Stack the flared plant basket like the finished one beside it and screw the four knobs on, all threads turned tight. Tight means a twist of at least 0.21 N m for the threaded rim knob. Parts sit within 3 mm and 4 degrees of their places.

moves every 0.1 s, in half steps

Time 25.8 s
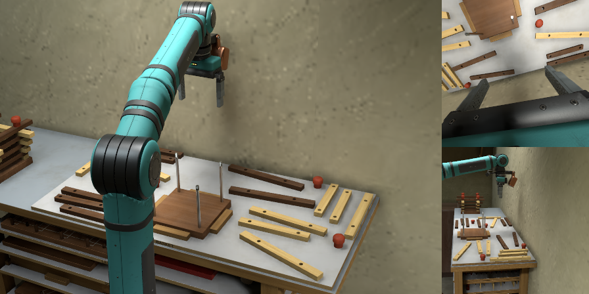C527 R483670642500600500413500550110

R500498498500500500460
R511506492502500500460
R530516484502500500460
R556532470504498497460
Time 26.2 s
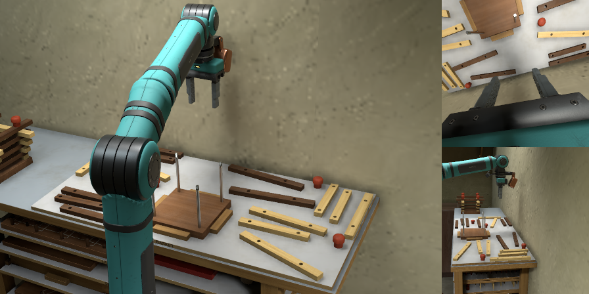C527 R486672640500600501413500550053

R579546461506498497468
R594556453508498497500
R602560450508498497500
R602560450507498495500
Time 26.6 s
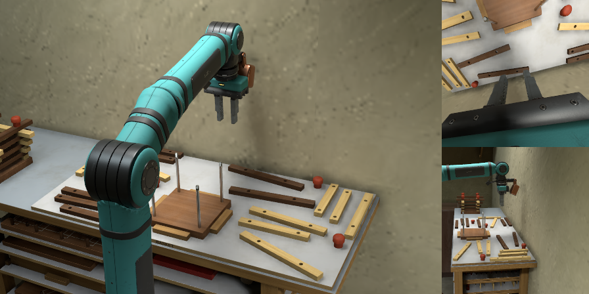C527 R503683632501600505413499549032

R602560450507498495500
R602560450507498495500
R602562450507498495500
R602562450507498493500
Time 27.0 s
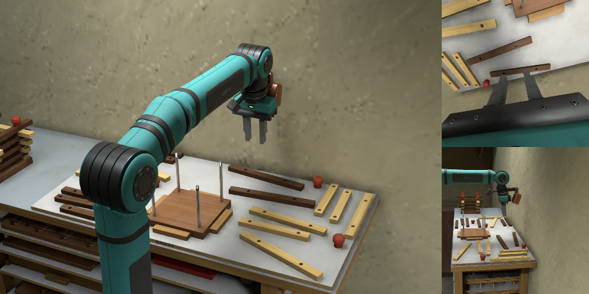C527 R521694624504599510412499547032

R602560450507498493500
R602560450507498493500
R602560452507498495500
R602562450507498495500
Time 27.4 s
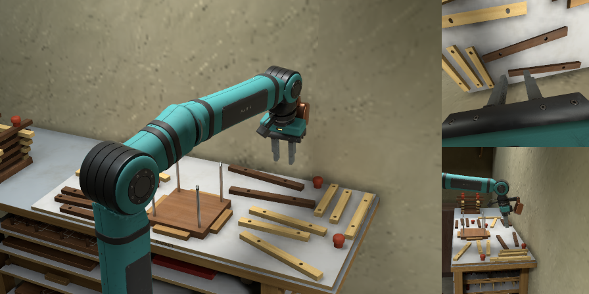C527 R540705615506599514411499546032

R602560450507498495500
R602560450507498493500
R600560452505498495500
R584558462505498495500
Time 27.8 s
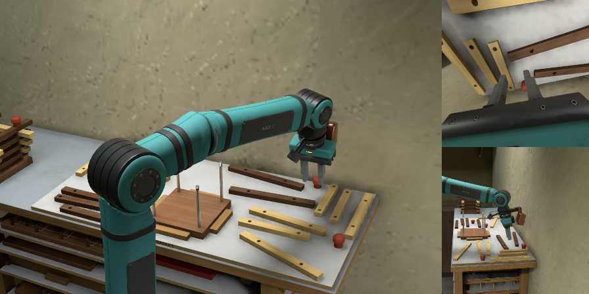C527 R559717607508598519411499545032

R560554478503498495500
R531540490
hold
hold
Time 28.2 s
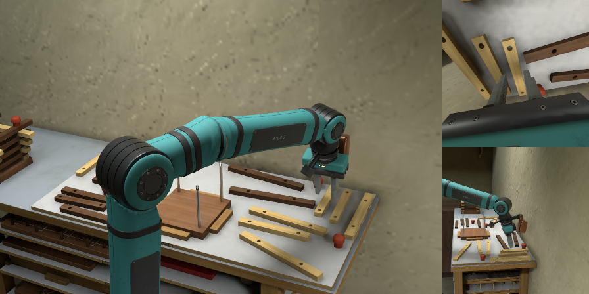C527 R565724605510598520410500544032

hold
R498498500
hold
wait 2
R496494499
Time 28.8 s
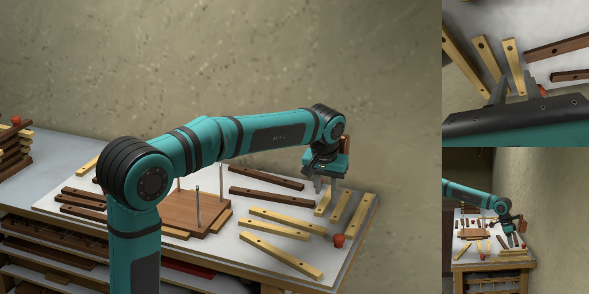C527 R565724605510598520410500544032

hold
hold
hold
R498502500
R499518504
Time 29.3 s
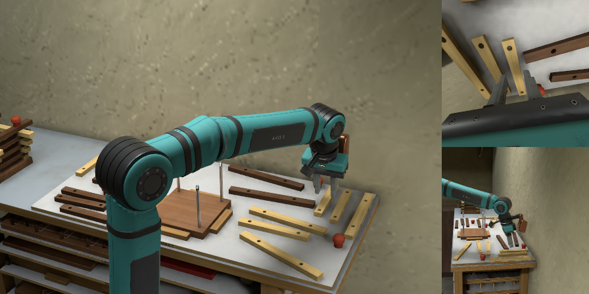C527 R565724605510598520410500544032

R499534508502500500500
R501542510
R501536508
R501520504
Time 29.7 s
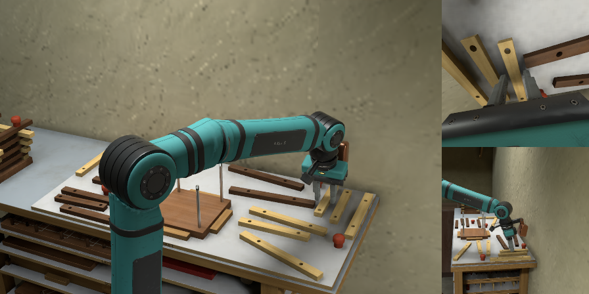C527 R565730607510597521410500544032

R498508500
hold
hold
hold
R498498500500500500468
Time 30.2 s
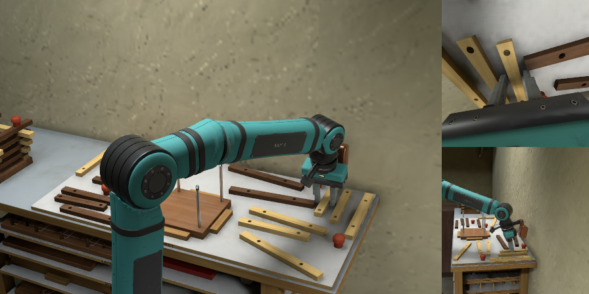C527 R565732607510597521410500544032

hold
hold
hold
R497486496
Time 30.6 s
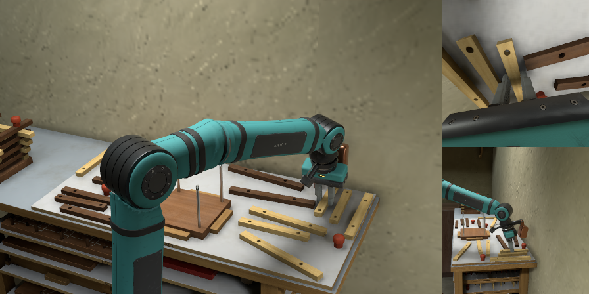C527 R565732607510597521410500544021

R495466493
R484438488500498500500
R468412486500496500500
R444404489498482500500
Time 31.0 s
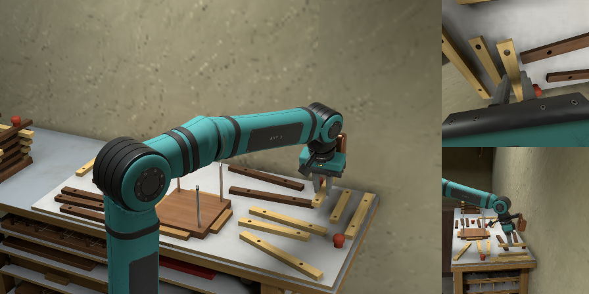C527 R562720605510597521410500543021

R419412497494462499500
R398428504492444499500
R388440507492436501500
R382446510492432503500
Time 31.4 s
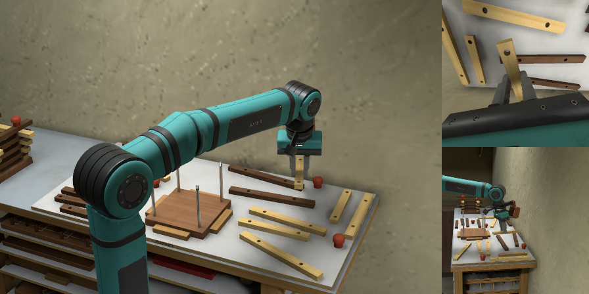C527 R544708606504598518401502511021

R382448510494432503500
R381448512496432503500
R380450510499432504500
R380452510499432504500
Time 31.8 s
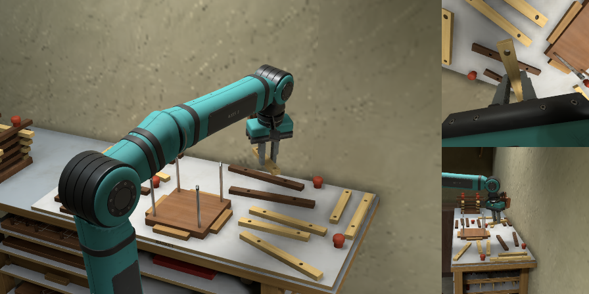C527 R523699607496599515405501468021

R380456510501432506500
R379460513503432506500
R377466513503432506500
R375474513505432505500
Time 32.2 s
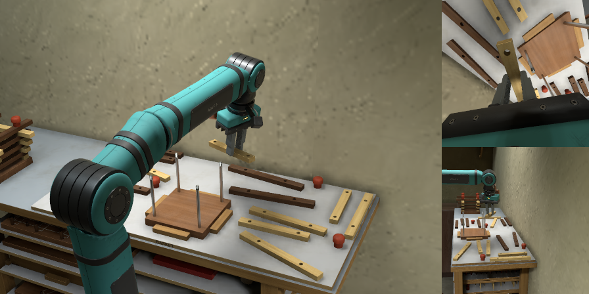C527 R501692610487598513427499432021

R374482511505432507500
R392498509507442507500
R422518507505458507500
R458526504503476504500
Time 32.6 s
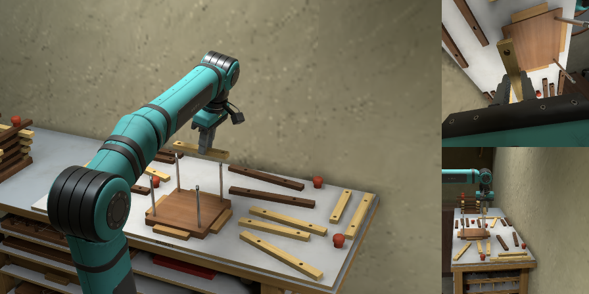C527 R484693611480598510453500412021

hold
R494506499500496502500
hold
hold
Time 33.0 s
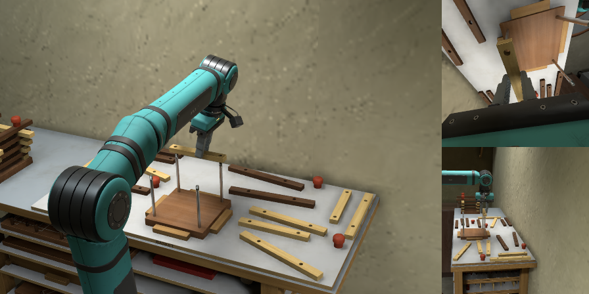C527 R482694611479597510456499410021

hold
hold
R500498498
R502498498
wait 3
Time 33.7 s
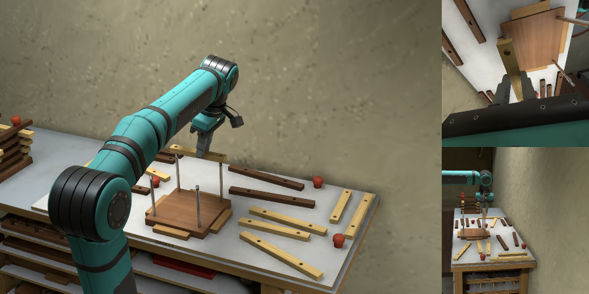C527 R483694611479597510456499410021

R498508498
R498514498
R500514498
hold
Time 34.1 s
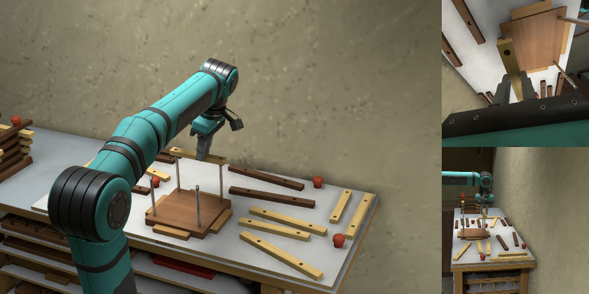C527 R483697611479597510456499410021

hold
hold
R500512498
R500530498
R500564498
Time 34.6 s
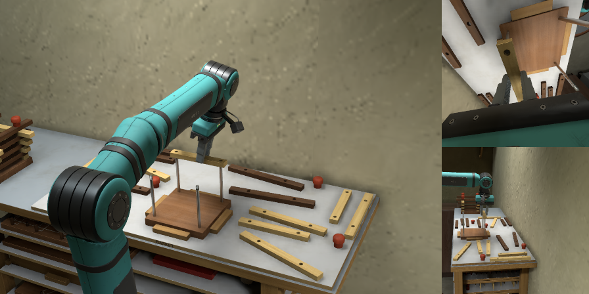C527 R483699611479597510456499410021

R498592498
R498614498
R500614498
R500582498
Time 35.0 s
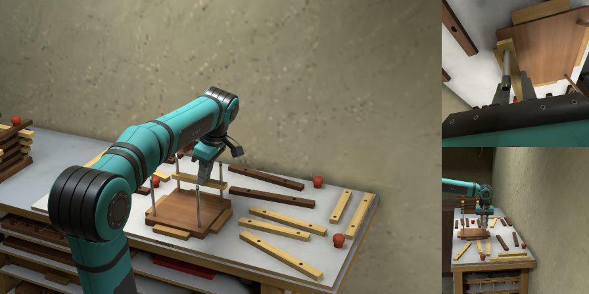C527 R483718611479597510456499410021

R500546498
hold
hold
R500498498
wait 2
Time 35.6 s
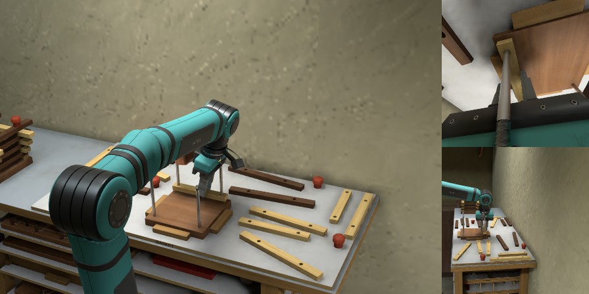C527 R483724611479597510456499410021

R500498498500500500512
hold
hold
hold
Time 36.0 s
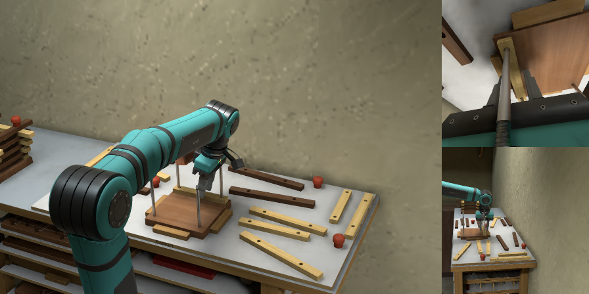C527 R483724611479597510456499410033

R498486498
R498464498
R500434498500504498500
R502406498500512498500
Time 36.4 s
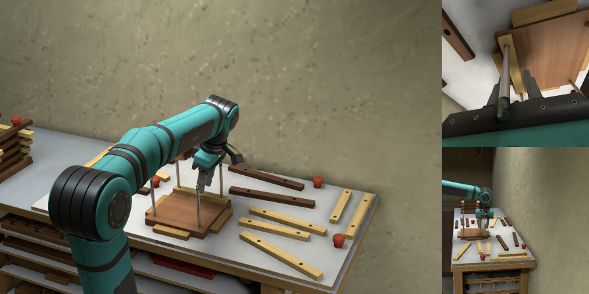C527 R483719611479597510455499411033

R510386499498524498500
R522380495495536497500
R545392492495544497500
R573414484495548497500
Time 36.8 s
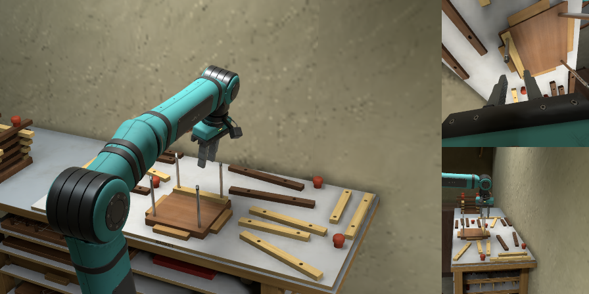C527 R486699611483598511439499421033

R598446481497550496500
R612482477497550496500
R618514476497550496500
R620534476497552496500
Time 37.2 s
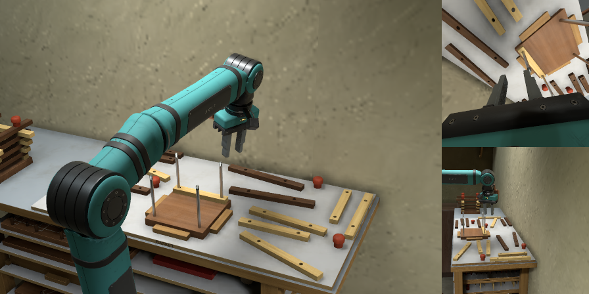C527 R505693608489598514418499443033

R618544476497552496500
R618548476499550496500
R616548478499550496500
R616548476501550496500
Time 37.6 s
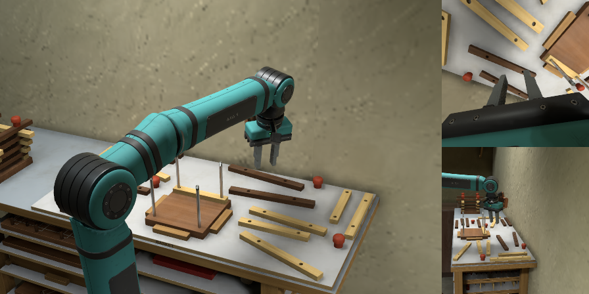C527 R526701604495599516404499472033

R616548476501550496500
R618550476502550498500
R618548478504550497500
R616548478504552497500
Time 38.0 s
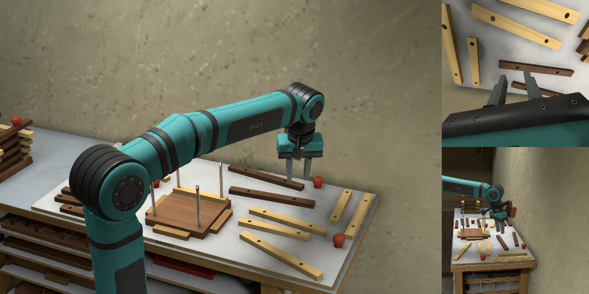C527 R547710600501598518400500503033

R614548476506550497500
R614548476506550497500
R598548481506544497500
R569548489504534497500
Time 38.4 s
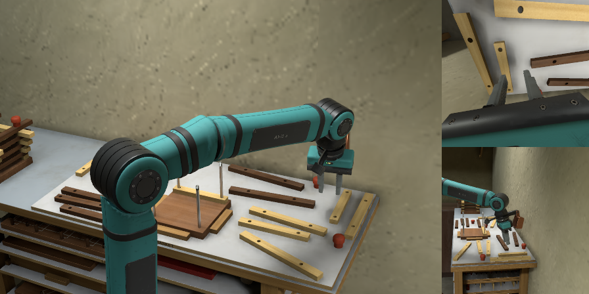C527 R568718597507598520406500533033

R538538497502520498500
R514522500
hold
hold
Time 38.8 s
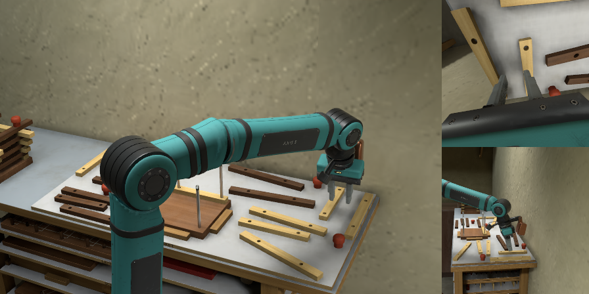C527 R573724596509598520409500541033

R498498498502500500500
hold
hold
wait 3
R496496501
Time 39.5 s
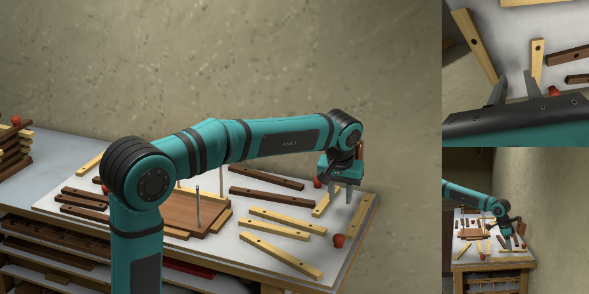C527 R573724596509597521409500541033

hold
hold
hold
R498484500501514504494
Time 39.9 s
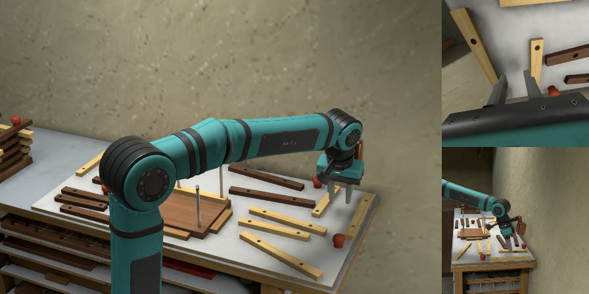C527 R573724596509597521409500542033

R498470498501532508500
R495450497502552512500
R495436495502566514500
R493428493500574516500
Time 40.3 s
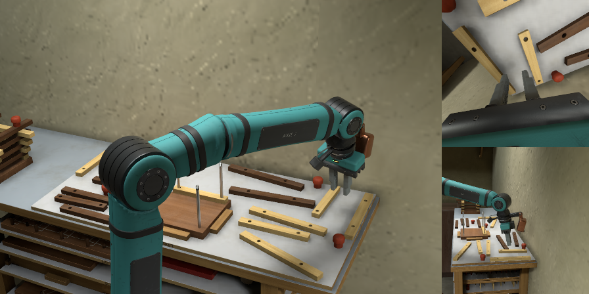C527 R572715596508598519428493569027

R491428491500576516500
R488428487500578516500
R485430482500578514500
R483432476500578514500
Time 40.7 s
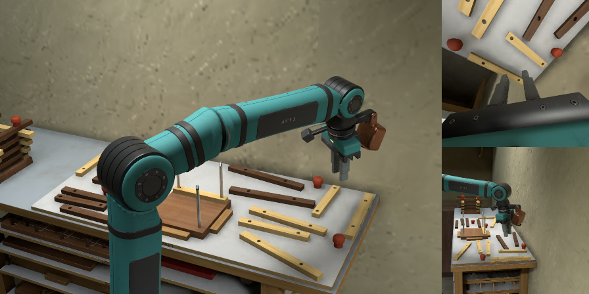C527 R571702594507599515470488595027

R480434472500578514500
R475438467500578512500
R471444462500578512500
R464456458500578512500
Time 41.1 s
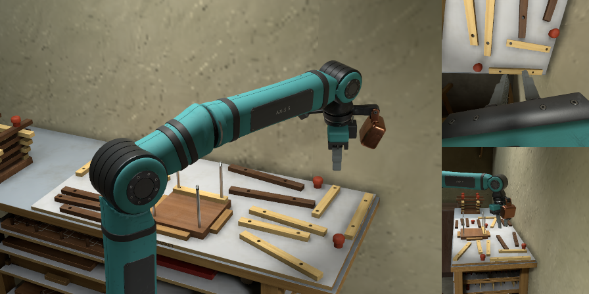C527 R566692587506599512519487597027

R460468461500578512500
R468500486499578510500
R480530515497578510500
R495550535497578510500
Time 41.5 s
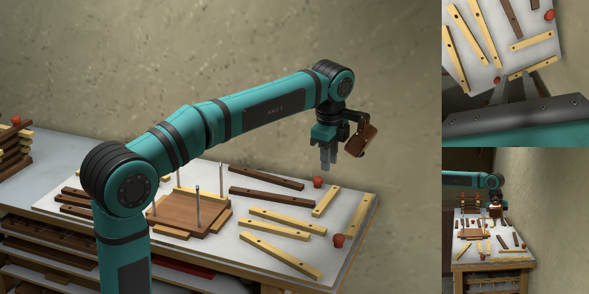C527 R562693586504599509564490576027

R502554542497578510500
R506552542497578508500
R506552544497578506500
R506552542497578506500
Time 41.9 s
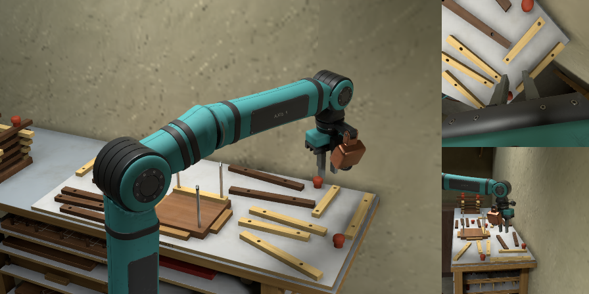C527 R563703594503600505593496537027

R506552544497578506500
R508552543497580505500
R508552543497580505500
R508552543497578505500
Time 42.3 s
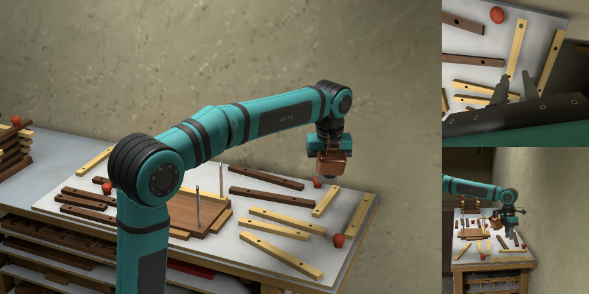C527 R565713602501600502599499488027

R506550542497576505500
R504544530498564502500
R502534518498550500500
R499520506500530500500
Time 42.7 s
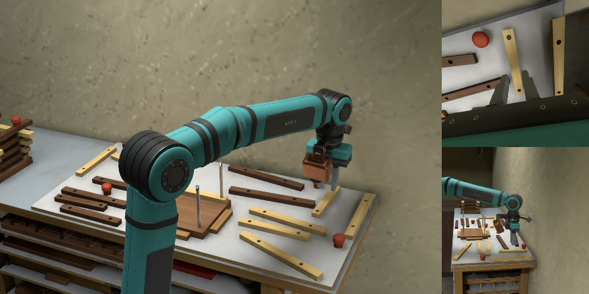C527 R566721607500600500588500452027

hold
R498500500
hold
hold
R498510500500498500473
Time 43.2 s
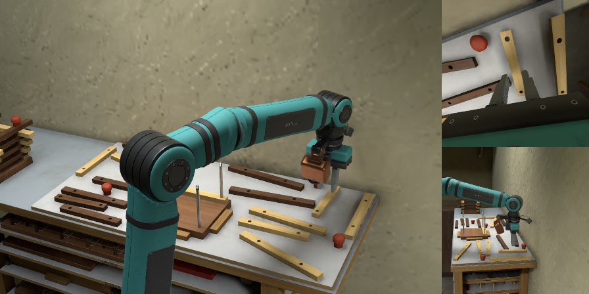C527 R566722607500600500586500449026

R498524502
R498534502
R496534501
R498526498
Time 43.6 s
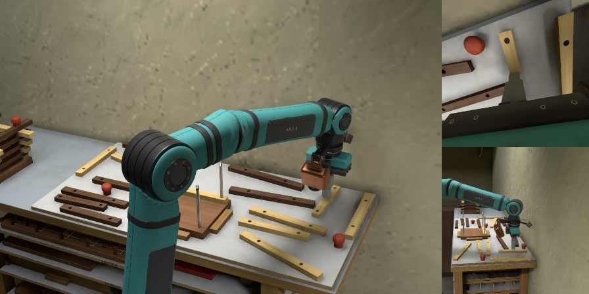C527 R566728608500600500586500450000

R496520499
R495512497
R495504493
R490502483
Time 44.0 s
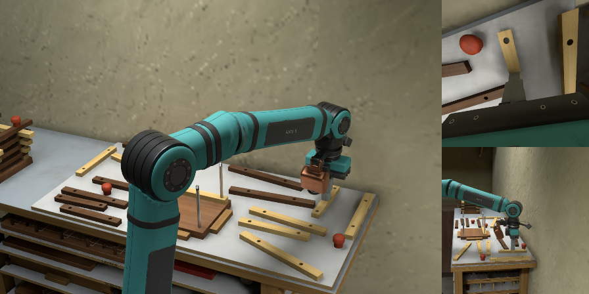C527 R565730607500600500586500450000

R484502472
R481502466
R481502464
R481502466
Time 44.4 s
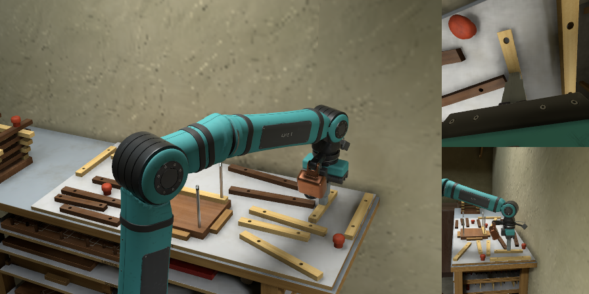C527 R562730602500600500586500450000

R481502466
R481502464
R481502462
R479502463
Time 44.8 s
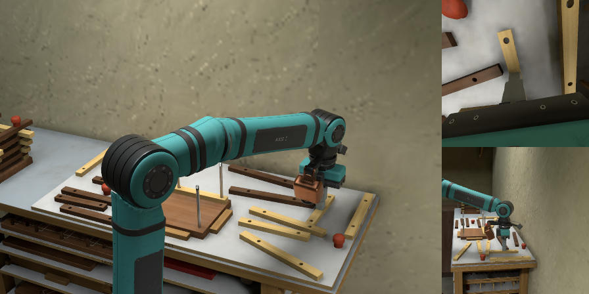C527 R559730596500600501586500450000

R479502466
R487496476
R492490487
R497478494
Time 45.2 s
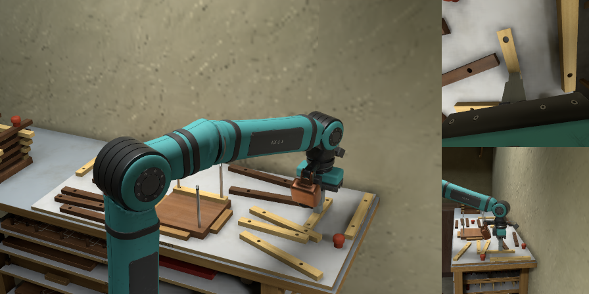C527 R558729592500600500586500450000

R498468498
R498474498
hold
R498494500
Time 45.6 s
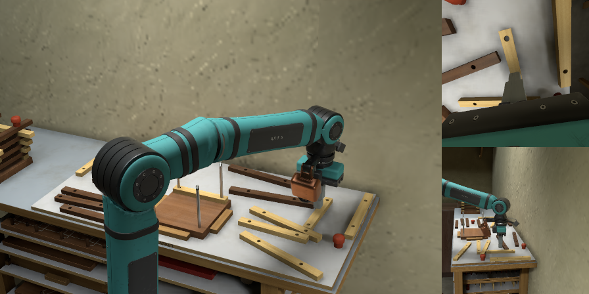C527 R558725592500600500586500450000

hold
hold
R505486509487500508532
R511478519476500513500
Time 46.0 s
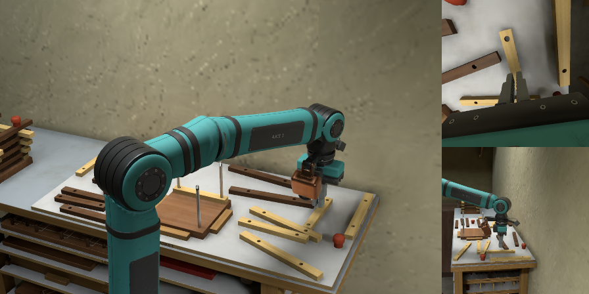C527 R558724593498600496586500449017

R513486524468500518500
R511498519472500516500
R505502509481502511500
hold
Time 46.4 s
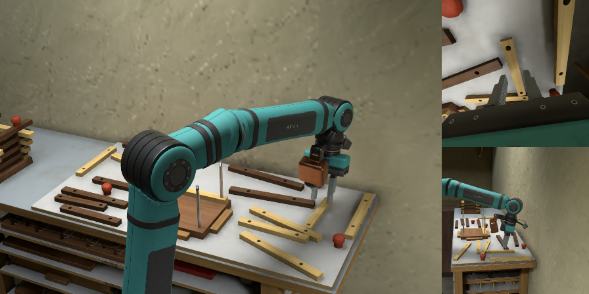C527 R560724596489598481586500449032

hold
hold
R495516497
R493534495500498500500
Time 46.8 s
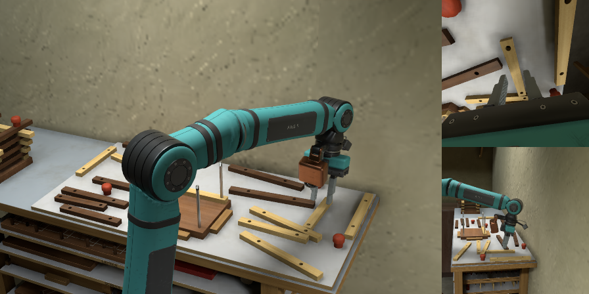C527 R560725596489597481586500449032

R491542491
R493536493
R495520495
hold
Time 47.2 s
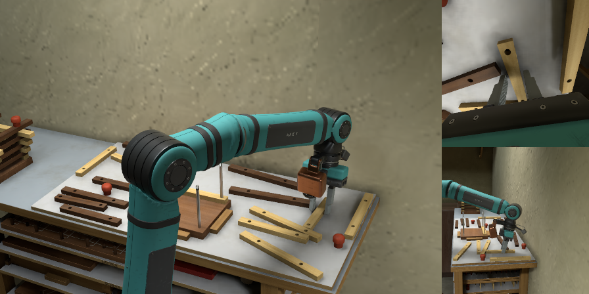C527 R559731595489597480586500450032

R498500498
hold
hold
R498498498500500500468
hold
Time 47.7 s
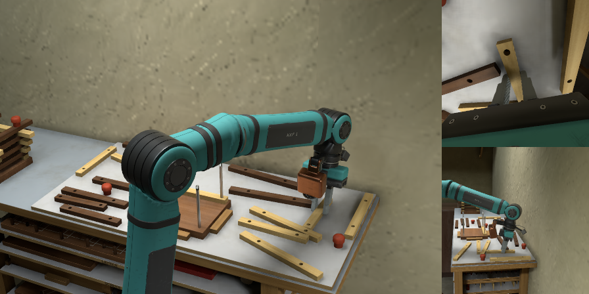C527 R559732595489597481586500450021

hold
hold
R498484502500498500500
R499462506500496500500
R483438506502484500500
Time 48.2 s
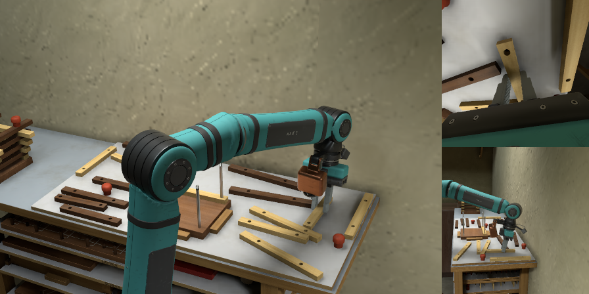C527 R559729595489597480587500450021

R448426501506468499500
R414420494508454499500
R393424488508448499500
R389428487506446499500
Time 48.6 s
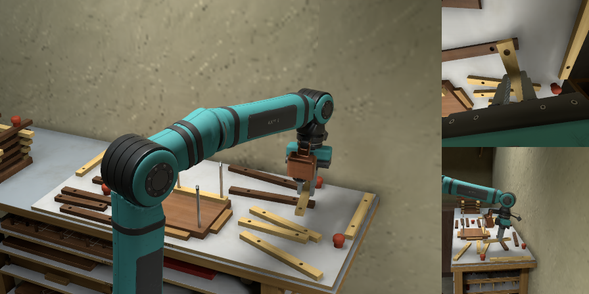C527 R547716595494598482596501473021

R387432487506446499500
R387432485504446499500
R387430485504446499500
R389430485502444500500
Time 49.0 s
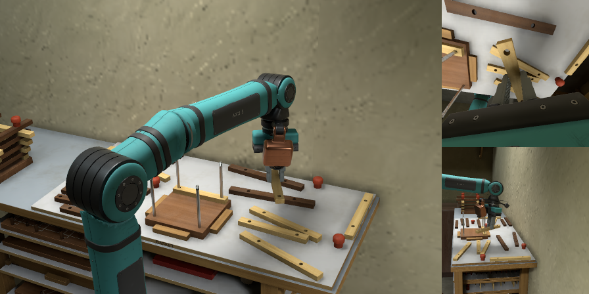C527 R527704592501599484600500507021

R389432487502444500500
R387436485500446500500
R383440486500446498500
R381446484500446498500
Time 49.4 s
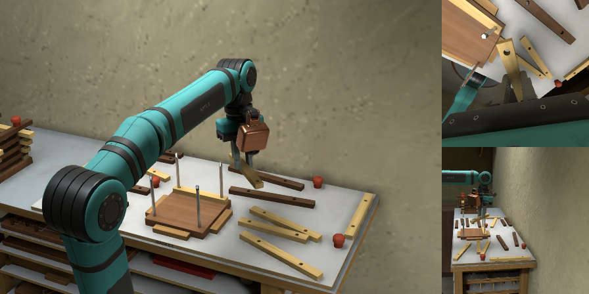C527 R507692590507599485591499541021

R377454485500446498500
R375468485498446498500
R373486485496446499500
R373504483496446499500
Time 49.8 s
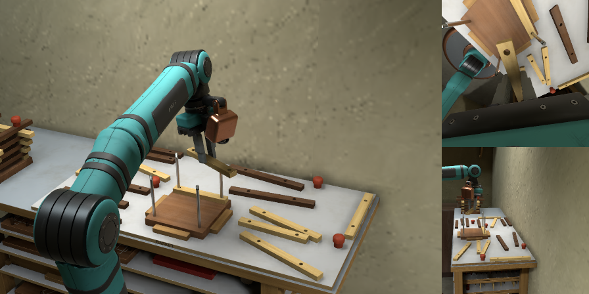C527 R484686587514598488572498569021

R375518483495446497500
R393530486496452499500
R424542490496464499500
R459540496496480501500
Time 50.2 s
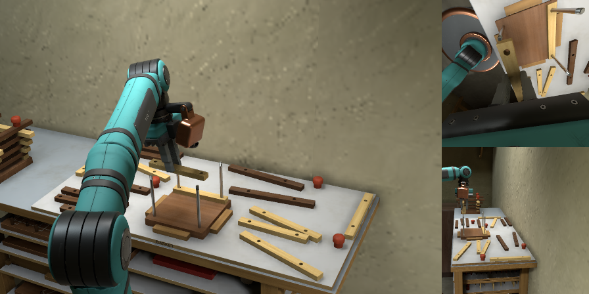C527 R465691584520597490548499588021

R481524496
hold
hold
R500498500500498500500
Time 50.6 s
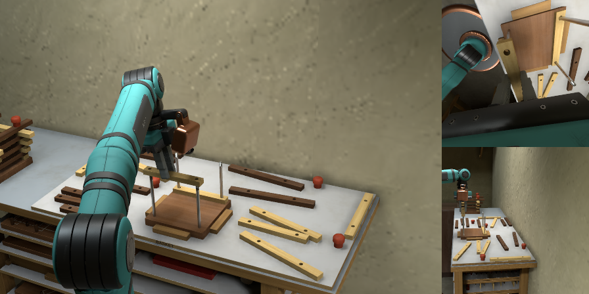C527 R463694584520597489545500589021

hold
hold
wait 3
R499498496
hold
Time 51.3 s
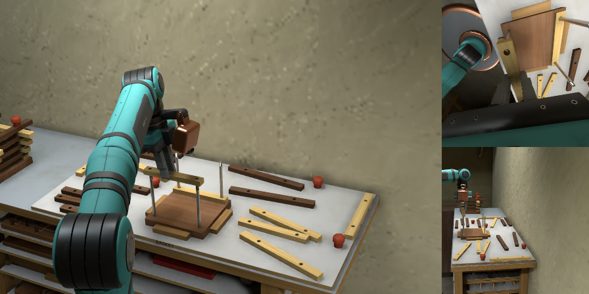C527 R463694584520597490544501590021

hold
hold
R500500498
R500502498
R500508498
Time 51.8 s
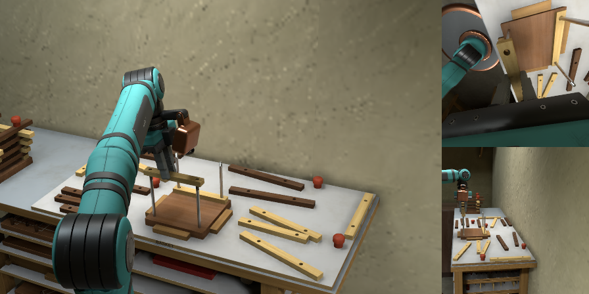C527 R463695584520597490544501590021

R498512498
R498510498
hold
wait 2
R500502498502502500500
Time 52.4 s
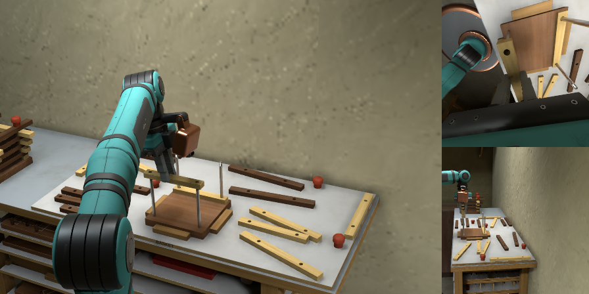C527 R463696584520597490544501590021

R500504498
hold
hold
hold
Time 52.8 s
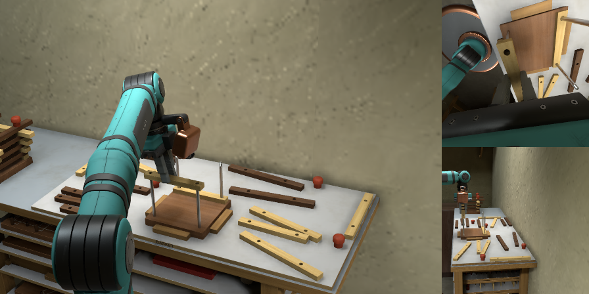C527 R463697584520597490545500589021

R500510498
R498518498500498500500
R498518498
hold
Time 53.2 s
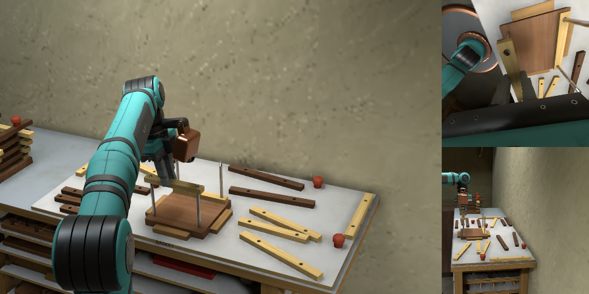C527 R463700584520597490544500590021

hold
hold
R500522498
R500546498500502500500
R500570498
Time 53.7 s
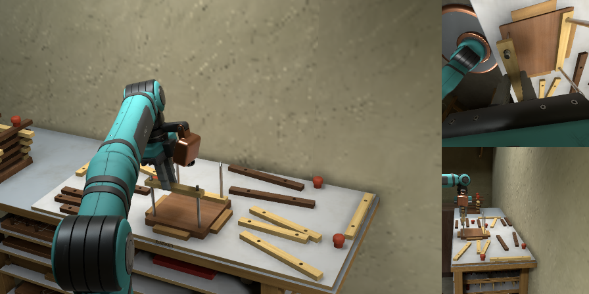C527 R463704584520597490544500590021

R500582498
R500588498
R498586498
R498562498
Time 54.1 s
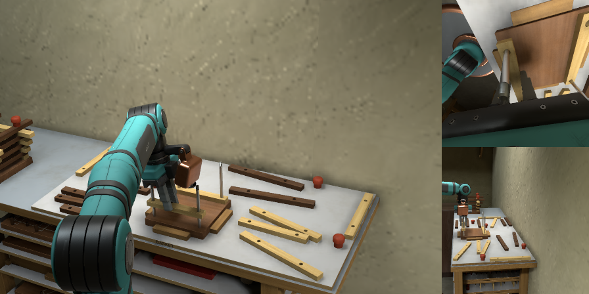C527 R463719584520597490545500589021

R498536498
R500512498
hold
hold
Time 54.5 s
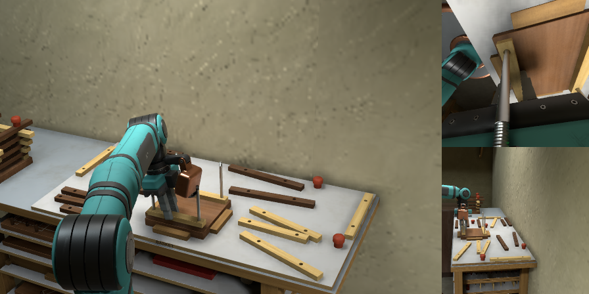C527 R463724584520597490545500589021

R500498498500500500510
R500498498500500500509
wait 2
R498494498
R498476498
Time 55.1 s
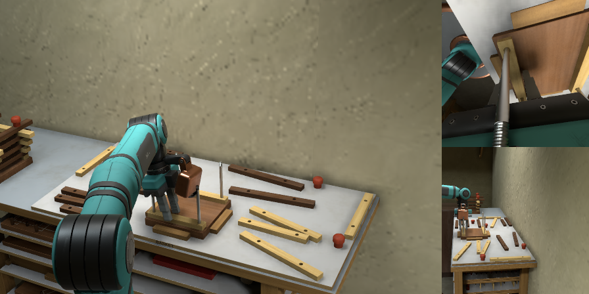C527 R463724584521597490545500589030

R498450498
R486424504
R469412512
R435432529500498500500
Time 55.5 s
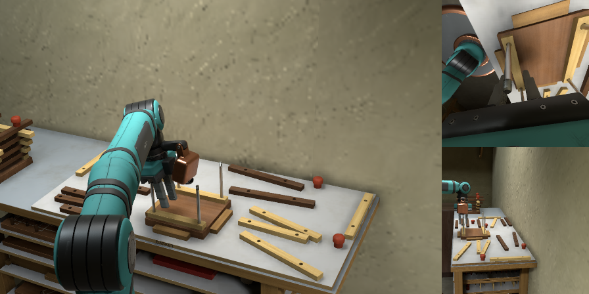C527 R461713585520597490545500589030

R407462543
R388486552500496500500
R382494554
R380494553
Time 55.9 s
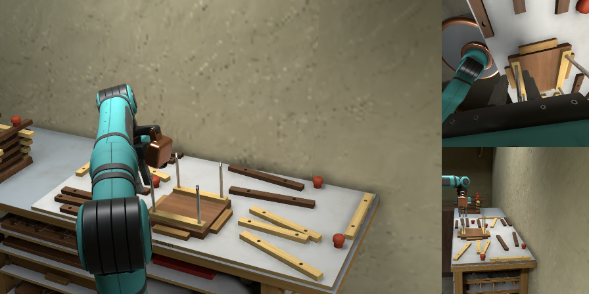C527 R443708594521597490543500590030

R380494555500498502500
R380494553
R380494555500498502500
R380494555500498502500
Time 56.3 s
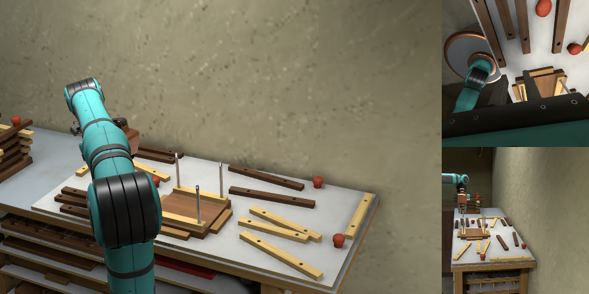C527 R422707604521597491542500591030

R380496555
R382504554500496502500
R388518552
R409550541
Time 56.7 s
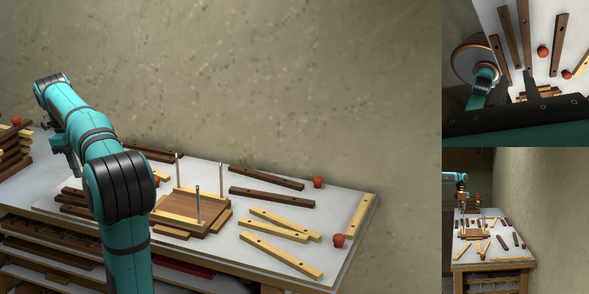C527 R401707614521597491540500591030

R435578529500498502500
R469586512
R492574501
R503542495
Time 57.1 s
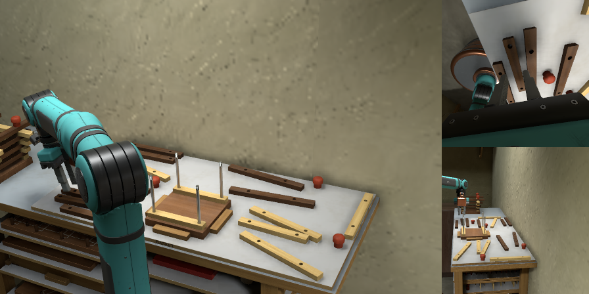C527 R392721617521597491540500592030

R503518495
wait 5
R502496498
hold
hold
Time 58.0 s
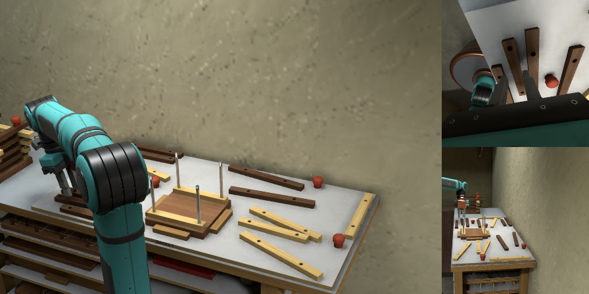C527 R393724617521597491540500592030

hold
R505516495
R509532495
R511542494
R509536495
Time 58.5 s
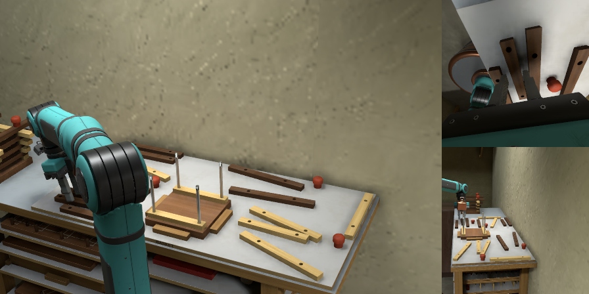C527 R394729617521597491540500592030

R505520495
R503508495
hold
hold
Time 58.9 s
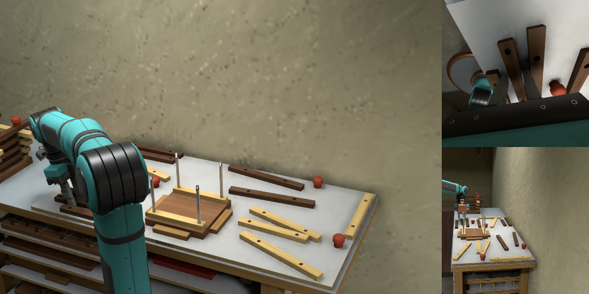C527 R395732617521597491540500592030

hold
R500496498500500500470
hold
hold
hold
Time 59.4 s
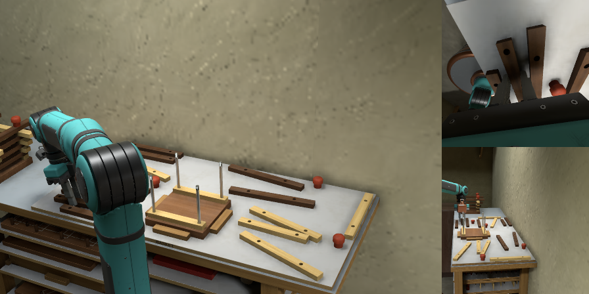C527 R395732617521597491540500592021

R498484498500498500500
R494462501500492502500
R512438496501476504500
R545422490501454506500
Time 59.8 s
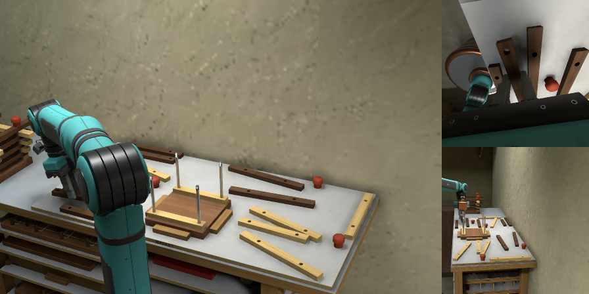C527 R395725617520598493531501595021

R578416479501436508500
R597418475501428508500
R605424473501426506500
R607428473502424502500
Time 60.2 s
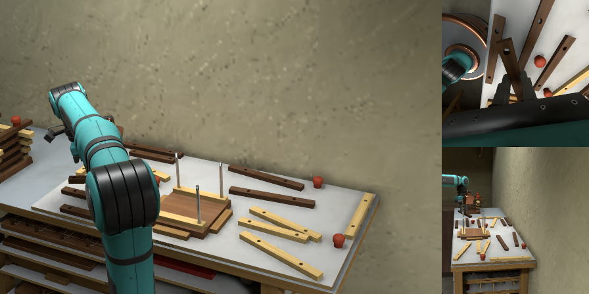C527 R413710613516599501487501599021

R609430473502424500500
R611434471504424499500
R615440470504424499500
R619446470506424497500
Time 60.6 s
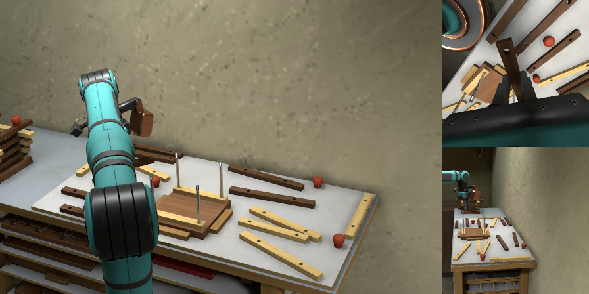C527 R433699608513599510442499582021

R621450469507424493500
R621454469507424491500
R605470473505436491500
R576496482503458494500
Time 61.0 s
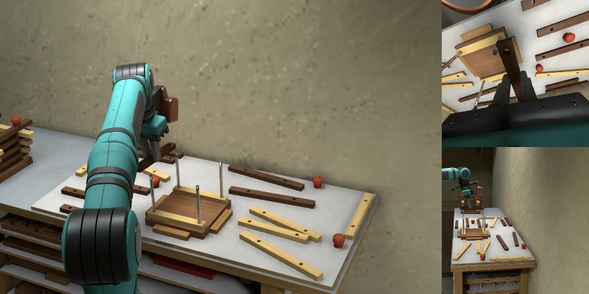C527 R453692603510598519413499549021

R545512490501480496500
R519512493502492498500
hold
hold
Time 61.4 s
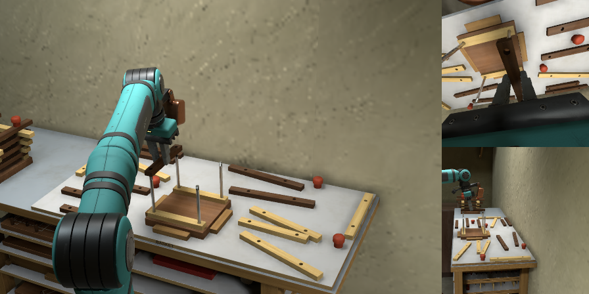C527 R457694602510597520410500544021

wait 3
R498498498
R498500498
hold
R498498498
hold
hold
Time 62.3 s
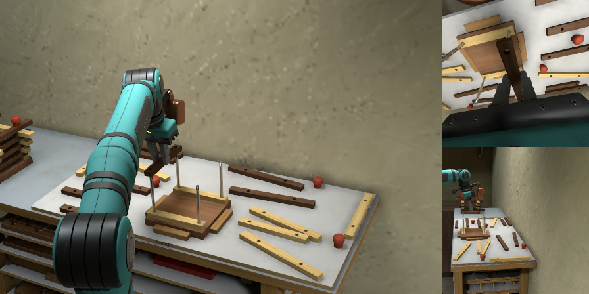C527 R457694603510597520410500544021

hold
R498500498
R498502498
R500510498
R500516498
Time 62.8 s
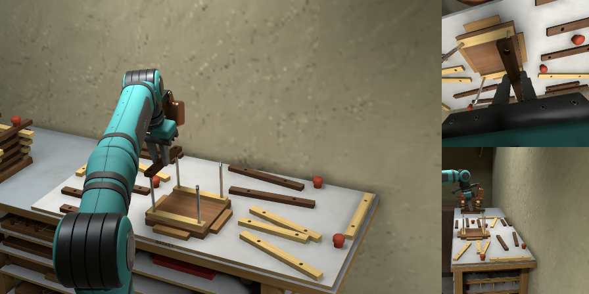C527 R457696603510597520410500544021

R500514498
hold
hold
hold
R498510498500502500500
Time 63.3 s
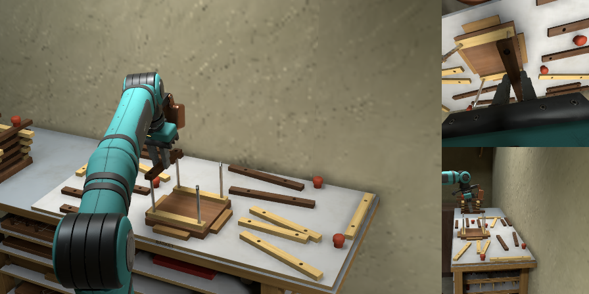C527 R457697603510597520410500544021

R498524498
R500542498
R500554498
R500568498
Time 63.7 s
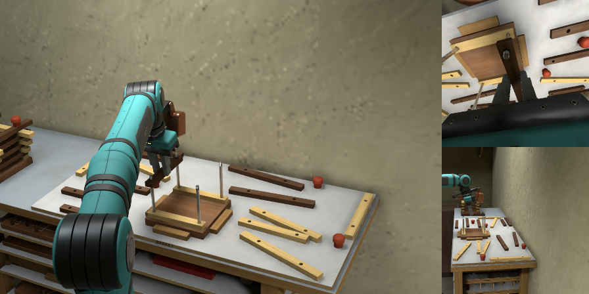C527 R457704603510597520411500545021

R500576498
R500580498
R498576498
R498556498
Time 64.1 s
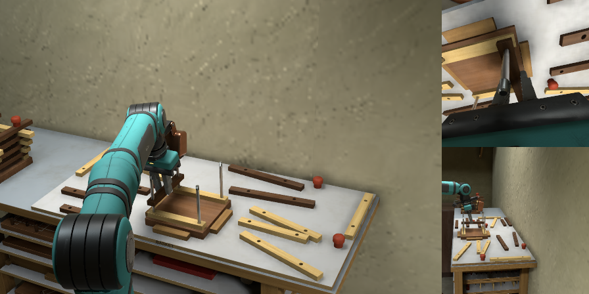C527 R457718603510597520411500545021

R498532498
R499512496
hold
R500500498
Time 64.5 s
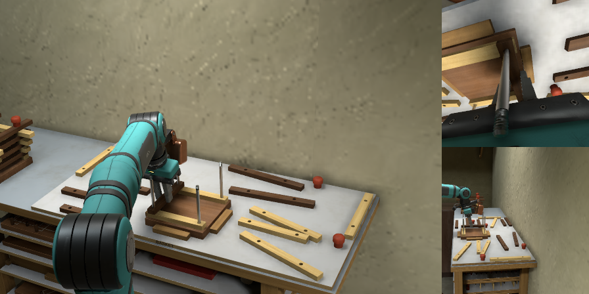C527 R457723603510597520411500545021

hold
hold
R500500498500500500511
hold
hold
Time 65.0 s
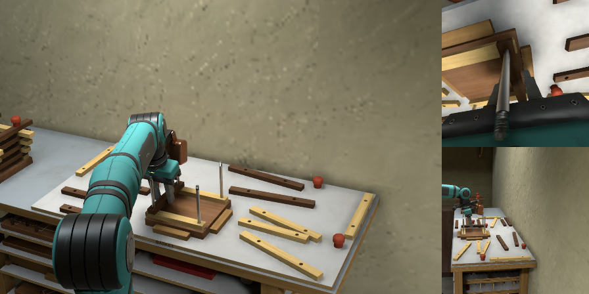C527 R457723603510597520411500545032

hold
R500484498
R500462498
R495436505500506500500
R484418516498518502500
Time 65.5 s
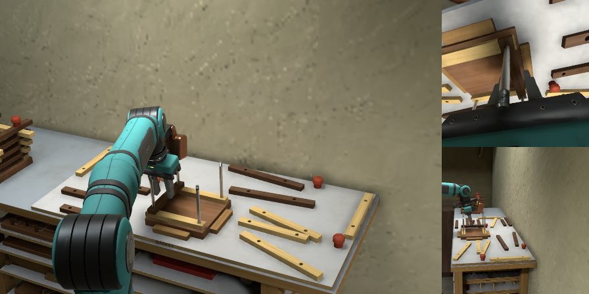C527 R457718603510597520411500546032

R469422541497532505500
R453450569497548505500
R446482594495558505500
R450504610495562505500
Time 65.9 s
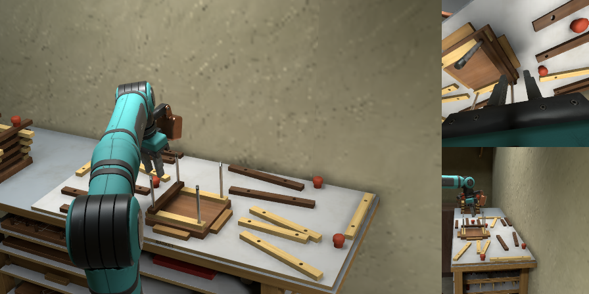C527 R450707614512598515426499567032

R461512616497562505500
R470516617496562503500
R476520618498562502500
R478522618498562500500
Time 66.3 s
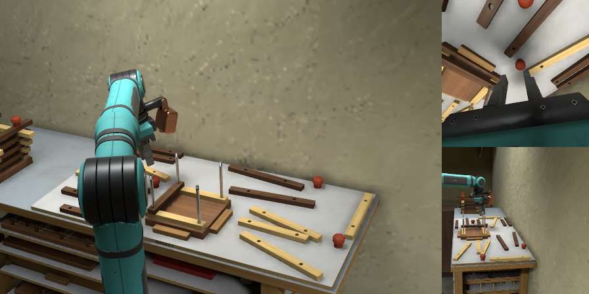C527 R443710635515599507458500591032

R482524620498562498500
R484522617498564498500
R486524617499564496500
R486522617501562496500
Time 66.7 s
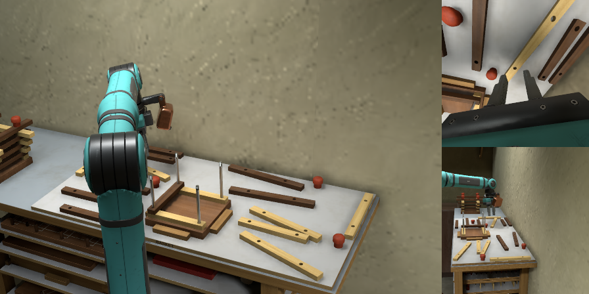C527 R440715657517599499496502600032

R484522617501562494500
R484524617501562494500
R487528599499554494500
R495534567501540494500
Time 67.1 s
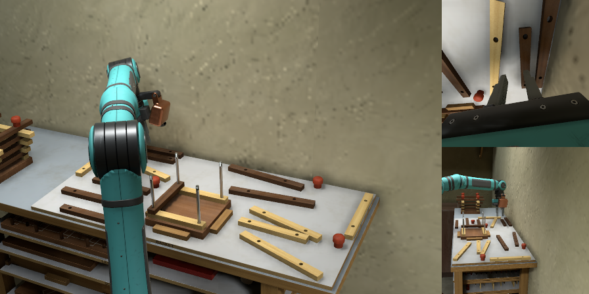C527 R437720678519598492534501594032

R503528534501524496500
R504516512
hold
R500498498500500500500
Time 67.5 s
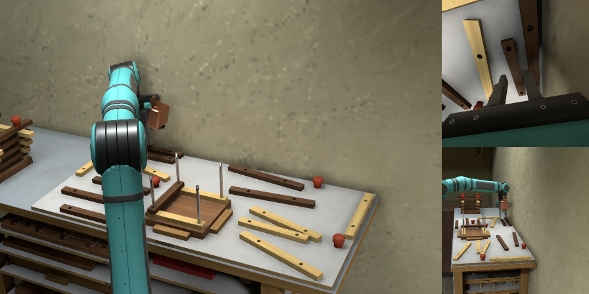C527 R437724683520597490544500590032

hold
hold
R505514495
R509530493
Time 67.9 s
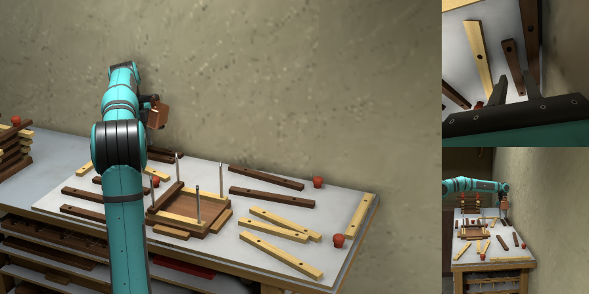C527 R437725683520597490544500590032

R511540492
R507534493
R505520495
hold
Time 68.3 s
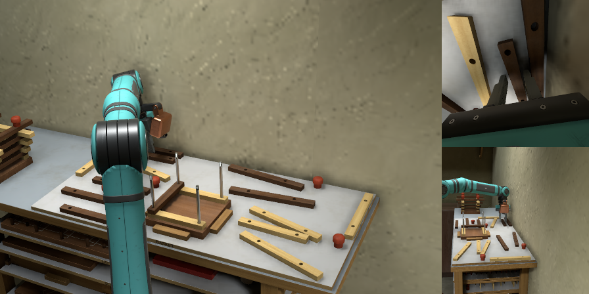C527 R439731682520597490544500590032

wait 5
R502496498
hold
hold
R501496496500500500468
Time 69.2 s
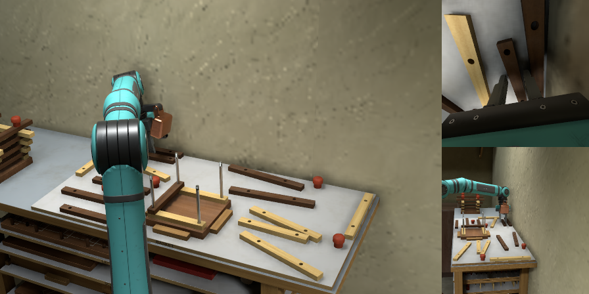C527 R439732682520597490544500590032

hold
hold
R500498498
R498486498
R494462501500496502500
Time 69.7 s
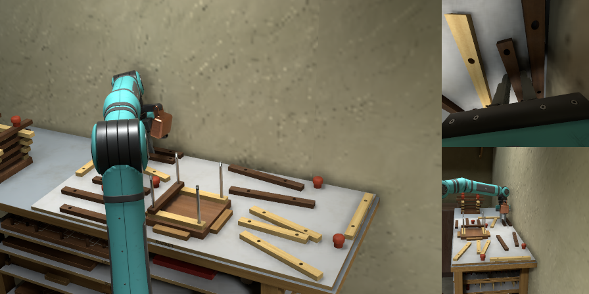C527 R439731682520597490544500590021

R500440484500486502500
R516428453501472504500
R534424423501460506500
R546428405501454506500
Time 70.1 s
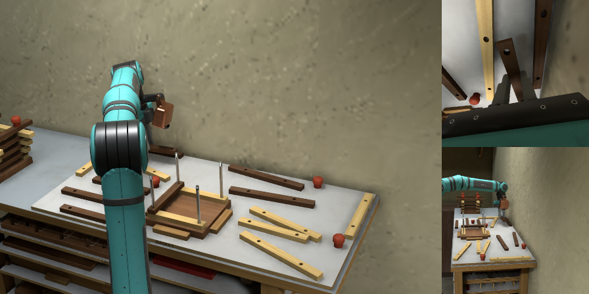C527 R441720676519598493530501595021

R551434400501454506500
R551438400501454504500
R551436398501454504500
R551434398500452502500
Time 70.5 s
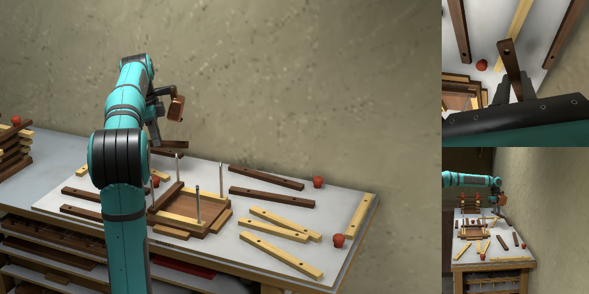C527 R450709658517598499501501600021

R551434398500452502500
R551436398502452502500
R551438398502454502500
R552440396502454500500
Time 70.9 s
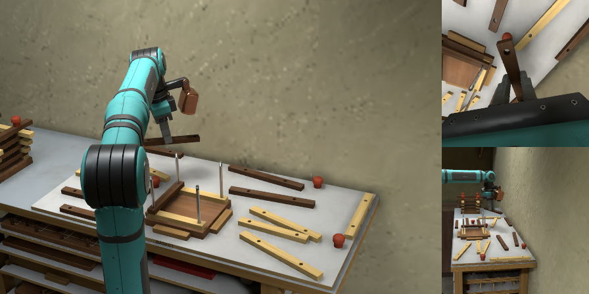C527 R459697640515599505471500596021

R552442396502454500500
R554448394502452498500
R554456392502452498500
R556466389502452498500
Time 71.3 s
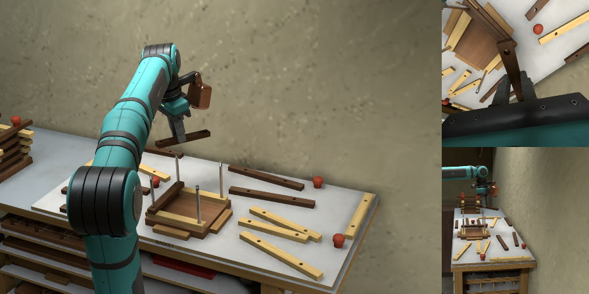C527 R469688621513599510444499583021

R555478387503454495500
R557494387503454495500
R555510386503454494500
R555520387503454494500
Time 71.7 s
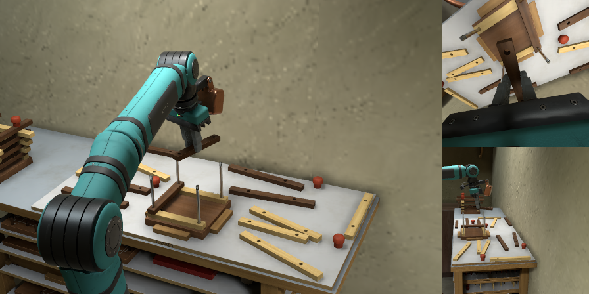C527 R480687601511598516422498563021

R546530405503460494500
R532538435503470495500
R515536466500482498500
R506520487500492498500
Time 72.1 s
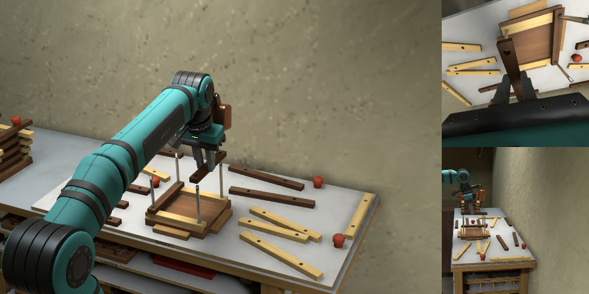C527 R486693588510597521411499546021

R501506496
hold
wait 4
R498500498500498500500
hold
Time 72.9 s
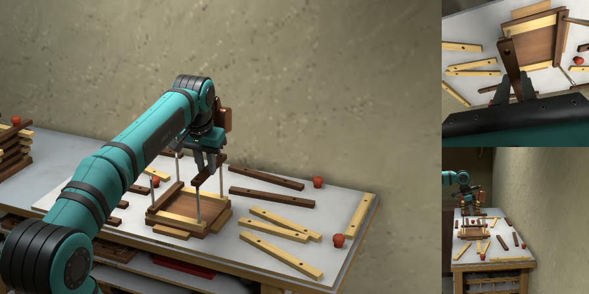C527 R486694588510597520411500545021

hold
hold
R500498500
R500500500
R500510500
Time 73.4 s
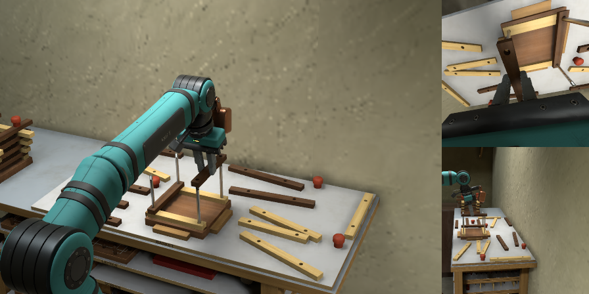C527 R486695588510597520410500544021

R498518498
hold
R500508498
R500500498
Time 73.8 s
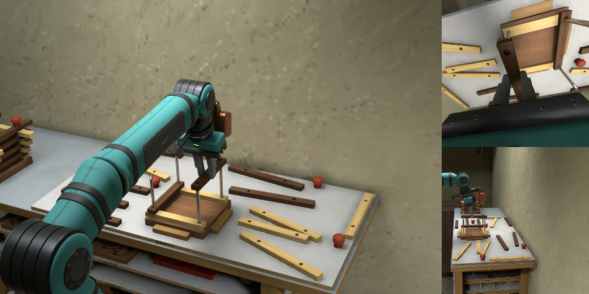C527 R486697588510597520410500544021

hold
hold
R498508500500502500500
R496516501
R498516500
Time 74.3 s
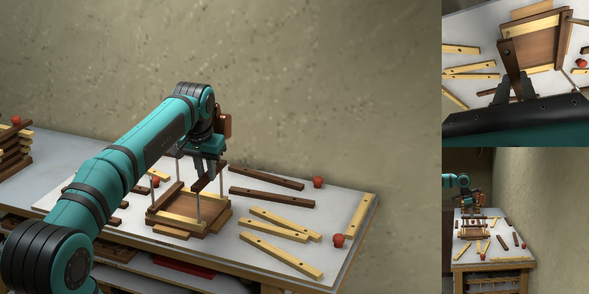C527 R486699588510597520411500545021

hold
hold
hold
R500522498
R499546496
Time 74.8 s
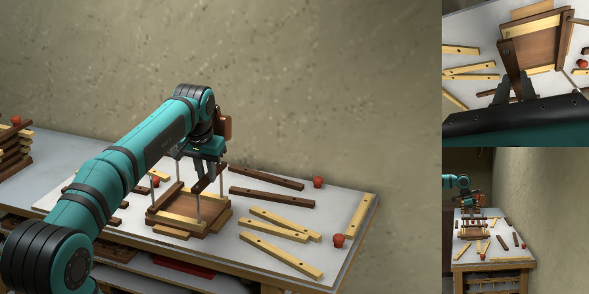C527 R486701588510597520411500545021

R499568496
R500576498
R500580498
R500578498
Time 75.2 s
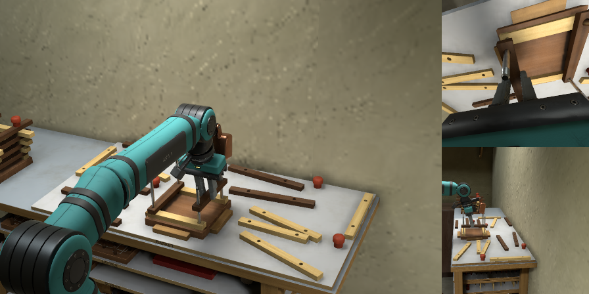C527 R486714588510597520411500545021

R498556498
R498534498
hold
hold
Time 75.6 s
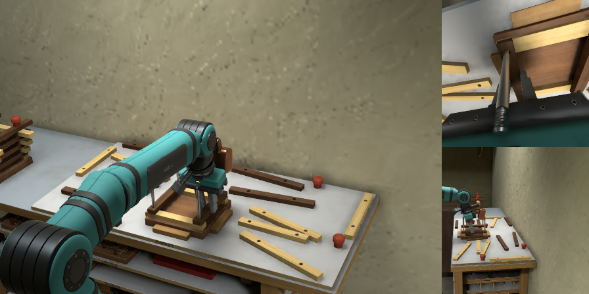C527 R486722588510597520411500545021

hold
hold
R500500498500500500512
hold
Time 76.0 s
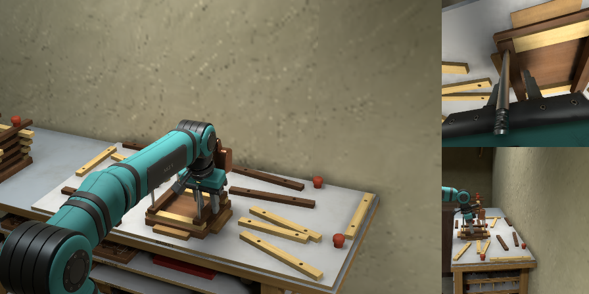C527 R486723588510597520411500545033

hold
hold
R500484498
R500462498
R493436507
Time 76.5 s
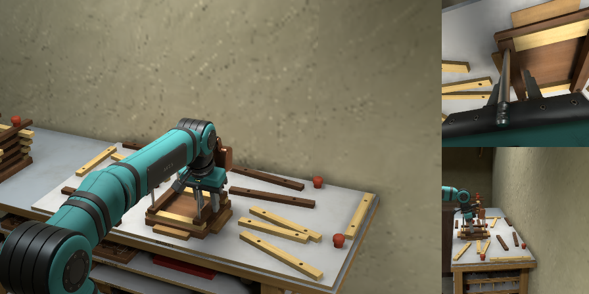C527 R486720588510597520411500545033

R478418519
R457420540
R432440562
R416462578
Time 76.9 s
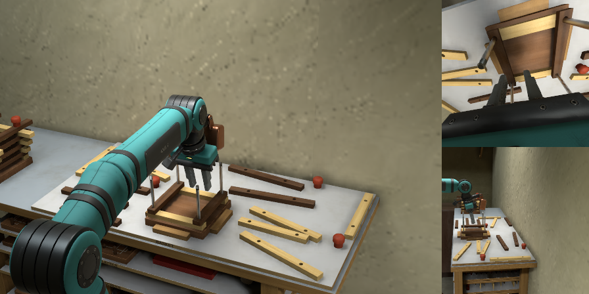C527 R480707594511597520411500545033

R407476585
R405484586
R403492588
R403500588
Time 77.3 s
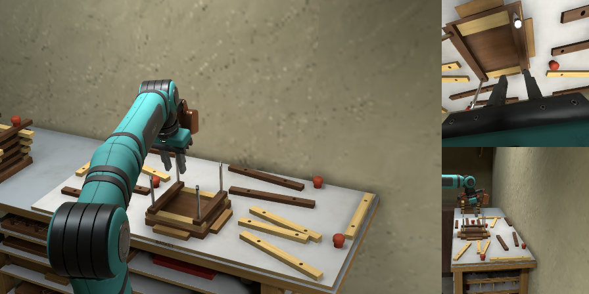C527 R463704610511597520411501545033

R403506588
R403512588
R405518588
R405522588
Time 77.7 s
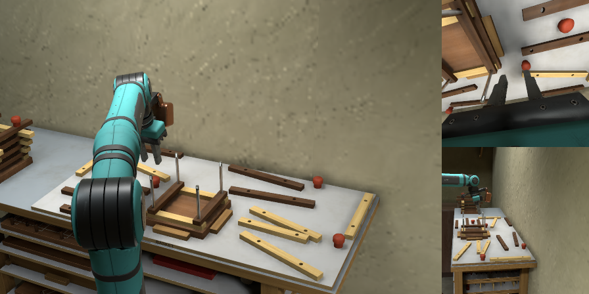C527 R446705626511597520411501545033

R405524586
R407526585
R407528585
R409528585
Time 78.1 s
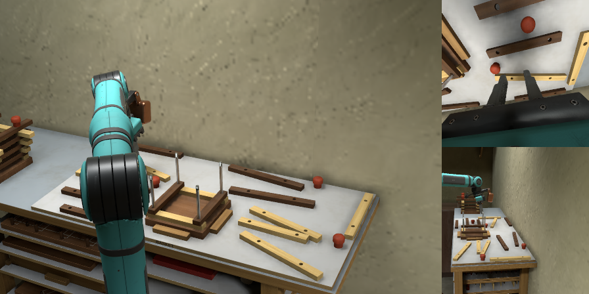C527 R429710641511597520411501545033

R407526585500498502500
R409526585
R408526583
R408526583
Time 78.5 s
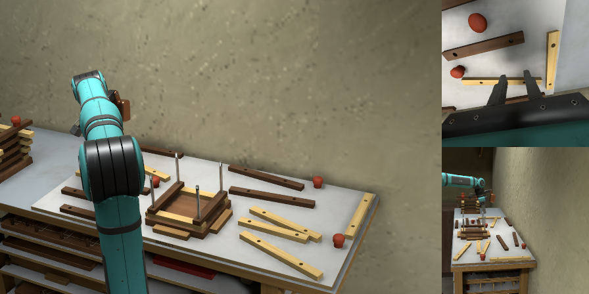C527 R412716657510597520410501544033

R408526583
R423528573
R449534553
R474530530
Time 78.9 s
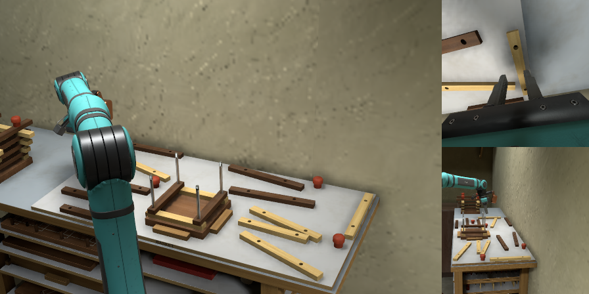C527 R398721671510598520410501544033

R491516511
R498504502
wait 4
R501496496
hold
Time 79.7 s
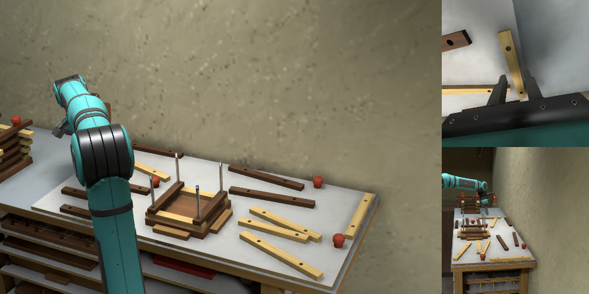C527 R396724673510597520410500544033

hold
hold
R504516501
R507532505
R507542507
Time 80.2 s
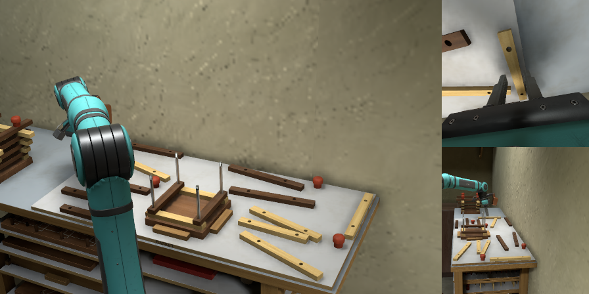C527 R397727673510597520410500544033

R505534505
R502520502
hold
hold
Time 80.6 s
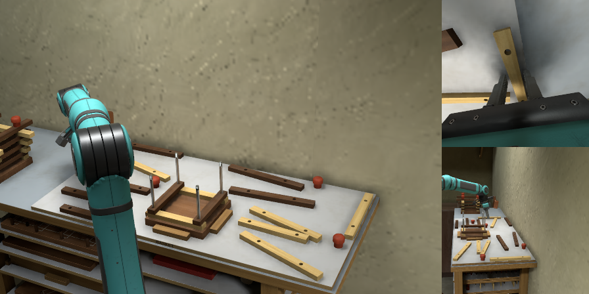C527 R397732674510597520410500544033

hold
R502496498500500500467
hold
hold
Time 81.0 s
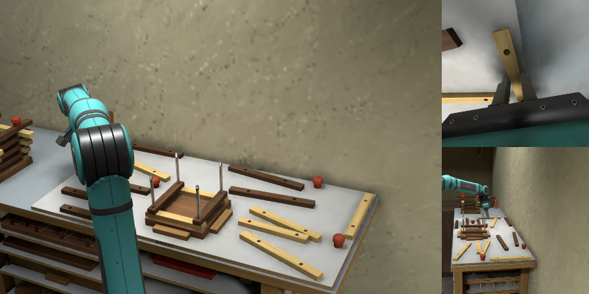C527 R398732674510597520410500544021

hold
R499494496
R497476492500498500500
R500454486500494500500
R522432471498480500500
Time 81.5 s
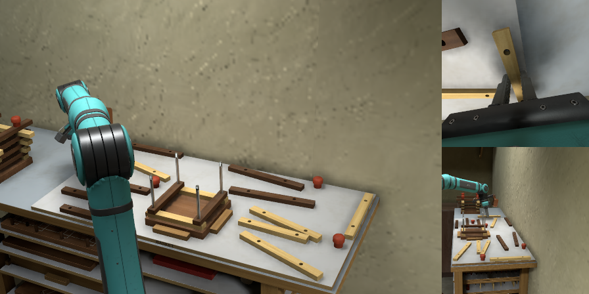C527 R397727673510598520409500542021

R548424453496466501500
R571422442494456501500
R582428436494454501500
R586432436494454499500
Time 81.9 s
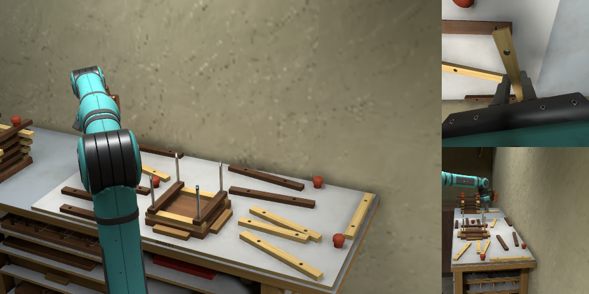C527 R410714663504598519401501517021

R586434434494454499500
R588432435496452501500
R588434434496452501500
R590440433498452500500
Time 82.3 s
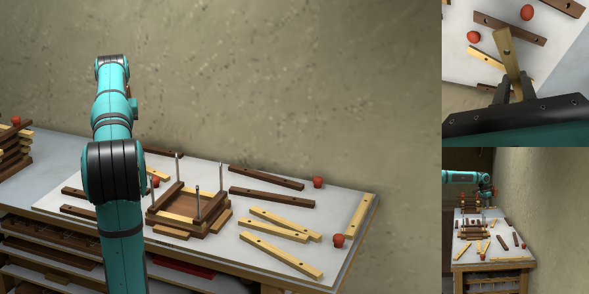C527 R426702652498599516401501487021

R592446431498452500500
R593452431498452502500
R595458428498452502500
R597466428500452502500
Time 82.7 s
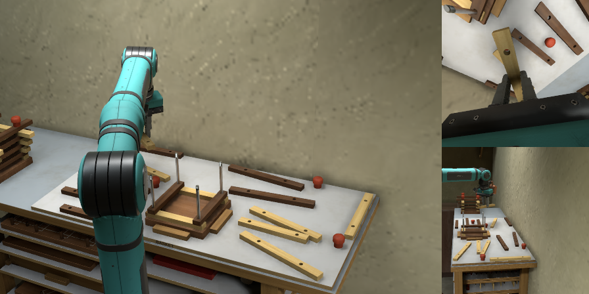C527 R443694640492599514409499458021

R599470426500452502500
R601478426502452502500
R601484426502452502500
R601492426502454502500
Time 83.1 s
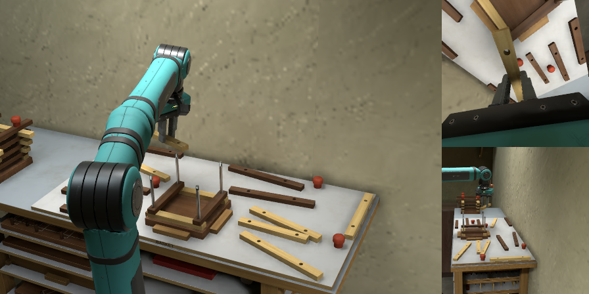C527 R461691627486598513426498432021

R601494426502454502500
R601496426504454501500
R595498428504454501500
R571512446504464501500
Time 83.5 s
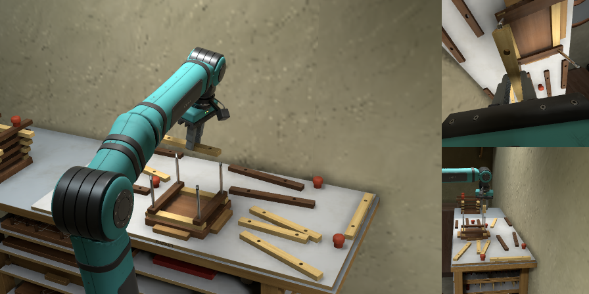C527 R479690614481598511449500414021

R546526465502476500500
R520524485500488500500
R507514493
hold
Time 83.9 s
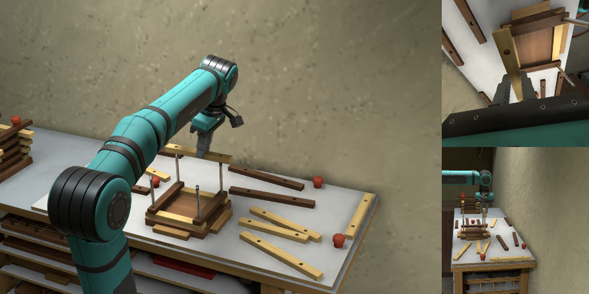C527 R483694611480597510455500410021

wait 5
R498498498
hold
hold
hold
R500508500
R500518500
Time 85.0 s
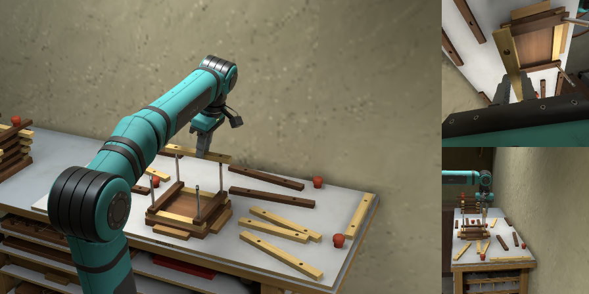C527 R483695611480597510455500411021

R500518498
hold
hold
hold
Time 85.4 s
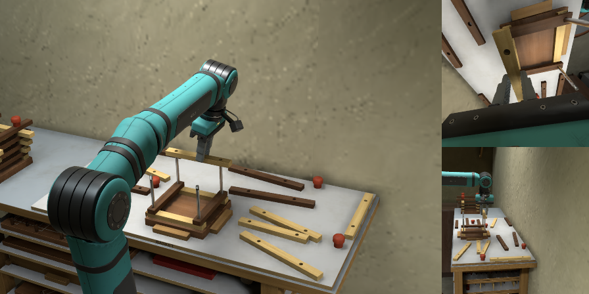C527 R483697611480597510455500411021

hold
R498508500
R498520500
R498540500
R500556498
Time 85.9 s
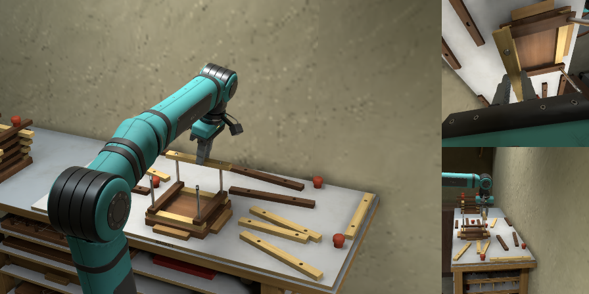C527 R482701612480597510455500411021

R500584498
R500600498
R500582498
R499548496
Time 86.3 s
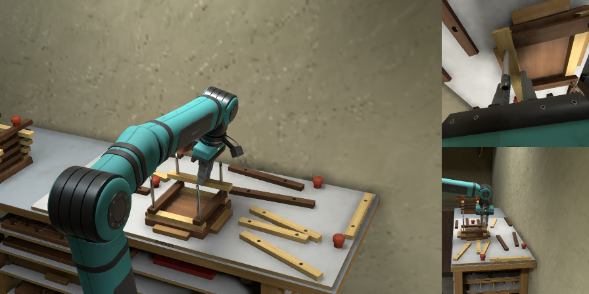C527 R483717612480597510455500411021

hold
hold
hold
R500498500500500500510
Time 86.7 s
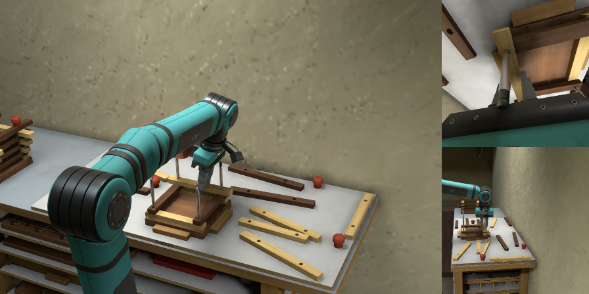C527 R483719611480597510455500411021

hold
R500494498
R498474498
R499446496
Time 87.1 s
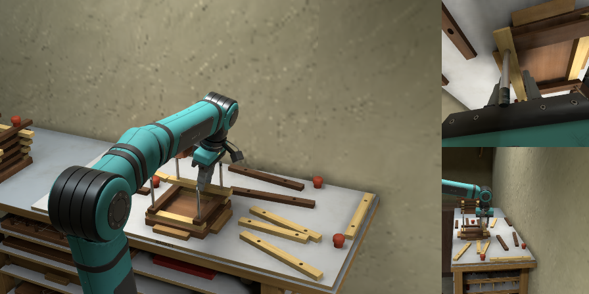C527 R483718611480597510455500411031

R505412493
R516388486500502500500
R532380471
R551388457500502500500
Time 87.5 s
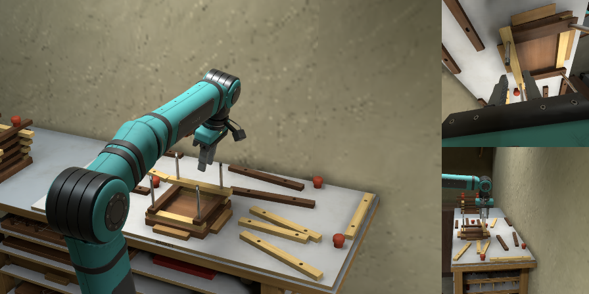C527 R485700609480597510455500411031

R572418440500502500500
R587454428
R594500421500504500500
R592536421
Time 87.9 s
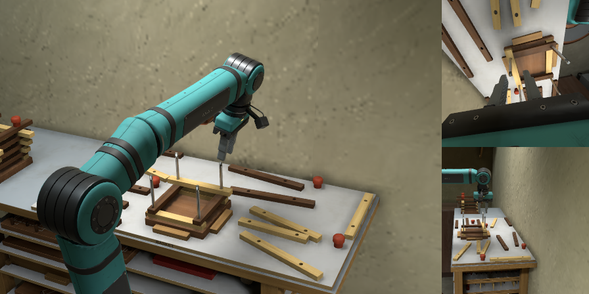C527 R500690598480597511454500411031

R588564423
R585576428498502498500
R583584430
R582588432498502498500
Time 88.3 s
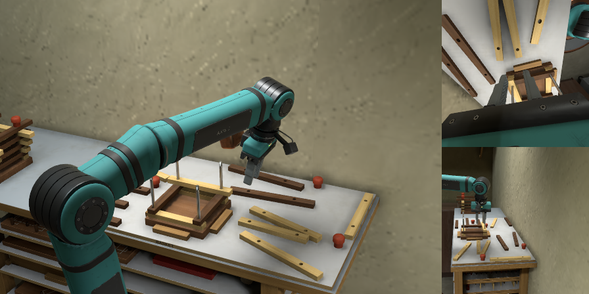C527 R515702585480597511452500412031

R580590433500502498500
R574588437500502498500
R554580452
R532568469498502498500
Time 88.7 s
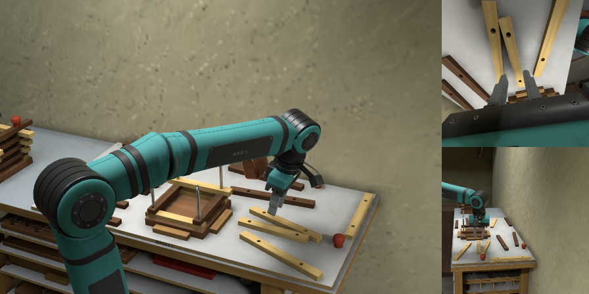C527 R529718575480597512451500413031

R512544484
hold
hold
hold
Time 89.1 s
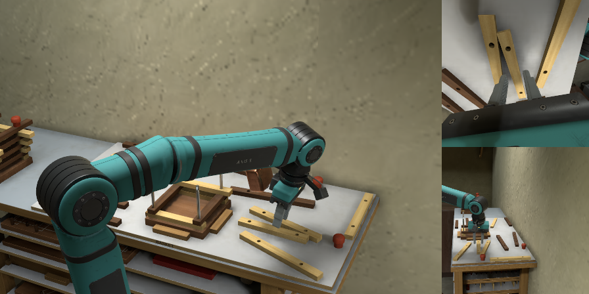C527 R530724573481597511451500413031

R494516503
R490534503
R489542506
R490536503
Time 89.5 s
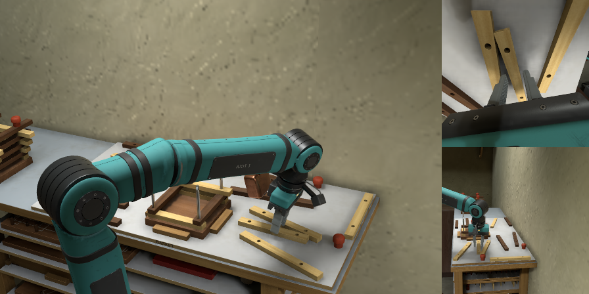C527 R529729574481598511451500413031

R494522501
hold
hold
hold
R498498500500500500469
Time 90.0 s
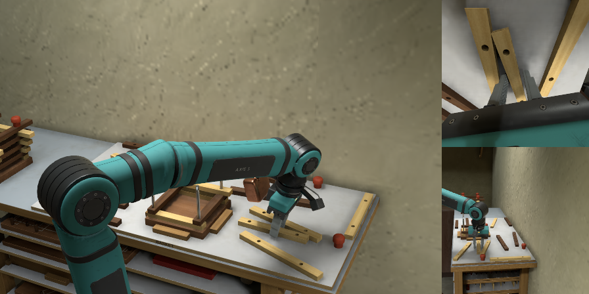C527 R529732574481598511451500413031

hold
hold
hold
R500494498
R503474495
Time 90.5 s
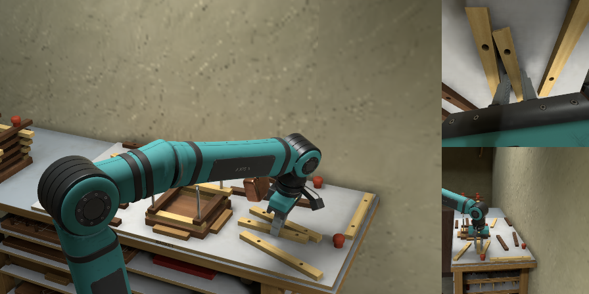C527 R529731574480597511451500413021

R501448494
R475420497
R446404503
R420398509502498500500
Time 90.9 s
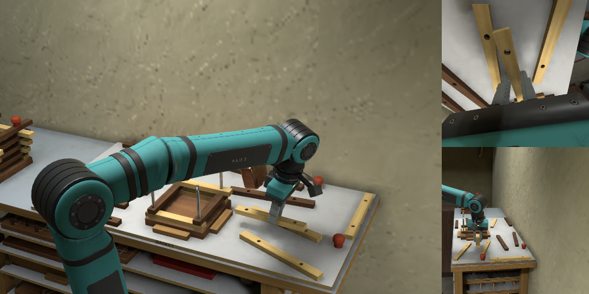C527 R525720574481598511451500413021

R411400512502496500500
R405404513
R401410514500496502500
R393418515
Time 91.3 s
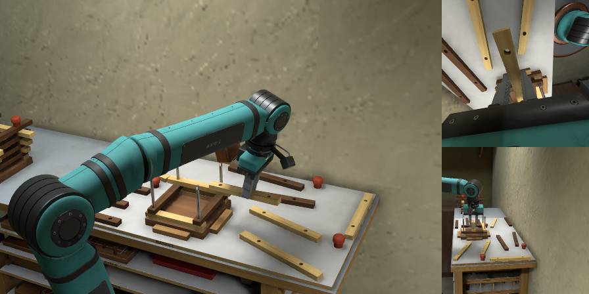C527 R509702576481598511452501412021

R387428515
R379444517500498502500
R375460517500496502500
R369478518
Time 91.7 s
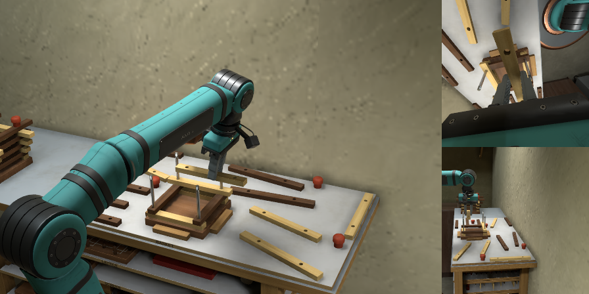C527 R488692579481598510454500411021

R373490517500496502500
R399510514
R434526507
R468524504
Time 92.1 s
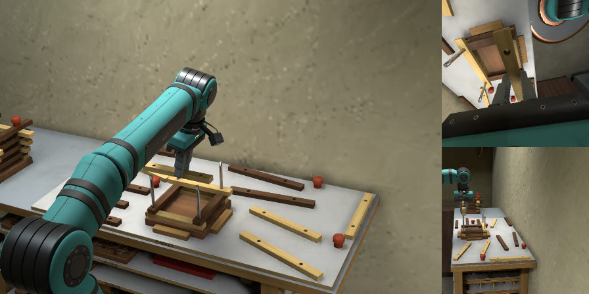C527 R469692581481598509455500410021

R488514502
hold
hold
hold
R498502498
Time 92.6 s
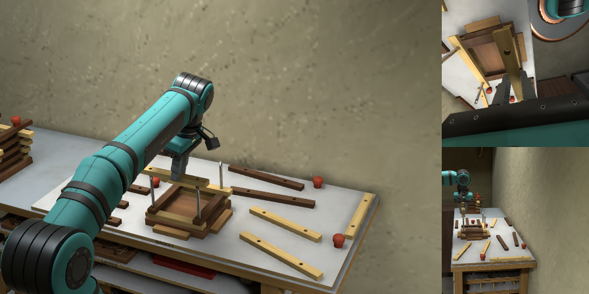C527 R468694582480597510455500411021

R498506500
R498512500
R500516500502498500500
R500512498
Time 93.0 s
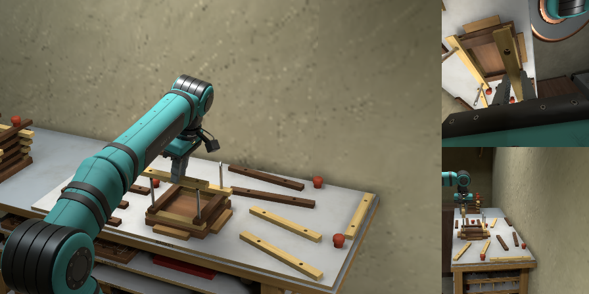C527 R468696582480597510456500410021

hold
hold
hold
R498510498
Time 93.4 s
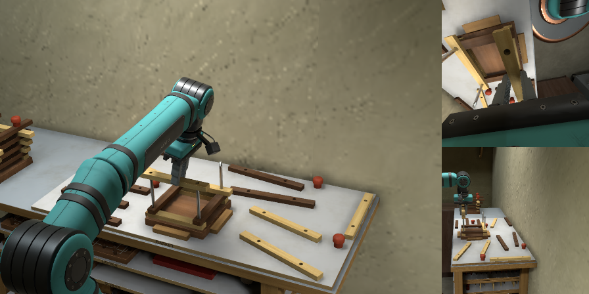C527 R468697582480597510456500410021

R498522498500502500500
R498542498
R500556498
R500584498
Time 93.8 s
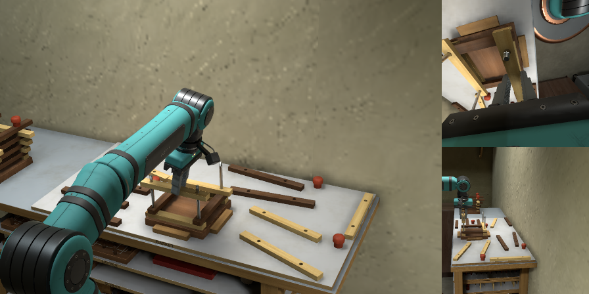C527 R468706582480597510455500411021

R500600498
R500582498
R500548498
hold
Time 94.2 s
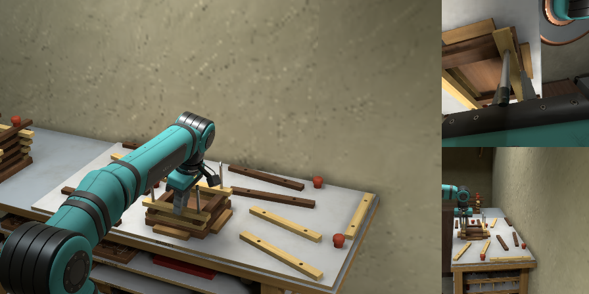C527 R468719582480597510455500411021

hold
hold
R498500498500500500512
hold
hold
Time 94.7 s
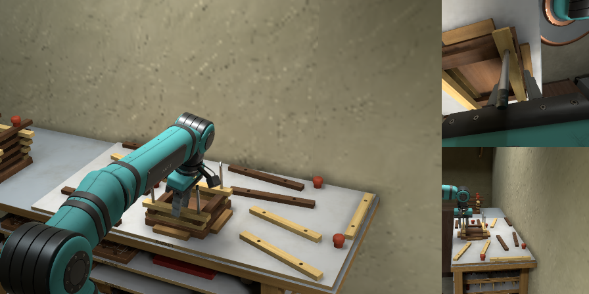C527 R468719582480598510455500411033

hold
R500484498
R500462498
R492434501
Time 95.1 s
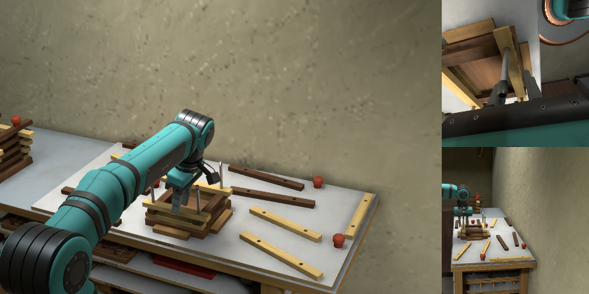C527 R468715582480597510455500411033

R478408505
R459394512
R441390514
R424408520
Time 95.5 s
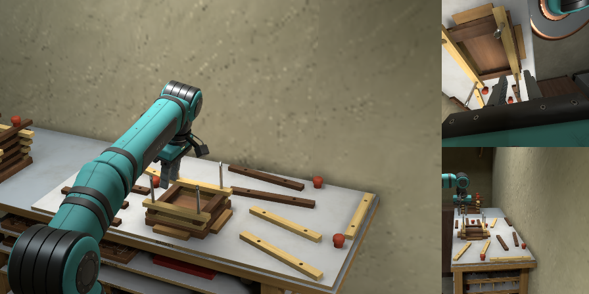C527 R460697584481598510455500411033

R407434525
R393472529
R387512530
R389546527
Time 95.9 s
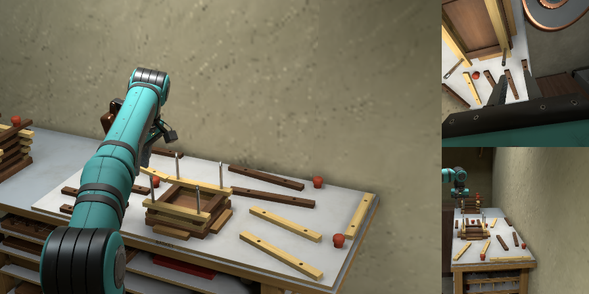C527 R442693589481598510455500411033

R395568527
R401578526
R405586525
R405588525
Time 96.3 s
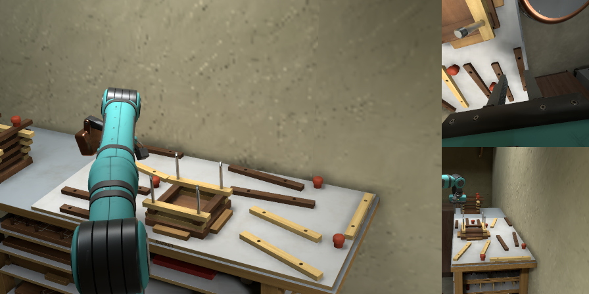C527 R424707594481598510455500411033

R406588523
R418580521
R441570514
R467550509
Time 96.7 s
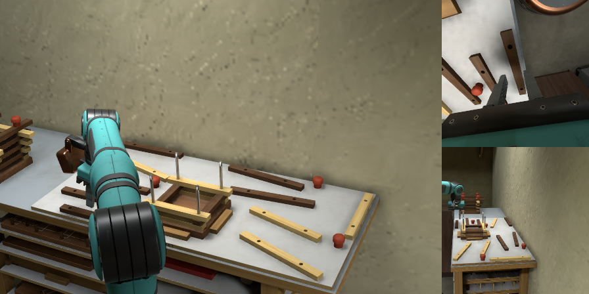C527 R411721598481598510455500411033

R486528502
hold
hold
R500500498
hold
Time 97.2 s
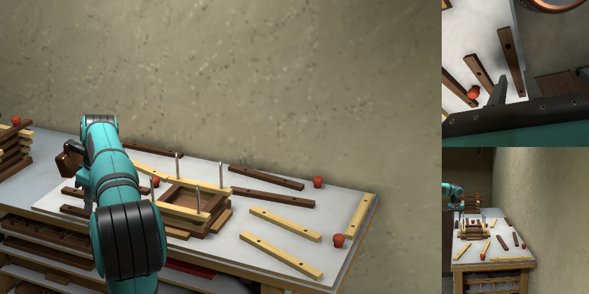C527 R410724598480598510455500411033

hold
R496516501
R492534501
R490542503
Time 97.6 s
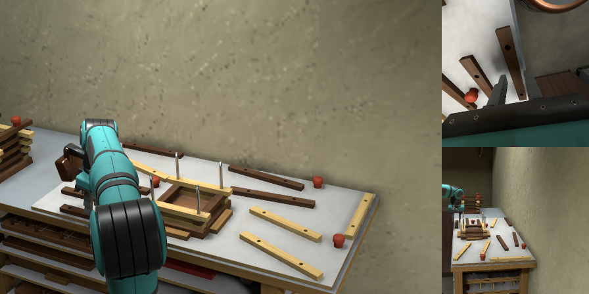C527 R409728598480598510455500411033

R492536503
R494520501
hold
R500500498
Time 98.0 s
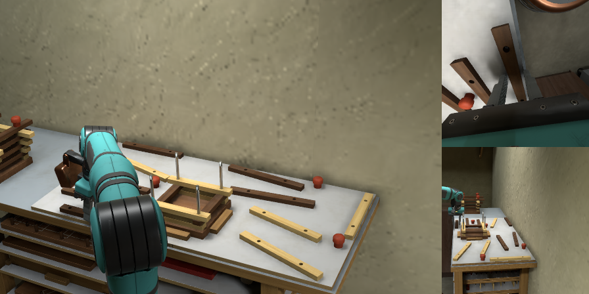C527 R408732599480598510455500411033

hold
hold
R500498498500500500467
hold
hold
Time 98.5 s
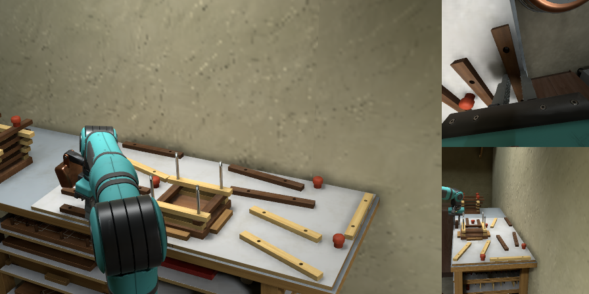C527 R408732599480598510455500411021

hold
R500494498500502500500
R505474495500506500500
R511448494500514500500
R524414495498534498500
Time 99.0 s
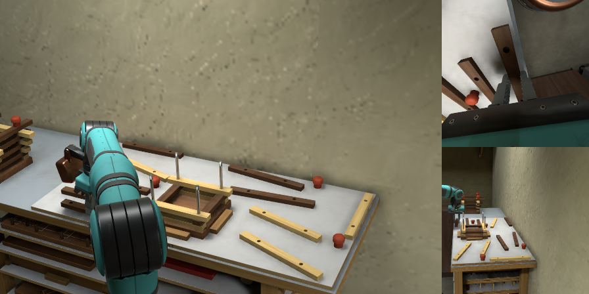C527 R410726598481598511450500413021

R534390497493556495500
R540376501493570495500
R545374504493574495500
R551376505497576494500
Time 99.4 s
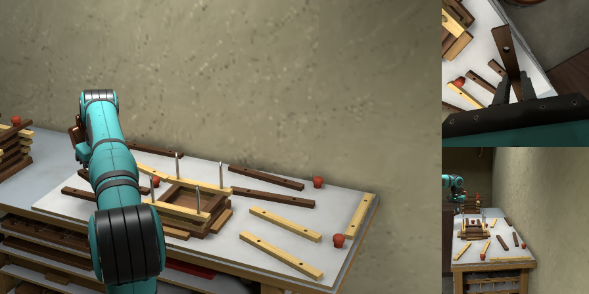C527 R417704599488598513419498442021

R559380506497576494500
R575392506499576494500
R594412507501576496500
R613442511504576497500
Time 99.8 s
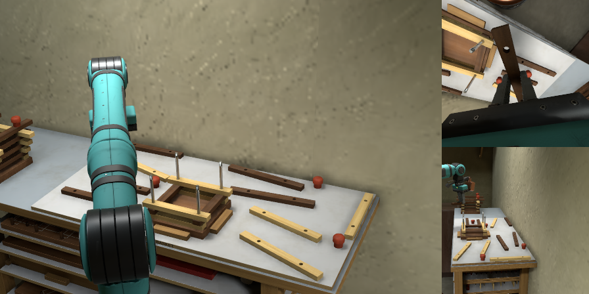C527 R432686601498599516401500486021

R625474513506578497500
R629508513506576497500
R618532510508574497500
R584550507508558497500
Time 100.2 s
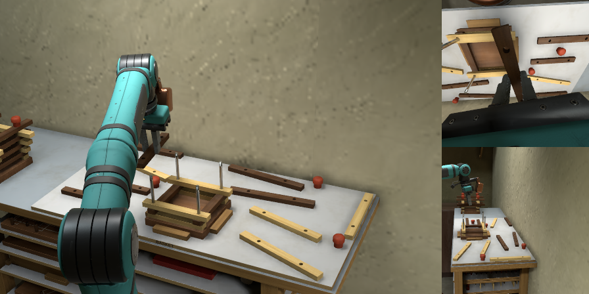C527 R453688603506598519405500533021

R545556504506540497500
R516542500504520497500
hold
hold
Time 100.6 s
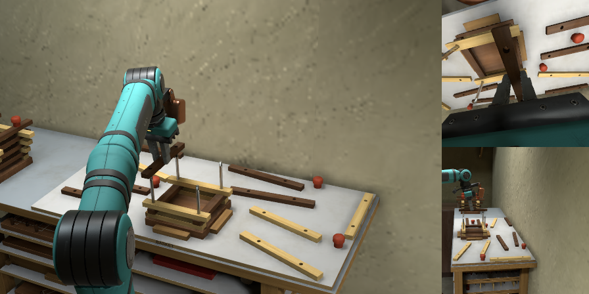C527 R457694603510597520411500545021

hold
hold
R498510498
R498520498
R498518498
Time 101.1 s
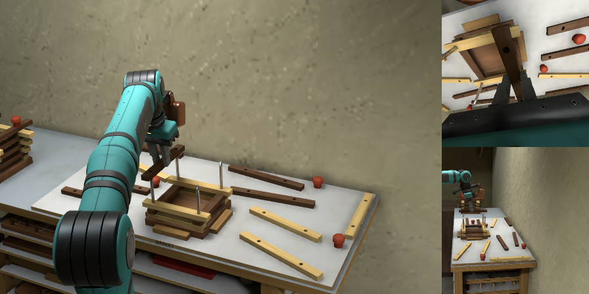C527 R457697604510598520410500545021

hold
R500500498
hold
hold
R500510498
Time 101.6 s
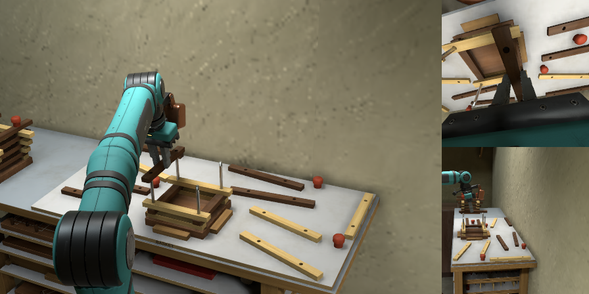C527 R457697604510598520410500544021

R502520498
R502520498
hold
hold
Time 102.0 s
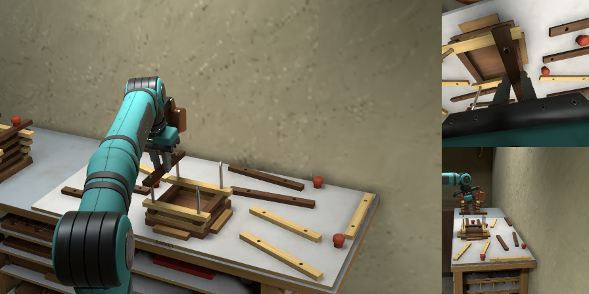C527 R457700604510598520410500544021

hold
R498520498
R498546498
R498570498
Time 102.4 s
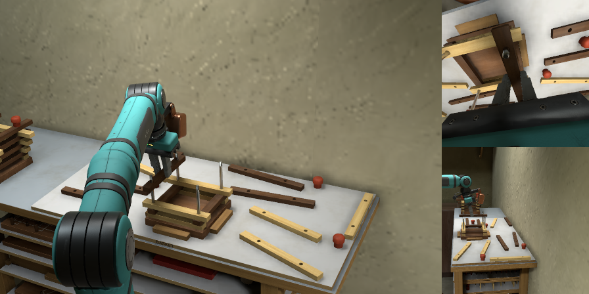C527 R457706604510598520410500545021

R498574498
R499558496
R499534496
R499512496
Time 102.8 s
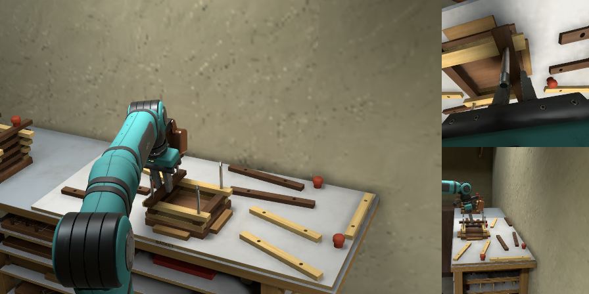C527 R457716603510597520410500544021

R498502498
hold
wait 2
R500500498500500500510
hold
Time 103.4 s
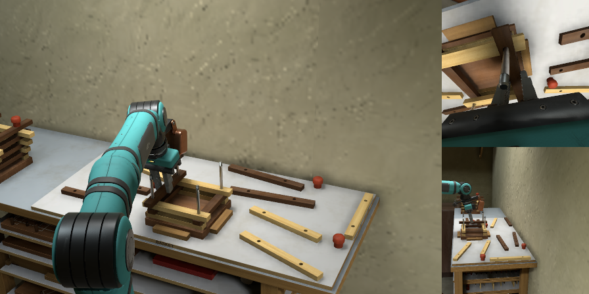C527 R457716603510598520410500545030

hold
hold
R498484498500502500500
R498460500500504500500
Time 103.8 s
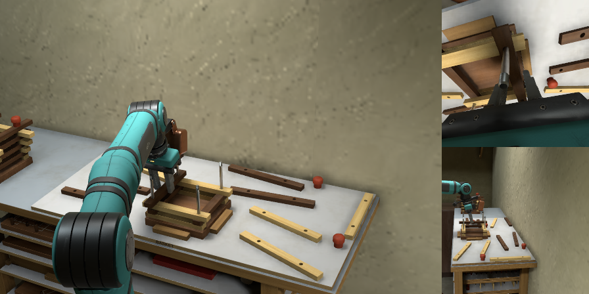C527 R457715603510598520411500545031

R484444512498520502500
R457442536497544505500
R429454560495564507500
R414464576495574505500
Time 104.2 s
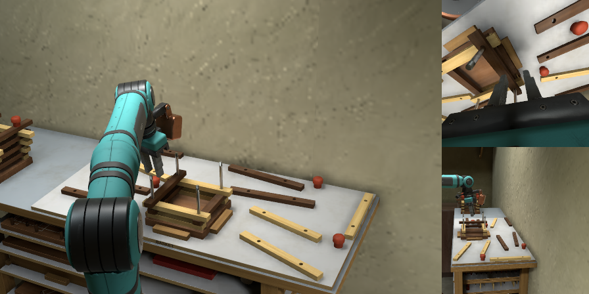C527 R449705611512598515427499568031

R408472581495576505500
R406474581496578503500
R406478581496578503500
R406484581498578500500
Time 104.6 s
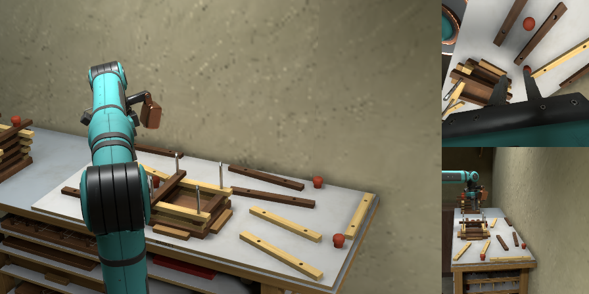C527 R432701626516599505467500594031

R412504579498576498500
R419532574497576496500
R439566559499576494500
R465596537499576494500
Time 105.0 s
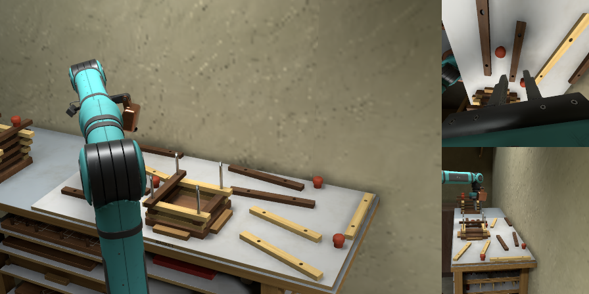C527 R418708639519598496515502599031

R490602514501568494500
R506588499501552494500
R509558493501532496500
R507528493
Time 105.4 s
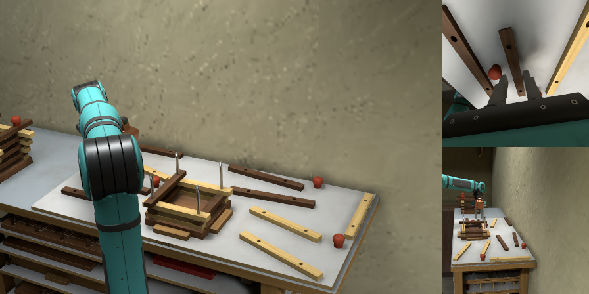C527 R419723639520597490544500590031

hold
R502498498
R500498498500500500500
hold
hold
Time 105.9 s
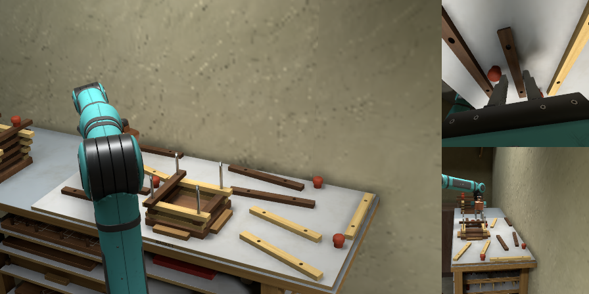C527 R419724639520597490544500590031

R505514495
R509532495
R511540494
R507534495
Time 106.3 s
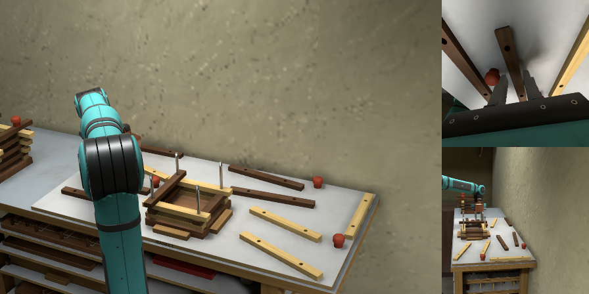C527 R420729639520597490544500590031

R505520495
hold
R502500498
hold
hold
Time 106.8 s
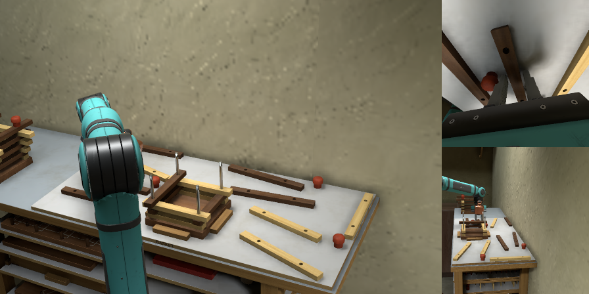C527 R421732639520597490544500590031

hold
hold
R501496496
hold
hold
R502498498
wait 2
R500498498500500500469
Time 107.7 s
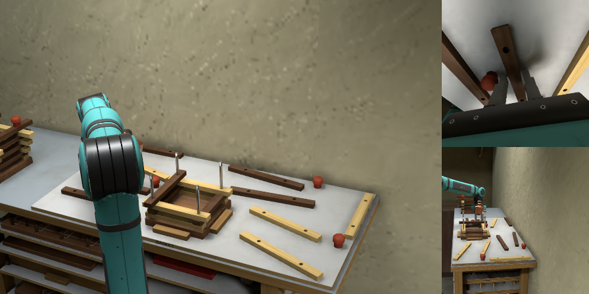C527 R421732638520597490544500590031

hold
hold
hold
R500486498
R494464501500496500500
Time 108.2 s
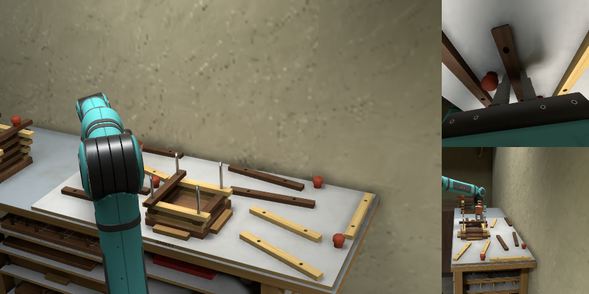C527 R421731639520597490544500590021

R496434499500486502500
R501406494501468506500
R519392479501456506500
R543394464501448506500
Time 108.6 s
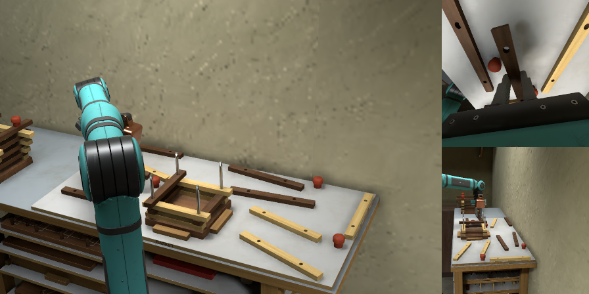C527 R421717638519598493529501596021

R562406451501448506500
R575416443501446506500
R578422439501446504500
R580424437502446502500
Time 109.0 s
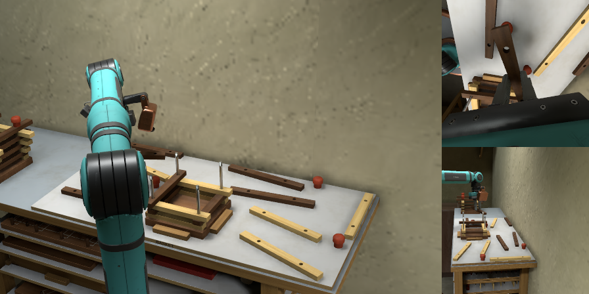C527 R433701629517599499496501600021

R582428436502446502500
R586434434502446500500
R590446431502446500500
R591456427504448497500
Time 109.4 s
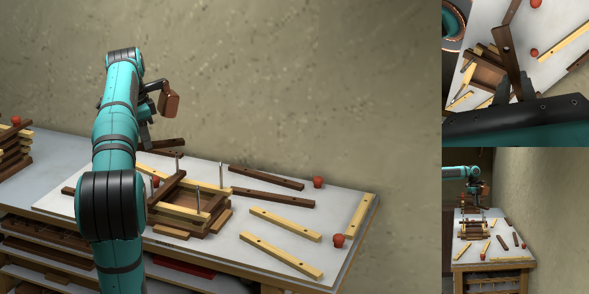C527 R449690617515599506462500593021

R595470424504448497500
R597482424504446497500
R597496424503446495500
R597508424503446495500
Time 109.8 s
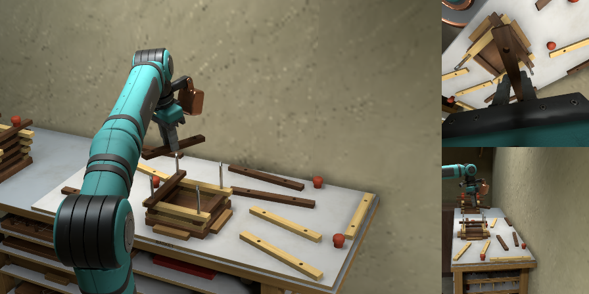C527 R466686604512598513434498575021

R597516424505446493500
R597520426505446493500
R582524438503456492500
R557534456501472494500
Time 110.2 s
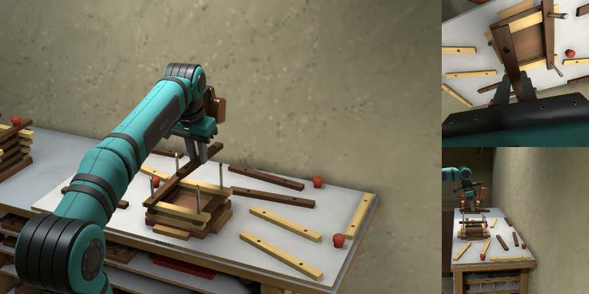C527 R483690591510598520413499550021

R529534476
R511522490500496498500
hold
hold
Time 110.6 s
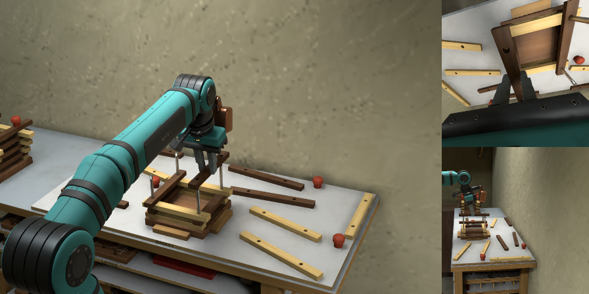C527 R487694589510597520411500545021

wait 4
R498498498
hold
hold
hold
R498500500
R498504500
R498512500
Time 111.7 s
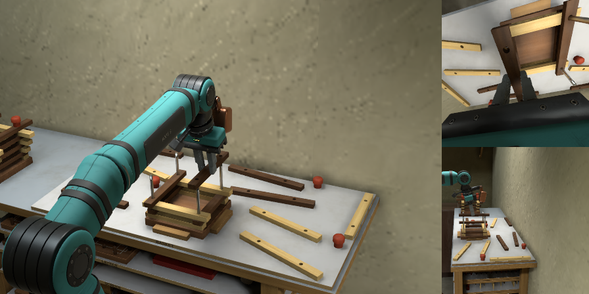C527 R487695589510597520411500545021

R498516498
hold
hold
R500500498
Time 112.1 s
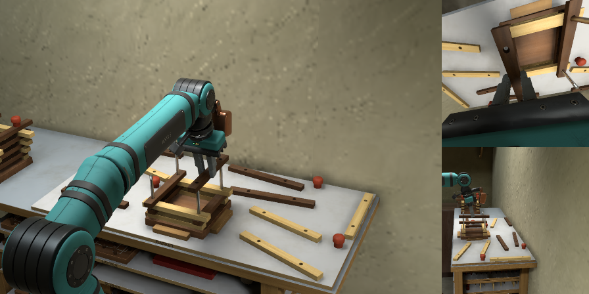C527 R487697589510597520411500545021

hold
hold
R500510498
R499522496
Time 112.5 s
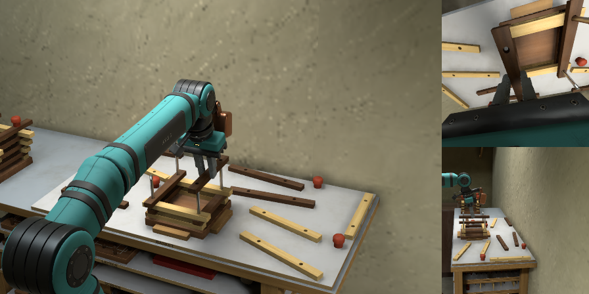C527 R487698589510597520411500545021

R499520496500498500500
hold
R500500498
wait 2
R500522498
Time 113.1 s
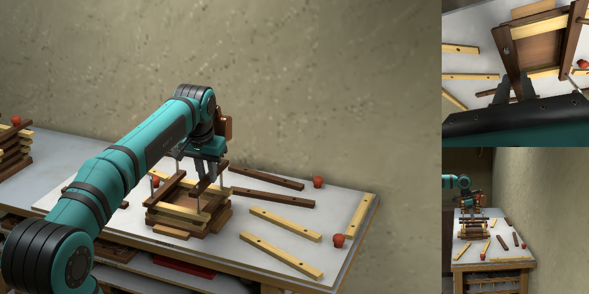C527 R487701589510597520410500544021

R498546500
R498570500
R498574498
R500558498
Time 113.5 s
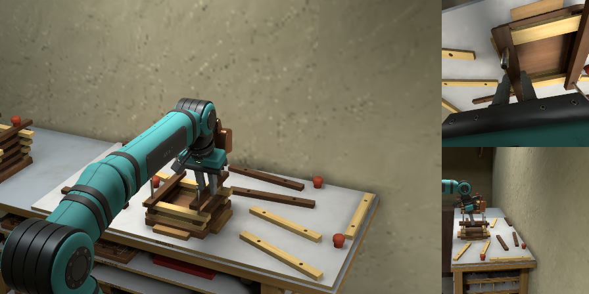C527 R487711589510598520410500544021

R500534498
R500512498502502500500
hold
hold
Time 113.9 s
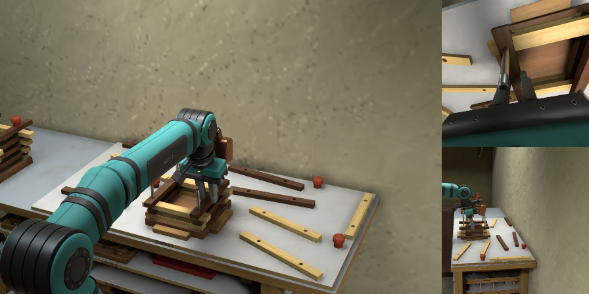C527 R487716589510597520411500545021

hold
R498500498500500500512
hold
hold
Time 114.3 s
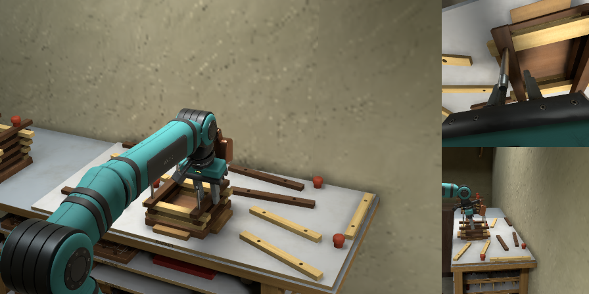C527 R487716589510597520411500545033

hold
R500486498
R500466498
R520454499
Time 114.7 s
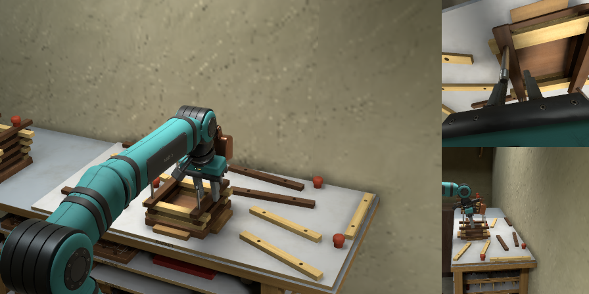C527 R487713589510597520411500545033

R555460501496500501500
R589480502494500503500
R609500503492500503500
R617510502492500503500
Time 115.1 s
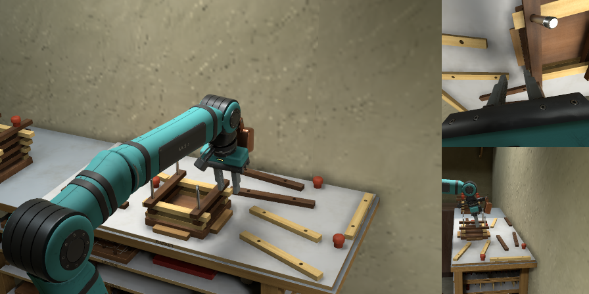C527 R502710589508598517410500545033

R619514502492500503500
R621514502492500503500
R621516502492500503500
R621516500492500501500
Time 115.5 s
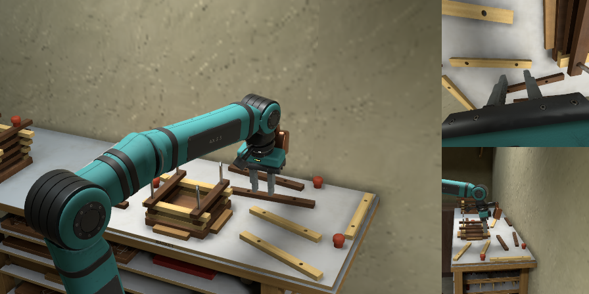C527 R524713590505599512410499545033

R621516502494500501500
R619516502494500501500
R621516502492500503500
R619516502492500503500
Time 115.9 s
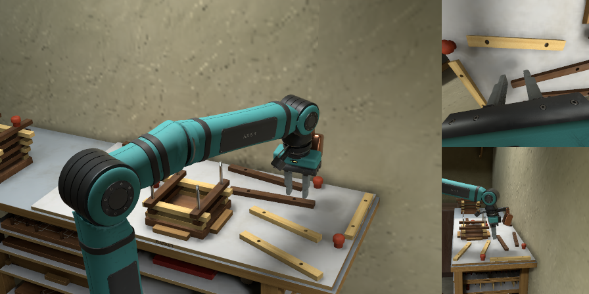C527 R546716591503600508410499544033

R619514502492500503500
R619514502492500501500
R619514502492500501500
R619516502494500501500
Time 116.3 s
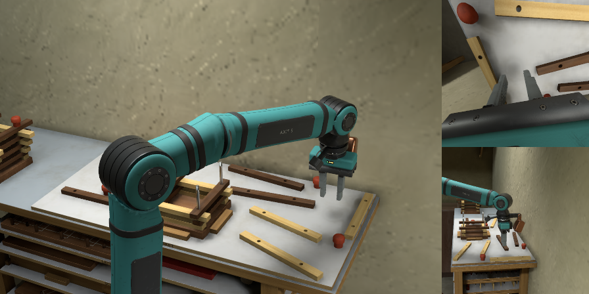C527 R568719592502600504410500544033

R617514500494500503500
R599518501494500503500
R569528501
R534528501496500499500
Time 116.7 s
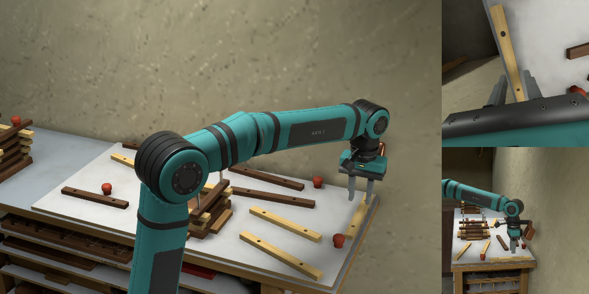C527 R585723592499600501410499544033

R512516498498500498500
hold
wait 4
R496496501
hold
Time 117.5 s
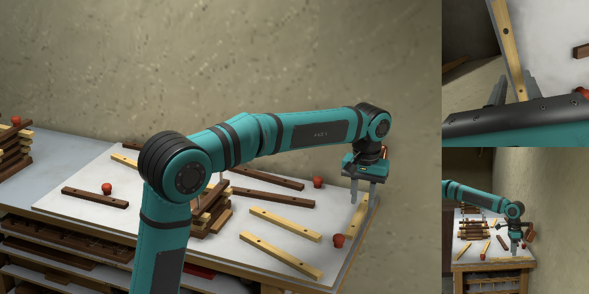C527 R586725592500600500410500544033

R496496501
hold
hold
R496516501
R496532501
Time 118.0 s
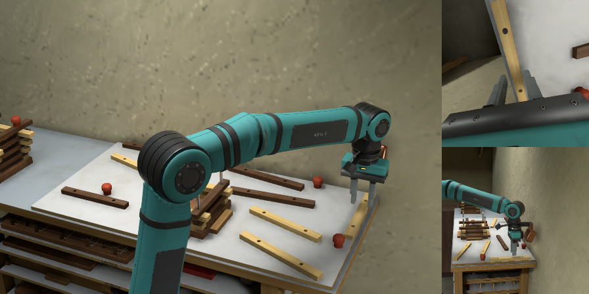C527 R586725592500600500410500544033

R496542501
R498536498
R498522498
hold
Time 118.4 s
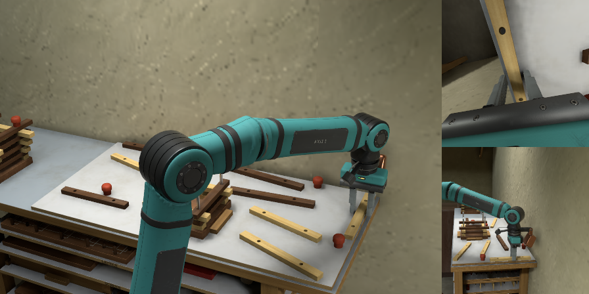C527 R586732592500600500410500544033

hold
hold
R498496500500500500467
hold
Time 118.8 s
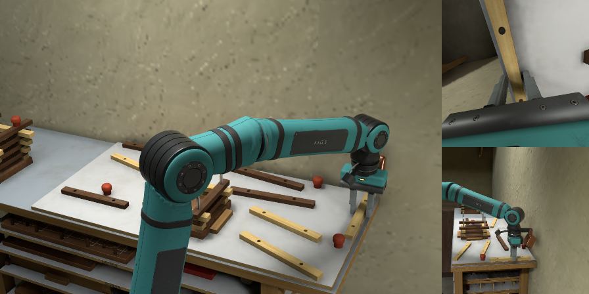C527 R586732592500600500410500544021

hold
hold
R496494499
R496474499500498500500
R490452499500492500500
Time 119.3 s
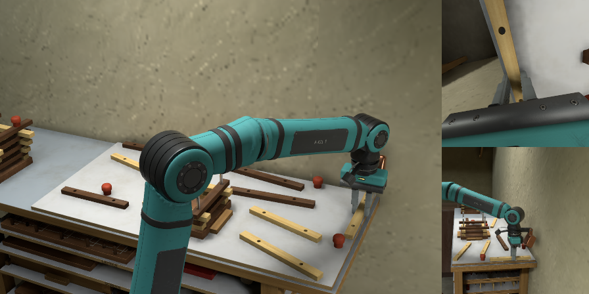C527 R586732592500600500410500544021

R461436507500480500500
R427432514500466500500
R398436520500456500500
R386442522500452500500
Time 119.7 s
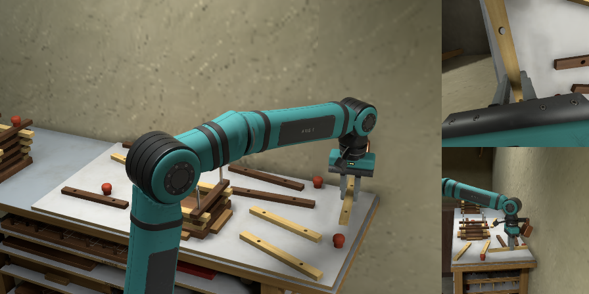C527 R575720594500600500404500527021

R384446524500452500500
R382448524500452500500
R382448524500454502500
R382446522500454502500
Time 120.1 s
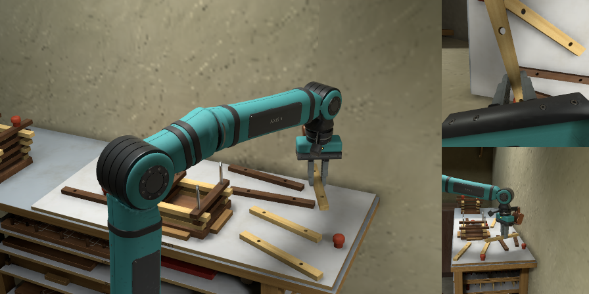C527 R555711599501600499400501497021

R382446522500452502500
R382448522500452502500
R382450524500452502500
R382452524500454502500
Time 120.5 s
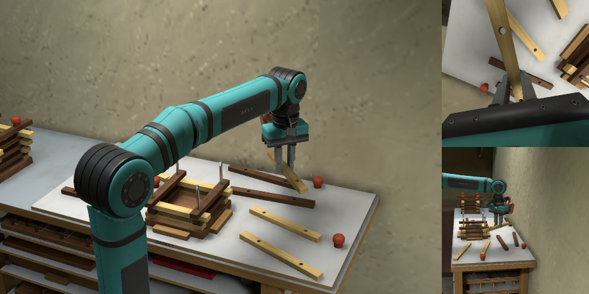C527 R534702603500600499405500468021

R380454524502452502500
R378456523502452502500
R378462525500452502500
R376468525500454502500
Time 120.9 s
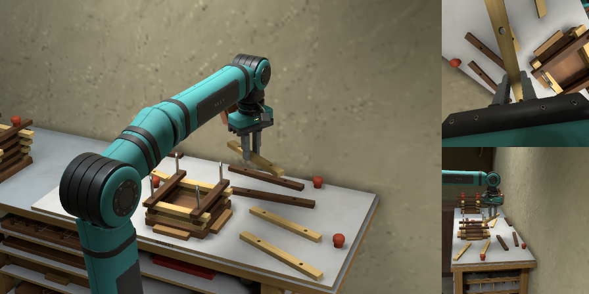C527 R512694607501600500419501441021

R376478525500452502500
R374484525500452502500
R374490525500452502500
R378498525500456502500
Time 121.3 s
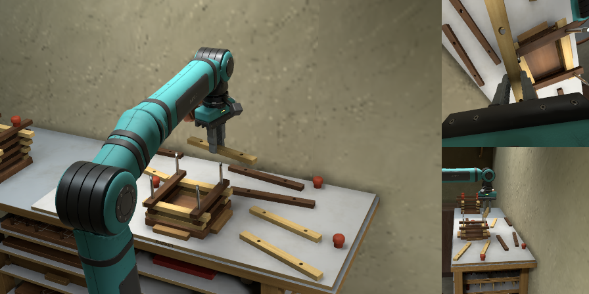C527 R490691612500600500440500420021

R406512519500464502500
R439526510500476502500
R472524504500488502500
hold
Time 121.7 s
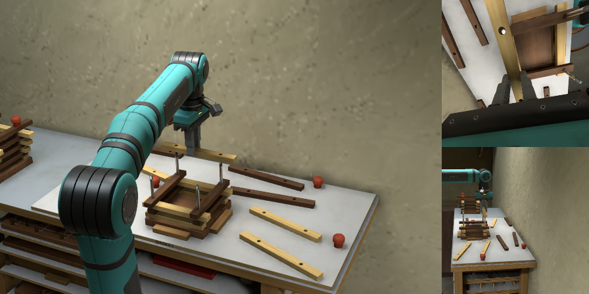C527 R477695614500600500455500411021

hold
hold
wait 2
R502500498
hold
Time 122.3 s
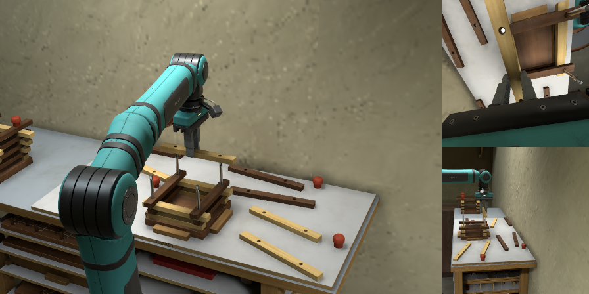C527 R477695614500600500455500411021

hold
hold
R502528498
R502558498
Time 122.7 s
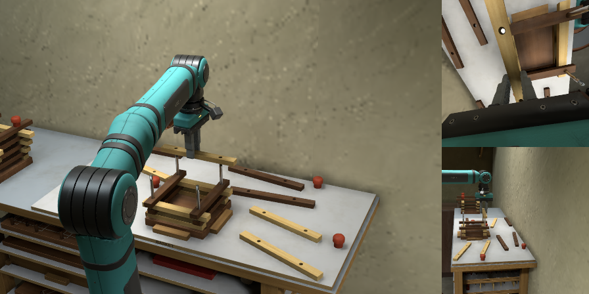C527 R477698614500600500455500411021

R502584498
R500584498
R498564498
R498538498
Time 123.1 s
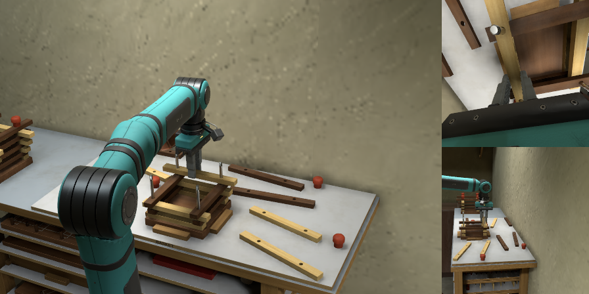C527 R477712614500600500455500411021

hold
hold
R500500498
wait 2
R500500498500500500512
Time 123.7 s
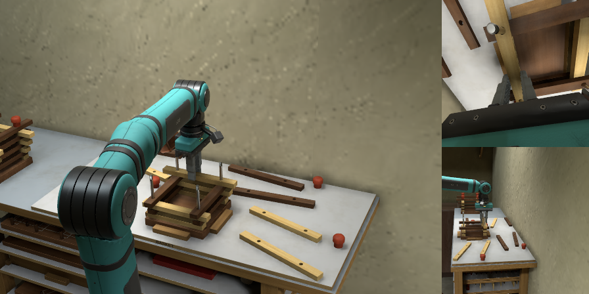C527 R477713614500600500455500411021

hold
hold
hold
R500486498
R500466498
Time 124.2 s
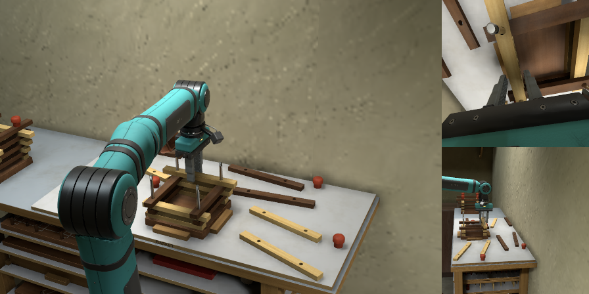C527 R477713614500600500455500411033

R507438495500502500500
R518412487500506500500
R541408474500510500500
R567424461500512500500
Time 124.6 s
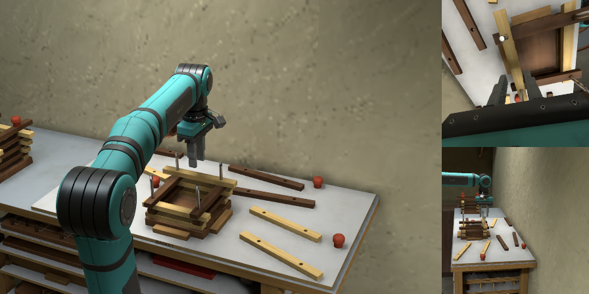C527 R480700613500600500453500412033

R592454447500512500500
R603478442500512500500
R607500439500512498500
R605520441500512498500
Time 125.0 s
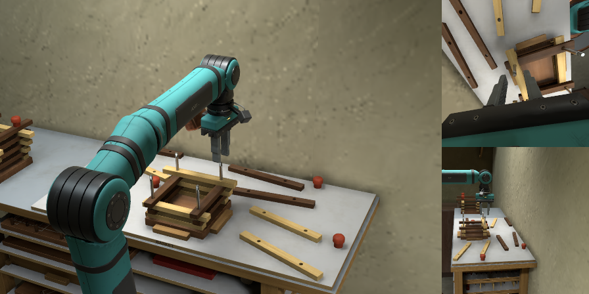C527 R498694603499600500446500416033

R601540442500512498500
R594556447500512498500
R588568448500512498500
R584576452500512498500
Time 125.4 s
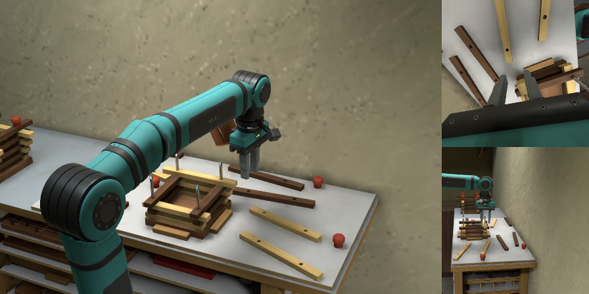C527 R515703594499600501440500420033

R580582453500512498500
R579584455498512498500
R566580463498510498500
R545570474
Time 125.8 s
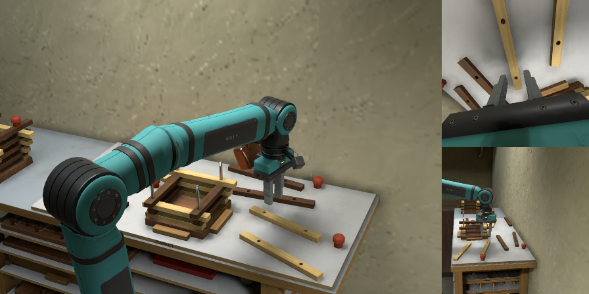C527 R529718586499600500434499425033

R522548485500504498500
R507524493
hold
hold
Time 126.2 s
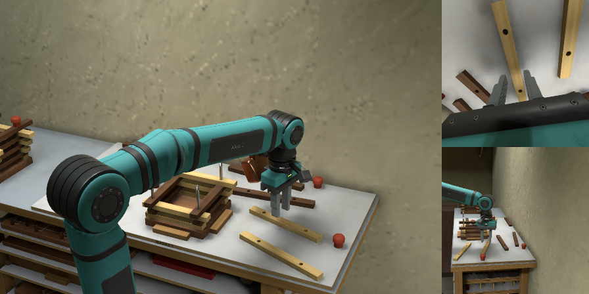C527 R532724584500600500433500426033

hold
R498518500
R498534500
R498544500500502500500
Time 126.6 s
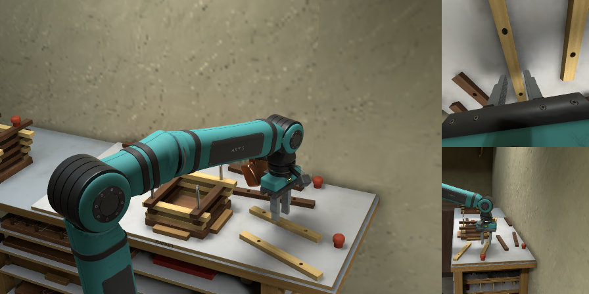C527 R532728585500600500433500426033

R498536498
R498522498
R498508498
hold
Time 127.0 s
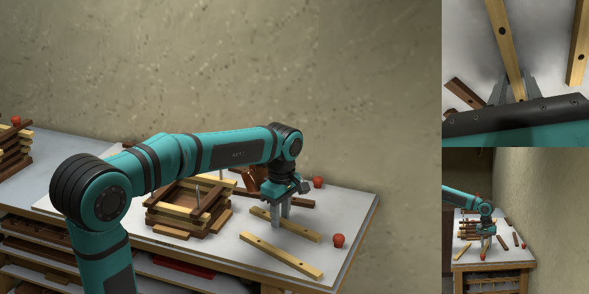C527 R532733585500600500432500426033

hold
R500498498500500500467
hold
hold
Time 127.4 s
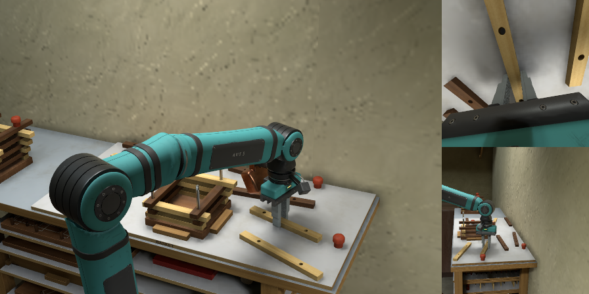C527 R532733585500600500432500426021

hold
R498494500
R498474500
R496446499500498500500
R490410497502494500500
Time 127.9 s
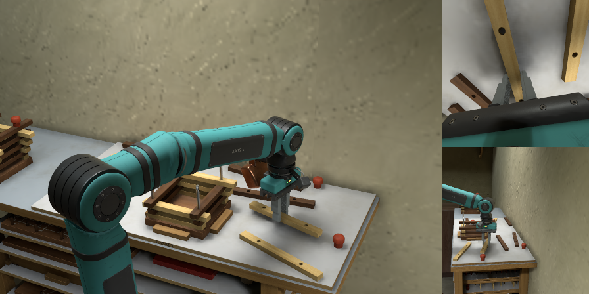C527 R532727585500600500433500426021

R480388499500490500500
R462378499500488500500
R441384500500488500500
R415400499500488500500
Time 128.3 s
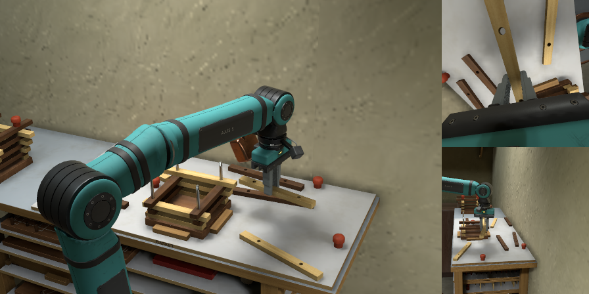C527 R525706585500600500438500421021

R397420498500488500500
R381444498500488500500
R373460499500488502500
R369474500500488502500
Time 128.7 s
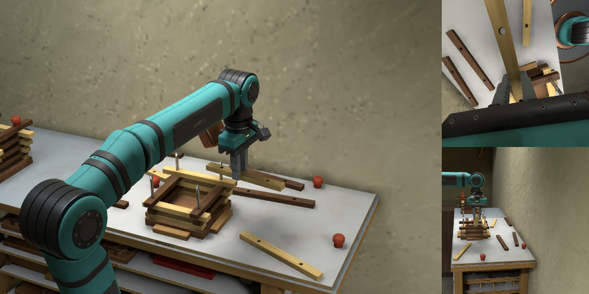C527 R503696585501600500445500417021

R369480500500488502500
R367484500500488502500
R367484498500488502500
R367484498500488502500
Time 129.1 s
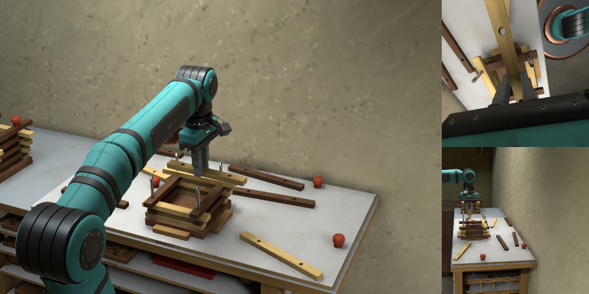C527 R480693585501600500451500413021

R373488499500490502500
R399504500500492502500
R433522499500494502500
R467524498
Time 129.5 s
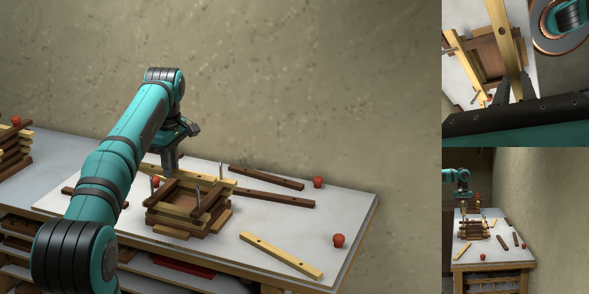C527 R463694584501600500455500411021

hold
hold
hold
R498530500
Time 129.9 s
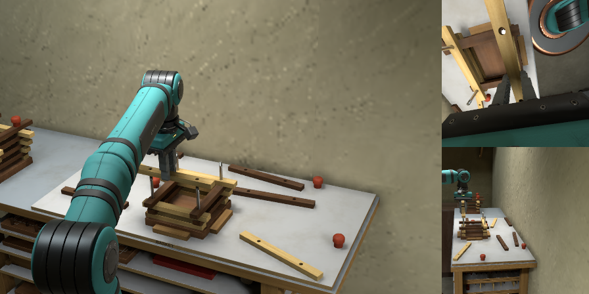C527 R463696584500600500455500410021

R500560502
R500586500
R500584498
R500564498
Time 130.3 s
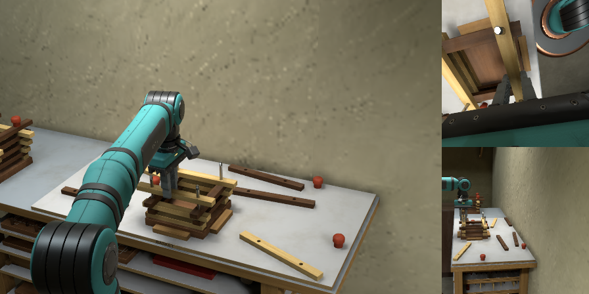C527 R463710585500600500455500410021

R498536498
R498514498
hold
R500500498
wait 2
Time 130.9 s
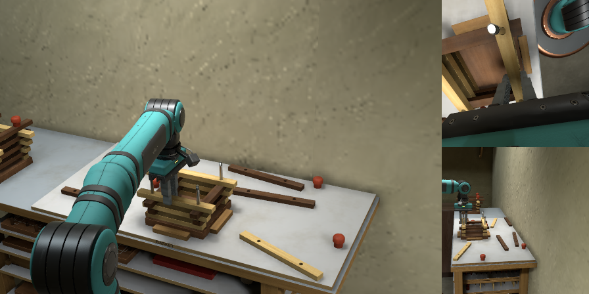C527 R462713585500600500455500410021

R500500498500500500510
R500500498500500500508
hold
hold
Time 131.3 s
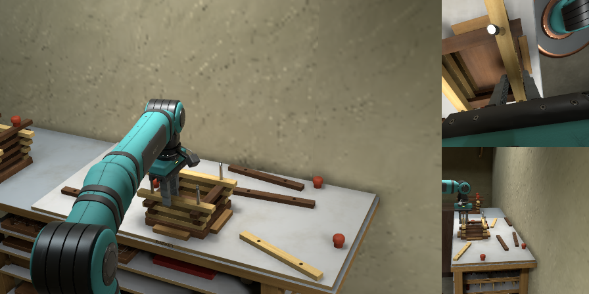C527 R463713585500600500455500410029

R500484498
R500462498
R494430503
R483402508
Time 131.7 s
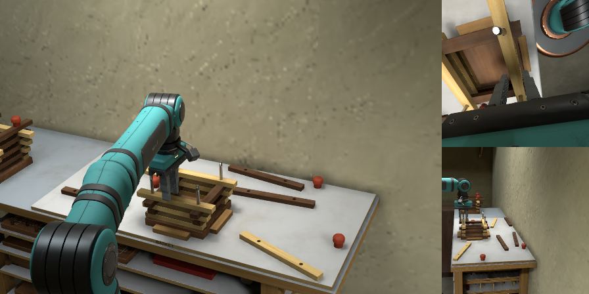C527 R462708585500600500455500410029

R461398524
R433420541
R411458557
R396496567
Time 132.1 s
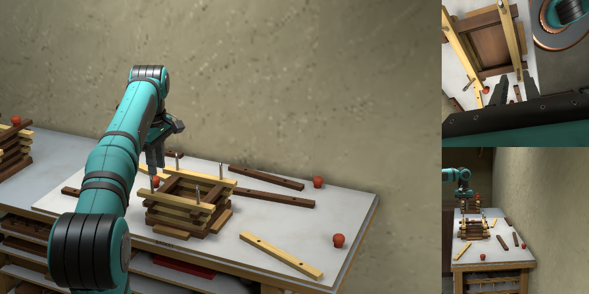C527 R453693591500600500455500411029

R392522567
R390536569
R392544567
R394550567
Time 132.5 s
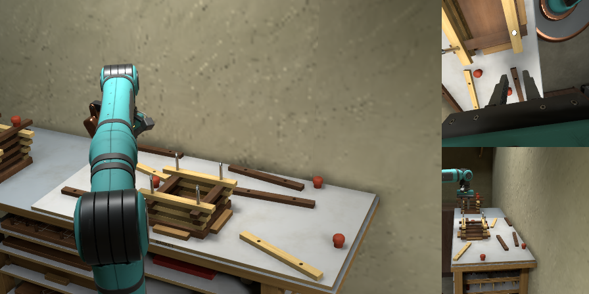C527 R434698604501600499455500411029

R398558562
R403566560
R407576557
R413584554
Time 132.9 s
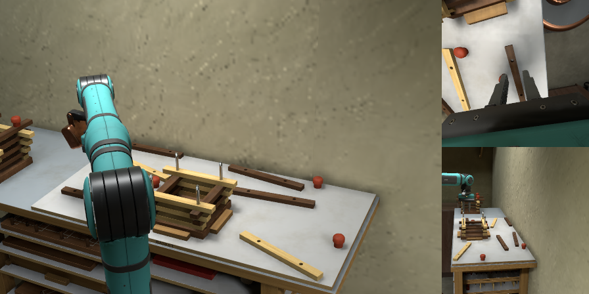C527 R416709615501600499455500410029

R427584544
R451576529502500502500
R474554514
R490528503
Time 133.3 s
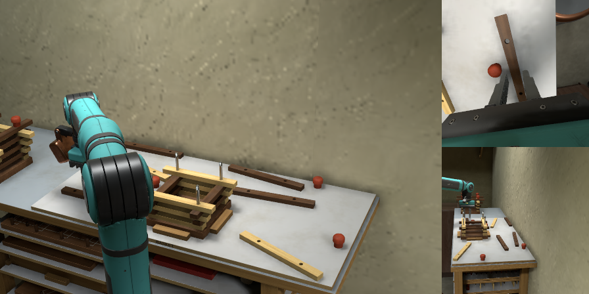C527 R406723622500600500455500411029

hold
R500500498
hold
hold
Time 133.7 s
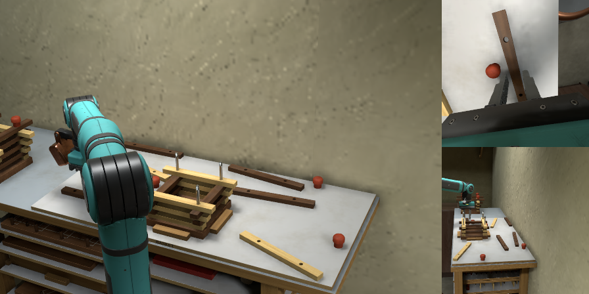C527 R405725622500600500455500410029

R502516498
R502532498
R502542498
R500536498
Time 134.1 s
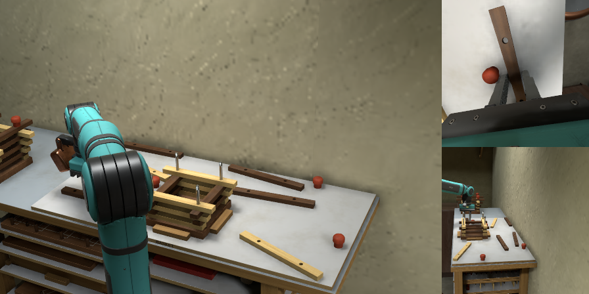C527 R405730622500600500455500410029

R500522498
hold
hold
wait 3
R502498498500500500471
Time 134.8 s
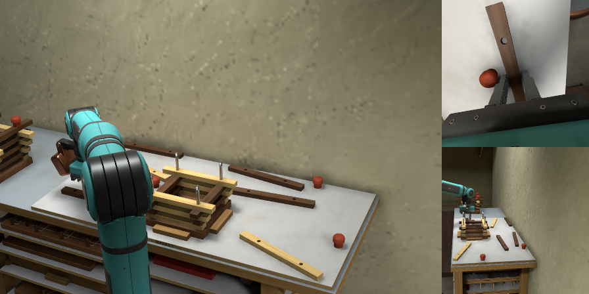C527 R405733622500600500455500410029

hold
hold
hold
R502484498500502500500
R502462498500506500500
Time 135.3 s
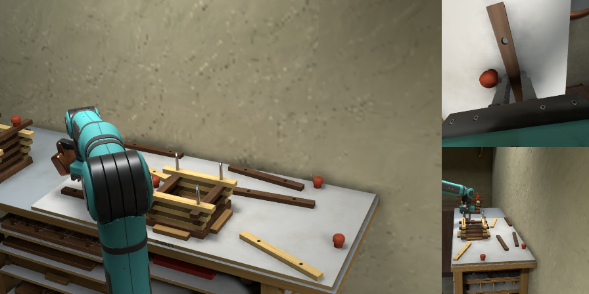C527 R406732622500600500455500411021

R515432494500522500500
R536410485500546500500
R560396478500566500500
R573396474500574500500
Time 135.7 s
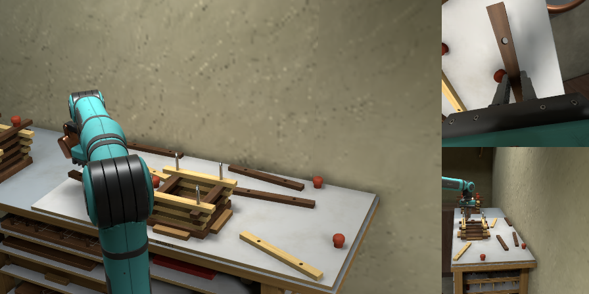C527 R411718620500600500435500424021

R581398473500576498500
R583402473500576498500
R589406470500576498500
R594414467500576498500
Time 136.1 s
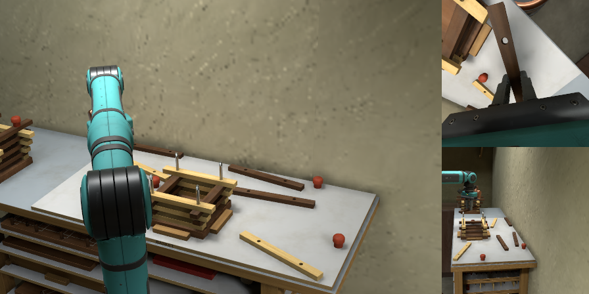C527 R426701616499600500407499462021

R602426464500576498500
R610440463500578498500
R616460462500578498500
R618486462500576498500
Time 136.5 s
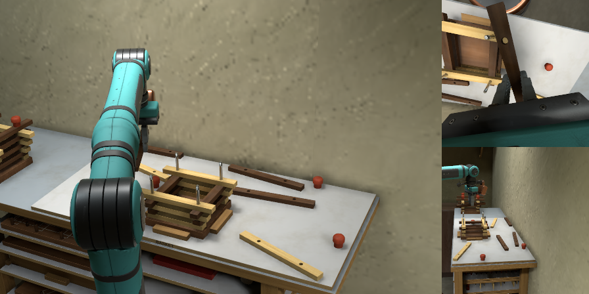C527 R445689610499600500401499510021

R596514467500566498500
R562538477500548498500
R527542490500530498500
R508530497
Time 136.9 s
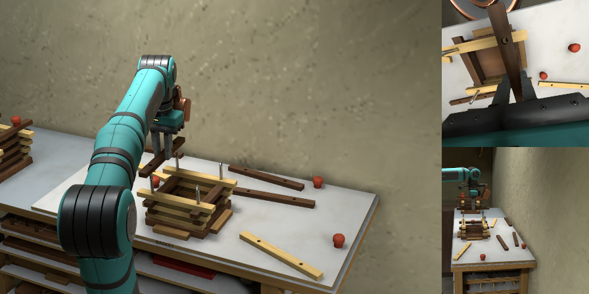C527 R458694606500600500410500543021

hold
hold
hold
R500528498
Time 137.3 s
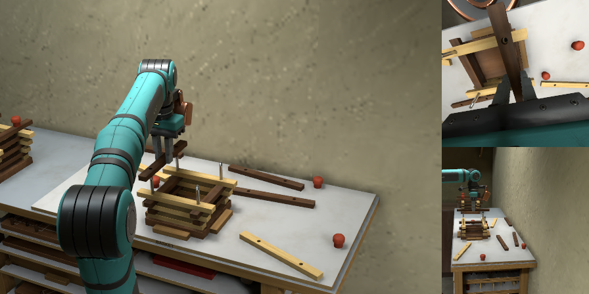C527 R458695606500600500410500545021

R500558498
R500572498
R499560496
R499540496
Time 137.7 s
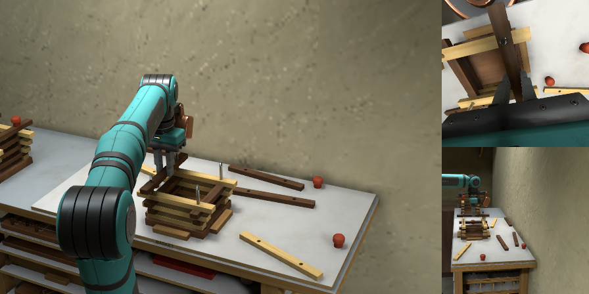C527 R458706605500600500410500544021

R500524498
R500512498
hold
hold
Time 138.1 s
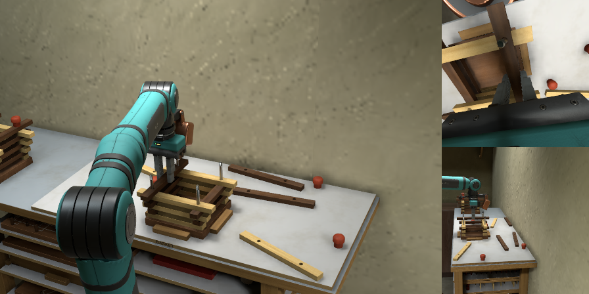C527 R458710605500600500410500545021

R500500498500500500510
R500500498500500500506
hold
hold
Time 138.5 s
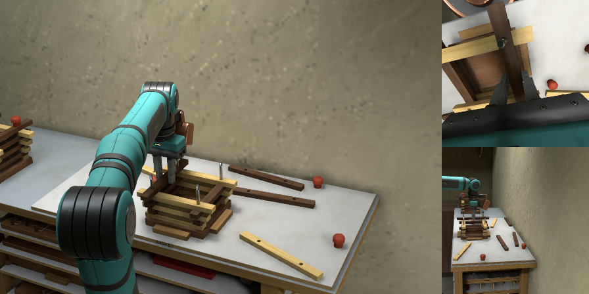C527 R458710605500600500410500545027

R498492498
R498472500502502500500
R497452506504508499500
R492448542508528497500
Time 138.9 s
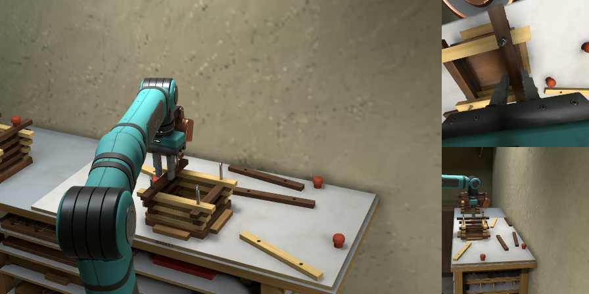C527 R458706606500600501411500546027

R481462581513548494500
R474486617518562496500
R471502629520564497500
R469512629522566499500
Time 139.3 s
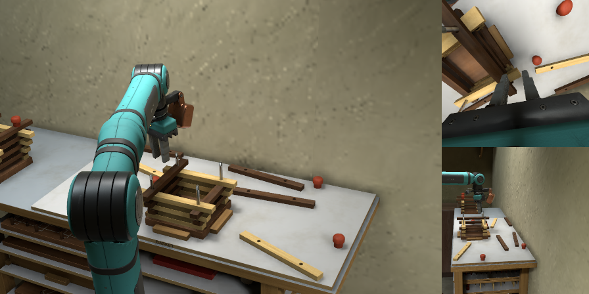C527 R454702624504599509431496573027

R469520629524566499500
R471526629524566501500
R471530629527564502500
R471532627527564506500
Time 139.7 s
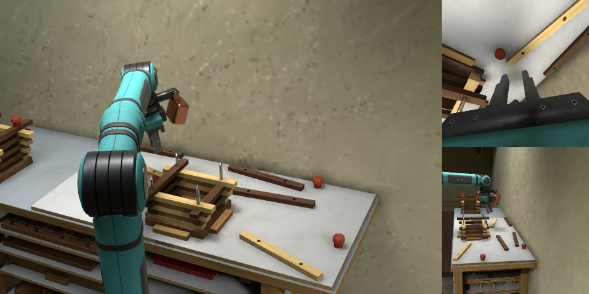C527 R449707648511597520466485593027

R471532625529562508500
R473534625530562510500
R473534627530562512500
R473534627530562512500
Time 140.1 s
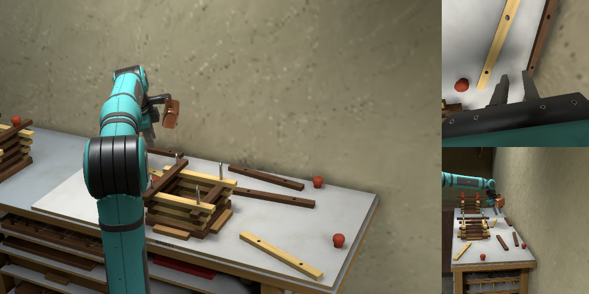C527 R443713671516594532505467594027

R474534621530558514500
R483536597526546513500
R493536566519532509500
R500524532511518505500
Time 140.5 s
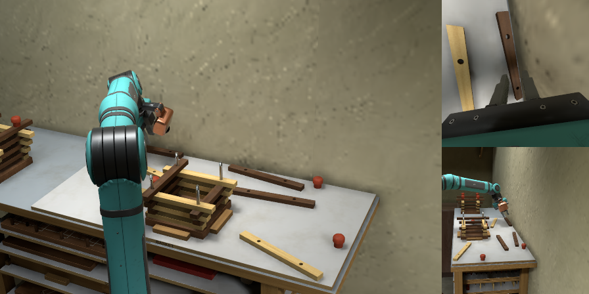C527 R440720690520589540536455582027

hold
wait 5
R502496498
hold
hold
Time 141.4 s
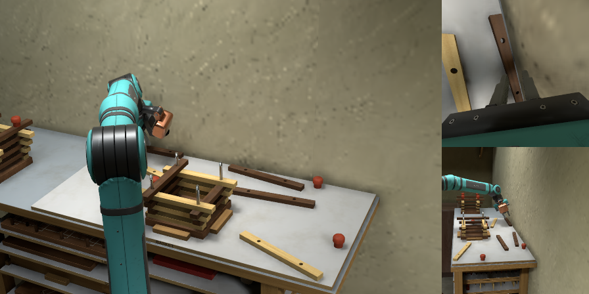C527 R440722691521589541539454580027

R505508503500500500473
R507520509
R508530513
R508528513
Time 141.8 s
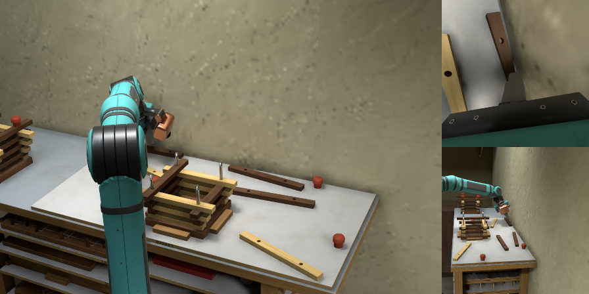C527 R441725693521589541539454580000

R505522509
R505518503
R502510498498500502500
R499504492493500505500
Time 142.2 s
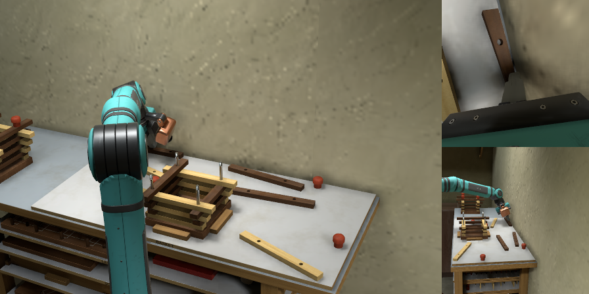C527 R441729695520589541539454580000

R494504485481500511500
R491504475472500514500
R488506469466500517500
R485506466464500517500
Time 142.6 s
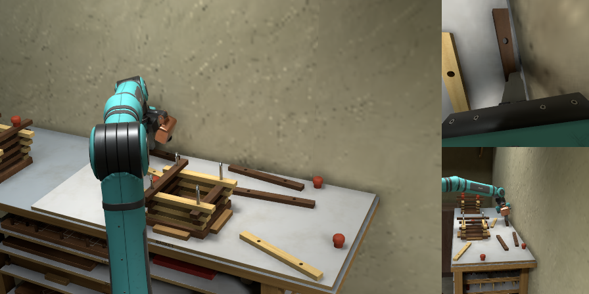C527 R440729691514595528542469585000

R485506466468500516500
R485504468474500514500
R491498475483500508500
R494490487
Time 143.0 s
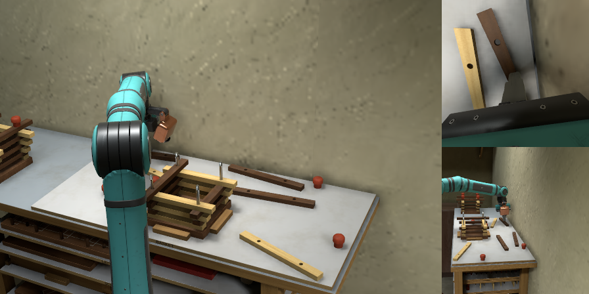C527 R437729686506599512544487589000

R497478494
R499466496
R501472496
hold
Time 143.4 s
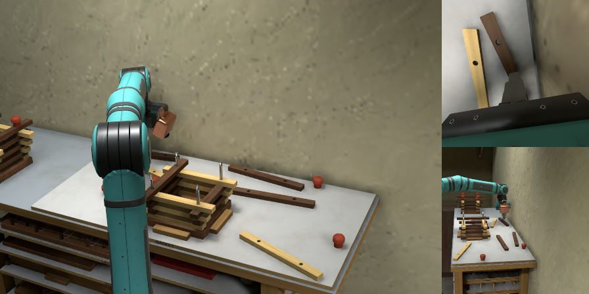C527 R437725686505599510544488589000

hold
R500496498
R500496498
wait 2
R495488497494492503532
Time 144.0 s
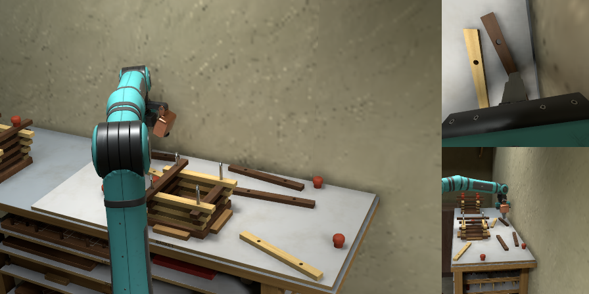C527 R437725686505599510544488589000

R489482493489484506500
R487488494487480506500
R487502494487482506500
hold
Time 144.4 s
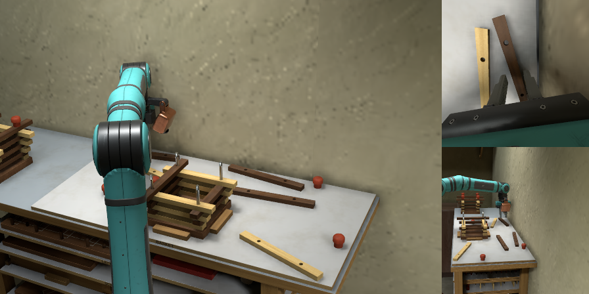C527 R435724685501600504534496594032

hold
hold
hold
R502516498500498500500
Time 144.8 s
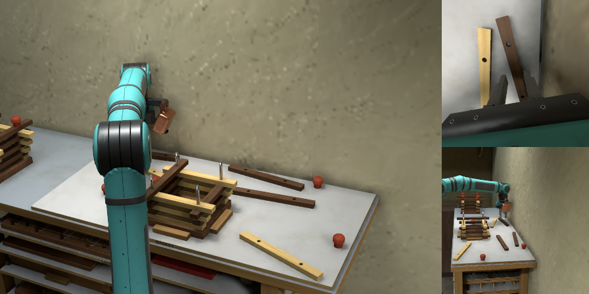C527 R435724685501600502533498594032

R502534500
R500544500
R500536500
R500520498
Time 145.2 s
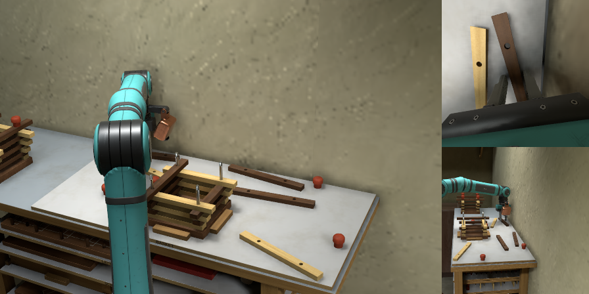C527 R435731685501600502532498595032

hold
hold
hold
R502496498500500500468
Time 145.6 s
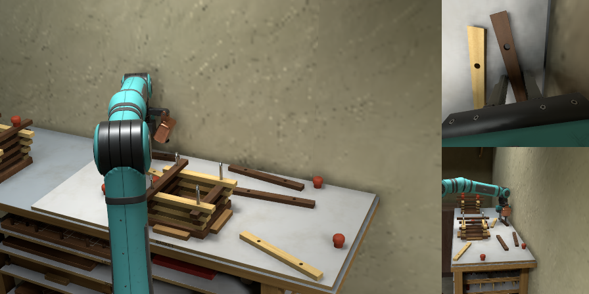C527 R435732685501600502532498595032

hold
hold
hold
R499484496
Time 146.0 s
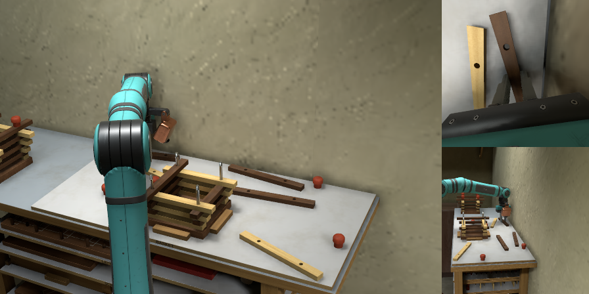C527 R435732685501600501532498595021

R501462496
R509440479500494500500
R524426452500480500500
R538422424500468500500
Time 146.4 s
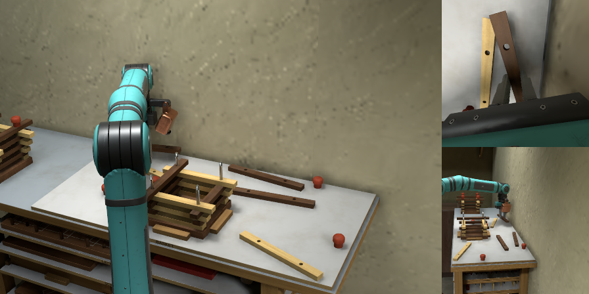C527 R437722681501600501525499597021

R548424409500460500500
R551428402500458500500
R551430402500456498500
R553432400498456498500
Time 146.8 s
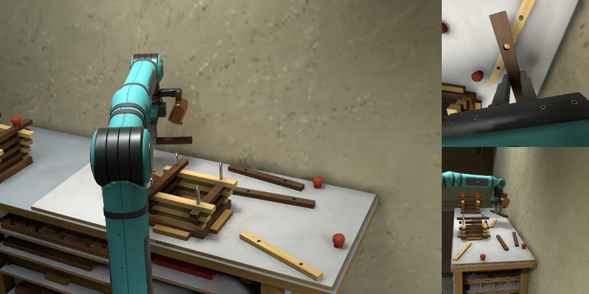C527 R446710664500600502498498600021

R553434400498454498500
R555438398498454500500
R554442396500456500500
R556446393500456498500
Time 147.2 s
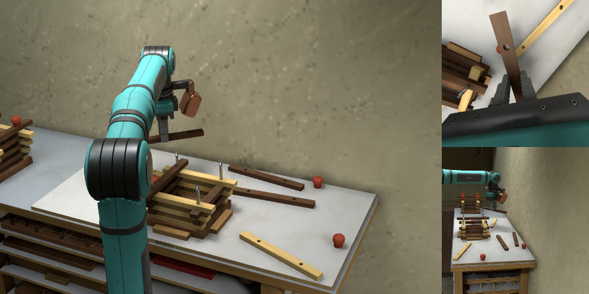C527 R456699645500600501470499595021

R556454391500456498500
R558462389498456498500
R560470389498456500500
R559476387498456500500
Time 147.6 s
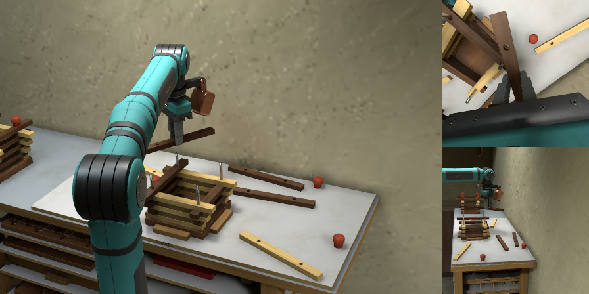C527 R467693626500600501445499584021

R561484387500454500500
R561488385500454498500
R561494385500456498500
R559496385498456498500
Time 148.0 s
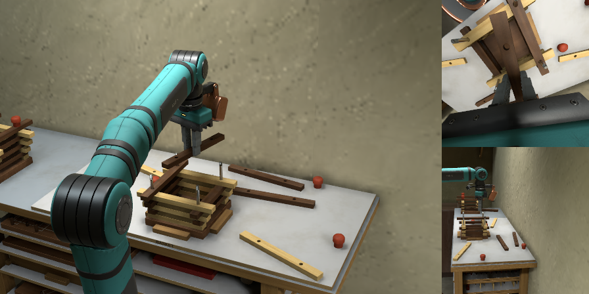C527 R478691605500600501424499565021

R559498385498456498500
R551504402498462498500
R535520431500472498500
R519526463500484498500
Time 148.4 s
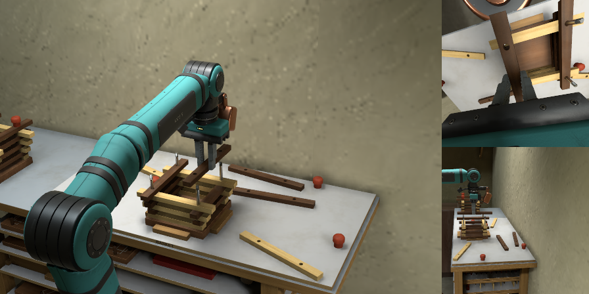C527 R486693589500600500411500546021

R508518485500492500500
R501506496
hold
hold
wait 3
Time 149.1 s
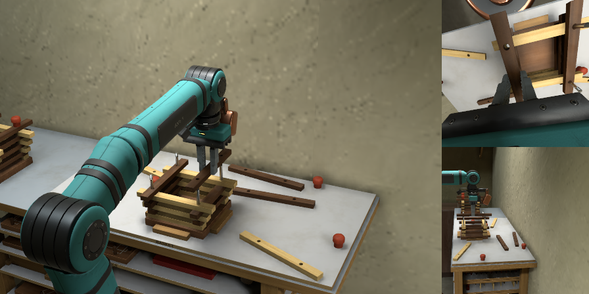C527 R487695589500600500410500545021

R498498500
hold
hold
R498498498
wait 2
R500530498
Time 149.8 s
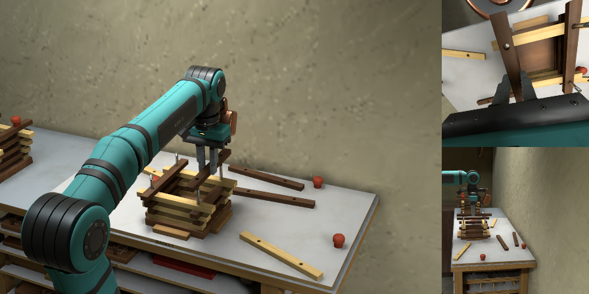C527 R487695589500600500410500545021

R500560498
R497572496
R498560498
R500540498
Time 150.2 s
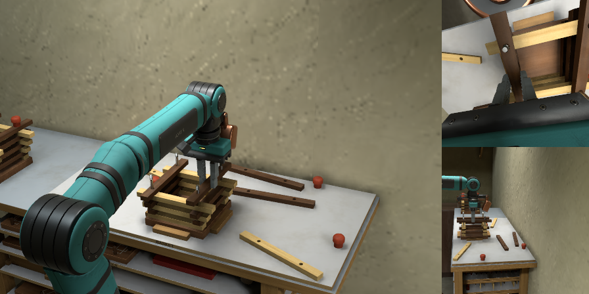C527 R487706589500600500410500545021

R500524498
R500510498
hold
hold
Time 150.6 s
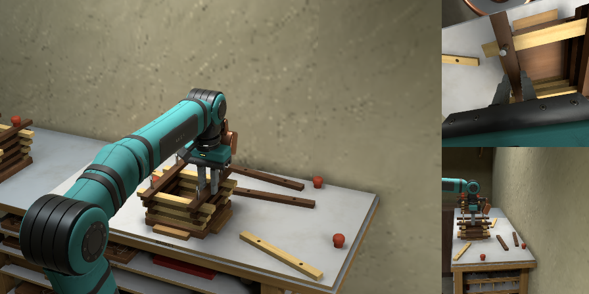C527 R487710589500600500410500545021

R500500498500500500512
hold
hold
hold
R498494498
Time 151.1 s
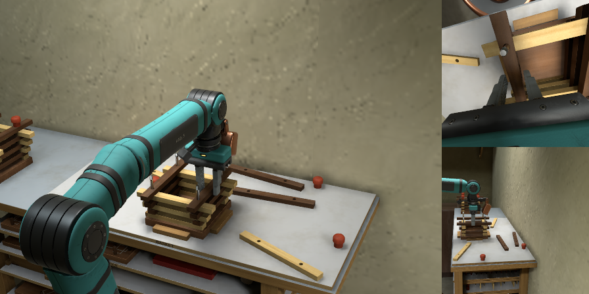C527 R487710589500600500410500545033

R498474498500498498500
R503456494500492498500
R528462470500472500500
R557486444500450500500
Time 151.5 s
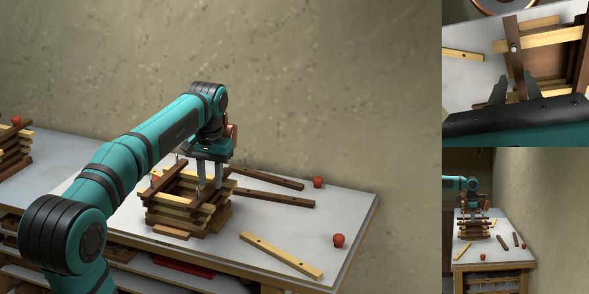C527 R490704586500600500406500535033

R576514423500434500500
R583530416500430500500
R587540415500428500500
R589542415500428498500
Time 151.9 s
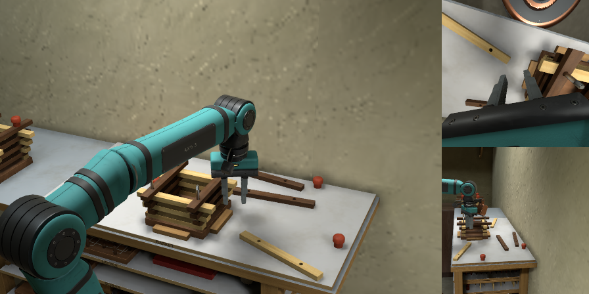C527 R505710572499600501400499492033

R589542413500428498500
R587540411498428498500
R589540413498428498500
R584542418498430498500
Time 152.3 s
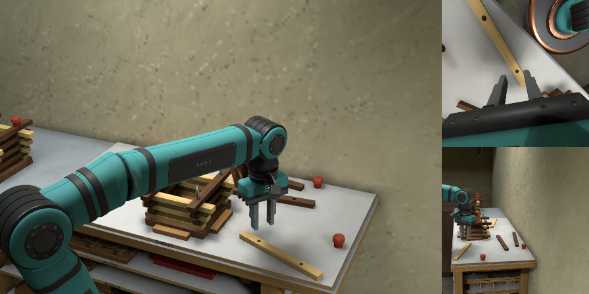C527 R521717557499600500414500449033

R566544435500444498500
R540544456500460498500
R519530479
R507516491498492498500
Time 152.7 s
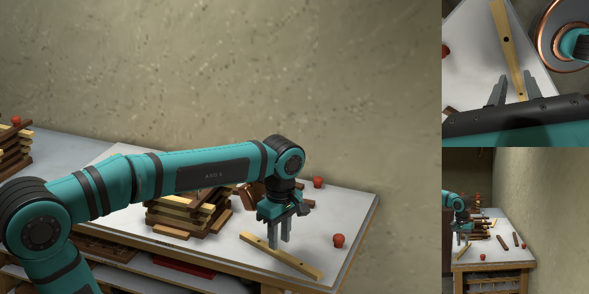C527 R528724550500600501427500431033

R502502498
hold
hold
R498516500
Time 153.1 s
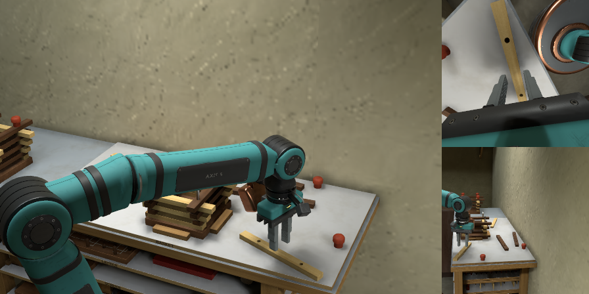C527 R528725550500600500428500431033

R498534500
R500542500
R500538498
R500522498
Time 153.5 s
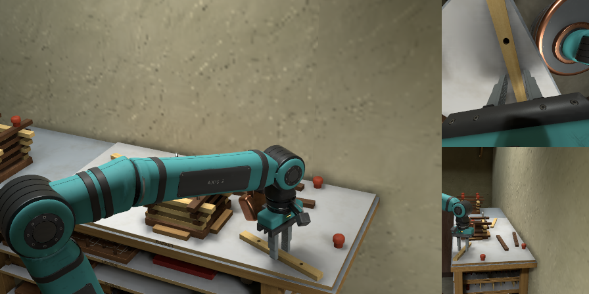C527 R528732550500600500428500431033

hold
hold
hold
R498498500500500500467
hold
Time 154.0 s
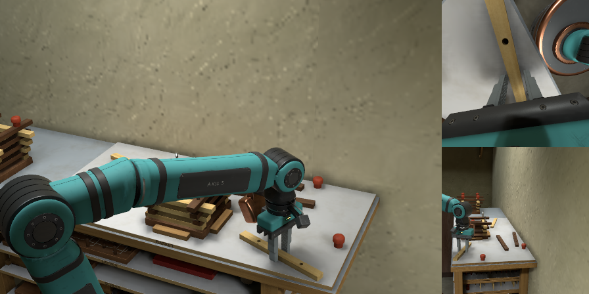C527 R528732550500600500428500431031

hold
R500498498
R500494498
R500476498
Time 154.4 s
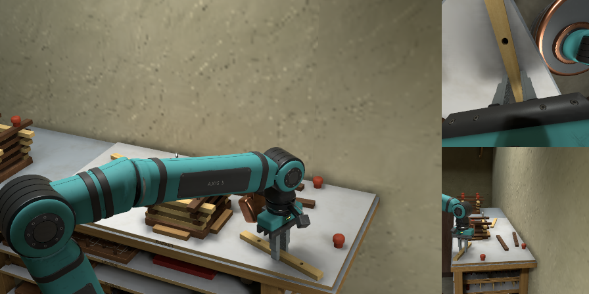C527 R528732550500600500428500431021

R496452499
R488422504
R477400509
R460394520
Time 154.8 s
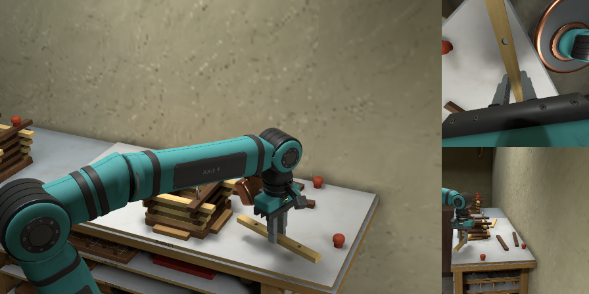C527 R526718551500600500428500431021

R445398528
R432404536
R425410539
R419414541502494502500
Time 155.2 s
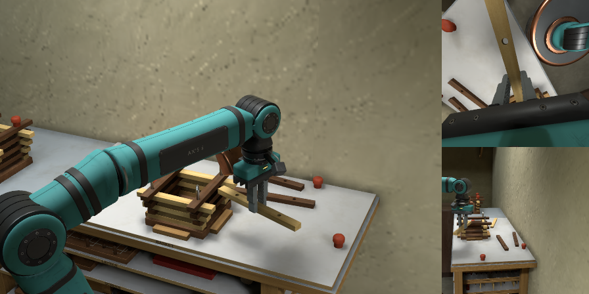C527 R514701557501600499428500431021

R415420544502486502500
R409428547500480502500
R404438549500478502500
R400456552500480502500
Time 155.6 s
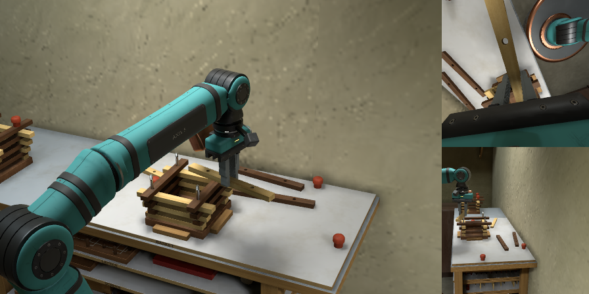C527 R498688566501600499436500423021

R396472555502480502500
R393494557502478502500
R391510557500478502500
R393522557500478502500
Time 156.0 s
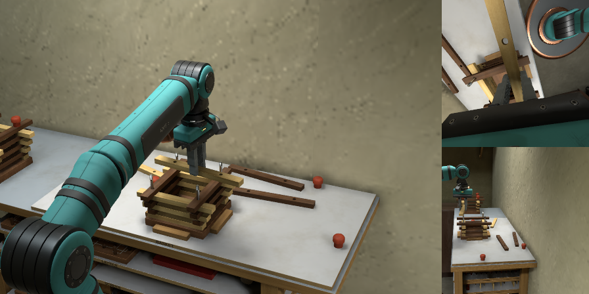C527 R478688576501600500447500415021

R398528554500480502500
R423536541502484502500
R453542525502488502500
R479532509
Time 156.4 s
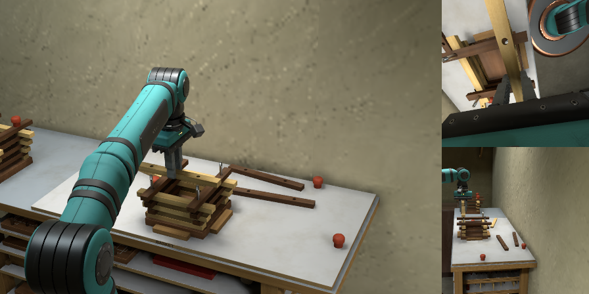C527 R466694583500600500455500411021

hold
hold
hold
R498530500
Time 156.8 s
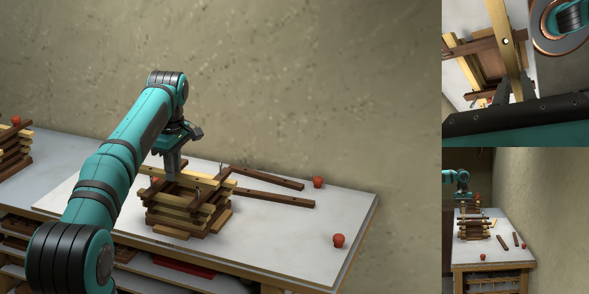C527 R466695583500600501456500410021

R498558502
R498564500
R500546498
R500522498500500500500
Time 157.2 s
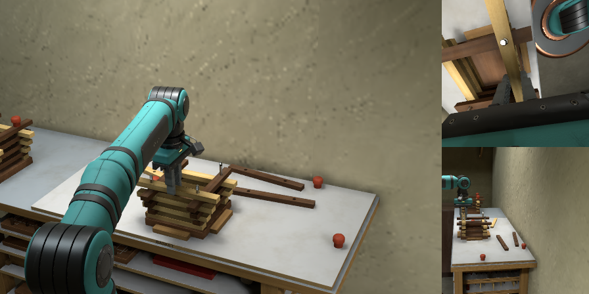C527 R465706583500600500456500410021

R500508498
hold
hold
R500500498500500500512
hold
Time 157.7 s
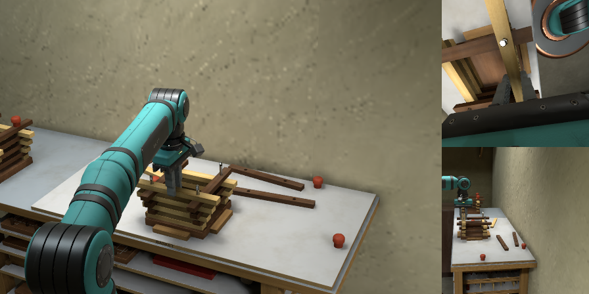C527 R466706583500600500456500410024

hold
hold
R498486498
R498464498
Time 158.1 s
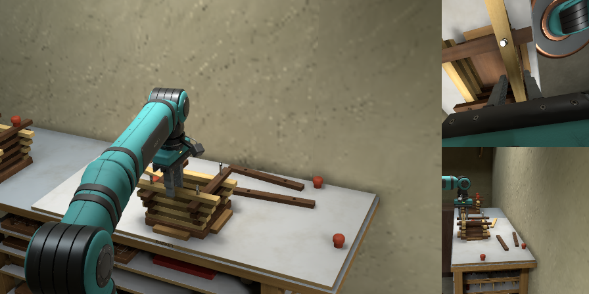C527 R466705583500600500456500410033

R490452517500502500500
R479458551500506500500
R465478585500508500500
R458494607500510500500
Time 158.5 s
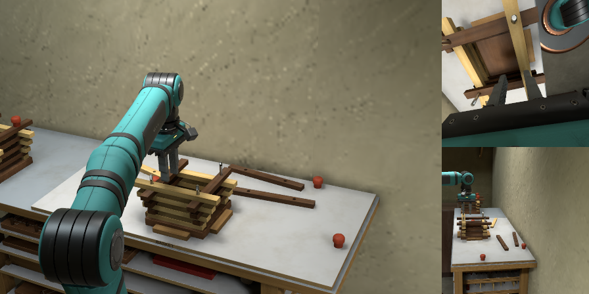C527 R462699593500600500452500412033

R455506613500510500500
R453512615500510502500
R453516613502510502500
R453520611502510502500
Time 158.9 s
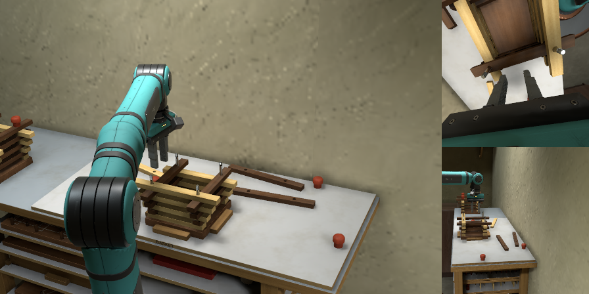C527 R453701614500600500447500415033

R455524611502510500500
R454530609500510500500
R456534609502510500500
R456540607502510500500
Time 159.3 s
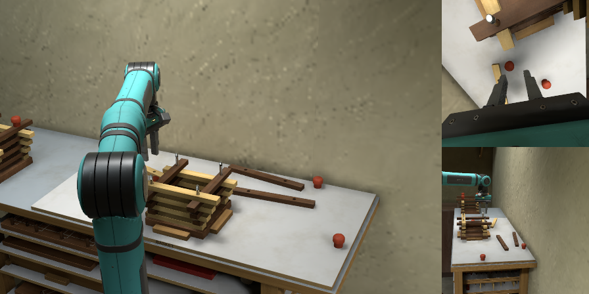C527 R445707635500600500441500419033

R458544605502510502500
R458546605500508502500
R459546602500508502500
R458548603502510500500
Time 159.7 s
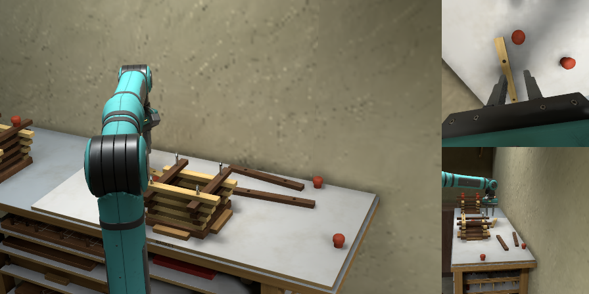C527 R437716654500600499437499422033

R465548585502510500500
R476548560
R488536530
hold
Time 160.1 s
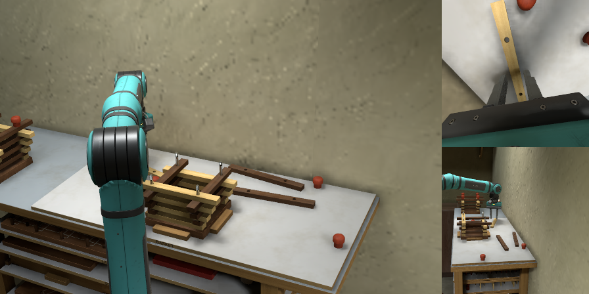C527 R433724665500600500434500425033

R500504500
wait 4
R501498496
hold
hold
R502496498
hold
hold
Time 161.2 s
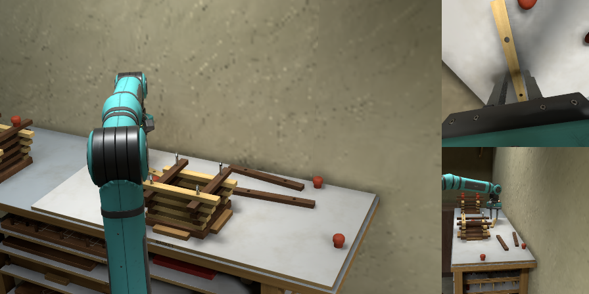C527 R433725665500600500434500425033

R502516498
R502532498
R502542498500502500500
R502536498
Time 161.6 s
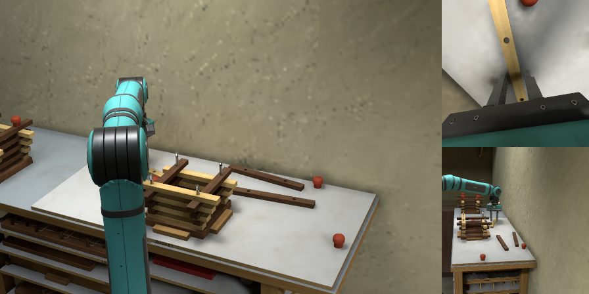C527 R433729665500600500434500425033

R502522498
hold
hold
hold
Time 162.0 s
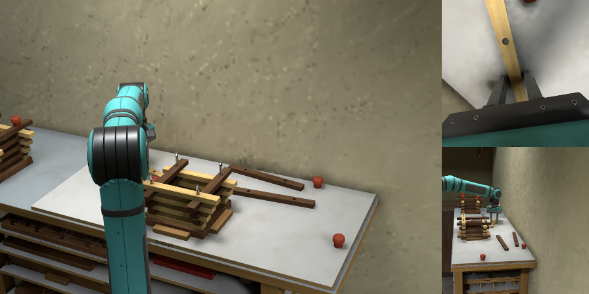C527 R433733665500600500434500425033

R499496496500500500467
hold
hold
hold
R502494498
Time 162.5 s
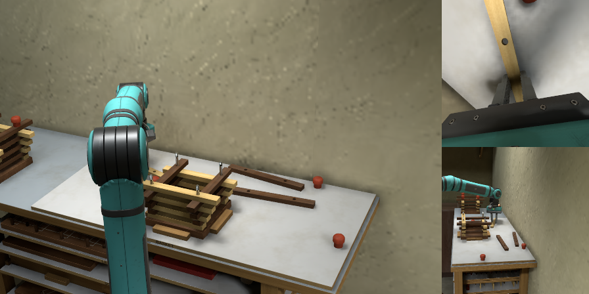C527 R433732665500600500434500425021

R502474498500498500500
R501446496
R507412489500494500500
R515390480500492500500
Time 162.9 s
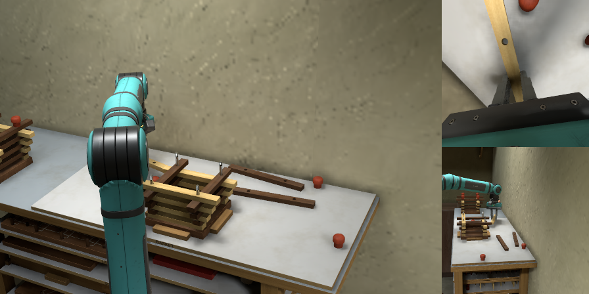C527 R434722664500600500435500424021

R533384463500490500500
R547394447500490500500
R563412429500490500500
R573430417500488500500
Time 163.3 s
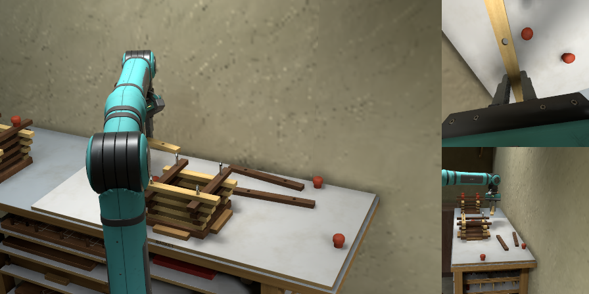C527 R443704654500600500440500420021

R578444409500488500500
R582452406500488500500
R584458404500490500500
R584462404500490498500
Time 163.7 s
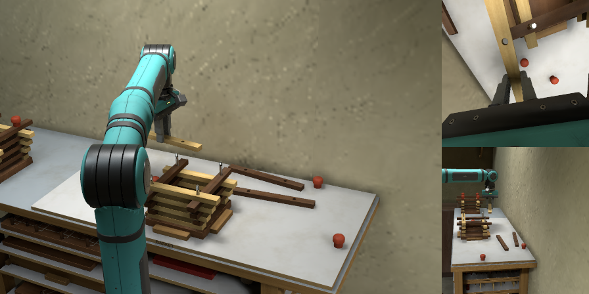C527 R458696638499600501447500415021

R586466404500490498500
R586470404500490498500
R587478401498488498500
R582490406498490498500
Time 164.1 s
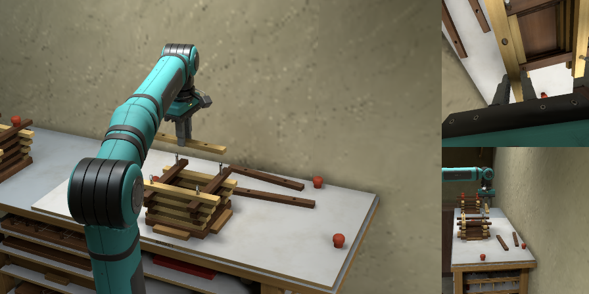C527 R473691621500600500453500412021

R565510427498492498500
R542526452500494500500
R519524477
R507512491
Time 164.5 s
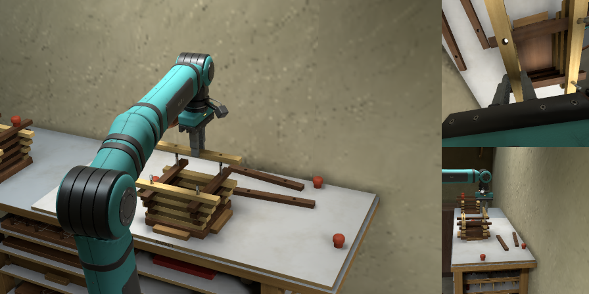C527 R480695613499600500456500410021

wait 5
R498498498
hold
hold
hold
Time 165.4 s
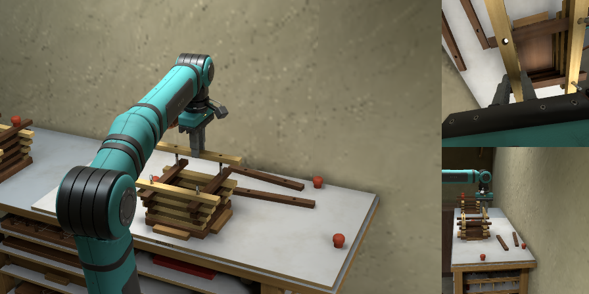C527 R480695613500600500456500410021

R500530498
R500558498
R500566498
R500546498
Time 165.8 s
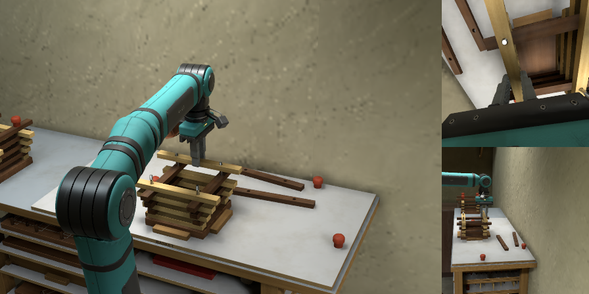C527 R480703613500600500456500410021

R500522498
hold
hold
R500500498500500500510
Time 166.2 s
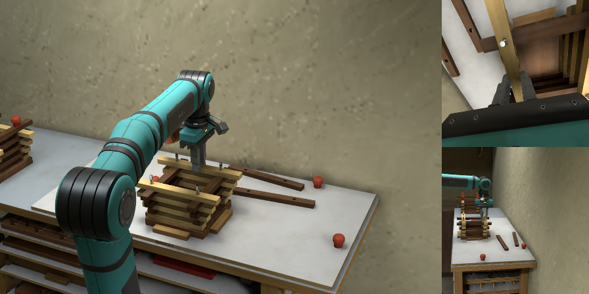C527 R480706613500600500456500410021

R500500498500500500507
hold
hold
R498492498
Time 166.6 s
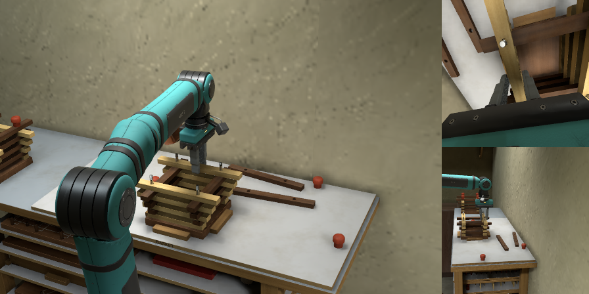C527 R480706613500600500456500410028

R500474498
R504458501500502500500
R533460520504504497500
R564480540505506495500
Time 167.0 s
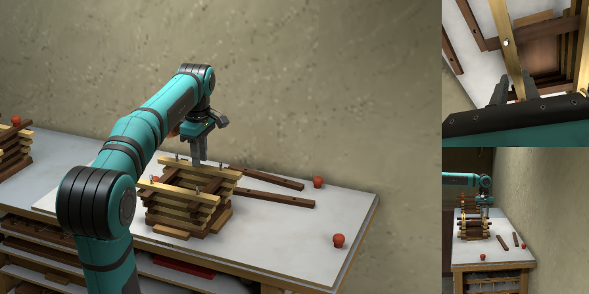C527 R482701614500600501455501411028

R590508554507506495500
R599528559507508495500
R599542559507508495500
R599550559507506495500
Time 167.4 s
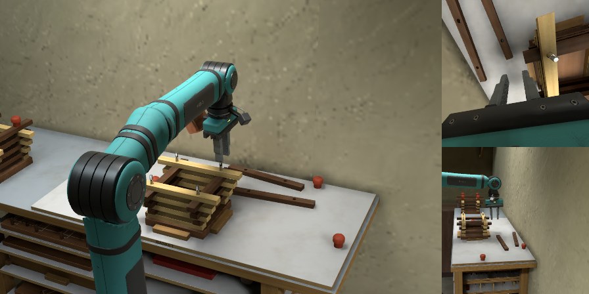C527 R499705624503600505451505413028

R599554557509506495500
R599554557509506495500
R595554558509508493500
R590556554507508493500
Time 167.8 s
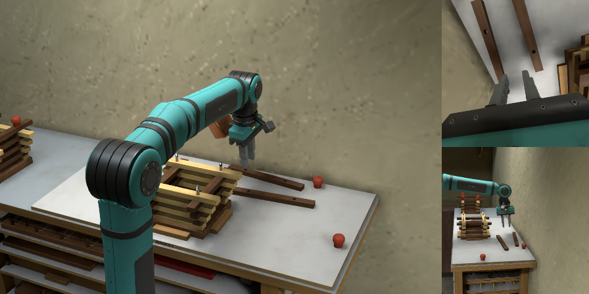C527 R516715635506599509448511416028

R568554543507506495500
R544548526
R520530511504502497500
R506512503
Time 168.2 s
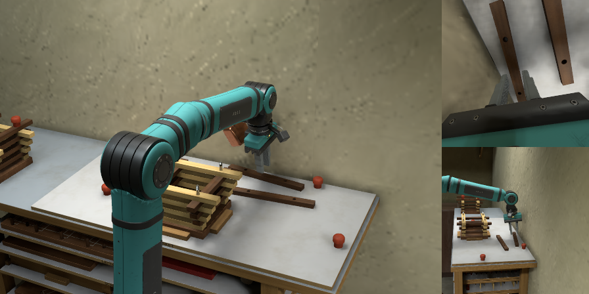C527 R526724642508599512445515417028

hold
hold
R500516502
R503534504
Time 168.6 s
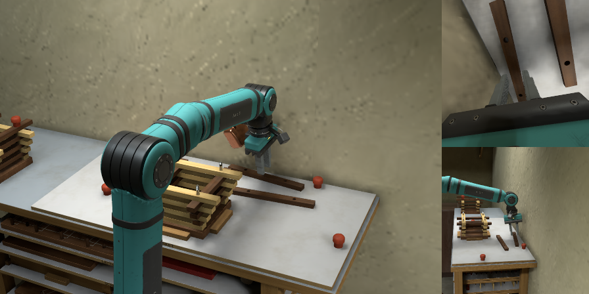C527 R526726642508599513445515418028

R505542505
R505536503
R502520502
hold
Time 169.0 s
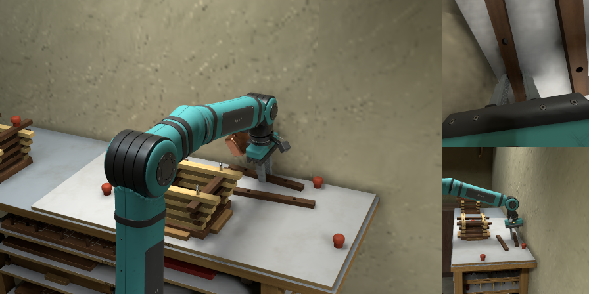C527 R527732643508599512445515418028

R498500498
hold
hold
R500496498500500500472
hold
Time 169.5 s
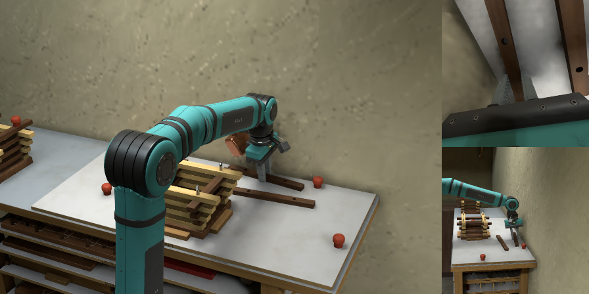C527 R527732643508599512445515418021

hold
hold
R498494498
R495474495
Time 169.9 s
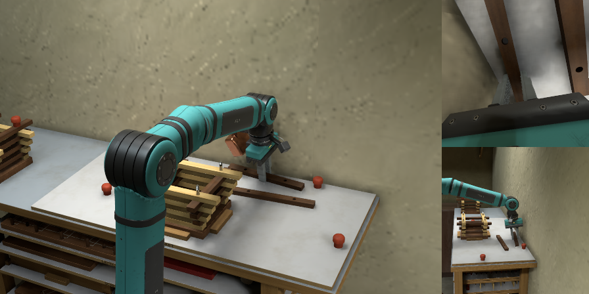C527 R527732643508599512445515418021

R490448487500504500500
R477420467501522504500
R460404447501544508500
R448396432499562510500
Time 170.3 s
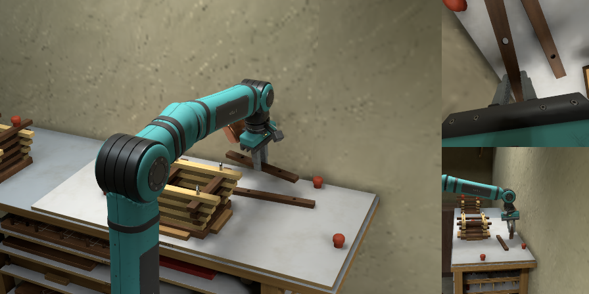C527 R522718637508599511432513428021

R443398425499570510500
R441404421497572510500
R438408418497574510500
R434416414497574508500
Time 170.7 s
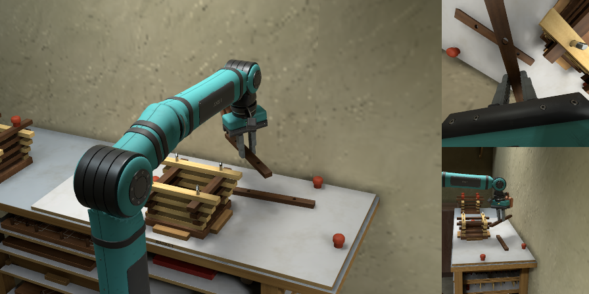C527 R512701622505600507406508466021

R429426409497574508500
R424442401495572509500
R421456396495572507500
R419474394495572507500
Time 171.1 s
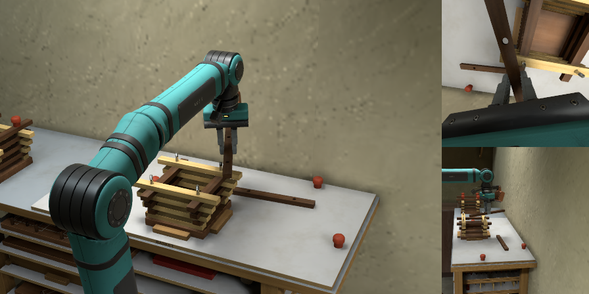C527 R498691605503600503401503511021

R421488396495570505500
R438508418497556505500
R460522445496540503500
R480522474
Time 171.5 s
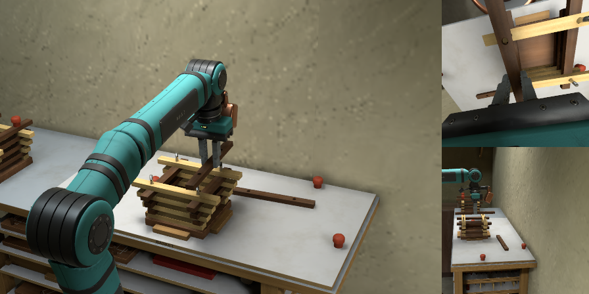C527 R488693591502600500410501543021

R493512491498508500500
R497500496500502500500
hold
hold
R498502498505500507500
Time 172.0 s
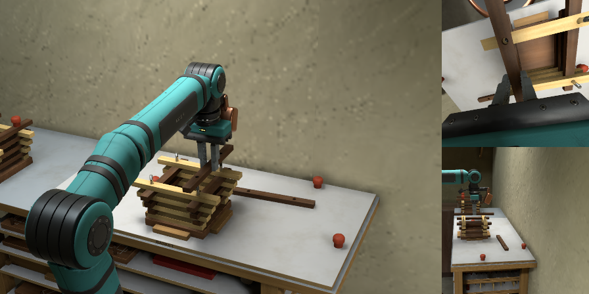C527 R488694591501600499411502545021

R498508498508500513500
R498514498508500513500
R498514498
R498510498500500502500
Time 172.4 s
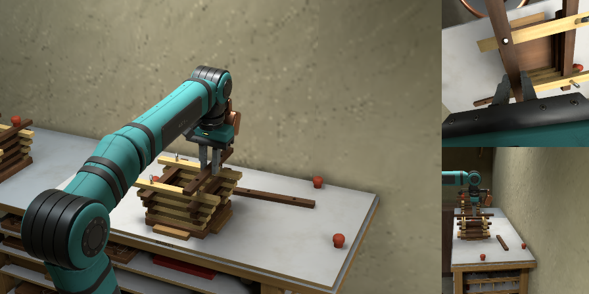C527 R488696591495600503411494545021

hold
hold
hold
R500514498
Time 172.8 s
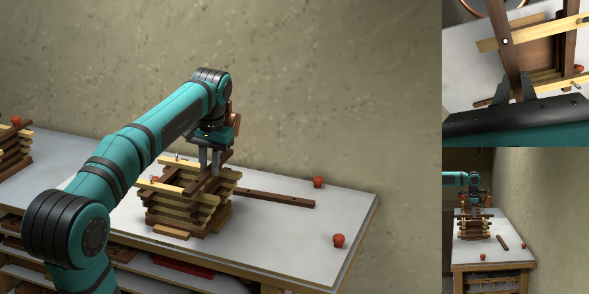C527 R487697591495600503411494545021

R500528498
R500532498
R498524498
hold
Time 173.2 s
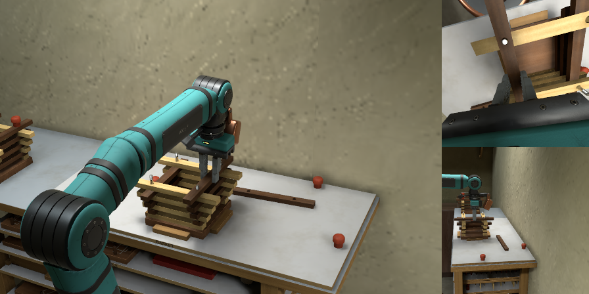C527 R487702591495600503411494545021

hold
hold
R500500498500500500511
hold
hold
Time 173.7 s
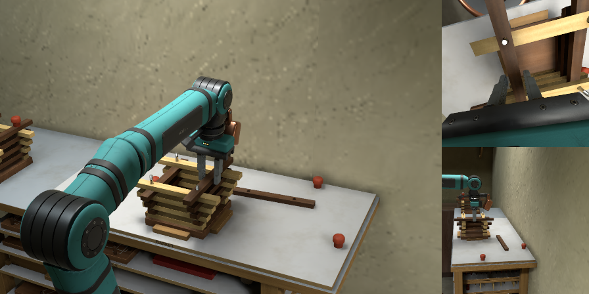C527 R487703591495600503411494545032

hold
R500494498
R500474498500502500500
R504454501500508500500
R531446518498528500500
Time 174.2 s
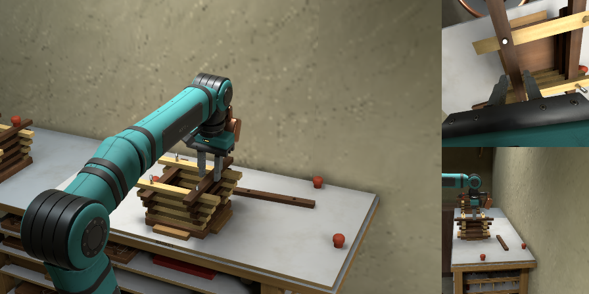C527 R488699591495600503411494546032

R563452536496552499500
R592468552496568499500
R603482559496574499500
R607494560496574499500
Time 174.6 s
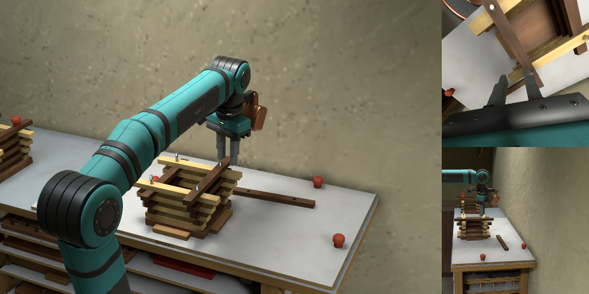C527 R502693599496600502434496575032

R607502560496574499500
R603518559495574497500
R596538553497574496500
R577568544497572496500
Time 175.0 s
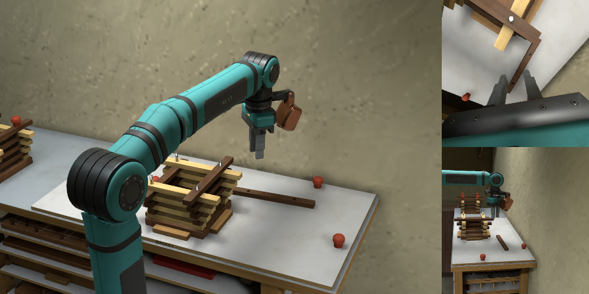C527 R520696610497600501475498597032

R555592531497572496500
R533610518497572496500
R517614510499570496500
R508598503500558498500
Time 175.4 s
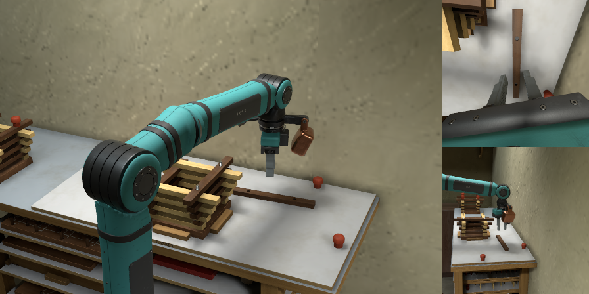C527 R529714615499600500520500598032

R502574500500540498500
R500540498500520498500
R498516498
hold
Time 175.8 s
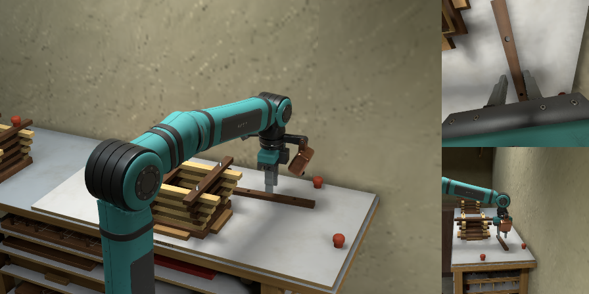C527 R529724615500600500538500593032

R498498498500500500500
hold
R498500498
R498516500
R498532500
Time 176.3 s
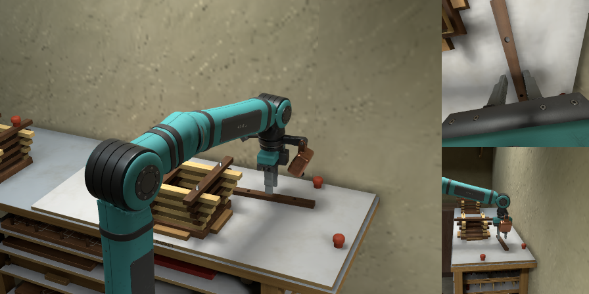C527 R529726615500600500538500593032

R498542500
R500536498
R500522498
hold
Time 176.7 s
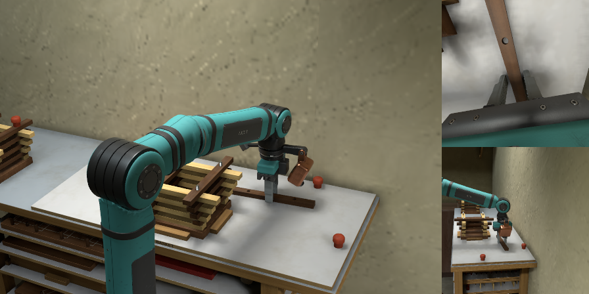C527 R529732615500600500538500593032

hold
hold
R498496498500500500468
hold
hold
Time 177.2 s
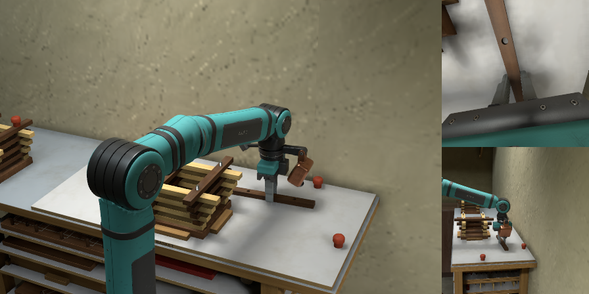C527 R529732615500600500538500593021

hold
R500494498
R500474498
R498448500
R496414499
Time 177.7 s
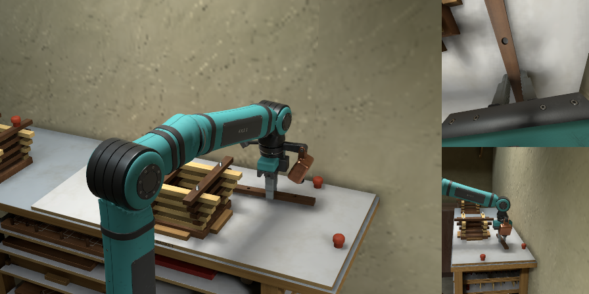C527 R529729615500600500538500593021

R494388499
R492374497
R486370498
R477374497
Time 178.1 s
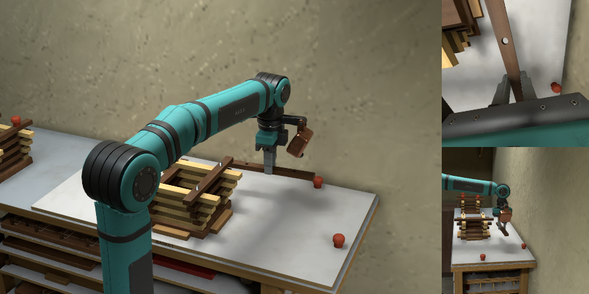C527 R528708615500600500538500593021

R463376495500496500500
R440394490500476500500
R416414487500450500500
R393442484500432500500
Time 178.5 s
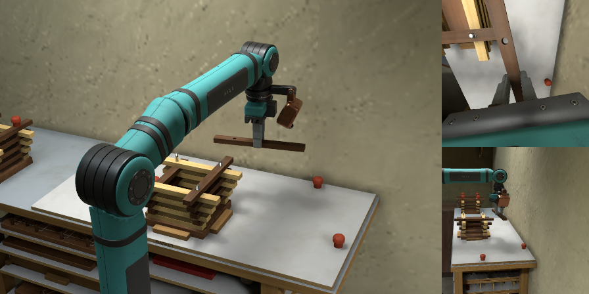C527 R518688614501600500525500597021

R381466484500426502500
R374484481500426502500
R374494481500424502500
R372498481500424502500
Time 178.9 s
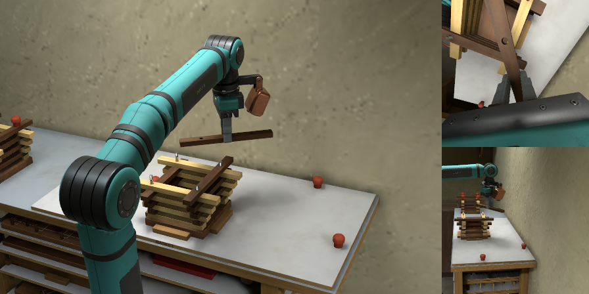C527 R496684611501600500479500598021

R372502481500424502500
R372506481500424502500
R372510481500424502500
R378522482500424502500
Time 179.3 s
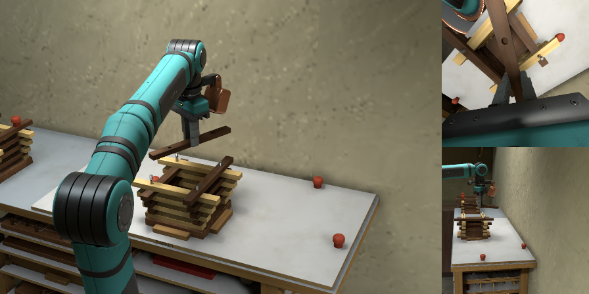C527 R474685607501600500436501577021

R391536485500428502500
R424550490500444502500
R459554494500462502500
R486540498500480502500
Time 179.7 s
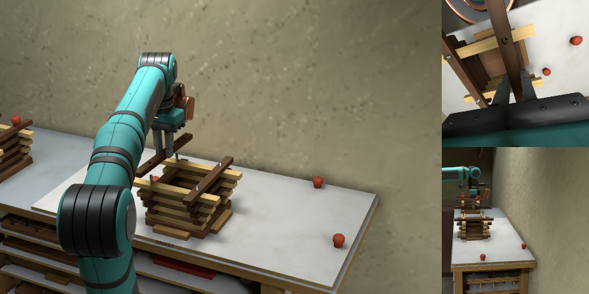C527 R458693605500600500412501548021

hold
hold
hold
R502528498
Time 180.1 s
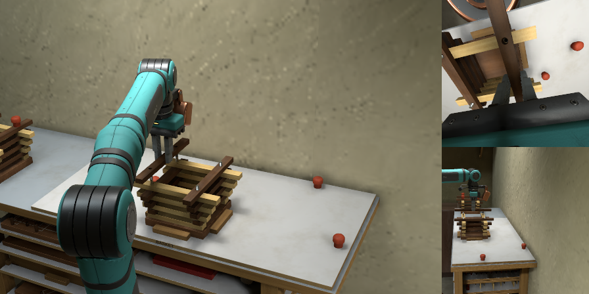C527 R458695605500600500410500544021

R502552498
R500548498
R500524498
hold
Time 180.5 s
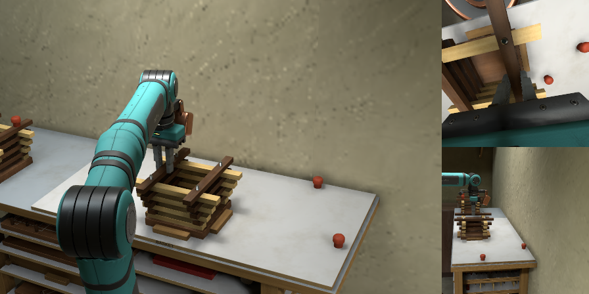C527 R458703606500600500410500545021

hold
hold
R500498498500500500518
hold
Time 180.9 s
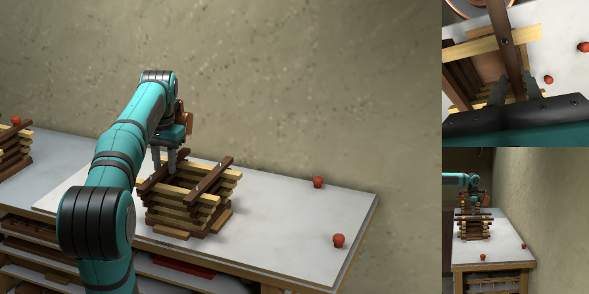C527 R458703606500600500410500544039

hold
hold
R498488498
R498470498
R494456513500484500500
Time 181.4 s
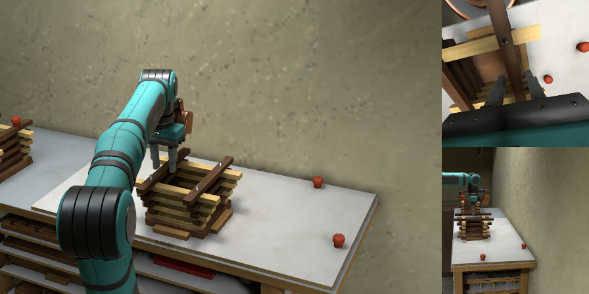C527 R458701605500600500410500544039

R486452542500454500500
R474464574500428500500
R467480595500414500500
R463502602500416500500
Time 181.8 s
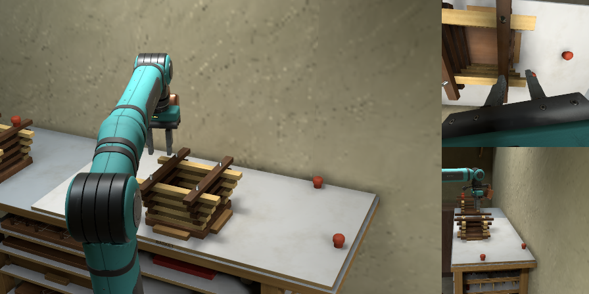C527 R454694617500600500400500509039

R465522600500426500500
R469548587500446500500
R475574568502470502500
R482594547502490502500
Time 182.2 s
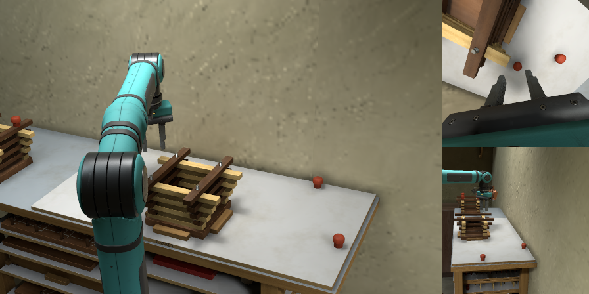C527 R449702633500600499404500472039

R490604528
R496598513
R499578504
R500550500
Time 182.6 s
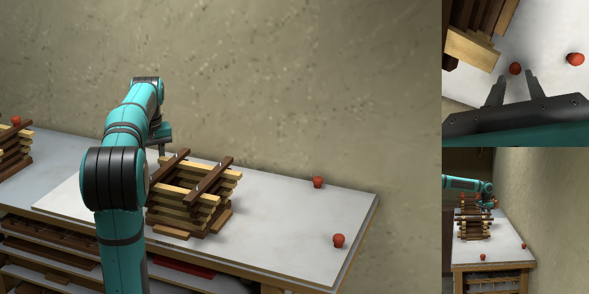C527 R447720637500600500404500472039

R500522498
hold
hold
hold
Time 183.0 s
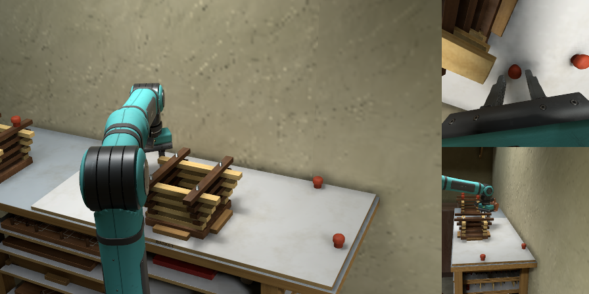C527 R447723637500600500404500472039

hold
hold
hold
R502496498
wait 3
R502516498
R502534498
R502544498
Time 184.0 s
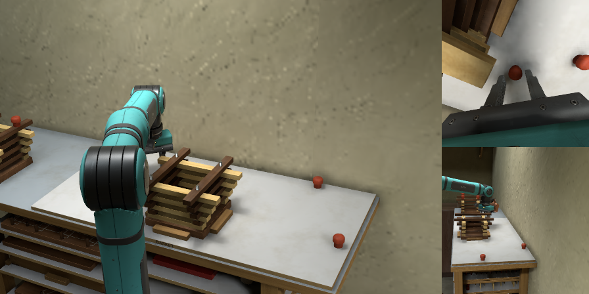C527 R447726638500600500404500472039

R500538498
R500522498
hold
hold
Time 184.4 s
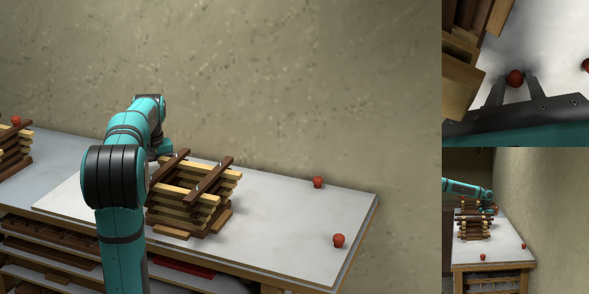C527 R447731638500600500404500472039

hold
R502496498500500500461
hold
hold
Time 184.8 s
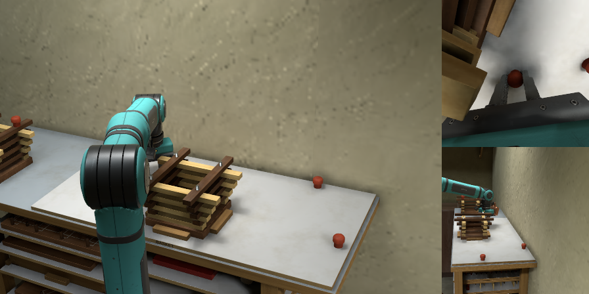C527 R447731638500600500404500472027

hold
R500494498
R500478498500496500500
R499456496500486500500
R501430496500458500500
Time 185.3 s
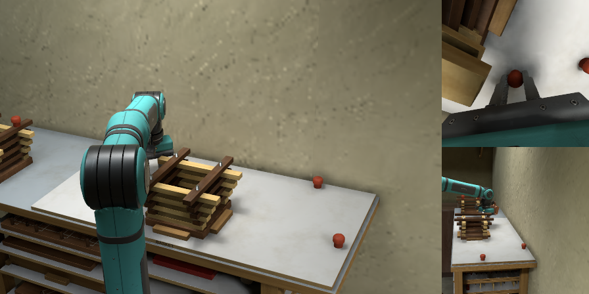C527 R447728638500600500405500469027

R501412496500428500500
R503404495500406500500
R503400495500398500500
R507400493500398500500
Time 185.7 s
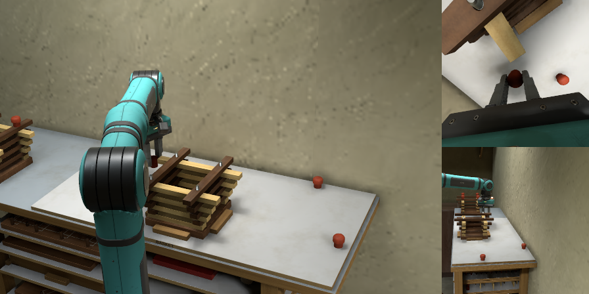C527 R448712637500600500433500426027

R509400489500398500500
R514402484500398500500
R519404479500398500500
R532416467498398500500
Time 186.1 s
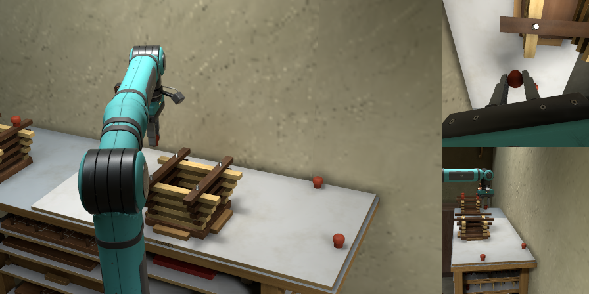C527 R450694635500600501491501400027

R542430456498396498500
R557450442500396498500
R562470437500398500500
R559504442500398500500
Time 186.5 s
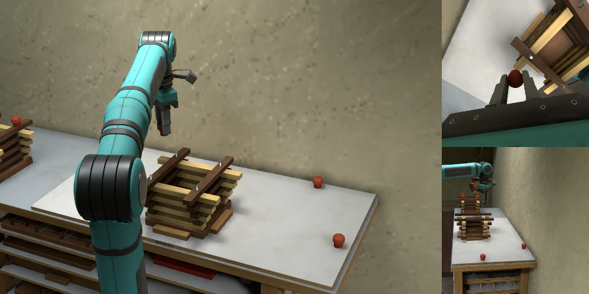C527 R459684626500600500553500415027

R548534451500402498500
R530552470500424498500
R514552484500450498500
R503534495500474500500
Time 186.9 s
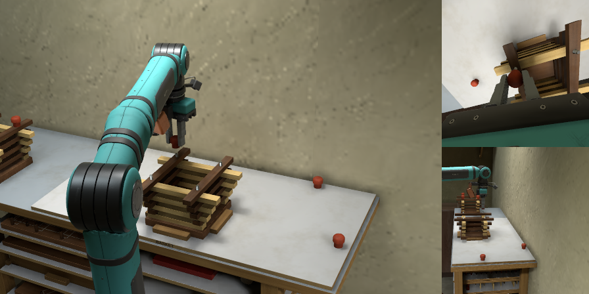C527 R465691620500600500587500451027

hold
hold
hold
R500504498
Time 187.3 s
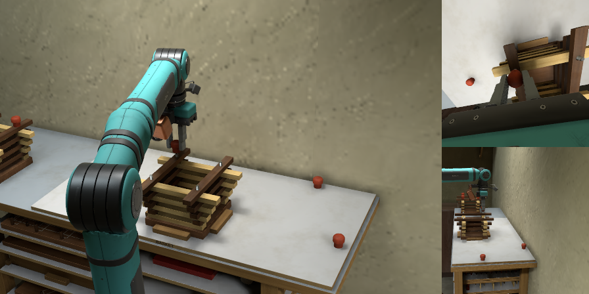C527 R465694620500600500589500455027

R500510498
R500514498
R500514498500508500500
R498508498500544500500
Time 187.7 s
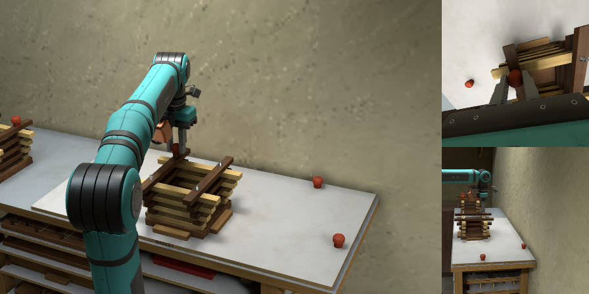C527 R465696620500600500588500452027

R498502498500588500500
R498502498500618500500
R498502498500628500500
R498502498500630500500
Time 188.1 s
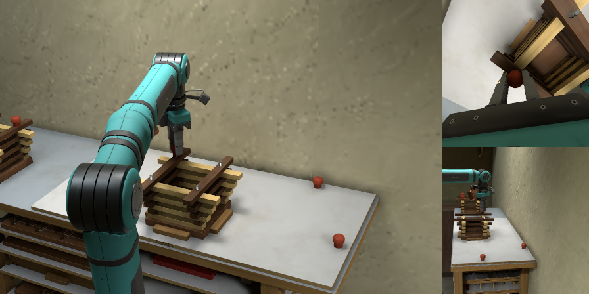C527 R465696620500600500536500407027

R498502498500630500500
R498502498500630500500
R498502498500630500500
R498502498500632500500
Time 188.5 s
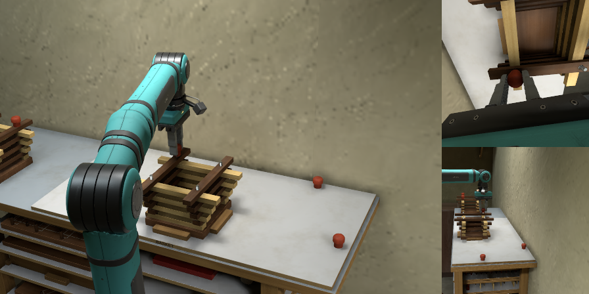C527 R465696620500600500458500409027

R498502498500632500500
R500502498500630500500
R500502498500630500500
R500500498500630500500
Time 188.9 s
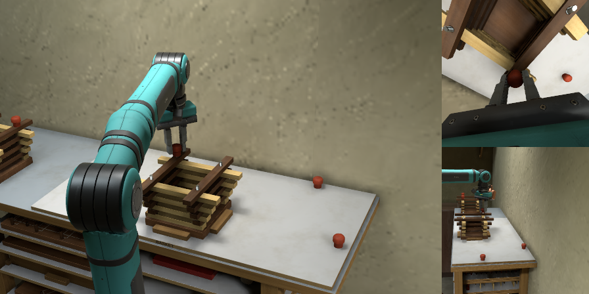C527 R465696620500600500405500469027

R500500498500630500500
R500500498500630500500
R500500498500630500500
R500500498500630500500
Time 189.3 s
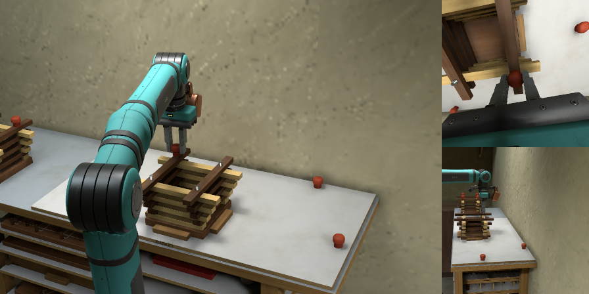C527 R466696620500600500412500547027

R500500498500630500500
R500500498500632500500
R500500498500632500500
R500500498500630500500
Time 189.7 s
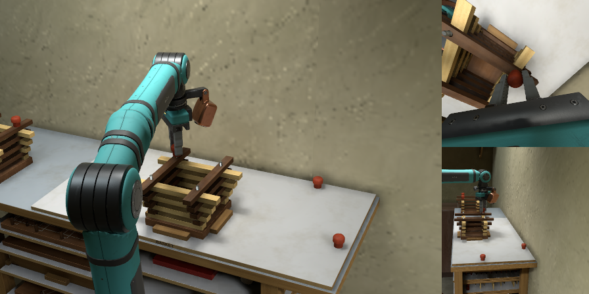C527 R466696620500600500474500597027

R500500498500630500500
R500500498500630500500
R500500498500630500500
R500500498500630500500
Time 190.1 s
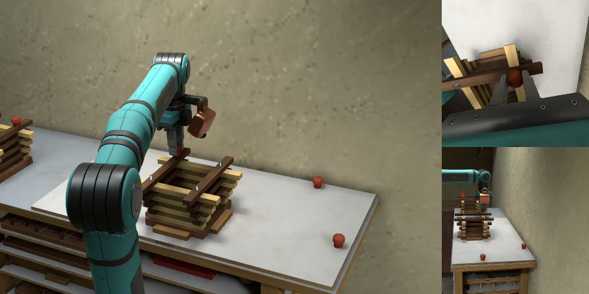C527 R466696620500600500552500586027

R499500496500630500500
R499500496500632500500
R499500496500624500500
R499500496500586500500
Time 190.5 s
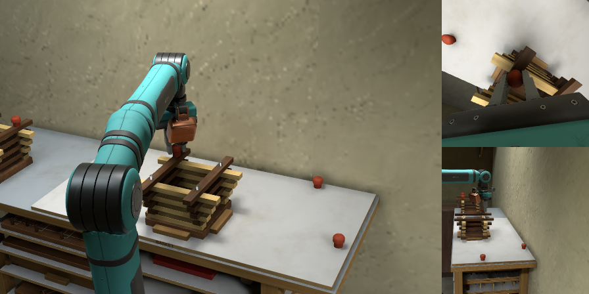C527 R465696620500600500597500524027

R499500496500542500500
hold
hold
hold
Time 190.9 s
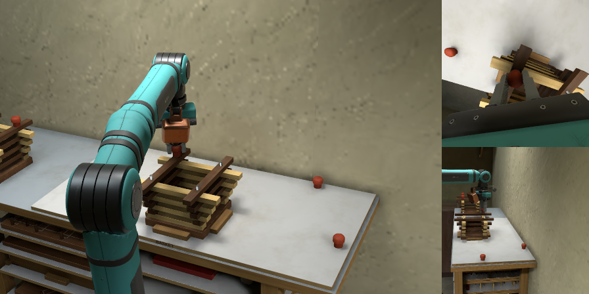C527 R465696620500600500599500514027

R500498498500456500510
R500498498500410500508
R500498498500378500500
R500496498500372500500
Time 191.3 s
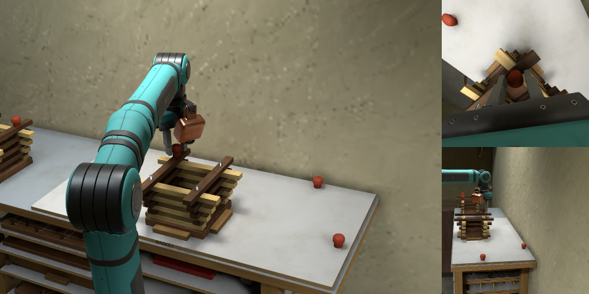C527 R465697620500600500578500563035

R500496498500370500500
R500498498500370500500
R500498498502370500500
R500498498502372500500
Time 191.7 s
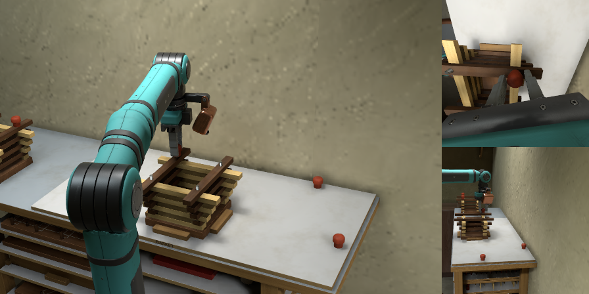C527 R465696620500600500508500600035

R500498498502372500500
R500498498500372500500
R500498498500370500500
R500498498500370500500
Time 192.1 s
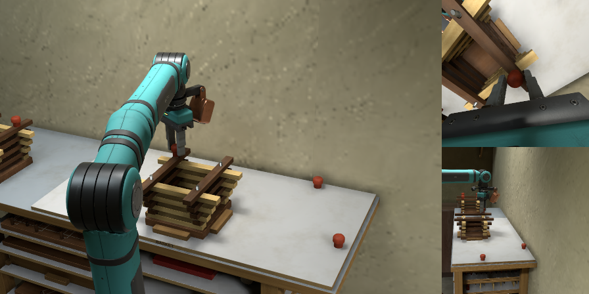C527 R466697620500600499433500574035

R499498496502370500500
R499498496502372500500
R499496496502372500500
R500496498500372500500
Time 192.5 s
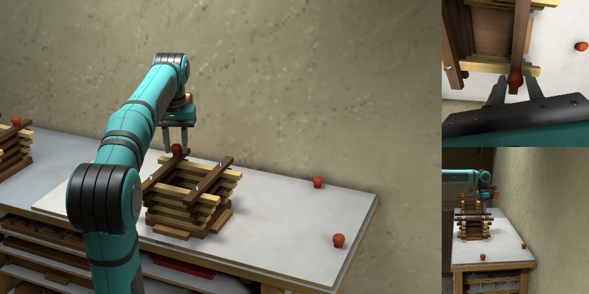C527 R465696620500600500400500503035

R500498498500370500500
R500498498500370500500
R500498498500370500500
R500498498500372500500
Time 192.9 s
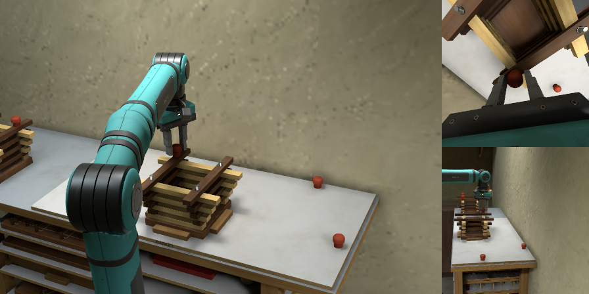C527 R465696620500600500429500429035

R500498498500372500500
R500498498500372500500
R500498498500370500500
R500498498498370500500
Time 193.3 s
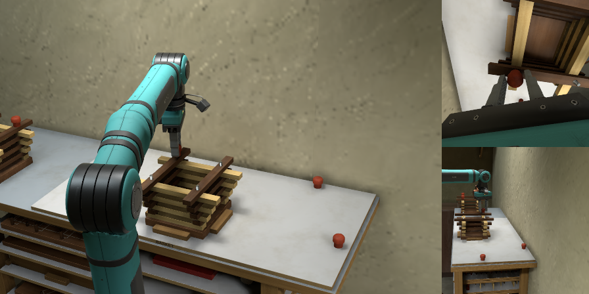C527 R465696620500600500503500400035

R500498498498372500500
R500498498500372500500
R500498498500372500500
R500498498500378500500
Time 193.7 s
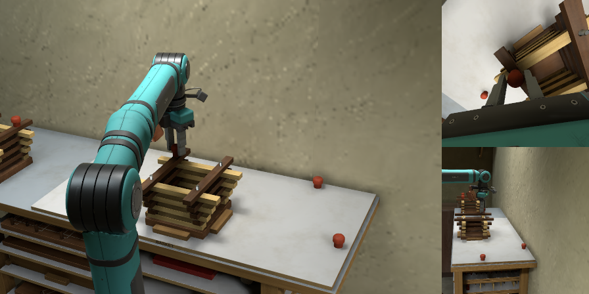C527 R465696620500600500574500433035

R500498498500416500500
R500498498500458500500
hold
hold
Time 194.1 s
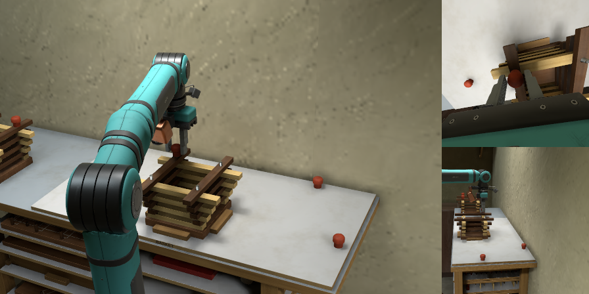C527 R465696620500600500590500456035

hold
R500498498500546500465
R500498498500590500500
R500498498500622500500
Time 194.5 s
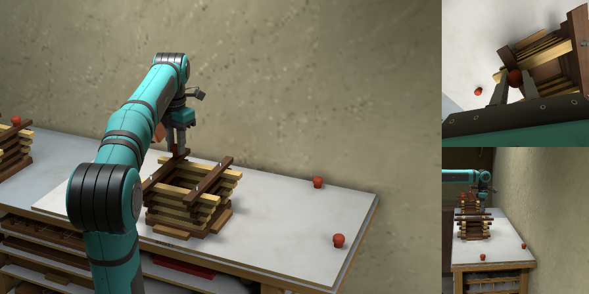C527 R465697620500600500570500428027

R500498498500628500500
R500498498500630500500
R500498498500630500500
R500498498500630500500
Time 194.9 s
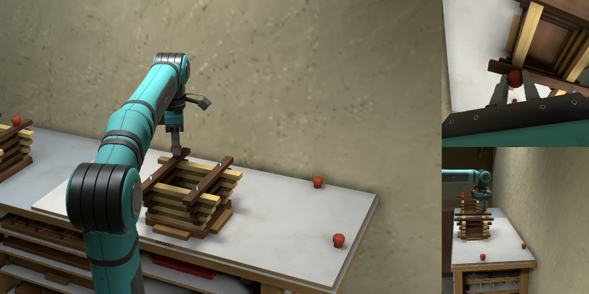C527 R465697620500600500496500400027

R500498498500630500500
R500498498500630500500
R500498498500628500500
R500498498500628500500
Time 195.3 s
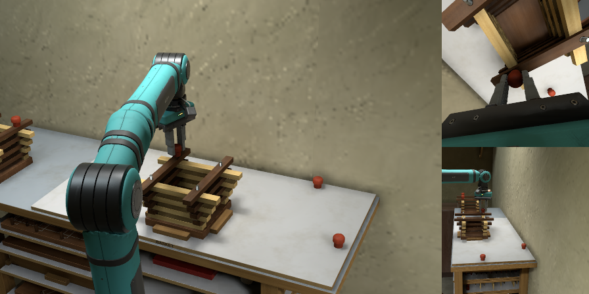C527 R465697620500600500425500434027

R500498498500628500500
R500498498500630500500
R500498498500630500500
R500498498500630500500
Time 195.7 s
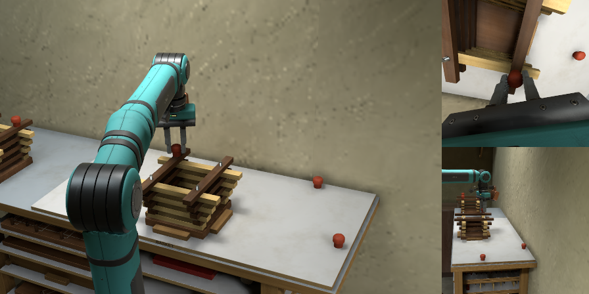C527 R465697620500600500400500509027

R500498498500630500500
R500498498500630500500
R500498498500628500500
R500498498500628500500
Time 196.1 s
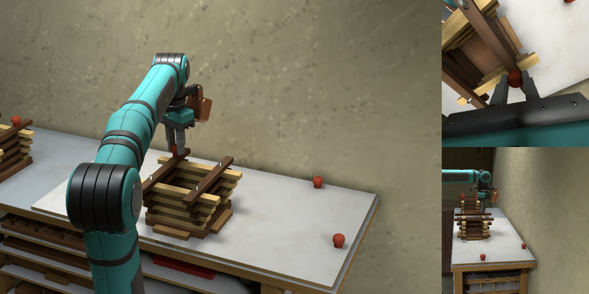C527 R465697620500600500438500579027

R500498498500628500500
R500498498500630500500
R500498498502630500500
R500498498502630500500
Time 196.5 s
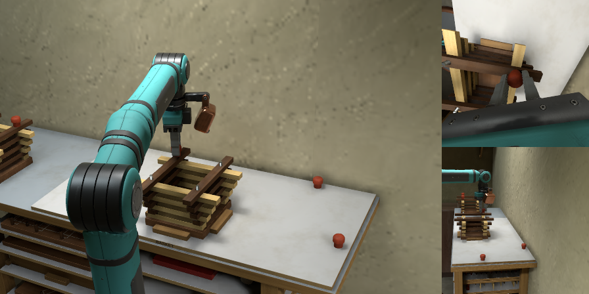C527 R465697620500600500515500599027

R500498498500628500500
R500498498500628500500
R500498498500630500500
R500498498500630500500
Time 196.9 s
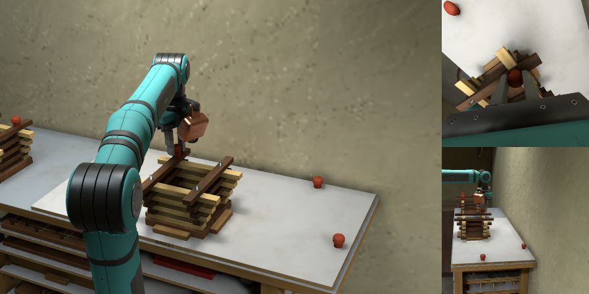C527 R465697620500600500582500558027

R500498498500622500500
R500498498500584500500
hold
hold
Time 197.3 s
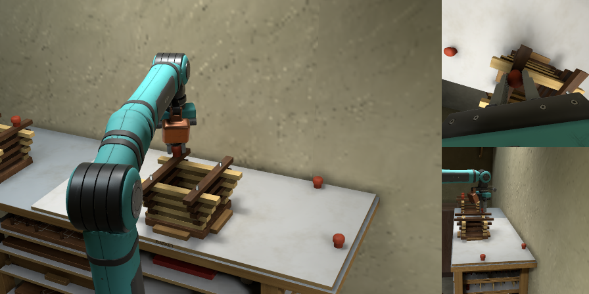C527 R465697620500600500599500514027

hold
hold
R500498498500456500510
R500498498500410500508
R500498498500378500500
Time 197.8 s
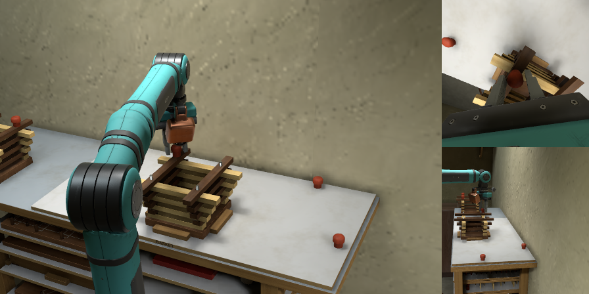C527 R465697620500600499593500537037

R500498498500372500500
R500498498502372500500
R500498498502370500500
R499496496500370500500
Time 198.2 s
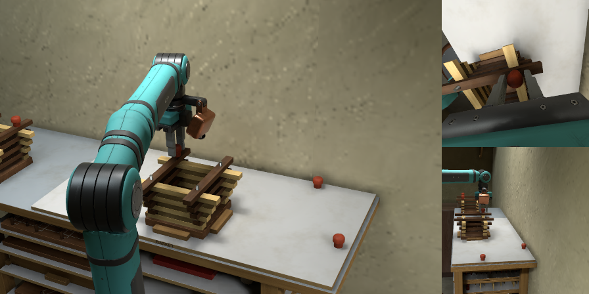C527 R465697620500600500538500593035

R499496496500370500500
R500498498500372500500
R500498498500372500500
R500498498500372500500
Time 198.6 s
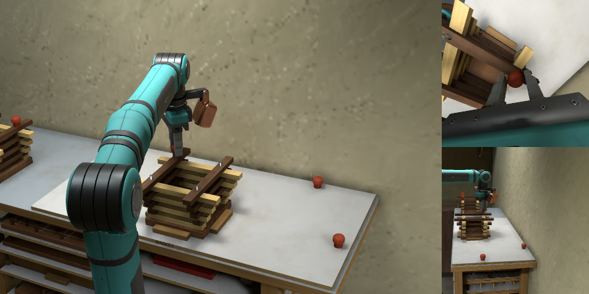C527 R465697620500600500459500591035

R500498498500370500500
R500498498502370500500
R500498498502370500500
R499498496500372500500
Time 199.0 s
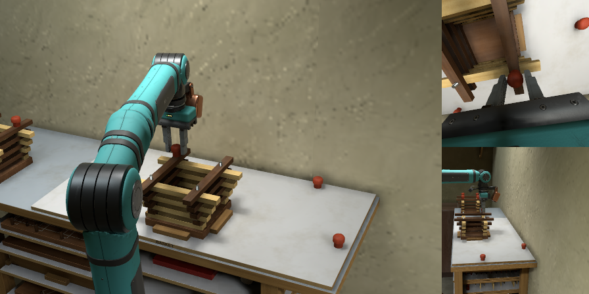C527 R465697620500600500405500532035

R500498498500372500500
R500498498500372500500
R500498498500370502500
R499498496500370500500
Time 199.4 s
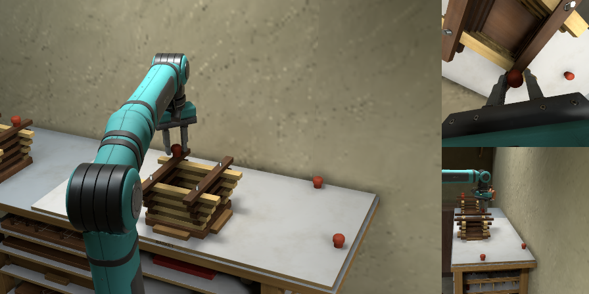C527 R465697620500600500411500454035

R500498498500370500500
R500498498500372500500
R500498498498372500500
R500498498498372500500
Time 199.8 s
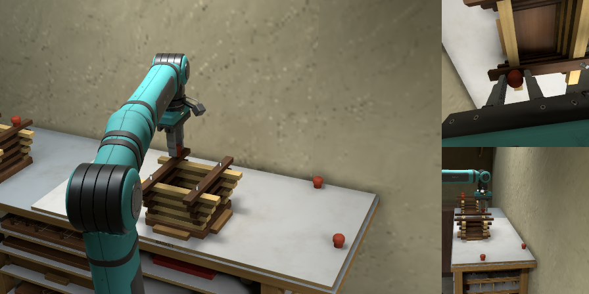C527 R465697620500600500472500404035

R500496498500370500500
R500496498500370500500
R500498498500372500500
R500498498500372500500
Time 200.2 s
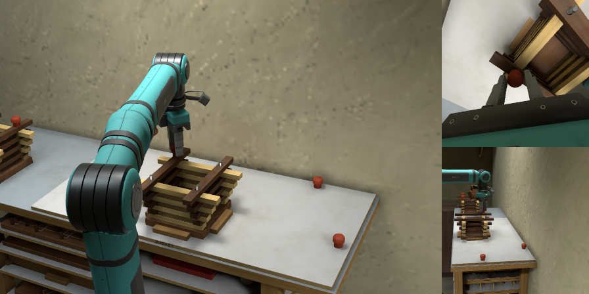C527 R465697620500600500551500414035

R500498498500378500500
R500498498500416500500
R500498498500458500500
hold
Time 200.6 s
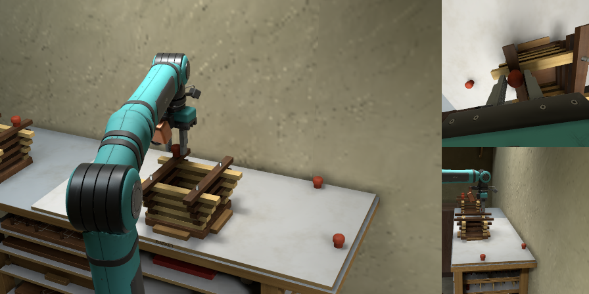C527 R465697620500600500589500455035

hold
hold
R500498498500546500465
R500498498500592500500
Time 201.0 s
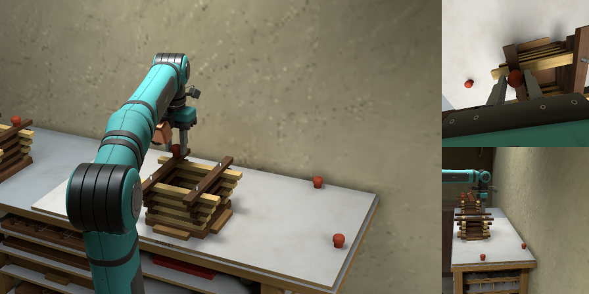C527 R465697620500600500587500450035

R500498498500624500500
R500498498500628500500
R500498498500628500500
R500498498500630500500
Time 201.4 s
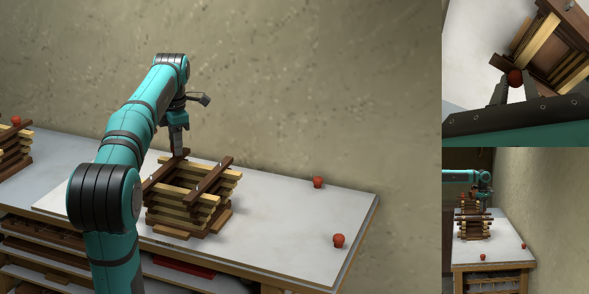C527 R465697620500600500526500404027

R500498498500630500500
R500498498500630500500
R500498498500628500500
R500498498500628500500
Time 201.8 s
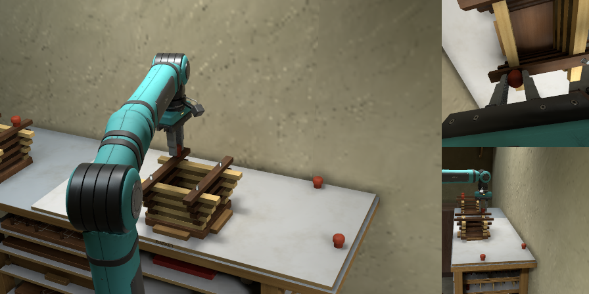C527 R465697620500600500448500415027

R500498498500628500500
R500498498500630500500
R500498498500630500500
R500498498500630500500
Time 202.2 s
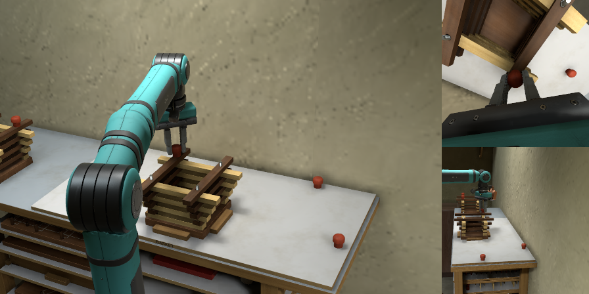C527 R465697620500600500402500479027

R500498498500630500500
R500498498500630500500
R500498498500628500500
R500498498500628500500
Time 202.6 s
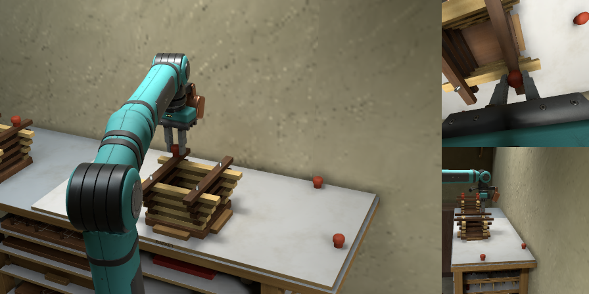C527 R465697620500600500418500557027

R500498498500628500500
R500498498500630500500
R500498498500630500500
R500498498500630500500
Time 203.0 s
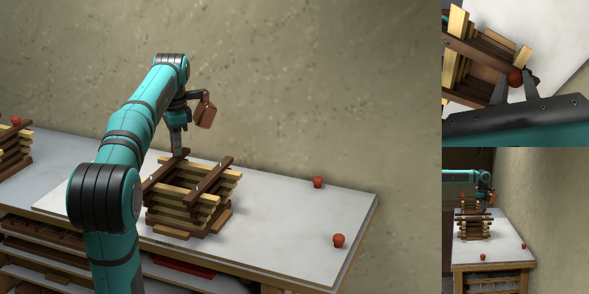C527 R465697620500600500484500599027

R500498498500628500500
R500498498500628500500
R500498498500630500500
R500498498500630500500
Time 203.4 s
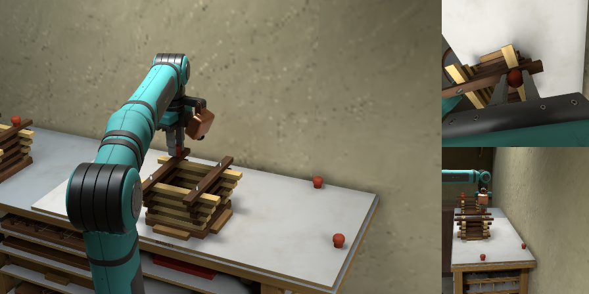C527 R465697620500600500561500580027

R500498498500630500500
R500498498500622500500
R500498498500584500500
hold
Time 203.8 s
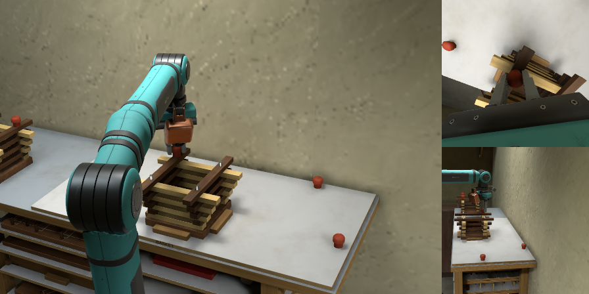C527 R465697620500600500598500518027

R500498498500510500500
hold
hold
R500498498500456500510
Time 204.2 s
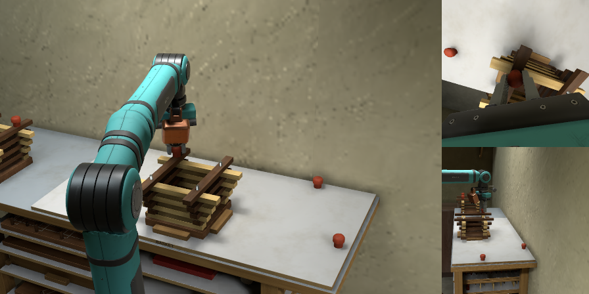C527 R465697620500600500599500514027

R500498498500410500508
R500498498500378500500
R500498498500372500500
R500498498500370500500
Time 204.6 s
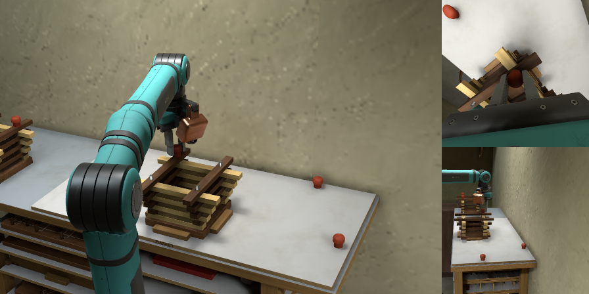C527 R465697620500600500571500570027

R500498498500370500500
R500498498500370500500
R499498496500372500500
R499498496502372500500
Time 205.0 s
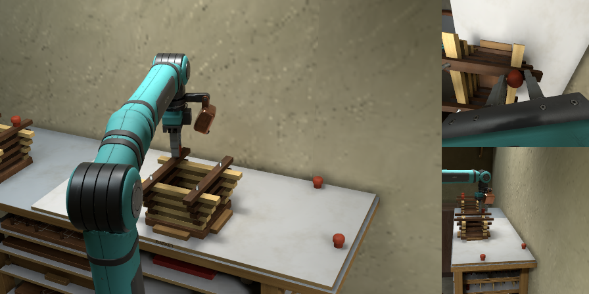C527 R465697620500600499498501600035

R499498496502372500500
R500498498502370500500
R500498498500370500500
R500498498500370500500
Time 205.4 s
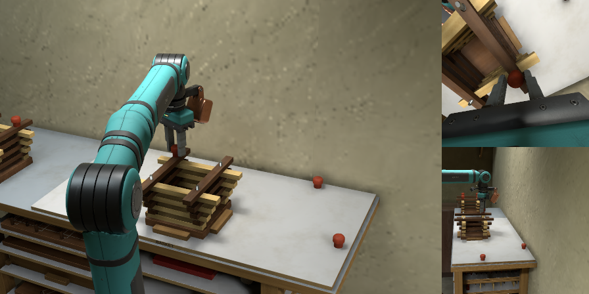C527 R465697620500600500426500567035

R500498498500372500500
R500498498500372500500
R500498498500372500500
R500498498500370500500
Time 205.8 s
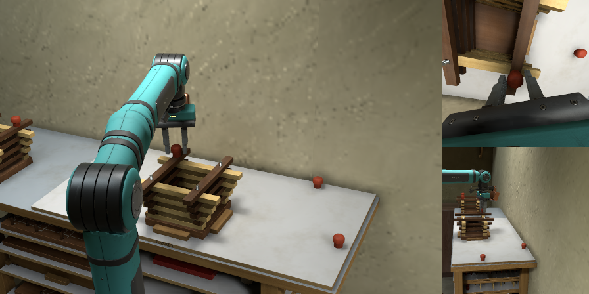C527 R465697620500600500400500493035

R500496498500370500500
R500496498500370500500
R500498498500372502500
R500498498500372502500
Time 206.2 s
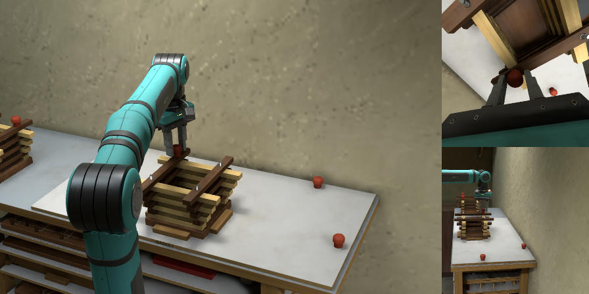C527 R465697620500600500437500423035

R500498498500372500500
R500498498500370500500
R500498498500370500500
R502498498500370500500
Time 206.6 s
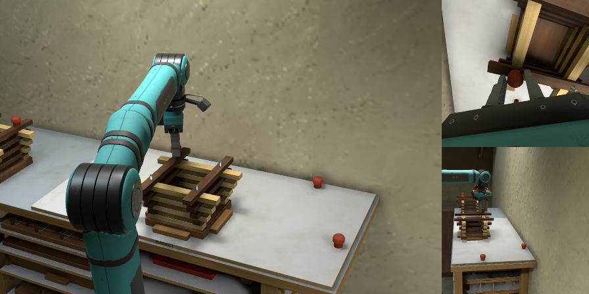C527 R465697620500600500513500401035

R500498498500372500500
R499498496500372500500
R500498498500378500500
R500498498500416500500
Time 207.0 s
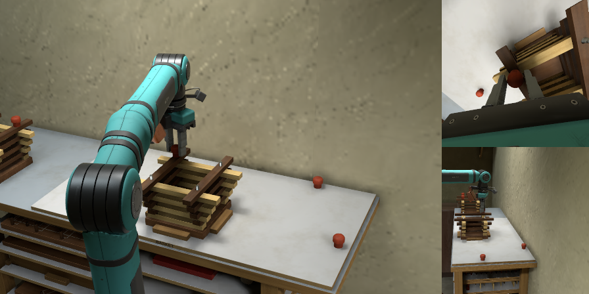C527 R465697620500600500580500440035

R500498498500458498500
hold
hold
hold
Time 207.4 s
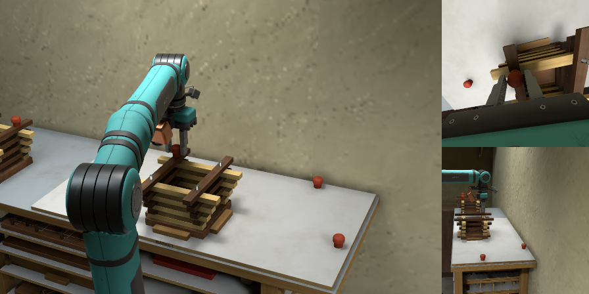C527 R465697620500600500590500456035

R500498498500546500465
R500498498500592500500
R500498498500624500500
R500498498500628500500
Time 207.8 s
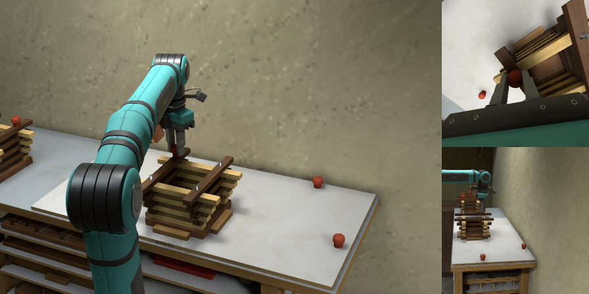C527 R465697620500600500562500421027

R500498498500628500500
R500498498500630500500
R500498498502630500500
R500498498502630500500
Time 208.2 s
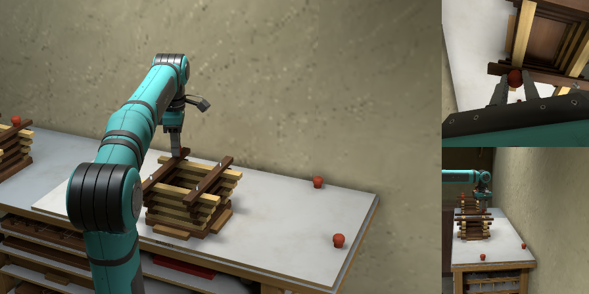C527 R465697620500600499486500401027

R500498498502628500500
R500498498502628500500
R500498498502628500500
R500498498502630500500
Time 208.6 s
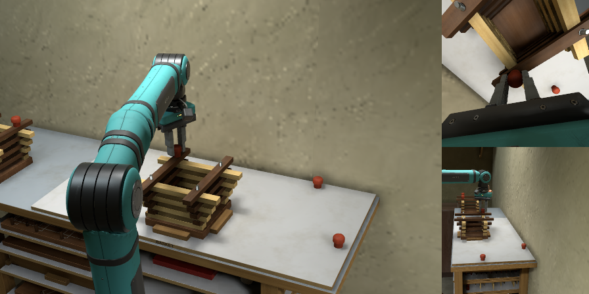C527 R465697620500600500419500442027

R500498498502630500500
R500498498500630500500
R500498498500630500500
R500498498500630498500
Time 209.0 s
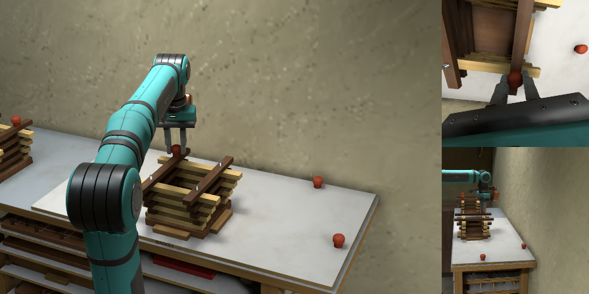C527 R465697620499600500402500519027

R500498498500628498500
R500498498500628498500
R500498498500628498500
R500498498500630500500
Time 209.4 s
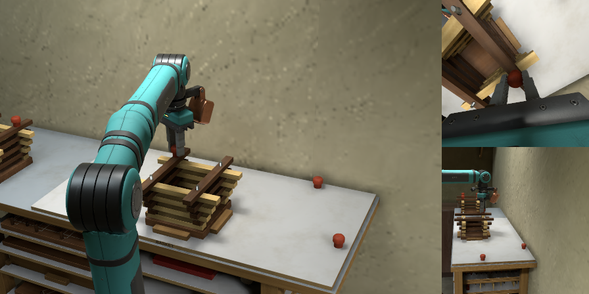C527 R465697620500600500446500584027

R500498498500630500500
R500498498500630500500
R500498498500628500500
R500498498500628500500
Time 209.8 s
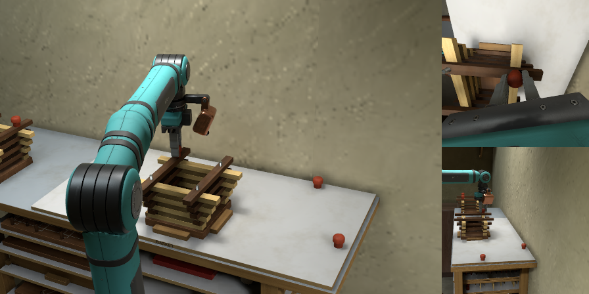C527 R465697620500600500524500597027

R500498498500630500500
R500498498500630500500
R500498498500630500500
R500498498500622500500
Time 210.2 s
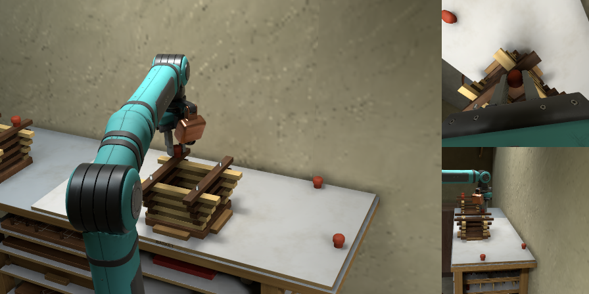C527 R465697620500600500587500549027

R500498498500584500500
hold
R500498498500510500500
hold
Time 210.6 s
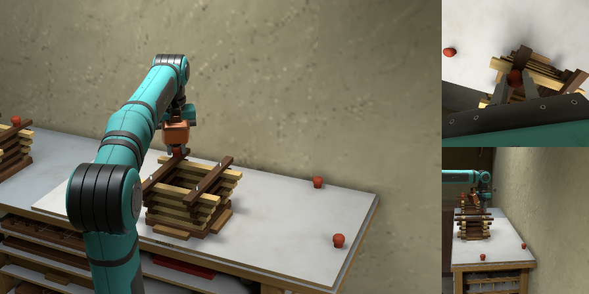C527 R465697620500600500599500514027

hold
R500498498500456500510
R500498498500410500508
R500498498500376500500
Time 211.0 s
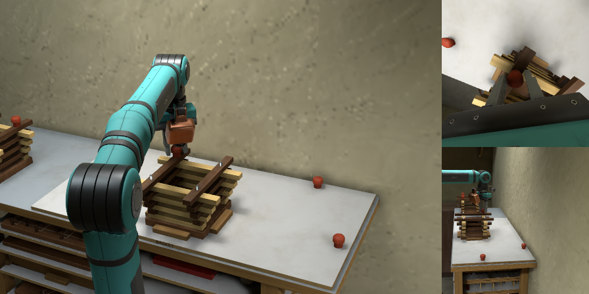C527 R465697620500600500593500537035

R500496498500370500500
R500496498500370500500
R500498498500370500500
R499498496500370500500
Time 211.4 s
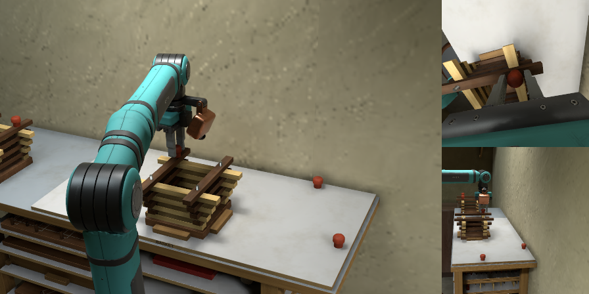C527 R465697620500600500537500593035

R499498496500370500500
R500498498500370500500
R500498498502370500500
R500498498502370500500
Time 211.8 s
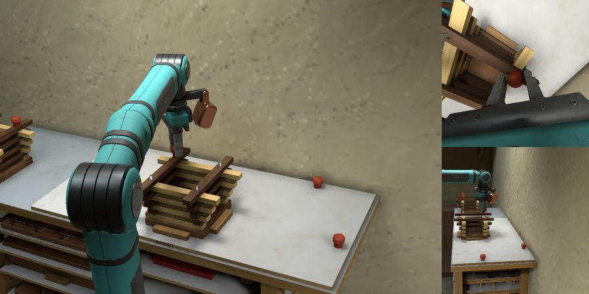C527 R465697620500600500457500590035

R499498496502370500500
R500498498500372500500
R500498498500372500500
R500498498500370500500
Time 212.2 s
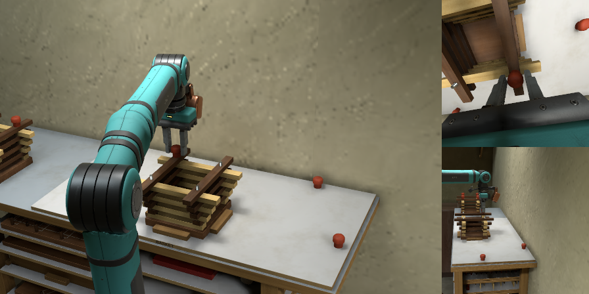C527 R465697620500600500405500531035

R500498498500370500500
R500498498500370500500
R500498498500370500500
R500498498500370500500
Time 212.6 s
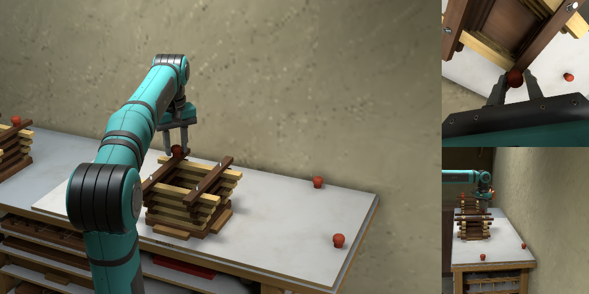C527 R465697620500600500412500452035

R500498498500370500500
R500498498500370500500
R500498498500370500500
R500496498500370500500
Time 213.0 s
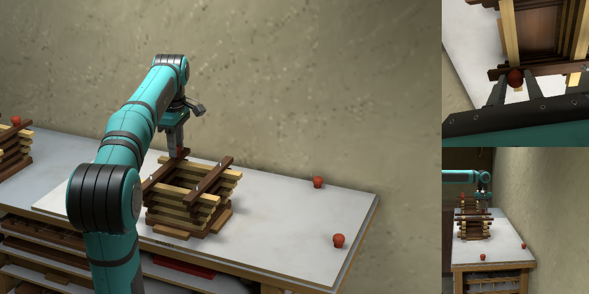C527 R465697620500600500475500403035

R500496498498370500500
R500498498498370500500
R500498498498378500500
R500498498500416500500
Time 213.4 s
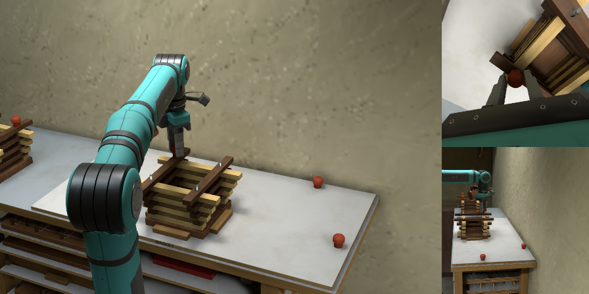C527 R465697620500600500553500415035

hold
R500498498500490500500
hold
hold
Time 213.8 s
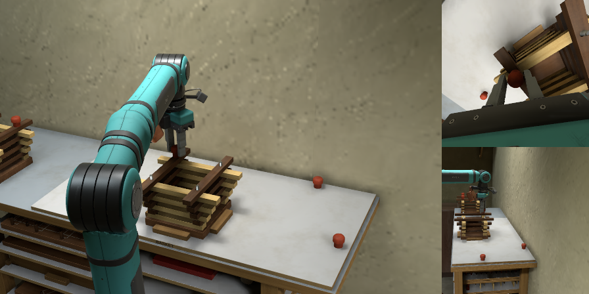C527 R465697620500600500567500426035

R499498496500500500465
hold
hold
hold
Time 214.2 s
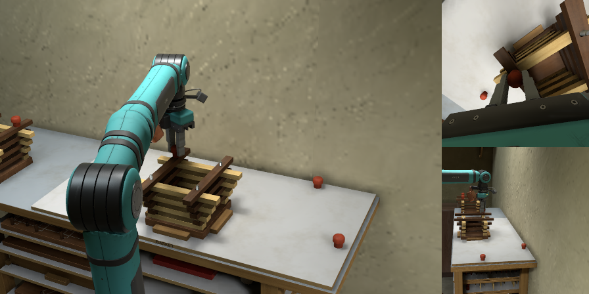C527 R465697620500600500567500426027

R500498498500508500500
R500498498500544500500
R500498498500588500500
R500498498500616500500
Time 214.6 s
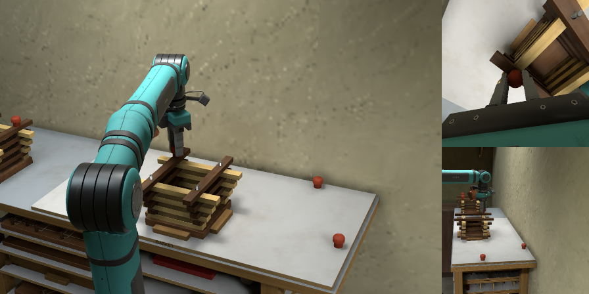C527 R465697620500600500539500408027

R500498498500626500500
R500498498500628500500
R500498498500628500500
R500498498500628500500
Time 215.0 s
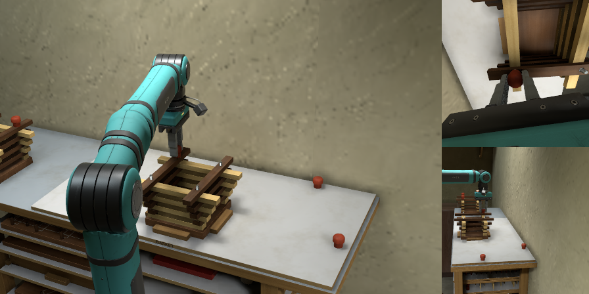C527 R465697620500600500461500408027

R500498498500626500500
R500498498500626500500
R500498498500628500500
R500498498500628500500
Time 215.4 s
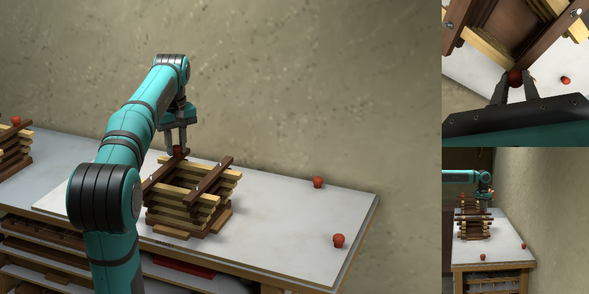C527 R465697620500600500407500464027

R500498498500628500500
R500498498500628500500
R500498498500628500500
R500498498500628500500
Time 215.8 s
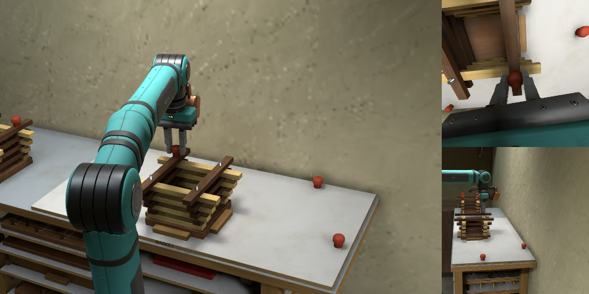C527 R465697620500600500409500542027

R500498498500626500500
R500498498500626500500
R500498498500628500500
R500498498500628500500
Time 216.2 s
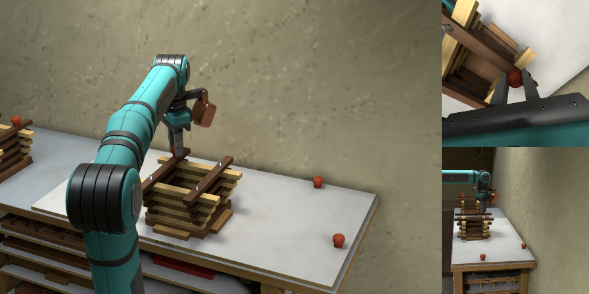C527 R465697620500600500467500594027

R500498498500622500500
R500498498500584500500
hold
R500498498500514500500
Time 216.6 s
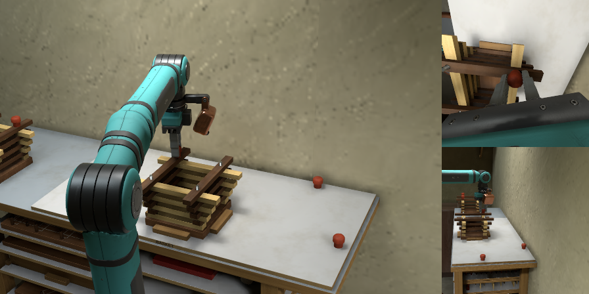C527 R465697620500600500511500599027

hold
hold
R500498498500544500500
R500498498500584500500
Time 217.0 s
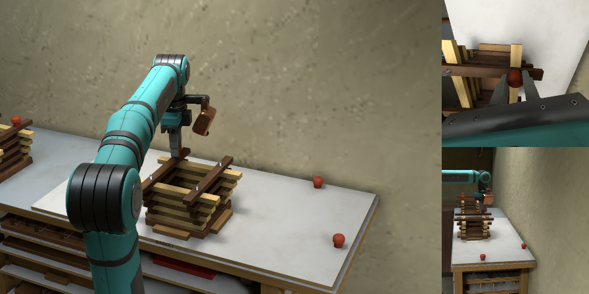C527 R465697620500600500524500597027

R500498498500614500500
R500498498500620500500
R500498498500620500500
R500498498500612500500
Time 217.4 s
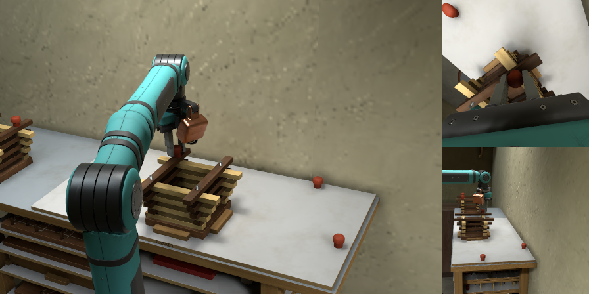C527 R465697620500600500582500557028

R500498498500580500500
hold
hold
hold
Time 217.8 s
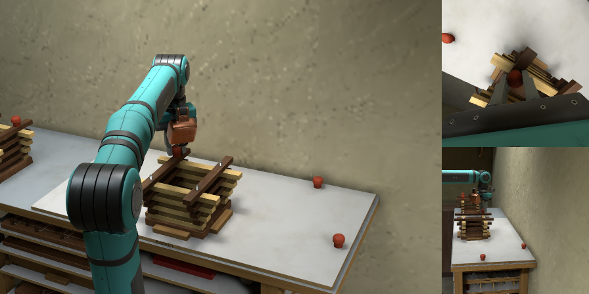C527 R465698620500600500594500534027

hold
R500498498500500500512
hold
hold
hold
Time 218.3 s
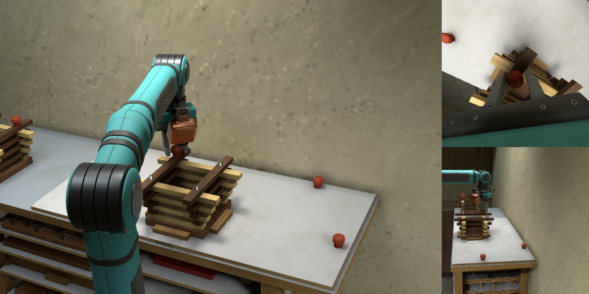C527 R465698620500600500594500534039

R499486496
R499464496
R492438499500482500500
R480416503500448500500
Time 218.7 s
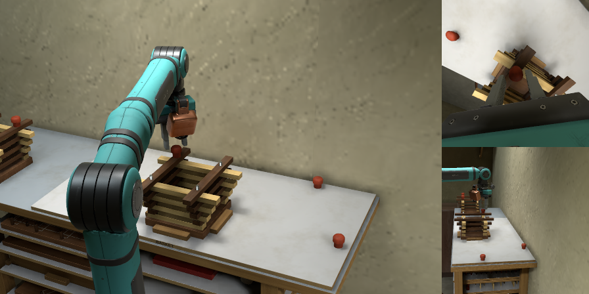C527 R465691620500600500592500539039

R452420506500418500500
R423442513500400500500
R399472516500396500500
R388494519500394500500
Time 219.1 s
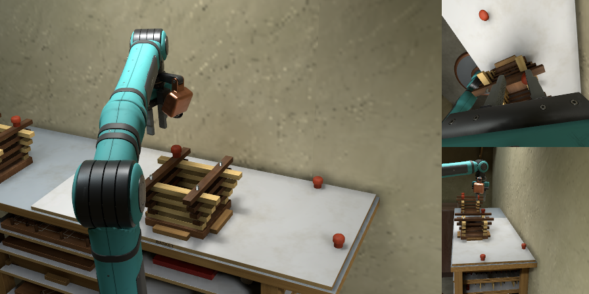C527 R451681623501600500553500585039

R386506520500396502500
R386514520500396502500
R388524519500396502500
R389534517500394502500
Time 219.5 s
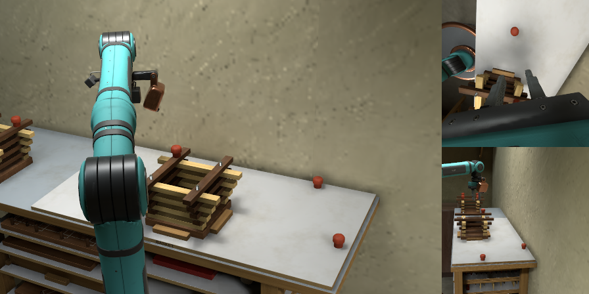C527 R430685627501600500490500599039

R401550516500394502500
R419570511500396502500
R441590508500396502500
R460604505500396502500
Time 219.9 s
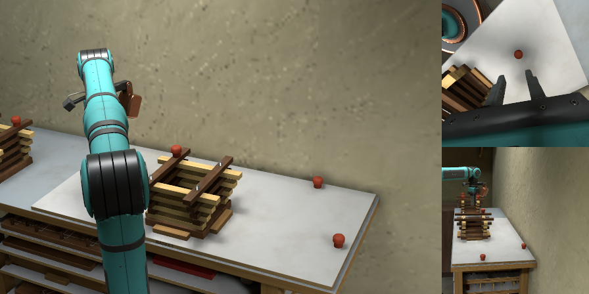C527 R416698629501600499431501572039

R476612503500396502500
R486614500502396502500
R494602497502408502500
R497580496502432502500
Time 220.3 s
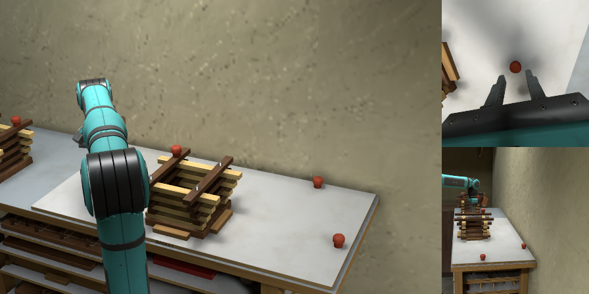C527 R413718630500600500402500518039

R500552498500458500500
R500526498
R502508498500494500500
hold
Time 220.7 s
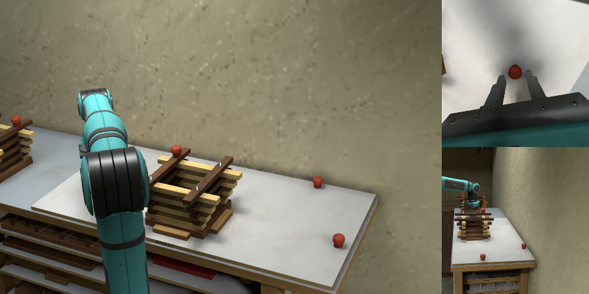C527 R413723630500600500400500505039

hold
hold
R502514498
R502532498
R502542498
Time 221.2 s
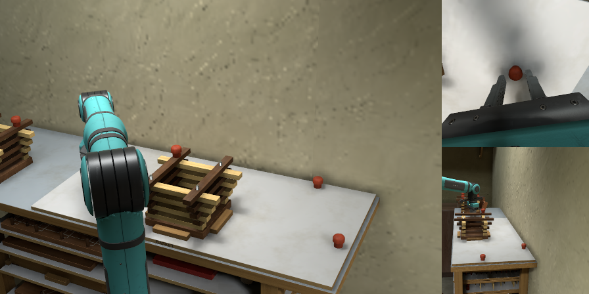C527 R414726630500600500400500506039

R500536498
R500522498
hold
hold
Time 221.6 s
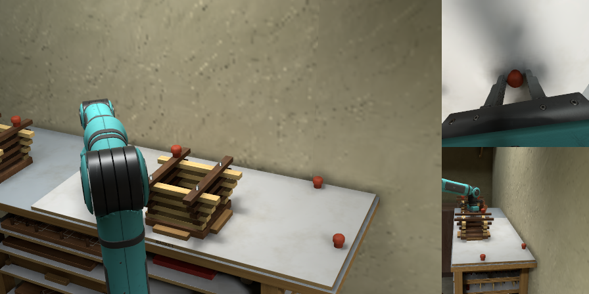C527 R413731630500600500400500506039

hold
R502498498500500500461
hold
hold
hold
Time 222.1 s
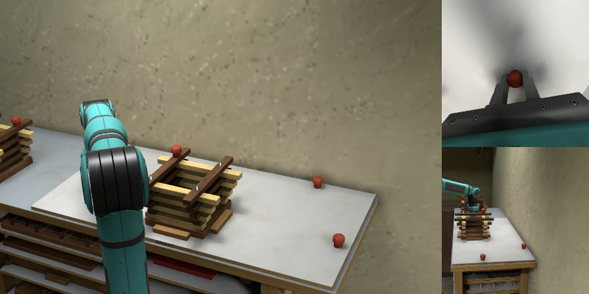C527 R414731630500600500400500506027

R499494496
R499474496500496500500
R501450496502484500500
R503416495502454500500
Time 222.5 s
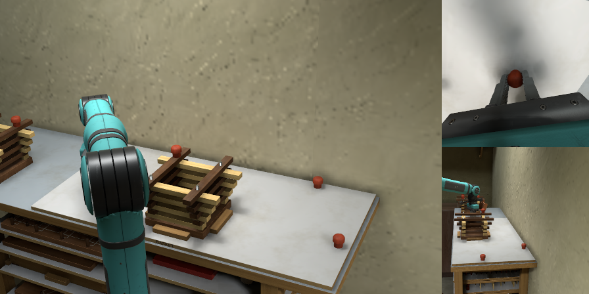C527 R414726630500600500400500500027

R503392495500424500500
R507376491500402500500
R512374486500394500500
R521376477500392500500
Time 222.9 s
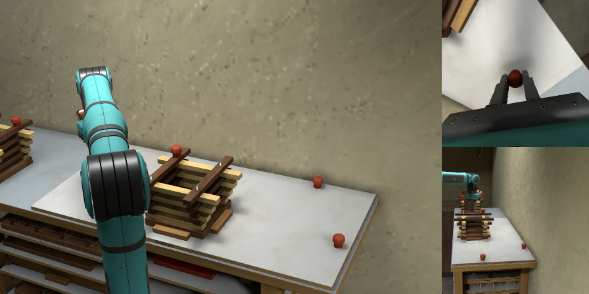C527 R415704628500600501418500443027

R530382468498394500500
R544396452498394500500
R556412436500394500500
R570428424500392500500
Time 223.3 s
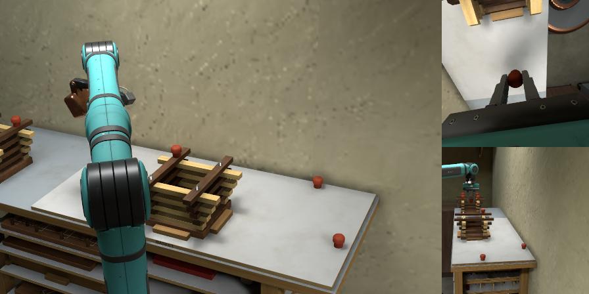C527 R423686620500600501471500404027

R575442417500392500500
R581454412498392498500
R583466410500394498500
R584480408500394498500
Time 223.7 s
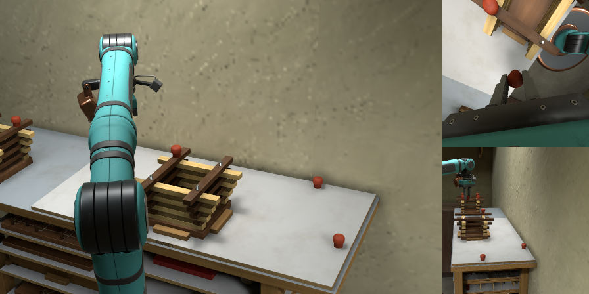C527 R438679604499600500537501407027

R583502410500394498500
R570538424500392498500
R553570442500398498500
R532582465498420498500
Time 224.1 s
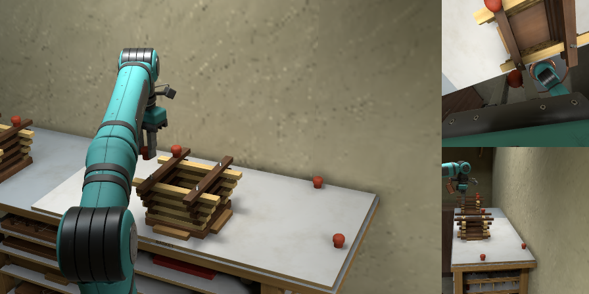C527 R450686591499600500586501449027

R514572484498446498500
R503544495500472498500
R500518498
hold
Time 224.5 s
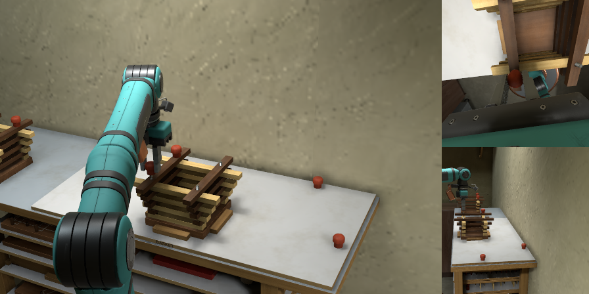C527 R451694591500600500594500465027

R499498496500500500500
hold
R498500498
R498504498
R498508498
R498512498
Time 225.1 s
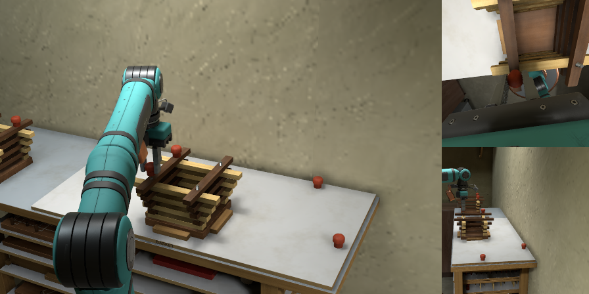C527 R451695590500600500594500465027

R498512498500508500500
R500510498500544500500
R500504498500588500500
R500502498500618500500
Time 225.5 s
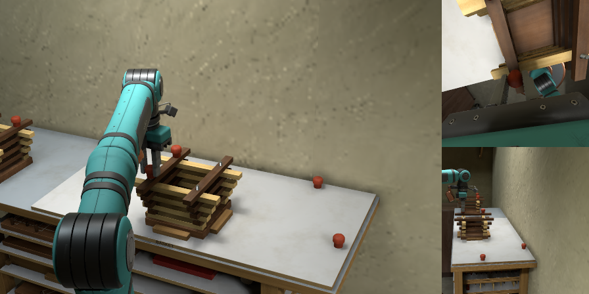C527 R451696590500600500583500444027

R500502498500628500500
R500502498500630500500
R500502498500630500500
R500502498500630500500
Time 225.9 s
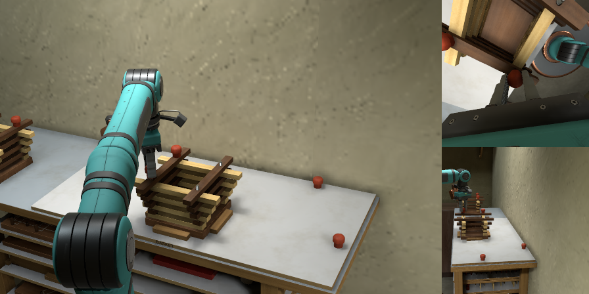C527 R451696591500600500517500401027

R500502500500630500500
R500502500500630500500
R500502500500630500500
R500502500500630500500
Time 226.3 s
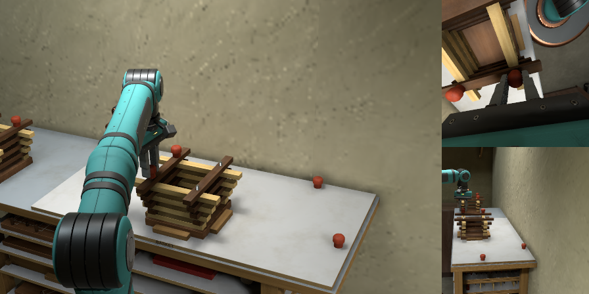C527 R451696591500600500441500420027

R500502500500632500500
R500502500500632500500
R500502500500630500500
R500502500500630500500
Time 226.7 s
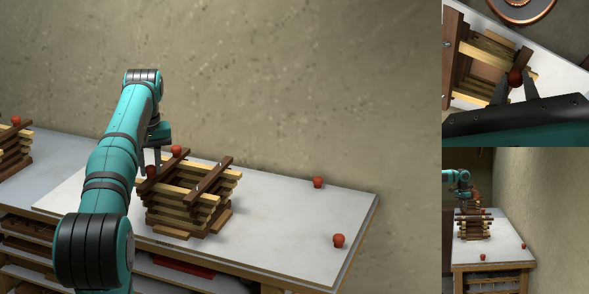C527 R451696591500600500401500488027

R500502500500630500500
R500502498500630500500
R500502498500630500500
R500502498500630500500
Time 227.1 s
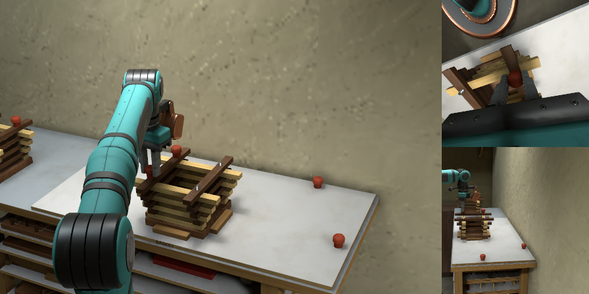C527 R451696591500600500423500564027

R500502498500630500500
R500502498500630500500
R500502498500630500500
R500502498500632500500
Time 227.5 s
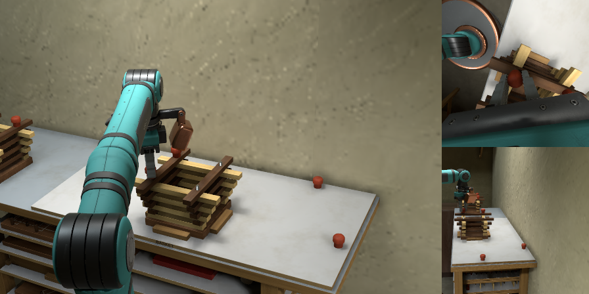C527 R451696591500600500493500600027

R500502498500632500500
R500502498500630500500
R500500498500630500500
R500500498500630500500
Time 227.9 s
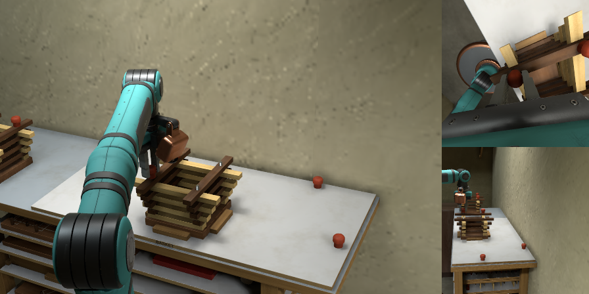C527 R451696590500600500568500574027

R500500498500624500500
R500500498500584500500
R500500498500542500500
hold
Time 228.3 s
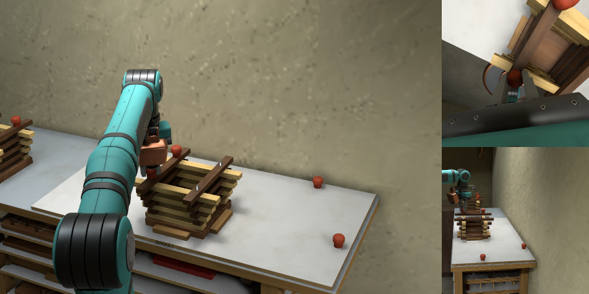C527 R451696590500600500597500525027

hold
hold
R500498500500454500510
R500496500500410500508
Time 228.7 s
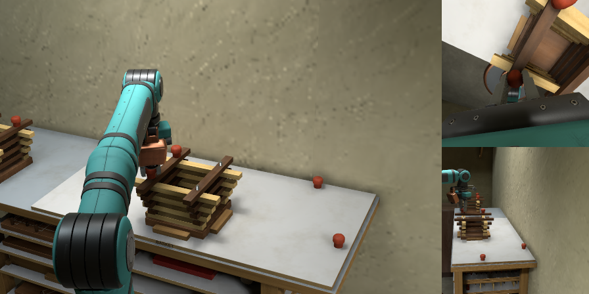C527 R451696590500600500595500530036

R500496500500378500500
R500496498500372500500
R497498496500370500500
R497498496502370500500
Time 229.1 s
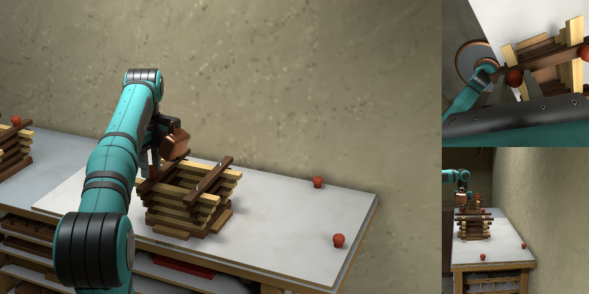C527 R451696591500600499547501588035

R498498498502370500500
R500498498502370500500
R500498498500372500500
R500498498500372500500
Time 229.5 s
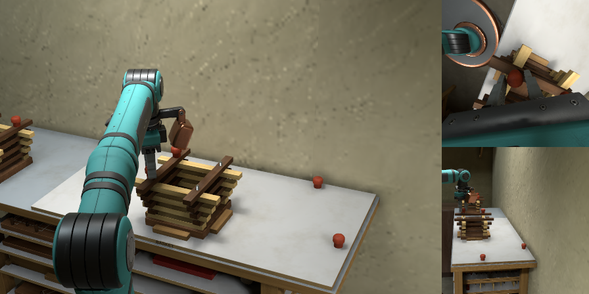C527 R451696591500600500467500595035

R500498498500372500500
R500498498500370500500
R500498498500370500500
R498498498502370500500
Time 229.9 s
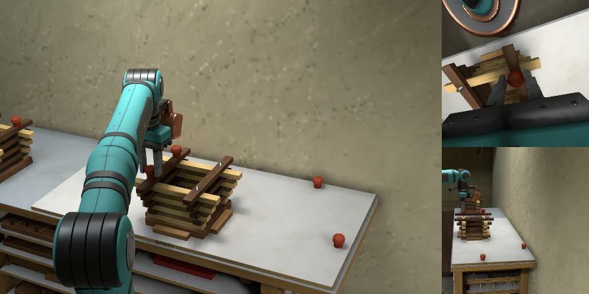C527 R451696591500600499409500542035

R498498498502372500500
R497498496500372500500
R500498498500372500500
R500498498500370500500
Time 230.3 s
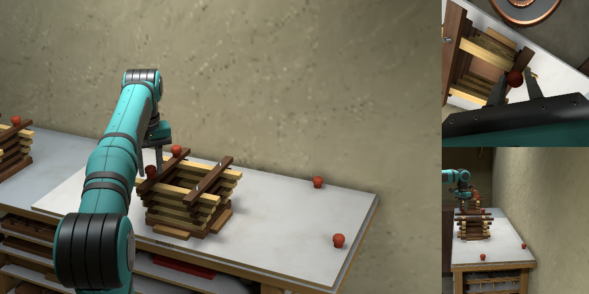C527 R451696591500600500407500463035

R500498498500370500500
R500498498500370500500
R500498498500372500500
R500498498500372500500
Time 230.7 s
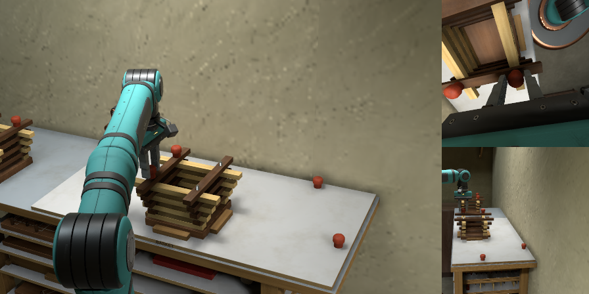C527 R451696591500600500463500407035

R498498498498372500500
R498498498498370500500
R500498498500370500500
R500498498500370500500
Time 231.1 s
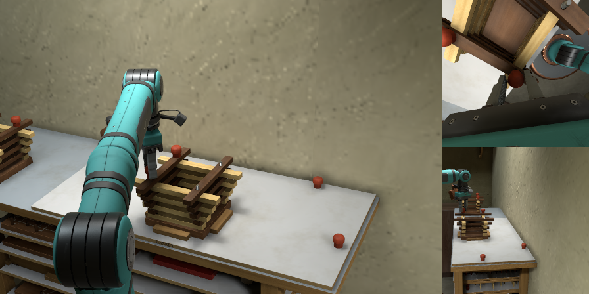C527 R451696591500600500542500409035

R499498496500372500500
R498498498500380500500
R500498498500416500500
hold
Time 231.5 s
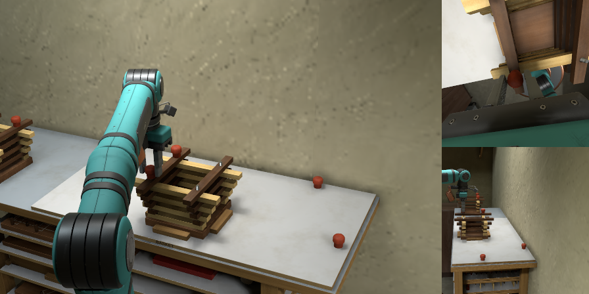C527 R451696591500600500592500460035

hold
hold
R498498498500500500500
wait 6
R498498498
hold
hold
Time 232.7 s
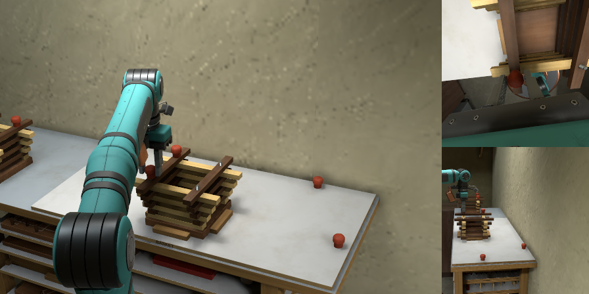C527 R451696591500600500594500465035

hold
R499500496500546500465
R499500496500590500500
R498500498500622500500
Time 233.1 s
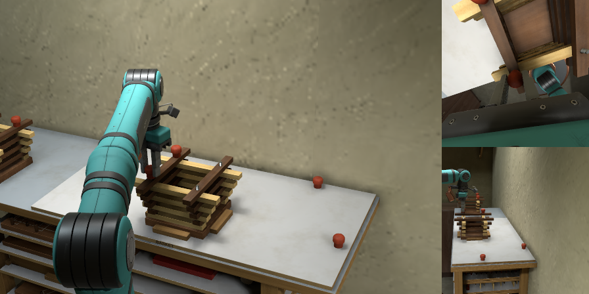C527 R451696591500600500577500436027

R498500498500628500500
R498500498500630500500
R498500498500630500500
R498500498500630500500
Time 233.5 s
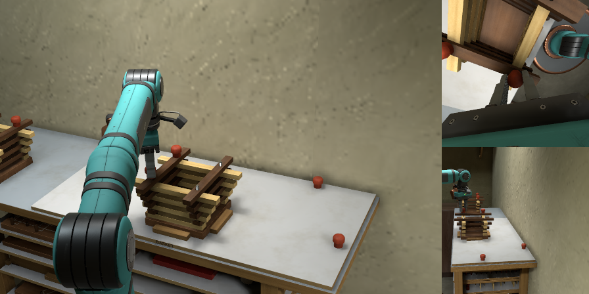C527 R451696591500600500506500400027

R498500498500628500500
R498500498500628500500
R498500498500628500500
R498500498500630500500
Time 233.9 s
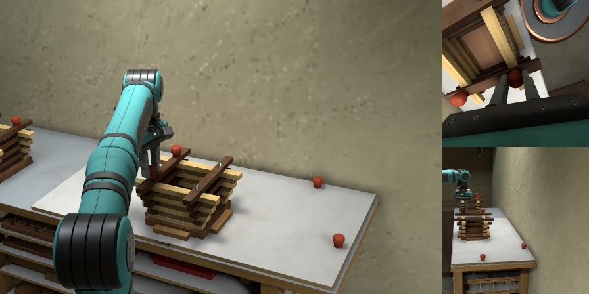C527 R451696591500600500432500426027

R498500498500630500500
R498500498500630500500
R498500498500628500500
R498500500500628500500
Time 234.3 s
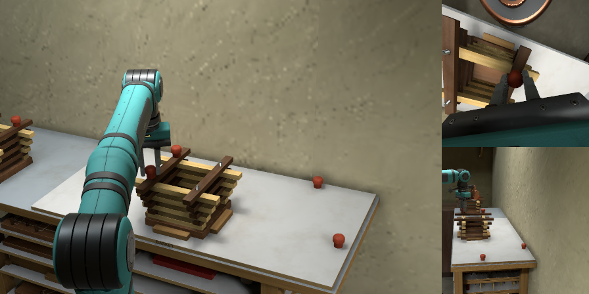C527 R451696590500600500400500498027

R498500500500630500500
R498500500500630500500
R500500500500630500500
R500500500500628500500
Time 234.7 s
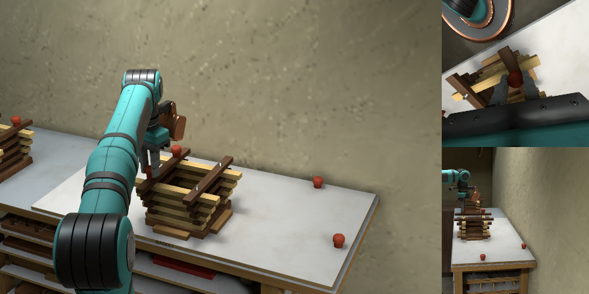C527 R451696590500600500430500572027

R500500500500630500500
R500500498500630500500
R500500498500630500500
R500500498500628500500
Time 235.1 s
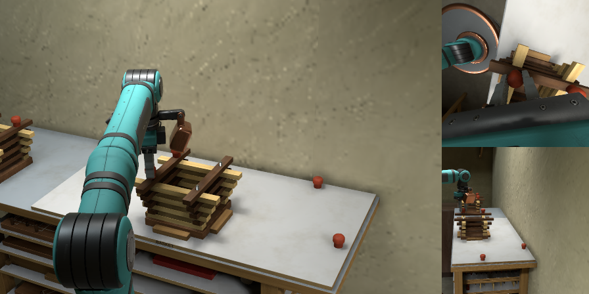C527 R451696591500600500504500600027

R500500498500628500500
R500500498500628500500
R500500498500630500500
R500500498500630500500
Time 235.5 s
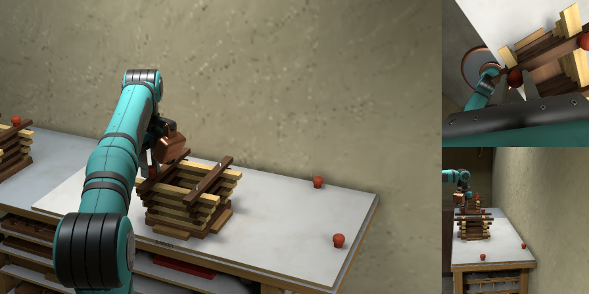C527 R451696591500600500575500566027

R500500498500622500500
R500500498500584500500
R500500498500542500500
hold
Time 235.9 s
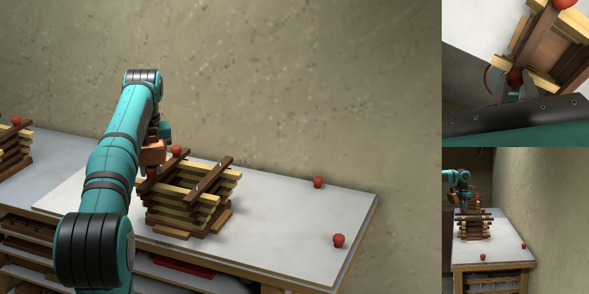C527 R451696591500600500597500524027

hold
hold
R500500498500454500510
R500500498500408500508
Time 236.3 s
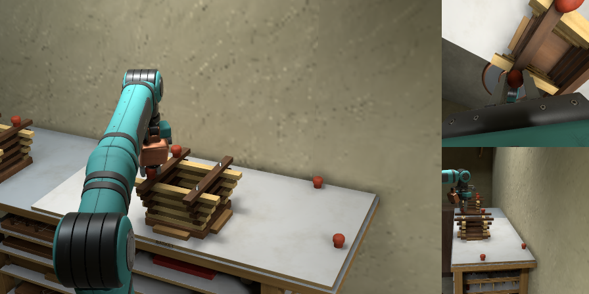C527 R451697591500600500593500537037

R500500498500376500500
R497498496500370500500
R497496496502370500500
R500496498502370500500
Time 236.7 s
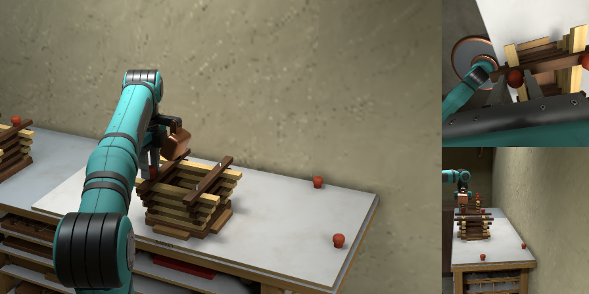C527 R451697591500600500537500593035

R500498498502372500500
R500498498500372500500
R498498498500372500500
R500498498500370500500
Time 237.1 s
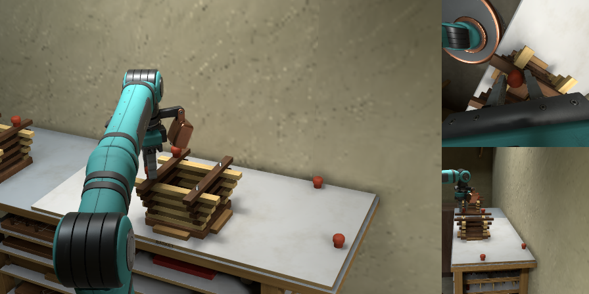C527 R451697591500600499458500591035

R500498498502370500500
R500498498502370500500
R497498496502372500500
R498498498500372500500
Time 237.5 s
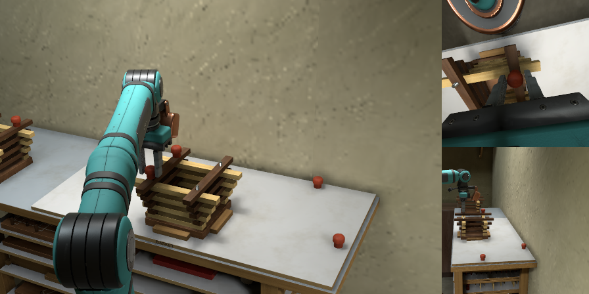C527 R451697591500600500405500532035

R500498498500372500500
R500498498500370500500
R500498498500370500500
R499498496500370500500
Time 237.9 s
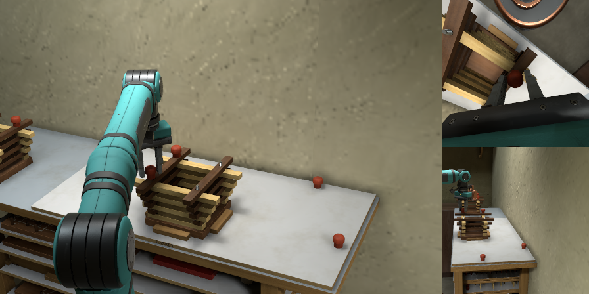C527 R451697591500600500412500453035

R500498498500372500500
R500498498500372500500
R498498498500372500500
R498498498500370500500
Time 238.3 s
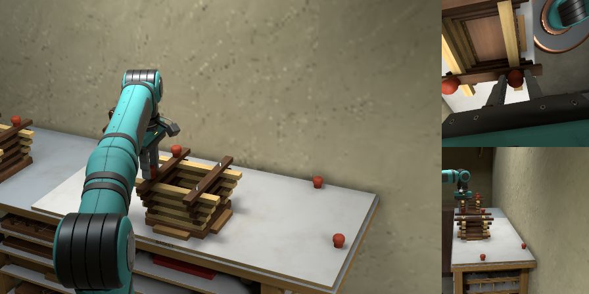C527 R451697591500600500473500404035

R498498498500370500500
R500498498500370500500
R500498498498372500500
R500498498498372500500
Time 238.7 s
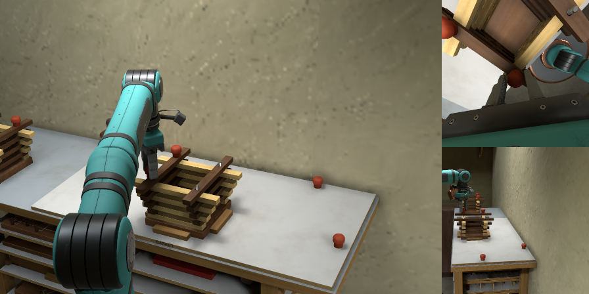C527 R451696591500600500551500414035

R500498498500372500500
R500498498500378500500
R500498498500416500500
R498498498500458500500
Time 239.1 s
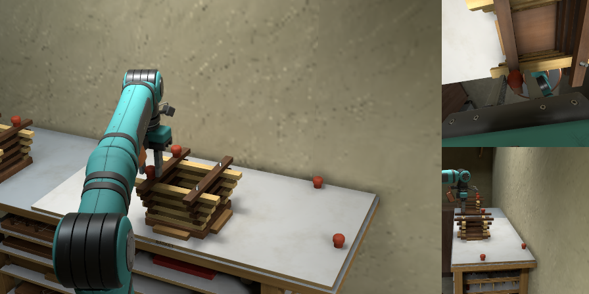C527 R451697591500600500593500463035

hold
hold
hold
R500500498500546500465
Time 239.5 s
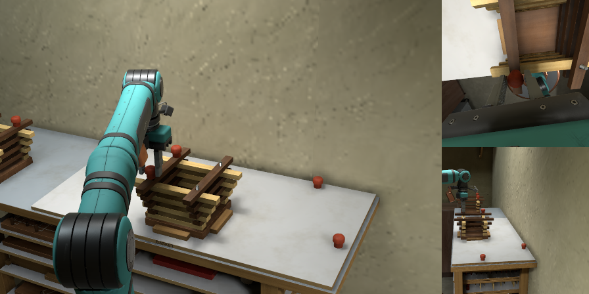C527 R451696591500600500593500464035

R500500498500592500500
R500498498500622500500
R500498498500628500500
R500498498500630500500
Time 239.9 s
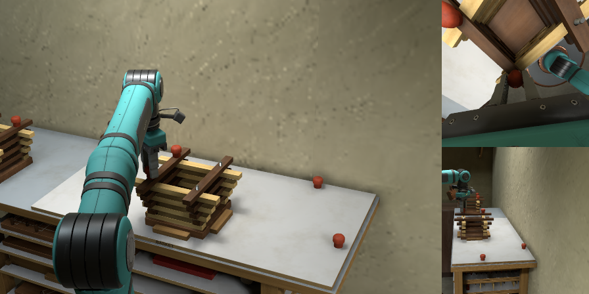C527 R451697591500600500546500411027

R500498498500630500500
R500498498500630500500
R498498498500628500500
R498498498500628500500
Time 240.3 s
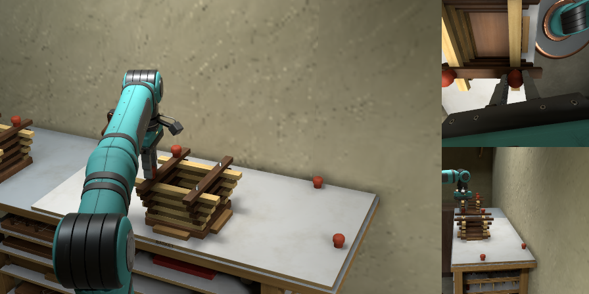C527 R451697591500600500467500406027

R498498498500628500500
R500498498500630500500
R500498498500630500500
R500498498500630500500
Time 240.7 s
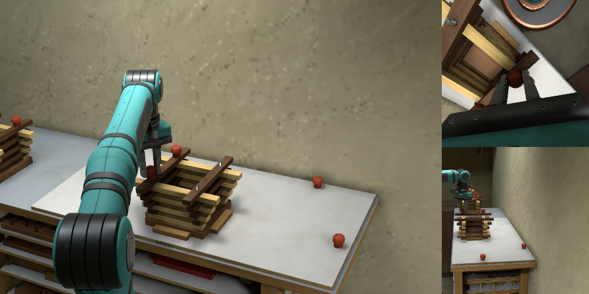C527 R451697591500600500409500459027

R500498498500630500500
R500498498500630500500
R500498498500628500500
R500498498500628500500
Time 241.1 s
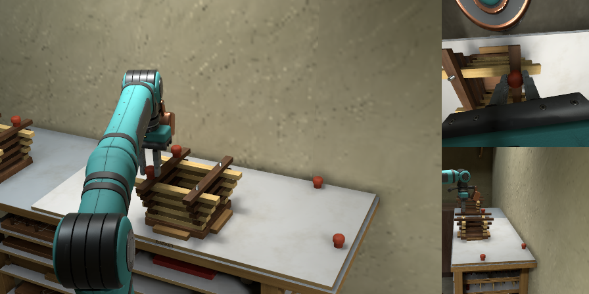C527 R451697591500600500408500538027

R500498498500628500500
R500498498500630500500
R500498498500630500500
R500498498500630500500
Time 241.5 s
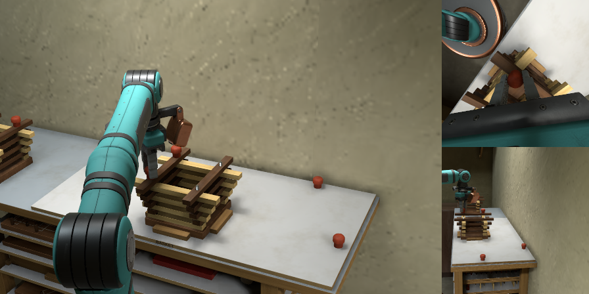C527 R451697591500600500464500593027

R500498498500628500500
R500498498500628500500
R500498498500630500500
R500498498500630500500
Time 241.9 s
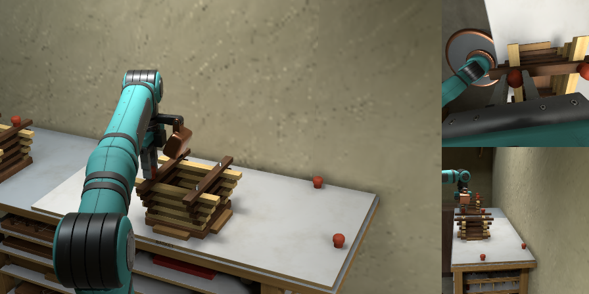C527 R451697591500600500543500590027

R500498498500630500500
R500498498500628500500
R500498498500622500500
R500498498500584500500
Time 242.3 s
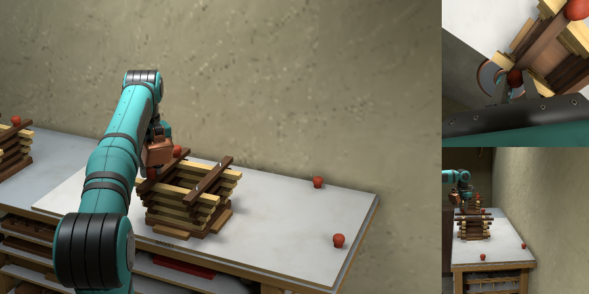C527 R451697591500600500594500534027

R500498498500542500500
hold
hold
hold
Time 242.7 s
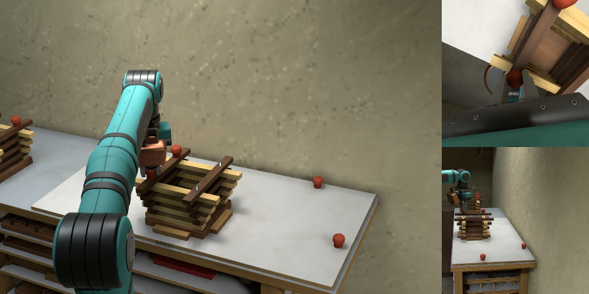C527 R451697591500600500597500524027

R500498498500454500510
R500498498500410500508
R500498498500378500500
R498498498500372500500
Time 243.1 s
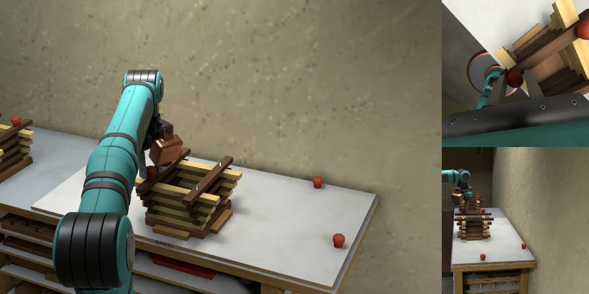C527 R451697591500600499571501570035

R498498498502370500500
R498498498502370500500
R499498496502370500500
R499498496500372498500
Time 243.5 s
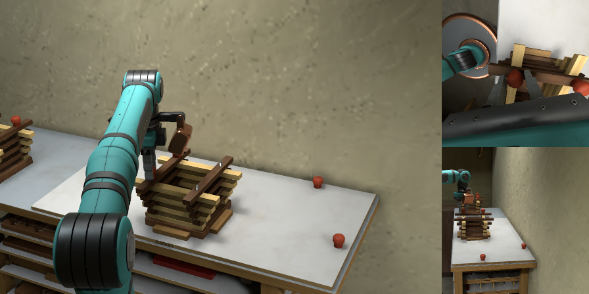C527 R451697591500600500497500600035

R500498498500372500500
R498498498500372500500
R500498498500370500500
R500498498502370500500
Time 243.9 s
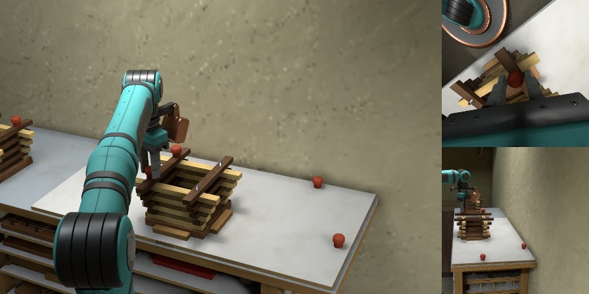C527 R451697591500600499426501567035

R500498498502370500500
R498498498500372500500
R497498496500372500500
R500498498500372500500
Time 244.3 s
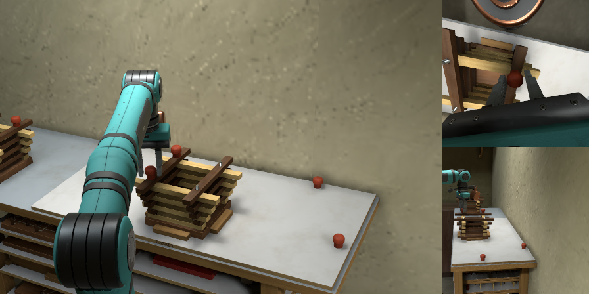C527 R450697591500600500400500492035

R500498498500370502500
R500498498500370500500
R500498498500370500500
R500498498500372500500
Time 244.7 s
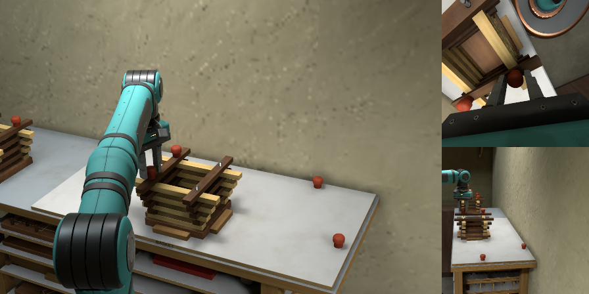C527 R451697591500600500437500422035

R500498498500372500500
R498498498500372500500
R498498498500370500500
R498498498500370500500
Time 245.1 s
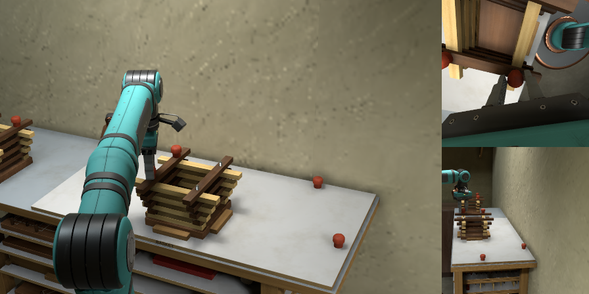C527 R451697591500600500513500401035

R500498498500370500500
R500498498500372500500
R500498498500372500500
R500498498500378498500
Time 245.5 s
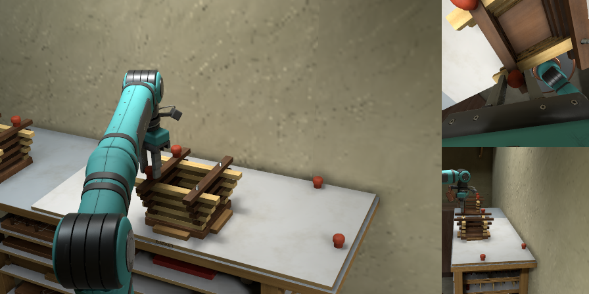C527 R451697591499600500581501441035

R500498498500416498500
R498498498500458498500
hold
hold
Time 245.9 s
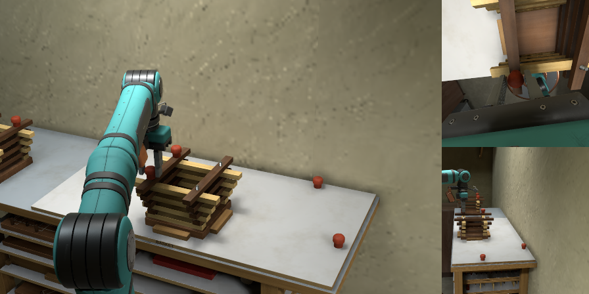C527 R451697591500600500594500466035

hold
R499500496500546500465
R499500496500592500500
R500500498500624502500
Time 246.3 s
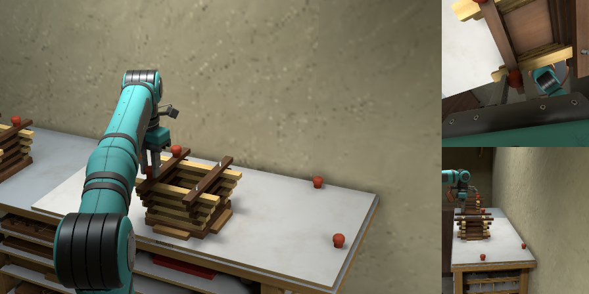C527 R451697591500600500577500436027

R500500498500630502500
R500500498500630500500
R500498498500628500500
R500498498500628500500
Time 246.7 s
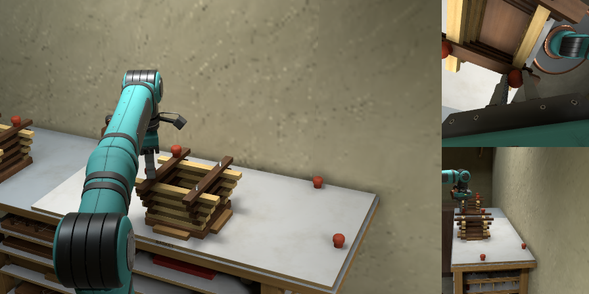C527 R451697591500600500507500400027

R500500498500630500500
R500500498500630500500
R500500498500630500500
R500500498500628500500
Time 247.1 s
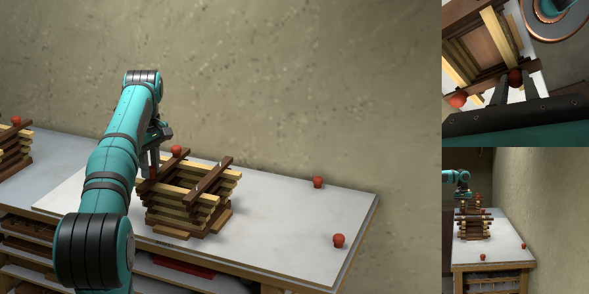C527 R451697591500600500432500427027

R500500498500628500500
R500500498500628500500
R500500498500630500500
R500500498500630500500
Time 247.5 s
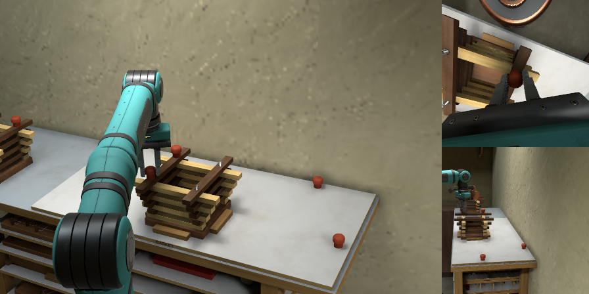C527 R451697591500600500400500499027

R500498498500630500500
R500498498500630500500
R500500498500630500500
R500500498500628500500
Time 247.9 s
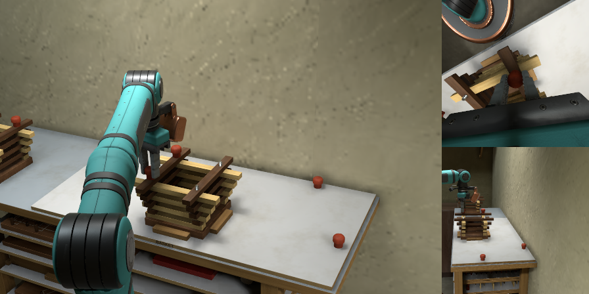C527 R450697591500600500430500572027

R500500498500628500500
R500500498500628500500
R500500498500630500500
R500500498500630500500
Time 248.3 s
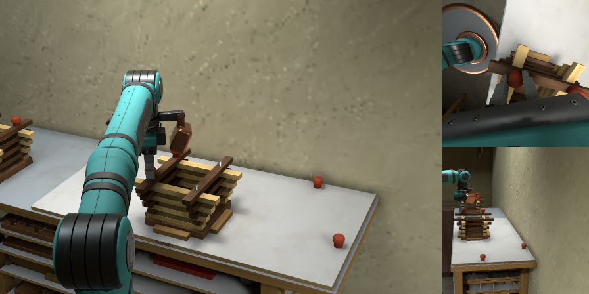C527 R450697591500600500504500600027

R500500498500630500500
R500500498500628500500
R500500498500628500500
R500500498500630500500
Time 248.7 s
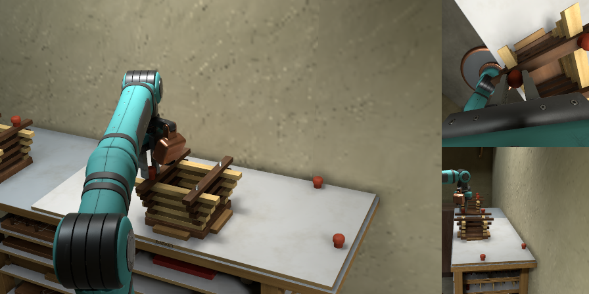C527 R450697591500600500575500566027

R500498498500622500500
R500498498500584500500
R500498498500540500500
hold
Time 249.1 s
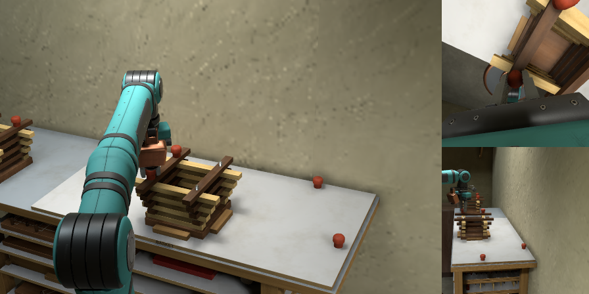C527 R451697591500600500597500525027

R500498498500502500500
hold
hold
R500498498500456500510
R500498498500410500508
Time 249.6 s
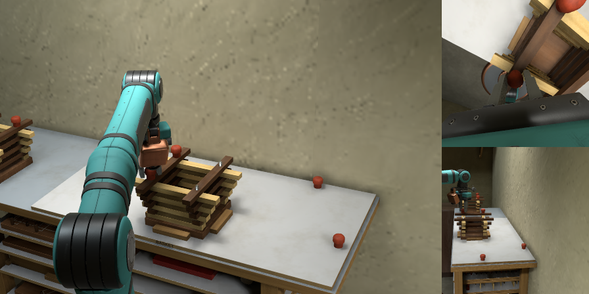C527 R451697591500600500593500538037

R500498498500378500500
R499498496500372500500
R499498496500370500500
R500498498500370500500
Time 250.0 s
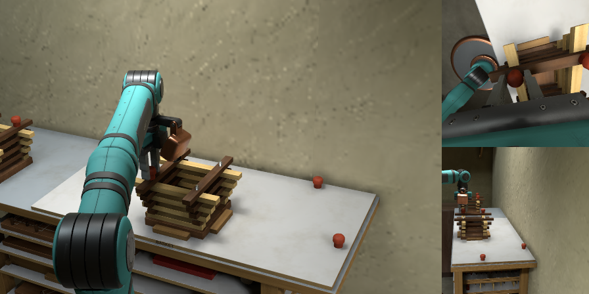C527 R451697591500600500537500593035

R498498498500370500500
R498498498500372500500
R498498498502372500500
R500498498502370500500
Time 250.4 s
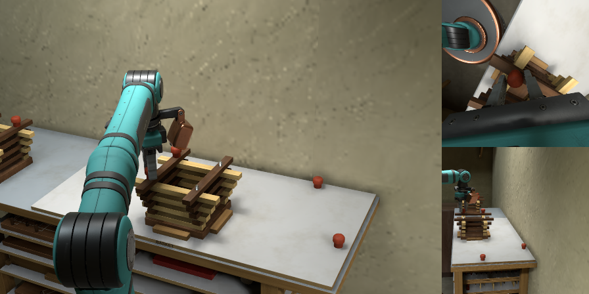C527 R451697591500600500459500591035

R500498498502370500500
R500498498500370500500
R500498498500372500500
R500498498500372500500
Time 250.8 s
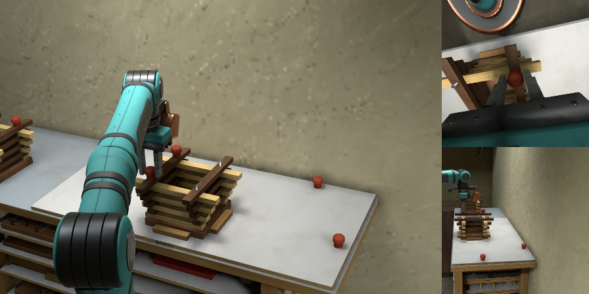C527 R451697591500600500405500532035

R499498496500372500500
R497498496500370500500
R498498498500370500500
R500498498500370502500
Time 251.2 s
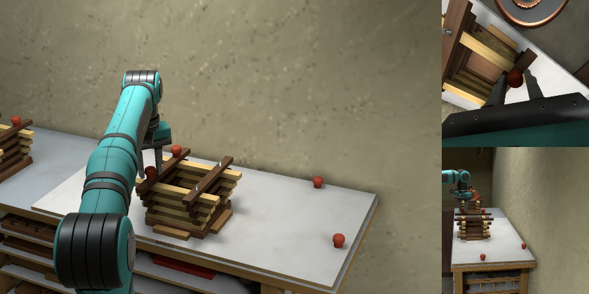C527 R451697591500600500412500453035

R500498498500372502500
R500498498500372500500
R498498498500372500500
R500498498500370500500
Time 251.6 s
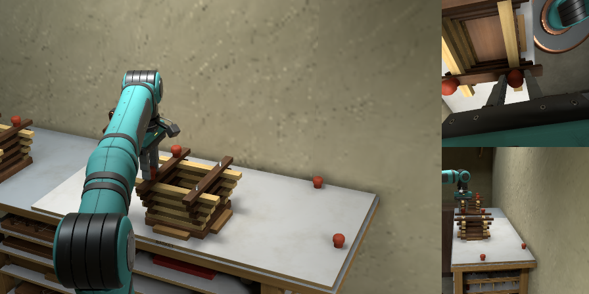C527 R451697591500600500473500404035

R500498498500370500500
R500498498500370500500
R498498498500372500500
R498500498500372500500
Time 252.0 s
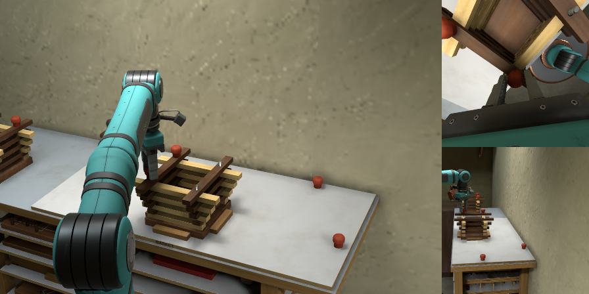C527 R451697591500600500551500414035

R500498498500372500500
R500498498500378500500
R500498498500416500500
R498498498500458500500
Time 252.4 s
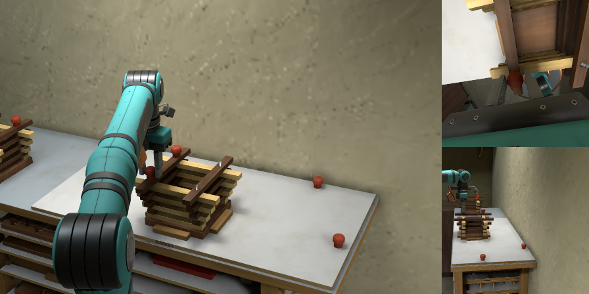C527 R451697591500600500593501463035

hold
hold
hold
R500500498500546498465
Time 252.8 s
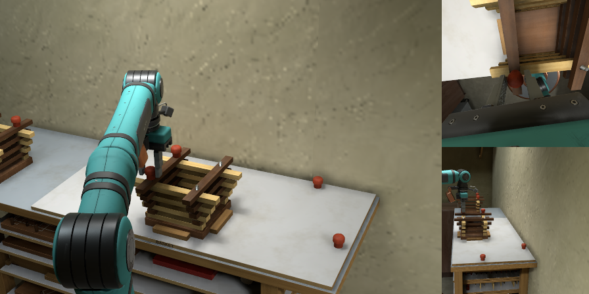C527 R451697591500600500593500464035

R500500498500592500500
R500498498500622500500
R500498498500628500500
R500498498500630500500
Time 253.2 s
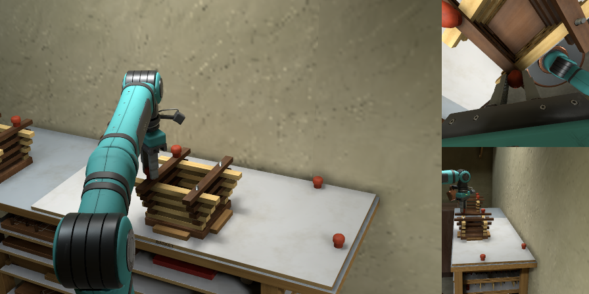C527 R451697591500600500546500411027

R500498498500630500500
R500498498500630500500
R500498498500628500500
R500498498500628500500
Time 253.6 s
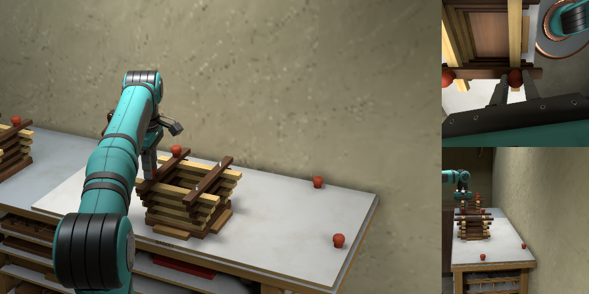C527 R451697591500600500467500406027

R500498498500630500500
R500498498500630500500
R500498498500630500500
R500498498500628500500
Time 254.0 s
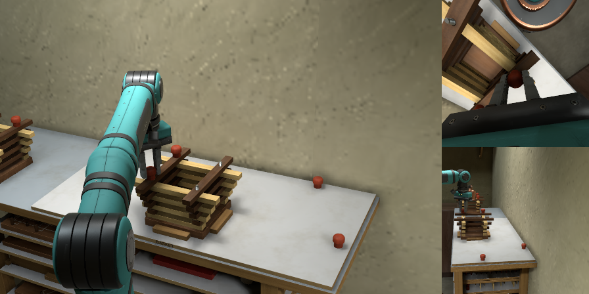C527 R451697591500600500409500459027

R500498498500628500500
R500498498500630500500
R500498498500630500500
R500498498500630500500
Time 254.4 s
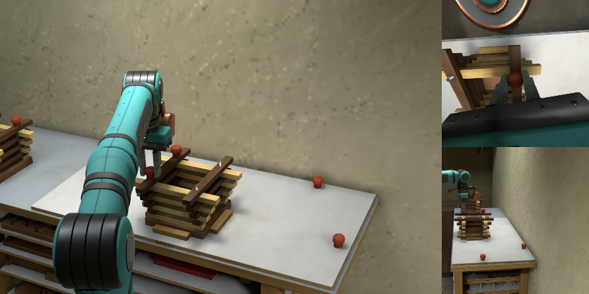C527 R451697591500600500408500538027

R500498498500628500500
R500498498500628500500
R500498498500630500500
R500498498500630500500
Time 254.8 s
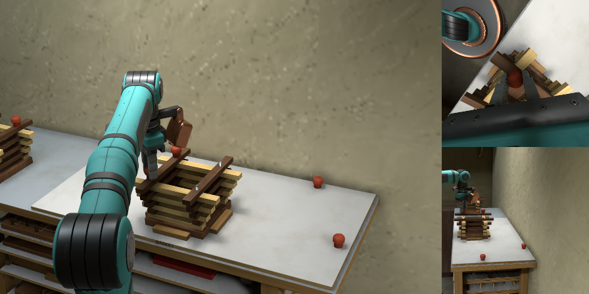C527 R450697591500600500464500593027

R500498498500630500500
R500498498500628500500
R500498498500628500500
R500498498500628500500
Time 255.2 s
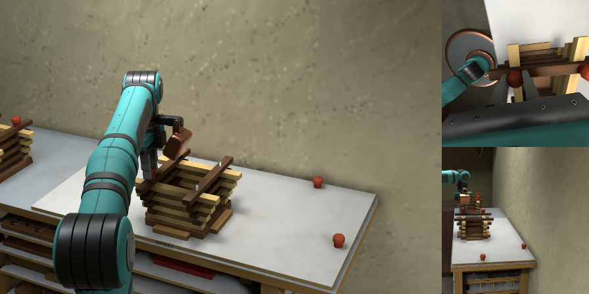C527 R451697591500600500543500590027

R500498498500630500500
R500498498500630500500
R500498498500622500500
R500498498500584500500
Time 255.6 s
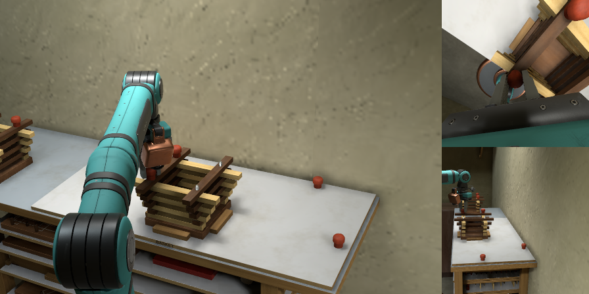C527 R451697591500600500594500534027

R500498498500542500500
hold
hold
hold
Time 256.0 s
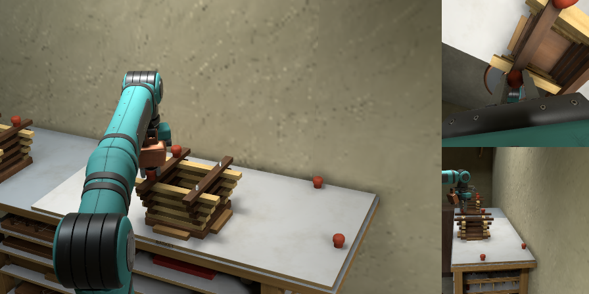C527 R451697591500600500597500524027

R500498498500454500510
R500498498500410500508
R500498498500378500500
R500498498500372500500
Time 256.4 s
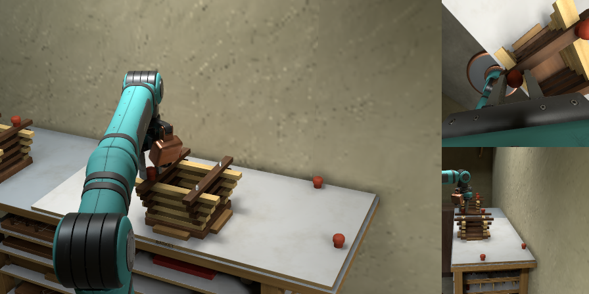C527 R451697591500600500571500570035

R500498498500370500500
R498498498500370500500
R497498496502370500500
R497498496502370500500
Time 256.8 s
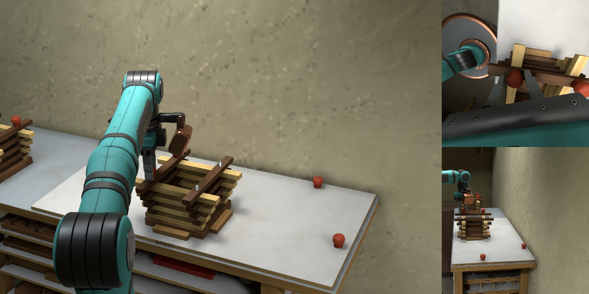C527 R451697591500600500497500600035

R499498496502372500500
R500498498500372500500
R500498498500372500500
R500498498500370500500
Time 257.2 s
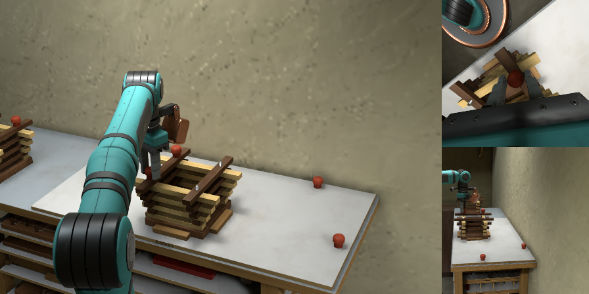C527 R451697591500600500426500567035

R500498498502370500500
R500498498502370500500
R498498498500372500500
R498498498500372500500
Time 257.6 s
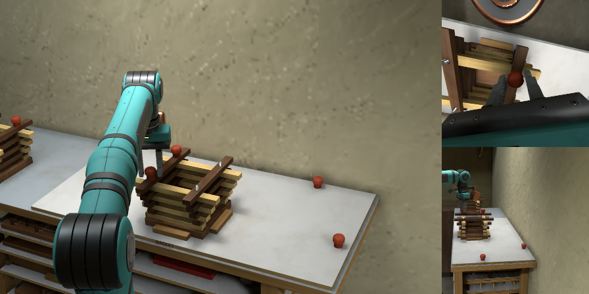C527 R451697591500600500400500492035

R498498498500372500500
R500498498500370500500
R500498498500370500500
R500498498500370500500
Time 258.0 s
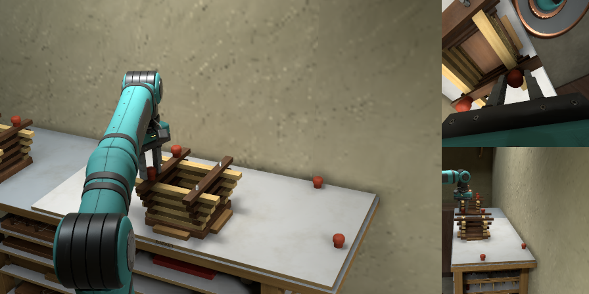C527 R451697591500600500437500422035

R500498498500372500500
R500498498500372500500
R500498498500372500500
R500498498500370500500
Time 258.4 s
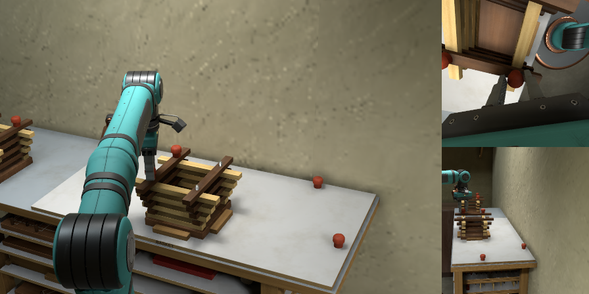C527 R451697591500600500513500401035

R498498498498370500500
R498498498498370500500
R498500498500372500500
R500498498500380500500
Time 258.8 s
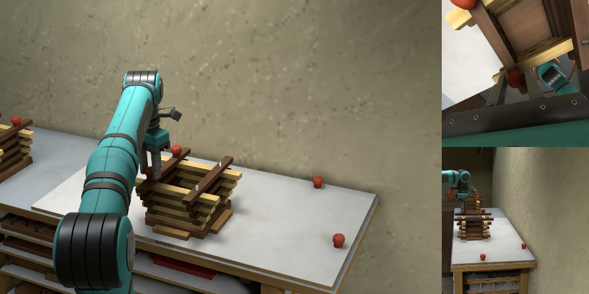C527 R451697591500600500581500441035

R499498496500416500500
hold
hold
hold
hold
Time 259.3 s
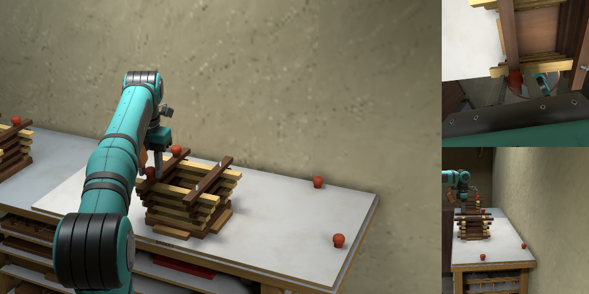C527 R451697591500600500594500465035

R500498498500500500465
hold
hold
hold
R500498498500524500500
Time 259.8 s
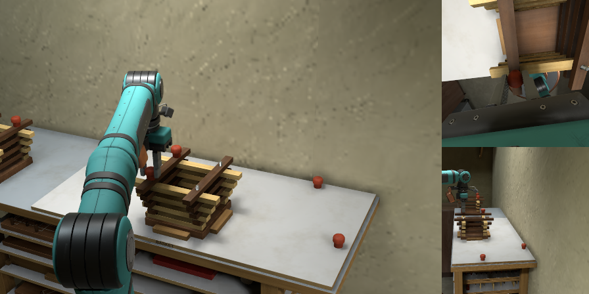C527 R451697591500600500594500465027

R500498498500564500500
R500498498500602500500
R500498498500620500500
R500498498500624500500
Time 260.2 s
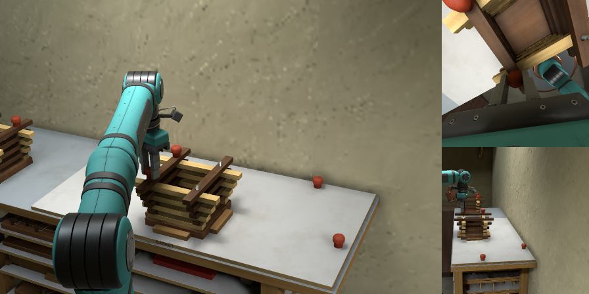C527 R451697591500600500564500423027

R500498498500626500500
R500498498500626500500
R500498498500626500500
R500498498500624500500
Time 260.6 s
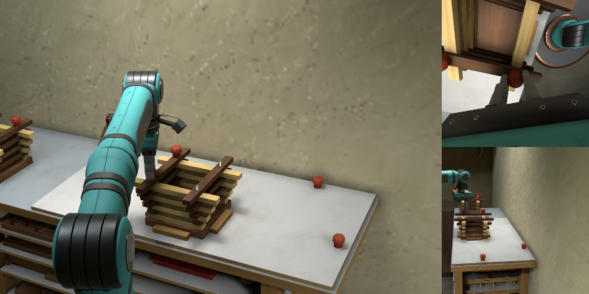C527 R451697591500600500490500400027

R500498498500624500500
R500498498500624500500
R500498498500626500500
R500498498500626500500
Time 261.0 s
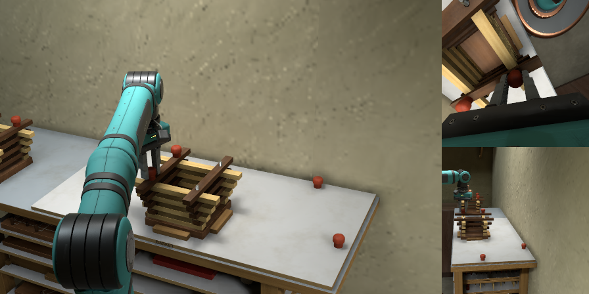C527 R451698591500600500423500436027

R500498498500626500500
R500498498500624500500
R500498498500624500500
R500498498500624500500
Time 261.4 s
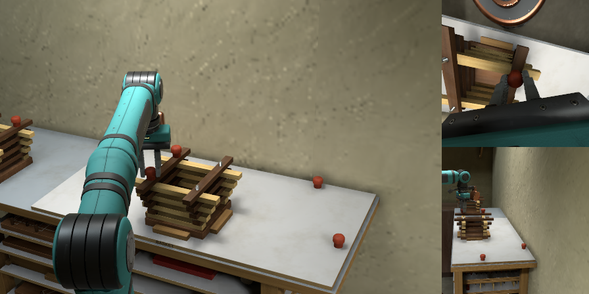C527 R451698591500600500400500509027

R500498498500626500500
R500498498500626500500
R500498498500626500500
R500498498500626500500
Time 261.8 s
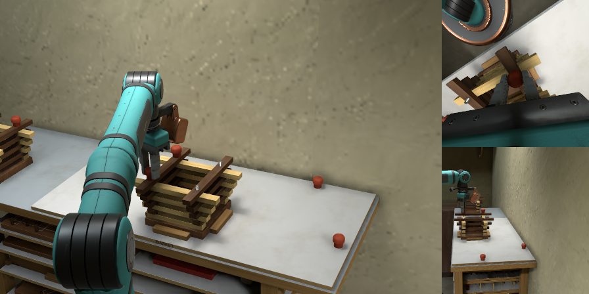C527 R451698591500600500435500576027

R498498498500628500500
R498498498500630500500
R498498498500630500500
R500498498500628500500
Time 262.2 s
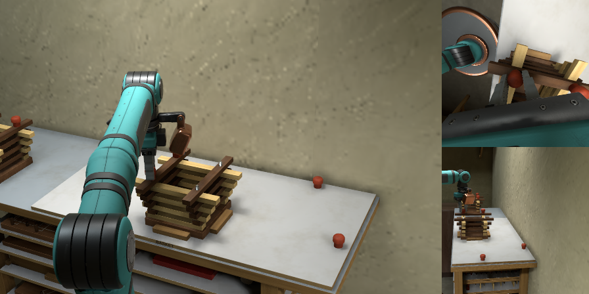C527 R451698591500600500508500600027

R500498498500628500500
R500498498500628500500
R498498498500626500500
R498498498500606500500
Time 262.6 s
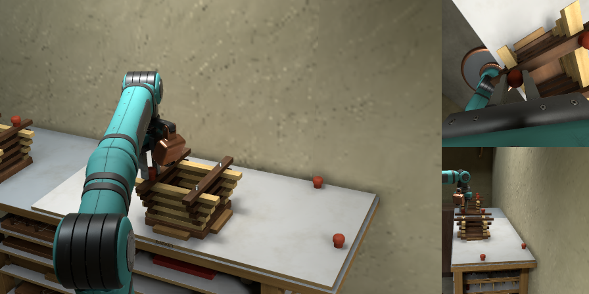C527 R451698591500600500576500565028

R500498498500564500500
hold
hold
hold
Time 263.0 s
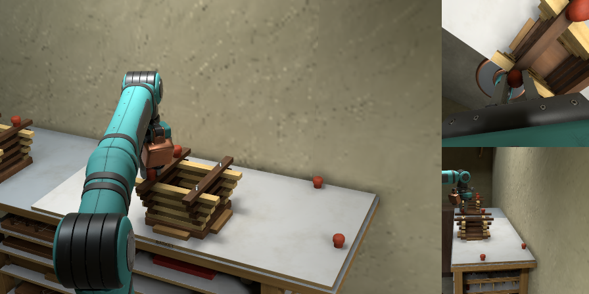C527 R451698591500600500590500543027

R500498498500504500512
hold
hold
hold
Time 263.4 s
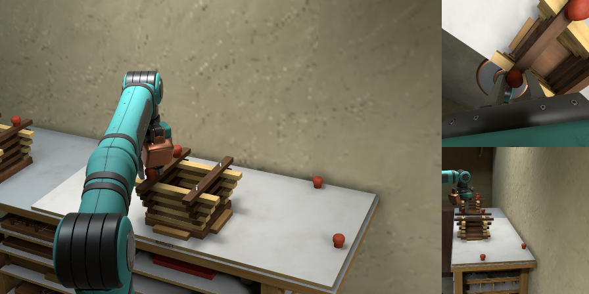C527 R451698591500600500591500541039

R498494498
R498474498
R501450496500492500500
R513424488501460496500
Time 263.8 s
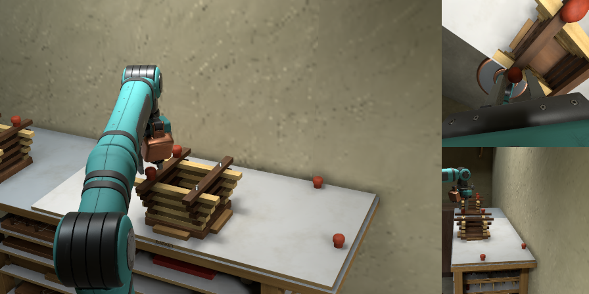C527 R451692591500600500590500544039

R529414476501424492500
R551434461501402490500
R572466450501398490500
R590494462498398488500
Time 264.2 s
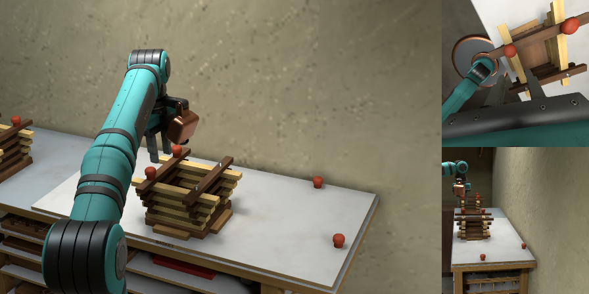C527 R461682584505600502550495586039

R601506482498398486500
R606510508494398485500
R606512526494398485500
R608510538492396483500
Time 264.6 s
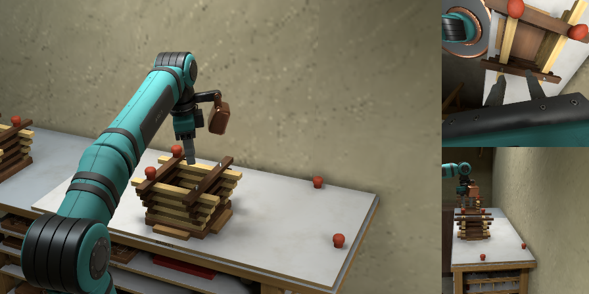C527 R479684586511599505488497599039

R607510546492392483500
R608510552487392482500
R607508556487390480500
R607508558485392480500
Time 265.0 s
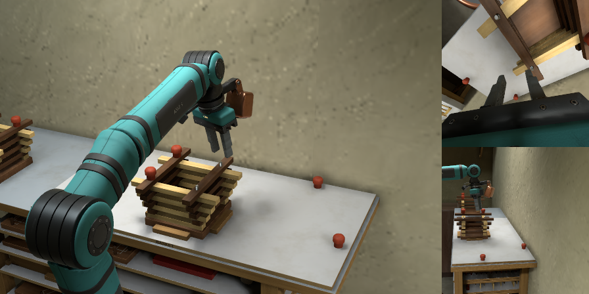C527 R499685595518598507428508569039

R605510558483392480500
R605510558481392478500
R605514556481392478500
R602518555479392479500
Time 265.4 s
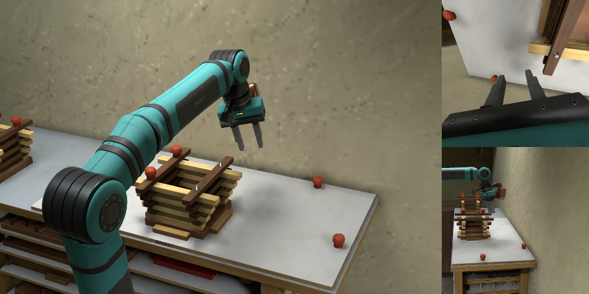C527 R517688606524597510403523508039

R602526555477392477500
R598534553474392475500
R598542551472394476500
R591550546470396476500
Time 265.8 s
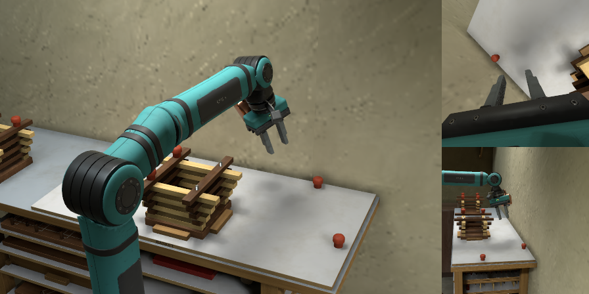C527 R535694616530595513425532442039

R589560544468396474500
R582568541468396474500
R578574538466396472500
R573580532464398473500
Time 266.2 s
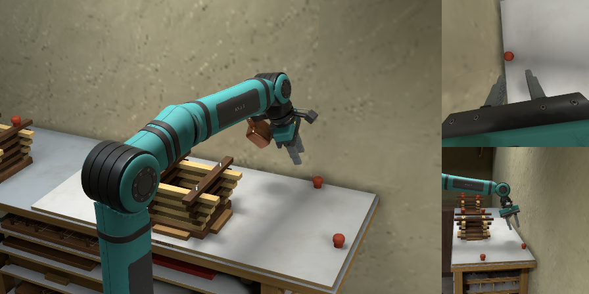C527 R551707624536592515481523404039

R565586530462400473500
R554584523466412474500
R541570517473432479500
R525548509484458486500
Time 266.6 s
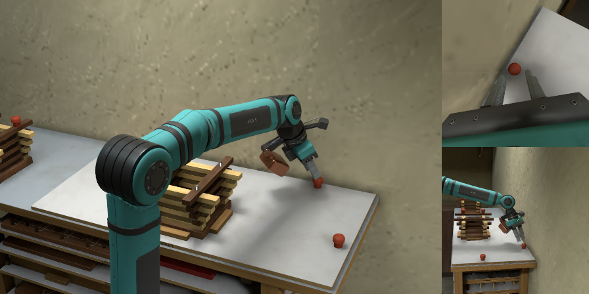C527 R560722628541589517534502406039

hold
R502506500498494498500
hold
hold
hold
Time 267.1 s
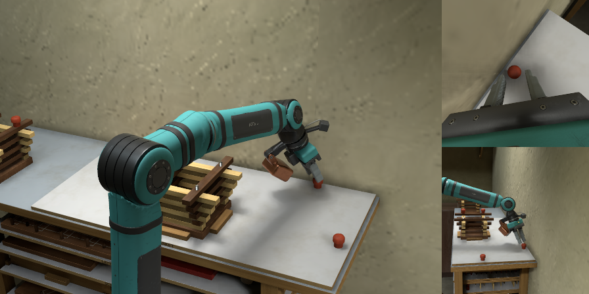C527 R561724628542589517539500408039

hold
R506514503
R513530506
R517538510
R515532506
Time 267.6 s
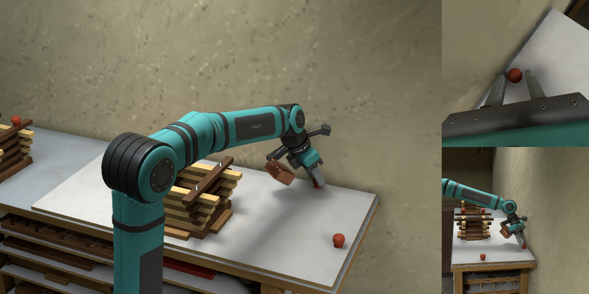C527 R563728630542589517538500408039

R508516503
hold
hold
R498498498
hold
R498498498500500500461
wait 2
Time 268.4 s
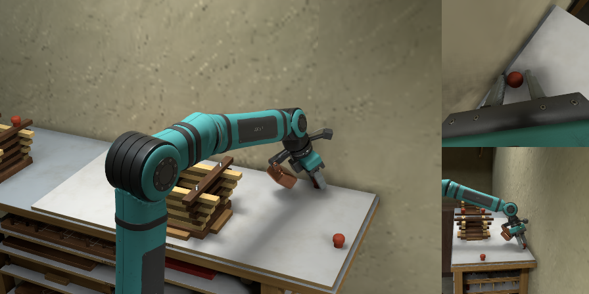C527 R564731630542589517538500408039

hold
hold
hold
R498494498
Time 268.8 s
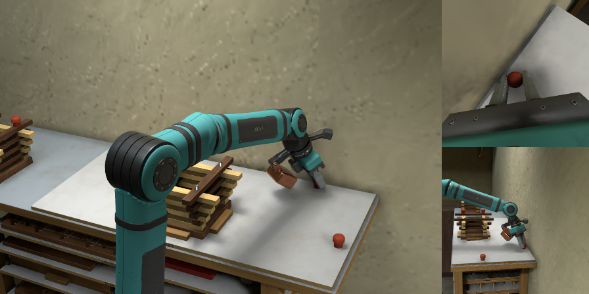C527 R564731630542589517538500408027

R487476494500506502500
R472454488501516504500
R440438476499544510500
R412432464500570514500
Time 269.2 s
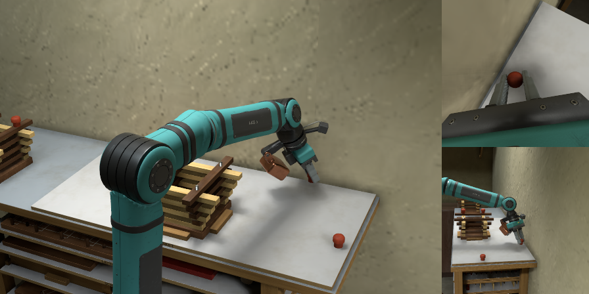C527 R558723627541591511523501403027

R391434456498590514500
R383434453497596510500
R380436452495598505500
R380436452494598499500
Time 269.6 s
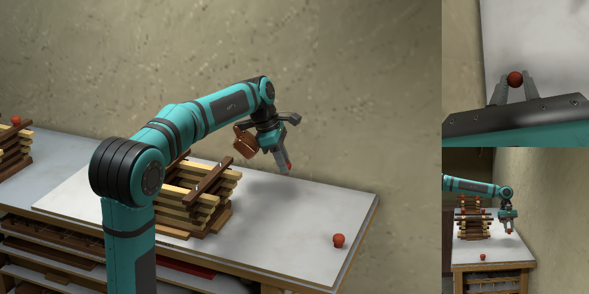C527 R538712619535593487465500406027

R380436452491598493500
R380436452490592489500
R381436456490568489500
R381436458495540493500
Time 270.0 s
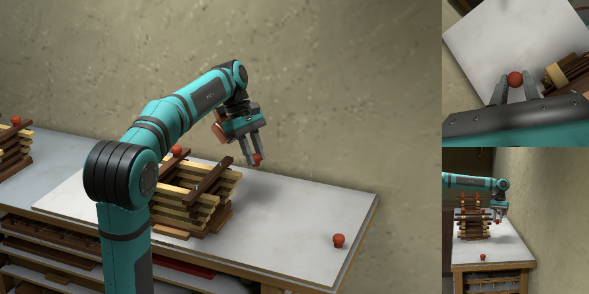C527 R516701611529589466424500435027

R381436460
R388442461
R411468470
R441496480
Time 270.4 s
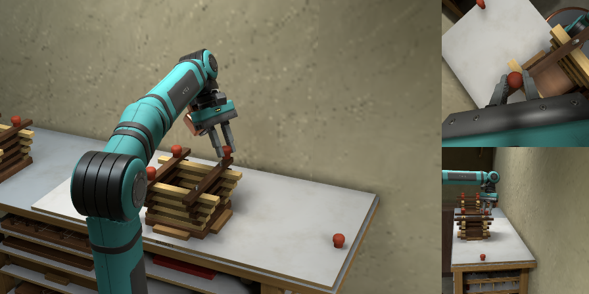C527 R498692605529589465421501438027

R470510490
hold
R495500497
hold
hold
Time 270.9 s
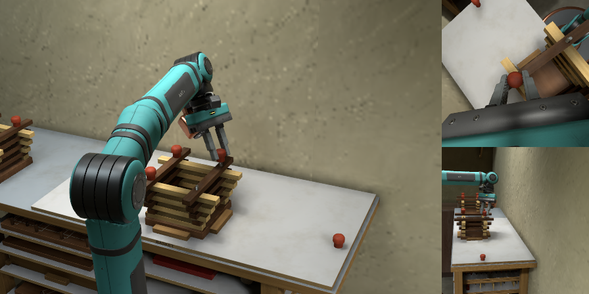C527 R496694604528589464421500438027

R499504496
R499508496
R500514498
R500514498
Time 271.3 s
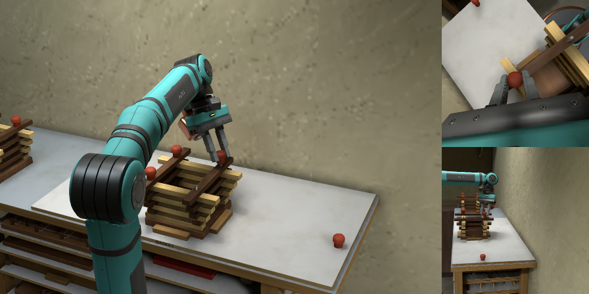C527 R496695604528589464421500438027

hold
hold
hold
R500500498500500500510
R500498498502494502508
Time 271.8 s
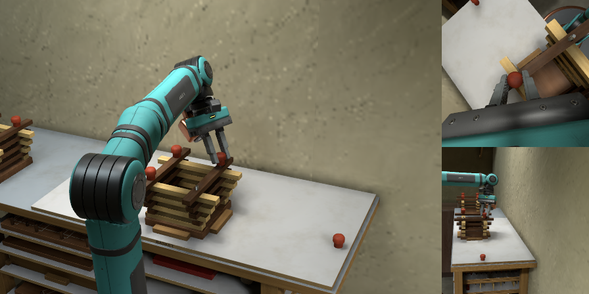C527 R496696604528589464421500438035

R500498500510462513500
R500496500519426524500
R498496500525400535500
R498498500524392539500
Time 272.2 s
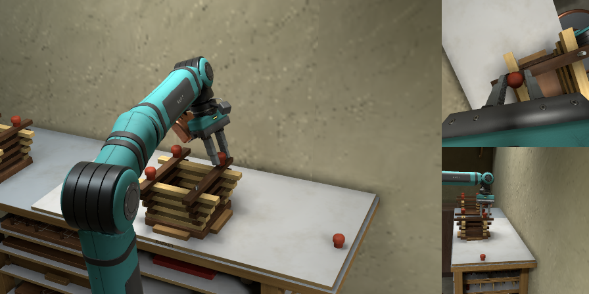C527 R495696604526595483449498414035

R497498505516392542500
R496500503508392541500
R496498501501392534500
R498498498497390525500
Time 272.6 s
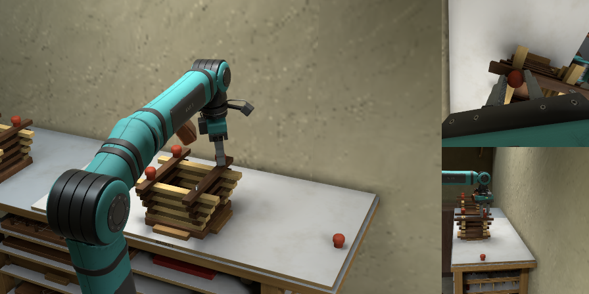C527 R495696605506600500515499401035

R498498498496390513500
R500498498497394505500
R498498498498424500500
R498496498500460500500
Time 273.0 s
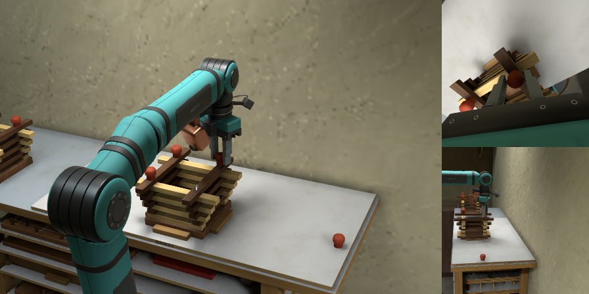C527 R495696605500600500571500429035

hold
R500498498
hold
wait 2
R500500498500500500465
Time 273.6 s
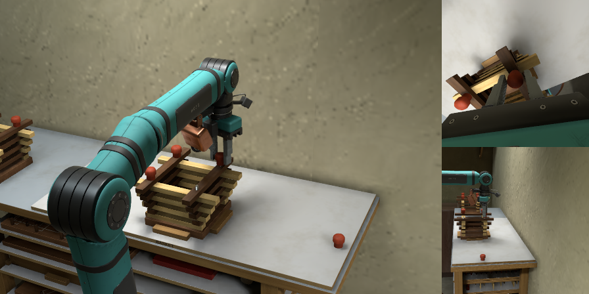C527 R495696605500600500574500433035

R500502498500508500500
R500502498500546500500
R500502498500588500500
R500502498500618500500
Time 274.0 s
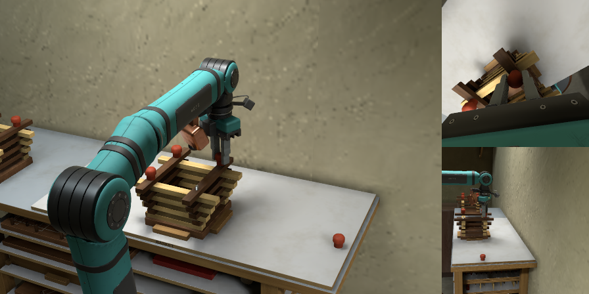C527 R495696605500600500556500417027

R498502498500628500500
R498502498500632500500
R498502498500632500500
R498502498500630500500
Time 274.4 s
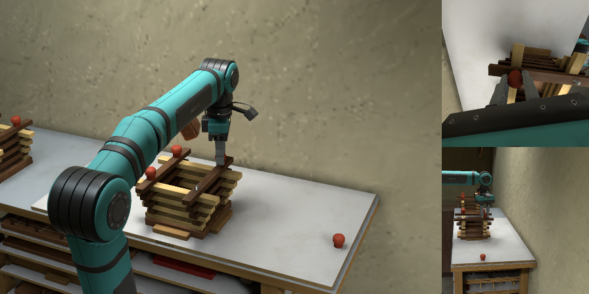C527 R495696605500600500479500402027

R500502498500630500500
R500502498500630500500
R500500498500632500500
R500500498500630500500
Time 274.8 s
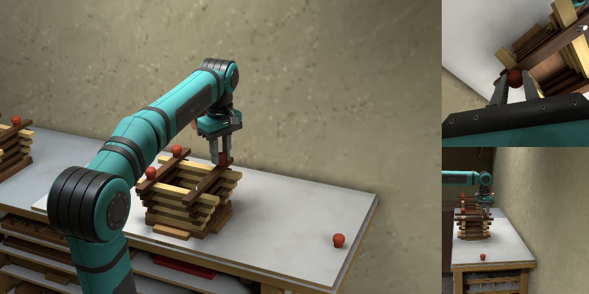C527 R495696605500600500415500448027

R498500498500630500500
R500500498500630500500
R500500498500630500500
R500500498500630500500
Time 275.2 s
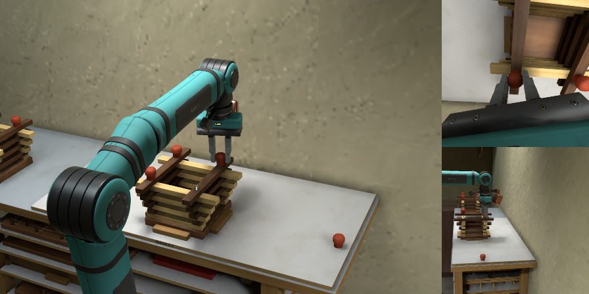C527 R495697605500600500403500526027

R500500498500630500500
R500500498500630500500
R500500498500630500500
R500500498500630500500
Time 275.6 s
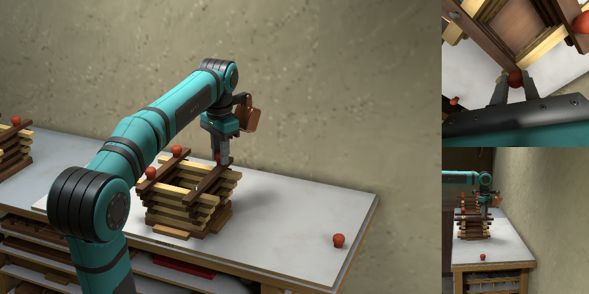C527 R495697605500600500453500588027

R500500498500628500500
R500500498500628500500
R500500498500628500500
R500500498500630500500
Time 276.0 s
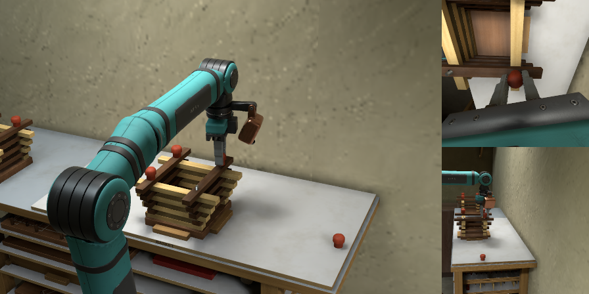C527 R495697605500600500531500595027

R500500498500630500500
R500500498500630500500
R500500498500630500500
R500500498500630500500
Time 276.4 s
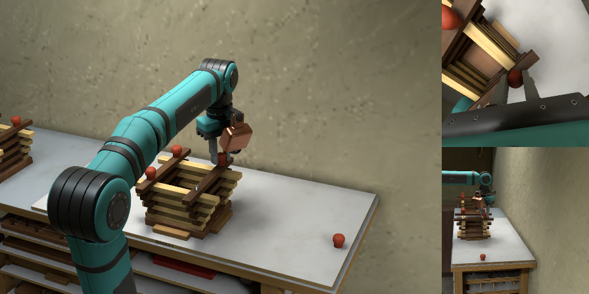C527 R495697605500600500590500543027

R500500498500622500500
R500500498500584500500
hold
hold
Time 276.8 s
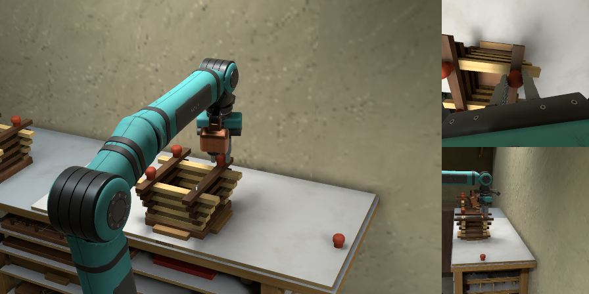C527 R495697605500600500599500487027

hold
R500500498500500500500
hold
R500500498500492500510
R500498498500454500508
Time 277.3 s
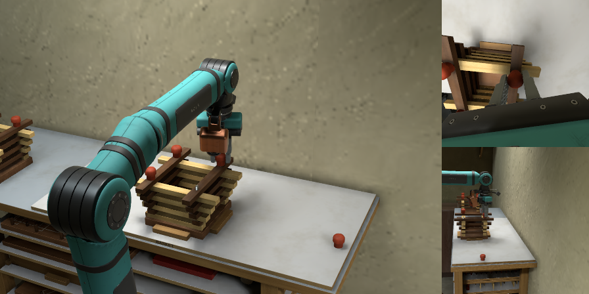C527 R495697605500600500599500489036

R500498498500412500500
R498496498500382500500
R498496498500372500500
R498498498500370500500
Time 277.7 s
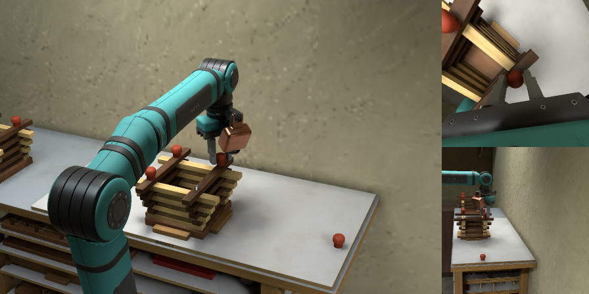C527 R495697605500600499582500557035

R500498498502370500500
R500498498502370500500
R500498498502372500500
R500498498500372500500
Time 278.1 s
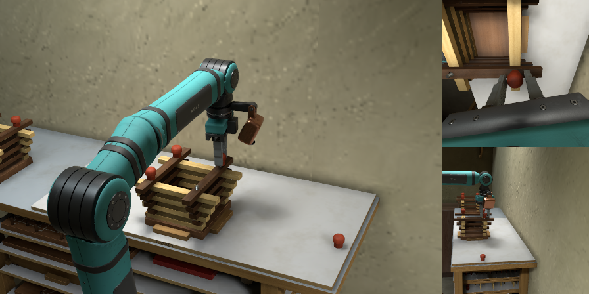C527 R495697605500600500515500599035

R500498498500372500500
R500498498500370500500
R497498496500370500500
R498498498502370500500
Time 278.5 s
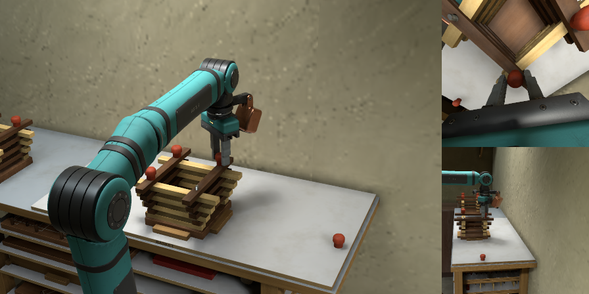C527 R495697605500600499439500579035

R498498498502372500500
R500498498502372500500
R500498498500372500500
R500498498500370500500
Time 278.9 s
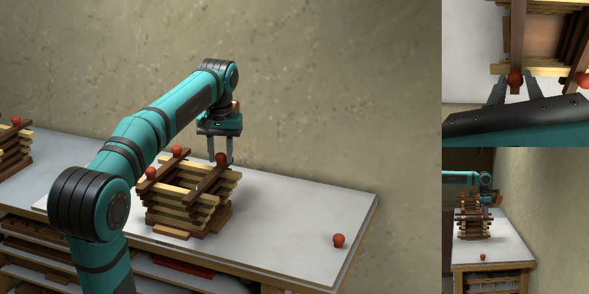C527 R495697605500600500401500510035

R500498498500370500500
R500498498500370500500
R500496498500372500500
R500498498500372500500
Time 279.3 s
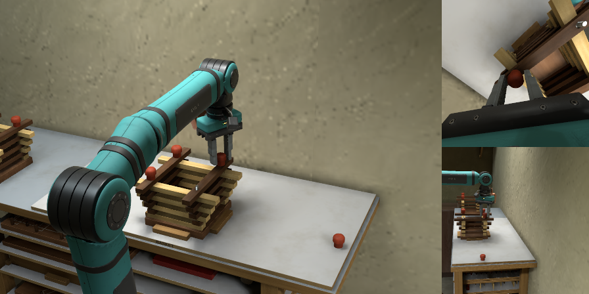C527 R495697605500600500424500435035

R498498498500372500500
R498498498500370500500
R498498498500370500500
R500498498500370500500
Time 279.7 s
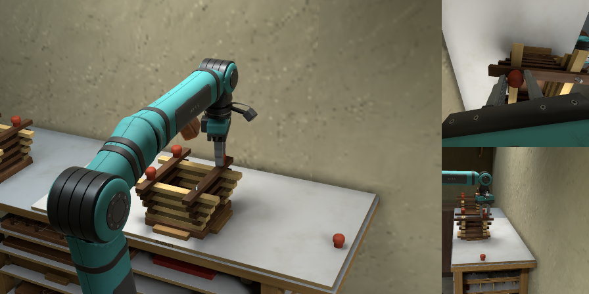C527 R495697605500600500495500400035

R500498498500372500500
R500498498498372500500
R500498498498378500500
R500498498500416500500
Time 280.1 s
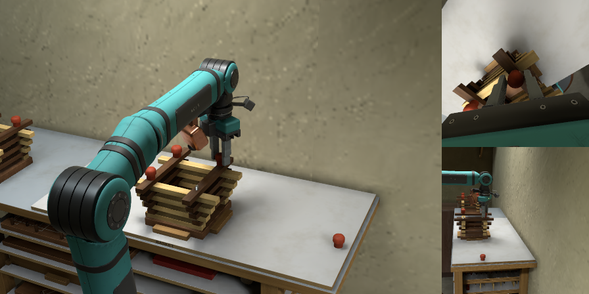C527 R495697605500600500567500426035

R500498498500460500500
R498498498500490500500
hold
R500498498
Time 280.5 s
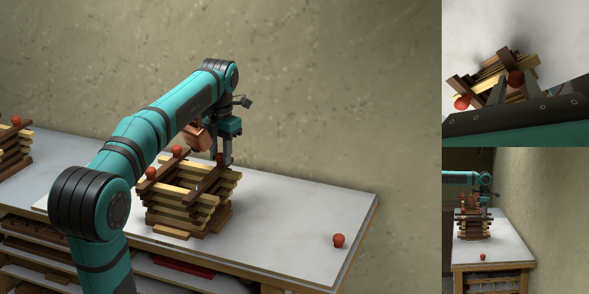C527 R495697605500600500574500433035

R500498498500508500465
R500498498500546500500
R500498498500588500500
R500498498500618500500
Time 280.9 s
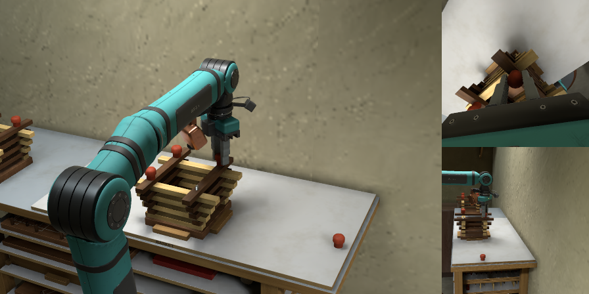C527 R495697605500600500547500412027

R500498498500628500500
R498498498500630500500
R498498498500628500500
R498498498500628500500
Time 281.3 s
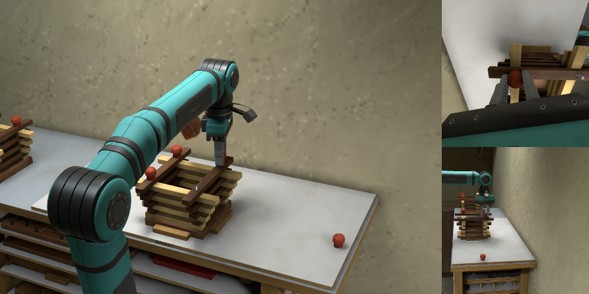C527 R495697605500600500469500405027

R498498498500628500500
R500498498500630500500
R500498498500630500500
R500498498500630500500
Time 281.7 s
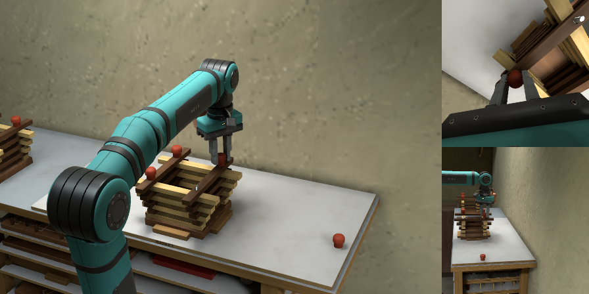C527 R495697605500600500410500457027

R500498498500630500500
R500498498500628500500
R500498498500628500500
R500498498500628500500
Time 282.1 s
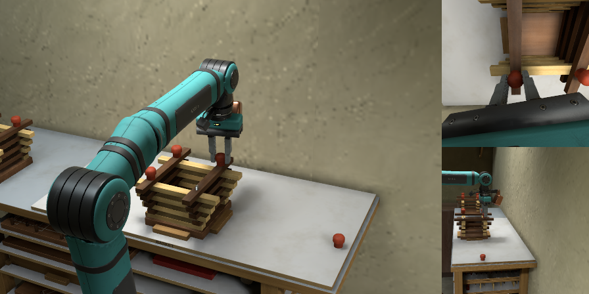C527 R495697605500600500407500536027

R500498498500630500500
R500498498500630500500
R500498498500630500500
R500498498500630500500
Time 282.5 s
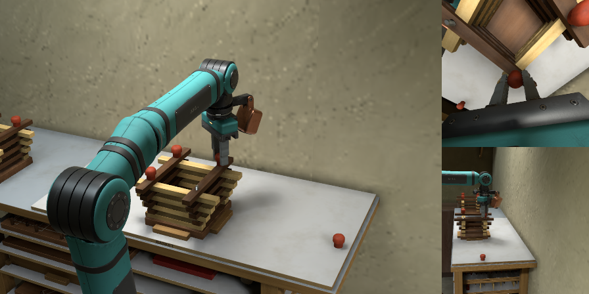C527 R495697605500600500462500592027

R500498498500630500500
R500498498500628500500
R500498498500628500500
R500498498500628500500
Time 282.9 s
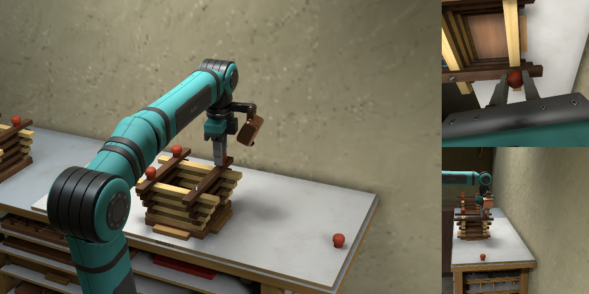C527 R495697605500600500541500591027

R500498498500630500500
R500498498500630500500
R500498498500630500500
R500498498500628500500
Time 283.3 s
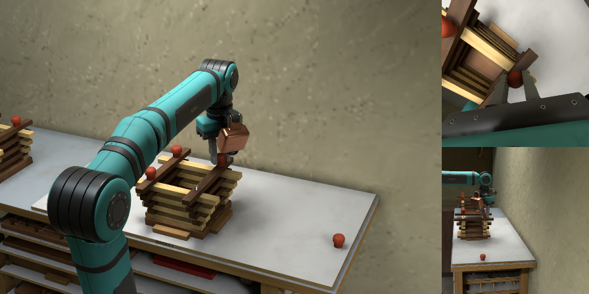C527 R495697605500600500594500533027

R500498498500622500500
R500498498500584500500
R500498498500542500500
hold
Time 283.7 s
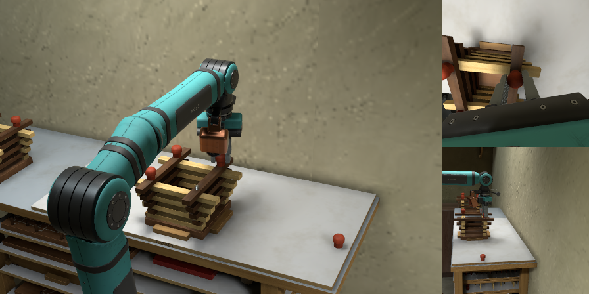C527 R495697605500600500599500487027

hold
hold
R500498498500454500510
R500498498500410500508
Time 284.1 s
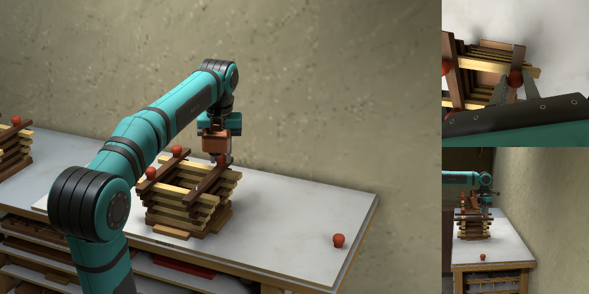C527 R495697605500600500600500501037

R500498498500378500500
R498498498500372500500
R498498498500370500500
R498498498500370500500
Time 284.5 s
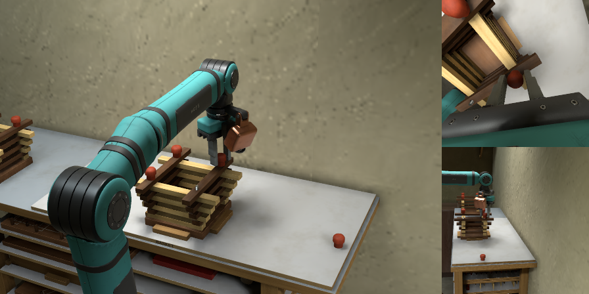C527 R495697605500600500569501572035

R500498498502370500500
R500498498502372500500
R500498498502372500500
R500498498500372500500
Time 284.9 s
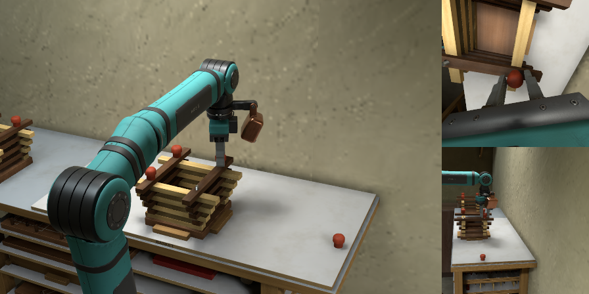C527 R495697605500600500495500600035

R500498498500370500500
R500498498500370500500
R498498498502370500500
R498498498502372500500
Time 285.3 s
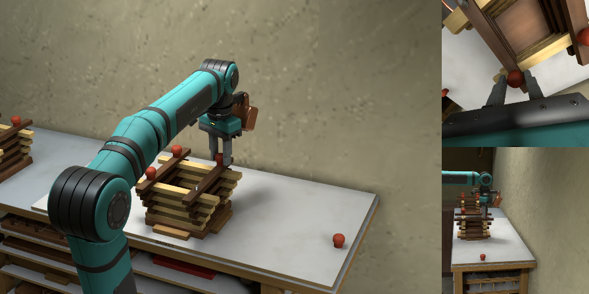C527 R495697605500600500424500565035

R497496496500372500500
R500496498500372500500
R500498498500370500500
R500498498500370500500
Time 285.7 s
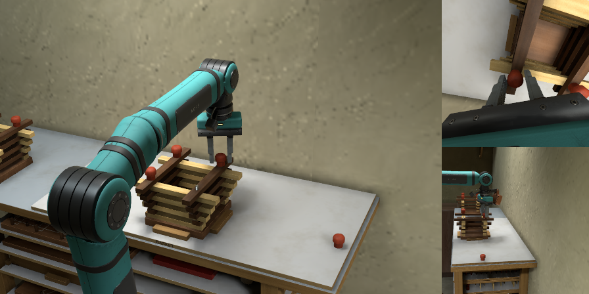C527 R495697605500600500401500490035

R500498498500370500500
R500498498500372500500
R500498498500372500500
R500498498500372500500
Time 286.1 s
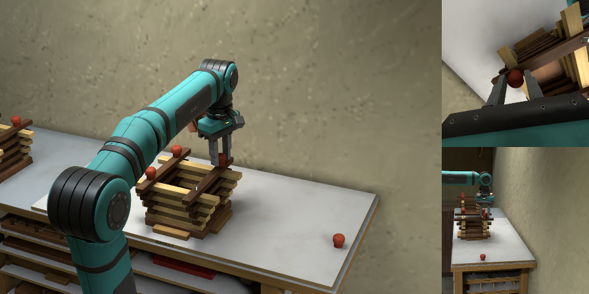C527 R495697605500600500439500421035

R498498498500370500500
R498498498500370502500
R500498498500370500500
R500498498500372500500
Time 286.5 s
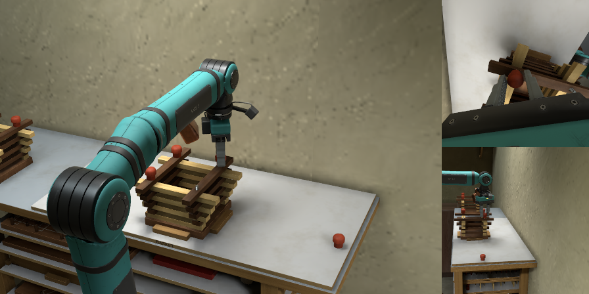C527 R495697605500600500516500401035

R500498498500372500500
R498498498498378500500
R500498498498416500500
R500498498500458500500
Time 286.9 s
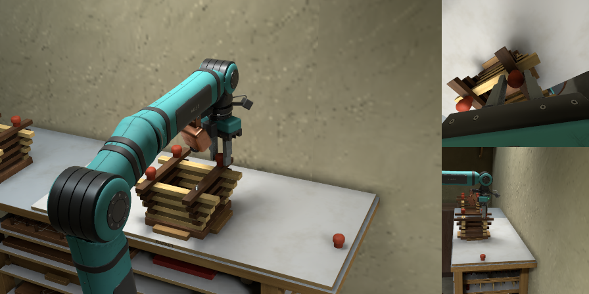C527 R495697605500600500573500431035

hold
hold
hold
R498498498500546500465
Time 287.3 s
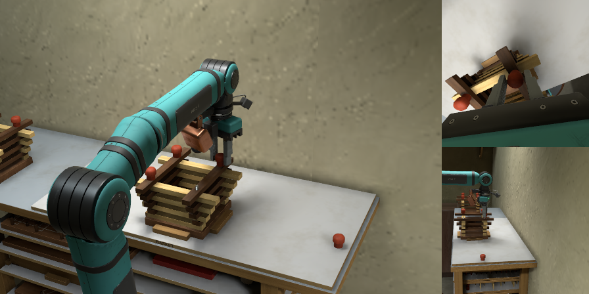C527 R495697605500600500574500432035

R498498498500592500500
R500498498500624500500
R500498498500628500500
R500498498500628500500
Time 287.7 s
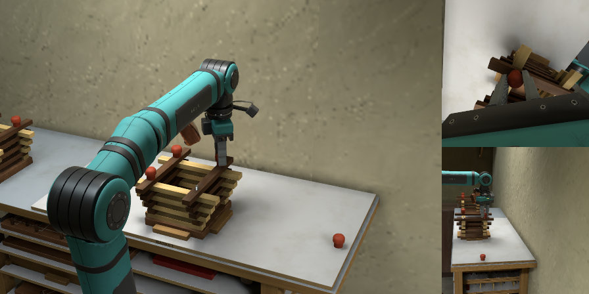C527 R495697605500600500509500400027

R500498498500630500500
R500498498500630500500
R498498498500630500500
R498498498500628500500
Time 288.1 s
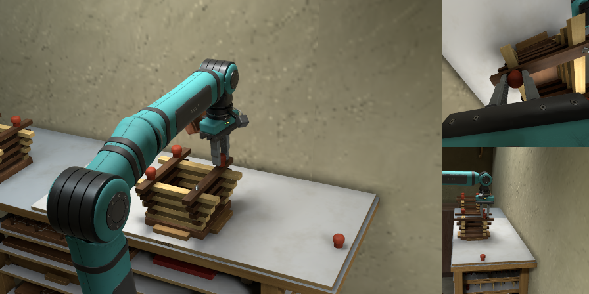C527 R495697605500600500434500425027

R498498498500628500500
R500498498500628500500
R500498498500630500500
R500498498500630500500
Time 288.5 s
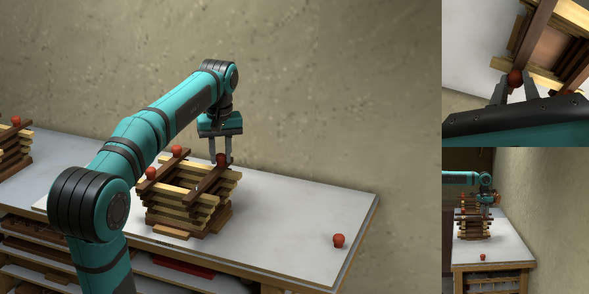C527 R495697605500600500400500496027

R500498498500630500500
R500498498500630500500
R500498498500630500500
R500498498500628500500
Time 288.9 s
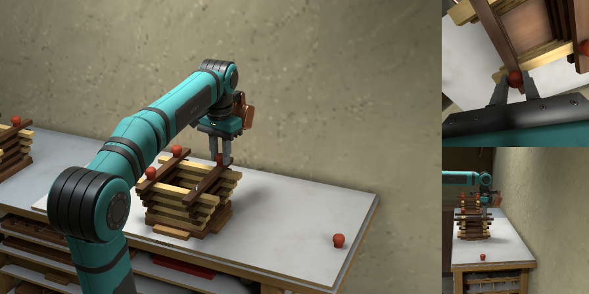C527 R495697605500600500429500570027

R500498498500628500500
R500498498500628500500
R500498498500630500500
R500498498500630500500
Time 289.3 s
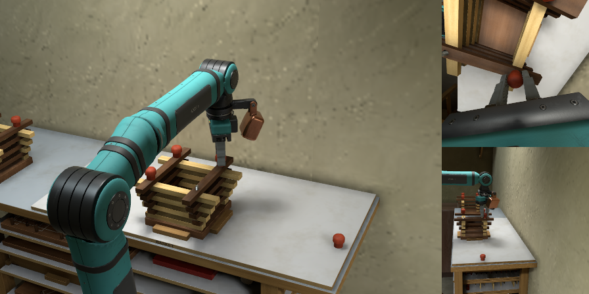C527 R495697605500600500501500600027

R500498498500630500500
R500498498500628500500
R500498498500628500500
R500498498500630500500
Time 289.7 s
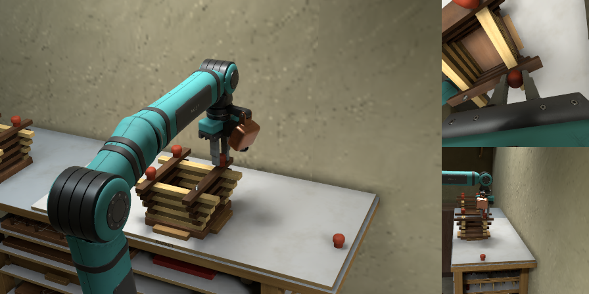C527 R495697605500600500573500568027

R500498498500630500500
R500498498500630500500
R500498498500622500500
R500498498500584500500
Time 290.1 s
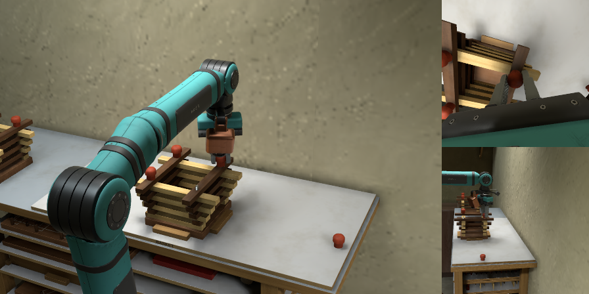C527 R495697605500600500600500496027

hold
R500498498500510500500
hold
hold
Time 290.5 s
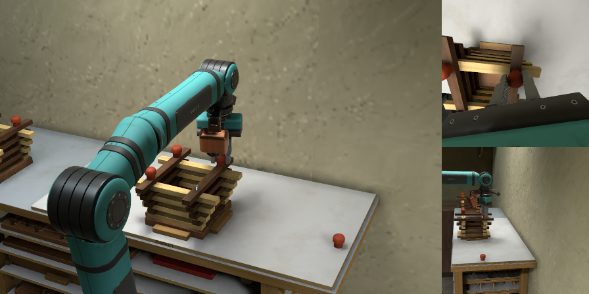C527 R495697605500600500599500487027

R500498498500456500510
R500498498500410500508
R500498498500378500500
R500498498500372500500
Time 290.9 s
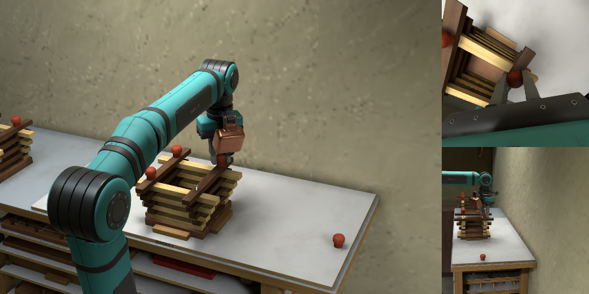C527 R495697605500600500592500539035

R500498498500370500500
R498498498500370500500
R498498498502370500500
R498498498502372500500
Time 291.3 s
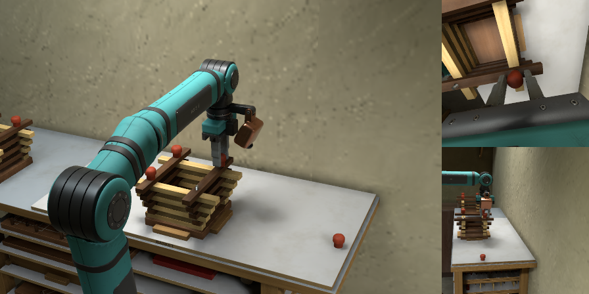C527 R495697605500600500535500594035

R500498498502372500500
R500498498500372500500
R500498498500370500500
R500498498500370500500
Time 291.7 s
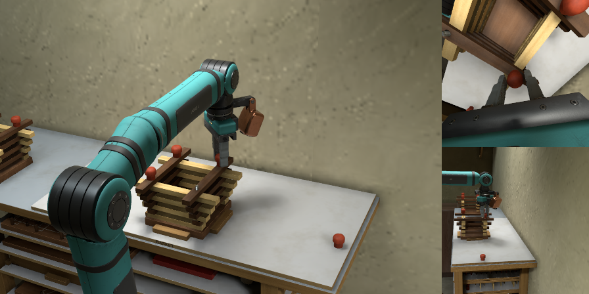C527 R495697605500600500456500590035

R500498498502370500500
R500498498502372500500
R498498498500372500500
R498498498500372500500
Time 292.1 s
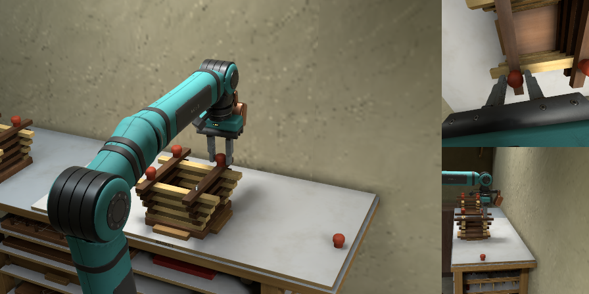C527 R495697605500600500405500530035

R498498498500370500500
R500498498500370500500
R499498496500370500500
R500498498500372500500
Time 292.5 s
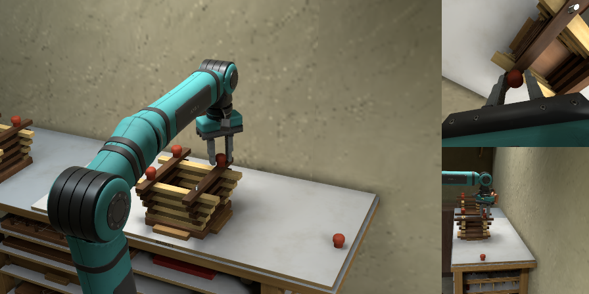C527 R495697605500600500413500451035

R500498498500372502500
R500498498500372500500
R500498498500370500500
R500498498500370500500
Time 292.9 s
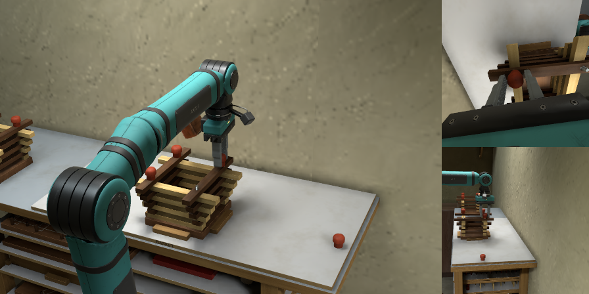C527 R495697605500600500475500403035

R500498498500370500500
R500498498500372500500
R498498498500372500500
R498498498498378500500
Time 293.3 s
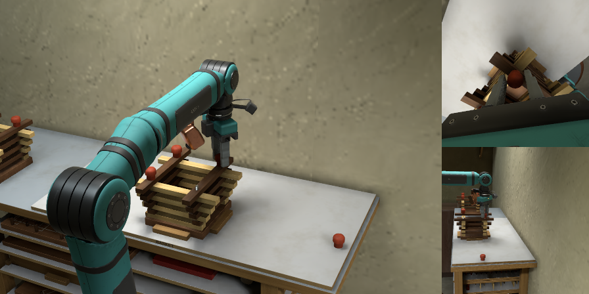C527 R495697605500600500553500415035

R498498498498416500500
R500498498500458500500
hold
hold
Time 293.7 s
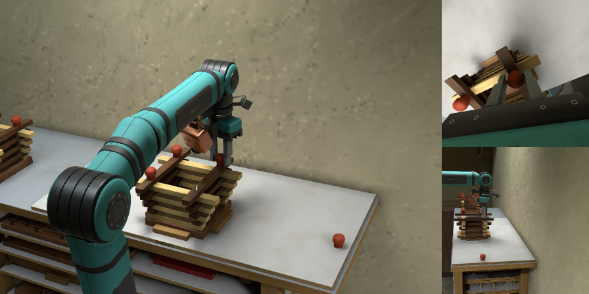C527 R495697605500600500574500433035

hold
R500498498500546500465
R500498498500592500500
R498498498500624500500
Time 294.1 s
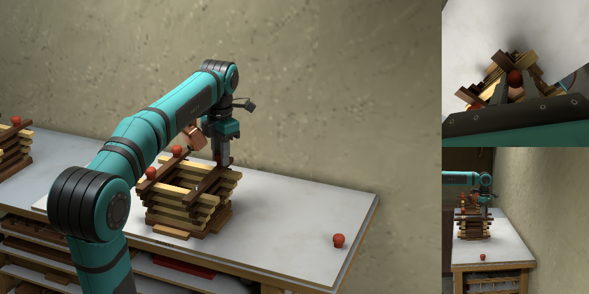C527 R495697605500600500547500412027

R498498498500628500500
R498498498500628500500
R498498498500630500500
R500498498500630500500
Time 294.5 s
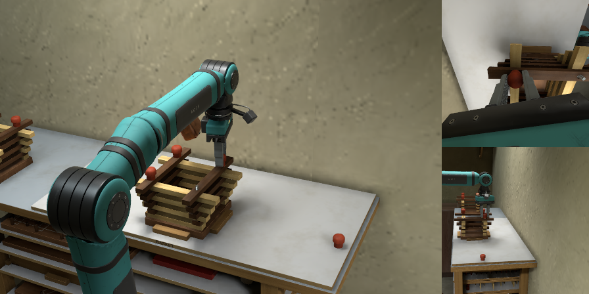C527 R495697605500600500469500405027

R500498498500630500500
R498498498500628500500
R498498498500628500500
R498498498500628500500
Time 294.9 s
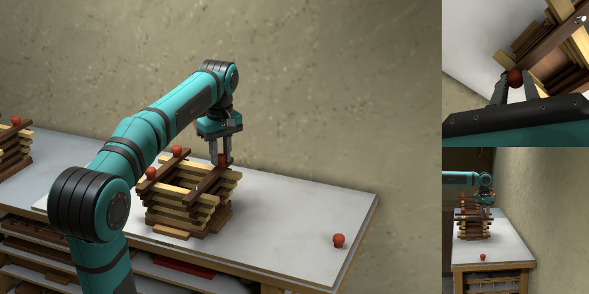C527 R495697605500600500410500457027

R498498498500630500500
R498498498500630500500
R498498498500630500500
R500498498500630500500
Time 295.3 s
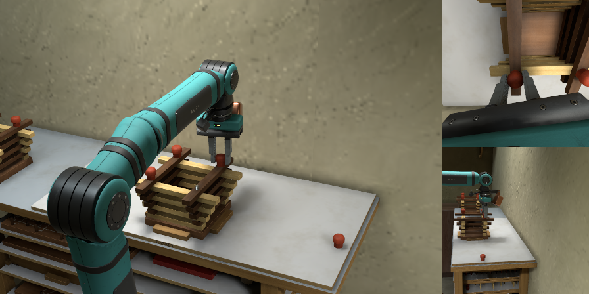C527 R495697605500600500407500536027

R500498498500628500500
R500498498500628500500
R498498498500628500500
R498498498500630500500
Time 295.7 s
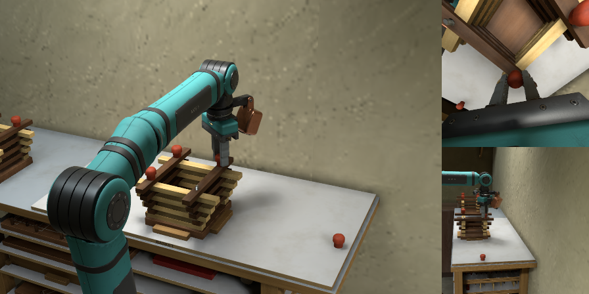C527 R495698605500600500461500592027

R498498498500630500500
R498498498500630500500
R500498498500630500500
R500498498500628500500
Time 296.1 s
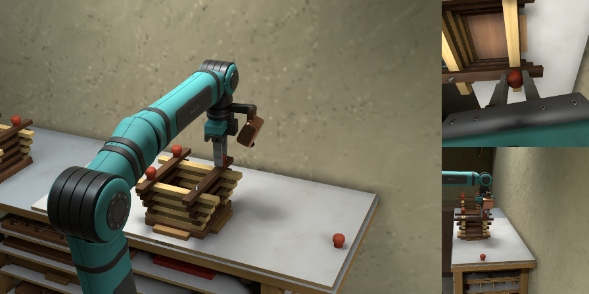C527 R495698605500600500541500591027

R500498498500628500500
R500498498500628500500
R498498498500630500500
R498498498500630500500
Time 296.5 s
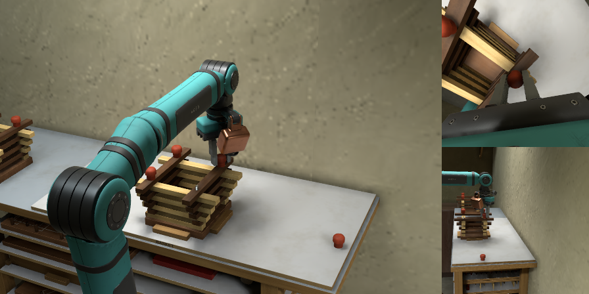C527 R495698605500600500594500533027

R498498498500622500500
R500498498500584500500
R500498498500542500500
hold
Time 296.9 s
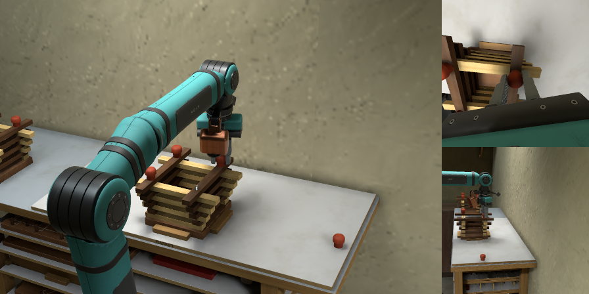C527 R495698605500600500599500486027

hold
hold
R498498498500456500510
R498498498500414500508
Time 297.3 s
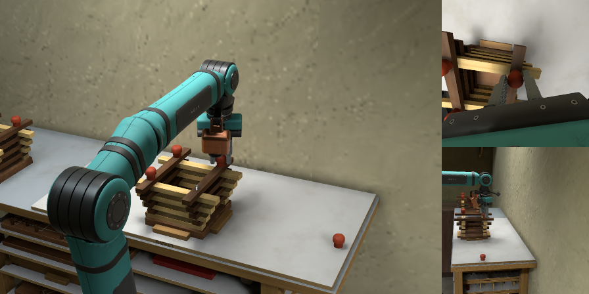C527 R495698605500600500600500500036

R500498498500384500500
R500496498500378500500
R500496498500378500500
R498498498500378500500
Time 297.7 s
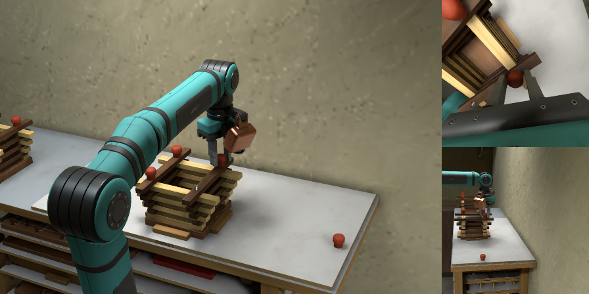C527 R495697605500600500573501569035

R498498498502378500500
R500498498502378500500
R500498498502378500500
R500498498500378498500
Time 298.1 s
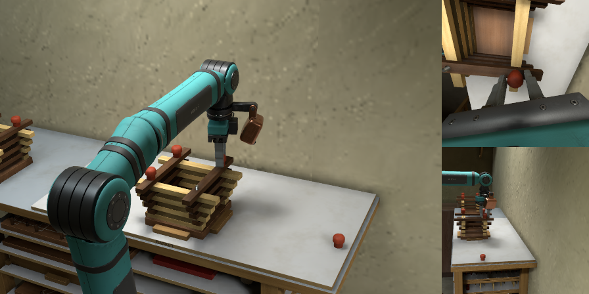C527 R495698605500600500504500600035

R500498498500378498500
R498498498500378500500
R498498498500378500500
R500498498500378500500
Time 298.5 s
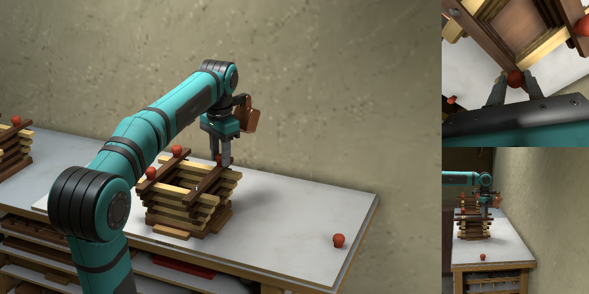C527 R495698605500600500434500575035

R500498498500378500500
R500498498500378502500
R500498498500376502500
R500498498500376500500
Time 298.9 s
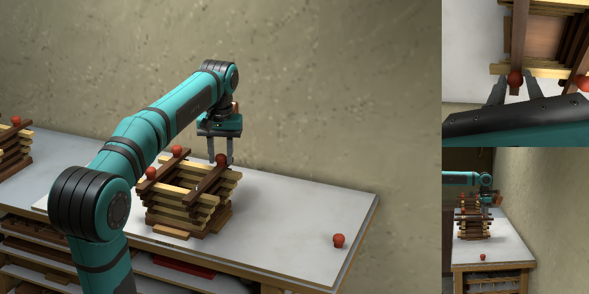C527 R495698605500600500400500507035

R500498498502378500500
R498498498500378500500
R500498498500378500500
R500498498500378500500
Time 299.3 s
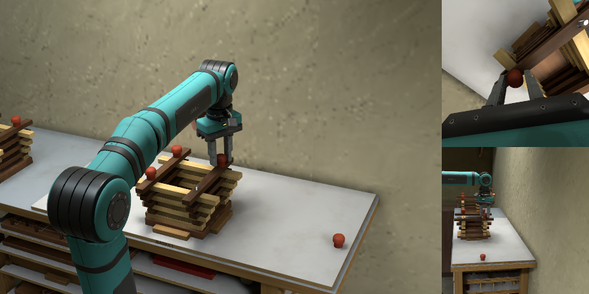C527 R495698605500600500423500436035

R500498498500378500500
R498498498500378500500
R498498498500378500500
R500498498500384500500
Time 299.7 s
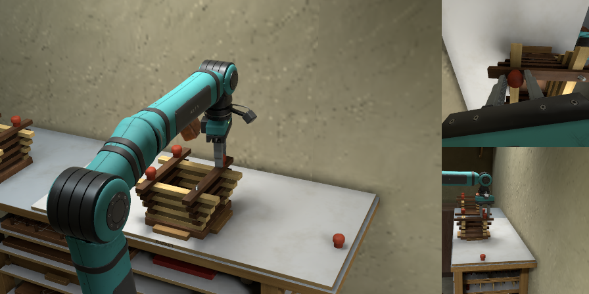C527 R495698605500600500489500401035

R500498498500420500500
hold
R498498498498490500500
hold
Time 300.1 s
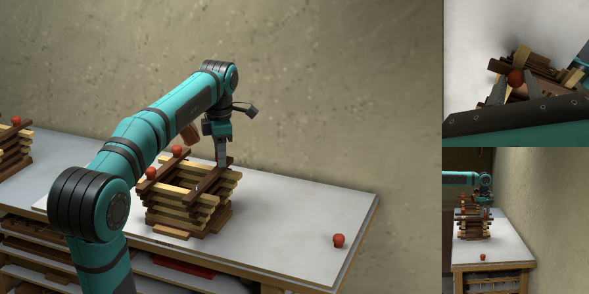C527 R495698605500600500516500401035

hold
R500498498500502500465
hold
hold
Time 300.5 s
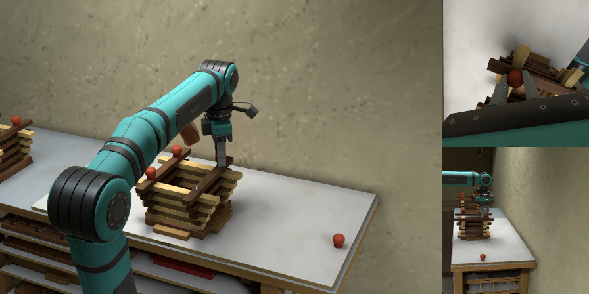C527 R495698605500600500515500401027

hold
R500498498500506500500
R500498498500540500500
R500498498502580500500
R500498498502608500500
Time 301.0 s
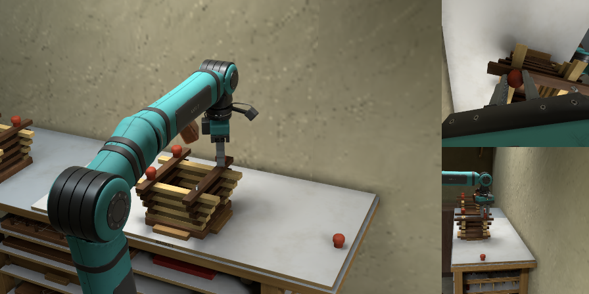C527 R495698605500600500493500400027

R500498498502616500500
R500498498502618500500
R500498498502618500500
R500498498500618500500
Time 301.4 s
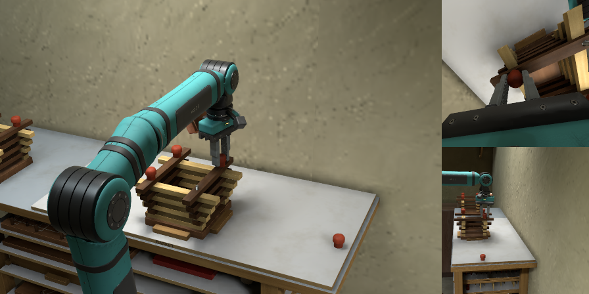C527 R495698605500600500428500431027

R500498498500618500500
R500498498500618500500
R500498498500618498500
R500498498500616498500
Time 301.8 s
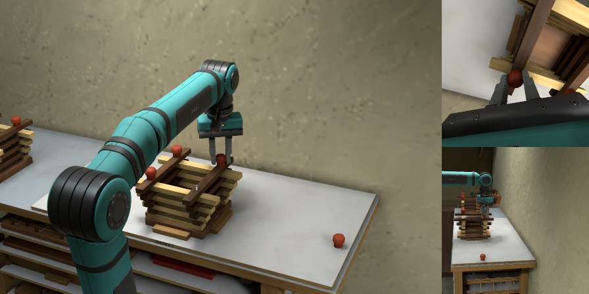C527 R495698605500600500400500498027

R499498496500616498500
R499498496500618498500
R497498496500618498500
R498498498500618500500
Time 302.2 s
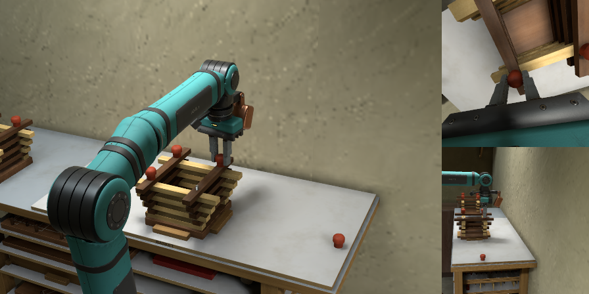C527 R495698605500600500424500565027

R498498498500618500500
R498498498500618500500
R498498498500618500500
R498498498500618500500
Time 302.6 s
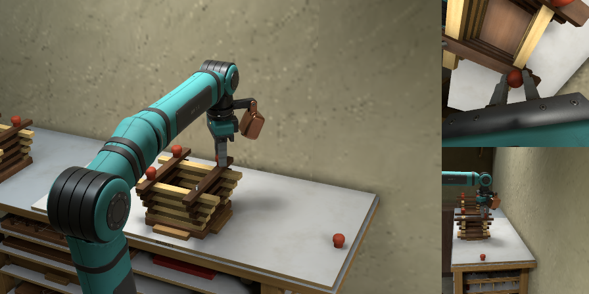C527 R495698605500600500488500599027

R498498498500612500500
R498498498500578500500
R498498498500540500500
hold
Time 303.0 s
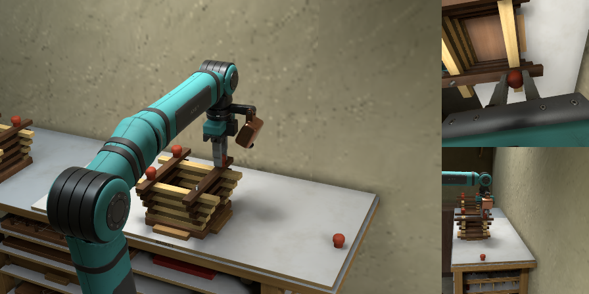C527 R495698605500600500538500592027

hold
hold
R500498498500542500500
R500498498500584500500
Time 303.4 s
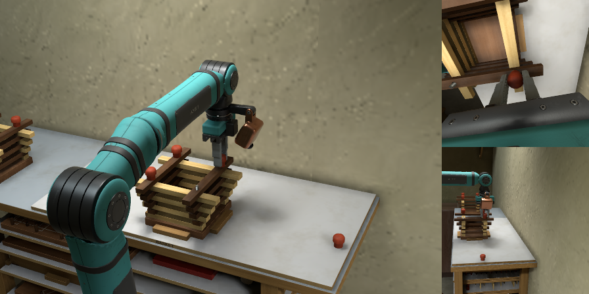C527 R495698605500600500544500590027

R500498498500612500500
R500498498500618500500
R500498498500620500500
R500498498500614500500
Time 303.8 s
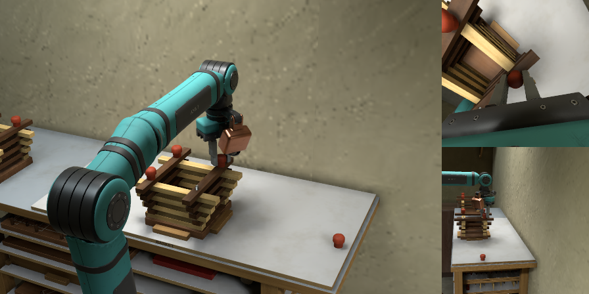C527 R495698605500600500592500540027

R500498498500578500500
R498498498500540500500
hold
hold
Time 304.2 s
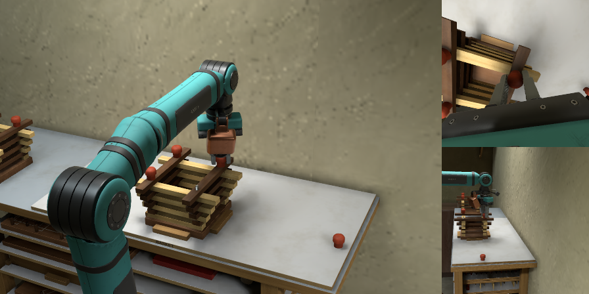C527 R495698605500600500600500508027

hold
R500498498500502500511
hold
hold
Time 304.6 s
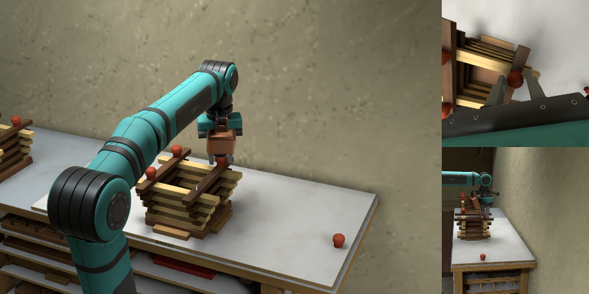C527 R495698605500600500600500507038

hold
R498484498
R498462498
R514444488500482500500
R542438470500446500500
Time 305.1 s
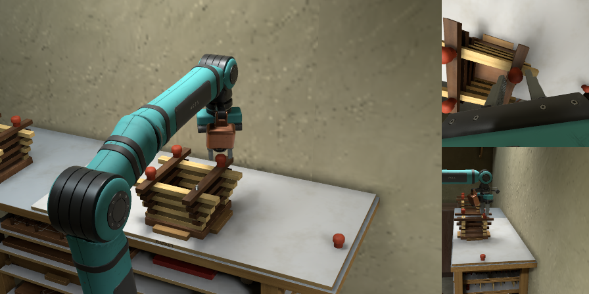C527 R495693605500600500600500509038

R572448450500418500500
R590464437500404500500
R598488432500402500500
R599510430500400500500
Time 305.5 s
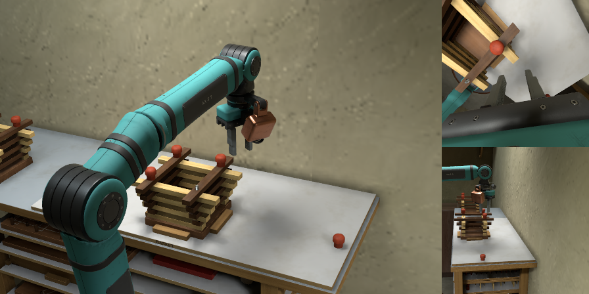C527 R510686595500600500580500560038

R599528430500400500500
R598542432500398498500
R598552432500398498500
R594560435500396498500
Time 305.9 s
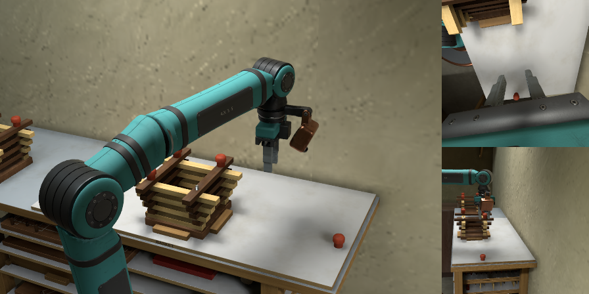C527 R528692583499600500529500596038

R594564435500396498500
R592566437500396498500
R592566435500396498500
R590568435500396498500
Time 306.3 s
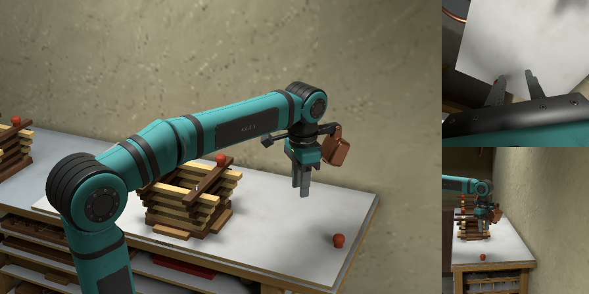C527 R545704572499600500465500594038

R590568435500396498500
R590568437500398498500
R581564443500406498500
R559562460500428498500
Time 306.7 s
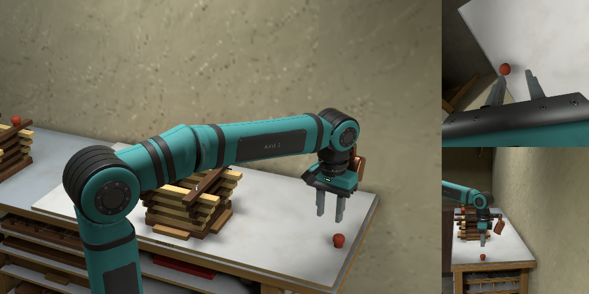C527 R561717561499600500416499555038

R531548476500452498500
R511528490500476498500
hold
hold
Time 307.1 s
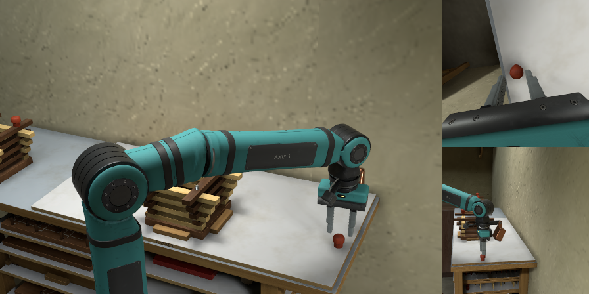C527 R566723558500600500406500535038

R498496498500500500500
hold
hold
R496516501
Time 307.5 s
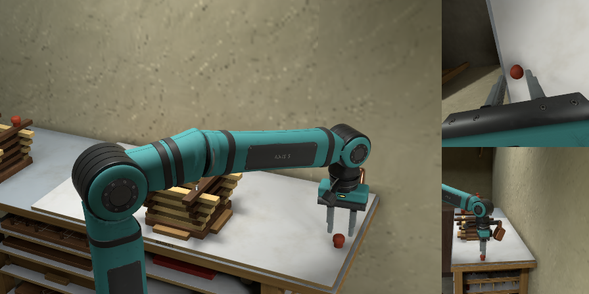C527 R566723558500600500406500535038

R494534503
R496542503
R496536501
R498522498
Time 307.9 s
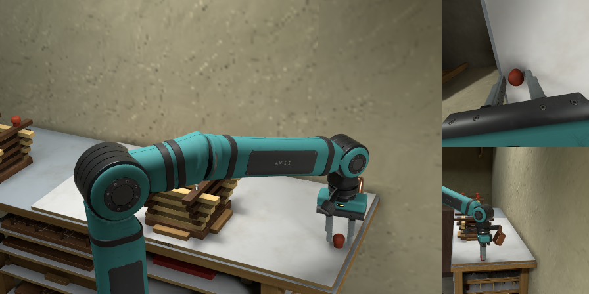C527 R565730559500600500406500535038

hold
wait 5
R496496501
hold
hold
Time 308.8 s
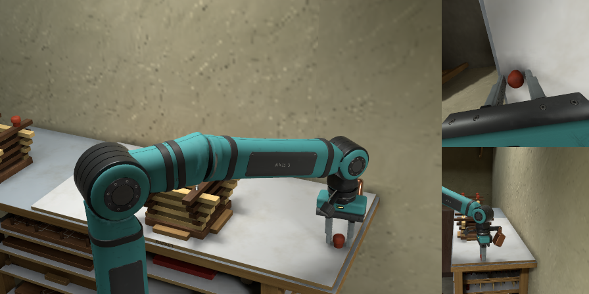C527 R565731559500600500406500535038

hold
R498498500500500500462
hold
hold
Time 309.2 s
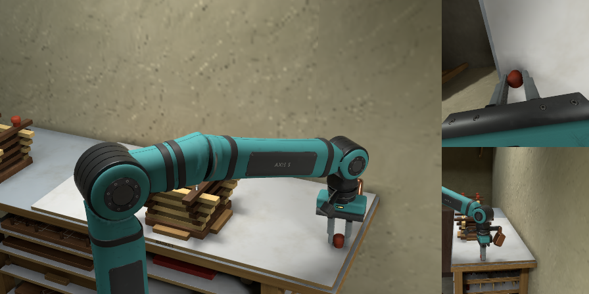C527 R565731559500600500406500535027

R498498498
R498494498
R498476498500496500500
R490454501500486500500
R461438507500456500500
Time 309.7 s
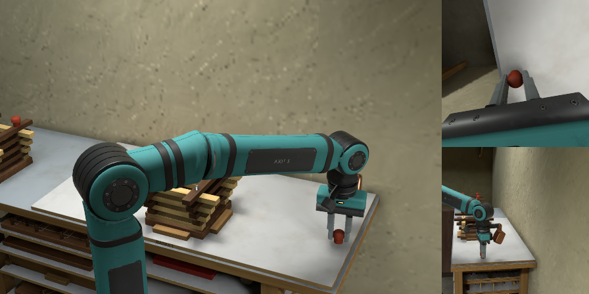C527 R565726559500600500405500530027

R427434514500424500500
R397440518500402500500
R386446522500396500500
R384452524500396500500
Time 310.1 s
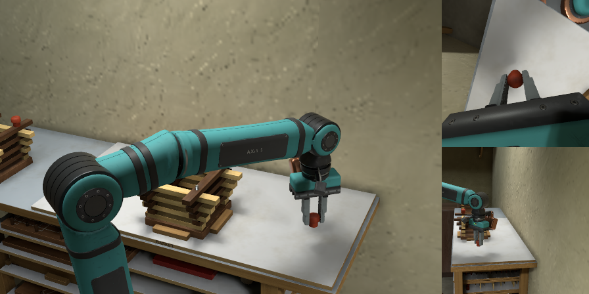C527 R547716562501600499404500472027

R382452524500396502500
R382454522500396502500
R382454522500396502500
R382454522500396502500
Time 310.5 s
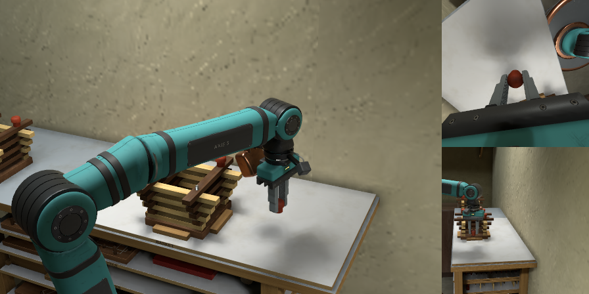C527 R526708567501600500441500419027

R384452524500394502500
R384452524500394502500
R384452524500394502500
R382454522500396502500
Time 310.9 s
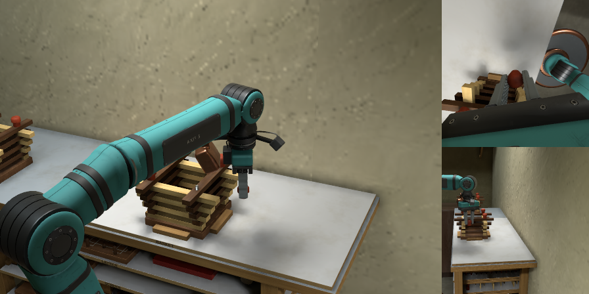C527 R505700571501600500503500400027

R382454522500396502500
R384454522500396502500
R390458521500400502500
R413480516500420502500
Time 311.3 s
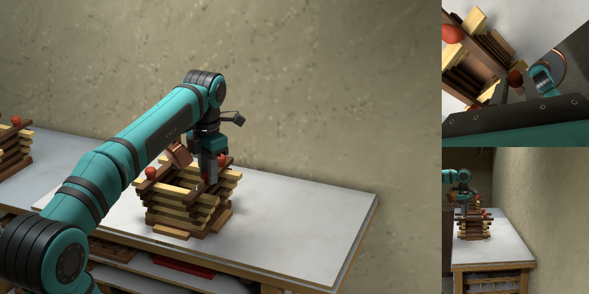C527 R485692575501600500562499422027

R441504512500446502500
R471514506500472502500
hold
hold
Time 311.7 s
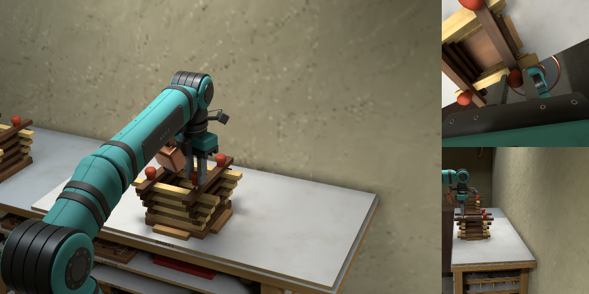C527 R480694576500600500575500434027

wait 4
R500500500
hold
hold
R500498498
hold
hold
R500504498
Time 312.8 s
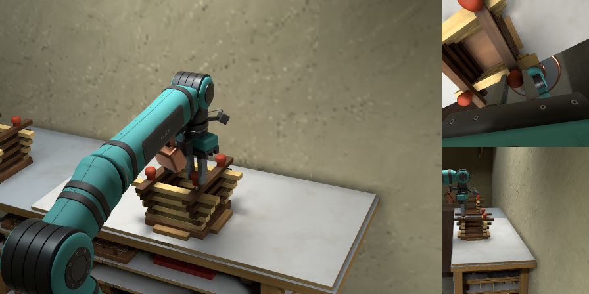C527 R480694576500600500575500434027

R499508496
R499514496
R498514498500508500500
R498510498500546500500
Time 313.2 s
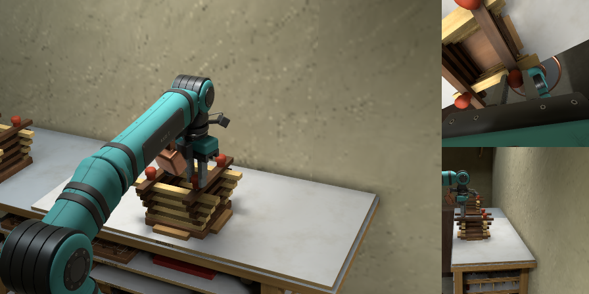C527 R480696576500600500574500433027

R498504498500588500500
R498504498500618500500
R498504498500628500500
R498504498500630500500
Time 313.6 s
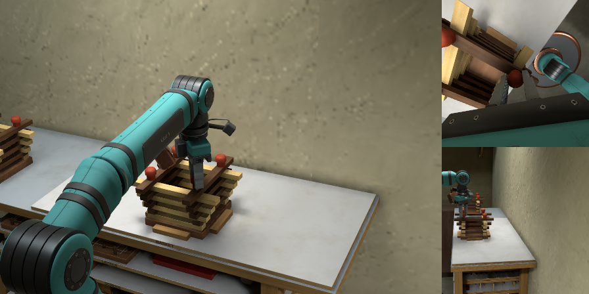C527 R480696576500600500521500402027

R498504500500630500500
R498504500500630500500
R498504500500630500500
R498504500500630500500
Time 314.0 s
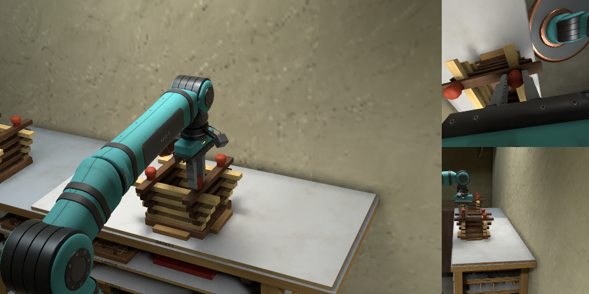C527 R480696576500600500444500417027

R498504500500630500500
R498504500500632500500
R498504500500632500500
R498504500500630500500
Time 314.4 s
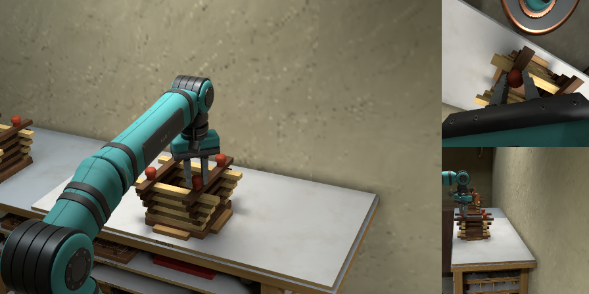C527 R480696576500600500401500484027

R498504500500630500500
R498504500500630500500
R500504500500630500500
R500504500500630500500
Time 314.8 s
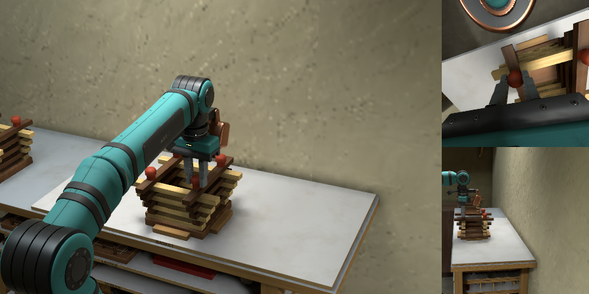C527 R480696576500600500420500561027

R500504500500630500500
R500504500500630500500
R500502500500632500500
R500502500500632500500
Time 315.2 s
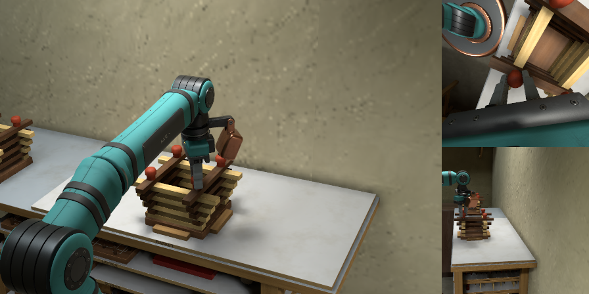C527 R480696576500600500489500599027

R500502500500630500500
R500502500500630500500
R500502500500630500500
R500502500500630500500
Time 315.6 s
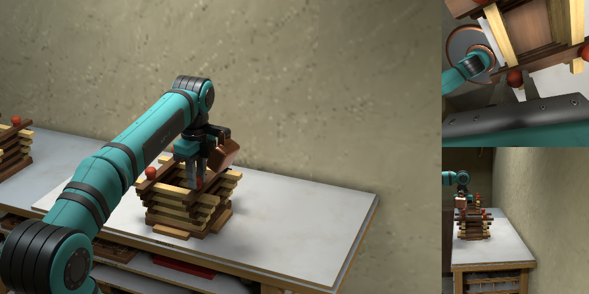C527 R480696576500600500565500576027

R500502498500630500500
R500502498500630500500
R500502498500624500500
R500502498500586500500
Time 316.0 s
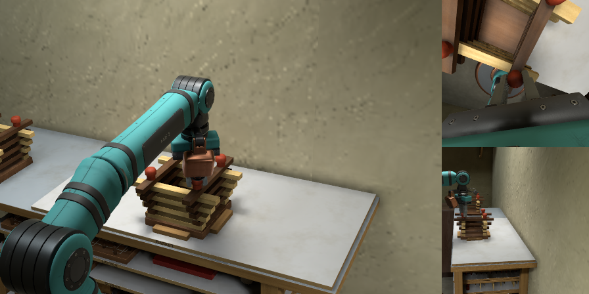C527 R480696576500600500600500507027

hold
R500502498500512500500
hold
hold
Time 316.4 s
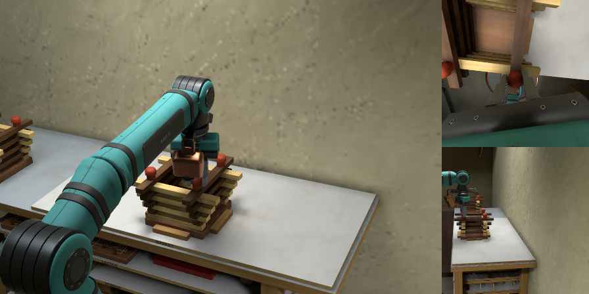C527 R480696576500600500599500488027

R500500500500456500510
R498498500500410500508
R498498500500378498500
R498496498500372498500
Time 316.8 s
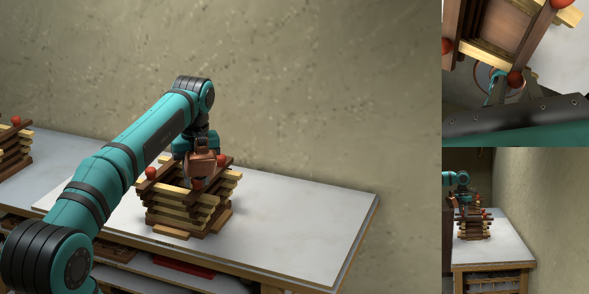C527 R480696576500600500595500531035

R500498498500370500500
R500498498500370500500
R500498498500370500500
R498498498500372500500
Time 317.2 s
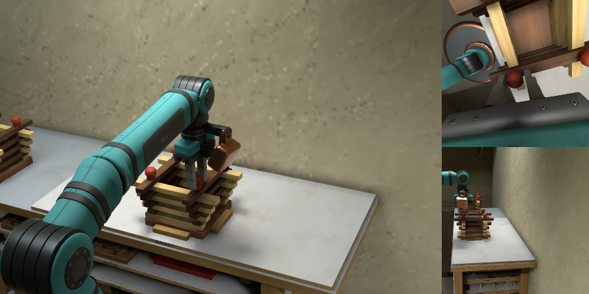C527 R480696576500600500543500590035

R500498498500372500500
R500498498502372500500
R500498498502370500500
R498498498500370500500
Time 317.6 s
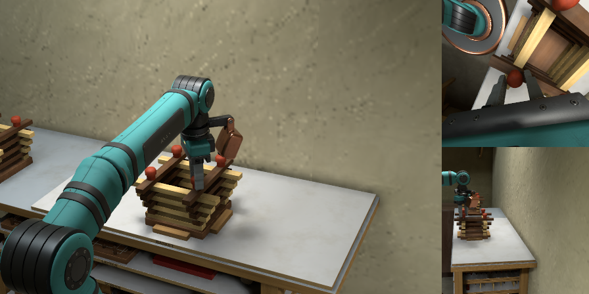C527 R480696576500600500464500593035

R498498498500370500500
R500498498500372500500
R500498498502372500500
R500498498500372500500
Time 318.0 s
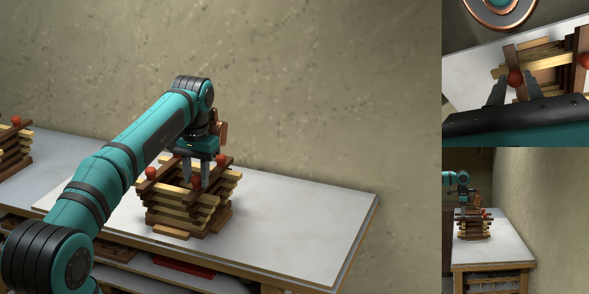C527 R480696576500600500408500538035

R500498498500370500500
R500498498500370500500
R500498498500370500500
R498498498500372500500
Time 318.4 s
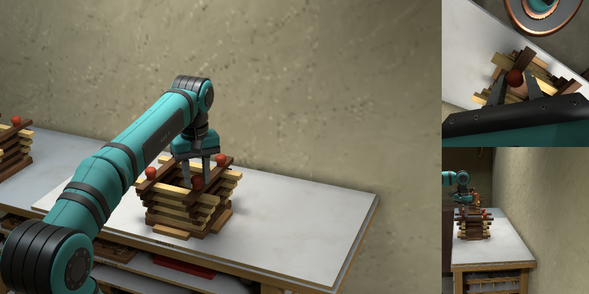C527 R480696576500600500409500459035

R498498498500372500500
R500498498500372502500
R500498498500370500500
R500500498500370500500
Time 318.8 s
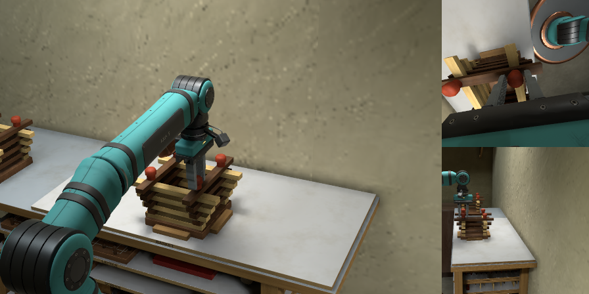C527 R480696576500600500467500406035

R498500498500370500500
R500498498498372500500
R500498500498372500500
R500498500500378500500
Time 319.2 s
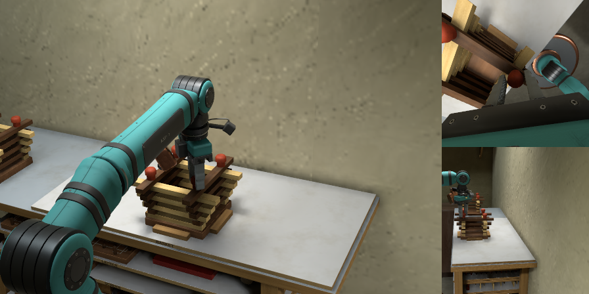C527 R480696576500600500545500411035

R498498498500416500500
R498498498500458500500
hold
hold
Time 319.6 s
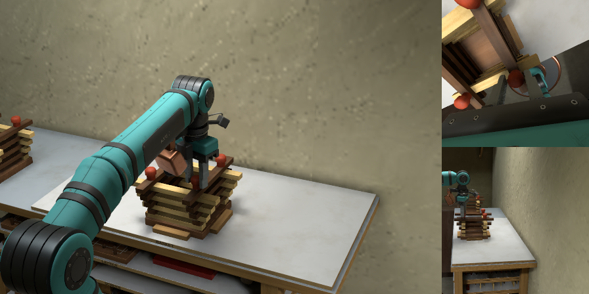C527 R480696576500600500575500434035

hold
R500498498500546500465
R500498498500592500500
R500500498500624500500
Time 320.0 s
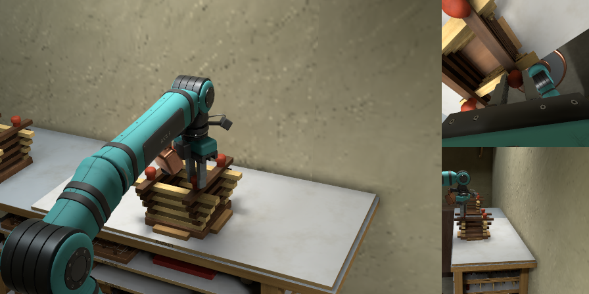C527 R480696576500600500557500418027

R500498498500628500500
R500498498500628500500
R500500498500630500500
R500500498500630500500
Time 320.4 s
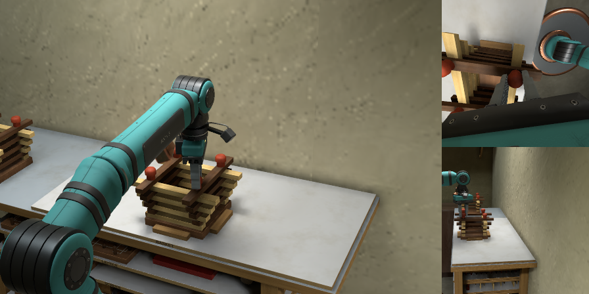C527 R480696576500600500480500402027

R500500498500630500500
R500500500500628500500
R500500500500628500500
R500500500500630500500
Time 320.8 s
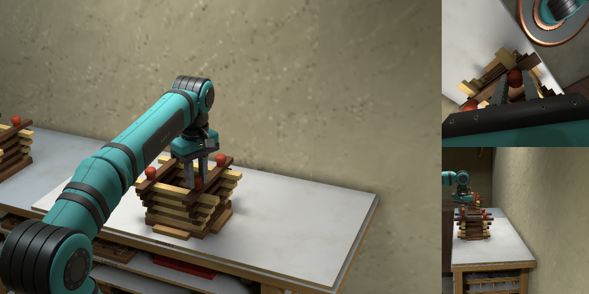C527 R480696576500600500415500447027

R500500500500630500500
R500500500500630500500
R500498500500628500500
R500498500500628500500
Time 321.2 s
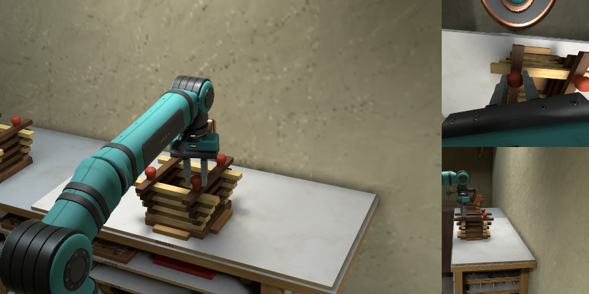C527 R480696576500600500403500525027

R500500500500630500500
R500500500500630500500
R500500500500630500500
R500500500500628500500
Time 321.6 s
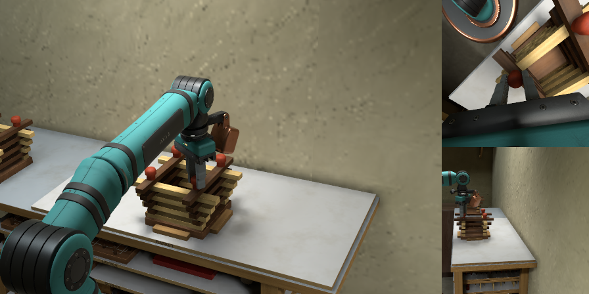C527 R480696576500600500451500587027

R500500500500628500500
R500500498500630500500
R500500498500630500500
R500500498500630500500
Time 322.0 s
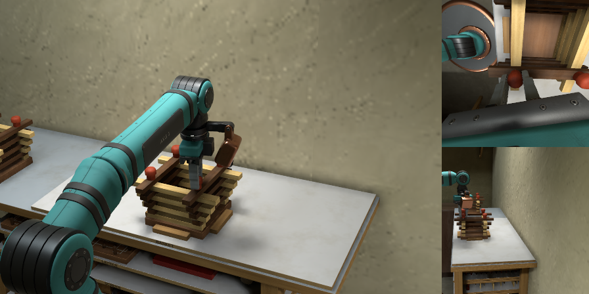C527 R480696576500600500530500595027

R500498498500628500500
R500498498500628500500
R500498498500630500500
R500498498500630500500
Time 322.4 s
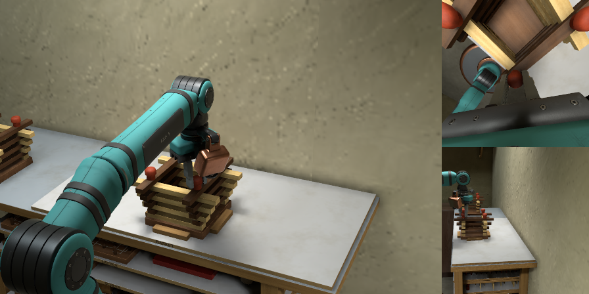C527 R480697576500600500590500544027

R500498498500622500500
R500498498500584500500
hold
hold
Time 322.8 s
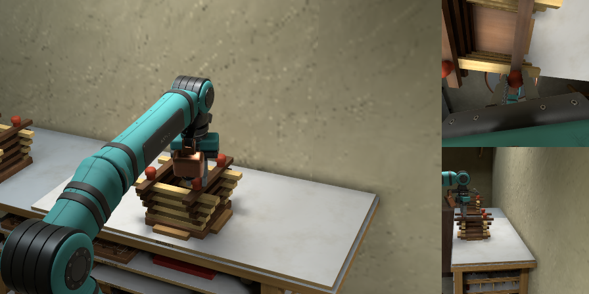C527 R480697576500600500599500489027

R500498498500502500500
hold
hold
R500498498500454500510
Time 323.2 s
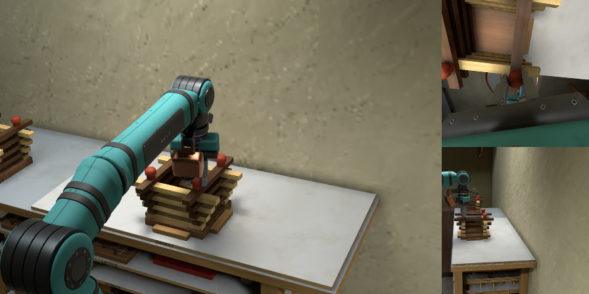C527 R480697576500600500599500488027

R500498498500410500508
R500498498500378500500
R498498498500372500500
R498498498500370500500
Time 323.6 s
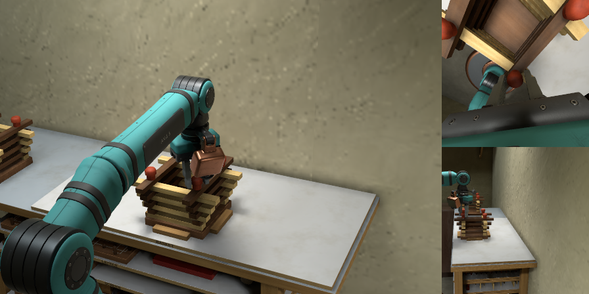C527 R480696576500600500587500549035

R498498498502370500500
R500498498502370500500
R500498498502372500500
R500500498500372500500
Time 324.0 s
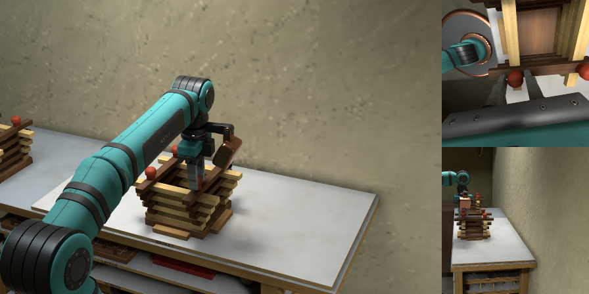C527 R480696576500600500524500597035

R498500498500372500500
R498498498500370500500
R500498498502370500500
R500498498502370500500
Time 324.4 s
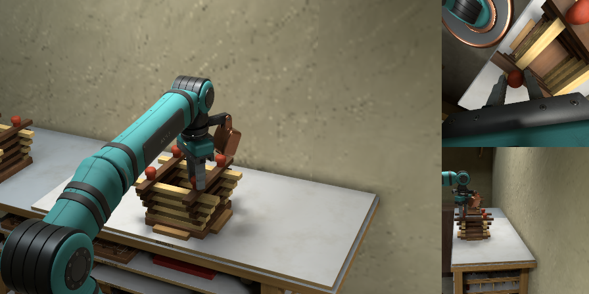C527 R480697576500600500446500584035

R500498498500372500500
R498498498500372500500
R500498498500372500500
R500498498500370500500
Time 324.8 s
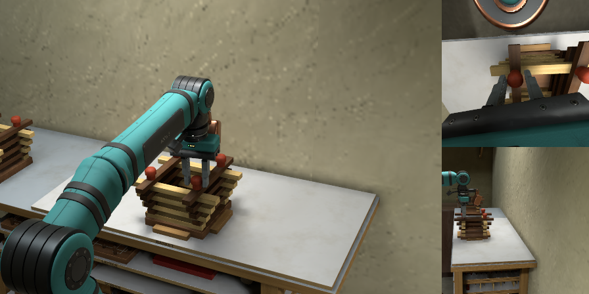C527 R480697576500600500402500519035

R500498498500370500500
R498498498500370500500
R500498498500372500500
R500498498500372500500
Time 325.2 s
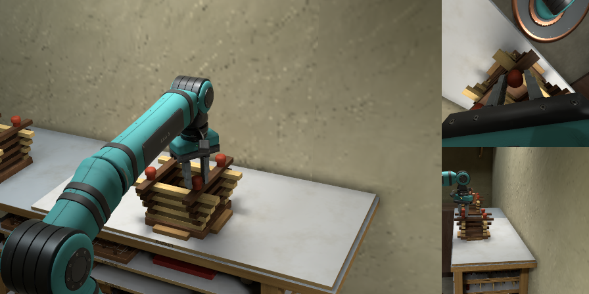C527 R480696576500600500419500441035

R500498498500372502500
R498498498500370502500
R500498500500370500500
R500498500500370500500
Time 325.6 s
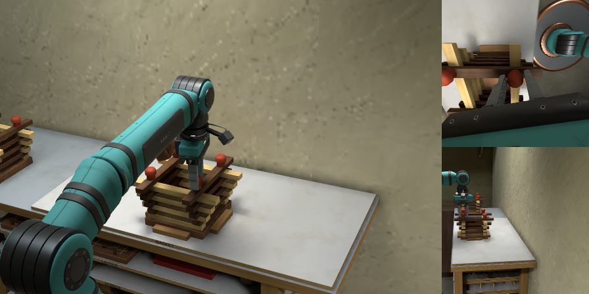C527 R480696576500600500487500401035

R500500498500372500500
R498500498500372500500
R498498498500378500500
R498498498500416500500
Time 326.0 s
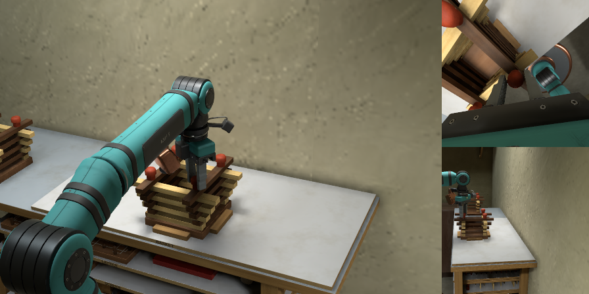C527 R480697576500600500562500421035

R500498498
R500498498500490500500
hold
hold
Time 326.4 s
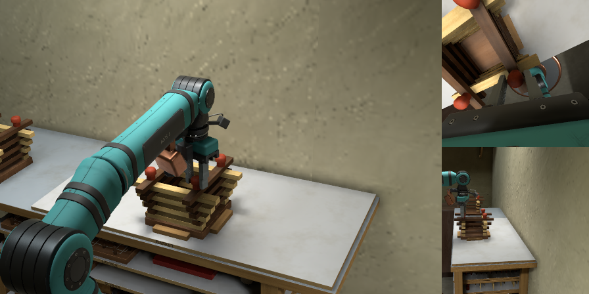C527 R480696576500600500575500434035

R500498498500546498465
R500498498500590498500
R498500498500622500500
R498500498500628500500
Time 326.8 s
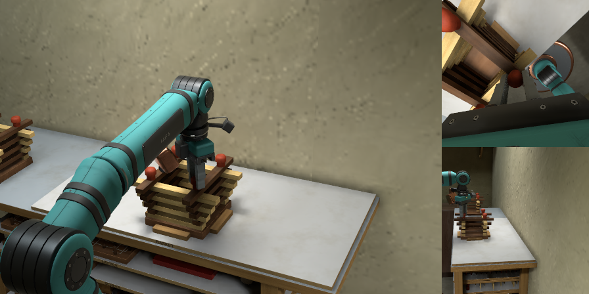C527 R480696576500600500540500408027

R498500498500630500500
R498500498500630500500
R498500498500630500500
R498500498500628500500
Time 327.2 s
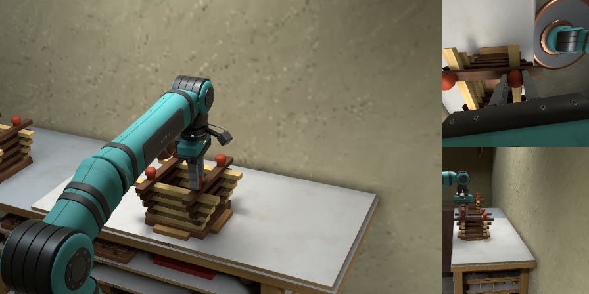C527 R480697576500600500461500408027

R498500498502628500500
R500500498502630500500
R500500498500630500500
R500500500500630500500
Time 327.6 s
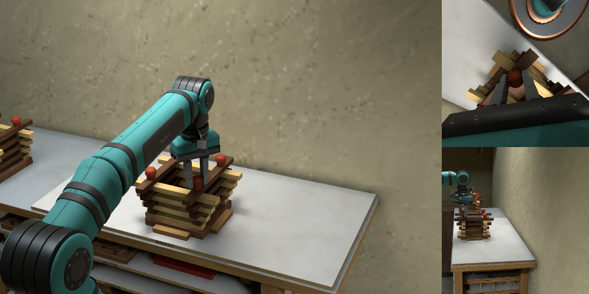C527 R480697576500600500406500465027

R498500500500628500500
R498500500500628500500
R498500498500628500500
R500500498500630500500
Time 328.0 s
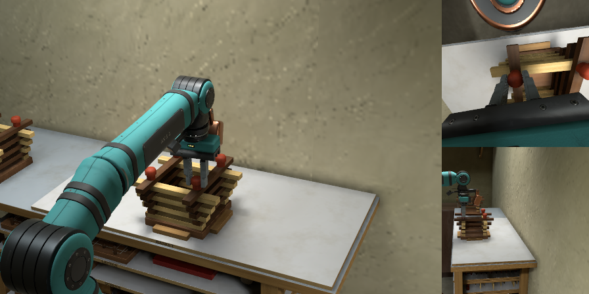C527 R480697576500600500410500544027

R500500498500630500500
R500500498500630498500
R500500498500630498500
R500500498500630500500
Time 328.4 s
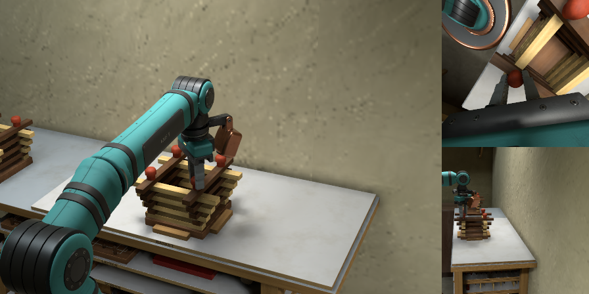C527 R480697576500600500470500595027

R500500498500628500500
R500500498500628500500
R500500498500628500500
R500500498500630500500
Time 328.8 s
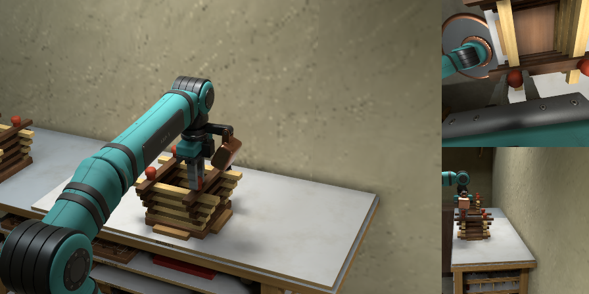C527 R480697576500600500548500588027

R500500498500630500500
R500500498500630500500
R500500498500628500500
R500500498500622500500
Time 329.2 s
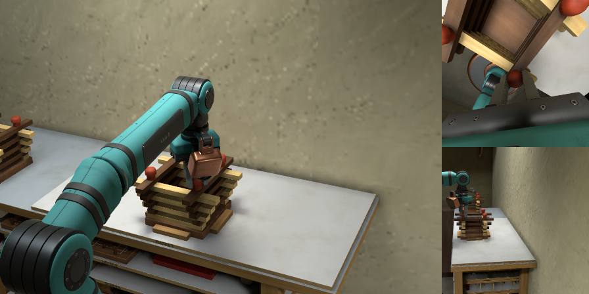C527 R480697576500600500597500525027

R500500498500584500500
R500498498500542500500
hold
hold
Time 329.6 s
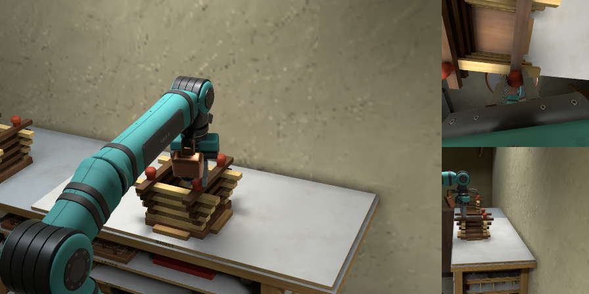C527 R480697576500600500599500488027

hold
R498498498500454500510
R498498498500410500508
R500498498500378500500
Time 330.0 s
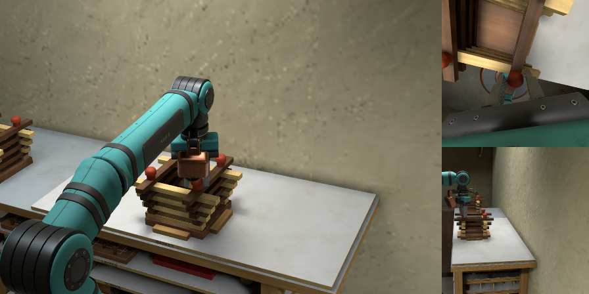C527 R480697576500600500599500512035

R500500498500372500500
R500500500500370500500
R498498500500370500500
R498498498500370498500
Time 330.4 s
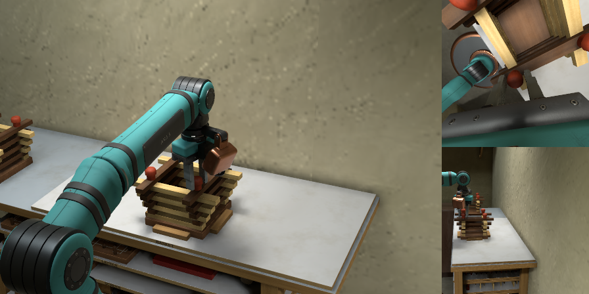C527 R480697576500600500560500580035

R500498498500372498500
R500498498500372500500
R500498498500372500500
R498498498500370500500
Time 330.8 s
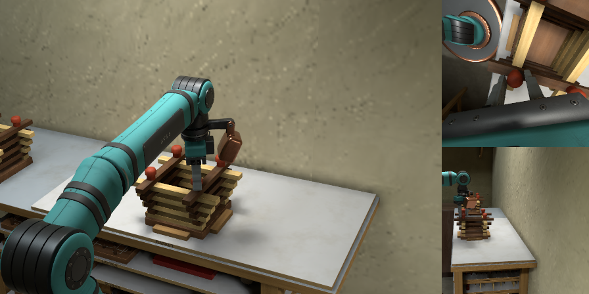C527 R480697576500600499484501599035

R498498498502370500500
R500498498500370500500
R500498498500372500500
R500498498500372500500
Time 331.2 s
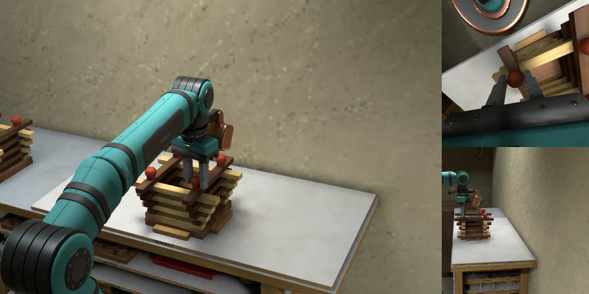C527 R480697576500600500417501556035

R500498498500372502500
R500498498500370502500
R500498498500370500500
R498498498500370500500
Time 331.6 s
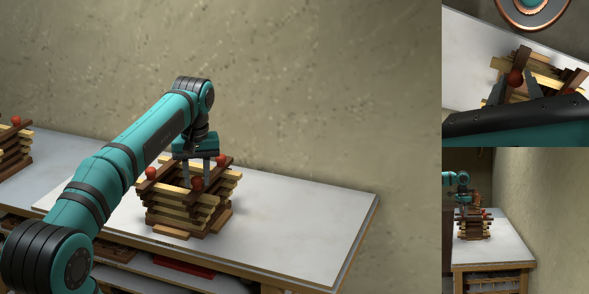C527 R480697576500600500402500478035

R498498498500372500500
R500500498500372500500
R500500498500372500500
R500498498500370500500
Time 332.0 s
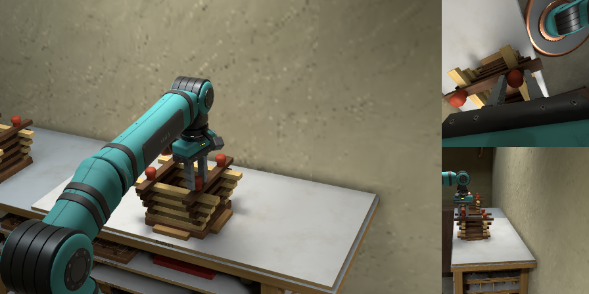C527 R480697576500600500448500414035

R498498498500370500500
R500498500500370500500
R500498498500372500500
R500498498498372500500
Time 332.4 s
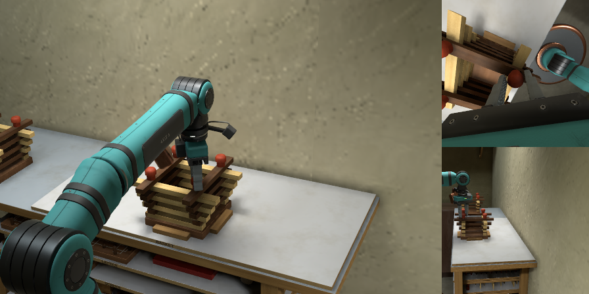C527 R480697576500600500527500404035

R498498498498378500500
R498498500500416500500
R500498500500458500500
R500498498
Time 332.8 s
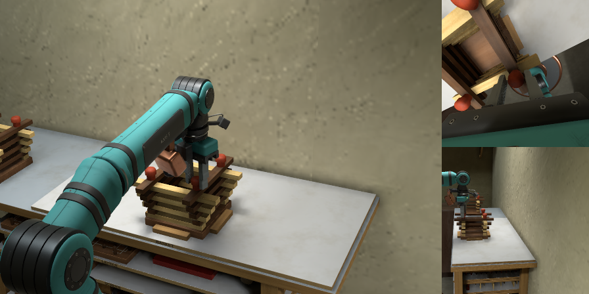C527 R480697576500600500575500434035

hold
hold
R500498498500546500465
R500500498500592500500
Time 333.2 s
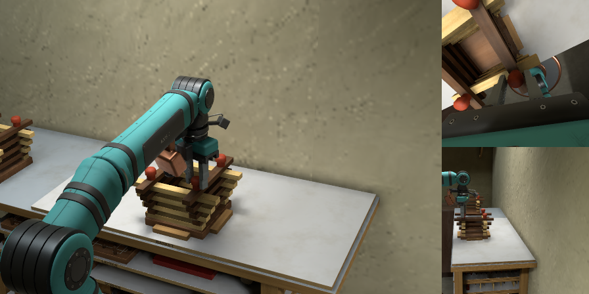C527 R480697576500600500571500430028

R498500498500624500500
R498500498500628500500
R498500498500628500500
R498500498500630500500
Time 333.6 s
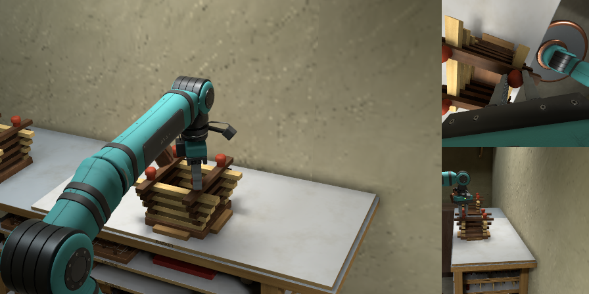C527 R480697576500600500501500400027

R498500498500630500500
R498500498500630500500
R498500500500628500500
R498500500500628500500
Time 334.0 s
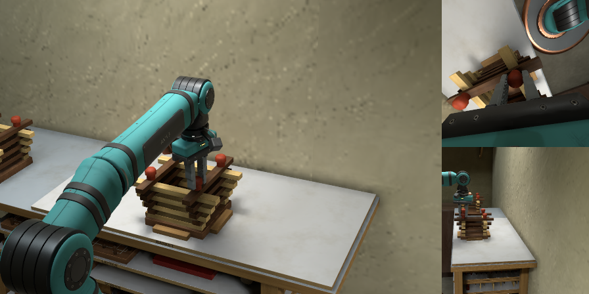C527 R480697576500600500428500431027

R500500500500628500500
R500500500500630500500
R500500500500630500500
R500500500500630500500
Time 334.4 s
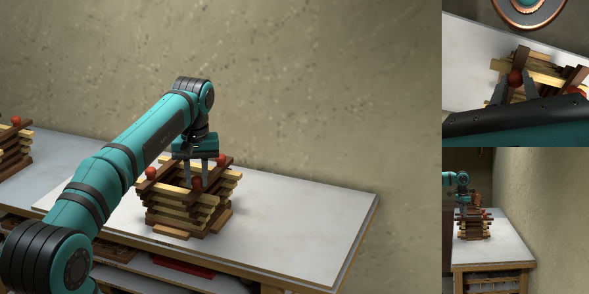C527 R480697576500600500400500505027

R500500500500630500500
R500500500500628500500
R500500500500628500500
R500500500500628500500
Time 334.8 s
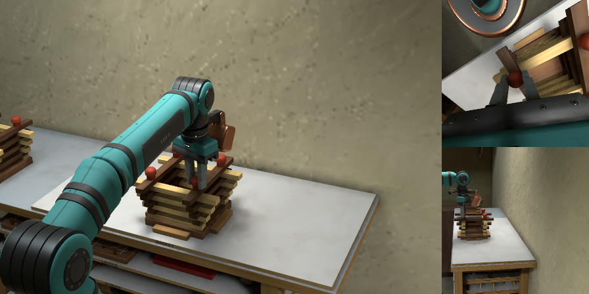C527 R480697576500600500435500576027

R500500500500630500500
R500500500500630500500
R500500500500630500500
R500500498500630500500
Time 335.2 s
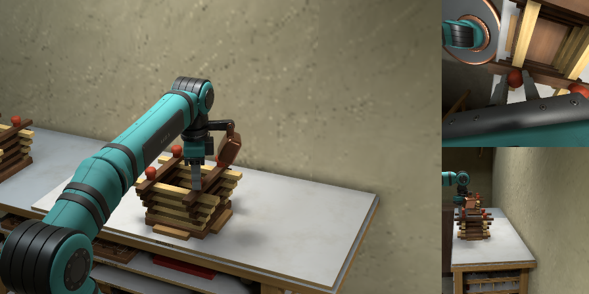C527 R480697576500600500510500599027

R500500498500628500500
R500498498500628500500
R500498498500628500500
R500500498500630500500
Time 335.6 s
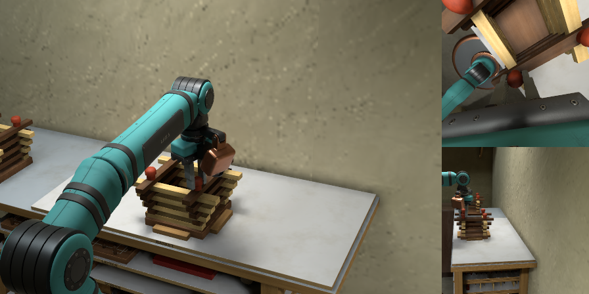C527 R480697576500600500579500561027

R500500498500630500500
R500500498500622500500
R500498498500584500500
R500498498500542500500
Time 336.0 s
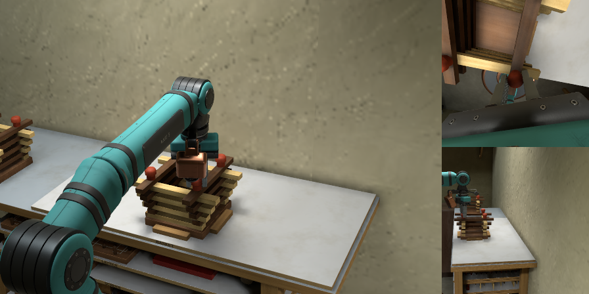C527 R480697576500600500600500493027

hold
hold
hold
R500498498500454500510
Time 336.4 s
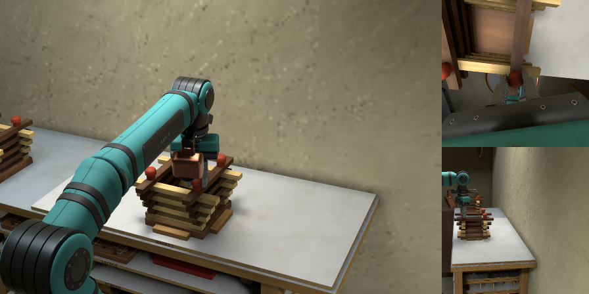C527 R480697576500600500599500488027

R500498498500410500508
R500498498500378500500
R498498498500372500500
R498498498500370500500
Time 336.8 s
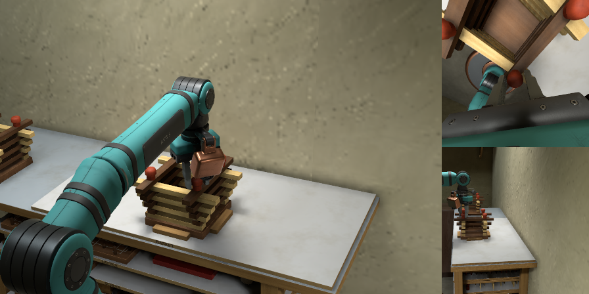C527 R480697576500600500587500549035

R498498498500370500500
R500500498500370500500
R500500498500370500500
R500498498502372500500
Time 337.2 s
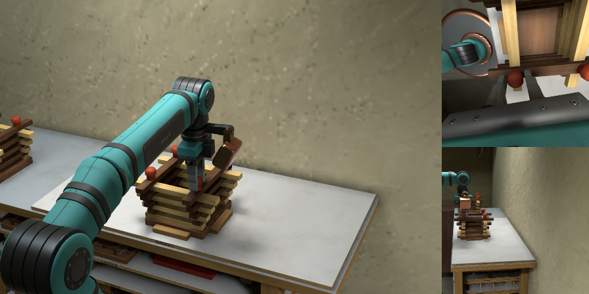C527 R480697576500600499524501597035

R498498498502372500500
R498498498502372500500
R500498498500370500500
R500498500500370500500
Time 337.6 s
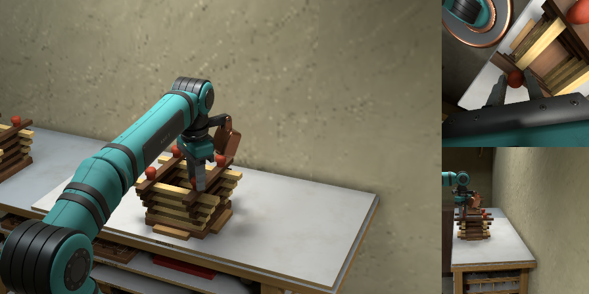C527 R480697576500600500446500584035

R500498500500370500500
R498498498500372500500
R500498498500372500500
R500498498502372500500
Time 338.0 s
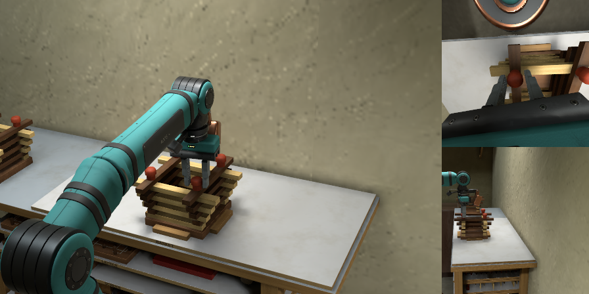C527 R480697576500600500402500519035

R500498498502370500500
R498498498500370500500
R498498498500370500500
R500498498500372500500
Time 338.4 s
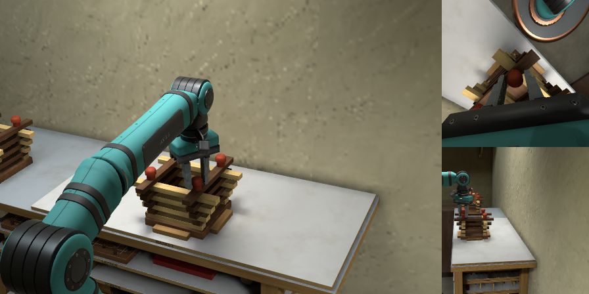C527 R480697576500600500419500441035

R500498498500372500500
R500498498500372500500
R500500498498370500500
R500500498498370500500
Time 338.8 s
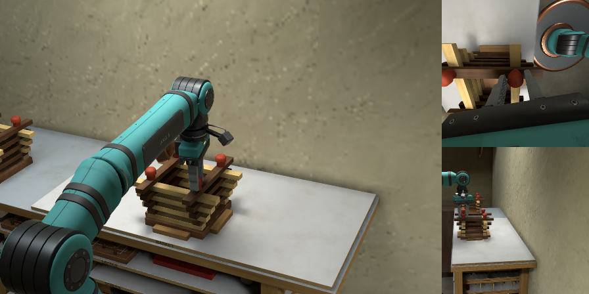C527 R480697576500600500486500401035

R500498498500370500500
R498498500500372500500
R498498498500380500500
R498498498500416500500
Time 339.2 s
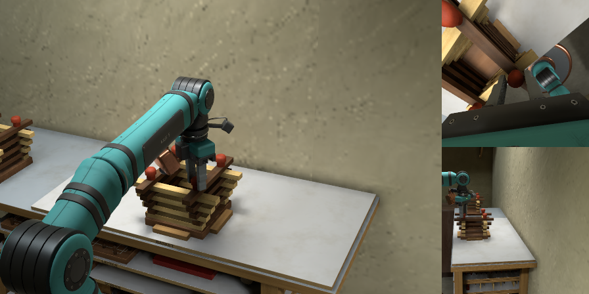C527 R480697576500600500562500421035

R500498498
hold
hold
hold
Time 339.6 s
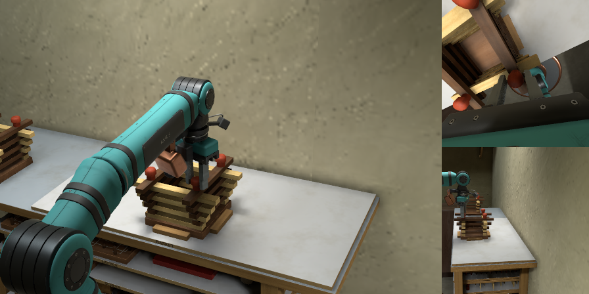C527 R480697576500600500575500434035

R500498498500544500465
R500498498500590500500
R500498498500622500500
R498498498500628500500
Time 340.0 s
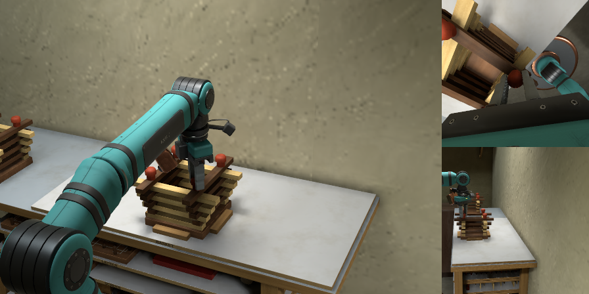C527 R480697576500600500530500405027

R498500498500630500500
R498500498500630500500
R498498498500630500500
R498498498500628500500
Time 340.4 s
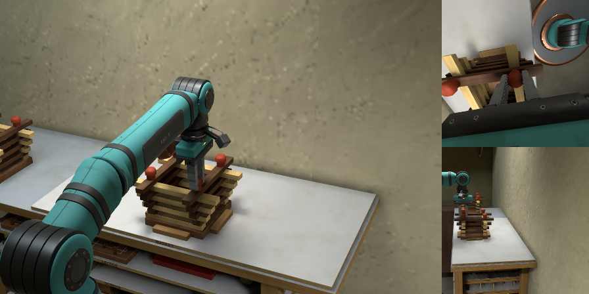C527 R480697576500600500452500413027

R500498498500628500500
R500498498500628500500
R500498500500630500500
R498498500500630500500
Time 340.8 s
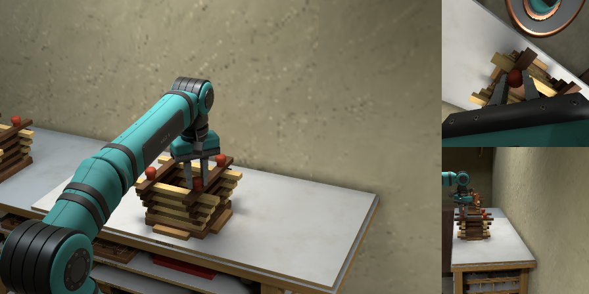C527 R480697576500600500403500475027

R498498500500630500500
R498498500500630500500
R500500500500630500500
R500500500500628500500
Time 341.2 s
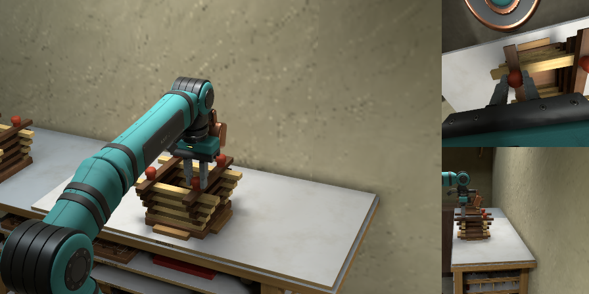C527 R480697576500600500415500553027

R500500500500628500500
R500500500502628500500
R500498500502630500500
R500498500500630500500
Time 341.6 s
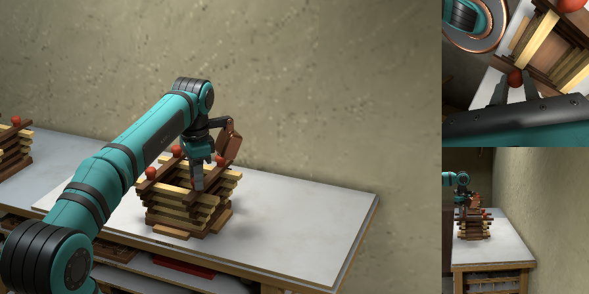C527 R480697576500600500480500598027

R500498498500630500500
R500498498500630500500
R500498498500628500500
R500498498500628500500
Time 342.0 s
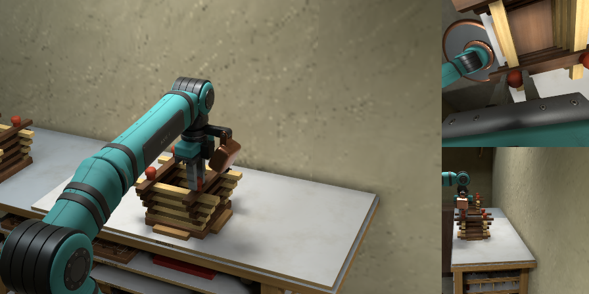C527 R480697576500600500557500582027

R500498498500628500500
R500500498500630500500
R500500498500630500500
R500500498500622500500
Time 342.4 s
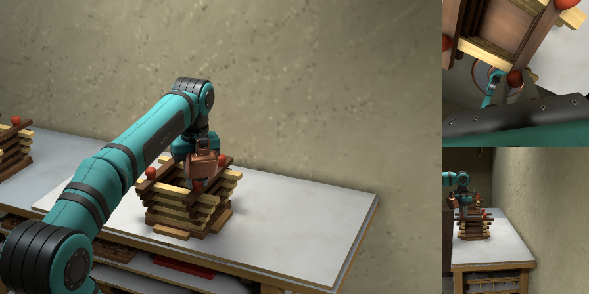C527 R480697576500600500599500515027

R500498498500584500500
R500498498500542500500
hold
hold
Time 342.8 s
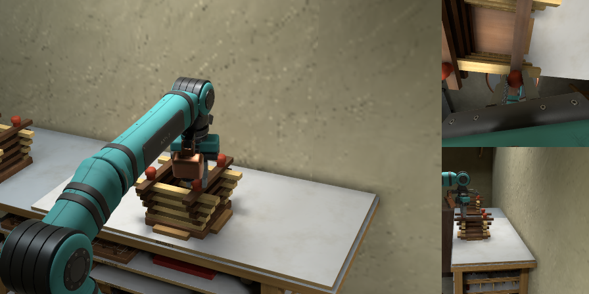C527 R480697576500600500599500488027

hold
R500498498500454500510
R500498498500410500508
R500498498500378500500
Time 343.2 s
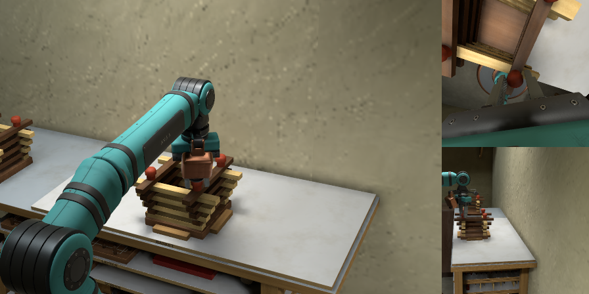C527 R480697576500600500598500521035

R498500498500372498500
R498500498500370498500
R498498498500370500500
R500498498500370500500
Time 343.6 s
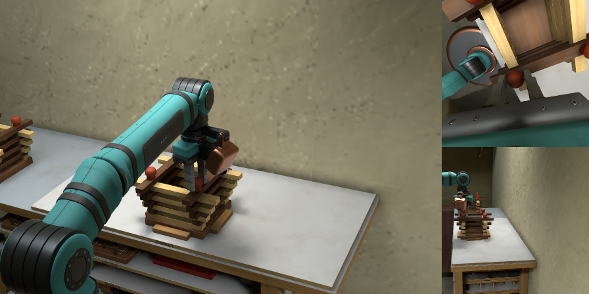C527 R480697576500600500552500586035

R500498500500370500500
R500498498502372500500
R498498498500372500500
R498498498500372500500
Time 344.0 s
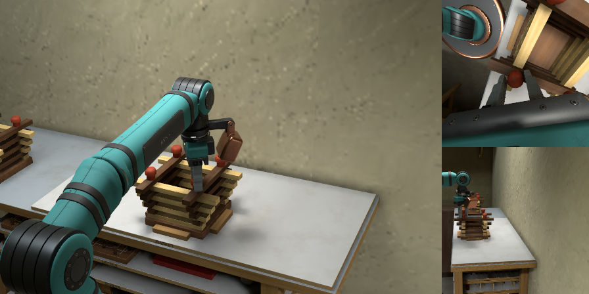C527 R480697576500600500474500597035

R498498498500370500500
R500498498502370500500
R500498498502370500500
R500498498500372500500
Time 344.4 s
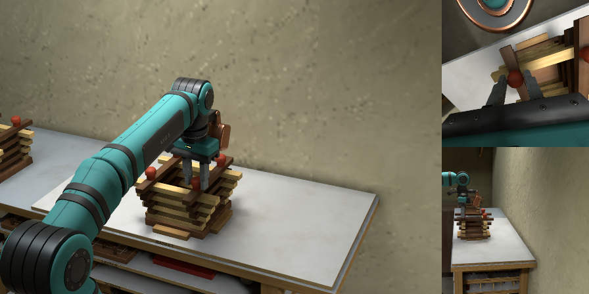C527 R480697576500600500412500547035

R500498498500372500500
R500498498500372500500
R500498498500370500500
R500498498500370500500
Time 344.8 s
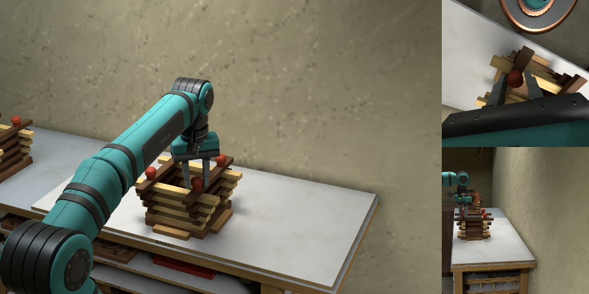C527 R480697576500600500405500468035

R500498500500370500500
R500498498500372500500
R498498498500372500500
R498500498500372500500
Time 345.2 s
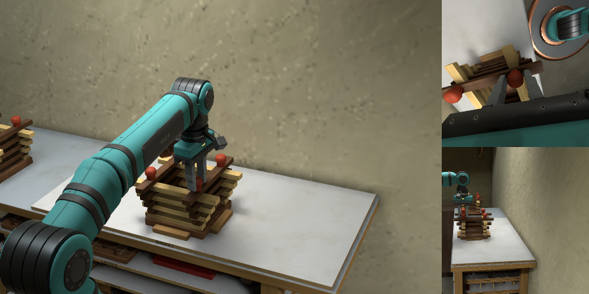C527 R480697576500600500457500410035

R498500500498370500500
R500498500498370500500
R500498498498370500500
R500498498500372500500
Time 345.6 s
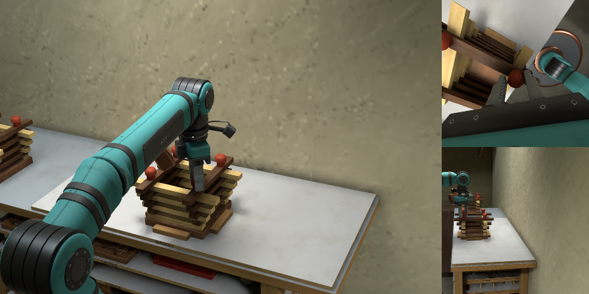C527 R480697576500600500537500407035

R500498498500380500500
R500498498500416500500
hold
hold
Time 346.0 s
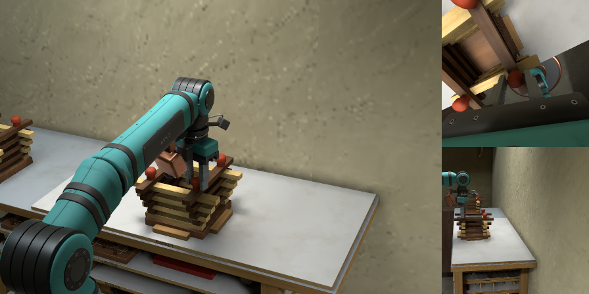C527 R480697576500600500575500434035

hold
R498498498500500500500
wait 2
R500498498500500500465
hold
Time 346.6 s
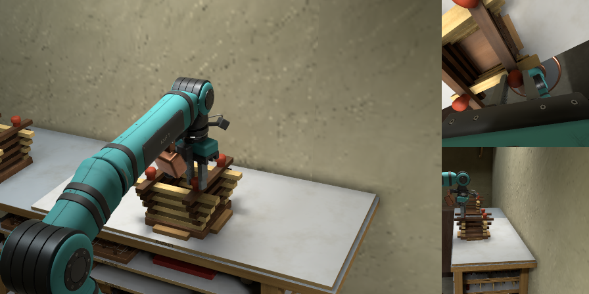C527 R480697576500600500575500434027

hold
hold
R500498500500508500500
R500498500500544500500
R500498500500586500500
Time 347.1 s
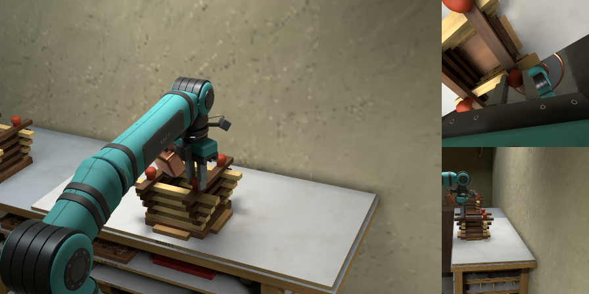C527 R480697576500600500564500423027

R500498500500616500500
R500498500500626500500
R500498498500628500500
R500498498500628500500
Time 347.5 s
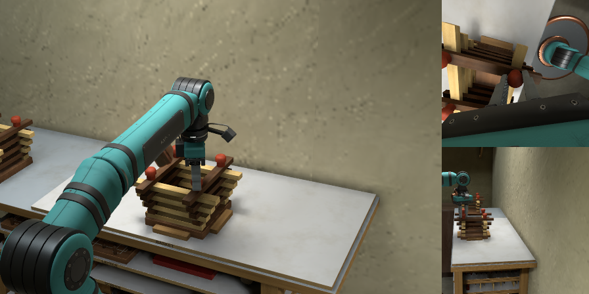C527 R480697576500600500492500400027

R500498498500628500500
R500498498500626500500
R500498498500626500500
R500498498500626500500
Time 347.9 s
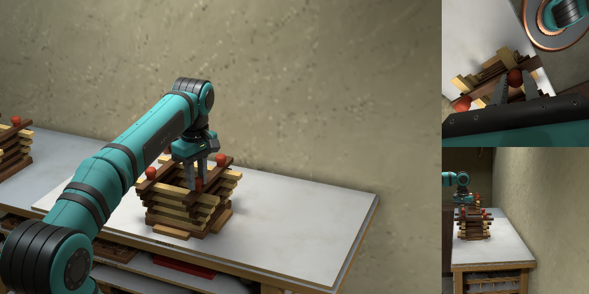C527 R480697576500600500423500436027

R500498498500626500500
R500498498500626500500
R500498498500626500500
R500498498500626500500
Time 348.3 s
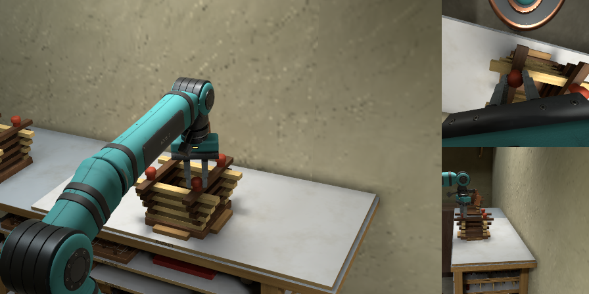C527 R480698576500600500400500509027

R500498498500626500500
R500498498500626500500
R500498498500626500500
R500498498500628500500
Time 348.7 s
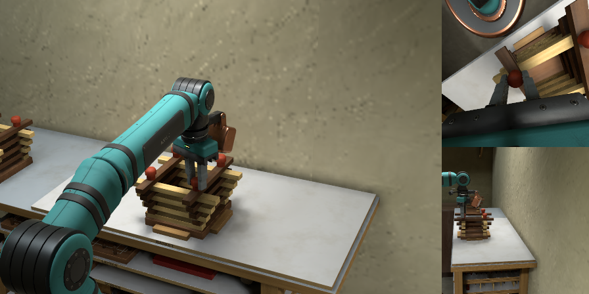C527 R480698576500600500436500577027

R498498498500628500500
R498498498500628500500
R498498498500628500500
R500498498500628500500
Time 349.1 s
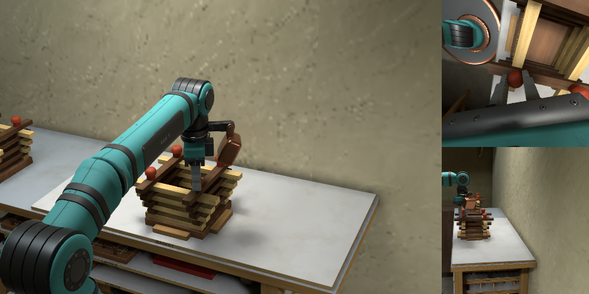C527 R480698576500600500509500600027

R500498498500630500500
R500498498500630500500
R500498498500630500500
R500498498500624500500
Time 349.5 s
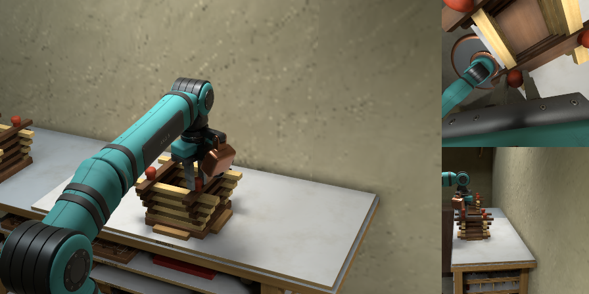C527 R480698576500600500578500563028

R500498500500586500500
R500498500500542500500
hold
hold
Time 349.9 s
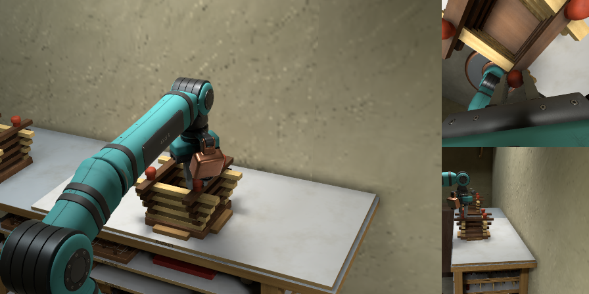C527 R480698576500600500592500540027

hold
R500498498500504500518
hold
hold
hold
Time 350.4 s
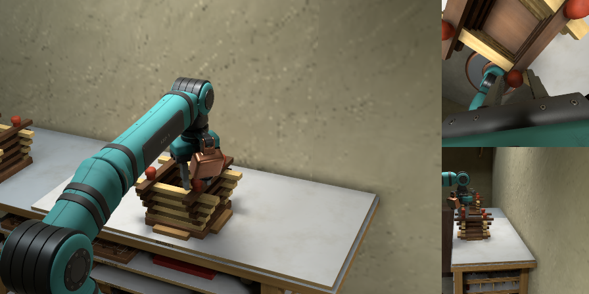C527 R480697576500600500592500539045

R498486498500500500500
R498462498
R497430494
R494400487
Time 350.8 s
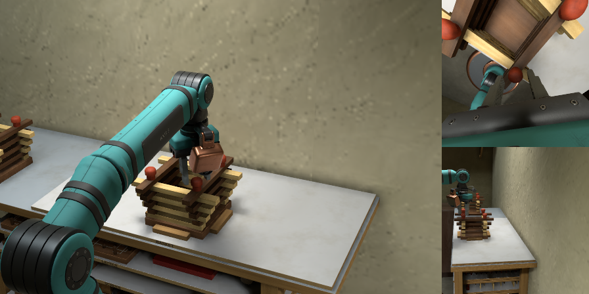C527 R480692576500600500592500539045

R485388468
R474392443
R463410418
R454428399
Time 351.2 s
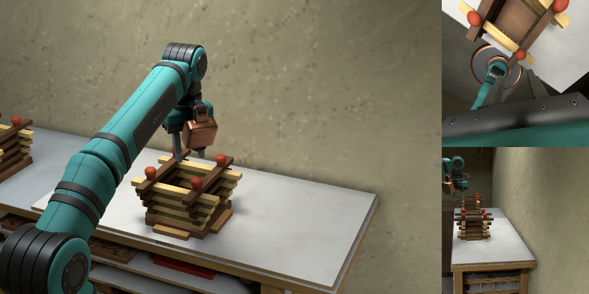C527 R476673567500600500592500539045

R454448401
R460462417
R474478445
R488490471
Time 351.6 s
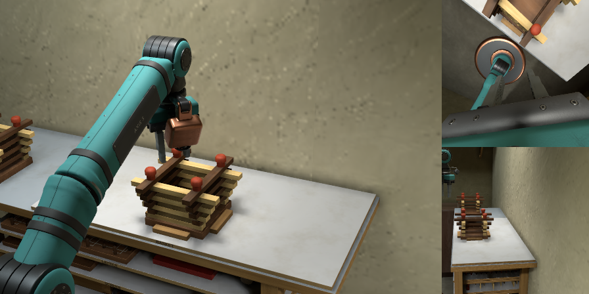C527 R469665552500600500592499539045

R497496490
hold
hold
hold
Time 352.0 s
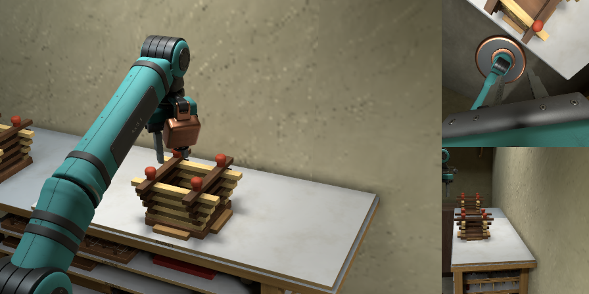C527 R469665550500600500592500539045

hold
R500500502
hold
hold
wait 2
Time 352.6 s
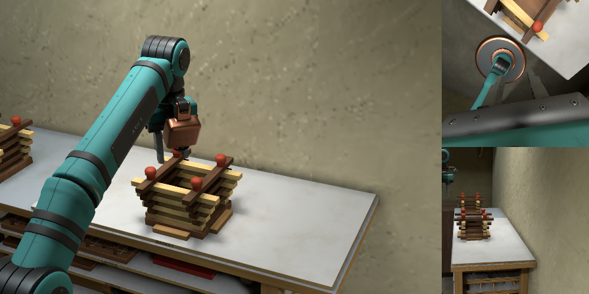C527 R469665551500600500592500539045

hold
hold
hold
hold
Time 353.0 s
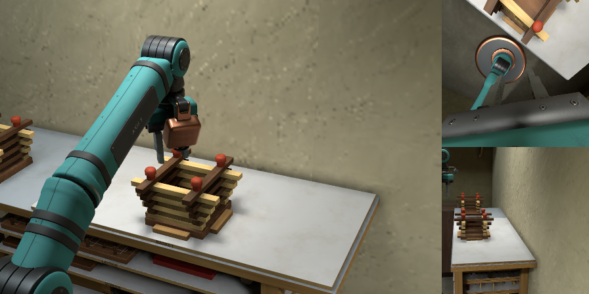C527 R469665551500600500592500539045

hold
hold
hold
hold
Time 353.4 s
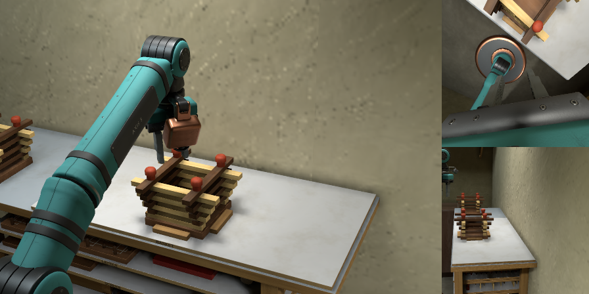C527 R469665551500600500592500539045

done
